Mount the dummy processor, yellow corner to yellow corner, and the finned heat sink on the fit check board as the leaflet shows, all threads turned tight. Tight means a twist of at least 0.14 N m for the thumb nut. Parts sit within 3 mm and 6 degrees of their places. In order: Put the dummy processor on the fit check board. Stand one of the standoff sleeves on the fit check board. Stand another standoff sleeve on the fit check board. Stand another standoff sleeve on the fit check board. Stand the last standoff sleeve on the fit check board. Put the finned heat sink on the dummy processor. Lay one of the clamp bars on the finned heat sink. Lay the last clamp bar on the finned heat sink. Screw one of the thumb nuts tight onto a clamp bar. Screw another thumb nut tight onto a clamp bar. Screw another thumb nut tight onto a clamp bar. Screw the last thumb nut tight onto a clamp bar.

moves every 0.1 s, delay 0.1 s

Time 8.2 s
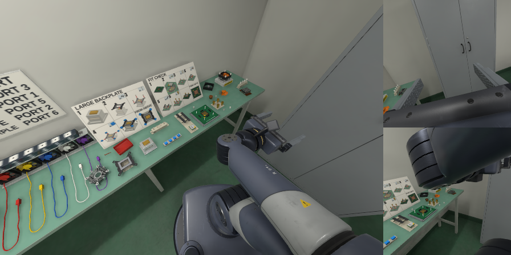C551 R580581320590507544544494411110e550532225

hold
B501498501
B503494504
R501500501 B507487509
B511481514
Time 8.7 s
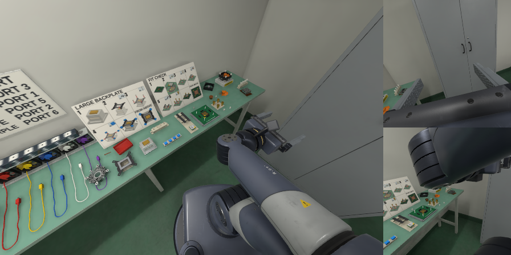C552 R576583314590507544544494411110e546534219

B514474518
B517469522
B520464526
B523459529
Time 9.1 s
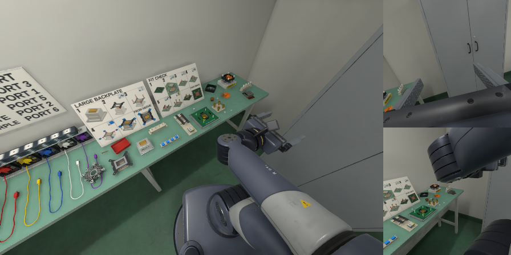C551 R583584323589507545546494411110e555535229

B526453532
B529449536
B531446539
B533444540
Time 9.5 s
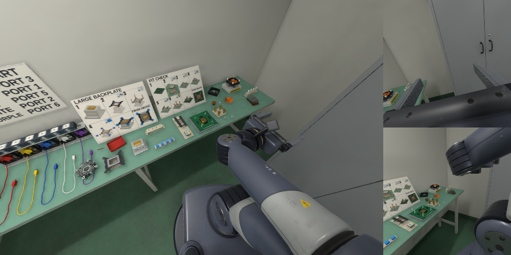C551 R584583324588507546547494412110e557535229

B535441542
B535439544
B536437545
B536437544
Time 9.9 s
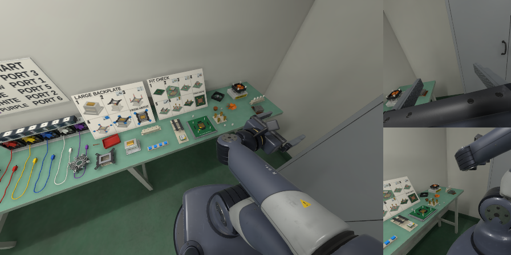C551 R584584324588507547547494412110e558536229

B537438544
B536440544
B535440544
B533442541
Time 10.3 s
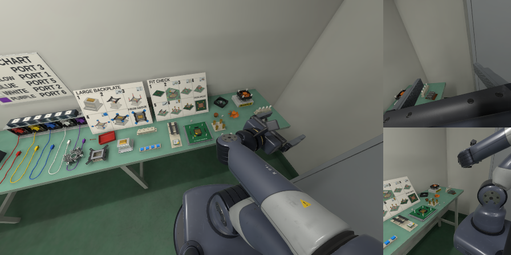C551 R581583321589507545545494411110e549534224

B531445539
B530448537
B527453534
B525456531
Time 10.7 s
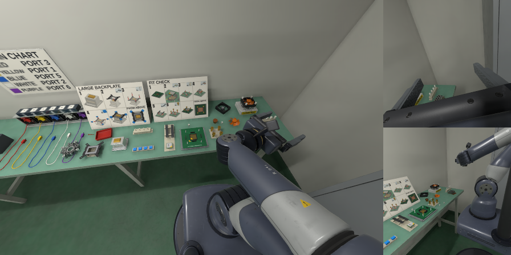C550 R576584324588507546547494412110e549535229

B522461527
B518467523
B515473520
B512478516
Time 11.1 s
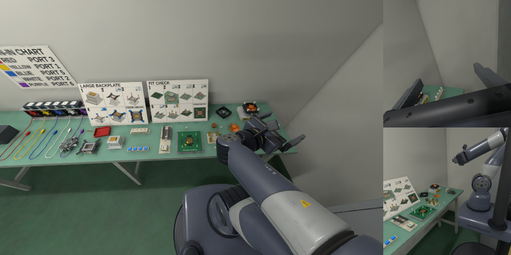C551 R579582322589508544545494411110e549534227

B509484511
B505491506
hold
hold
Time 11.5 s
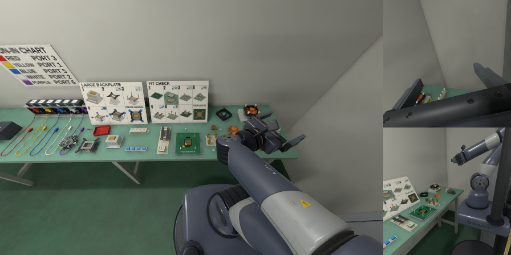C551 R581586321590507544544494410110e550537227

hold
hold
R485502513503495508494
R469503526505489516486
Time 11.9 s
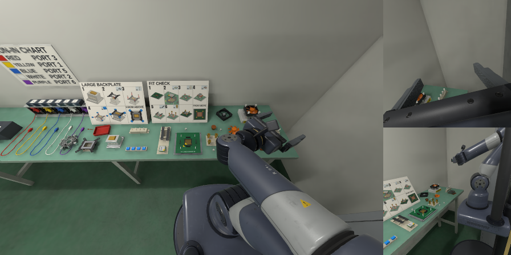C551 R580586322589508544545495411110e551537227

R456505535504488522500
R449507539503489525488
R444509542501491526500
R444510540499494526492
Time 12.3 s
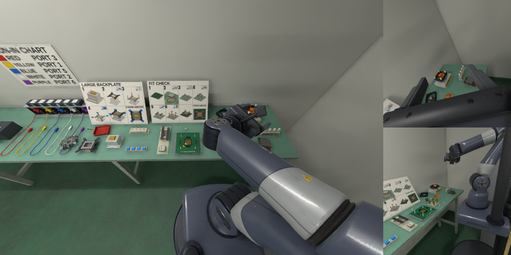C551 R557589339572536559556520420087e555534238

R442511539498496526500
R442513536497497525493
R442515534497499524500
R442517532496500524493
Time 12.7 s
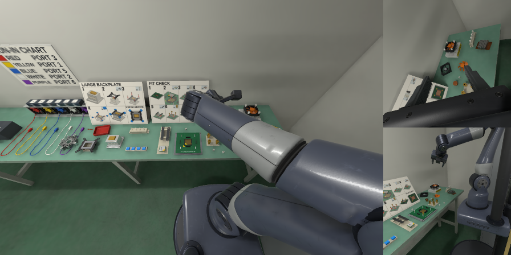C551 R532594355552561560548537420072e546529254

R441520530495501524500
R441523527494501523494
R440528524493502521500
R443531519492502520496
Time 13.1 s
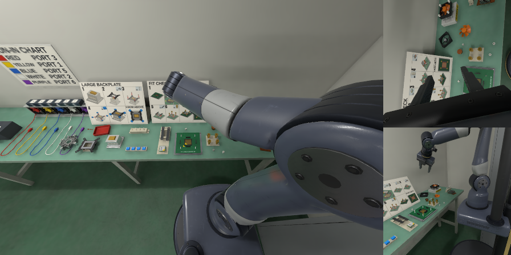C551 R510603365533578553534543416059e538527266

R444537513491502518500
R448541507490503515500
R452547499489503513500
R457551492488502511500
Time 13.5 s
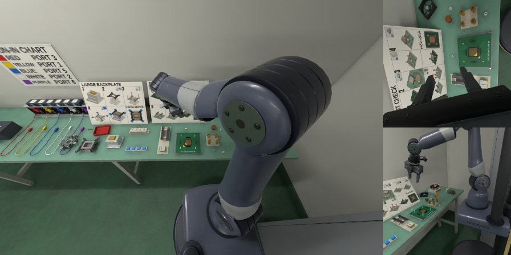C551 R484622369513591538518536408055e522531286

R462553486487503508500
R465555482487503507500
R467557481487504506500
R468555481487505506500
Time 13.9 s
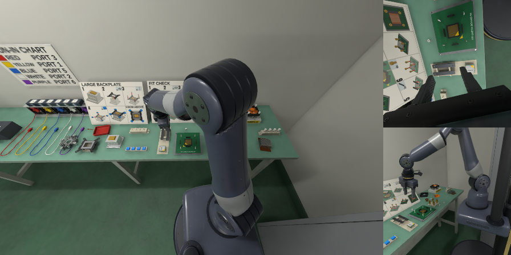C551 R470643363506597522511522403055e513536296

R467555481488505505500
R469553482489505505500
R477546486491505503500
R487539490493505502500
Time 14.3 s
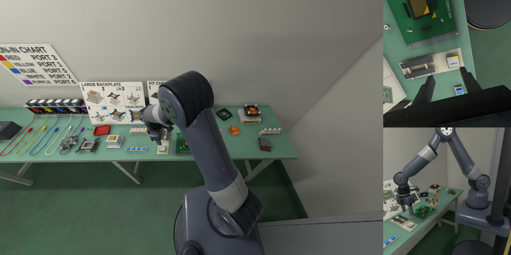C551 R455668355501600503501503400055e496550309

R494525495496503501500
R499514498
hold
hold
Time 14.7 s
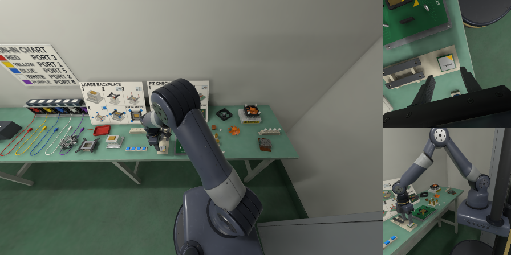C551 R453676354500600500499500400055e493554312

R501499500
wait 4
R502498499
hold
hold
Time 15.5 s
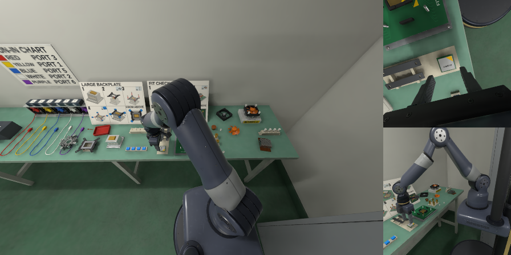C551 R454676354500600500499500400055e493554312

hold
R506507498500500500484
R511513497500501500482
R509514498
R504511499
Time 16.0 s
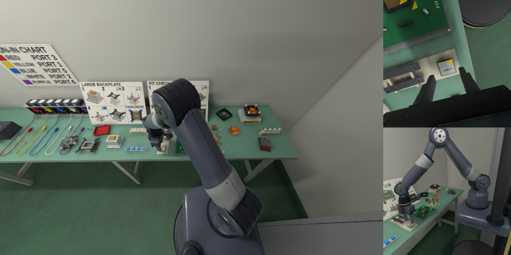C551 R456679353500600500498500400042e493555314

R502509499
R501508500
R501504500
hold
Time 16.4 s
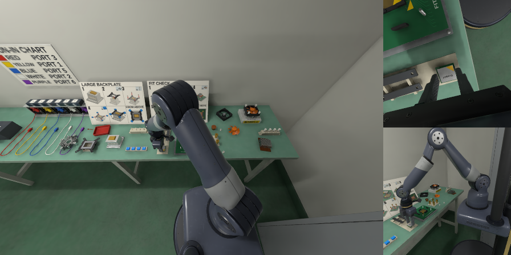C551 R457684353500600500498500400037e492557315

hold
R501500499
R501501499
R501502499
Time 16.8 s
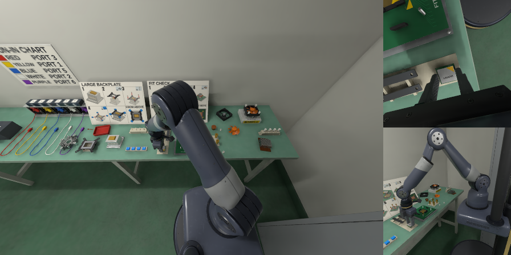C551 R457684353500600500498500400037e492557315

R501503500
hold
hold
R501501500500500501488
hold
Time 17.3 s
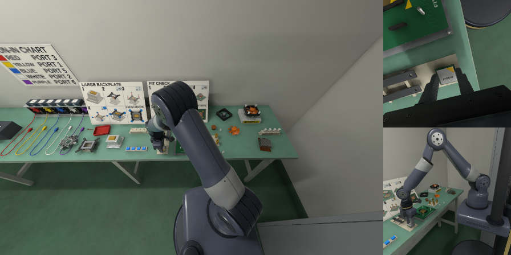C551 R457684353500600500498500400037e492558316

hold
hold
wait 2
R501496500
R502488500500503500500
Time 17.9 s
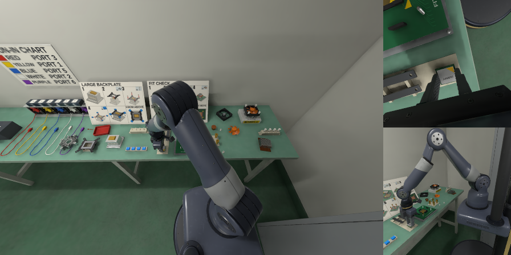C551 R457684353500600500498500400033e492557316

R506475501500516500500
R513467503500531500500
R527471509500541500500
R540480514500546500500
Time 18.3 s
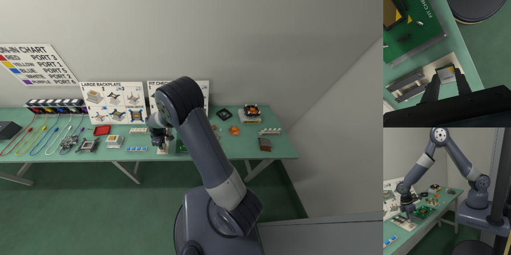C551 R460674354500600500466500406033e499550312

R548490516499544500500
R550497517500541500500
R550503517500541500500
R547506516500541500500
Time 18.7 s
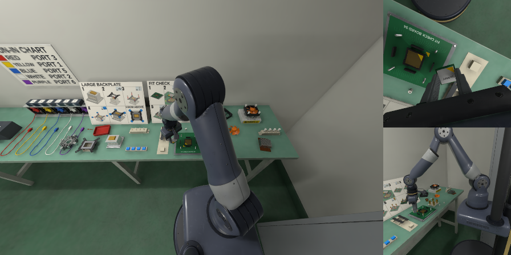C551 R481670361500600500416500446033e510547315

R536514513500538500500
R523521507500533500500
R511519503500520500500
R504512501
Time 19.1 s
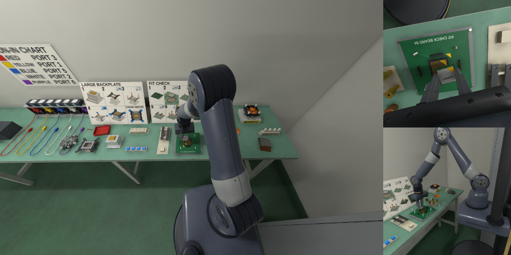C551 R493676366500600499400500493033e514549320

R501505500
hold
hold
R506504497
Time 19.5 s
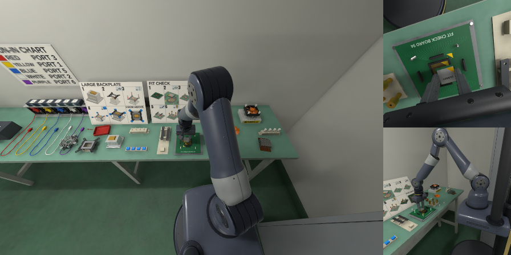C551 R494680366500600499400500499033e514551322

R511508495501501500500
R509508496
R504506498
R501505500
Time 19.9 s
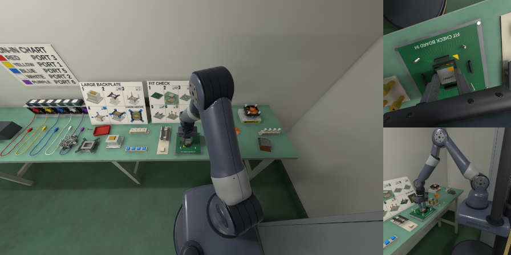C551 R497683365500600500400500499033e514552323

R500503500
R500502500
hold
R501500499
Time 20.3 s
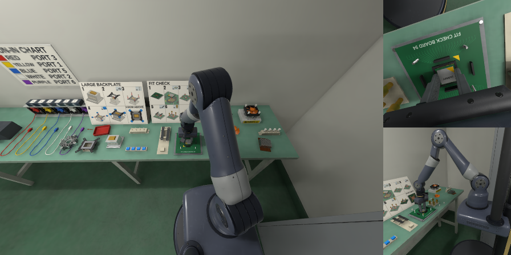C551 R497684365500600500400500499033e514553324

hold
hold
R501499499500500500510
R501499499500500500506
R501498499
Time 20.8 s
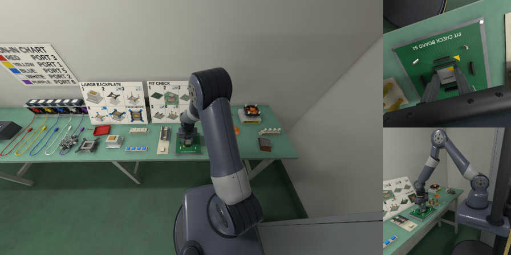C551 R497684365500600500400500499033e514553324

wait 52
R501494499
R501489499
R501482499
R502478499500497500500
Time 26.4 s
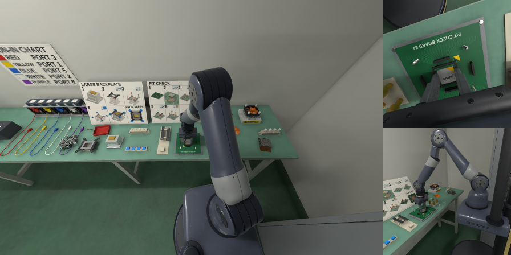C551 R497684365500600500400500499039e514552323

R501483502503482498500
R500485506507466497500
R499487509509457496500
R500489512510453494497
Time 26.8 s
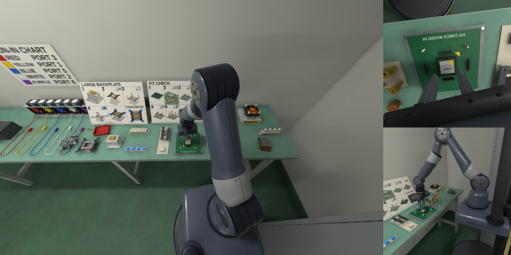C551 R497676367501600506404502474039e516547318

R499492516510453492500
R498494519510454490500
R497496521510455488500
R497497522510454486500
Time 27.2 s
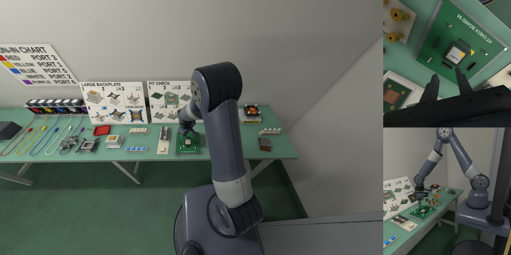C551 R496672375502597523452521415036e515546316

R497498523509454484500
R497499524509456483496
R498500523509456481500
R498500522509457480500
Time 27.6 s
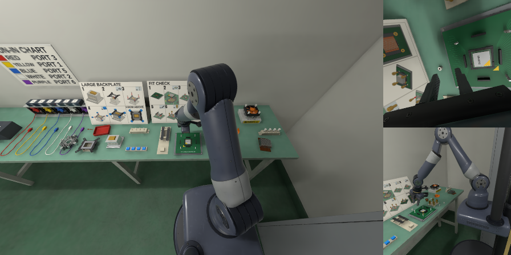C551 R495672385504592538522536409032e513548318

R497502520508458478500
R498503518508459476500
R499506515508461475500
R499508512508463475500
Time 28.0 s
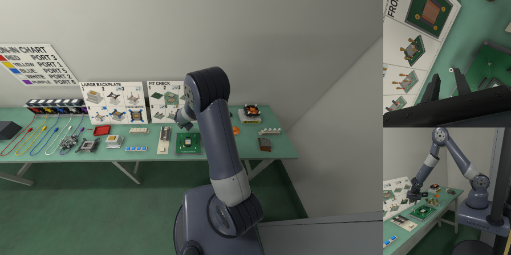C551 R493673393505587550576529442032e511551321

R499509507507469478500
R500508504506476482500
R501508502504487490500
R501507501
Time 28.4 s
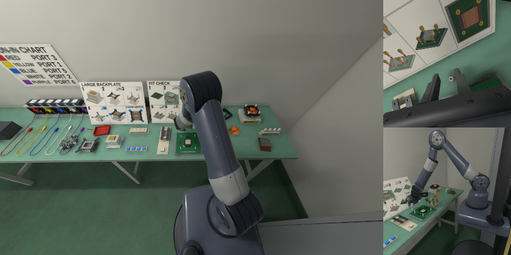C551 R493677396506580560599503486032e508555325

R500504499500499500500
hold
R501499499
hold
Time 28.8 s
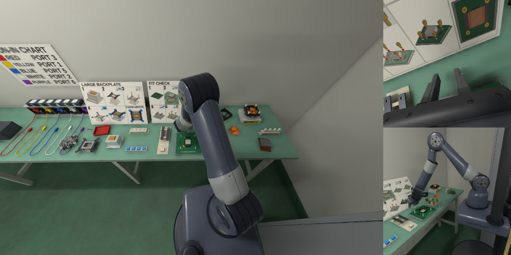C551 R493680396506579561600500490032e507557326

hold
R503499500500501500500
R512499499500503500500
R524500499500505500500
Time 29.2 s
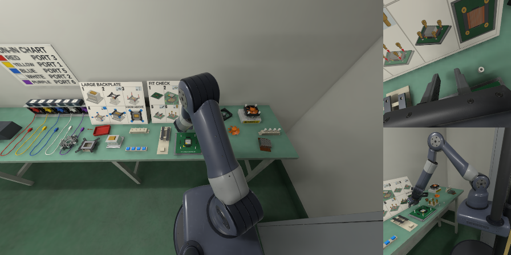C551 R493679396506579561599500490032e507557326

R532500498500507500500
R535499498500508500500
R530499498500507500500
R522500498500504500500
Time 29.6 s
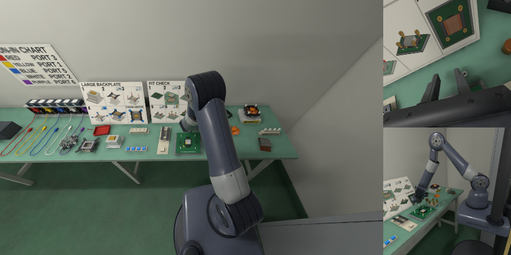C551 R505679396512579560598500480032e512556327

R512500499500502500500
hold
hold
hold
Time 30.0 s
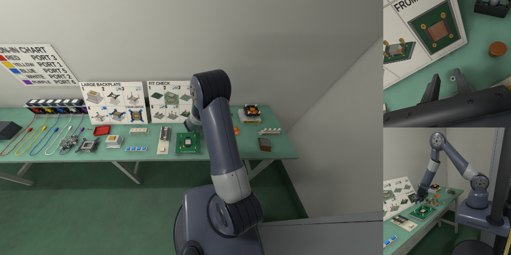C551 R511680396514579560597500476032e515556328

hold
R504505499500500500491
R507510498500500500490
R506510498
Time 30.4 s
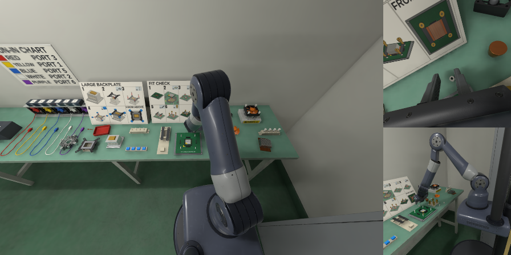C551 R512682395515579559597500476022e515557329

R503508499
R501508500
R501509500
R501506500
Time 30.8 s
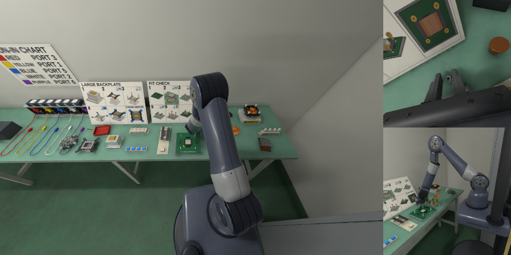C551 R513685395515579559597500476022e515559331

R501503499
R501501499
hold
hold
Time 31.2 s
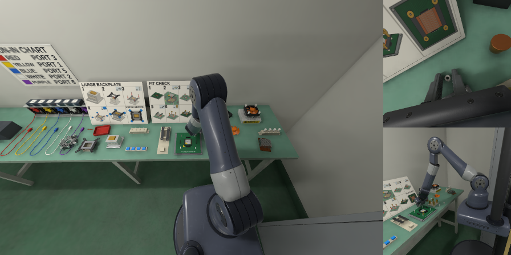C551 R513687395515579559597500476022e514561332

R500499500501500500487
hold
hold
R501499499
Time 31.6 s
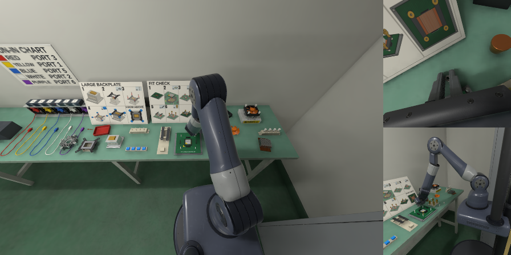C551 R513687395515579560597500476011e514561333

hold
hold
R501493499500500500497
R500484499
R496473496500497500500
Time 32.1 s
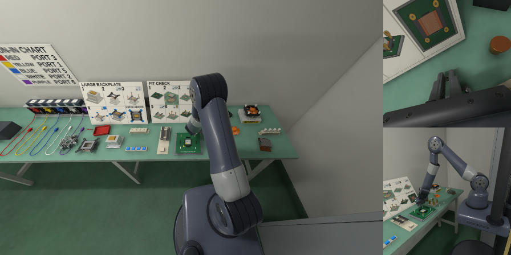C551 R513684395515579560597500476011e515558331

R490465492500493500500
R477469485500491500500
R464477477500490500500
R457489473499490500500
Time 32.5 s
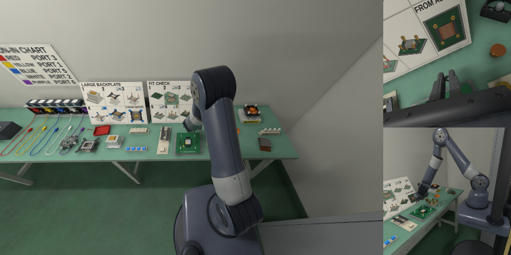C551 R505672391508579561599500487011e515550322

R456498472500491500500
R462506476500492500500
R471511482500493501500
R485512490
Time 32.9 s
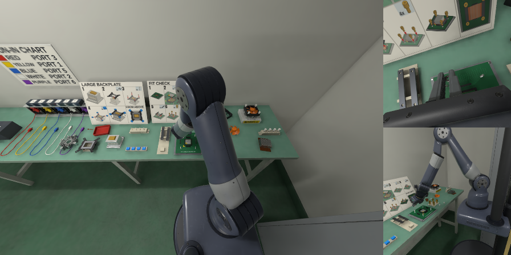C551 R487673380500579562600500501011e506549315

R495509496
R501505500
R501501500500499500500
hold
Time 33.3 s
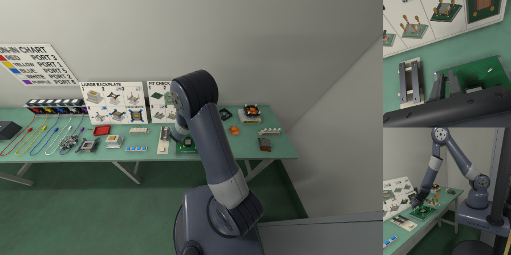C551 R485676379499579562600500502011e504551316

R501499499
hold
hold
hold
R501501500
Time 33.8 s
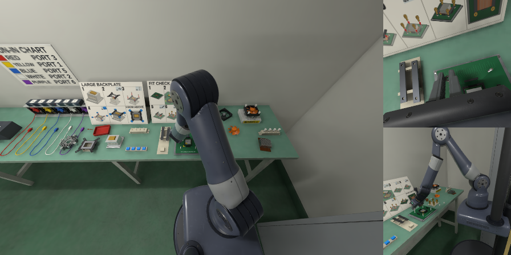C551 R485676379498579562600500502011e504551316

R501504500
R501505500
R501504499
R501504499
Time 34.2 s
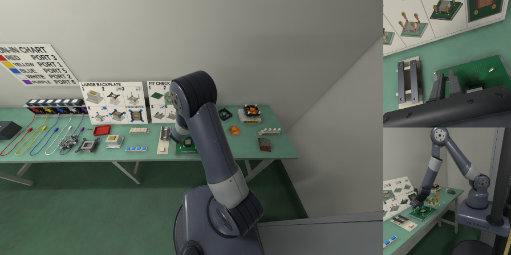C551 R485678379498579562600500502011e503552318

R501505499
R501504500
R501504500
R501504500
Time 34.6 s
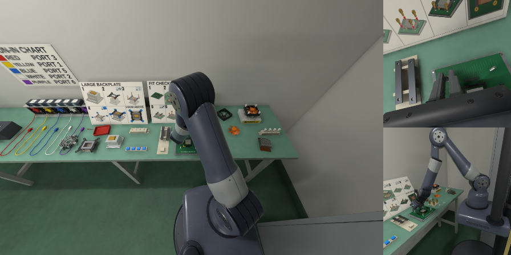C551 R486680379499579562600500502011e502554319

R501504499
R501504499
R500505500
R500505500
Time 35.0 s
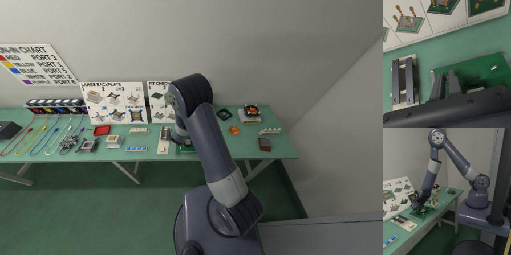C551 R485682379499579562600500502011e501555320

R501504499
hold
hold
hold
R501499500500500500510
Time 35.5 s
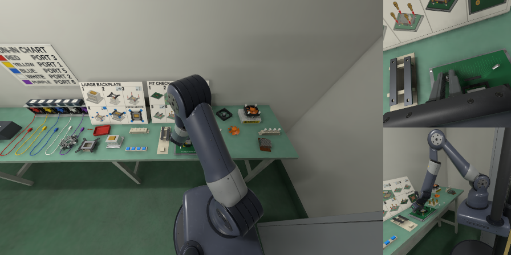C551 R486684378499579562600500502011e501556321

hold
hold
hold
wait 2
R501495499
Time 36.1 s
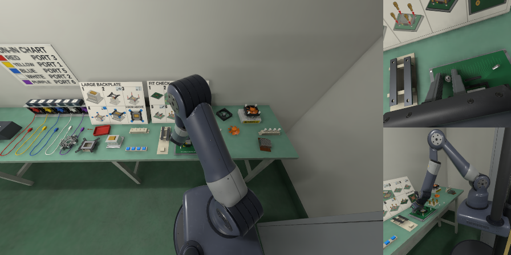C551 R486683379499579562600500502021e501556321

R501491499
R501487499
R502484499500501500500
R506477497500506500500
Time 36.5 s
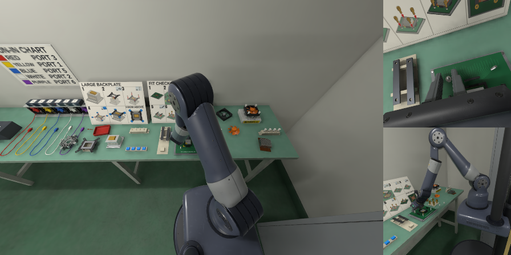C551 R486680378499579562600500502021e502554319

R513473494499511500503
R527477487498515501500
R539486482499518501503
R546494479499518500500
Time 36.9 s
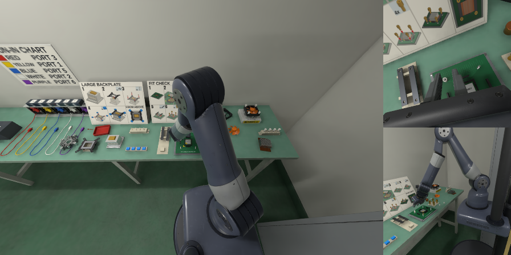C551 R494670375509580560599501484024e508544310

R547499478499516500500
R547501478499515500500
R547501478499516500504
R547501477499516500500
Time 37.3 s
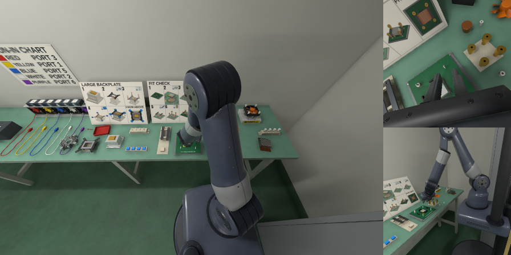C551 R511669366521580556593500464024e513542309

R546502477499516500500
R545505478499516500500
R542509480499516501500
R531517485499515501500
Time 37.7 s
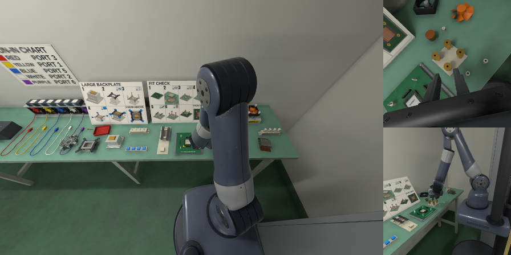C551 R530670357533581548582500443028e519540309

R518523490499513500503
R508520495499508500500
R503513498500503500500
R501505500
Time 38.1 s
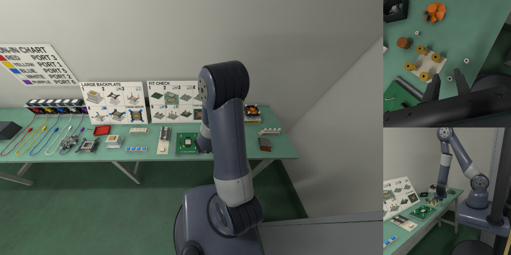C551 R540679352541582540570500428031e519547319

hold
hold
hold
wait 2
R500508500500500500491
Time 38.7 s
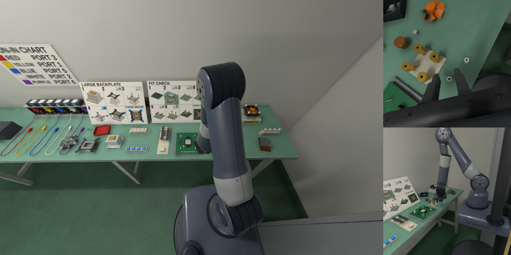C551 R540680352541582540570500428031e519547319

R500516500
R500517500
R500512500
R500507499
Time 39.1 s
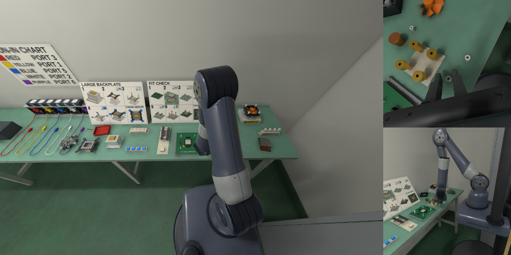C551 R540685352541582540570500428022e516553326

R501503499
R501501499
hold
R500500500
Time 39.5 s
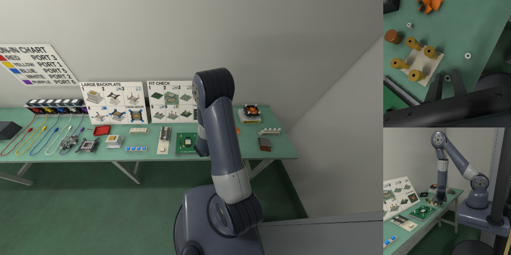C551 R540687352541582540570500428022e516554327

R500500500500500500486
hold
hold
hold
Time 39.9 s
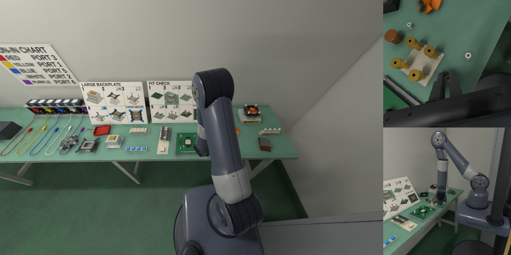C551 R539687352541582540570500428011e516554327

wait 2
R501493499
R500484499500499500500
R496474500500495500500
R490468501500489500500
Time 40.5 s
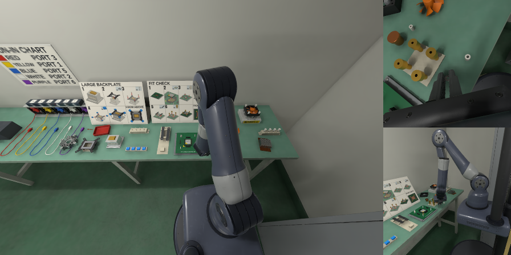C551 R539682352541582540571500429011e518548320

R475470502500485500500
R461477503500484500500
R453488503500484500500
R451497503500486500500
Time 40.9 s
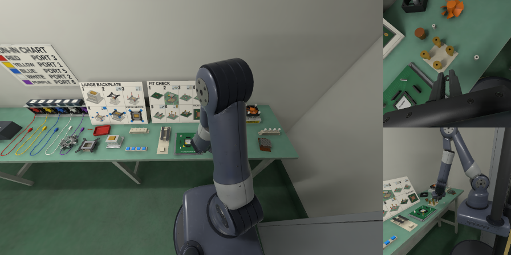C551 R526671354531582548584500446011e516540307

R458505503500488500500
R469510502500489500500
R483512501500493501500
R495510500
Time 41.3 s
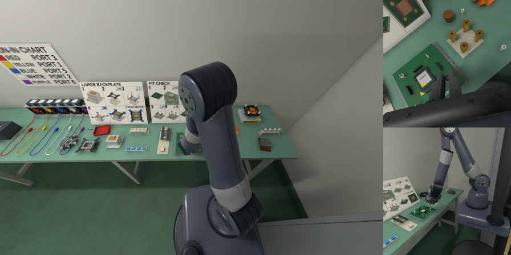C551 R510674355522582553593499462011e508544308

hold
R501501500
hold
hold
hold
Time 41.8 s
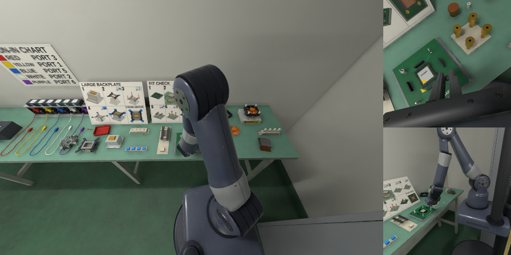C551 R510676355521582553593500463011e507545310

R501502500
R502504501
R501504501
R501504500
R500504499
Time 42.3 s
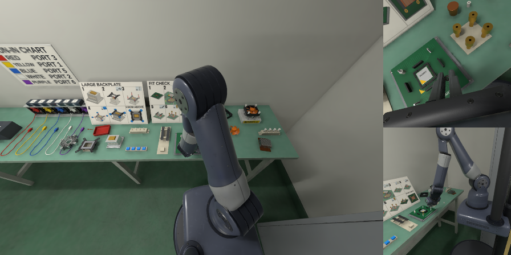C551 R510678355521582553593500463011e506546311

R501505499
R501505500
R501504500
R500504500
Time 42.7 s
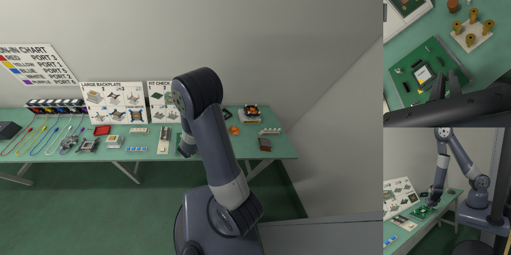C551 R510680355521582553593500463011e505548313

R500505500
R501505500
R501504500
R501504499
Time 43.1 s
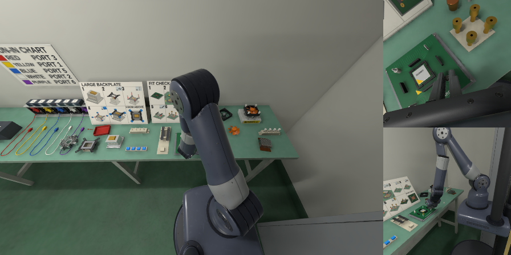C551 R510682355521582553593500463011e503550315

R501504499
hold
hold
hold
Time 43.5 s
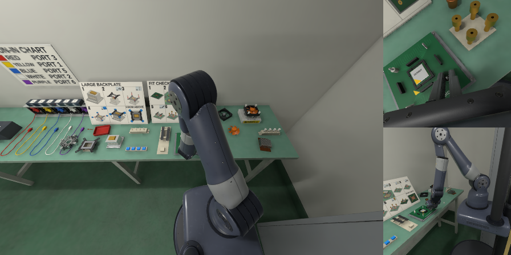C551 R510683355521582553593500463011e503551316

R501500500500500500510
R501499500
hold
hold
hold
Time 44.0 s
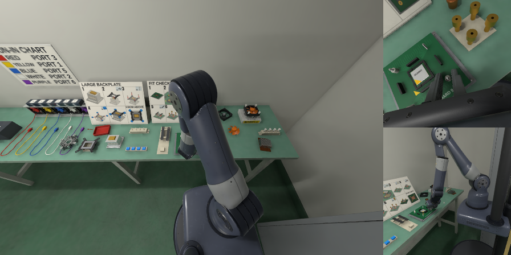C551 R510683355521582553593500463021e503551316

hold
R500496499
R500491499
R501487499
R503484499500501500500
R512476499500507500500
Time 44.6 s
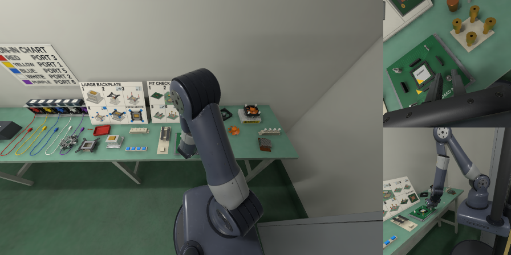C551 R510680355521582553593500463021e505548313

R524471497500514500504
R539479494500517500500
R551491492500518500500
R556498493501517500500
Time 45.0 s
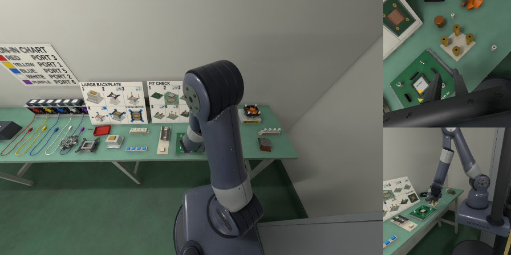C551 R522670353532582548583500445025e516539306

R557500492501517499504
R556503492500517499500
R552507493500517500500
R540516494500516500500
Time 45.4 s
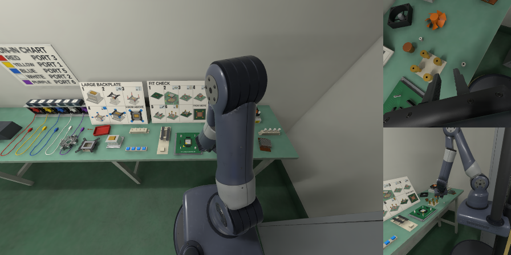C551 R543670350542582540569500428029e524539309

R526524495500514499500
R512521498500508499500
R504513500
hold
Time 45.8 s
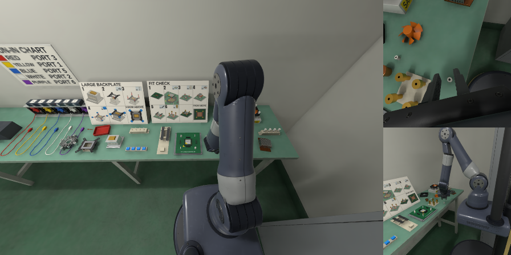C551 R555679348549582531553500415029e528547322

R500501499
R500500499
hold
R500501500500500500493
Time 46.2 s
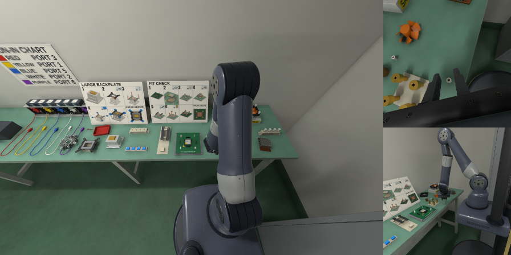C551 R555680348549582531554500416029e528547322

R499508500
R498515501
R499516501
R500512500
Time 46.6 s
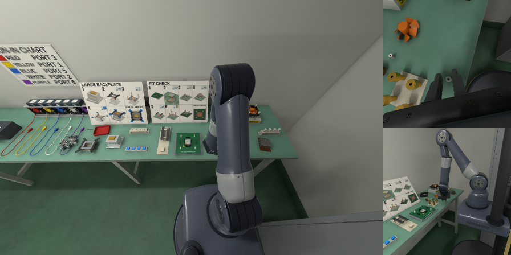C551 R555684349549582531554499416022e526552328

R500507499
R500503499501500500500
hold
hold
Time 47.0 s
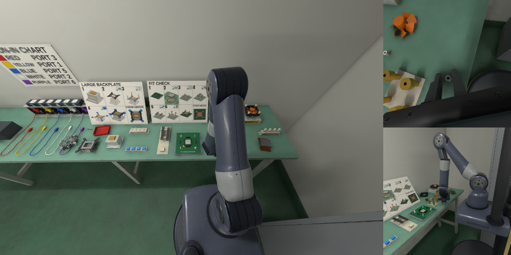C551 R555687348549581531553500415022e526554330

R501500500
R501500500500500501487
hold
R500500499500500500500
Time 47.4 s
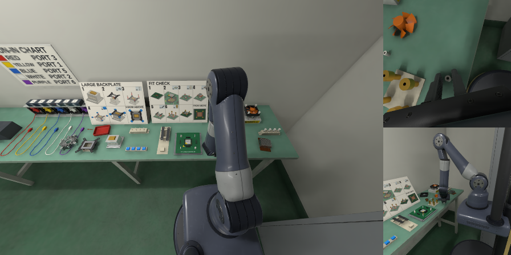C551 R555687349549582531553500415016e526554330

R500500499
hold
R501500499500500500497
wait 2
R500500500
hold
R500496500
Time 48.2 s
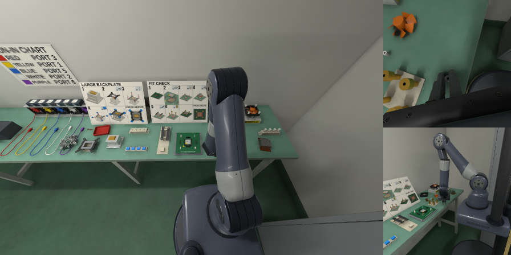C551 R555687348549581531553500415011e526554330

R501490499
R499479501500496500500
R495467504500489500500
R485465510500483500500
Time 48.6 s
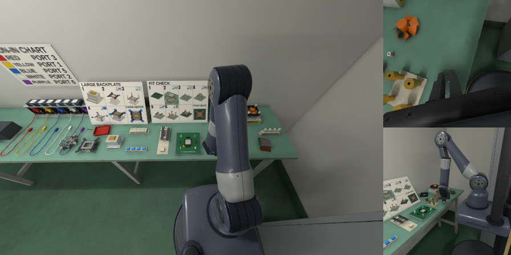C551 R554680349548581533557500418011e528546320

R472470518500479500500
R462480526500478500500
R457490529500479500500
R455498530500481500500
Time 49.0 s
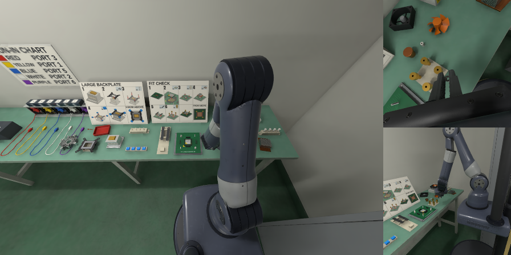C551 R541670358535582546580500439011e525540310

R454500530500482500500
R454501530500482500500
R455501529501481500500
R460504526501482500500
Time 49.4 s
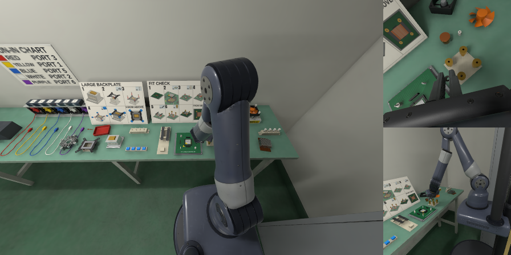C551 R521670371521582554593499464011e518543313

R470510519500484501500
R482513511500489501500
R493511504500495500500
R499507501
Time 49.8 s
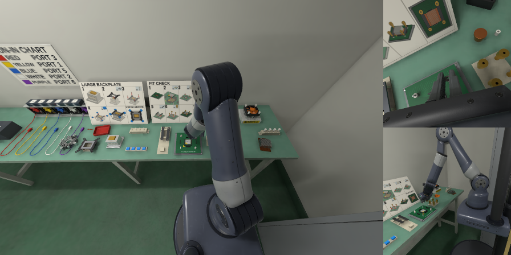C551 R510675378510582557599500483011e515547318

hold
R501500499501500501500
R501500499
hold
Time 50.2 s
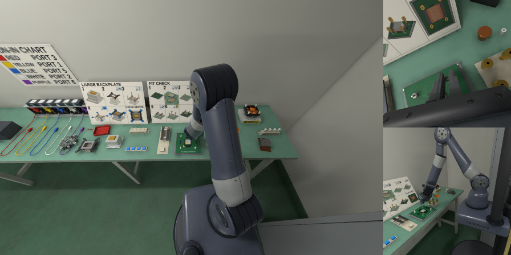C551 R509676379510581557599500484011e515548319

hold
R500500500
R499502500
R499504500
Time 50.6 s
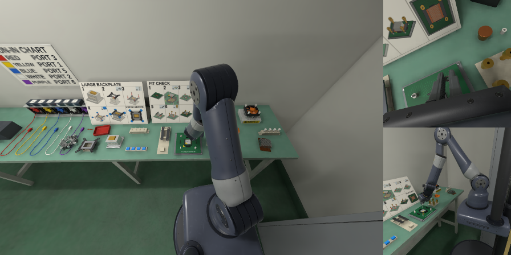C551 R509676379509581558599500484011e515548319

R500505500
R500505499
R500504499
R501504499
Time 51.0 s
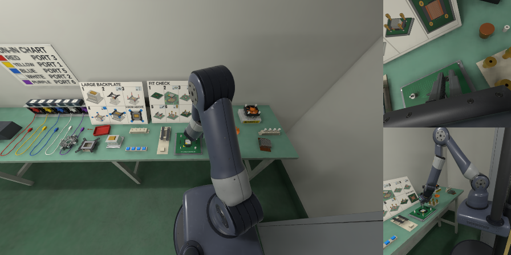C551 R509679379509581558599500484011e514550321

R501505500
R501505500
R500504500
R501504499
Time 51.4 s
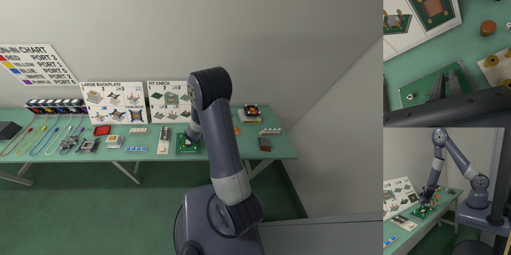C551 R509681379509581558599500483011e513552323

R501505499
R501505499
R500504500
R500503500
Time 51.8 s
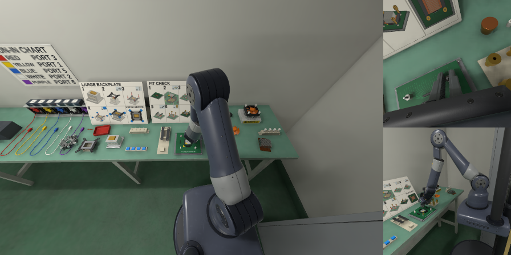C551 R509683379510581558599500483011e512553324

hold
R501500499
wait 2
R500499499500500500510
hold
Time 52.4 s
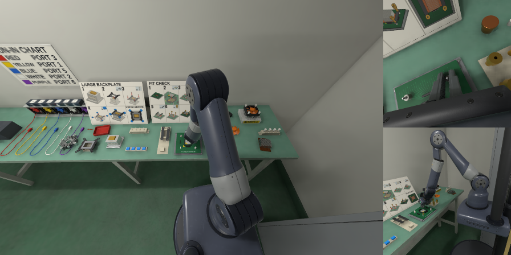C551 R509684379510581558599500483011e512554325

R501499500
hold
hold
hold
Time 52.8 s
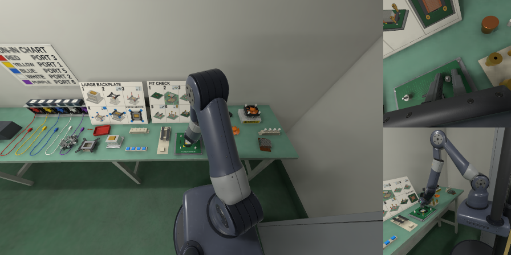C551 R509684379510581558599500484021e512554325

R501496499
R501491499
R501487499
R502483500
R509475502500503500500
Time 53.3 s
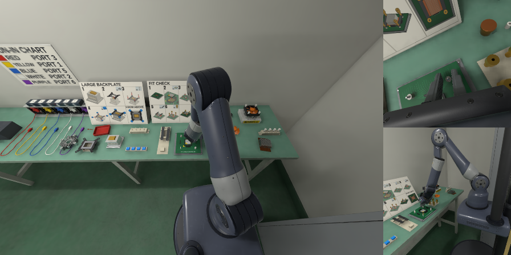C551 R509680379510581558599500484021e514550321

R518470504500506500503
R531476509500507500500
R543487513500507500500
R548495515501506500500
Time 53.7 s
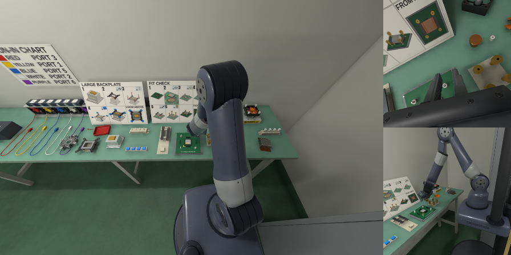C551 R519670382514581557597500476024e523544316

R549499515501506499504
R549501515500507499500
R549501515500507500500
R547503514501506500500
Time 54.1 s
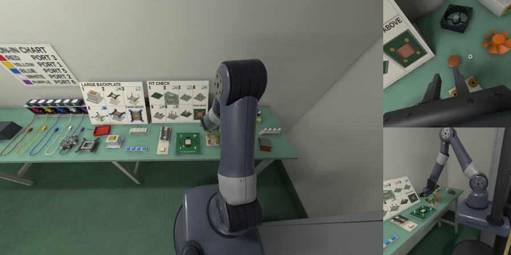C551 R540669389520581555594500466028e533545320

R544508513501506499500
R532516509501506499500
R519522506501505500503
R508519502501503500500
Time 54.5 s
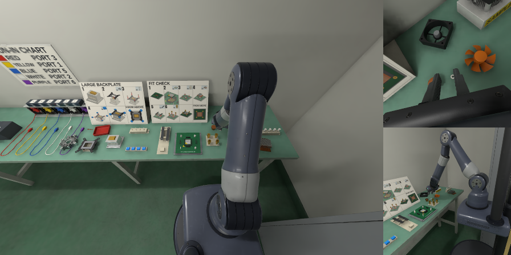C551 R556675393525580554591500458028e540551328

R503512500
hold
R500501499
hold
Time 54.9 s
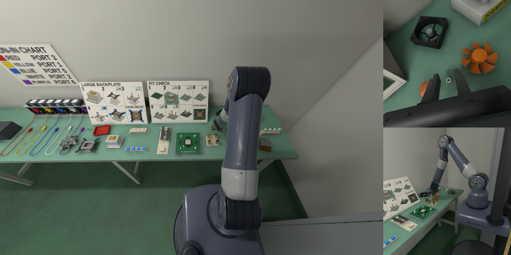C551 R557679394526580554590501457031e540554330

hold
hold
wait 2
R499505500500500500492
R497511500500500500491
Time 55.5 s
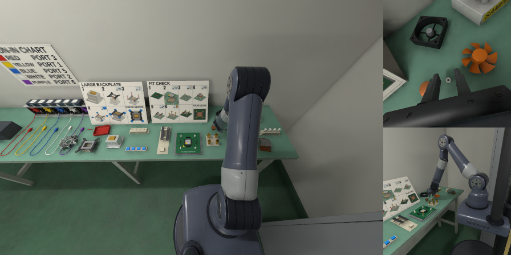C551 R557680394526580554590500457029e540554331

R498511500
R499508500
R500508500
R500508500
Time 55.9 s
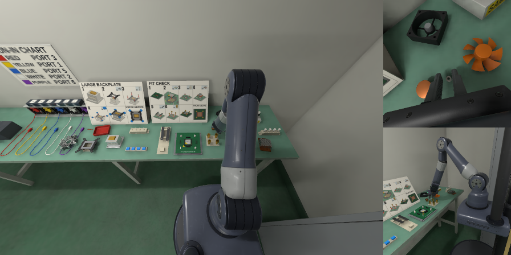C551 R556685394526580554590500457022e540557333

R500506499
R500504499
hold
hold
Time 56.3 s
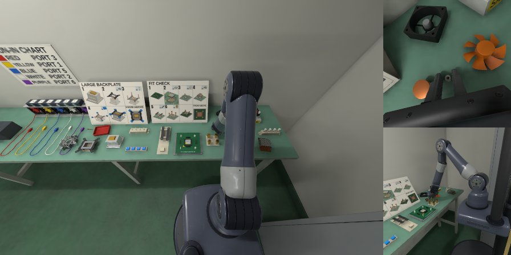C551 R556687394526580554590500457022e540559335

hold
R501499499500500500487
hold
hold
hold
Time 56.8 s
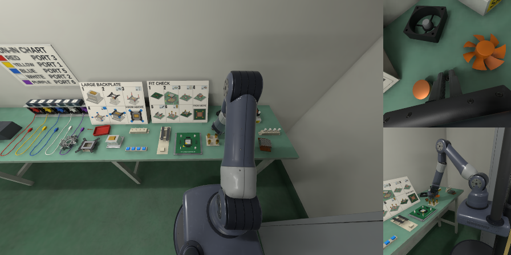C551 R556687394526580554590500457011e540559335

hold
R500499500500500500497
hold
hold
hold
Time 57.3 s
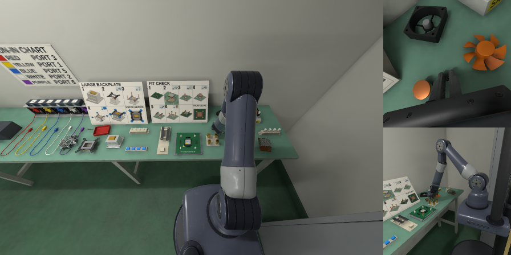C551 R556687394526580554590500457010e540559335

hold
hold
R500500499
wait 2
R500493499
R499484498
R496471497500497500500
R490463494500493500500
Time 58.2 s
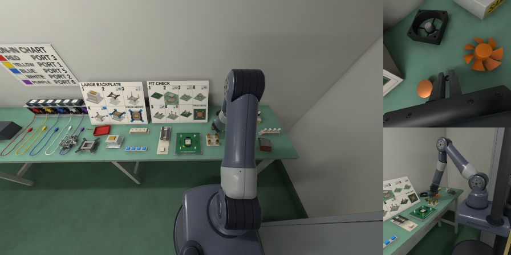C551 R555681394525580554591500458010e540554331

R476465486500490500500
R463475479500488500500
R455487475500489500500
R451496473500490500500
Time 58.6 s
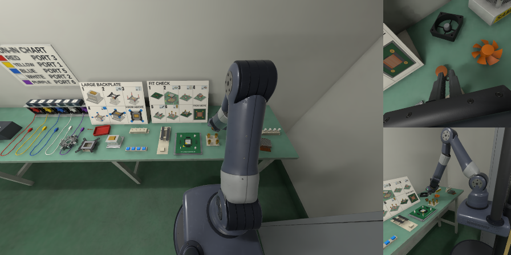C551 R541669386516580558596500473010e534544319

R450500473500490500500
R450500472500490500500
R451501472500491500500
R451501472500491501500
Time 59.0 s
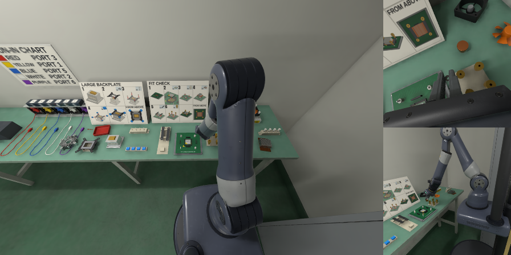C551 R520670374509580560599499487010e523542313

R450501472499490501500
R451500472499490501500
R451500472500491501500
R453502473500491500500
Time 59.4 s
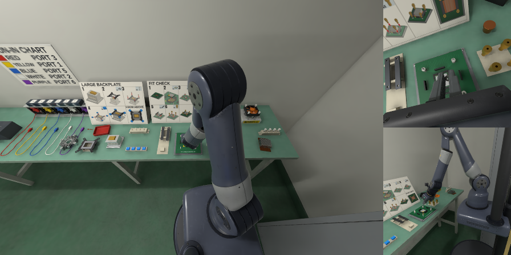C551 R498670362500580560600500501010e511541307

R460509477500491500500
R470514483500492501500
R484513491499495501500
R495510497
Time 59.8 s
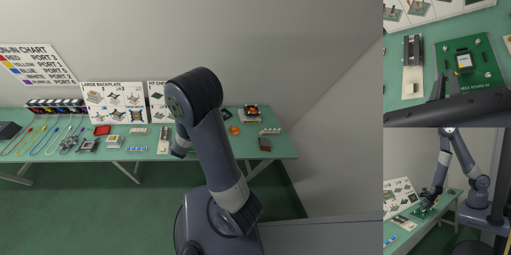C551 R485674355493580559599500512010e502545306

hold
R501501500
hold
hold
hold
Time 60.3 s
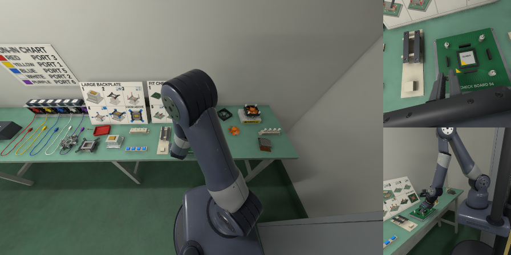C551 R485676355493580559599500512010e501546307

hold
R502499500
hold
hold
R501500500
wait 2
R502501500
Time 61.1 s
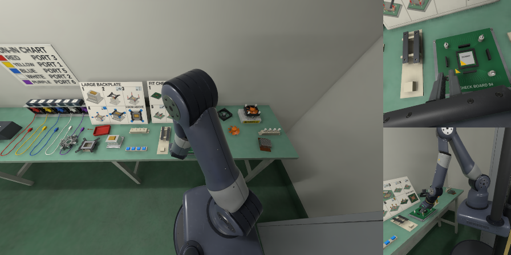C551 R485676355493580559599500512010e501546307

R503503501
R502505500
R501505500
R501504500
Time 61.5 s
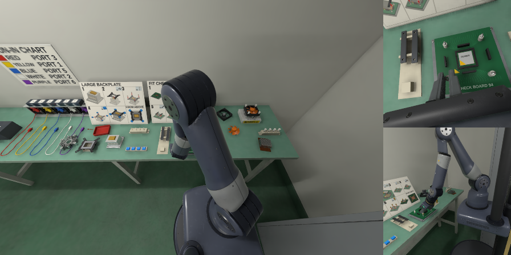C551 R486678355493580559599500512010e500547309

R501499500
hold
hold
hold
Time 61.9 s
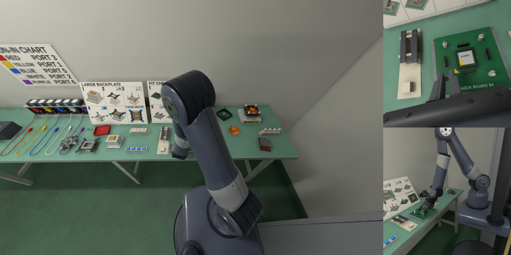C551 R486678355493580559599500512010e500547309

hold
hold
R501497499
R501494499
R501495499
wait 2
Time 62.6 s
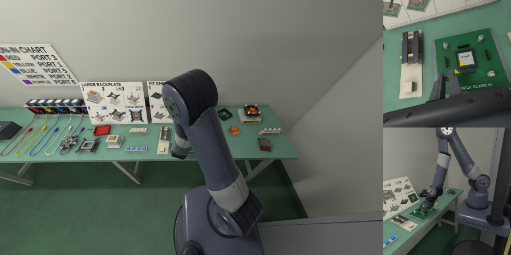C551 R486676355493580559599500512010e501546307

hold
R501502499
R501504500
R501505500
R501505500
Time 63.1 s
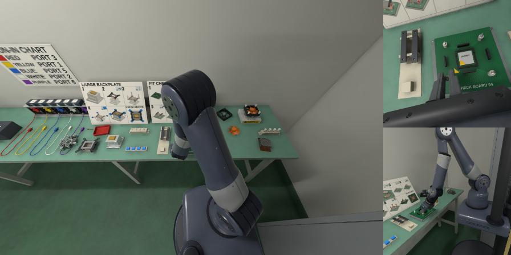C551 R486678355493580559599500512010e500547309

R501505499
R501505500
R501505500
R501505500
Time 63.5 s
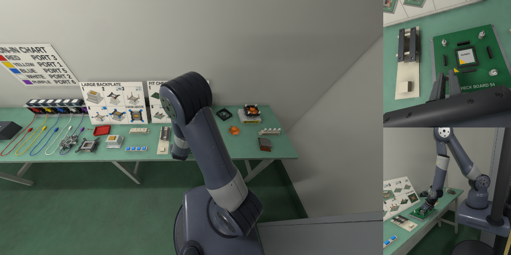C551 R486680355493580559599500512010e499549311

R500504500
R500505500
R501505499
R501504499
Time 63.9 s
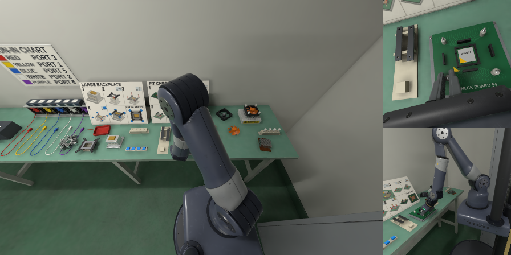C551 R486683355493580559599500512010e497551312

R501502500
R501501500
hold
hold
R501500499500500500511
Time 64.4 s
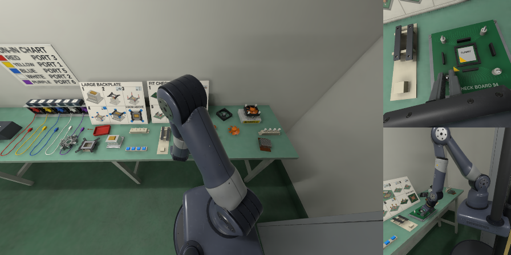C551 R486683355493580559599500512010e497552313

hold
R501499500
hold
hold
hold
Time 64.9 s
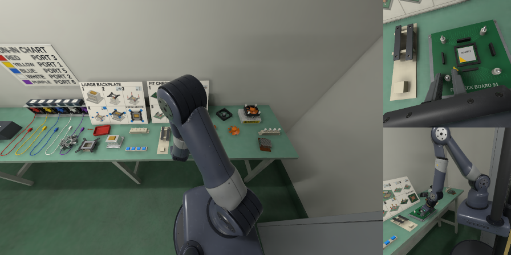C551 R486683355493580559599500512021e497552313

R501496500
R501491499
R501487499
R502483500
R509477501500507500500
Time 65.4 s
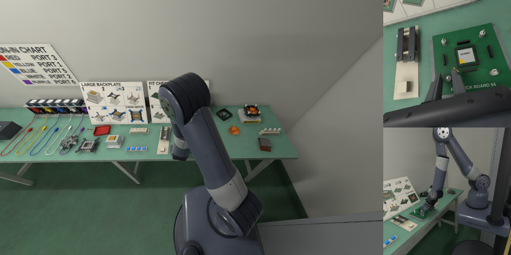C551 R486679355493580559599500512021e500547309

R518473501500514500506
R534478501500519500500
R549487503500521500506
R556494504500521500500
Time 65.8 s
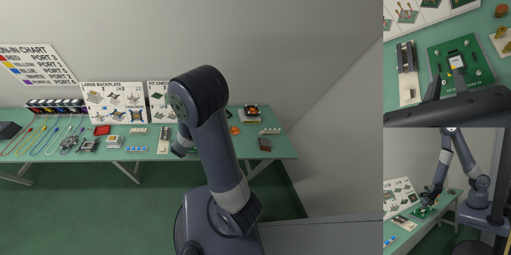C551 R497670356506580559600500490032e509540303

R557498504500520500505
R558500504501519500500
R557501504501519500505
R557500504500520499500
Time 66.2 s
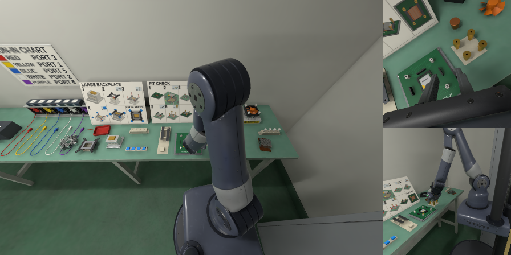C551 R517669357520580556594501465038e516539306

R557500503500520499505
R557500503500519500500
R557500503500519500505
R558500502500520499500
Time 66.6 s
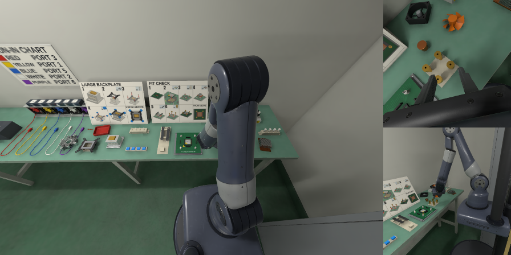C551 R544669359537580546578501437052e529540311

R557500502500520499505
R557500502501519499500
R556500502501519499505
R556499502500520500500
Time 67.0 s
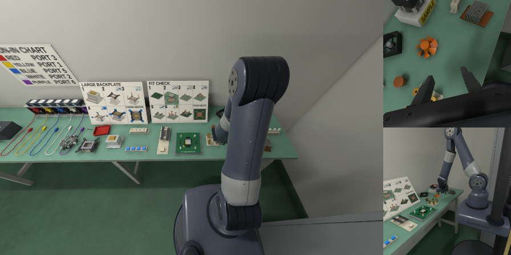C551 R568669359549580534556501417062e540541315

R555499502500519500505
R555499502500519499500
R555500501500519499505
R554500501500519500500
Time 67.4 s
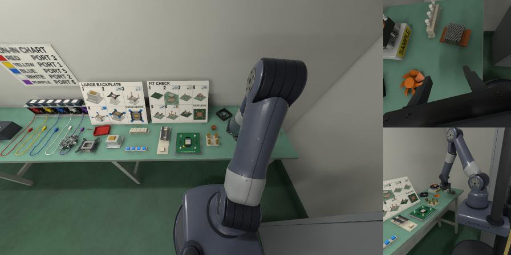C551 R592669360557580518530500405072e552545318

R554499501500519500505
R554499502500519499500
R552501501500519499500
R543506500500518500500
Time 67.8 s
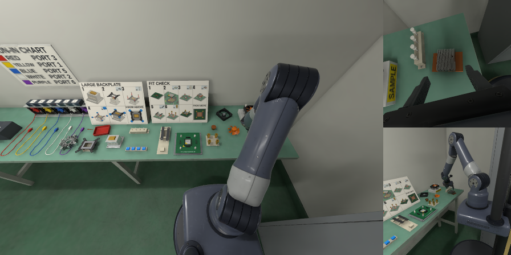C551 R615669361560580501502500400078e563550321

R532511500500516500500
R517512500500510499500
R505509500500503499503
R500504499
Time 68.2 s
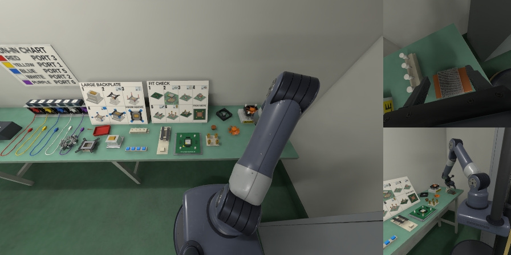C551 R626674361559580490483500401078e569556325

hold
hold
R499500500
hold
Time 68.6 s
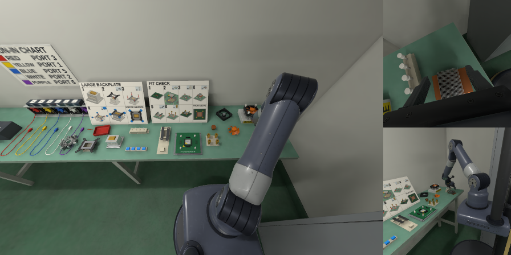C551 R627675361559580490483500401081e569557325

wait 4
R499499499
hold
hold
hold
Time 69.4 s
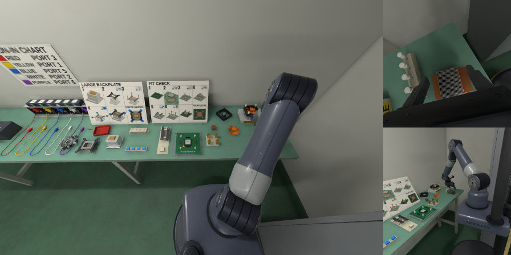C551 R626675361559580490483500401081e569557325

R497507501500500500489
R495514503500500500488
R496515502
R498512500
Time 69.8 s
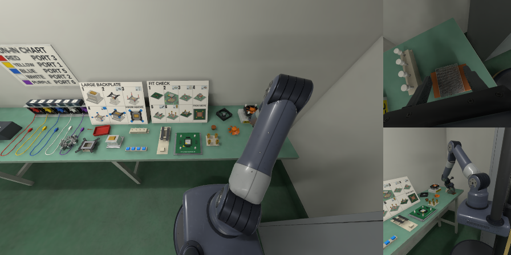C551 R625679362559580490483500401069e569560328

R499512500
R500514500
R500511500
R500507499
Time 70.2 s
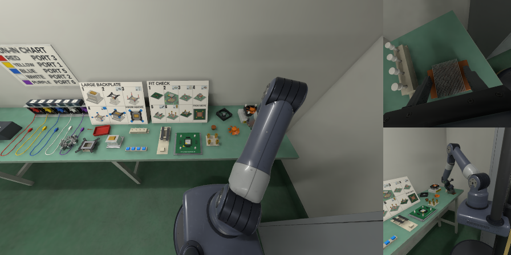C551 R625685362559580490483500401069e571564331

hold
hold
R500500499500500500477
hold
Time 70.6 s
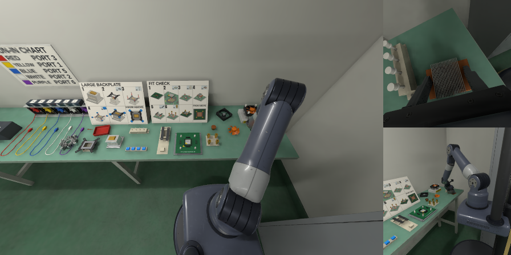C551 R625686362559580490483500401069e571564331

hold
hold
hold
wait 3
R500491499
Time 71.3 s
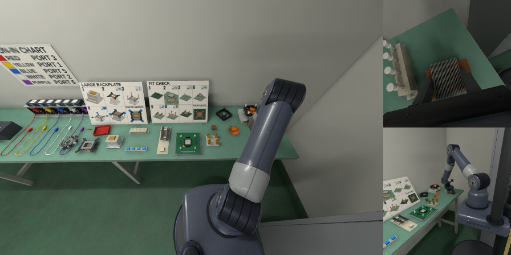C551 R625686362559580490483500401054e571564332

R499482500501499500500
R495469501501492499500
R488460501500485499500
R473463502500480500500
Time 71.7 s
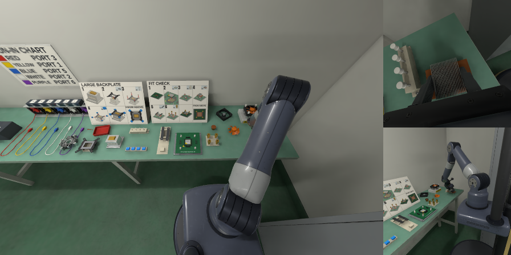C551 R623677362560580495491501400054e567555324

R458473503500477500500
R448487502500478499500
R445495502500479499500
R445500502500480500500
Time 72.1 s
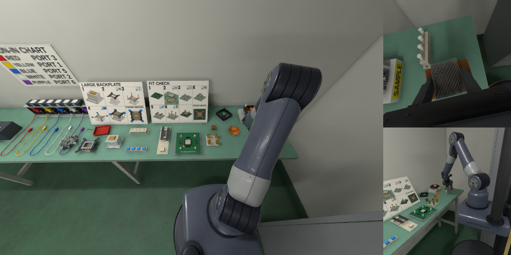C551 R605668364559579515524501403054e555545317

R444500502500481500500
R443500502500481500500
R444500502500481500500
R444501502500481500500
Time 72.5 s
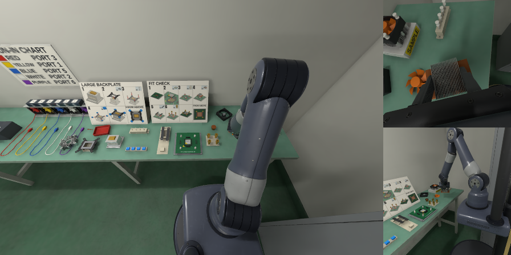C551 R581668365552579531551500414054e544542315

R443500502500481500500
R443500502500481500500
R442500501500481500500
R443500501500481501500
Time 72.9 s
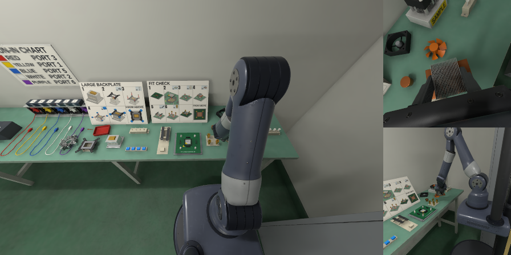C551 R556668366542579545573500432054e532541313

R443500501500481501500
R442500501500481500500
R443500501500481500500
R443499501500481500500
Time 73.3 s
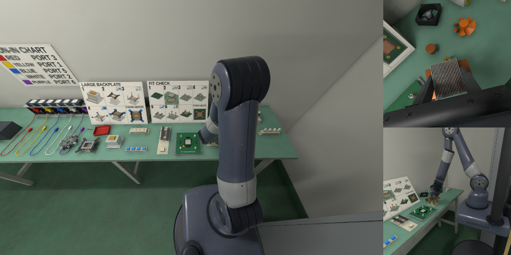C551 R535668366529580553588500452054e524540311

R443499501501481500500
R442501501501480501500
R445504501500480501500
R459511501500482500500
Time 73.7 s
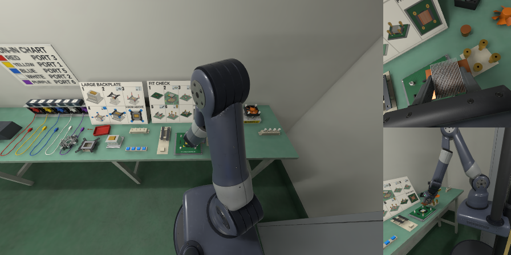C551 R507669366510579560599500483054e513542309

R475517500500486500500
R489518500500492500500
R497516501
R500509501501500501500
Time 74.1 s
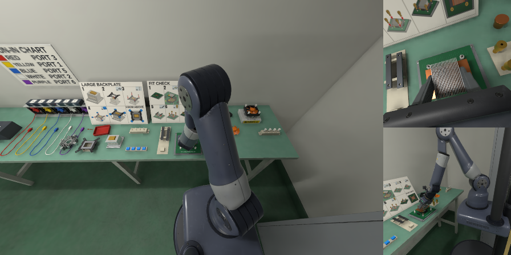C551 R497676366500580560600499500054e508548315

hold
hold
hold
hold
hold
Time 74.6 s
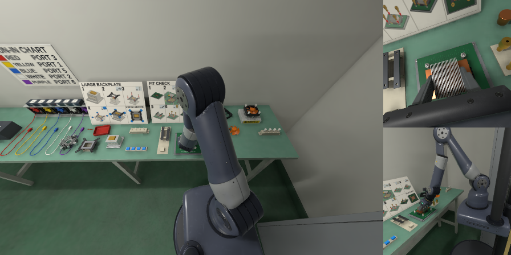C551 R497678367500580561600500500054e507548316

R502498500
hold
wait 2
R501500499
R500501499499500500500
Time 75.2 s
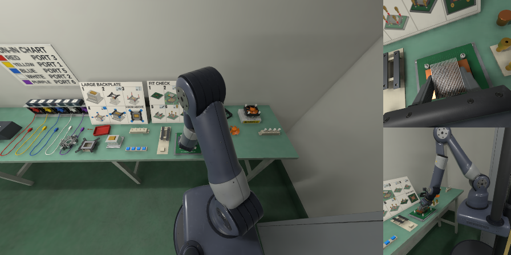C551 R498678367500580561600500500054e507548316

R500503499
R500503499
R501503499500499500500
R501502499
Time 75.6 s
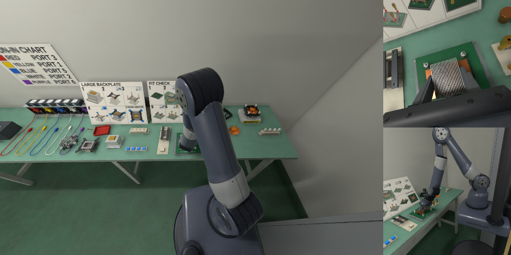C551 R497680367500580560600500500054e507549317

R501502499
hold
hold
R501499499
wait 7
R501498499500500500510
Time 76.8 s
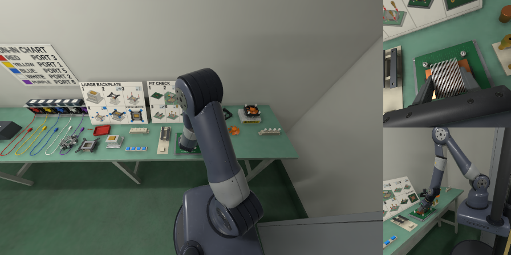C551 R498681367500580560600500501054e506550317

R501500499
hold
hold
R500499500
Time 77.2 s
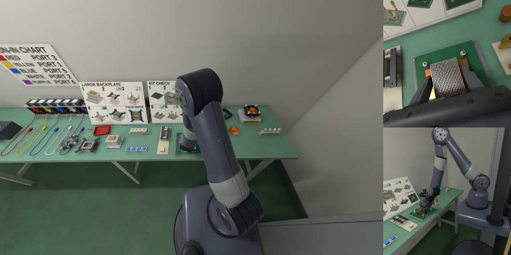C551 R497681367500580560600500501064e506550318

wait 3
R501496500
R501491500
R501487499
R499484499500500500494
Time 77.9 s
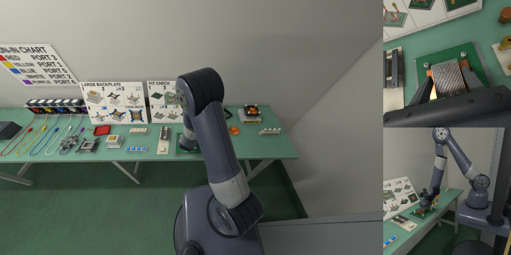C551 R497678367500580560600500501064e508548315

R489480501
R476478503501500500490
R461486504
R453495505500501500489
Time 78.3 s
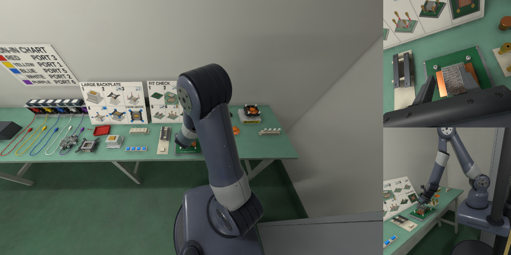C551 R490670368500580560600500501048e506544308

R448500506
R451502506500500500493
R459507505
R470512504501500501500
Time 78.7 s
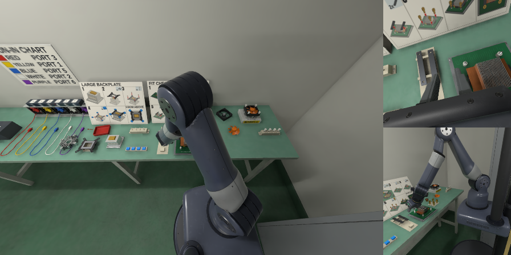C551 R468671371500580560600499500032e495550308

R484512502
R495509500
R500504500
hold
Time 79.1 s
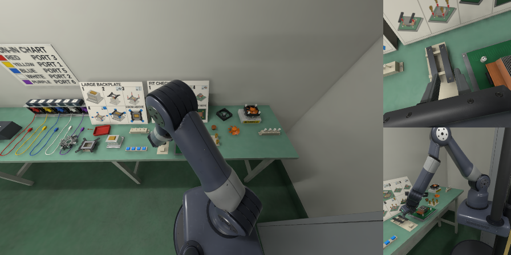C551 R462676372500579561600500500032e491553309

hold
hold
R502506500500500500496
R502512500500500500495
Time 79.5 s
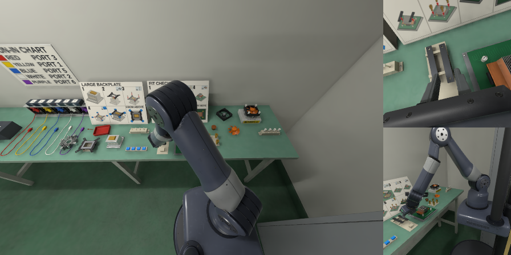C551 R462677372500579561600500500031e490554310

R501512500
R501509500
R501509500
R501509500
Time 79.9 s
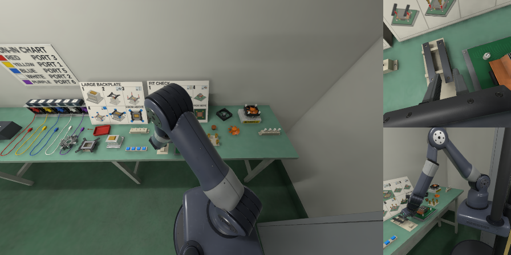C551 R463682372500579561600500500027e488558312

R501507499
R501504499
hold
hold
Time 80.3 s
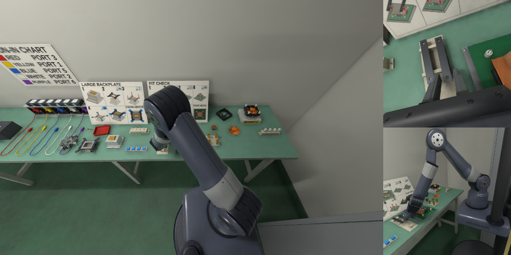C551 R463684372500579561600500500027e487559313

R501499500500500500482
hold
hold
hold
hold
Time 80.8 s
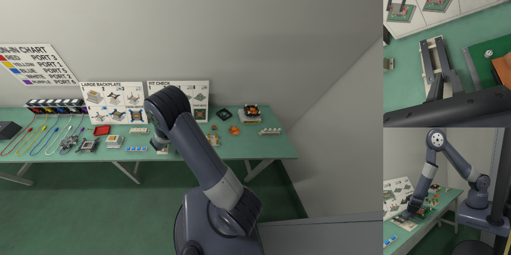C551 R463684372500579561600500500017e487559313

hold
R501493499
R502486499
R506476498
R512470495
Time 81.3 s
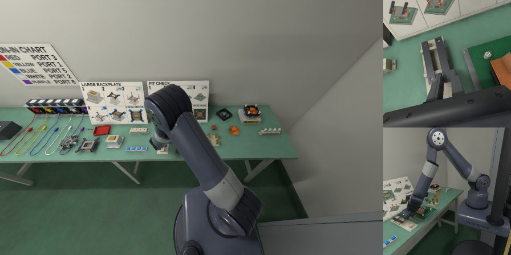C551 R463680372500579561600500500017e490555311

R525473490
R537481487
R544490485
R547497483
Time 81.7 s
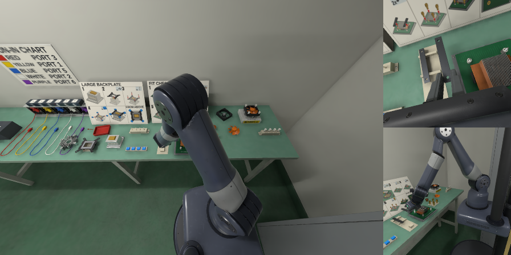C551 R473671368500579561600500500017e498547307

R548500483500500500500
R547501483
R547502483
R545503484
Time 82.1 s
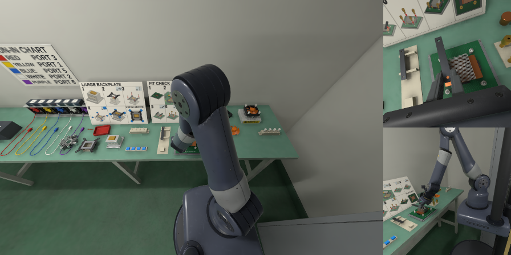C551 R492670361500580561600500500017e508542306

R539508487
R528513491
R515516494
R504515498
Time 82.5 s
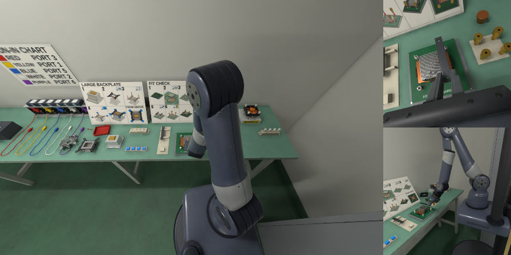C551 R509674355500580560600500500017e513544313

R500509500
R500502500
hold
hold
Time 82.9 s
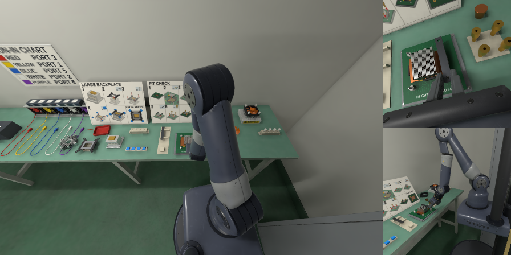C551 R509678354500580561600500500017e512546315

hold
R501501500
R501503500
R501504500
R500504499
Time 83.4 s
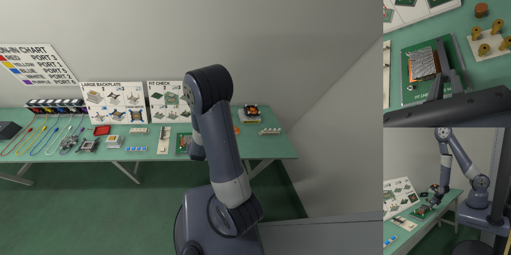C551 R509679354500580560600500500017e511547316

R500504499501501500500
R501504500
R501503500
R501503500
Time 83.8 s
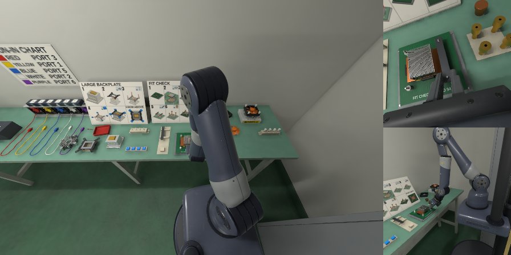C551 R510681354501579561600500499017e509549318

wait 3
R500500500500500500510
R500499500500500500507
hold
R501499499
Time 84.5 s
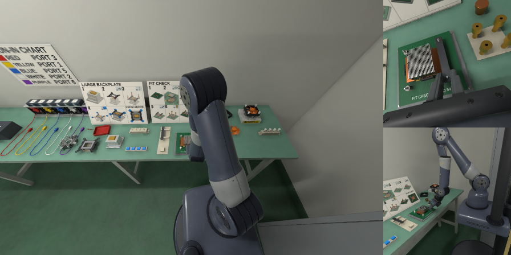C551 R509681355501579561600500499017e509550319

hold
hold
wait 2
R501495500
R501490500
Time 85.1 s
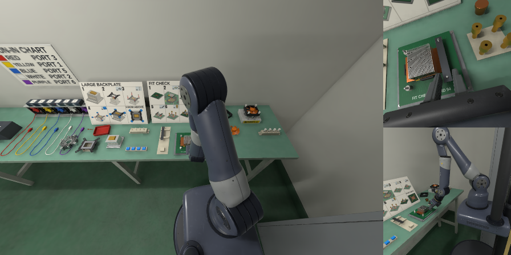C551 R509681354501579561600500499024e509550319

R501485499
R499481500
R488476504500499500500
R474476508500499500503
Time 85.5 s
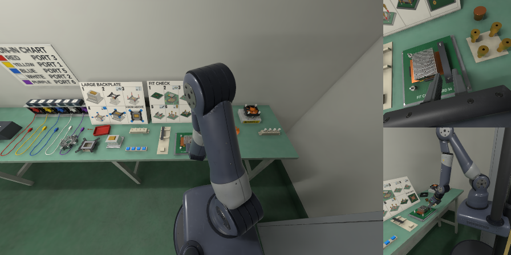C551 R509674355501579561600500499024e513542309

R461485512500499500500
R452495514
R450500515500499500500
R450500516500498501503
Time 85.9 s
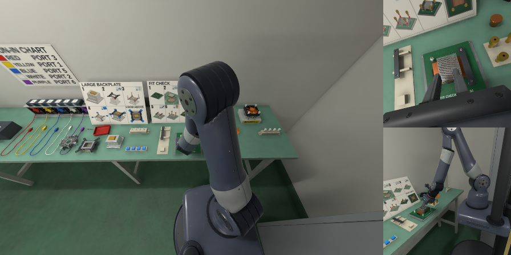C551 R491669361500579561600499501027e506542305

R451499516
R451500515
R451500515500499500500
R453501515
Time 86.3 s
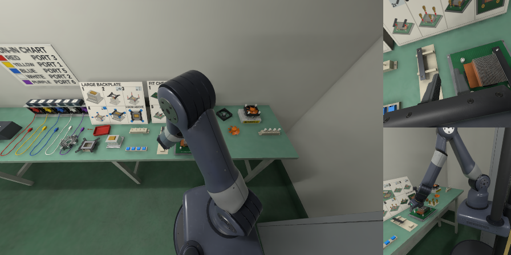C551 R469670368499579561600500503030e496548306

R461508512501499501500
R472514509501498501503
R486514505
R496510501
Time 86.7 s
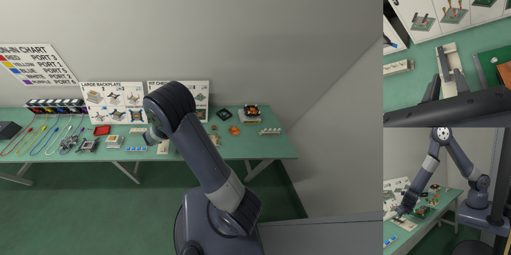C551 R455673373497579562600500504030e489554308

R501504500500500500500
hold
hold
hold
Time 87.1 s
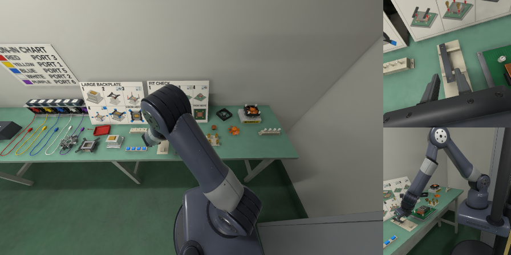C551 R453676373497579562600500505033e487556309

hold
hold
R501506500500500500495
R500513501500500500494
R500514501
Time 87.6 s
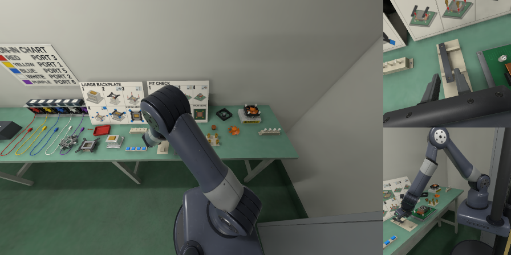C551 R453679373497579562600500505027e486558310

R501512500
R501510499
R501509499
R501507500
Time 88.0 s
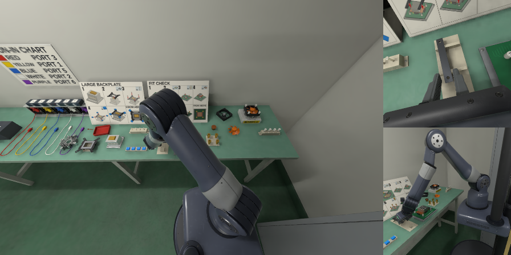C551 R453684373497579562600500505027e484561312

R501504500
hold
hold
R501499499500500501482
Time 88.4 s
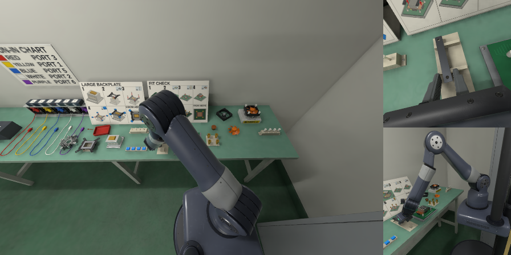C551 R453685373497579562600500505027e483562313

hold
R501499500
hold
hold
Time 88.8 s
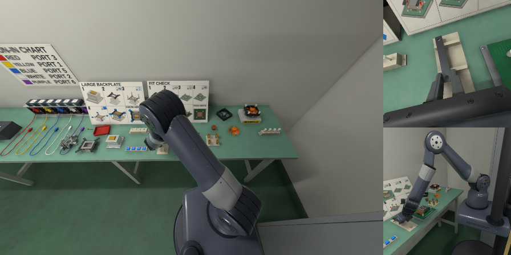C551 R453685373497579562600500505017e484562313

hold
R501494499
R502486499
R505476497500501500500
R510470494
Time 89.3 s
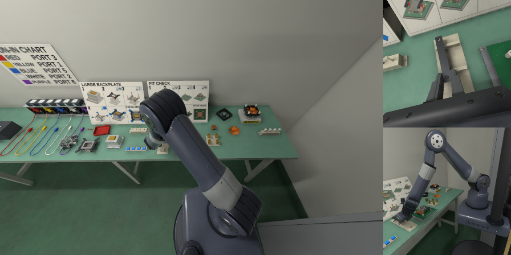C551 R454681373497579561600500505017e486558311

R521472487500501500500
R533479481
R540489478501502500500
R541497477
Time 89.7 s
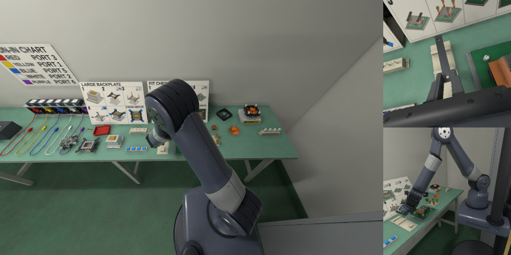C551 R464671367497579562600501503017e495548305

R542500476
R541502476500501500500
R534507481
R525511486500501499500
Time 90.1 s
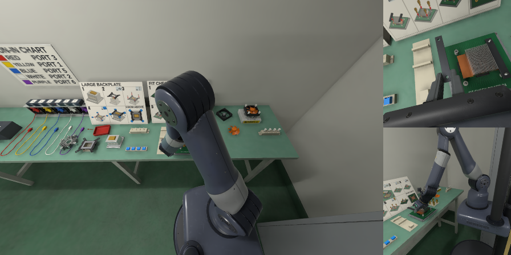C551 R481671357499578562600501501017e500544303

R514515492
R505515497500501500500
R501509500
hold
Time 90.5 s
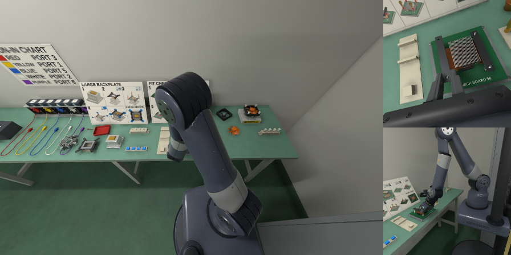C551 R486677354500579562600500500017e498547306

hold
hold
R501501500500499500500
R501504501
R501505500
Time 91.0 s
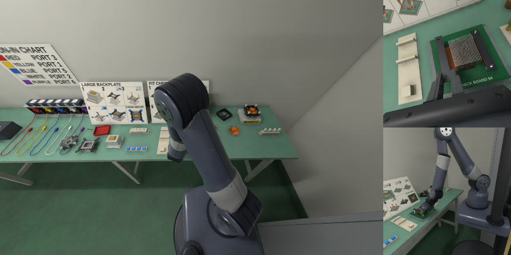C551 R486678354500579562600500501017e497548307

R501505500
R501505500
R501505500
R501505500
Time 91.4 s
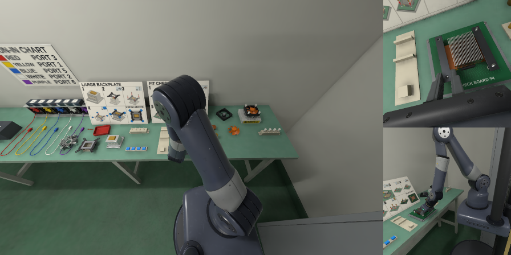C551 R486681354500579562600500501017e495551309

R501504500
hold
R501500499
hold
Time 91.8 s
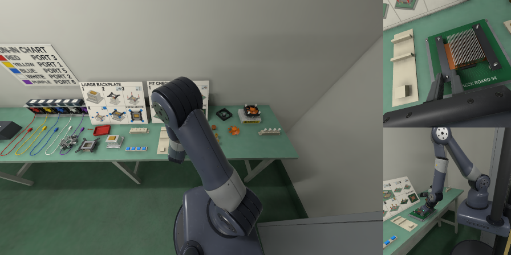C551 R486682354500579562600500501017e494552310

hold
R501500500500500500510
R501500500500500500507
R501499500
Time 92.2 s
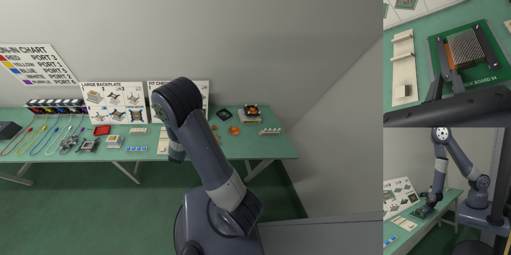C551 R486682354500579562600500501024e494552310

hold
hold
hold
R501495499
R501489499
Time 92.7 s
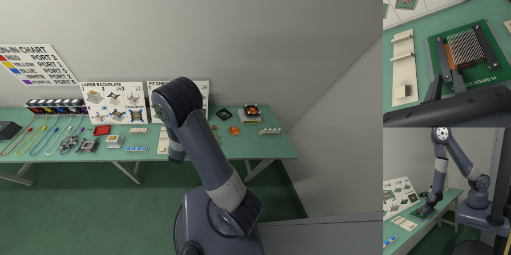C551 R486682354500579562600500501024e495551310

R501484499
R502481500499500501500
R509478503494503502500
R516477506489507504503
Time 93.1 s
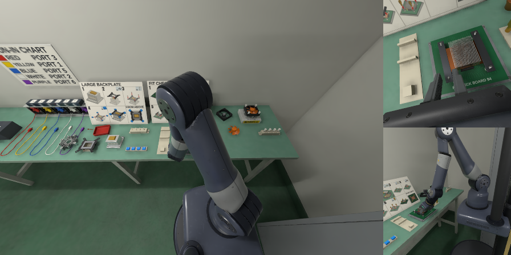C551 R488674355500581559600501499024e502544305

R522483509488508505500
R526492511489507504500
R527498512490506503500
R526499512491505503500
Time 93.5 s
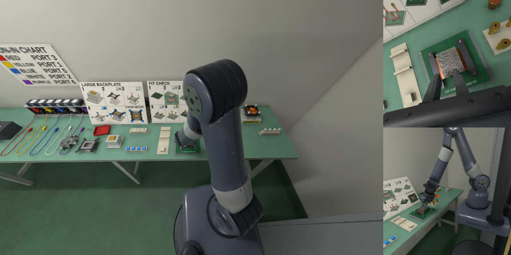C551 R496669359500589546599506489027e513539303

R526500511491505502500
R526500511491506502504
R530501513490507502500
R535500516488508502504
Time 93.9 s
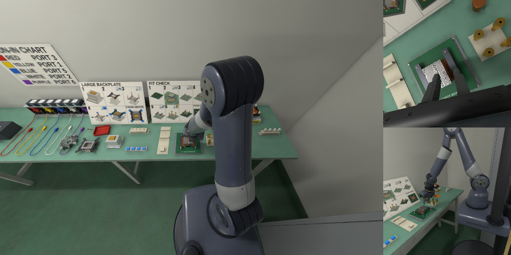C551 R509670365500595532597508477031e523539308

R541500518486509503500
R546499520484511503500
R544503519483511501500
R536510516484511500500
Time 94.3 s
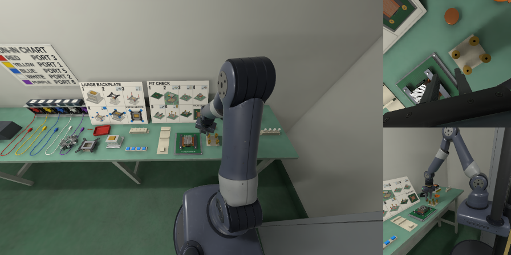C551 R525670372499599513593506463033e530541314

R523513510489508500500
R510511503496504500503
R502506500
R500503499
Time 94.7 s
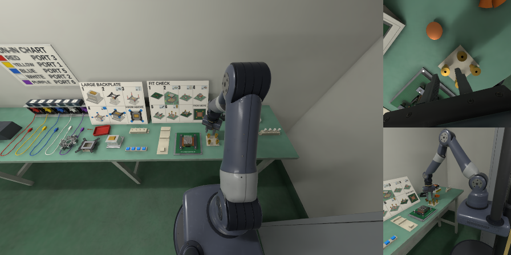C551 R533675376500600500589500454036e535548324

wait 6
R500499499
hold
hold
R500501499500499500494
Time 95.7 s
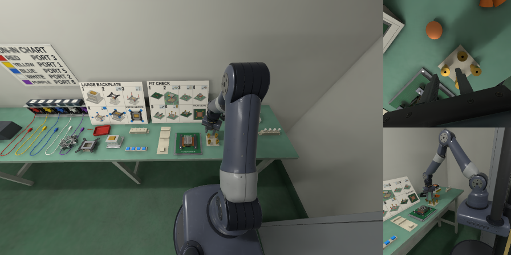C551 R533675376500600500589500454036e535548324

R498506500500498500500
R497511501500497500500
R498513501
R499512500
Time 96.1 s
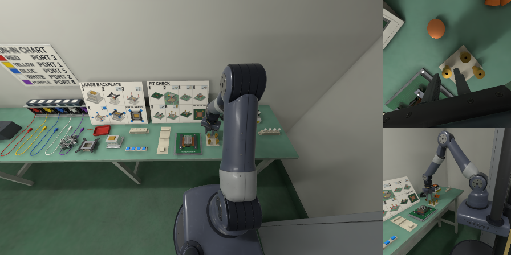C551 R532679376500600500590500457030e534551327

R500508500500500500500
R501504500
R501502499
hold
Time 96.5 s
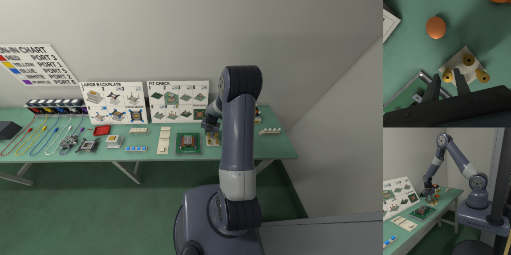C551 R532682376500600500590500457030e534552329

hold
R500499499500500500485
hold
hold
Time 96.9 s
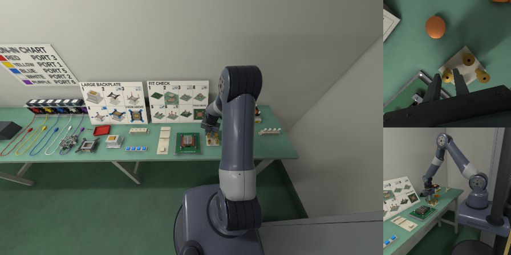C551 R531682376500600500590500457022e534552329

hold
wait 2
R501493499
R500484499500499500500
R495471499500493500500
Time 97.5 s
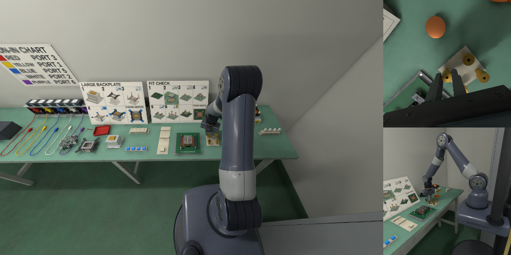C551 R531681376500600500590500457021e534552328

R486464499500486500500
R470468499500481500500
R455479499500480500500
R447490499500481500500
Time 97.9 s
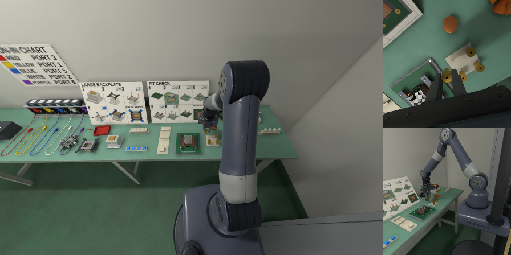C551 R525668376500600500597500474021e531545320

R444497499500482500500
R444500499500482501500
R447502499500483501500
R455507499500484501500
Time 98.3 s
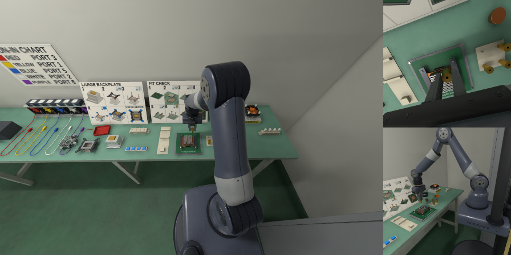C551 R501666376501600500600499502021e520547319

R466512500500486501500
R482514500500492500500
R494512500
R500506499
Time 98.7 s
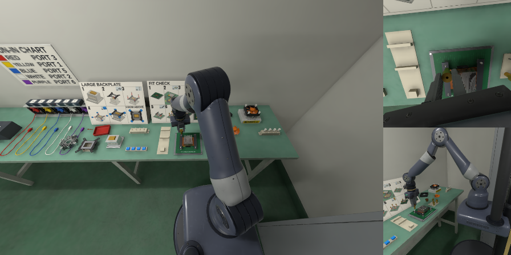C551 R486671377501600500598499521021e511552323

R502502499
hold
hold
hold
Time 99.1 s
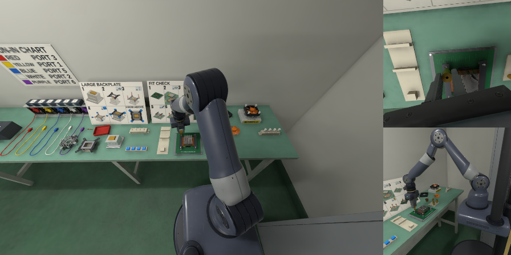C551 R486672377500600500598500521021e511553323

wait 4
R500500500
R499501501500499501500
R499502501
R500503500
R501503499
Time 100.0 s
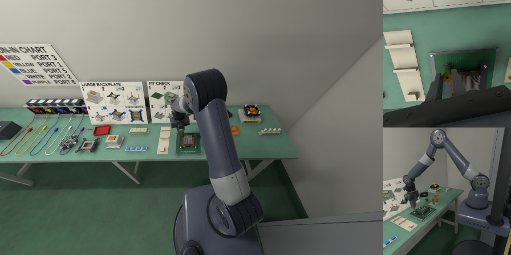C551 R485674377500600500598500522021e511553324

R501503499
R501502499
R501502499
hold
hold
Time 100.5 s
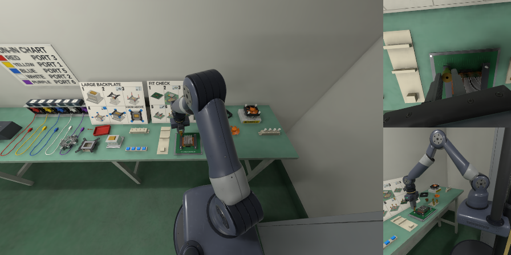C551 R485675377500600500598500522021e510554324

R501500499500525500500
R501500499500550500500
R501499499500559500500
R501499499500560501500
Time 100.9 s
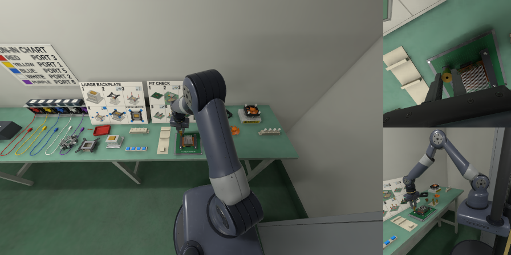C551 R485675377500600500593500464021e510554324

R501499499500559501500
R501499499500559501500
R501499499500560501500
R501499499500557501500
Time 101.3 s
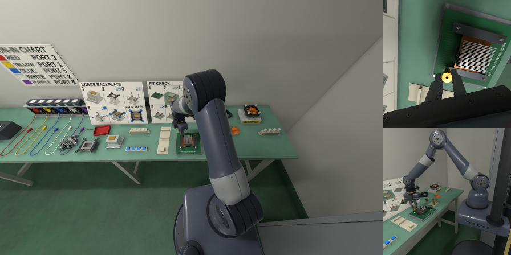C551 R485675377500600500531500405021e510554324

R502499499500544501500
R502499499500528501500
R502499499500521501500
R502499499500520500500
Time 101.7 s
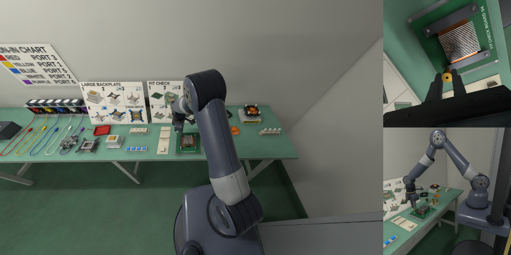C551 R485675377500600500481500402021e511554324

R502499499500520500500
R502499499500522500500
R502499499500536500500
R502499499500551500500
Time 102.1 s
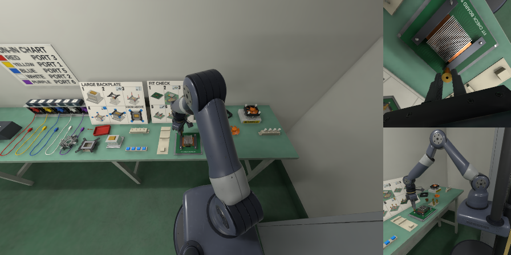C551 R485675377500600500444500417021e511554324

R501499499500559501500
R501499499500560501500
R501499499500560501500
R501499499500560501500
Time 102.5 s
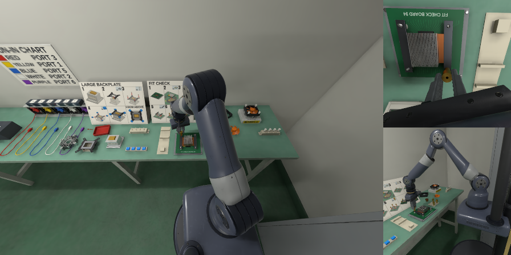C551 R485675377501600500400501492021e510554324

R501499498500559501500
R501499498500560502500
R501499499500560502500
R501499499500560501500
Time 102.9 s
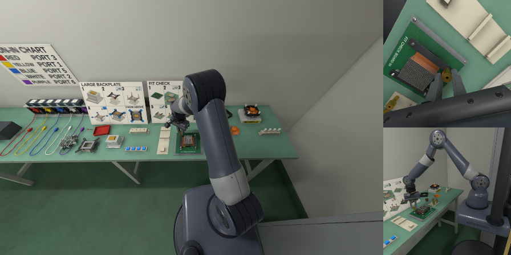C551 R485675377500600500431500572021e510554324

R501499499500560501500
R501499499500560501500
R501499499500560501500
R501499499500559501500
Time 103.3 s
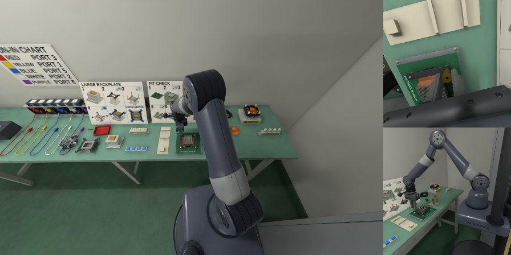C551 R485675377501600500503500600021e510554324

R501499499500559501500
R501499499500555501500
R501499499500535501500
R501499499500513501500
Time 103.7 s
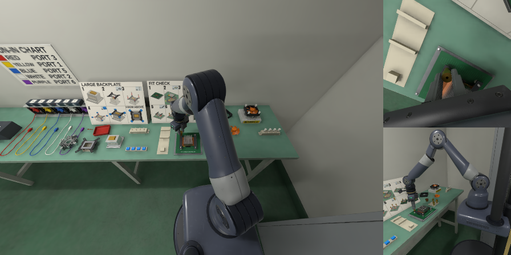C551 R485675377500600500577500564021e510554324

hold
R501499499500500500500
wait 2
R501500499500500500510
R501500499500500500508
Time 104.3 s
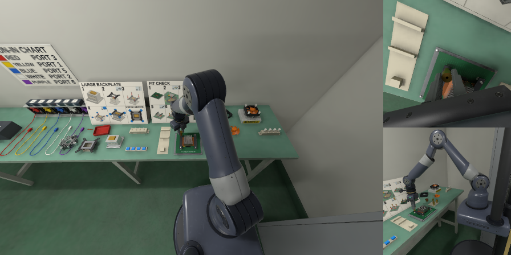C551 R485675377500600500578500562025e510554324

hold
hold
R500499499500496500500
R501498499500475500500
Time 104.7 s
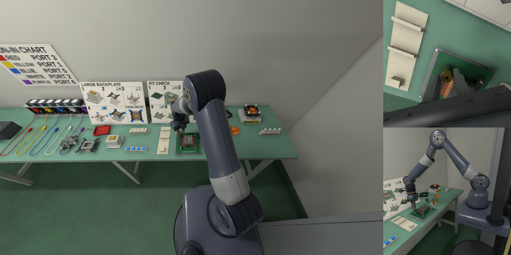C551 R485675377500600500577500564029e510554324

R501498499500453500500
R501499499500443499500
R501499500501440499500
R501499500500441500500
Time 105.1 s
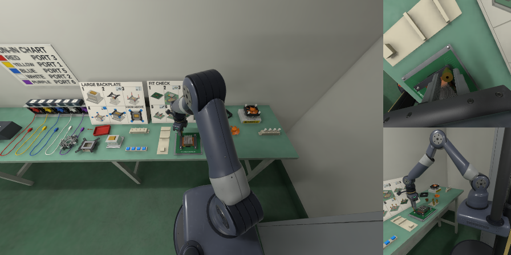C551 R485675377500600500508500600029e510554324

R501499499500441500500
R501500499500440500500
R501499499500441499500
R501499499500440499500
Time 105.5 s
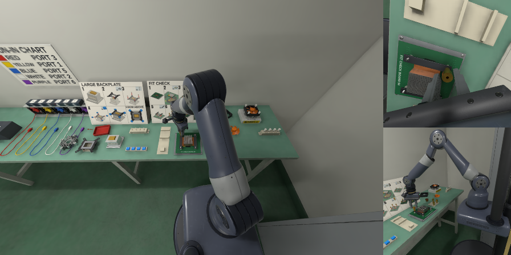C551 R485675377500600500436500577029e510554324

R500499499500440500500
R501499500500441500500
R501499500501441500500
R501500499501441499500
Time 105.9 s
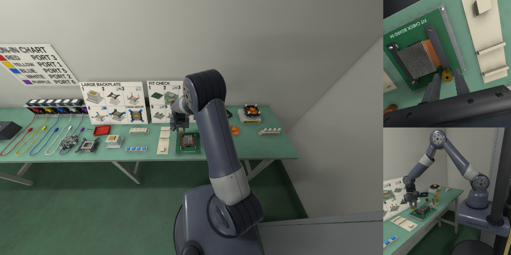C551 R485675377500600500401500487029e510554324

R501499499500440499500
R501499499500440499500
R501499499500440500500
R501499499500440499500
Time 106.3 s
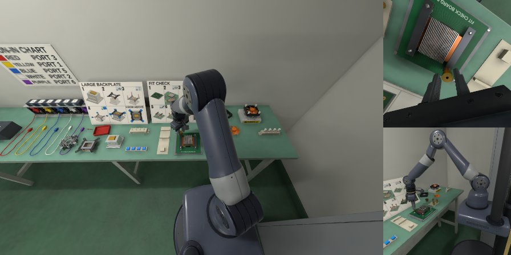C551 R485675377500600500448500414029e510554324

R501499500500440499500
R500500499500440500500
R501500499500441500500
R501499499501440499500
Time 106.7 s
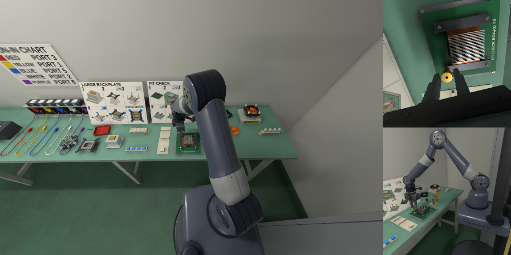C551 R485675377500600500535500406029e510554324

R501499500501440499500
R501499499500440500500
R501499499500445500486
R501499499500466500500
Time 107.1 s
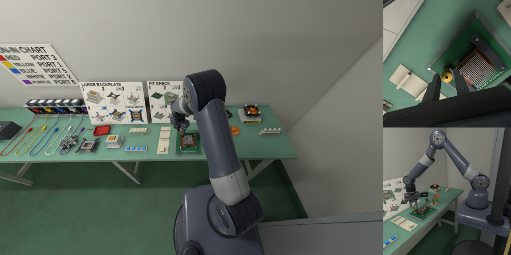C551 R485675377500600500594500467027e510554324

R501499500500487500500
R501500499
R501500499500504500500
R501500499500524500493
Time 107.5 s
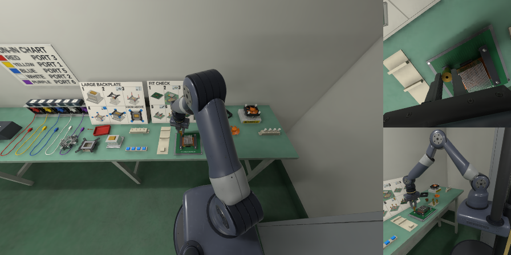C551 R485675377500600500597500477021e510554324

R501500499500544500504
R501500499500554500500
R501500499500555501500
R501500499500555501500
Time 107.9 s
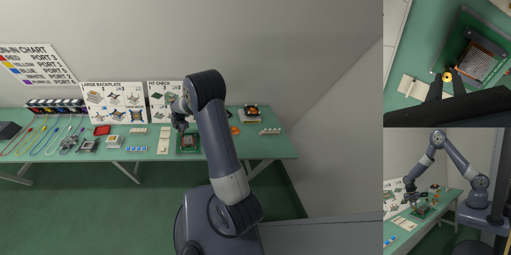C551 R485675377500600500556500417021e510554324

R501500499500555501500
R501500499500556501500
R501500499500555501500
R501500499500556501500
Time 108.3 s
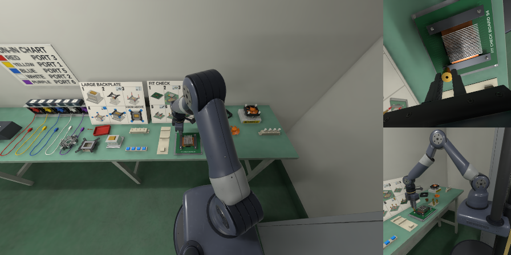C551 R485675377500600500487500401021e510554324

R501500499500556501500
R501500499500556501500
R501500499500555501500
R501500499500554501500
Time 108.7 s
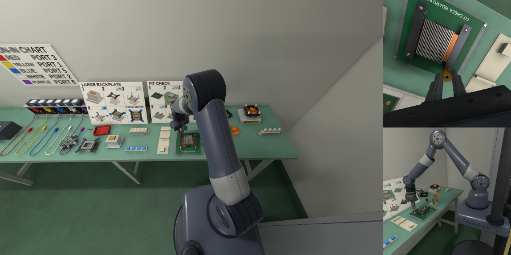C551 R485675377500600501412500452021e510554324

R501500499499555501500
R501500499499555501500
R501500499500556501500
R501500499500555501500
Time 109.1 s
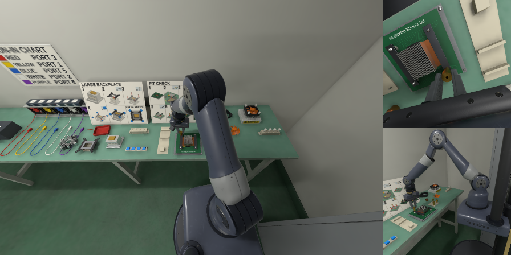C551 R485675377501600500405501532021e510554324

R501500499500555501500
R501500499500555501500
R501500499500555501500
R501500499500556501500
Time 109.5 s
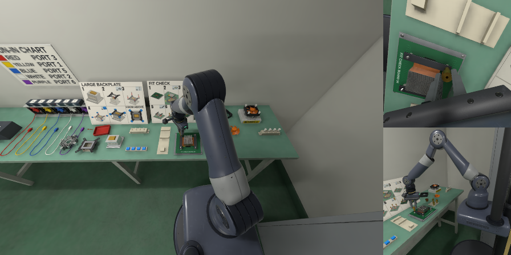C551 R485675377501600500460501591021e510554324

R501500499501555501500
R501500499501555501500
R501499499500555501500
R501499499500555501500
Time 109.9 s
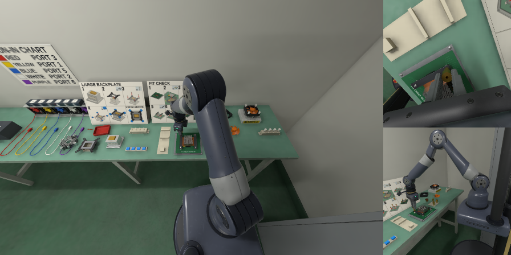C551 R485675377500600500541500591021e510554324

R501500499500551501500
R501499499500532500500
R501499499500511500500
hold
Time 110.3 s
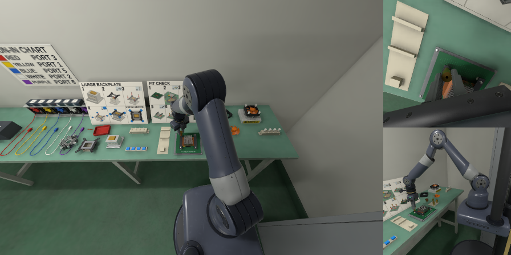C551 R485675377500600500579500561021e510554324

hold
R501499499500500500510
R501499499500500500508
hold
hold
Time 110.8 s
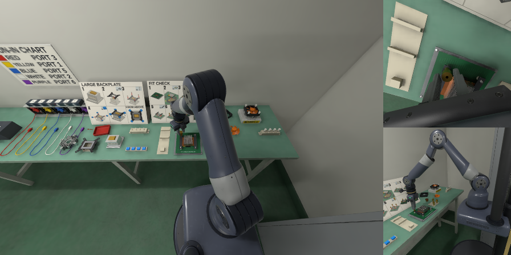C551 R485675377500600500579500561029e510554324

R501500500500487500500
R501500500500463500500
R501499499500446500500
R500499499500441500500
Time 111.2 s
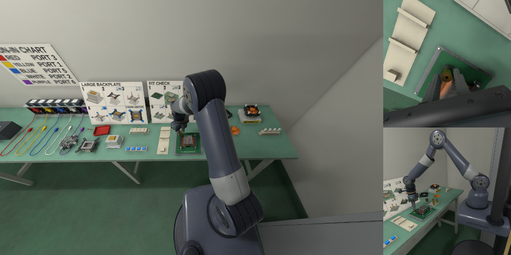C551 R485675377500600500552500585029e510554324

R500499499501440499500
R501499499501440499500
R501499499500440500500
R501499500500441500500
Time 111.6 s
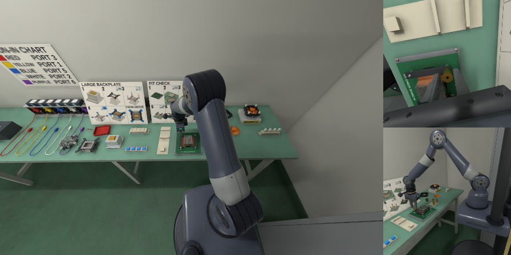C551 R485675377500600500476500597029e510554324

R501499500500441499500
R501499499500441499500
R501500499500440499500
R501500499500440500500
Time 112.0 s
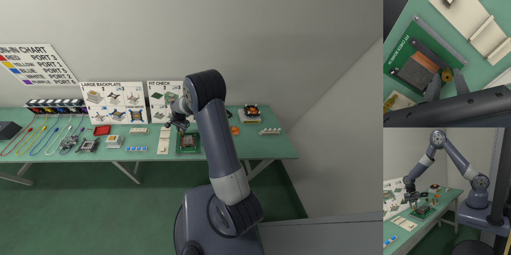C551 R485675377500600500409500542029e510554324

R501499499500440500500
R501499499500441499500
R501499499501441499500
R500500500500440500500
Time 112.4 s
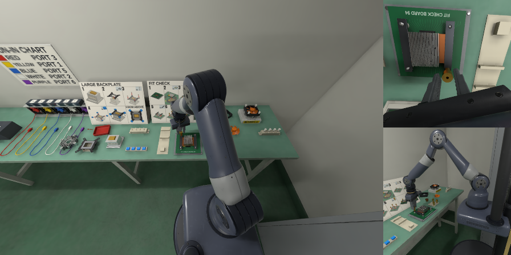C551 R485675377500600500410500456029e510554324

R501499500500440499500
R501499499500440499500
R501499499500440500500
R501499499500440500500
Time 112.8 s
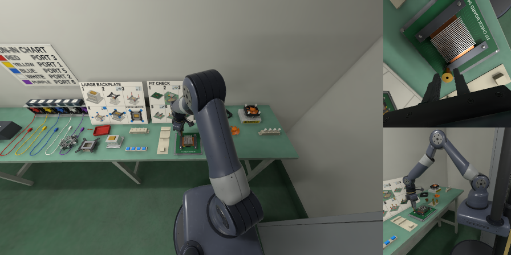C551 R485675377500600500479500402029e510554324

R501499499501440500500
R500499499501441499500
R501500500500440499500
R501500500500440499500
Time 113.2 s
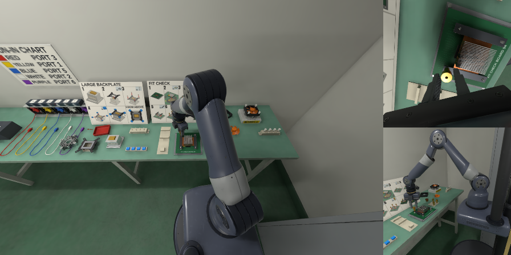C551 R485675377500600500572500430029e510554324

R501499499500440500500
R500499499500441500500
R501499499501454500486
R501499499501477500500
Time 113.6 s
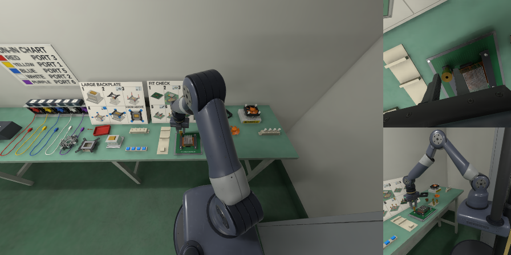C551 R485675377500600500599500510027e510554324

hold
hold
R501499499500514500500
R501499499500537500493
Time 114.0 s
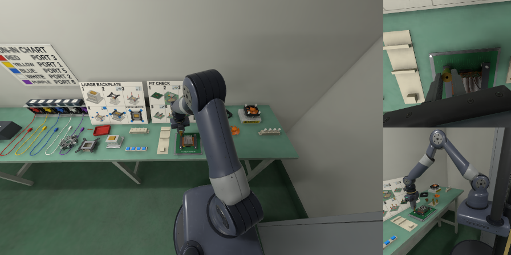C551 R485675377500600500598500519021e510554324

R501499499500554501504
R501499499500559501500
R501499499499559501500
R501499499499559501500
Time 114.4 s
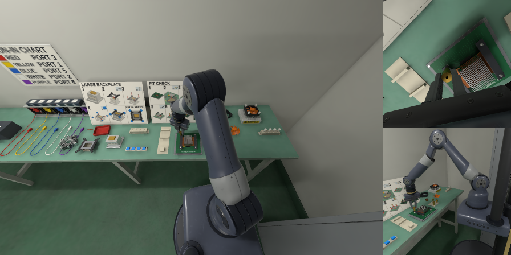C551 R485675377501600500583500444021e510554324

R501499499500560501500
R501499499500560501500
R501499499500560501500
R501499499500559501500
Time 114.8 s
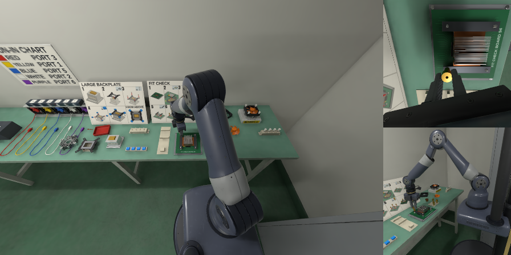C551 R485675377500600500507500400021e510554324

R501499499500550501500
R501499499500535500500
R501499499500524500500
R501499499500521500500
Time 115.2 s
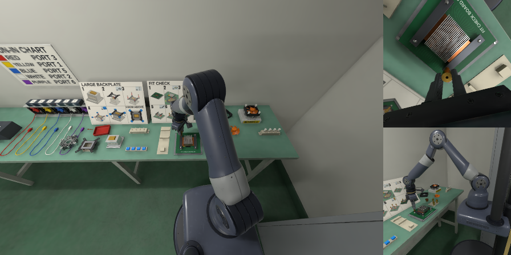C551 R485675377500600500445500416021e510554324

R501499499500520501500
R501499499500519501500
R501499499500528500500
R501499499500544500500
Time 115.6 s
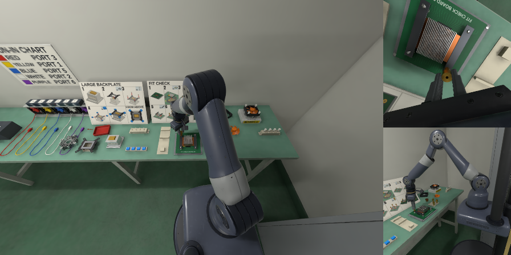C551 R485675377500600500422500437021e510554324

R501499499500547501500
R501499499500535501500
R501499499500524501500
R501499499500520500500
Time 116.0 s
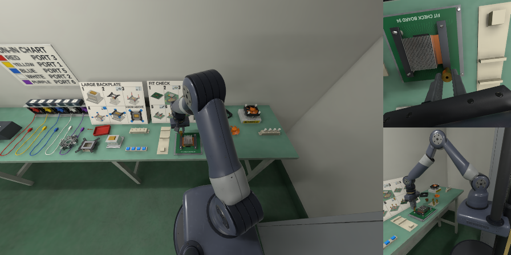C551 R485675377500600500400500491021e510554324

R501499499500519500500
R501499499500520501500
R501499499500529501500
R501499499500544501500
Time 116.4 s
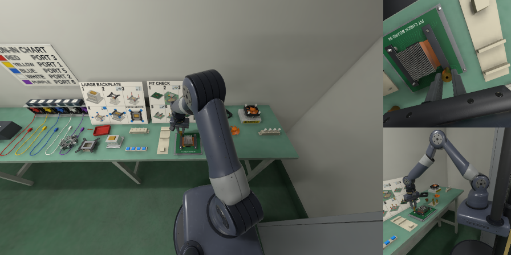C551 R485675377500600500403500523021e510554324

R501499499500555501500
R501499499500560501500
R501499499500560501500
R501499499500560501500
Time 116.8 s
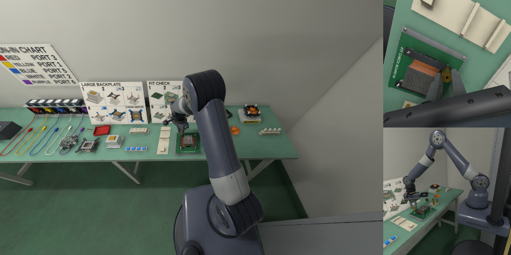C551 R485675377501600500441500581021e510554324

R501499499500560501500
R501499499500559501500
R501499499501559501500
R501499499501560501500
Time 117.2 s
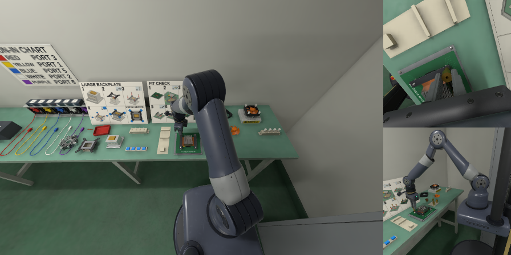C551 R485675377500600500537500593021e510554324

R501499499500546501500
R501499499500523500500
hold
hold
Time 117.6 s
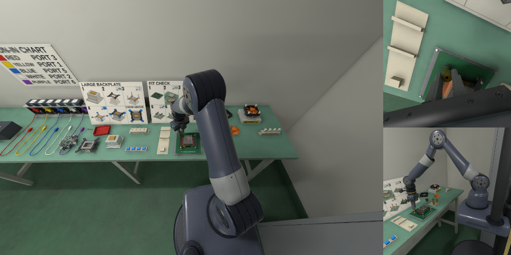C551 R485675377500600500579500561021e510554324

hold
R501499499500500500510
R501499499500500500508
hold
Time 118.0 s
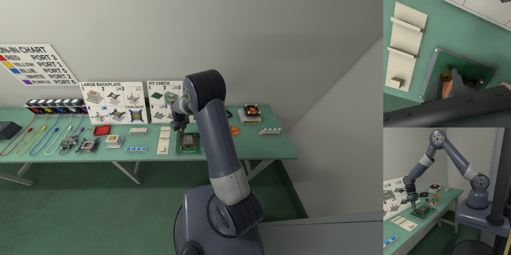C551 R485675377500600500579500561030e510554324

hold
R501499500500486500500
R501499500500463500500
R501499499500446499500
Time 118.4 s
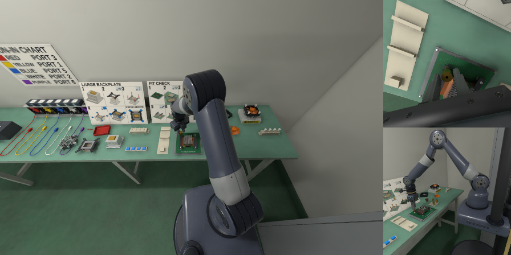C551 R485675377500600500574500567029e510554324

R501499499500441499500
R500499499500440500500
R501500499500440500500
R501500499501440500500
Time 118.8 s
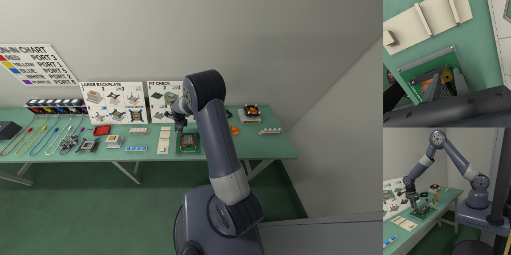C551 R485675377500600500499500600029e510554324

R501499499500440500500
R501499500500440499500
R501499500500440499500
R500499499500441500500
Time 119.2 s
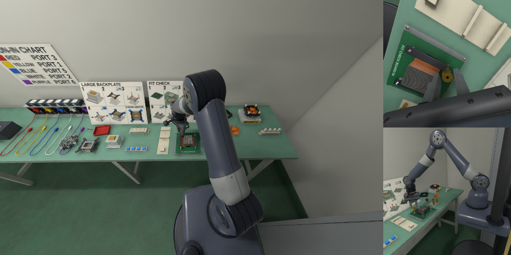C551 R485675377500600500415500553029e510554324

R500499499500440500500
R501499499501440499500
R501499499501440499500
R501499499500441499500
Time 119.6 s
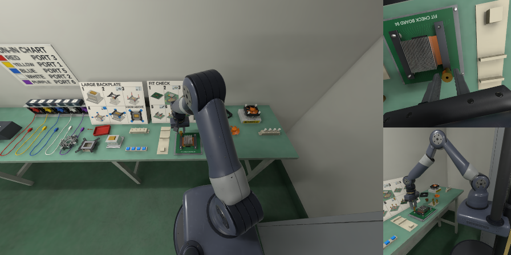C551 R485675377500600500403500476029e510554324

R501500500500441499500
R501500500500449500500
R501499499500465500500
R501499499500476500500
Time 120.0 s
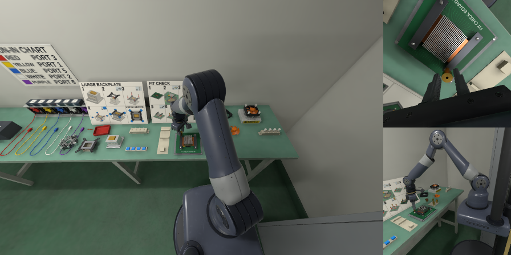C551 R485675377500600500453500412029e510554324

R501499499500479500500
R501499499500480500500
R501499499500481500500
R501499499500472499500
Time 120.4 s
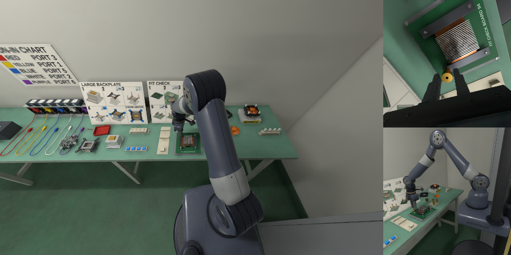C551 R485675377500600500485500401029e510554324

R501499500501456499500
R500500500501444500500
R501500499500441500500
R501499499500440499500
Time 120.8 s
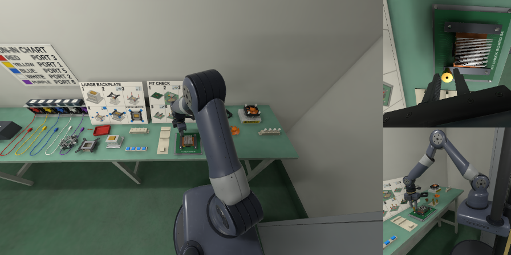C551 R485675377500600500554500416029e510554324

R501499499500440499500
R500499499500440499500
R501499499500441500500
R501499500500454500486
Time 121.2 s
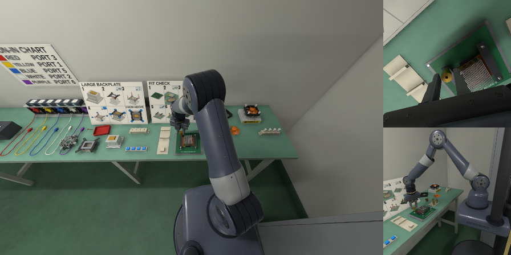C551 R485675377500600500600499490029e510554324

R501499500501478500500
hold
R501499499500499500500
hold
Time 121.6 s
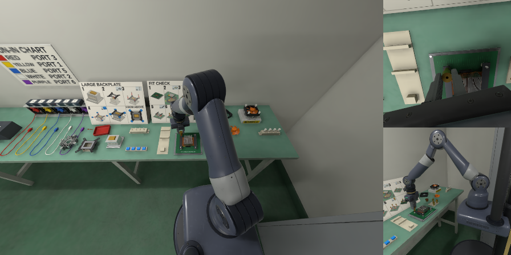C551 R485675377500600500598500521021e510554324

R501499499500500500494
R501499499500514500500
R501499499500538501500
R501499499500554501500
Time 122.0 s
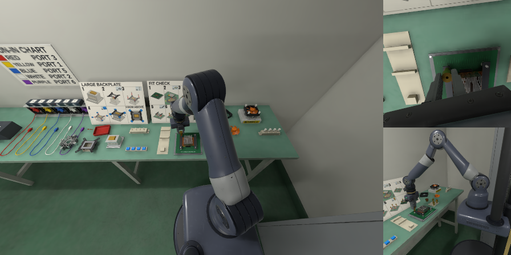C551 R485675377500600500600500506021e510554324

R501499499500559501500
R501499499500559501500
R501499499500559501500
R501499499500560501500
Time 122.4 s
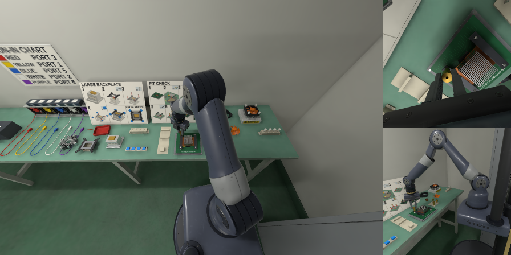C551 R485675377500600500576500435021e510554324

R501499499500560501500
R501499499500560501500
R501499499500560501500
R501499499500560501500
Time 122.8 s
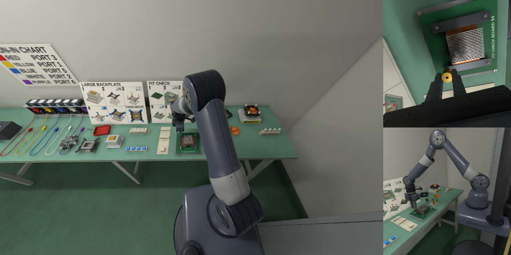C551 R485675377501600500485500401021e510554324

R501499499500560501500
R501499499500551501500
R501499499500535501500
R501499499500524501500
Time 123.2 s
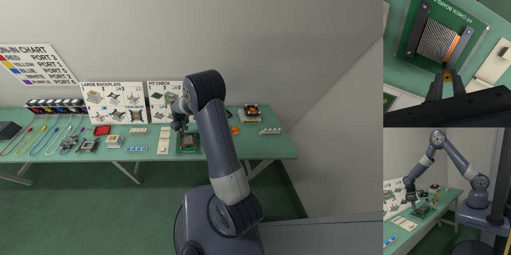C551 R485675377500600500419500442021e510554324

R501499499500520500500
R501499499500519500500
R501499499500520500500
R501499499500529501500
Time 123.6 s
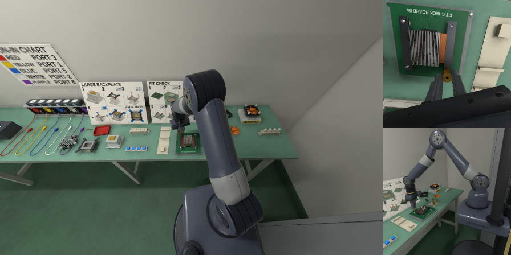C551 R485675377500600500406500465021e510554324

R501499499500544501500
R501499499500555501500
R501499499500559501500
R501499499500559501500
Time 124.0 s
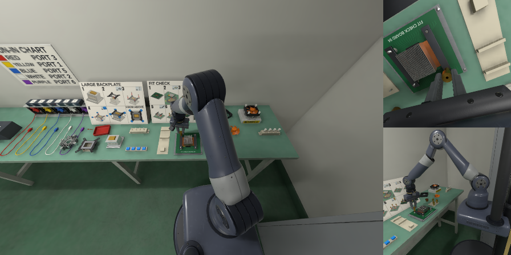C551 R485675377500600500407500537021e510554324

R501499499500559501500
R501499499500560501500
R501499499500560501500
R501499499500560501500
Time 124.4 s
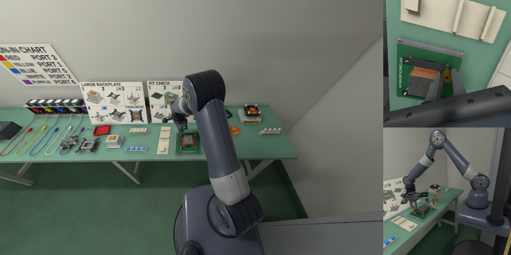C551 R485675377501600500460500592021e510554324

R501499499500560501500
R501499499501559501500
R501499499500559501500
R501499499500547501500
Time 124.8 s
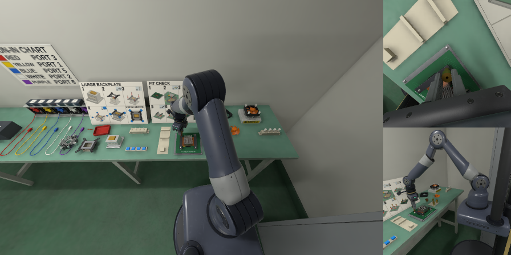C551 R485675377500600500556500583021e510554324

R501499499500523500500
R501499499500506500500
hold
hold
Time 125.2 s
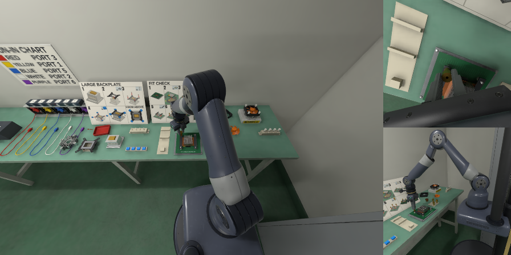C551 R485675377500600500579500561021e510554324

R501499499500499500510
R501499499500499500508
hold
hold
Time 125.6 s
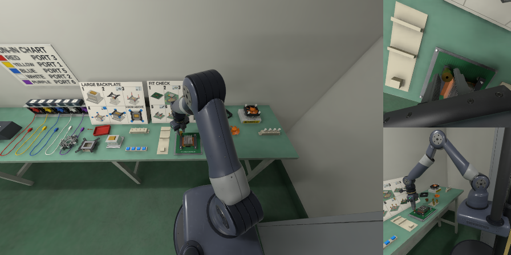C551 R485675377500600500579500562029e510554324

R501499499500487500500
R501499499500463500500
R501499499500446500500
R501500500501441499500
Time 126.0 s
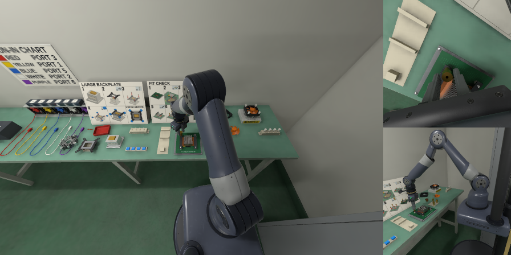C551 R485675377500600500552500585029e510554324

R501500500501440499500
R501499499500440499500
R501499499500440500500
R501499499500440500500
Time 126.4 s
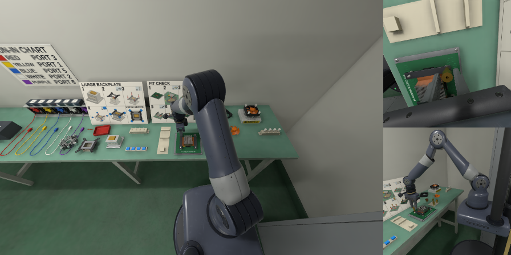C551 R485675377500600500466500594029e510554324

R501499499500440499500
R500499499500440499500
R500499499500441500500
R501499500500440500500
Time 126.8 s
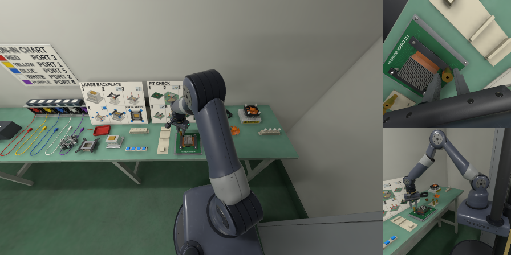C551 R485675377500600500405500532029e510554324

R501499500500440499500
R501500499500441499500
R501500499500441500500
R501499499500441500500
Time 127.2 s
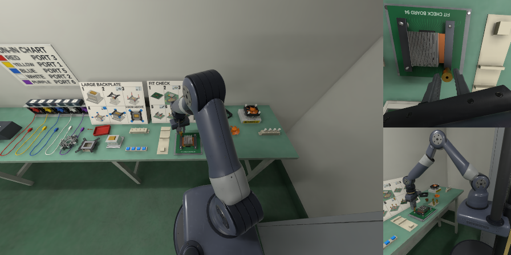C551 R485675377500600500416500446029e510554324

R501499499501453500482
R501499499501477500500
hold
hold
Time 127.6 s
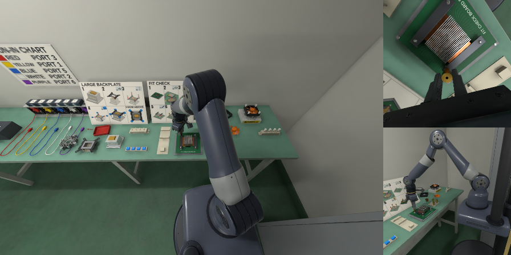C551 R485675377500600500456500410021e510554324

hold
hold
R500499499500512500500
R500499499500534500500
R501499499500549500500
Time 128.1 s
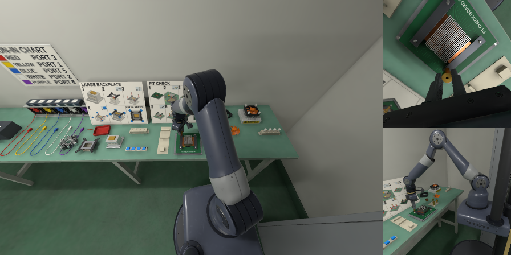C551 R485675377500600500444500417020e510554324

R501499499500553501500
R501499500500553501500
R501499500500554501500
R501499500500554501500
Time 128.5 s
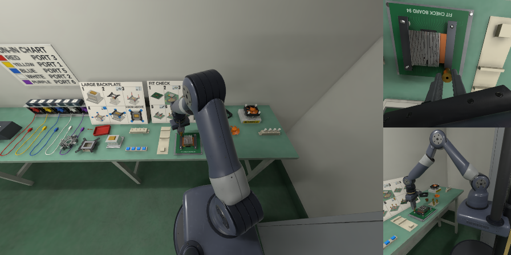C551 R485675377501600500402501482020e510554324

R501499500500554501500
R501499500500554502500
R501499500500554502500
R501499499500554501500
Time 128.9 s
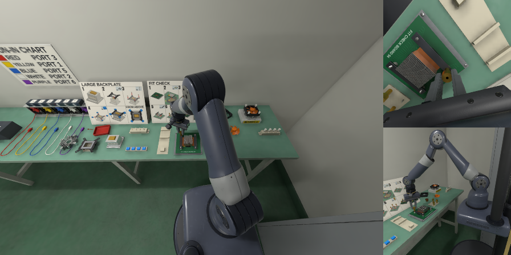C551 R485675377500600500419500559020e510554324

R501499499500554501500
R502499499500546501500
R502499499501533501500
R502499499501524500500
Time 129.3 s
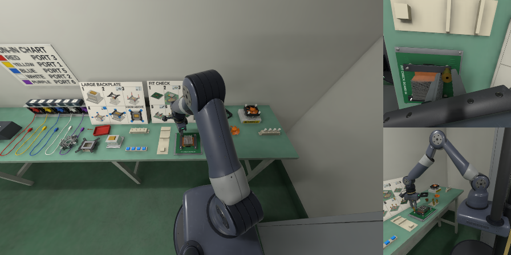C551 R485675377500600500477500597020e510554324

R502499499500521500500
R502499499500520500500
R502499499500520500500
R502499499500516500500
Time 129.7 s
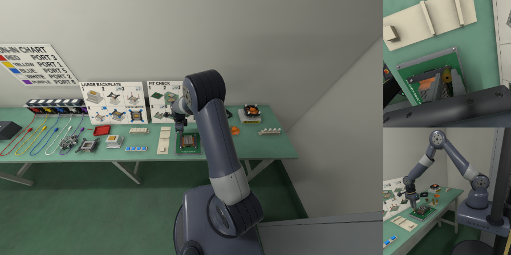C551 R485675377500600500508500600020e510554324

hold
hold
hold
R501499499500501500512
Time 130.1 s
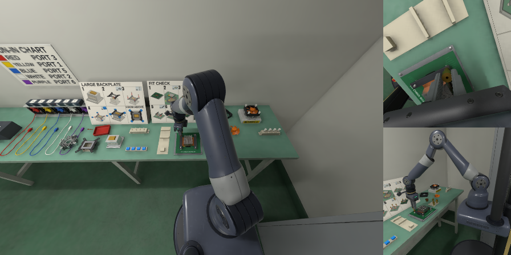C551 R485675377500600500519500598020e510554324

hold
hold
hold
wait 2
R501492499
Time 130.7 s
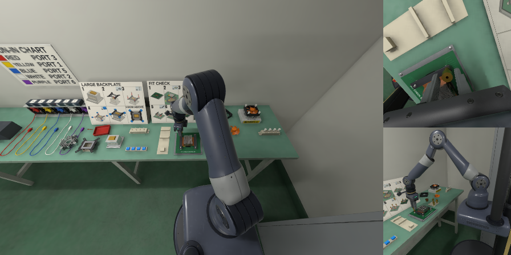C551 R485675377500600500519500598032e510554324

R502484499501497500500
R508481497501483500500
R516482495500469500500
R526489493500460500500
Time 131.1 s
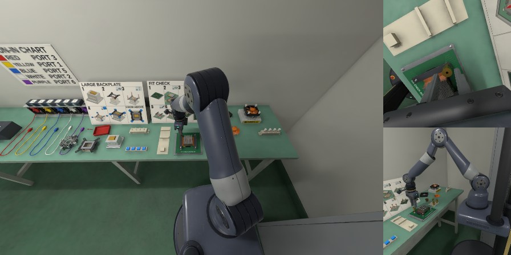C551 R487669376500600500502500600032e513550320

R534496490500456499500
R538500489500456499500
R539501489500456499503
R538502489500456499500
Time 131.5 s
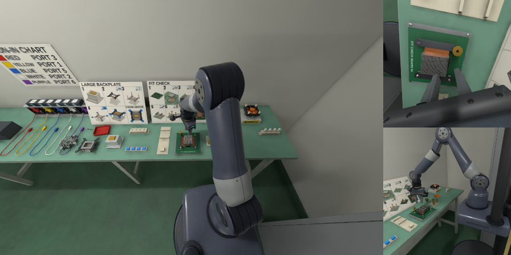C551 R502668372500600500442500581032e521545318

R538502489500456499500
R538502489500457499500
R538501489500458499500
R537502490500457499500
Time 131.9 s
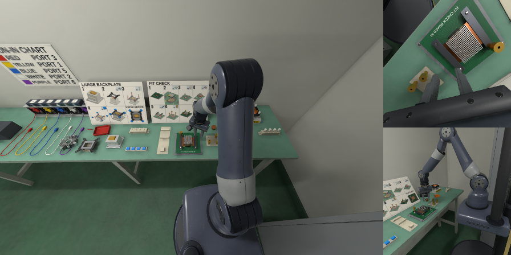C551 R518669368500600501405500530035e529542316

R535504490500458499500
R527508492500462499500
R519512494500467499500
R510512497500480499500
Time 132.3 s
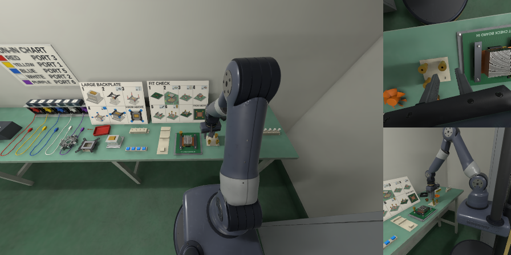C551 R531671364500600500404500471035e535543317

R503509499500493500500
R500505499
hold
hold
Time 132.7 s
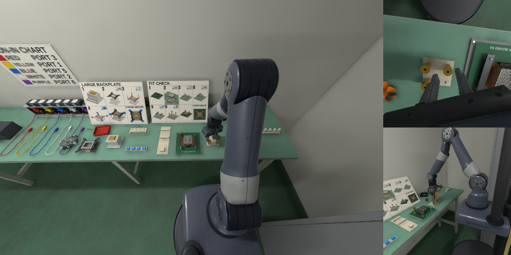C551 R532675364499600500408500460035e535544318

hold
hold
R500500500
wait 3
R500506500500498500495
R499513500500496500500
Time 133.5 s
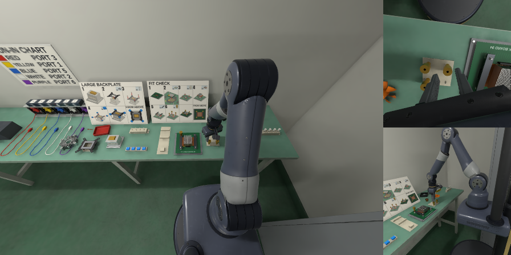C551 R532676364500600500409500459032e535545319

R499514500
R500511500500499500500
R500508499
R500505499
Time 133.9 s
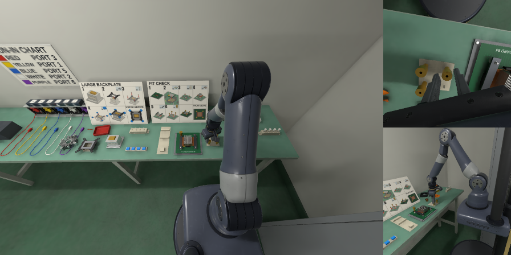C551 R532681364500600500410500457030e534548323

hold
hold
R501500500500500500485
hold
hold
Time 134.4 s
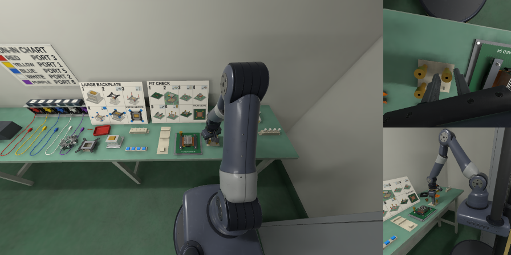C551 R532682364500600500410500457030e534548324

R500499499
hold
hold
hold
R500493499
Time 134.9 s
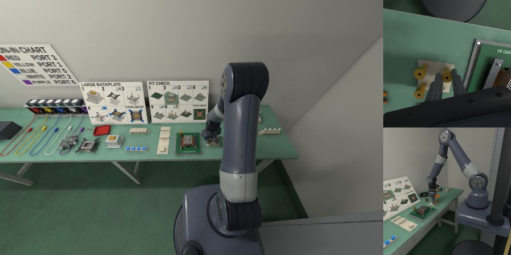C551 R532682364500600500410500457021e534548324

R500485499500497500500
R499477499500481499500
R496474498500464499500
R491475497500455500500
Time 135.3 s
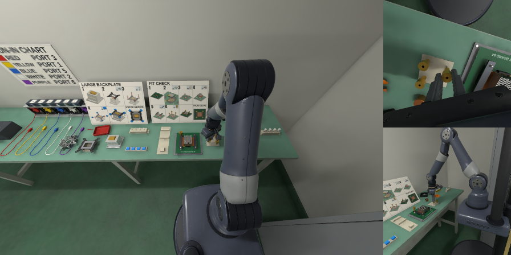C551 R531675364500600500420500440021e534545320

R485477496500450500500
R479483494500448499500
R474488493500447499500
R469494492500447500500
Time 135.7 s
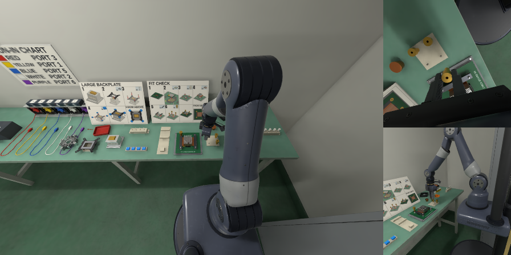C551 R522666362501600500493500400021e530539311

R465497491500447500500
R463499491500447500500
R462500491500447500500
R463501491500448500500
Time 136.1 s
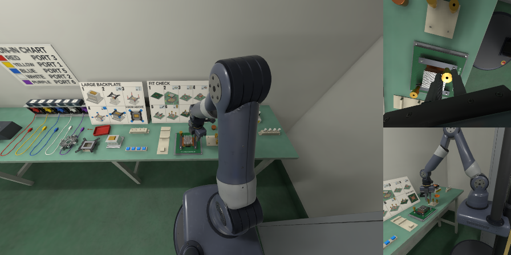C551 R508665359500600500559500419021e525539309

R463500491500447500500
R464501491500448500500
R466503491500449500500
R473507493500454500500
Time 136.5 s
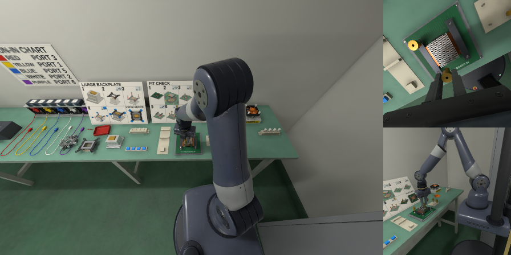C551 R492666355501600500599499485021e517540308

R483510496500461500500
R492513497500477500500
R498512499500492501500
R501507499
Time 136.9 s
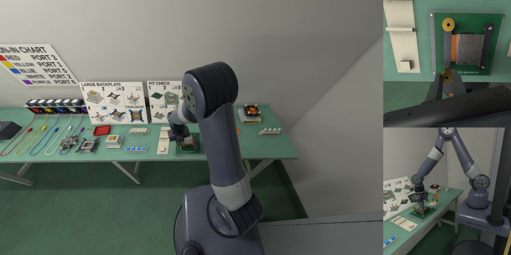C551 R485672353500600500595500532021e511544311

hold
hold
R501499500
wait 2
R501501499
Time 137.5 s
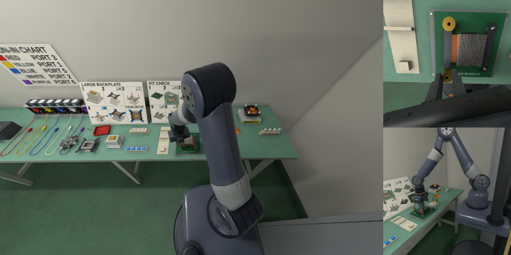C551 R486672353500600500595500531021e511544311

R502503499500501500500
R502503500
R501503500
R500503499
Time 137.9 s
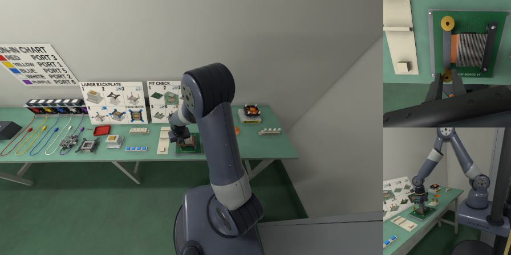C551 R486674353500600500595500531021e510545312

R501503499
R501502500
R501501499
hold
hold
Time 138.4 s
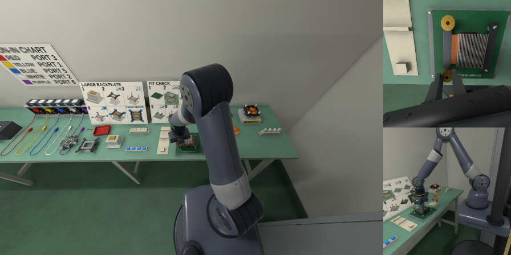C551 R486675354500600500595500531021e510545313

R500501499500525500500
R500500499500550501500
R500500499500559501500
R500500499500559501500
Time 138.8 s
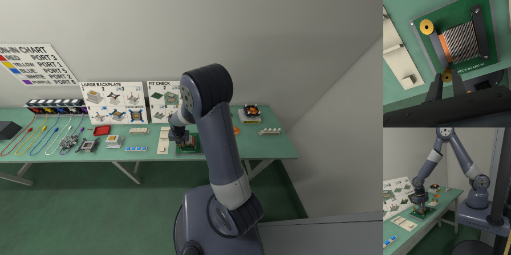C551 R486675353500600500596500473021e510545313

R500500500500559501500
R500500500500560501500
R500500500500560502500
R500500500500556502500
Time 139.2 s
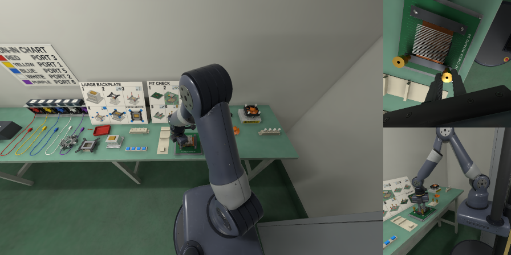C551 R486675354501600500549500413021e510545313

R500500500500543501500
R500500500500529501500
R500500500500521501500
R500500500500520501500
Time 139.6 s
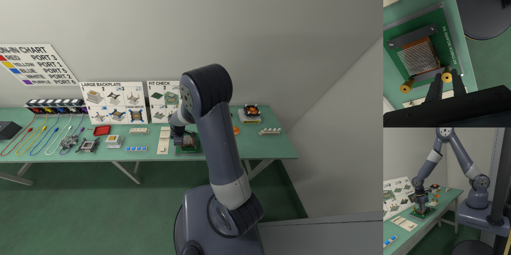C551 R485675354500600500489500401021e510545313

R500500500500520501500
R500500500500522501500
R500500500500536501500
R500500500500548501500
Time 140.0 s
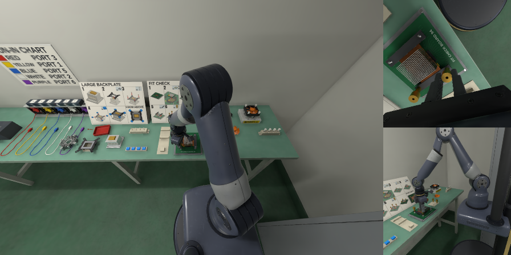C551 R485675354500600500451500413021e510545313

R500500500500542501500
R500500500500529501500
R500500500500521501500
R500500500500519501500
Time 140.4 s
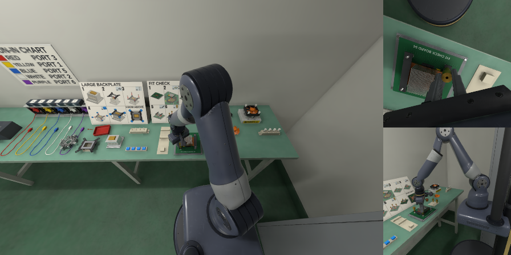C551 R485675354500600500417500444021e510545313

R500500500500520501500
R501500500500520501500
R501500500500520501500
R500500500500519500500
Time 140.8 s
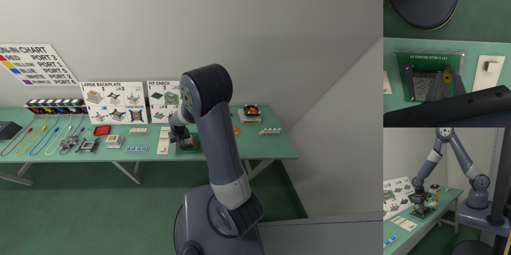C551 R486675354500600500403500474021e510545313

R500500500500519500500
R500500500500520501500
R501500500500520501500
R501500500500522501500
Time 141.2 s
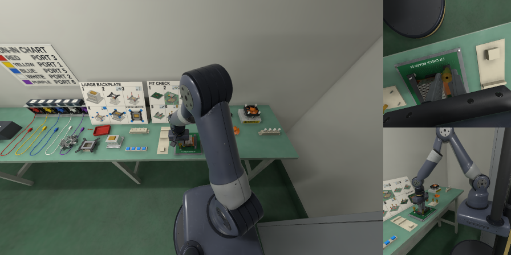C551 R486675354500600500400500503021e510546313

R501500500500536501500
R501500500500551501500
R501500500500558501500
R501500500500557501500
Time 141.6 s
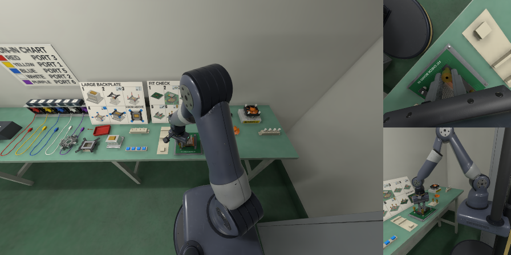C551 R486675354500600500418501557021e510546313

R501500500501543501500
R501500500501528501500
R501500500500521501500
R501500500500520500500
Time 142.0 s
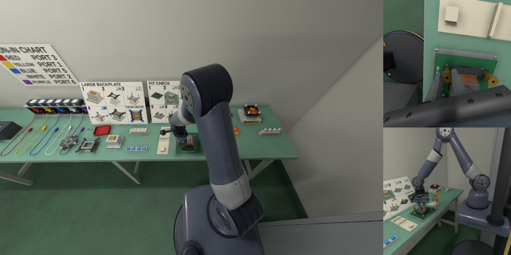C551 R486675354500600500467500594021e510545313

R501500500501520500500
R501500500501522500500
R501500499500535501500
R501500499500551501500
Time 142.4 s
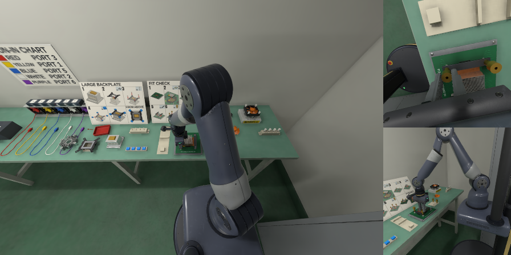C551 R486675354500600500506500600021e510545313

R501500499500558501500
R501500499500556500500
R501500499500535500500
R501500499500513500500
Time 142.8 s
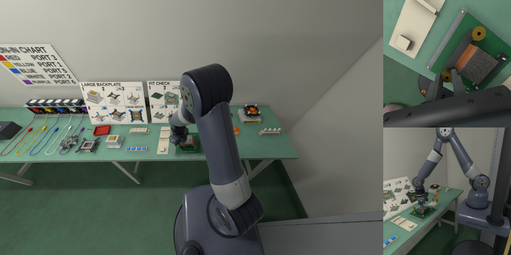C551 R486675353500600500569500573021e510545313

hold
hold
R501500500500499500510
R501500500500499500508
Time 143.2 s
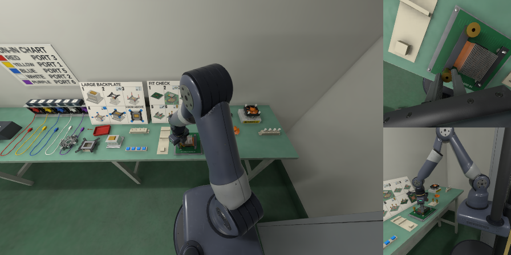C551 R486675353500600500572500569022e510545313

hold
hold
R500499499500496500500
R500499499500476500500
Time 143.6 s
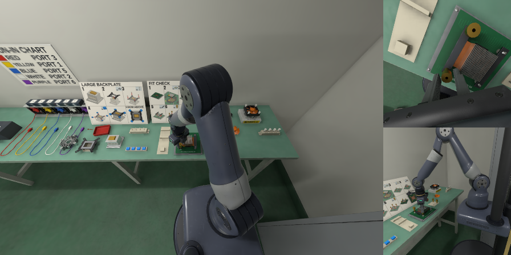C551 R486675353500600500570500571029e510545313

R500499500500453500500
R501499500500442500500
R501499500500441500500
R501499500501440500500
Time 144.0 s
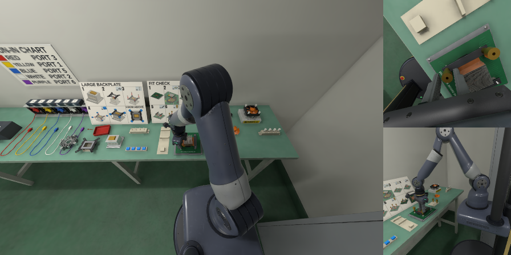C551 R486675354500600500499500600029e510545313

R501500500501441499500
R501500499500440499500
R500499499500440499500
R501499500500440500500
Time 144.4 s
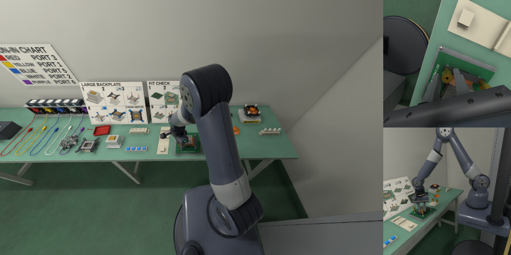C551 R486675354500600500429500571029e510545313

R501499500500439500500
R501500499500441499500
R500500499500440499500
R501499499500441500500
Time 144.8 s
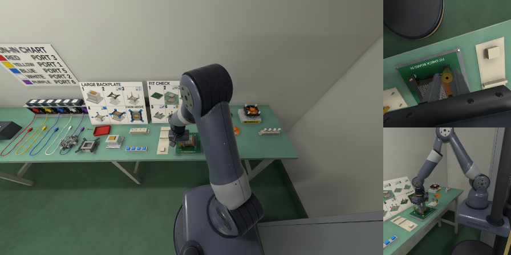C551 R486675354500600500401500489029e510545313

R501499500500440500500
R501499500501440499500
R501500500501440499500
R501500499500440499500
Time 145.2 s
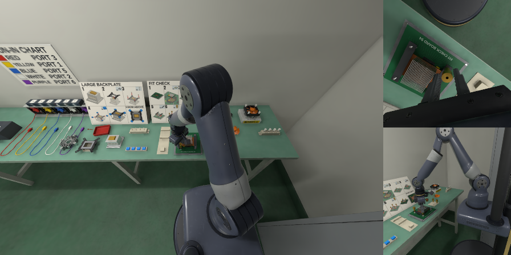C551 R486675354500600500456500410029e510545313

R501500499500440499500
R500499499500440500500
R501499500500440500500
R501499500500440499500
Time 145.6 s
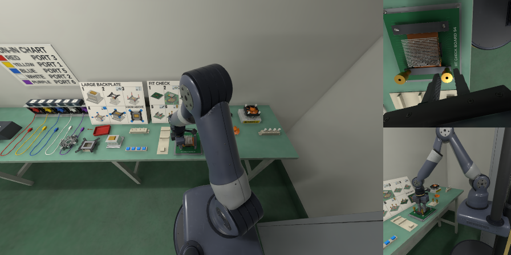C551 R486675354500600500544500410029e510545313

R501499499501440499500
R501499499501440500500
R501500500500440500500
R501500500500441499500
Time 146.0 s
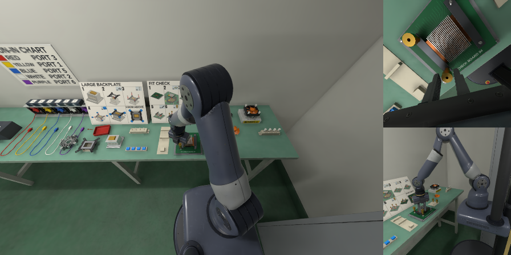C551 R486675354500600500595500468029e510545313

R501499499500445499486
R500499499500465500500
hold
R500500500500498500500
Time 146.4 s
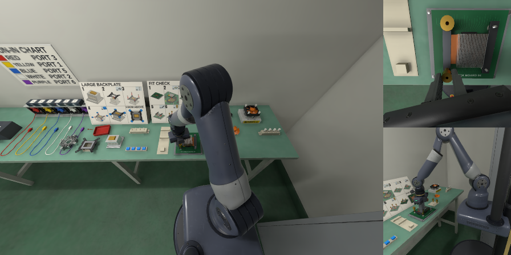C551 R486675354500600500595500531021e510545313

R500500500500504500500
R501500500500525501493
R501500500500548501504
R500500500500558501500
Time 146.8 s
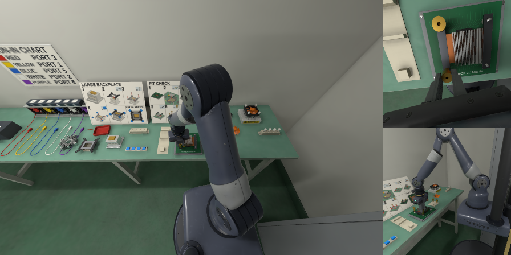C551 R486675354500600500600500495021e510545313

R500500500500559501500
R500500500500560501500
R501500500500560501500
R501500500500560501500
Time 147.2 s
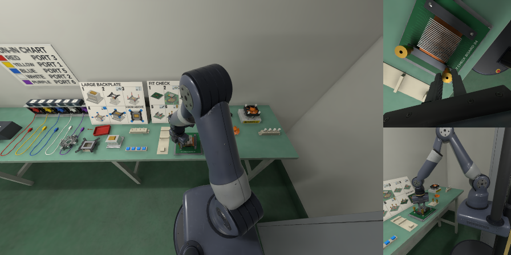C551 R486675354501600500559499419021e510546313

R501500500501560501500
R501500500501560501500
R501500500500560501500
R501500500500559501500
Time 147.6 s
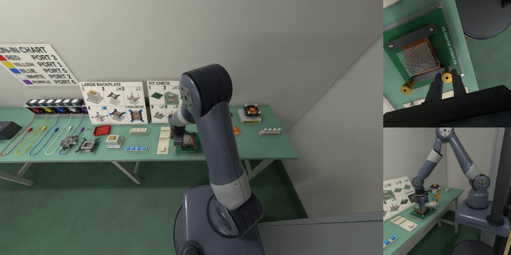C551 R486675354500600500473500404021e510546313

R501500500500560501500
R501500500500559501500
R501500499500560501500
R501500499500560501500
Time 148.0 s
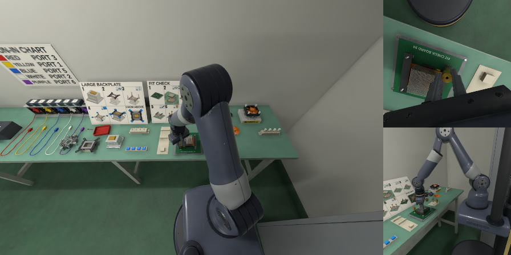C551 R486675354500600500408500461021e510546313

R501500499500560501500
R501500499500559501500
R500500499500560501500
R500500499500560501500
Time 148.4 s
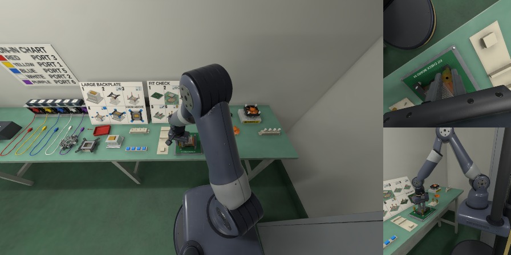C551 R486675354501600500412501548021e510546313

R500500499500560502500
R500500500500560502500
R500499500500560501500
R500499500500559501500
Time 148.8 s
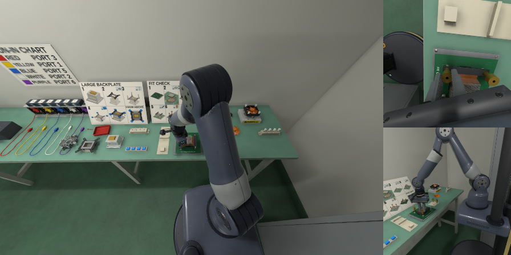C551 R486675354501600500482500598021e510546313

R500499500500560501500
R500499500501559501500
R500499500501555501500
R500499500500536501500
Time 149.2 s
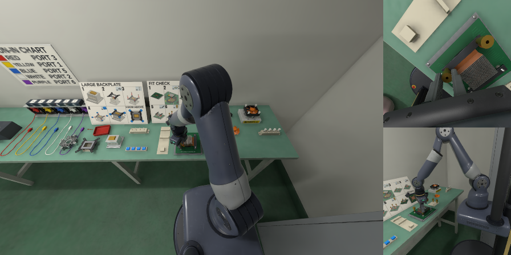C551 R486675354500600500564500577021e510546313

hold
hold
hold
R500499500500500500510
R500499500500500500508
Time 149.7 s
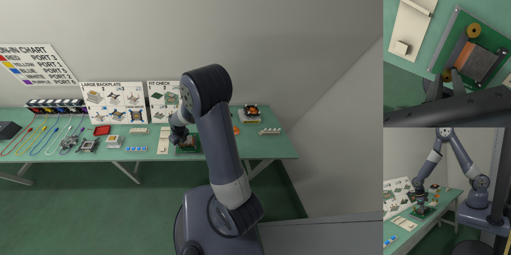C551 R486675354500600500572500569021e510546313

hold
R501500499
R501500499501486500500
R501500499501463500500
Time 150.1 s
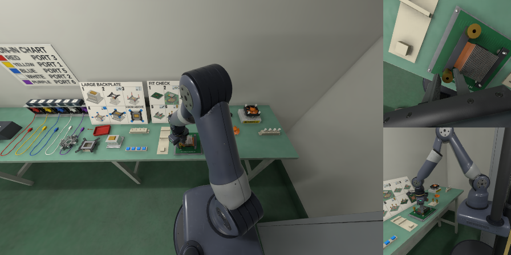C551 R486675354500600500571500571029e510546313

R501499499500446500500
R501499500500440500500
R501499500500441499500
R501499499500441499500
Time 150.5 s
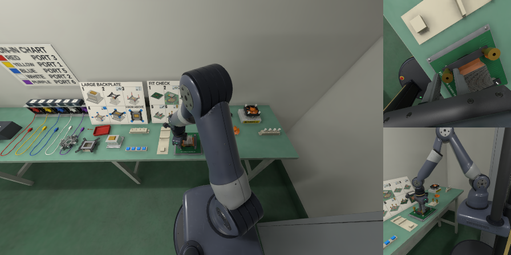C551 R486675354500600500510500599029e510545313

R501500499500440500500
R501500500500441500500
R501500500500440499500
R501499499500440499500
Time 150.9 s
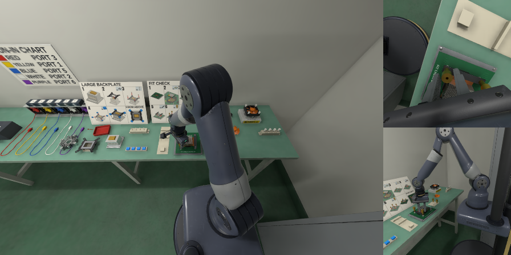C551 R486675354500600500422500563029e510546313

R501499499500440500500
R501499500500440500500
R501499500501440499500
R501500499501440499500
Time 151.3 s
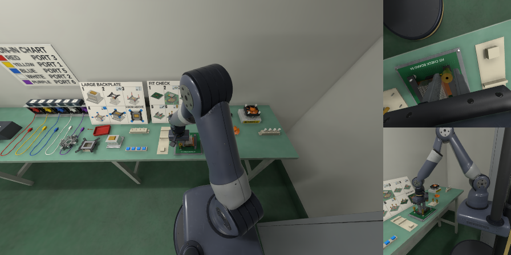C551 R486675354500600500403500478029e510545313

R501500499500440500500
R501499500500441500500
R501499500500441499500
R500499499500440499500
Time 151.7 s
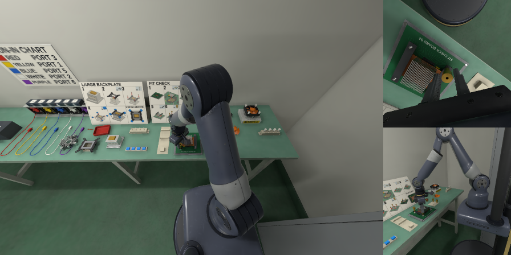C551 R486675354500600500457500410029e510545313

R500500499500449499500
R501500500501465500500
R501499500501476500500
R501499499500480500500
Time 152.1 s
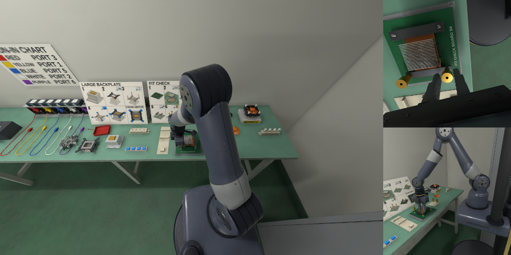C551 R486675354500600500521500402029e510545313

R501499499500480500500
R501500500500481500500
R501499500500472500500
R501499499500455499500
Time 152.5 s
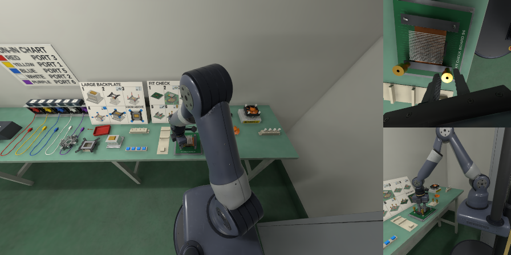C551 R486675354500600500550500413029e510546313

R501499499500444499500
R500500499500441500500
R501500500500441500500
R501499500501440500500
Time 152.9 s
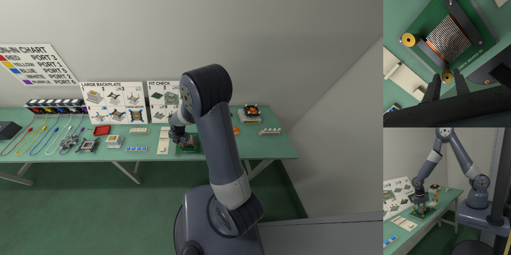C551 R486675354500600500598500478029e510546313

R501499500501454500486
R501499499500477500500
hold
hold
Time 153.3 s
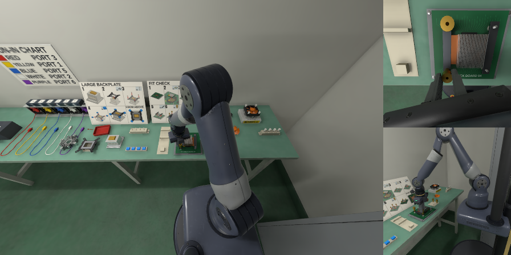C551 R486675354500600500595500531021e510545313

R501500499500514500500
R501500499500537500493
R501500499500554501504
R501500499500559501500
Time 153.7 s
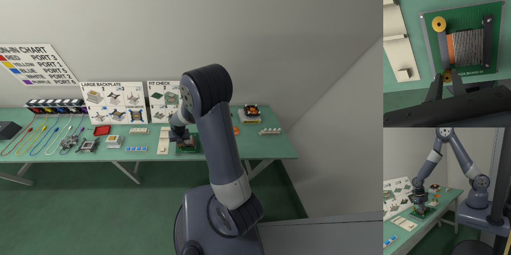C551 R486675354500600500600500495021e510545313

R500500499500560501500
R500500499500559501500
R500500499500560501500
R500500499500560502500
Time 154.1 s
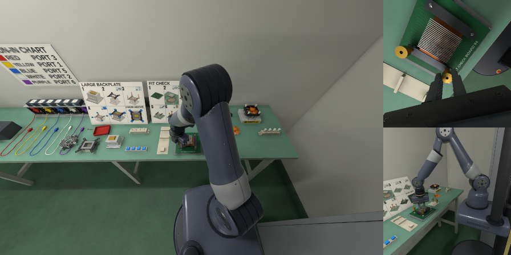C551 R486675354501600500559500419021e510546313

R500500499500551502500
R500500500500535501500
R500500500500524501500
R500500500500520501500
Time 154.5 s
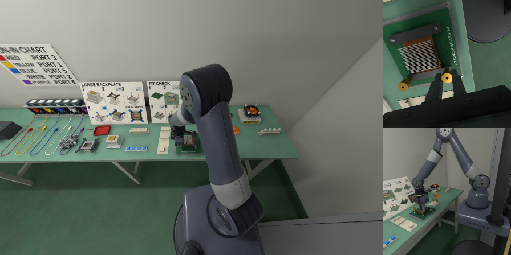C551 R486675354501600500497500400021e510546313

R500500500500519501500
R500500500500519501500
R500500500500529501500
R500500500500545501500
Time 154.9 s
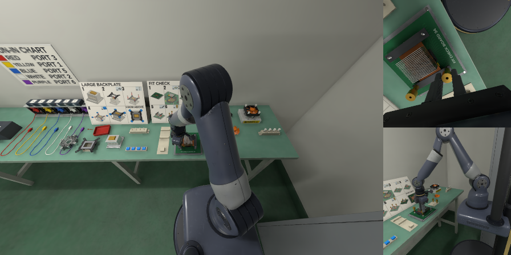C551 R486675354500600500471500404021e510546313

R500500500500556501500
R500500500500558501500
R500500500500551501500
R500500500500535501500
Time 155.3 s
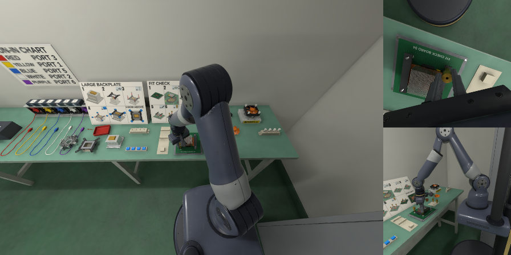C551 R486675354500600500409501459021e510546313

R500500500500524501500
R500500500500520501500
R500500500500520501500
R500500500500520501500
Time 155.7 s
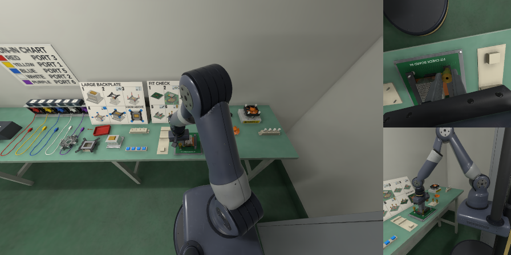C551 R486675354500600500400500496021e510546313

R500500500500528501500
R501500500500544501500
R501500500500556501500
R501500500500560501500
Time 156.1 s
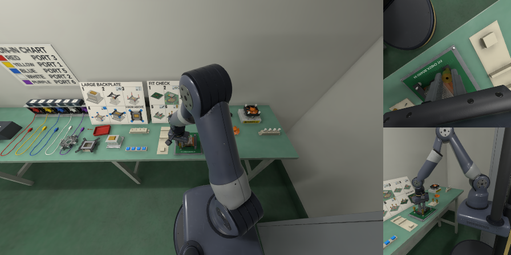C551 R486675354501600500412501547021e510546313

R501500500500560501500
R501500500500559501500
R501500500501560501500
R501500500501560501500
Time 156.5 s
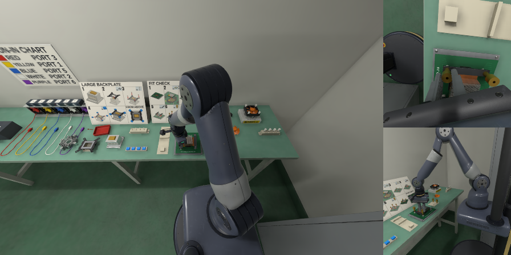C551 R486675354500600499482501598021e510546313

R501500500500559501500
R501500500500559501500
R501500500500546500500
R501500499500523500500
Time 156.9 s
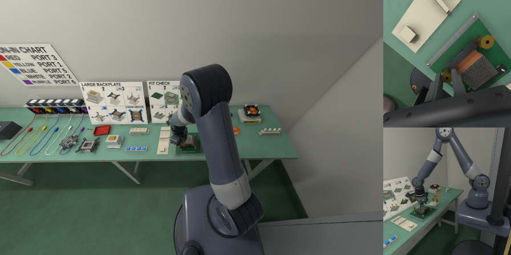C551 R486675354500600500557500582021e510546313

hold
hold
R501500499500500500510
R501500499500500500508
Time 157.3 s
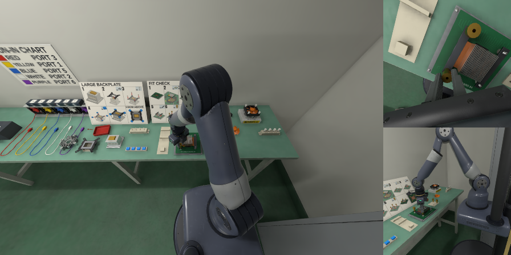C551 R486675354500600500572500569021e510546313

hold
R501499500
R501499500501495500500
R500499500501475500500
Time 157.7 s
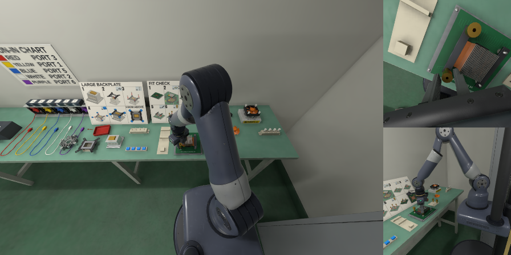C551 R486675354500600500572500569029e510546313

R500499499500453500500
R501499500500443499500
R501499500500441499500
R501500499500440500500
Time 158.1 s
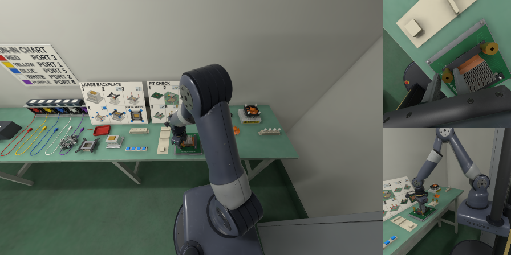C551 R486675354501600500511500599029e510546313

R501500499500440500500
R501499500500440500500
R500499500500440499500
R501499500501440499500
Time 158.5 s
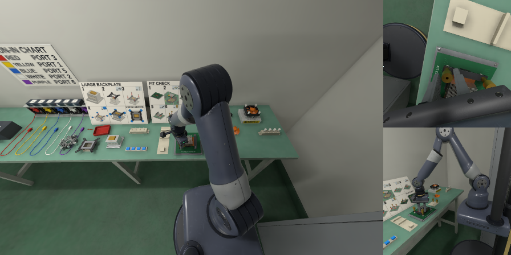C551 R486675354500600500429500570029e510546313

R501500499500441500500
R501500499500441500500
R501500500500441499500
R501499500500441499500
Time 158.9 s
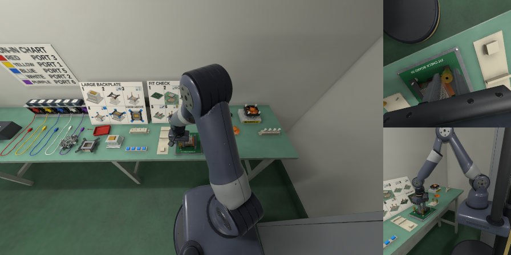C551 R486675354500600500400500499029e510546313

R501499499500440499500
R501499499501440500500
R500499499500440500500
R501499500500440499500
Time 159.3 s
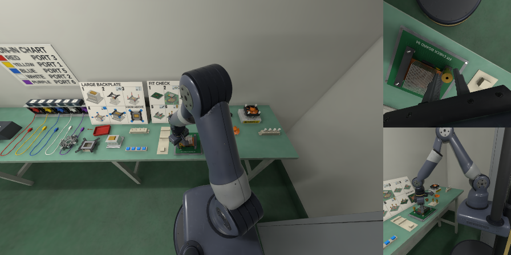C551 R486675354500600500447500415029e510546313

R501500500500440499500
R501500499500440500500
R501499499501440500500
R501499500501441500500
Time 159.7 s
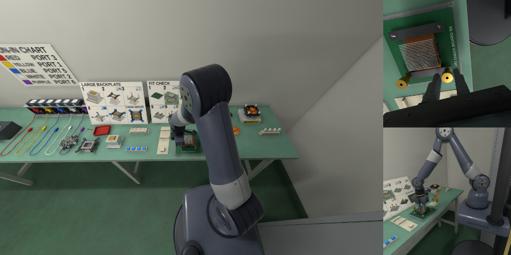C551 R486675354500600500533500406029e510546313

R500499500500440499500
R501500500500441499500
R501500499501440500500
R501499499501440500500
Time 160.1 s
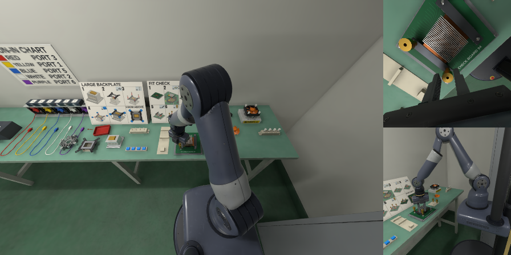C551 R486675354500600500595500468029e510546313

R501499499500445499486
R501499500500466499500
R501500500500488500500
hold
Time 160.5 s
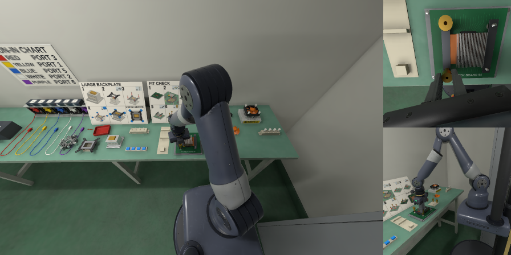C551 R486675354500600500596500529021e510546313

R500500500500504500500
R500500500500525501494
R500500500500547501500
R501500500500557501500
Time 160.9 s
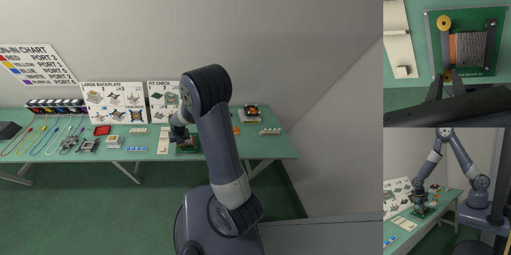C551 R486675354500600500599500516021e510546313

R501500500500559501500
R501500500500560501500
R501500500500560501500
R501500500500560501500
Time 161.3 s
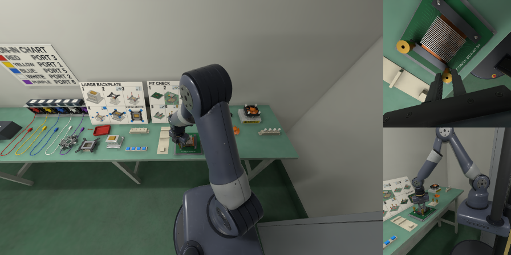C551 R486675354500600500567500426021e510546313

R501500500500559501500
R501500500500560501500
R501500500500560501500
R501500500500560501500
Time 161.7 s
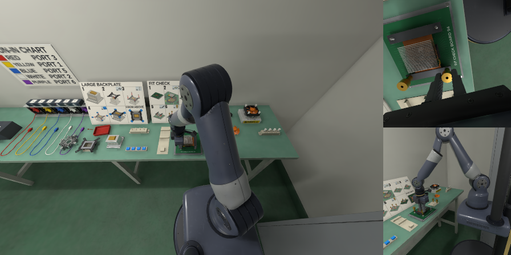C551 R486675354500600500495500400021e510546313

R501500500500560501500
R501500500500559501500
R501500500500560501500
R501500499500559501500
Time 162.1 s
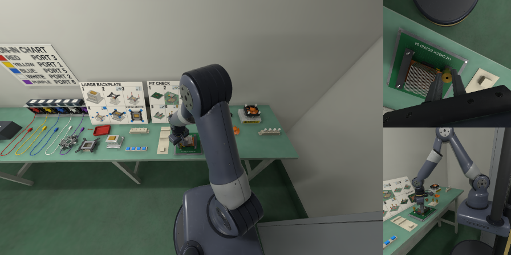C551 R486675354500600500413500451021e510546313

R501500499500560501500
R500500499500560501500
R500500499500561501500
R500500500500560501500
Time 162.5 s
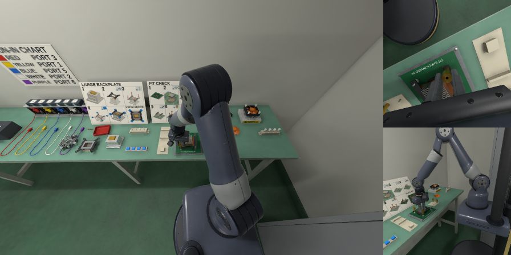C551 R486675354501600500407501538021e510546313

R500500500500559501500
R500500500500560502500
R500500500501560502500
R500500500501560501500
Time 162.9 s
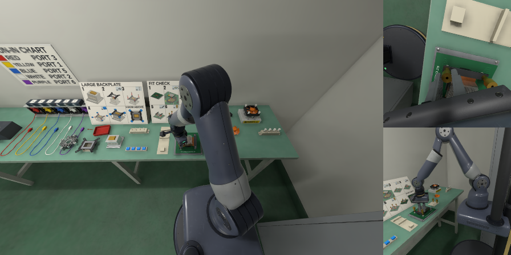C551 R486675354500600500471500596021e510546313

R500500500500560501500
R500499500500560501500
R500499500500556501500
R500499500501535501500
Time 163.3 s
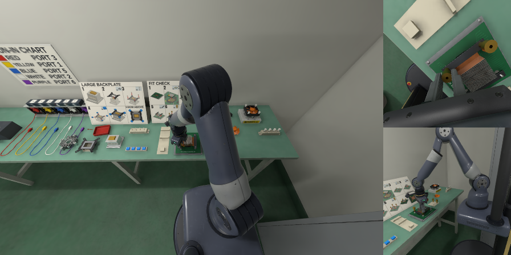C551 R486676354501600500557500582021e510546313

hold
hold
R500499500500500500500
hold
hold
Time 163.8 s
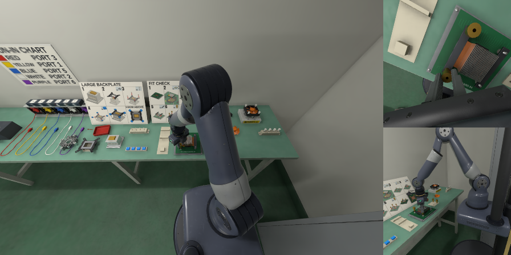C551 R486676354500600500572500569021e510546313

R500499500500500500510
R500499500500500500508
hold
R501500499
R501500499500495500500
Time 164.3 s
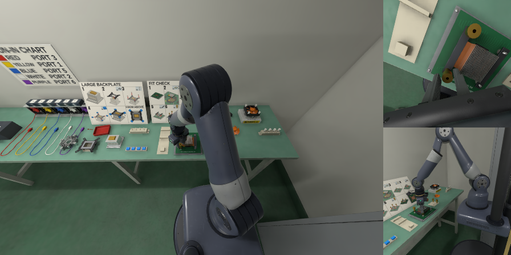C551 R485675354500600500573500569029e510546313

R501500499500475500500
R501499499500453500500
R501499499500443500500
R501499500501441500500
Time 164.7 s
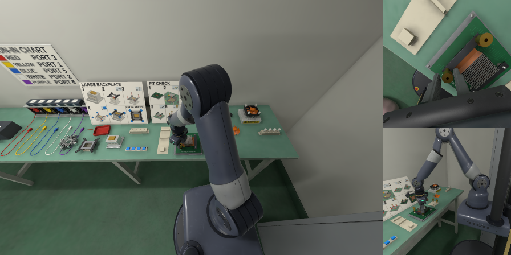C551 R485675354500600500533500594029e510546313

R501500500501440500500
R501500500500439499500
R501499499500440499500
R501499499500440500500
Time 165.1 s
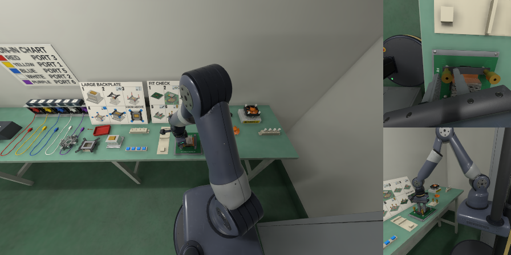C551 R486676354500600500447500585029e510546313

R501499499500440500500
R501500500500441499500
R501500500500440499500
R501499499500440499500
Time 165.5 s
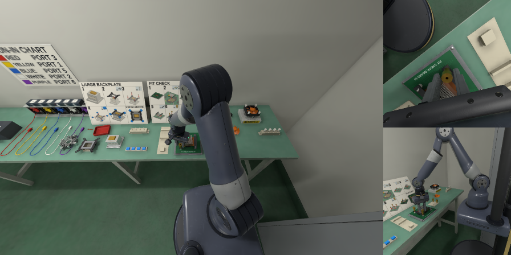C551 R486676354500600500401500511029e510546313

R501499499500440500500
R501499500500444500482
R501500500501465500500
R501500499501487500500
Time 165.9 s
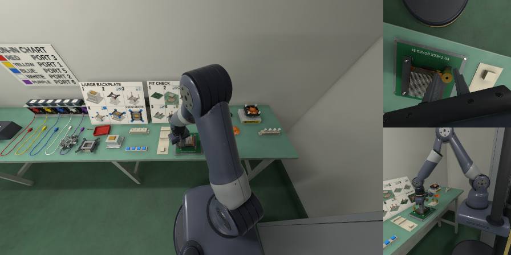C551 R486675354500600500425500434023e510546313

R501500499500498500500
R501500499500504500500
R501500499500522500500
R501500499500541500500
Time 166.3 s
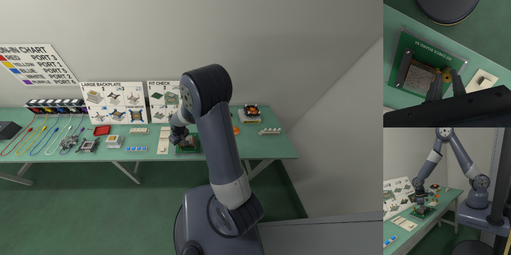C551 R486675354500600500424500435020e510546313

R501500499499549501500
R501500499499551501500
R501500499500552501500
R501500499500551501500
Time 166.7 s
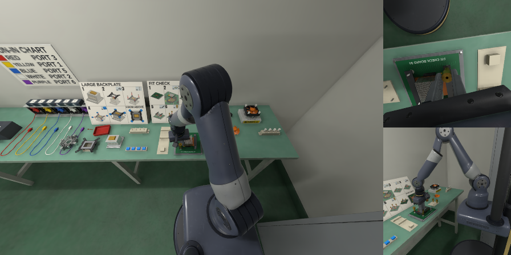C551 R486676354500600500400500504020e510546313

R500500499500551501500
R500500499500551501500
R500500499500552502500
R500500499500550502500
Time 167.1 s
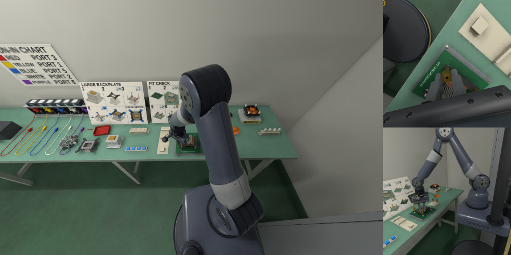C551 R486676354501600500431501572020e509546313

R500500499500539501500
R500499499500527501500
R500499499500521501500
R500499500500521501500
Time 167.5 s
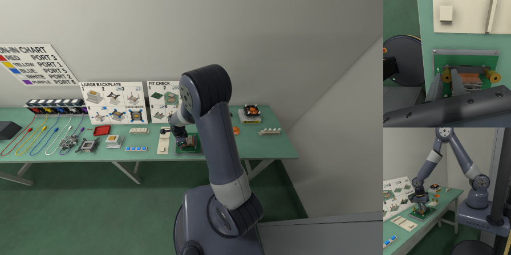C551 R486676354501600500476500597020e510546313

R500499500501520501500
R500499500501519501500
R500499500500512501500
hold
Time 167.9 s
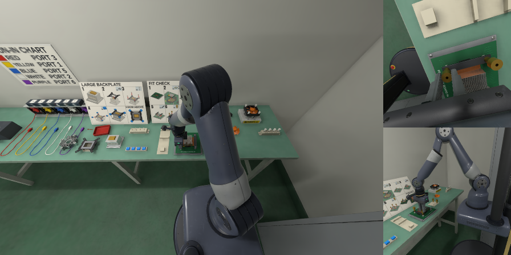C551 R486676354501600500502500600020e510546313

hold
R500499500501506501500
R500499500501512501500
R500499500500514500500
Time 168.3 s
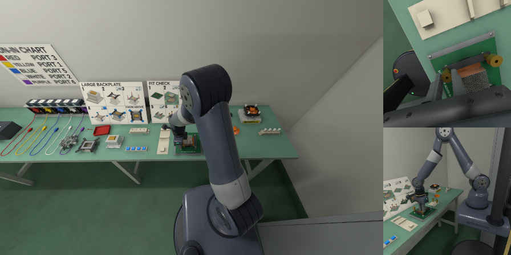C551 R486676354500600500511500599020e510546313

R500499500500513500500
R500499500501508501500
hold
hold
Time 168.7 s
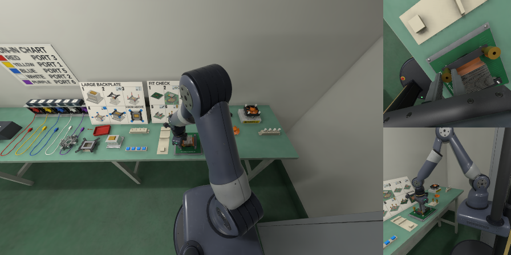C551 R486676354500600500524500597020e510546313

R500499500500501500512
hold
hold
R501500499
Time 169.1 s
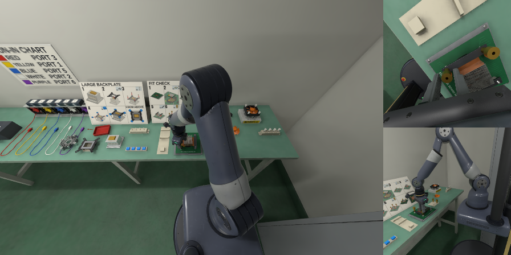C551 R485675354500600500525500597032e510546313

hold
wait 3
R502500499
hold
hold
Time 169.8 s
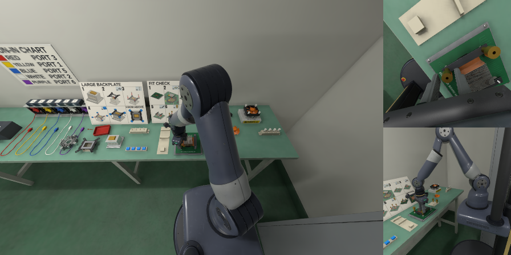C551 R486676354500600500525500597032e510546313

hold
R501491499
R502483500500497500500
R511480503500485500500
R521482507500471500500
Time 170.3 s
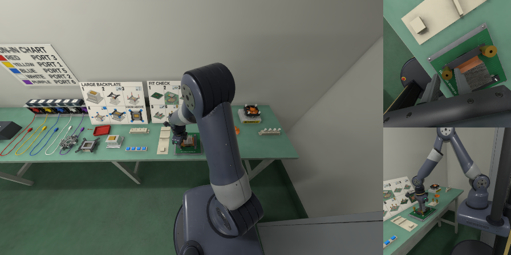C551 R486671354500600500520500598032e513543310

R533489512500464500500
R542497515501461499500
R546501516501460499500
R547501517500460499503
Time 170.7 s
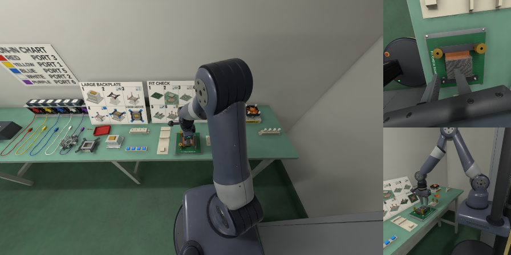C551 R501668359500600500466500594032e521541312

R546502517500461499500
R547502518500460499500
R546501517500460499500
R547501517500459499500
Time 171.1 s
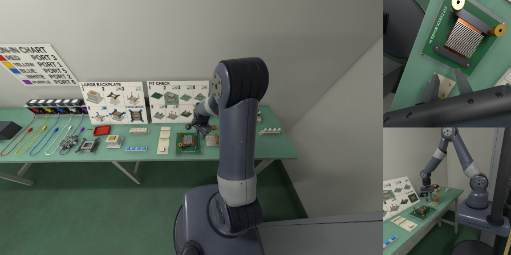C551 R519668366500600500424500565035e528542315

R547501517501459499500
R545503516501460499500
R537507513500462499500
R527513510500467499500
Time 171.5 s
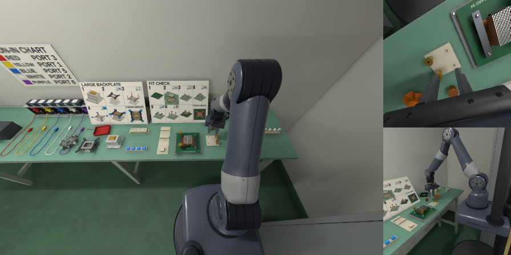C551 R540670374499600500400499503035e540546321

R514513505500480499500
R505509501
R500504499
hold
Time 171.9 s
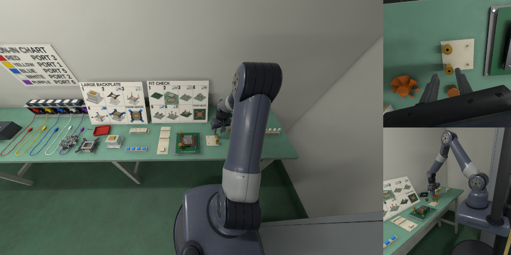C551 R546675376500600500402500479035e542549324

R500500499
hold
R500501499500502500495
R498506500500511500500
R497512501501519500500
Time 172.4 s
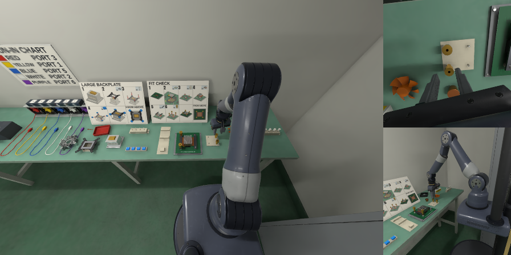C551 R545676376500600500402500483031e542549325

R498514501501515500500
R499512499
R500508500
R500505499500500500485
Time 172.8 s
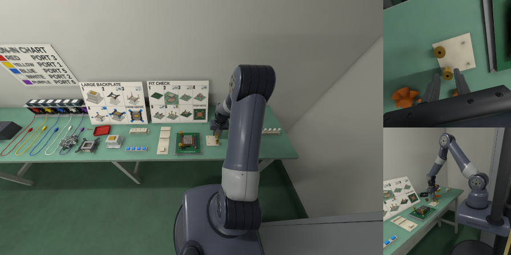C551 R544681376500600500400500500030e541552328

hold
hold
hold
hold
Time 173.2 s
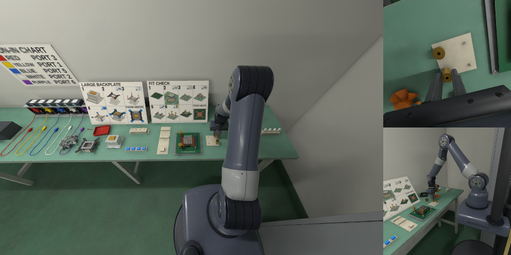C551 R544682376500600500400500500021e541553329

hold
R500493499
R500486499500497500500
R499481499500483500500
R498480499500467500500
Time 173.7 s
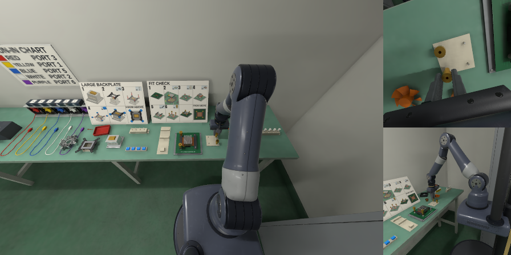C551 R544678376500600500400500495021e541551327

R495480499500457500500
R492481500500453500500
R488484500499451499500
R486487499500451499500
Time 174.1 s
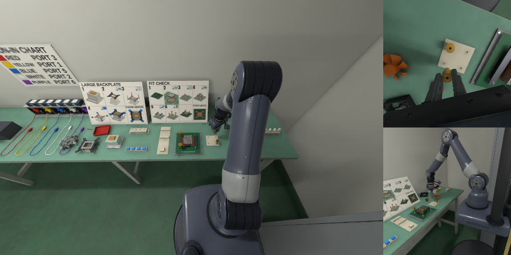C551 R541669377500600500430500428021e539546321

R483490499500451500500
R480492499500450500500
R477495500500451500500
R475498500500452500500
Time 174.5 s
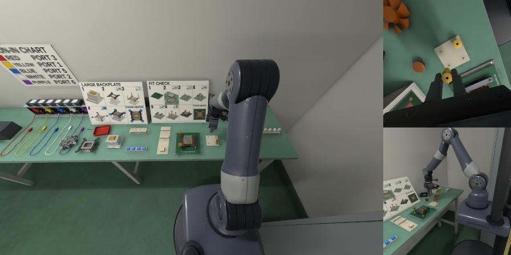C551 R533666376500600500488500401021e536545319

R474499500500451500500
R473500500501450500500
R473500500501451500500
R473500500500451499500
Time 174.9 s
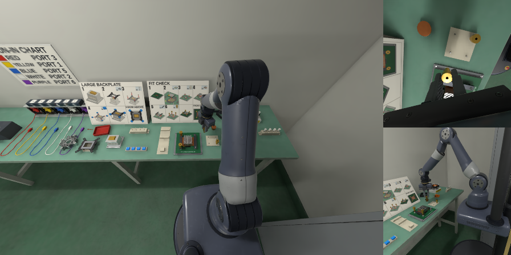C551 R520666377500600500566500425021e529545320

R475500500500452499500
R476502499500452500500
R482505499500457501500
R489509499500465500500
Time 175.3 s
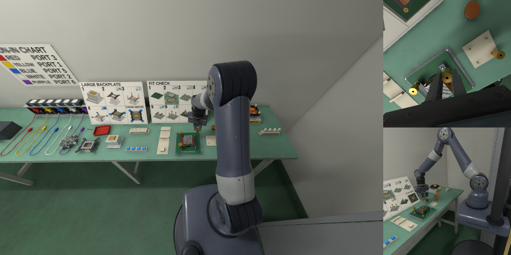C551 R510668377500600500599500484021e524547321

R495511500500479500500
R499511500
R501507499
R501502499501500500500
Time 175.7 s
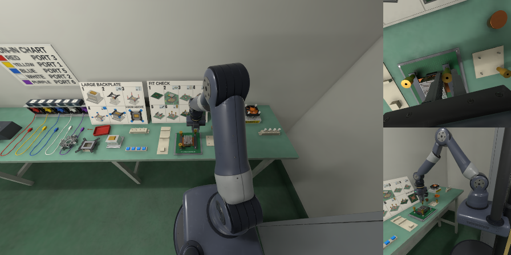C551 R509672377500600500600500503021e523549323

hold
hold
R500501499
R499502499
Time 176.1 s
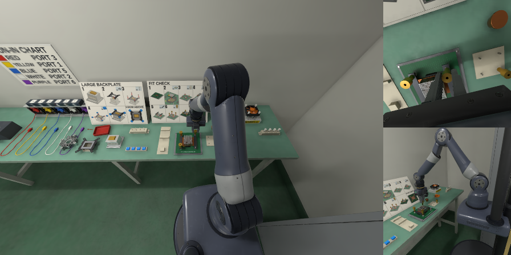C551 R509673377500600500600500503021e523549323

R499503499
R500503499
R500503499
R501503499
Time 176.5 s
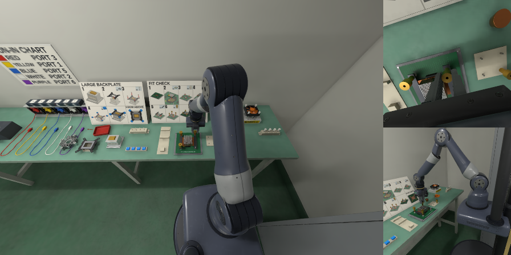C551 R509674377500600500600500503021e522550324

R501502499
R501502499
hold
hold
R500501499499524500500
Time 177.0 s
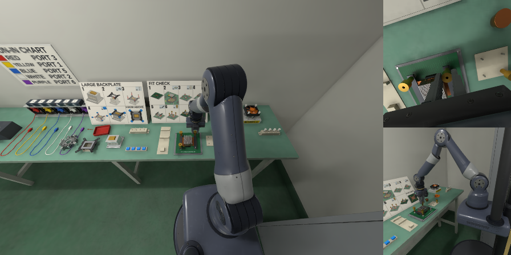C551 R509675377500600501600500503021e522550324

R500500499499549501500
R500500499500559501500
R500500499500560501500
R500500500500559501500
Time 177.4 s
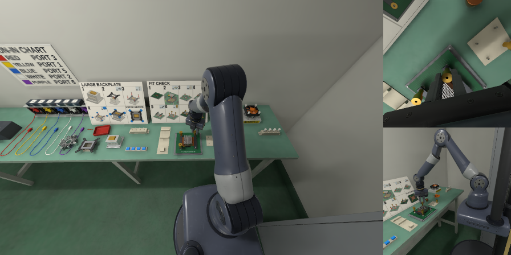C551 R508675377500600500579500438021e522550325

R500500500500559501500
R500500500500559501500
R501500500501560501500
R501500500501560501500
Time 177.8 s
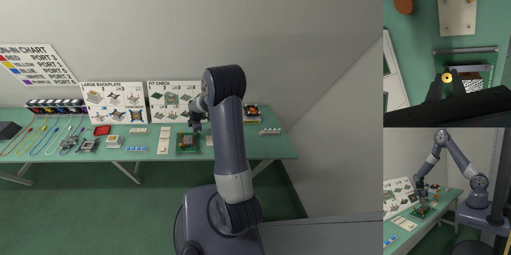C551 R508675377501600500501500400021e522551325

R501500500501559501500
R501500500500560501500
R501500500500557501500
R501500500501543501500
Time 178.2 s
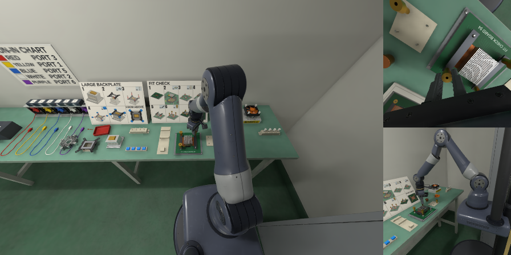C551 R509675377500600500422500437021e522551325

R501500500501527501500
R501500500500521501500
R501500500500520500500
R502500500500520500500
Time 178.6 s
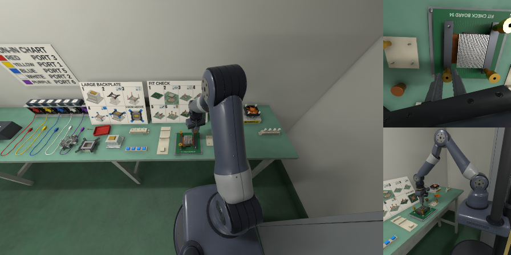C551 R509675377500600500404500471021e522551325

R502500500500522500500
R502500500500536500500
R502500500500551501500
R502500499500558501500
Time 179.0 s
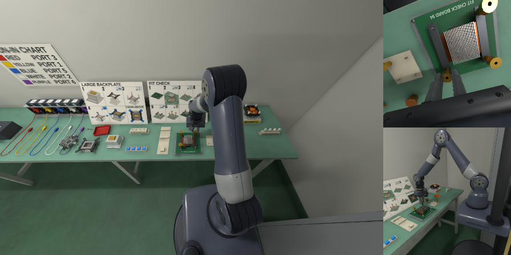C551 R509675377500600500402500521021e523551325

R502500499500560501500
R502500499500560501500
R502500499500559501500
R502500499500560500500
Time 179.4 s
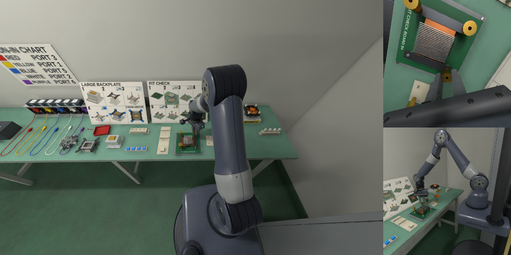C551 R509675377500600500455500589021e523550325

R502500499500560500500
R501500498500560500500
R501500498500559500500
R501500498500560501500
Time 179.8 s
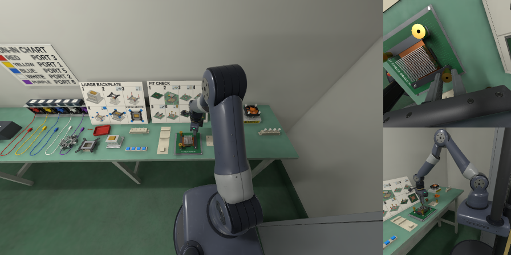C551 R509675377500600500542500591021e522550325

R501500498500556501500
R501500498500535500500
hold
hold
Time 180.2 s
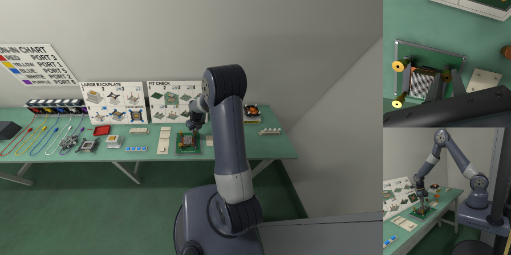C551 R509675377500600500588500547021e522550325

hold
R501500499500500500510
R501500499500500500508
hold
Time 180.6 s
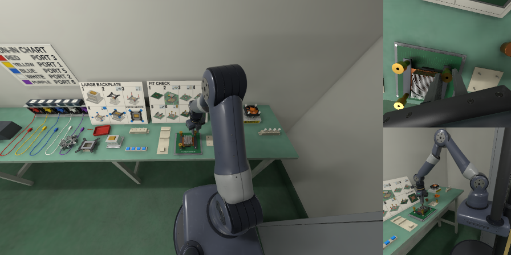C551 R509675377500600500588500547028e522550325

hold
R500499499500486500500
R500498500500462500500
R501498500500446499500
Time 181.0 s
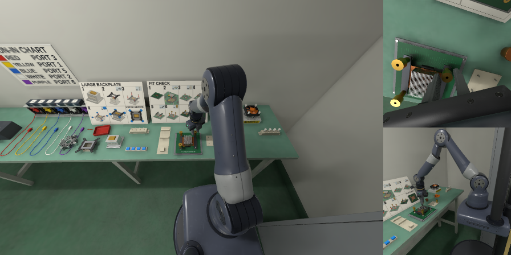C551 R509675377500600500580500560029e522550325

R501499500500441499500
R500500499500440500500
R501500499500440500500
R501499499500440499500
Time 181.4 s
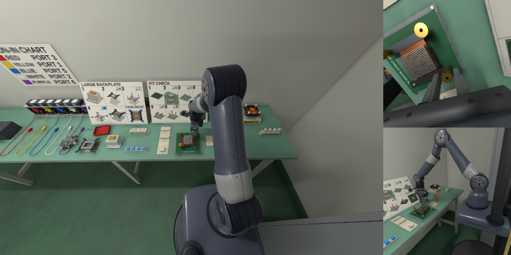C551 R509675377500600500493500600029e522550325

R501499500500441499500
R500499500500441500500
R501499499500440500500
R501499499500440500500
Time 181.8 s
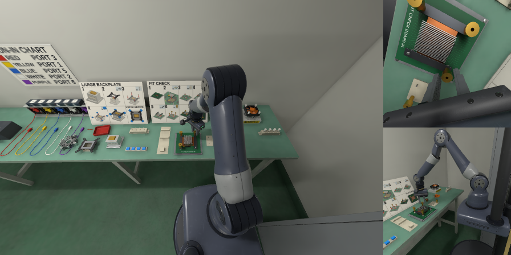C551 R509675377500600500418500557029e522550325

R501500499500440499500
R500500499501440499500
R500499499500440500500
R501499499500440499500
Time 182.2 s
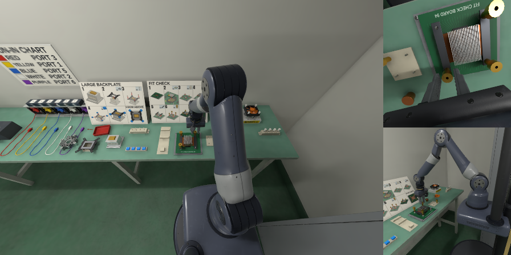C551 R509675377500600500404500472029e522550325

R501500500500440499500
R500499499500440499500
R501499499500440500500
R501499499500440500500
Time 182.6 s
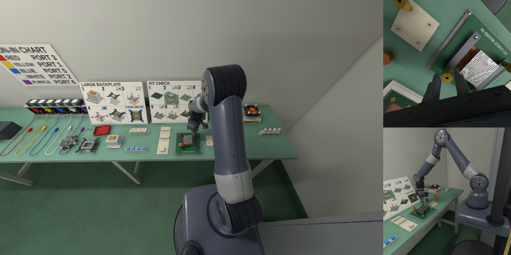C551 R509675377500600500463500407029e522550325

R501500500500441499500
R500500500501441499500
R500499499500440500500
R501499499500440500500
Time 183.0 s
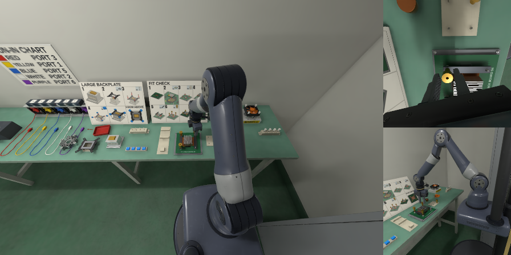C551 R509675377500600500550500413029e522550325

R501499499501441499500
R501499499501440499500
R500499499500440499500
R501500500500453500486
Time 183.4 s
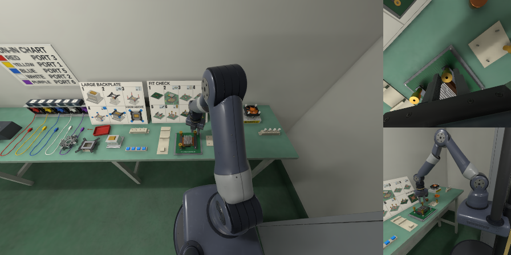C551 R509675377500600500596500473029e522550325

R501500500500478500500
R501499499
R501499499500500500500
hold
R501499499500500500493
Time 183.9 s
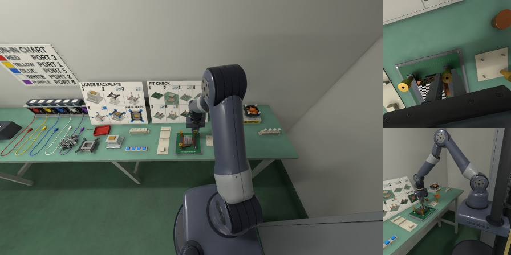C551 R509675377500600500600500504021e522550325

R501499499500513500504
R501499499500537500500
R501499499500554501500
R501499499500560501500
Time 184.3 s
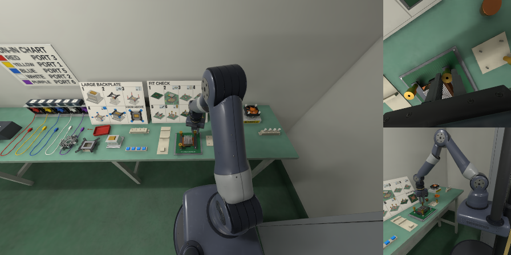C551 R509675377500600500591500459021e522550325

R501499499500561501500
R501499499500560501500
R501499499500559501500
R501499499500560501500
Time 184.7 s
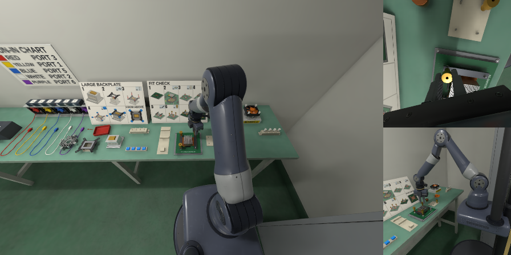C551 R509675377500600500524500403021e522551325

R501499499500560501500
R501499499500559501500
R501499499500560501500
R501499499500560501500
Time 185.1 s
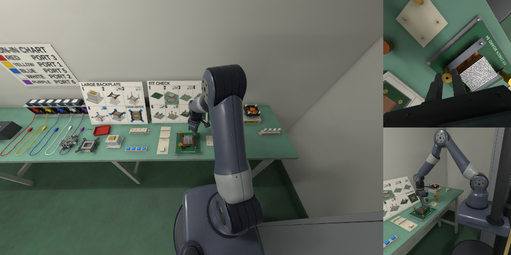C551 R509675377500600500448500415021e522551325

R501499500500559501500
R501499500500560501500
R501499500500560501500
R501499500500560501500
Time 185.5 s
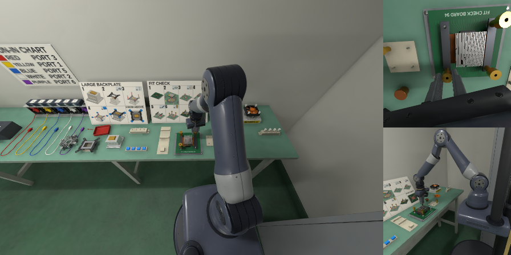C551 R509675377500600500401500487021e522551325

R501499500500560501500
R501499500501560501500
R501499500501560501500
R501499500500560501500
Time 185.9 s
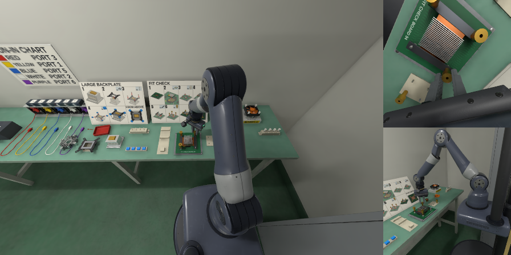C551 R509675377500600500436500577021e522551325

R501499500500560501500
R501499499500559501500
R501499499501559501500
R501499499500560500500
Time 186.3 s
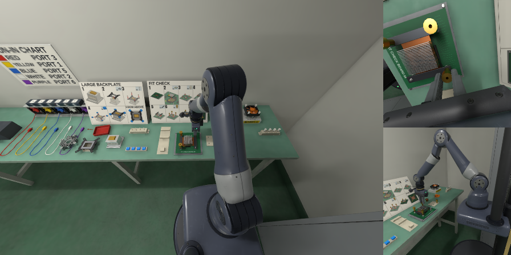C551 R509675377500600500520500598021e522550325

R501499499500560500500
R501499499500560501500
R501499499500546501500
R501499499500523500500
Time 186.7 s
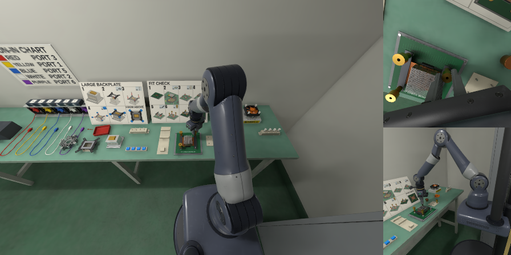C551 R509675377500600500586500552021e522551325

hold
hold
hold
R501499499500500500510
R501499499500500500508
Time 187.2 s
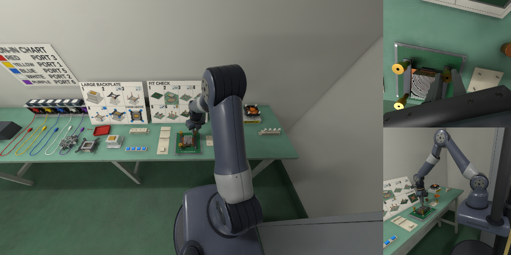C551 R509675377500600500588500547021e522551325

hold
hold
R501499499500486500500
R501499499500463500500
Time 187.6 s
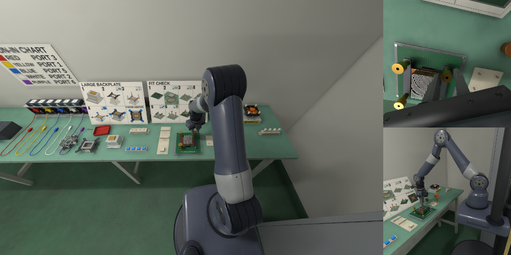C551 R509675377500600500587500549029e522550325

R501500499500447499500
R500500500501440499500
R500499500500440500500
R501499499500440500500
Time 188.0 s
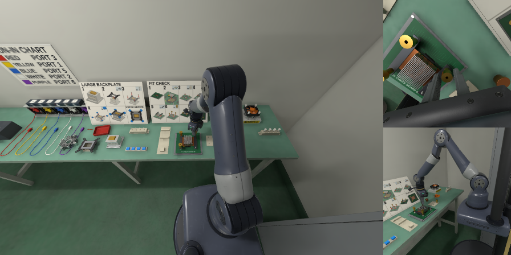C551 R509675377500600500526500596029e522551325

R501500499500441499500
R501499499500441499500
R500499499500440500500
R501499500500440500500
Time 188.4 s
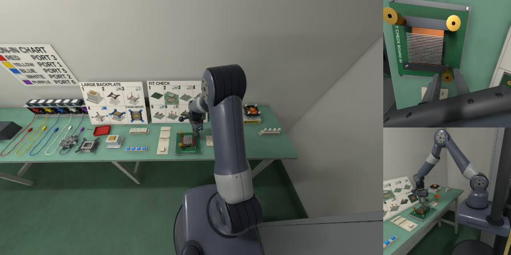C551 R509675377500600500441500581029e522550325

R501499500500440499500
R501500499500440499500
R500500499500441500500
R500499499500441500500
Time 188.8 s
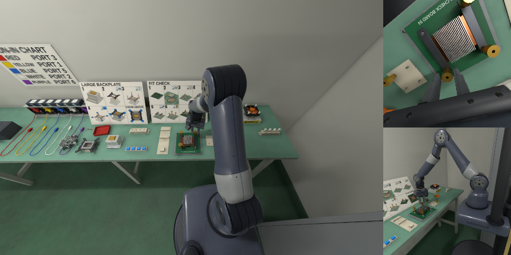C551 R509675377500600500400500505029e522551325

R501499499500440499500
R501499499501439499500
R500499499500440500500
R500499499500440499500
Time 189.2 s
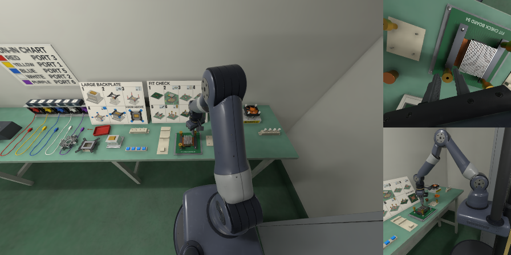C551 R509675377500600500434500425029e522550325

R501500500500440499500
R501500500500440500500
R501499499500440500500
R501499499501440499500
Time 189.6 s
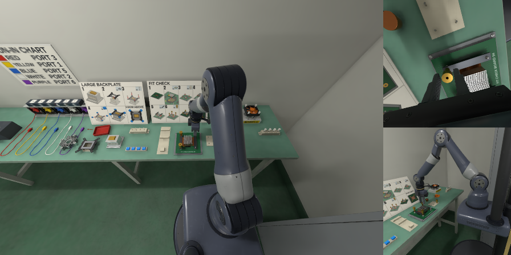C551 R509675377500600500518500402029e523551325

R500499499501441499500
R500499499500441499500
R501499499500441500500
R501500500500441500500
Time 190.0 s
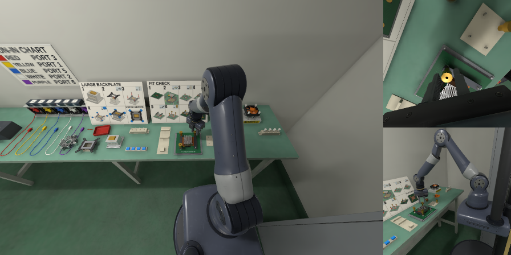C551 R509675377500600500588500453029e522550325

R501500500500454499486
R500499499500477500500
R500499499
hold
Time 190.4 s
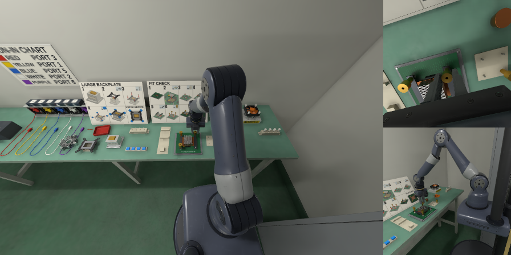C551 R509675377500600500600500504021e522551325

hold
R501499499500500500493
R501499499500513500504
R501499499500537500500
R501499499500554500500
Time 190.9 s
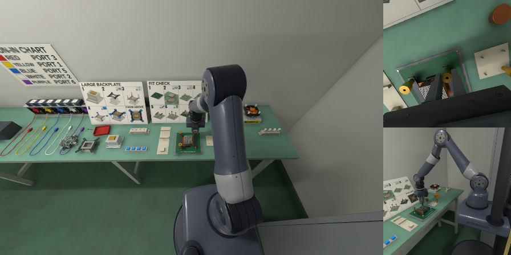C551 R509675377500600500599500489021e522551325

R501499499500559501500
R501499499500560501500
R501499499500560501500
R501499499500551501500
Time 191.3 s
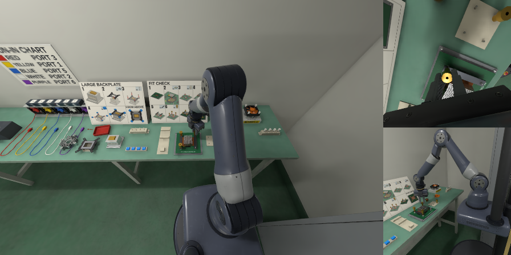C551 R509675377500600500545500411021e522551325

R501499499500535501500
R501499499500523500500
R501499499500520500500
R501499499500520500500
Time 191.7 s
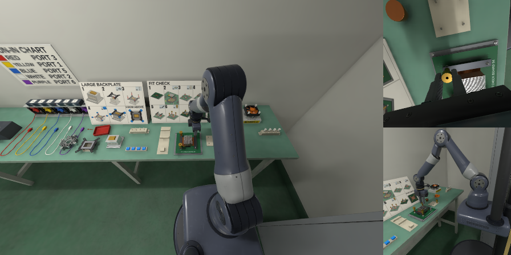C551 R509675377500600500507500400021e522551325

R501499499500520500500
R501499499500528501500
R501499499500544501500
R501499499500556501500
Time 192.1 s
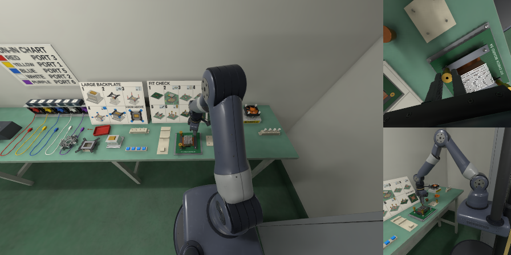C551 R509675377500600500458500409021e522551325

R501499499500560500500
R501499499500559500500
R501499499500560501500
R501499499500560501500
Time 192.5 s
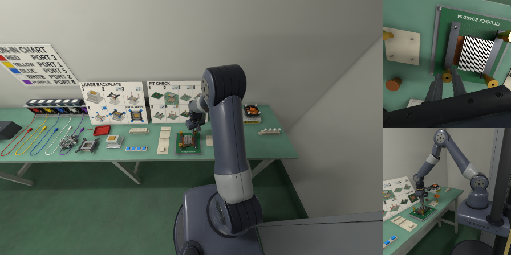C551 R509675377500600500406500465021e522551325

R501499499500560501500
R501499499500561501500
R501499499500560501500
R501499499500560501500
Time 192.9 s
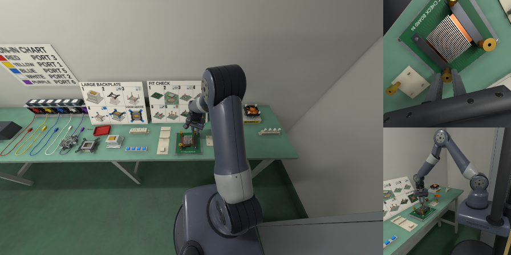C551 R509675377500600500414500552021e522551325

R501499499500560501500
R501499499501560501500
R501499499501560501500
R501499499500559501500
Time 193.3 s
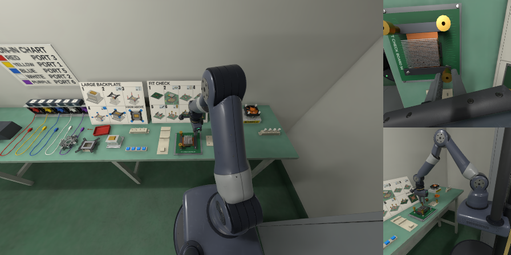C551 R509675377500600500498500600021e522551325

R501499499500560501500
R501499499500560501500
R501499499500560501500
R501499499500546500500
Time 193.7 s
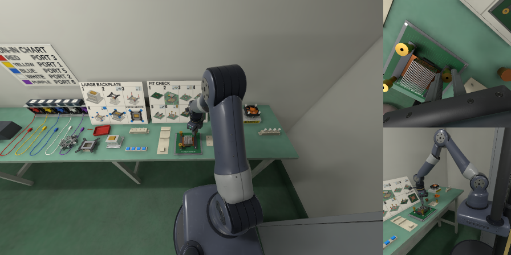C551 R509675377500600500570500572021e522551325

R501499499500522500500
hold
hold
R501499499500500500510
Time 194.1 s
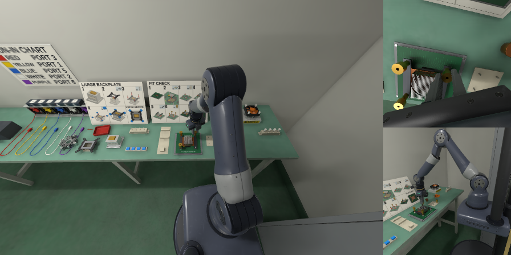C551 R509675377500600500588500547021e522551325

R501499499500500500508
hold
hold
R501499500500496500500
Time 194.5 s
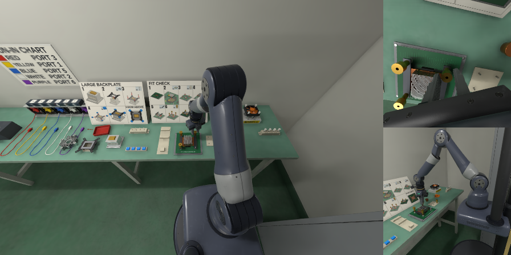C551 R509675377500600500588500547029e522551325

R501499500500475500500
R500500499500453500500
R500500499501442500500
R501499499501440499500
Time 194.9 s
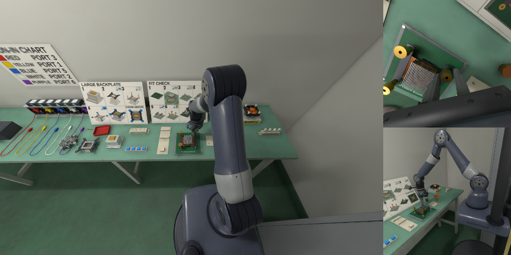C551 R509675377500600500547500588029e522551325

R501499499500441499500
R500499499500440499500
R500500500500440500500
R501499499500440500500
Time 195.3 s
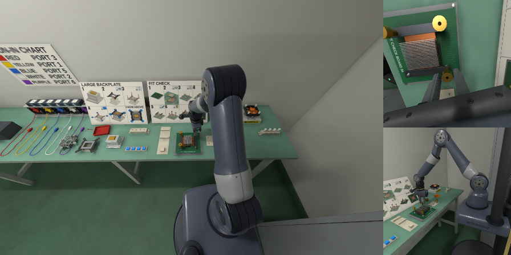C551 R509675377500600500461500592029e522551325

R501499499500440499500
R501499499500440499500
R500500500500440499500
R501500500500440500500
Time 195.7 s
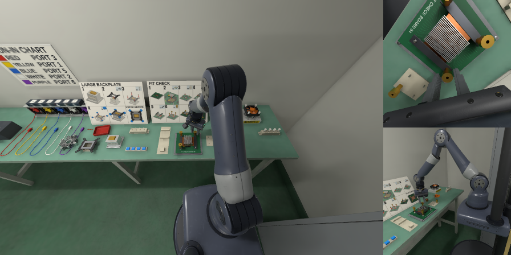C551 R509675377500600500404500527029e522551325

R501499499500440500500
R501499499500441499500
R500499499500440499500
R500499499500441499500
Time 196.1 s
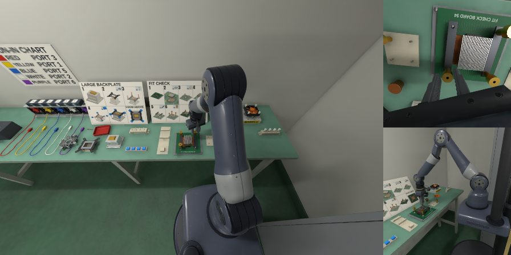C551 R509675377500600500419500442029e522551325

R501499499500440500500
R501500499500440500500
R501500500501440499500
R500499500501440499500
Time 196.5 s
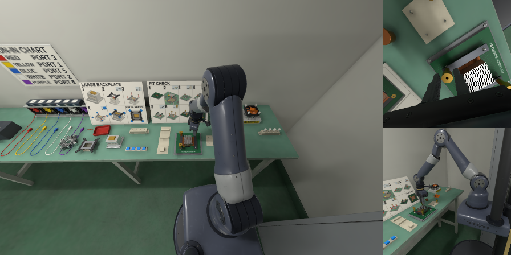C551 R509675377500600500484500401029e522551325

R500499499500440499500
R501499499500441499500
R501499499500440500500
R501499499500441500500
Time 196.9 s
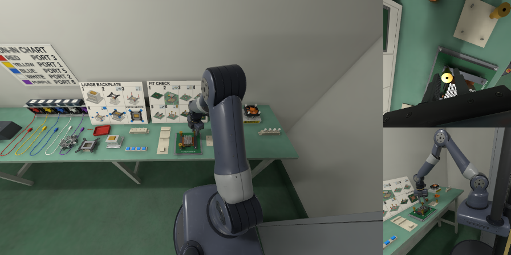C551 R509675377500600500575500434029e522551325

R501500499500441499500
R500500499500444499486
R500499500500464500500
hold
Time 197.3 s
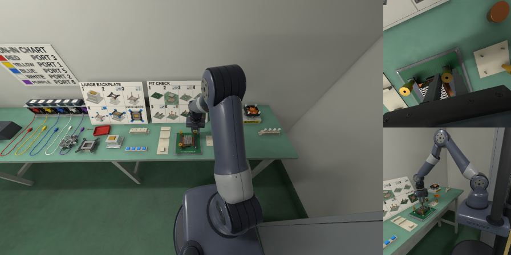C551 R509675377500600500600500503021e522551325

hold
R501499500501504500500
R501499500501525501493
R501499500500547501504
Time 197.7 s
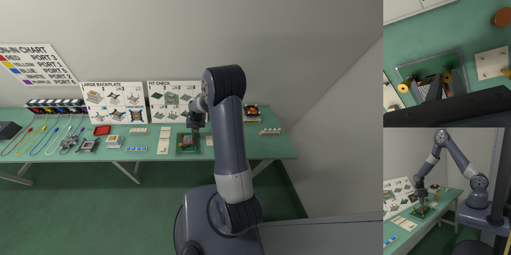C551 R509675377500600500599500489021e522551325

R501499500500558501500
R501499500500561501500
R501499500500561501500
R501499500500560501500
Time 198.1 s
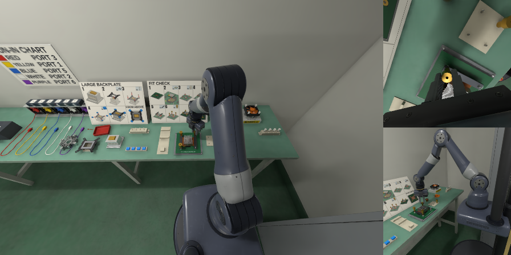C551 R509675377500600500555500417021e522551325

R501499499500560501500
R501499499500561501500
R501499499500561501500
R501499499500560501500
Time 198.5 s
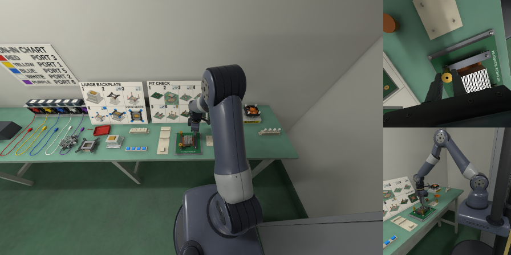C551 R509675377500600500479500402021e522551325

R501499499500559501500
R501499499500560500500
R501499499500560500500
R501499499500560501500
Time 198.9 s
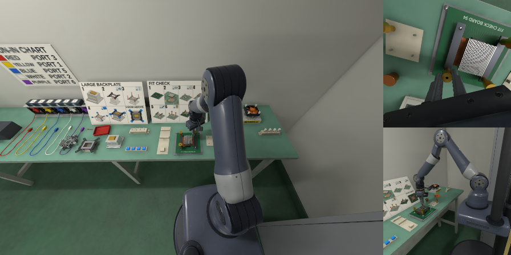C551 R509675377500600500406500466021e522551325

R501499499500560501500
R501499499500560501500
R501499499500559501500
R501499499500559501500
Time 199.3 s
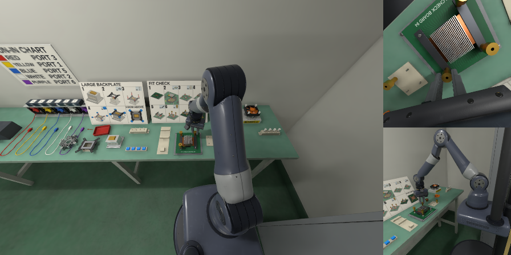C551 R509675377501600500414501552021e522551325

R501499499500560501500
R501499499501560501500
R501499499501560501500
R501499499501560501500
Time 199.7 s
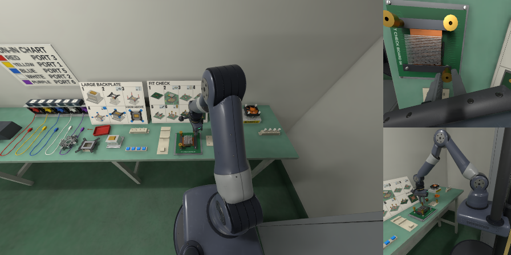C551 R509676377501600500488500599021e522551325

R501499499500559501500
R501499499500559501500
R501499499500560501500
R501499499500556501500
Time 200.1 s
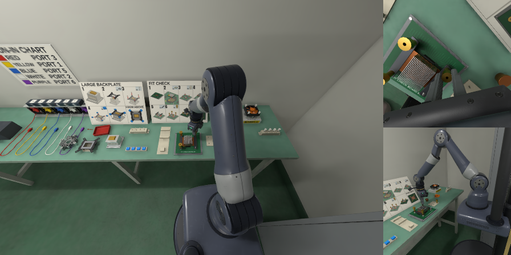C551 R509676377500600500570500572021e522551325

R501499500500535500500
hold
hold
R501499500501500500500
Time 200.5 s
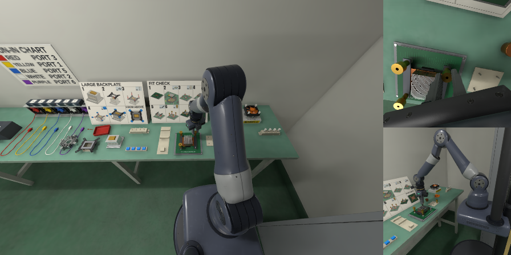C551 R509676377500600500588500547021e522551325

hold
hold
R501499500500500500510
R501499500500500500508
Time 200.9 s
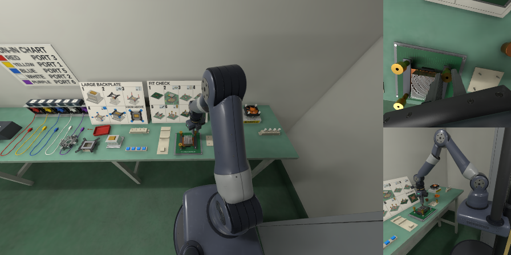C551 R509675377500600500588500547024e522551325

hold
hold
R500499499500495500500
R500499499500475500500
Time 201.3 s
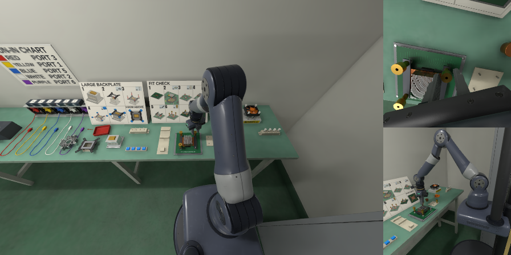C551 R509675377500600500588500547029e522551325

R501500499501453500500
R501500499501442499500
R501499499500440499500
R500499499500440499500
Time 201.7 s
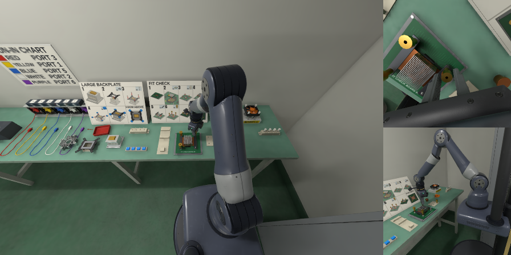C551 R509675377500600500526500596029e522551325

R501499499500441500500
R500499499500440500500
R501500500500440499500
R501500500500440499500
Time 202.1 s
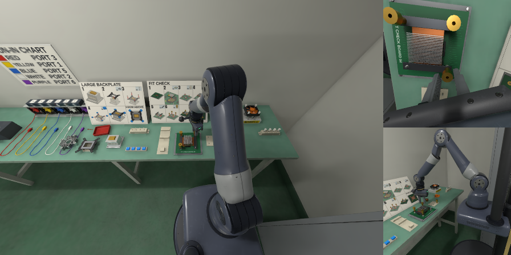C551 R509676377500600500441500581029e522551325

R500499499500440499500
R500499499500440500500
R501499499500440500500
R501500499500441499500
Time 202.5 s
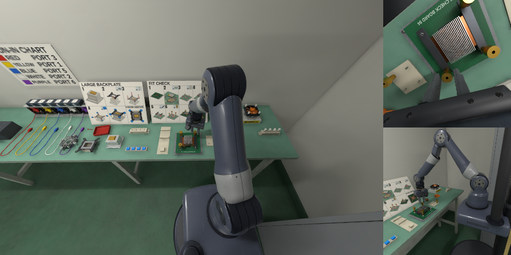C551 R509675377500600500400500504029e522551325

R501499499500445499482
R500499499500465500500
R501499500500487500500
hold
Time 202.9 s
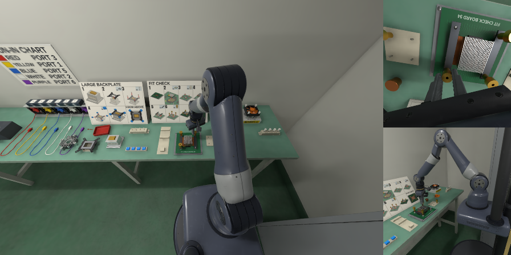C551 R509675377500600500412500453021e522551325

R501500500500504500500
R501500500500522500500
R501500500500541500500
R501500500501550500500
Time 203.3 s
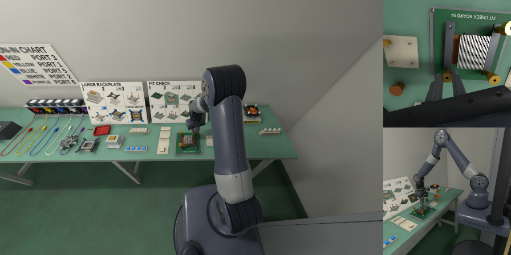C551 R509675377500600500402500482020e522551325

R501500500501552501500
R501500500500552501500
R501500500500552501500
R501500500500552501500
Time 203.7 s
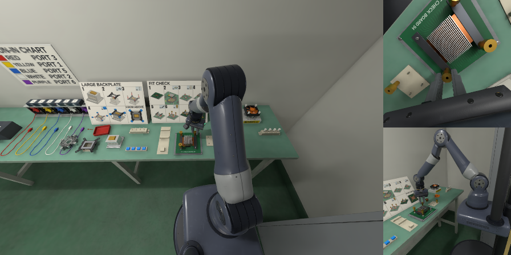C551 R509675377500600500417500556020e522551325

R501500500500552501500
R501500499501551501500
R501500499501550501500
R501500499500538501500
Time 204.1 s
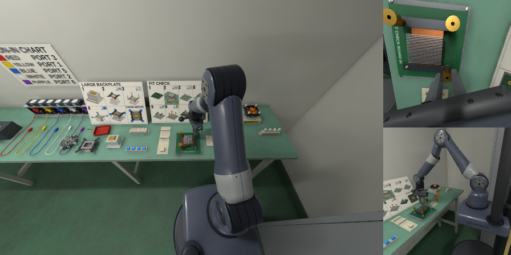C551 R509675377500600500480500598020e522551325

R501500499500527500500
R501500499500521500500
R501500499500520500500
R501500499500520500500
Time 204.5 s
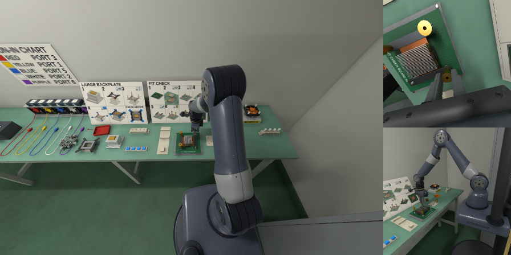C551 R509675377500600500515500599020e522551325

R501500499501519500500
R501500499501512500500
hold
R501500499500501500500
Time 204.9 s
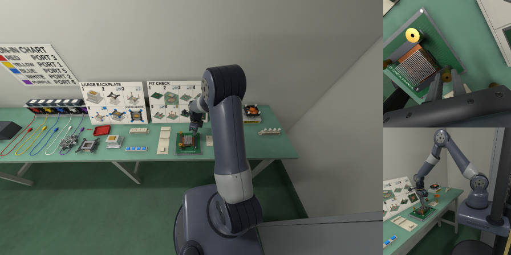C551 R509675377500600500532500595020e522551325

hold
R501500499500502500500
R501500499500507500500
R501500499500513500500
R501500499500516500500
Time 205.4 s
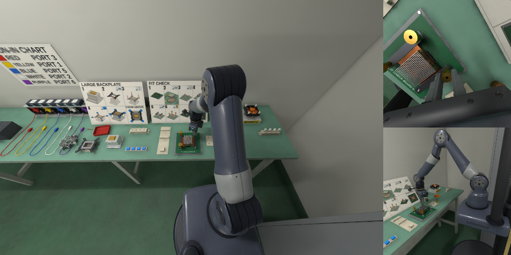C551 R509675377500600500539500592020e522551325

R501500499500516500500
R500499500501510500500
hold
hold
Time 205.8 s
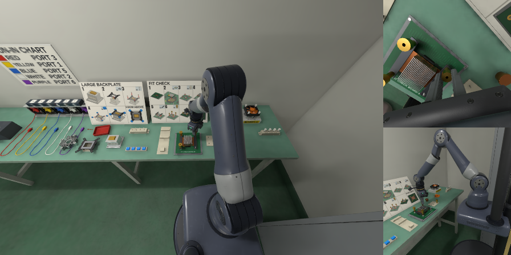C551 R509676377500600500554500584020e522551325

R500499500500501500512
hold
R501500499
hold
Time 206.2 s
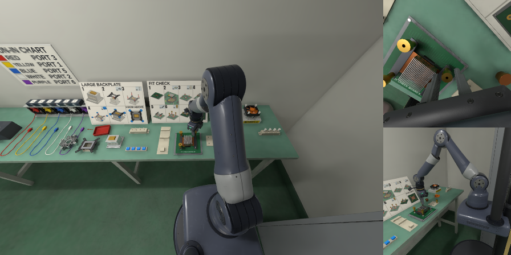C551 R509675377500600500554500584032e522551325

hold
hold
R501491499
R501484499500497500500
R506482497500483500500
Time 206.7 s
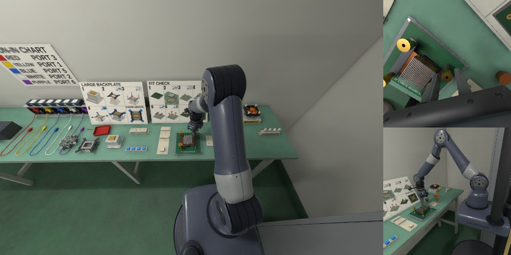C551 R509674377500600500554500584032e522550324

R512485495500467500500
R520491492500457500500
R525497491500454500500
R529500489500453500500
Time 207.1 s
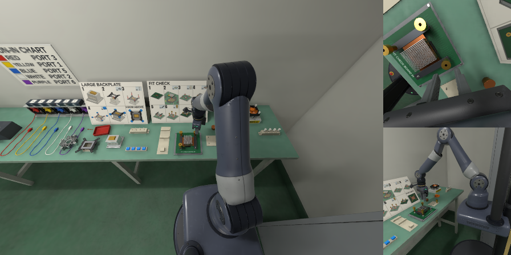C551 R515668375500600500506500600032e527545320

R530501489500454499503
R530501489500453499500
R530501489500454499500
R530501488500454500500
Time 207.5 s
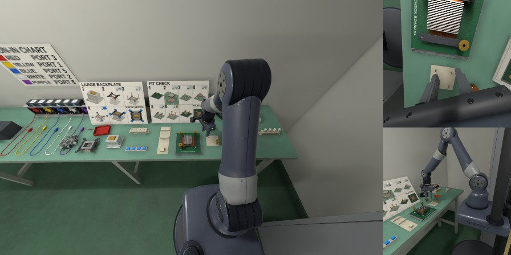C551 R527669370500600500440500580035e533543317

R530502488500454500500
R529503489500454499500
R527503490500454499500
R521506492500457499500
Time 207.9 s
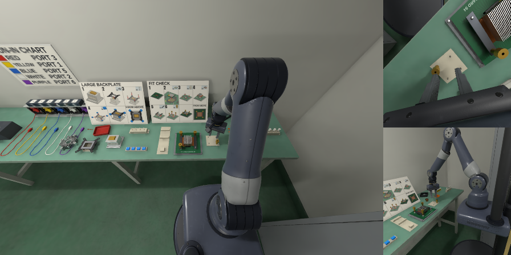C551 R540670366500600500403500524035e540542316

R514510494500465499500
R507511497500479499500
R503509499
hold
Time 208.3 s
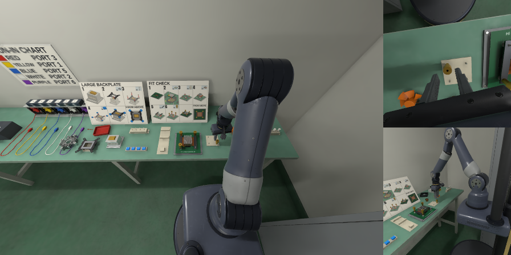C551 R545674364500600500402500481035e542544318

R500501499
hold
hold
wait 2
R500506501500510500495
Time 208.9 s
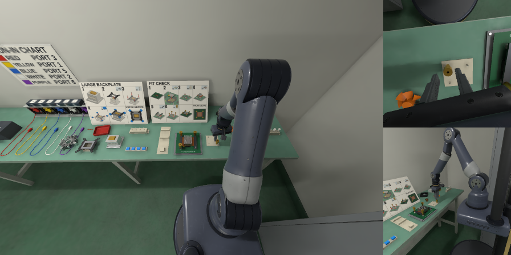C551 R545675363500600500402500482035e541544318

R499513501500519500500
R499514501500514500500
R500511500
R500508499
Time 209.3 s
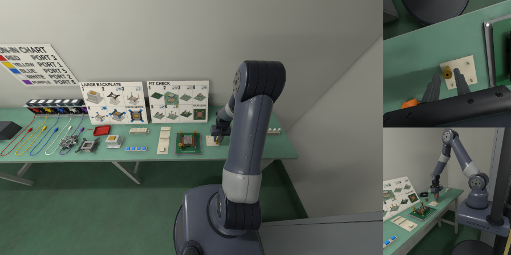C551 R544680364500600500400500500030e541547323

R500505499501500501485
hold
R501500500500500500500
hold
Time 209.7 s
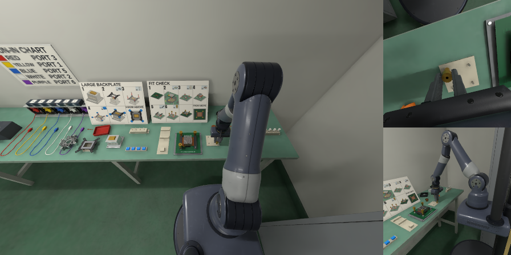C551 R544682364500600500400500500021e542548324

hold
R500500499
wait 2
R500494499
R500486499500497500500
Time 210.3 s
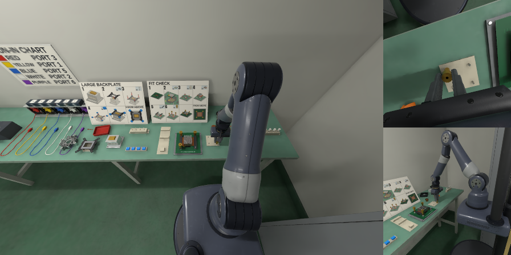C551 R544681364500600500400500500021e542547323

R499481499500483500500
R498479499500466500500
R495479498500456499500
R492480497500452499500
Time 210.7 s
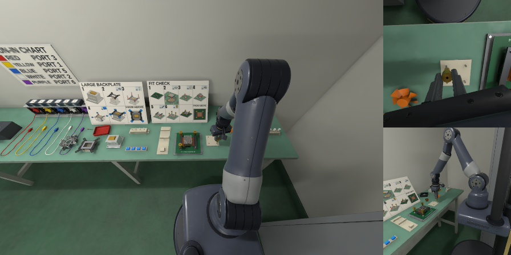C551 R544674364500600500406500466021e541544318

R488484495500451500500
R485487494500449500500
R482490494500450499500
R479493494500449499500
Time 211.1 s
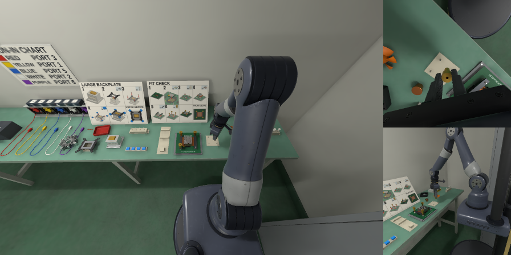C551 R537667362500600500463500407021e537539311

R477496493500450500500
R474498492500450500500
R473500491500450500500
R473500491500450500500
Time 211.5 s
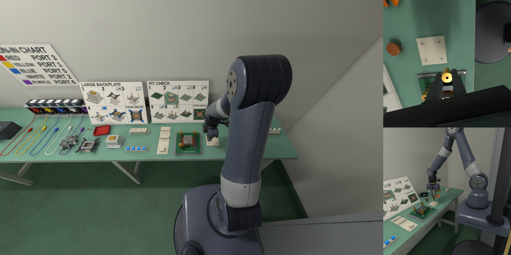C551 R526666359500600500538500407021e532538309

R473500492500451500500
R473500492500450500500
R474501492500450500500
R476502492500451500500
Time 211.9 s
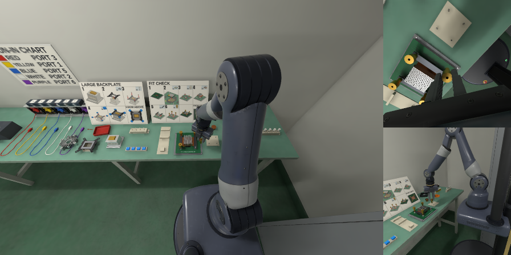C551 R516666356500600500586500449021e528538308

R482506494500455500500
R489509496500464500500
R495512498500479500500
R499511499
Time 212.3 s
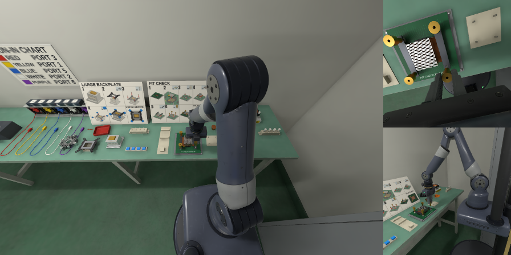C551 R508670354500600500600500509021e523540310

R501507499
hold
hold
hold
R501501500500499500500
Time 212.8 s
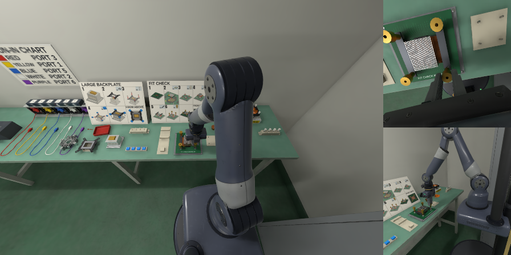C551 R509672353500600500600500509021e523541311

R502502501
R502503501
R501503500
R500503499
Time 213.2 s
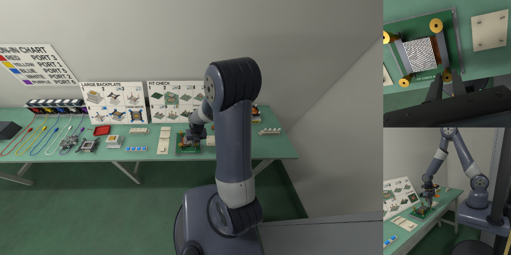C551 R509673354500600500599500510021e523541312

R501503499
R501503499
hold
R501502499
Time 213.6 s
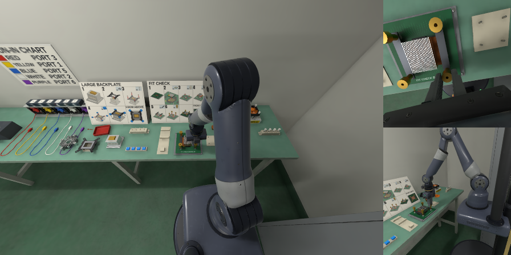C551 R509674354500600500599500510021e522542313

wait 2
R500501499500525500500
R500500499500550501500
R500500499500560501500
R500500499500560501500
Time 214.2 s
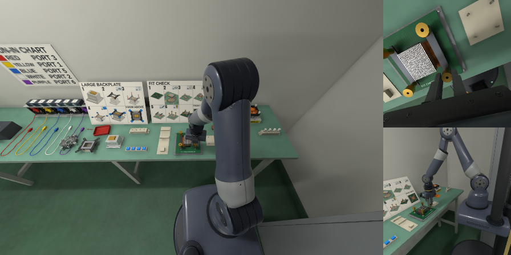C551 R509674354500600500593500464021e522542313

R500500500500559501500
R500500500500560501500
R500500500500560501500
R500500500500560501500
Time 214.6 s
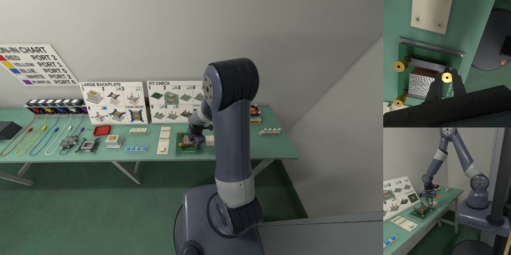C551 R509674354501600500530500405021e522542313

R500500500501560501500
R500500500501560501500
R500500501500559501500
R500500501500557501500
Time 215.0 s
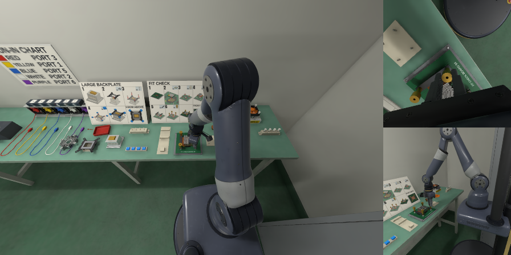C551 R509674354501600500444500417021e522542313

R500500501501543501500
R500500501501528501500
R500500501501521501500
R500500501500520501500
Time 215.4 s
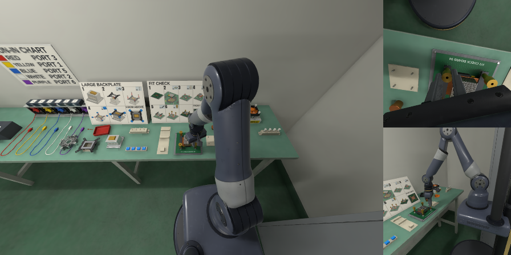C551 R509674354500600500408500462021e522542313

R500500501500520501500
R500500501501522501500
R500500501501536501500
R501500501500548501500
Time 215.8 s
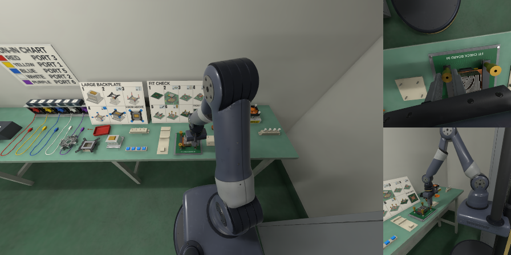C551 R509674354500600500400500496021e522542313

R501500501500541501500
R501500501500528501500
R501500501501521500500
R501500501501520500500
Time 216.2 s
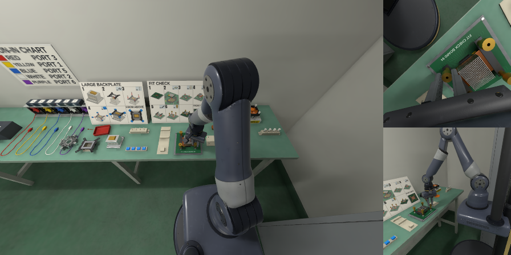C551 R509674354500600499413500548021e522542314

R501500501501519501500
R501500501500522501500
R501500501500536500500
R501500501501552500500
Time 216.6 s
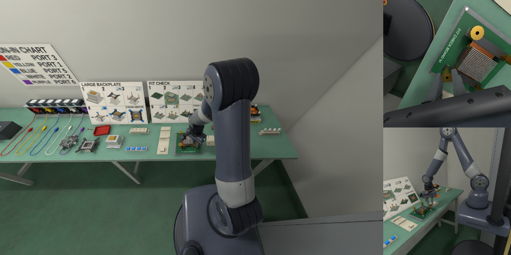C551 R509674354500600499434500575021e522542314

R501500500501558501500
R501500500501559501500
R501500500500560501500
R501500500500560501500
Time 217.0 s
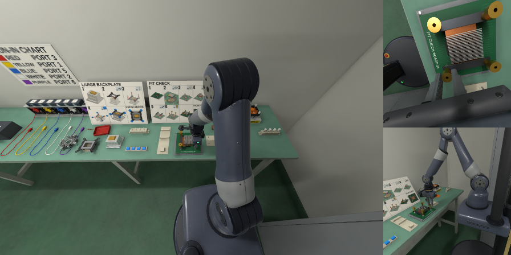C551 R509674354500600500514500599021e522542313

R501500500500560501500
R501500500500555500500
R501500500500535500500
R501500499500513500500
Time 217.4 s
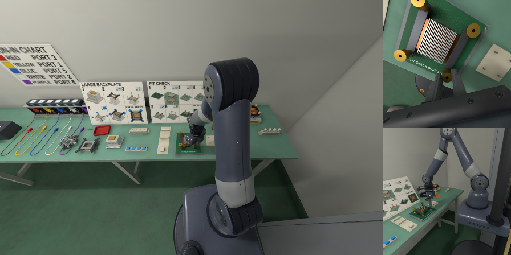C551 R509674354500600500578500562021e522542313

hold
hold
R501500500500500500510
R501500500500500500508
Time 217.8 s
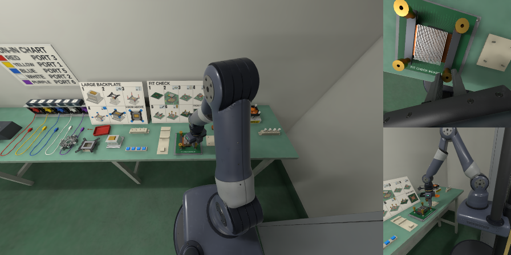C551 R509675354500600500585500552021e522542313

hold
hold
R500500499500496500500
R500499499500475500500
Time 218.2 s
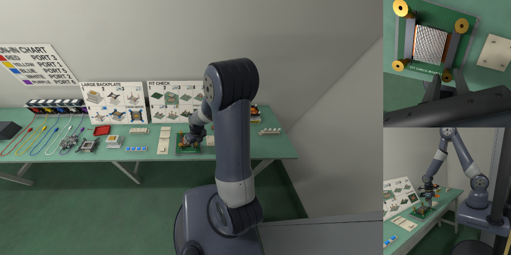C551 R509675354500600500584500554029e522542314

R500499500500453500500
R501499500500442500500
R501499500501440499500
R501499499501440499500
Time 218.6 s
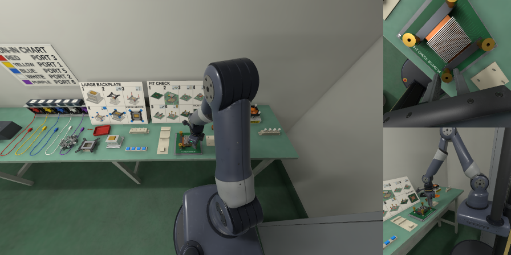C551 R509674354500600500521500598029e522542313

R500500499500440500500
R500500500500440500500
R501499500500440499500
R501499499500440499500
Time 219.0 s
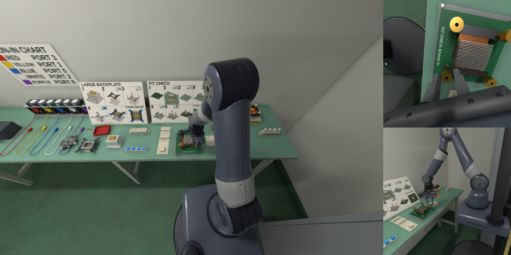C551 R509674354500600500436500577029e522542313

R500500499500440500500
R501500500500441500500
R501499500500441499500
R501499499500441499500
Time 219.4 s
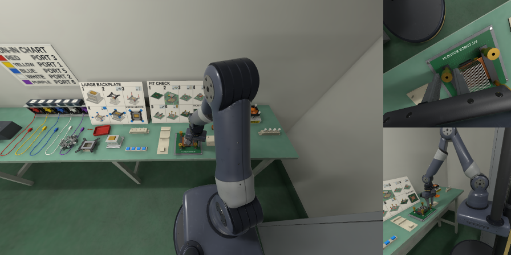C551 R509674354500600500401500510029e522542313

R500500499500440499500
R500500500500439500500
R500499500500440500500
R501499499501440500500
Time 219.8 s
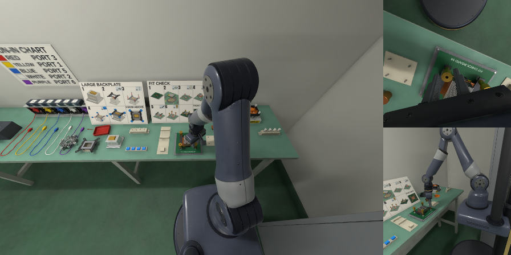C551 R509675354500600500431500428029e522542314

R501500499501440499500
R501500500500441499500
R501500500500444499500
R501499499500458500500
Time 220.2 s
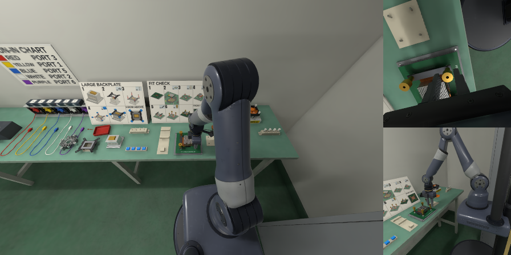C551 R509675354500600500522500403029e522542314

R500499499500472500500
R500499500500479500500
R501500500500480500500
R501500499500480500500
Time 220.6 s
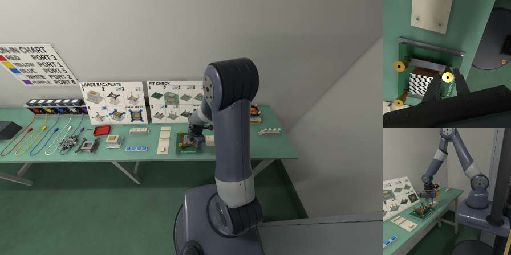C551 R509674354500600500557500418029e522542314

R501500499501478500500
R501499499501464500500
R501499500500450499500
R500499500500443499500
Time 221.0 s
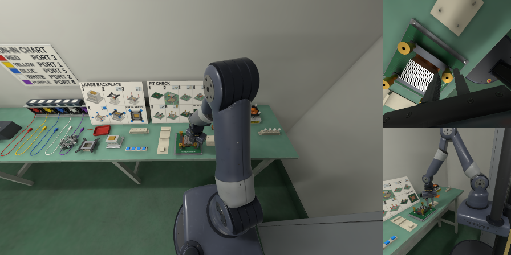C551 R509674354500600500591500458029e522542313

R500500499500444500486
R501500499500465500500
R501500500500488500500
hold
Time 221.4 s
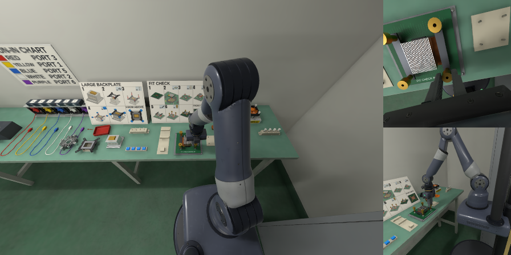C551 R509675354500600500599500510021e522542313

R500500500500504500500
R500500500500525500493
R501500500500548500504
R500500500500558501500
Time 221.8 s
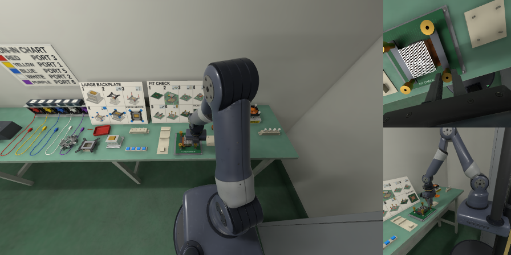C551 R509675354500600500597500475021e522542314

R500500500500560501500
R500500500500560501500
R500500500500560501500
R500500500500561501500
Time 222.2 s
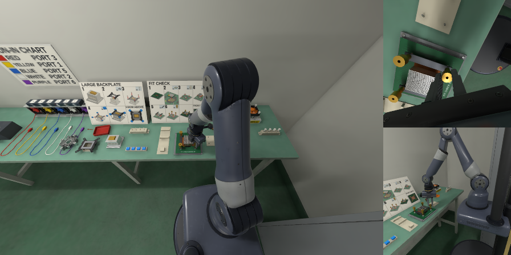C551 R509675354500600500541500409021e522542314

R500500500500558501500
R500500500501543501500
R500500500501528501500
R500500500500521500500
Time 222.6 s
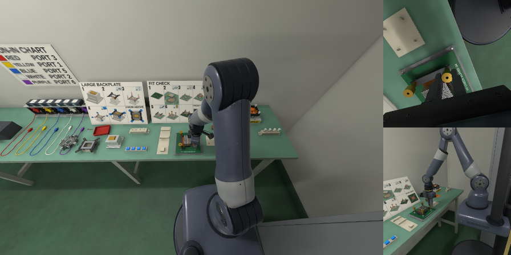C551 R509675354500600500476500403021e522542313

R500500500500520500500
R500500500500520501500
R500500500500522501500
R500500500500536501500
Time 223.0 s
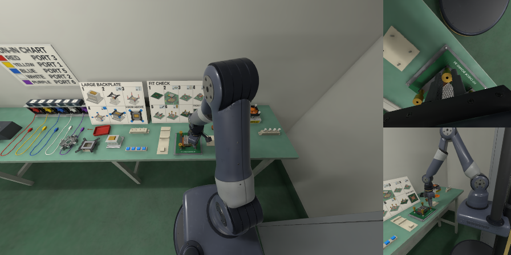C551 R509675354500600500451500413021e522542314

R500500500500551501500
R500500500500559501500
R500500500500560501500
R500500500500560501500
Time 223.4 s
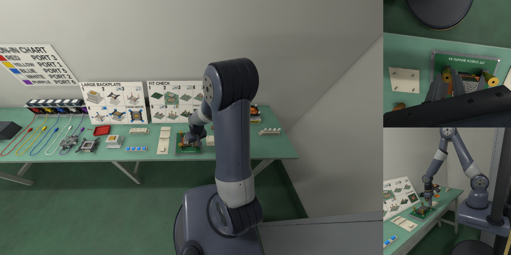C551 R509675354500600500402500481021e522542314

R500500500500557501500
R500500500500543501500
R500500500500528501500
R500500500500522501500
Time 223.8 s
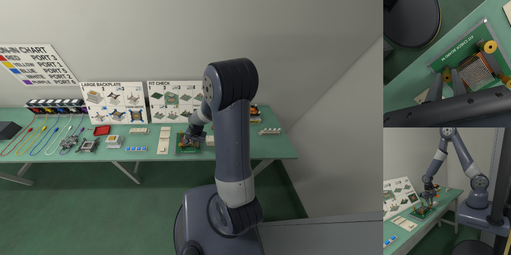C551 R509675354500600500409501541021e522542314

R501500500501520501500
R501499500501520501500
R501499500500522500500
R500500500500536501500
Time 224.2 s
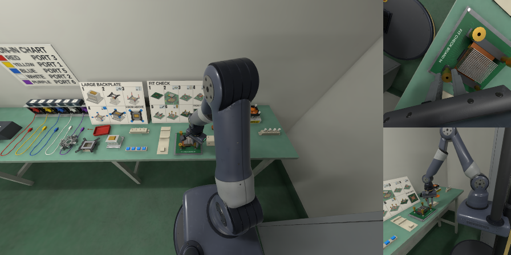C551 R509675354500600500429500571021e522542313

R500500500500551501500
R501500500500558501500
R501500500500560501500
R501500500500559501500
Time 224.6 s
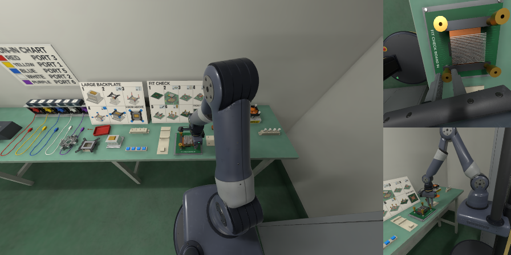C551 R509675354500600500503500600021e522542314

R501500500500560500500
R501500500500560500500
R501500500500555500500
R501499500500535500500
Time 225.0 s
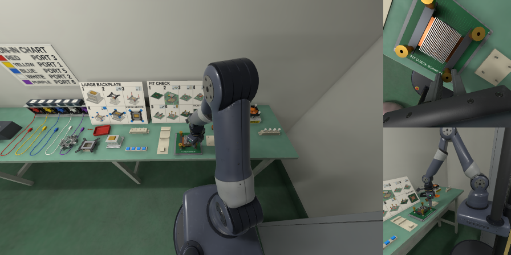C551 R509675354500600500572500569021e522542314

R500499500500513500500
hold
hold
R501499500501500500510
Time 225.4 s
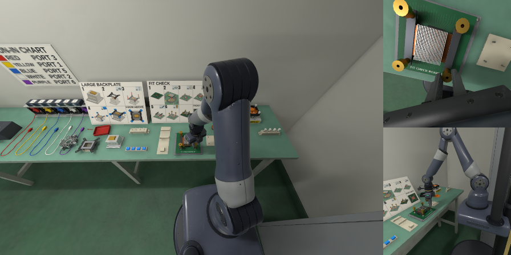C551 R509675354500600500585500553021e522542314

R501499500501500500508
hold
hold
R500500499500496500500
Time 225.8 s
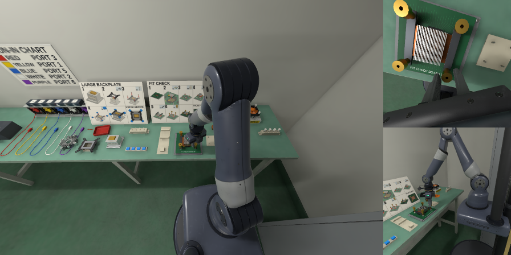C551 R509675354500600500585499552029e522542313

R500500499500475500500
R501500499500453500500
R501500500500442500500
R501499500500441499500
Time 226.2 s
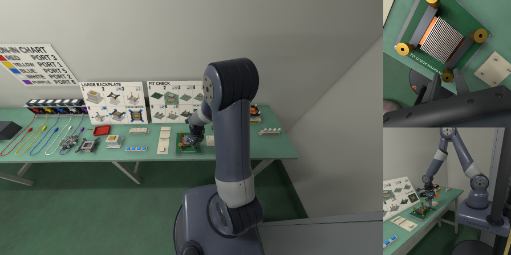C551 R509675354500600500542500591029e522542313

R501499500500440499500
R500499499500440499500
R500500499500440500500
R501500499500439500500
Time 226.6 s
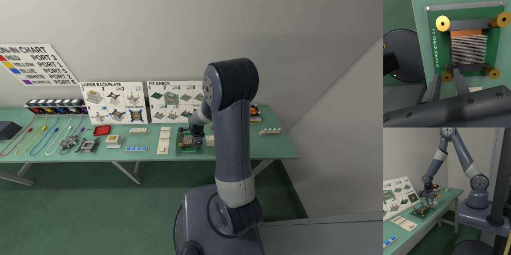C551 R509675354500600500455500589029e522542313

R501500500500441499500
R501499500500441499500
R500499499500440499500
R501499499500440500500
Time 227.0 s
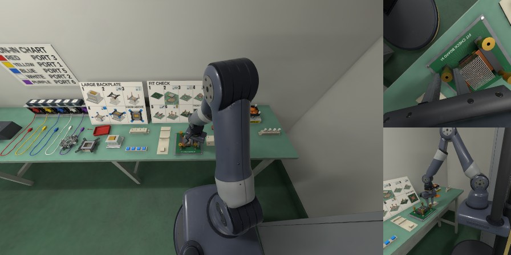C551 R509675354500600500405500532029e522542314

R501500499500440500500
R501500500500440499500
R500500500500441499500
R500499500500440500500
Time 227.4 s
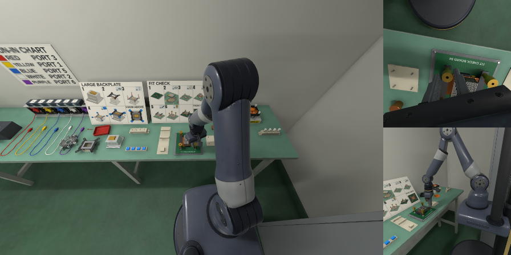C551 R509675354500600500423500436029e522542314

R501499499500440500500
R501499499501441499500
R501500499501441499500
R500500500500440499500
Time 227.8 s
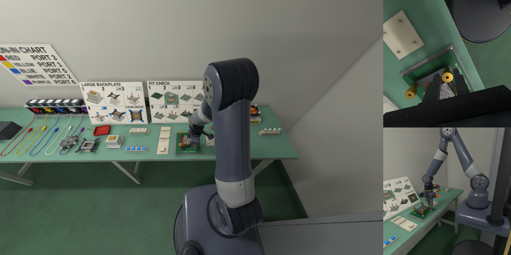C551 R509675354500600500502500400029e522542313

R500500500500441499500
R501499499500441500500
R501499499500441500500
R501499500500443500500
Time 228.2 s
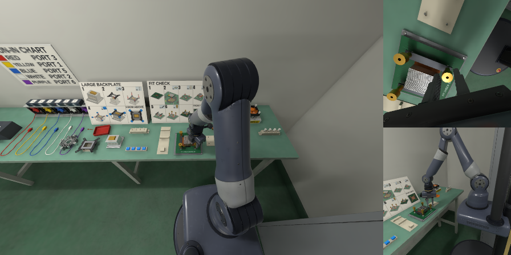C551 R509675354500600500579500439029e522542313

R500500500500457499500
R501500499501471500500
R501500499500479500500
R501499500500481500500
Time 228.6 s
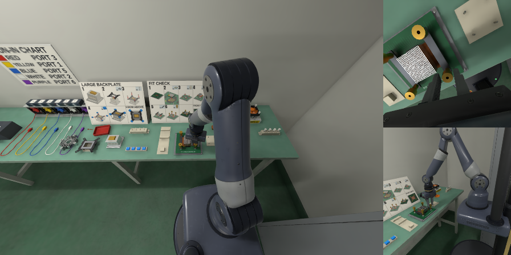C551 R509675354500600500598500482029e522542313

R500499500500480500500
R500499499500481500486
R500500499500489500500
hold
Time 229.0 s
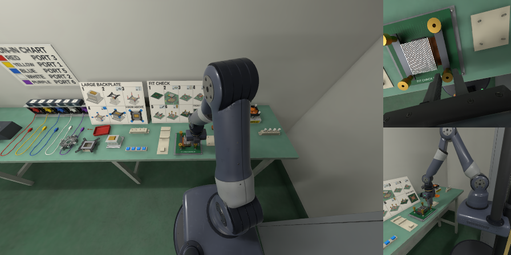C551 R509675354500600500599500510021e522542314

hold
R501500500500504500500
R501500500500525500494
R501500500500547501500
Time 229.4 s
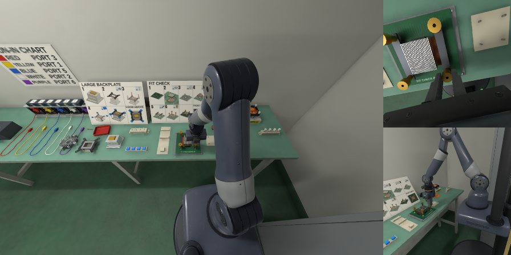C551 R509675354500600500600500495021e522542314

R500500500500558501500
R500500500500560501500
R500500500500559501500
R500500500500560501500
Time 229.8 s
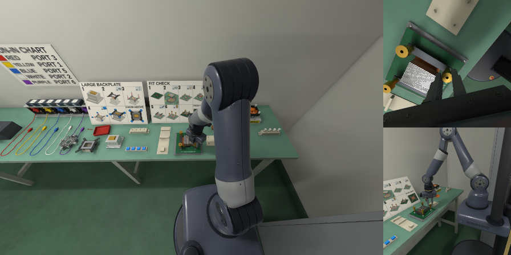C551 R509675354500600500568500427021e522542314

R500500500500560501500
R500500500500560501500
R500500500500560501500
R500500500500557501500
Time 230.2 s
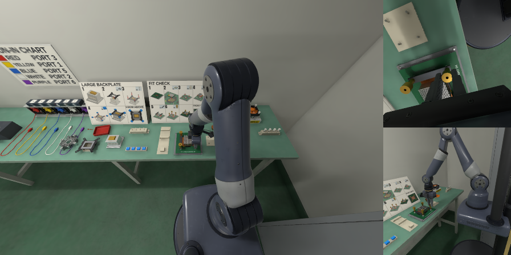C551 R509675354500600500475500403021e522542314

R500500500500543500500
R500500500500529500500
R500500500501522501500
R500500500501520501500
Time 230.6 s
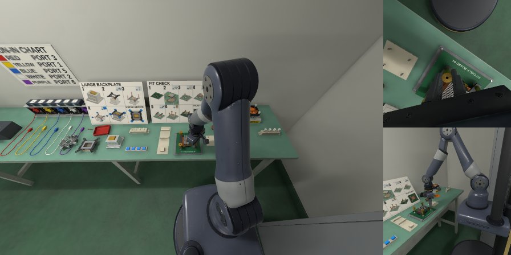C551 R509675354500600500430500428021e522542314

R500500500500519500500
R500500500500522500500
R500500500500536501500
R500500501500551501500
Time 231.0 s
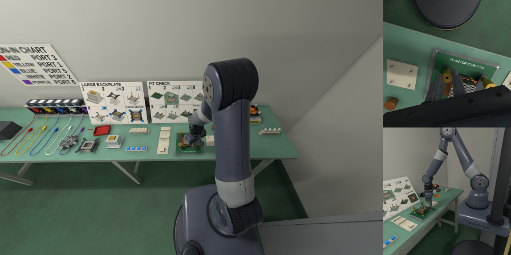C551 R509675354500600500408500461021e522542314

R500500501500558501500
R500500501501560501500
R500500500501560501500
R500500500500556501500
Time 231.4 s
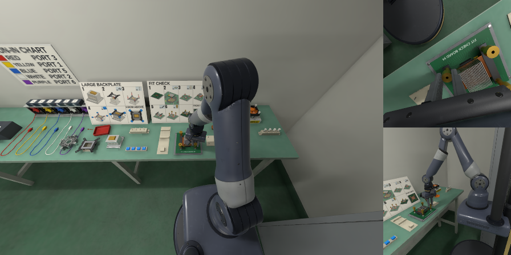C551 R509675354500600500412500547021e522542314

R501500500500543501500
R501500500500528501500
R501500500500521501500
R501500500501520500500
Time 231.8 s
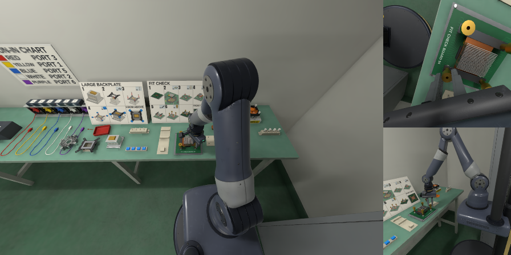C551 R509675354500600499442500582021e522542314

R501500500501519500500
R501500500500522500500
R501500500500536501500
R501500500500551501500
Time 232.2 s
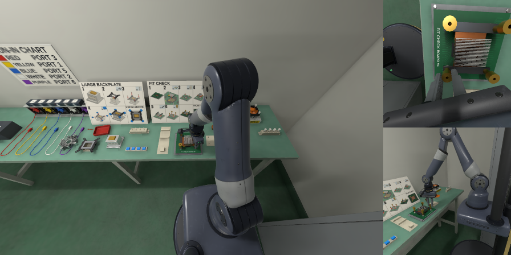C551 R509675354500600500482500598021e522542314

R501500500500558501500
R501500500500559500500
R501500500500560500500
R501500500500555500500
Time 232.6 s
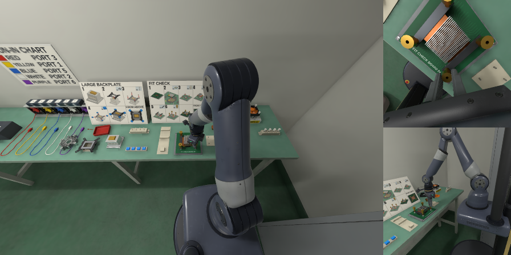C551 R509675354500600500565500576021e522542314

R501500500500535500500
hold
R501500500501502500500
hold
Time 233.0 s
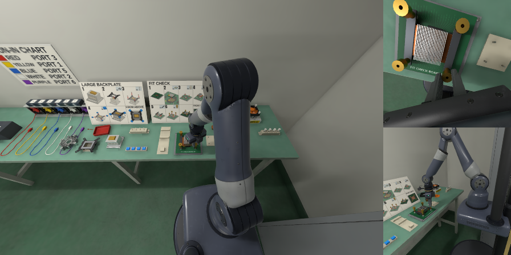C551 R509675354500600500585500552021e522542314

hold
R501500500500500500510
R501500500500500500508
hold
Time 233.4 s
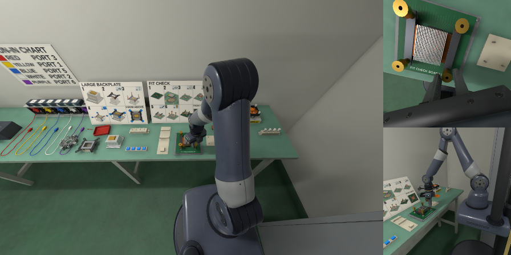C551 R509675354500600500585500552030e522542314

hold
R500499499500496500500
R500499499500475500500
R500499500500452500500
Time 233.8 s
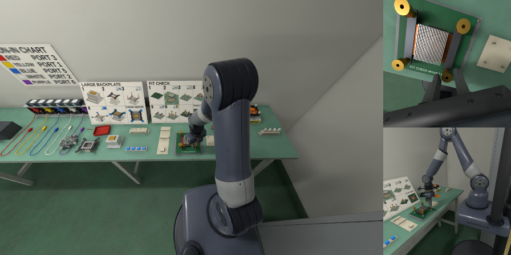C551 R509675354500600500581500558029e522542314

R501500500500442500500
R501500499500440499500
R501500499501441499500
R500499499500440500500
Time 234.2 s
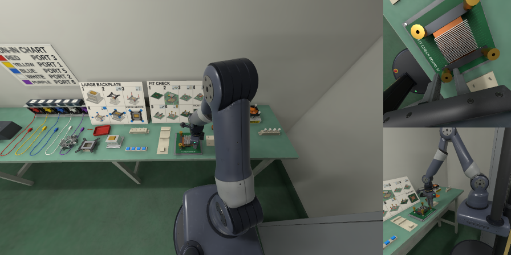C551 R509675354500600500499500600029e522542314

R501499500500440500500
R501499500500440500500
R501500499500440499500
R500500500500440499500
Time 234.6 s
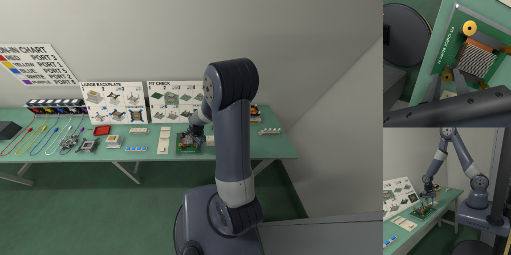C551 R509675354500600500421500561029e522542314

R500500500500440500500
R501499499500440500500
R501499499501440499500
R501499499501440499500
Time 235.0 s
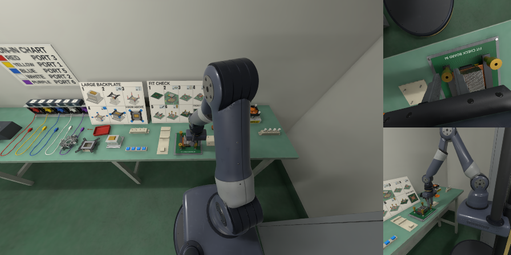C551 R509675354500600500403500476029e522542313

R500500499500440499500
R500500500500440499500
R501500500500440500500
R501499500500441500500
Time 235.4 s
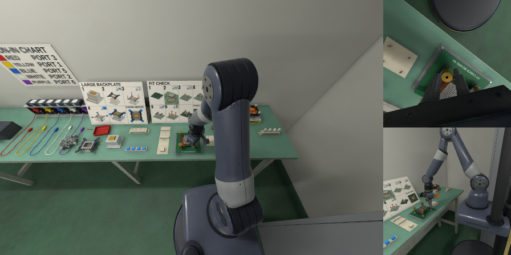C551 R509675354500600500459500409029e522542314

R501499499500441499500
R500499499500441499500
R500500499500440499500
R501500500501440500500
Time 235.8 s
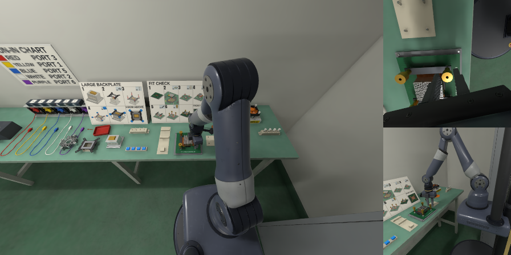C551 R509675354500600500545500411029e522542314

R501500500501441500500
R501499500500441499500
R500499499500440499500
R500500499500444500486
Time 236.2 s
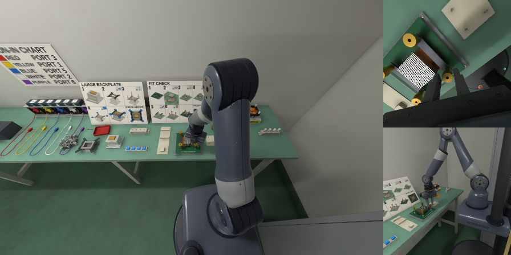C551 R509675354500600500598500480029e522542314

R501500499500466500500
R501499500500487500500
hold
R500499500501504500500
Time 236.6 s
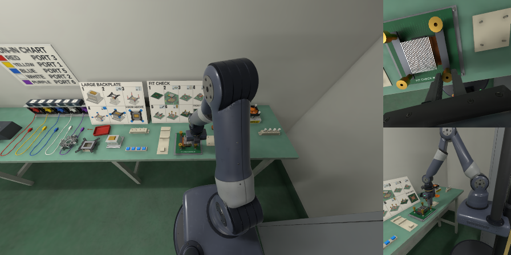C551 R509675354500600499599500511021e522542314

R500499500501526500494
R500499500500548501500
R500499500500558501500
R500499500500556501500
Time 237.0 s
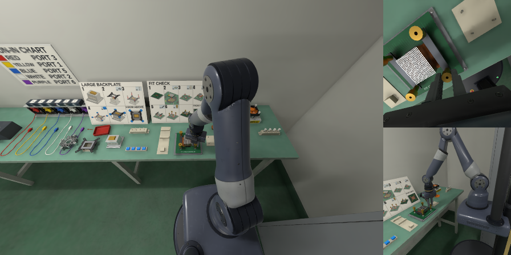C551 R509675354500600500588500453021e522542314

R500499500500543501500
R500499500500529501500
R500499500500521501500
R500499500500520501500
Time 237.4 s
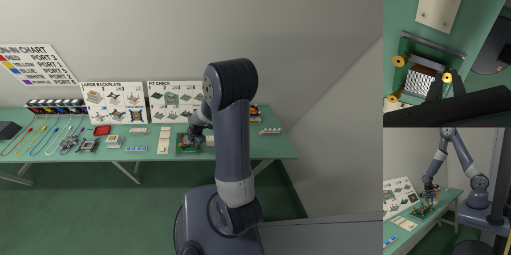C551 R509675354500600500555500416021e522542314

R501499500501520501500
R501499500501522500500
R500499500500536500500
R500499500500548501500
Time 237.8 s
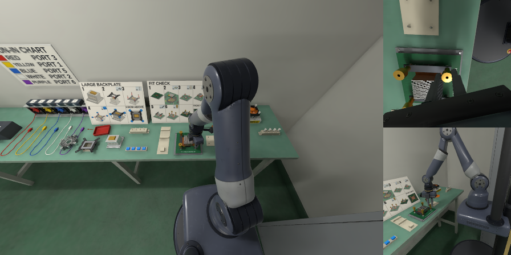C551 R509675354500600500518500402021e522542314

R500499500500542501500
R500499500500528501500
R500499500500521501500
R501499500500520501500
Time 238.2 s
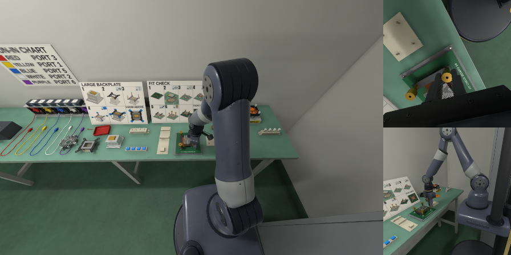C551 R509675354500600500469500405021e522542314

R501499500500519500500
R501499500500522500500
R500499500500536500500
R500499500500551501500
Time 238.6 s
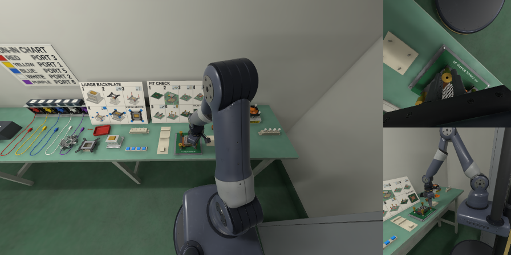C551 R509675354500600500434500425021e522542314

R500499500500558501500
R500499500500557501500
R500499500500543501500
R500499500500529501500
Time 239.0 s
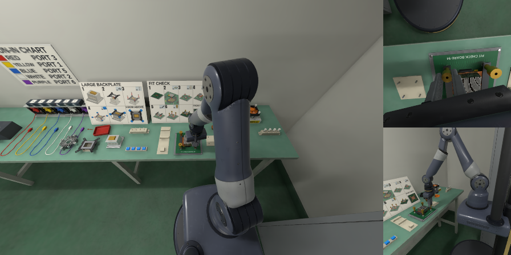C551 R509675354500600500401500487021e522542314

R500499500501521501500
R500499500501520501500
R500499500500520500500
R500499500500522500500
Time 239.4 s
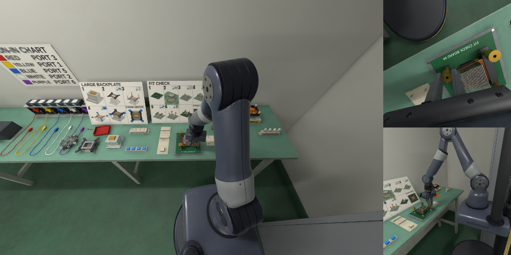C551 R509675354500600500402500521021e522542314

R500499500500536501500
R500499500500551501500
R500499500500558501500
R500499500501559501500
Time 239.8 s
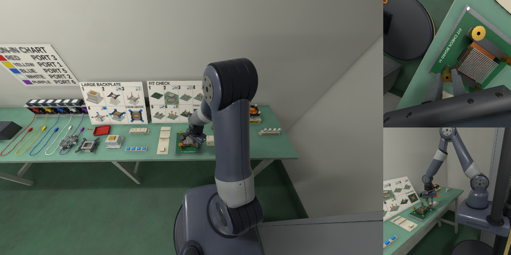C551 R509675354501600499441501581021e522542314

R500499500501559501500
R500499500501560501500
R500500500500560501500
R500500500501559501500
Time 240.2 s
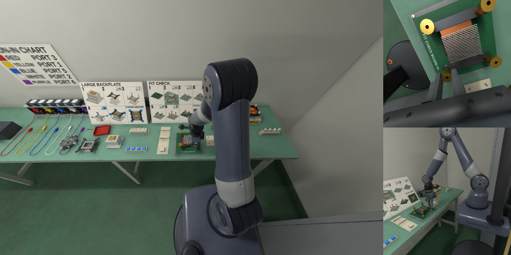C551 R509675354501600499525500597021e522542314

R500500500501560501500
R500499500501556501500
R500499500500535501500
hold
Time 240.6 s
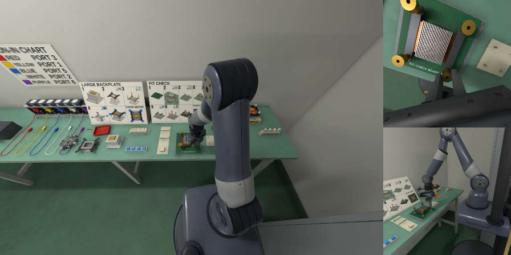C551 R509675354500600500584500554021e522542314

hold
hold
R500499500501500500510
R500499500501500500508
hold
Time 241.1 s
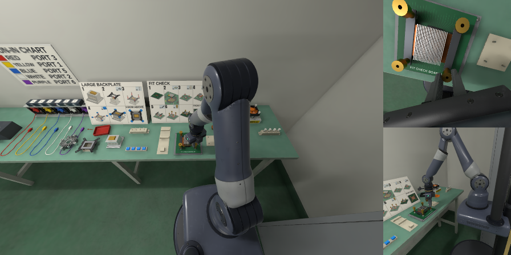C551 R509675354500600500585500552022e522542314

R501500499
R501500499500486500500
R501500499500462500500
R501500499500446500500
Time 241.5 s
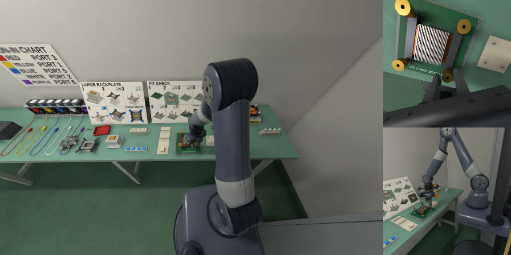C551 R509675354500600500581500559029e522542314

R501500500500441499500
R501499500500441499500
R500499499500440499500
R501499499500440500500
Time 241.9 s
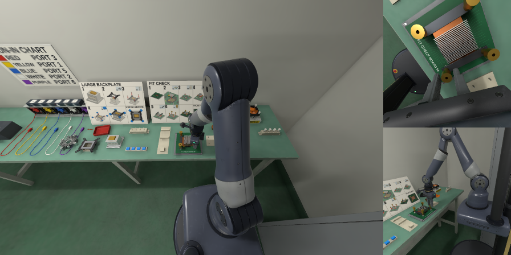C551 R509675354500600500498500600029e522542314

R501500500500441500500
R501500500500440499500
R500500499500440499500
R500499499500441499500
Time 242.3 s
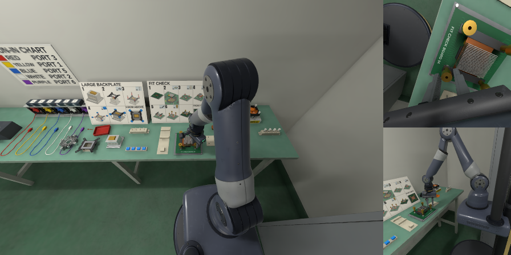C551 R509675354500600500421500561029e522542314

R501499499500441500500
R501499500500441500500
R501500500500440499500
R500500500500453499482
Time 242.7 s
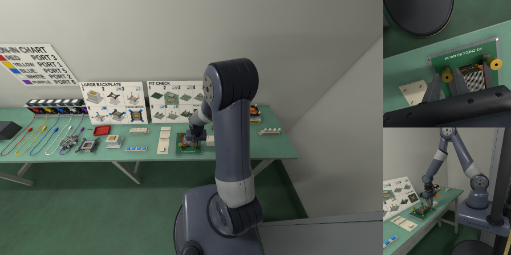C551 R509675354500600500403500477029e522542314

R500500499500477500500
R501499499
hold
R501499499500512500500
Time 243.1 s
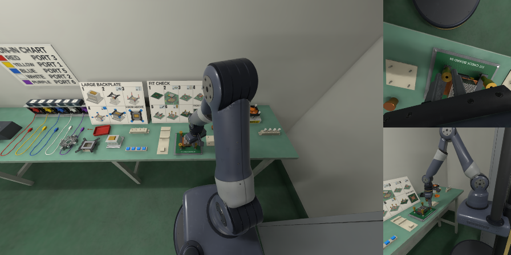C551 R509675354500600500415500447020e522542314

R501499499500532500500
R501499499500546501500
R501499499500551501500
R501499499500551501500
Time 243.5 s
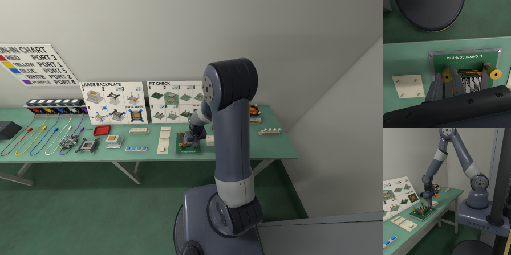C551 R509675354500600500400500495020e522542314

R500499499500552501500
R500499499500551501500
R500499499500551501500
R500499499500552502500
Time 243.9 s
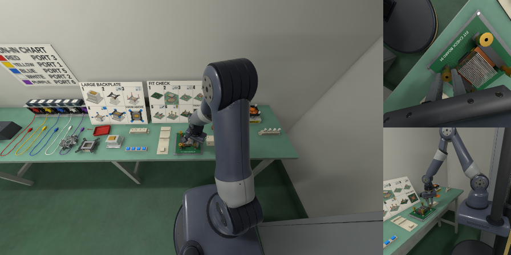C551 R509675354501600500425501566020e522543314

R500499499501552502500
R499499500501545501500
R499499500500532501500
R499499500500523501500
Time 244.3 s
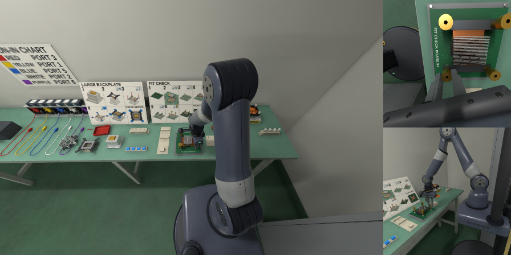C551 R509675354500600500479500598020e522542314

R499499500501521501500
R499499500501521501500
R499499500501520501500
R499499500501515501500
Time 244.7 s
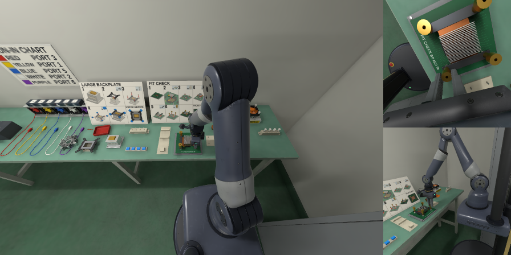C551 R509675354500600500516500599020e522542314

R499499500500508501500
hold
hold
R499499500501505500500
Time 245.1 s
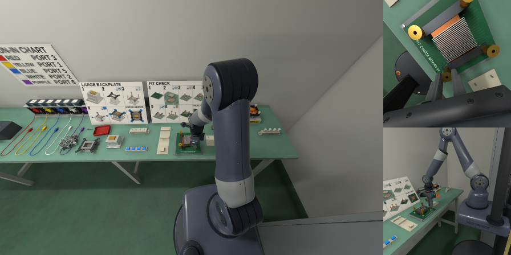C551 R509675354500600499526501596020e522542314

R499499500501509500500
R499499501501511501500
R499499501500511501500
R499499501500508501500
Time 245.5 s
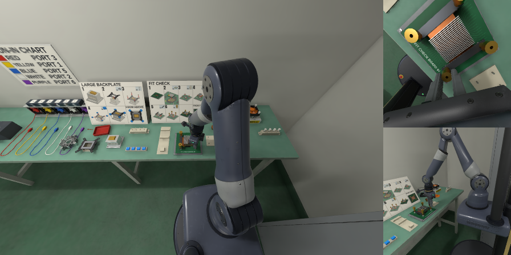C551 R509675354500600500538500592020e522542314

hold
hold
R500500500500500500500
hold
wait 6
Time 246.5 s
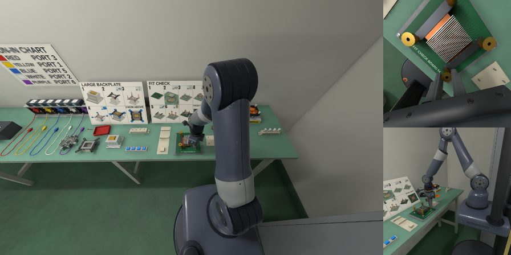C551 R509675354500600499542501591020e522543314

R501500500500500500512
hold
hold
R500499499
hold
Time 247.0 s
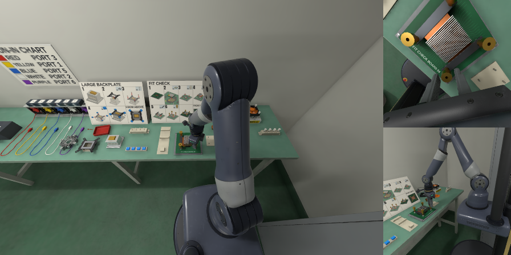C551 R509675354500600499542501591032e522543314

hold
R501497499
R501485500501500500500
R500472500502500501500
R500465500507500503500
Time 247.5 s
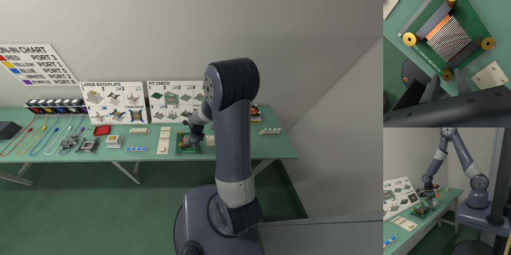C551 R509671354500600500542500591032e524539309

R500464500512500504500
R501467500515500505500
R501471500516500506500
R501476499516500506500
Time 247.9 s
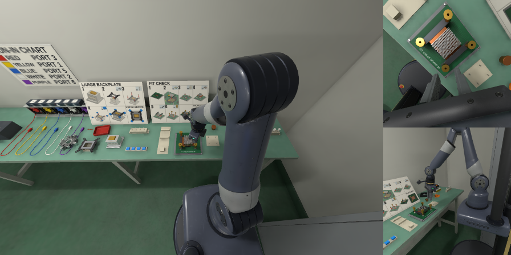C551 R509656354494598518543486589032e530531291

R501481498515500505500
R501485497515500505500
R501490497514500504500
R501494497510500503500
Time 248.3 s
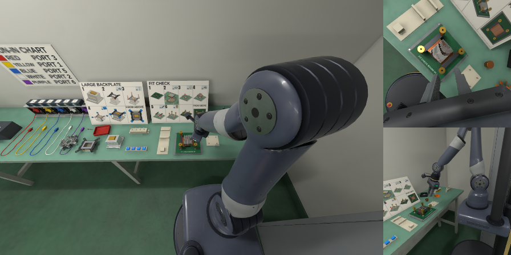C551 R509649354487592538544471585032e533529281

R501497498506500503500
hold
R501500500501500500500
hold
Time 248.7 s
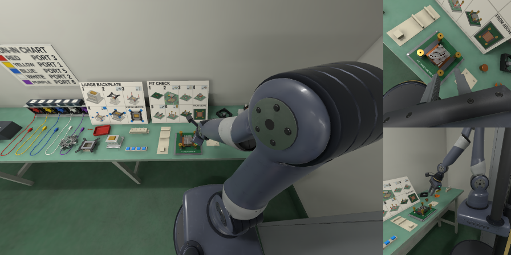C551 R509648353484587547545464581032e534528278

hold
hold
hold
hold
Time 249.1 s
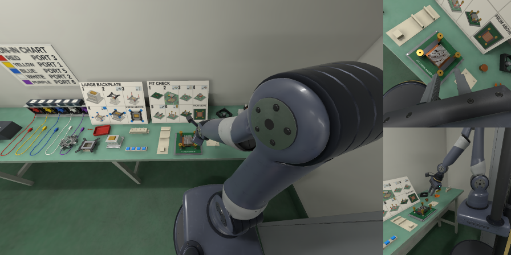C551 R509648353484587547545464581032e534528278

hold
hold
hold
hold
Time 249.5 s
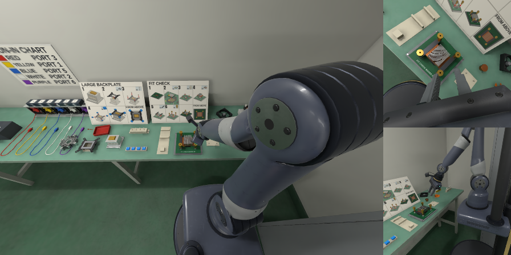C551 R509648353484587547545464581032e534528278

hold
hold
hold
hold
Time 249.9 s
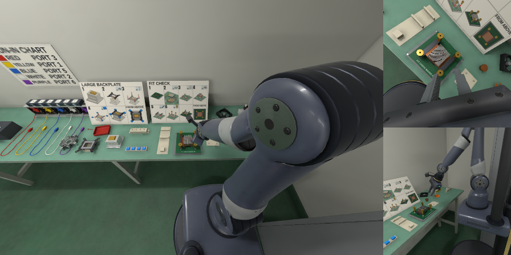C551 R509648353484587547545464581032e534528278

done
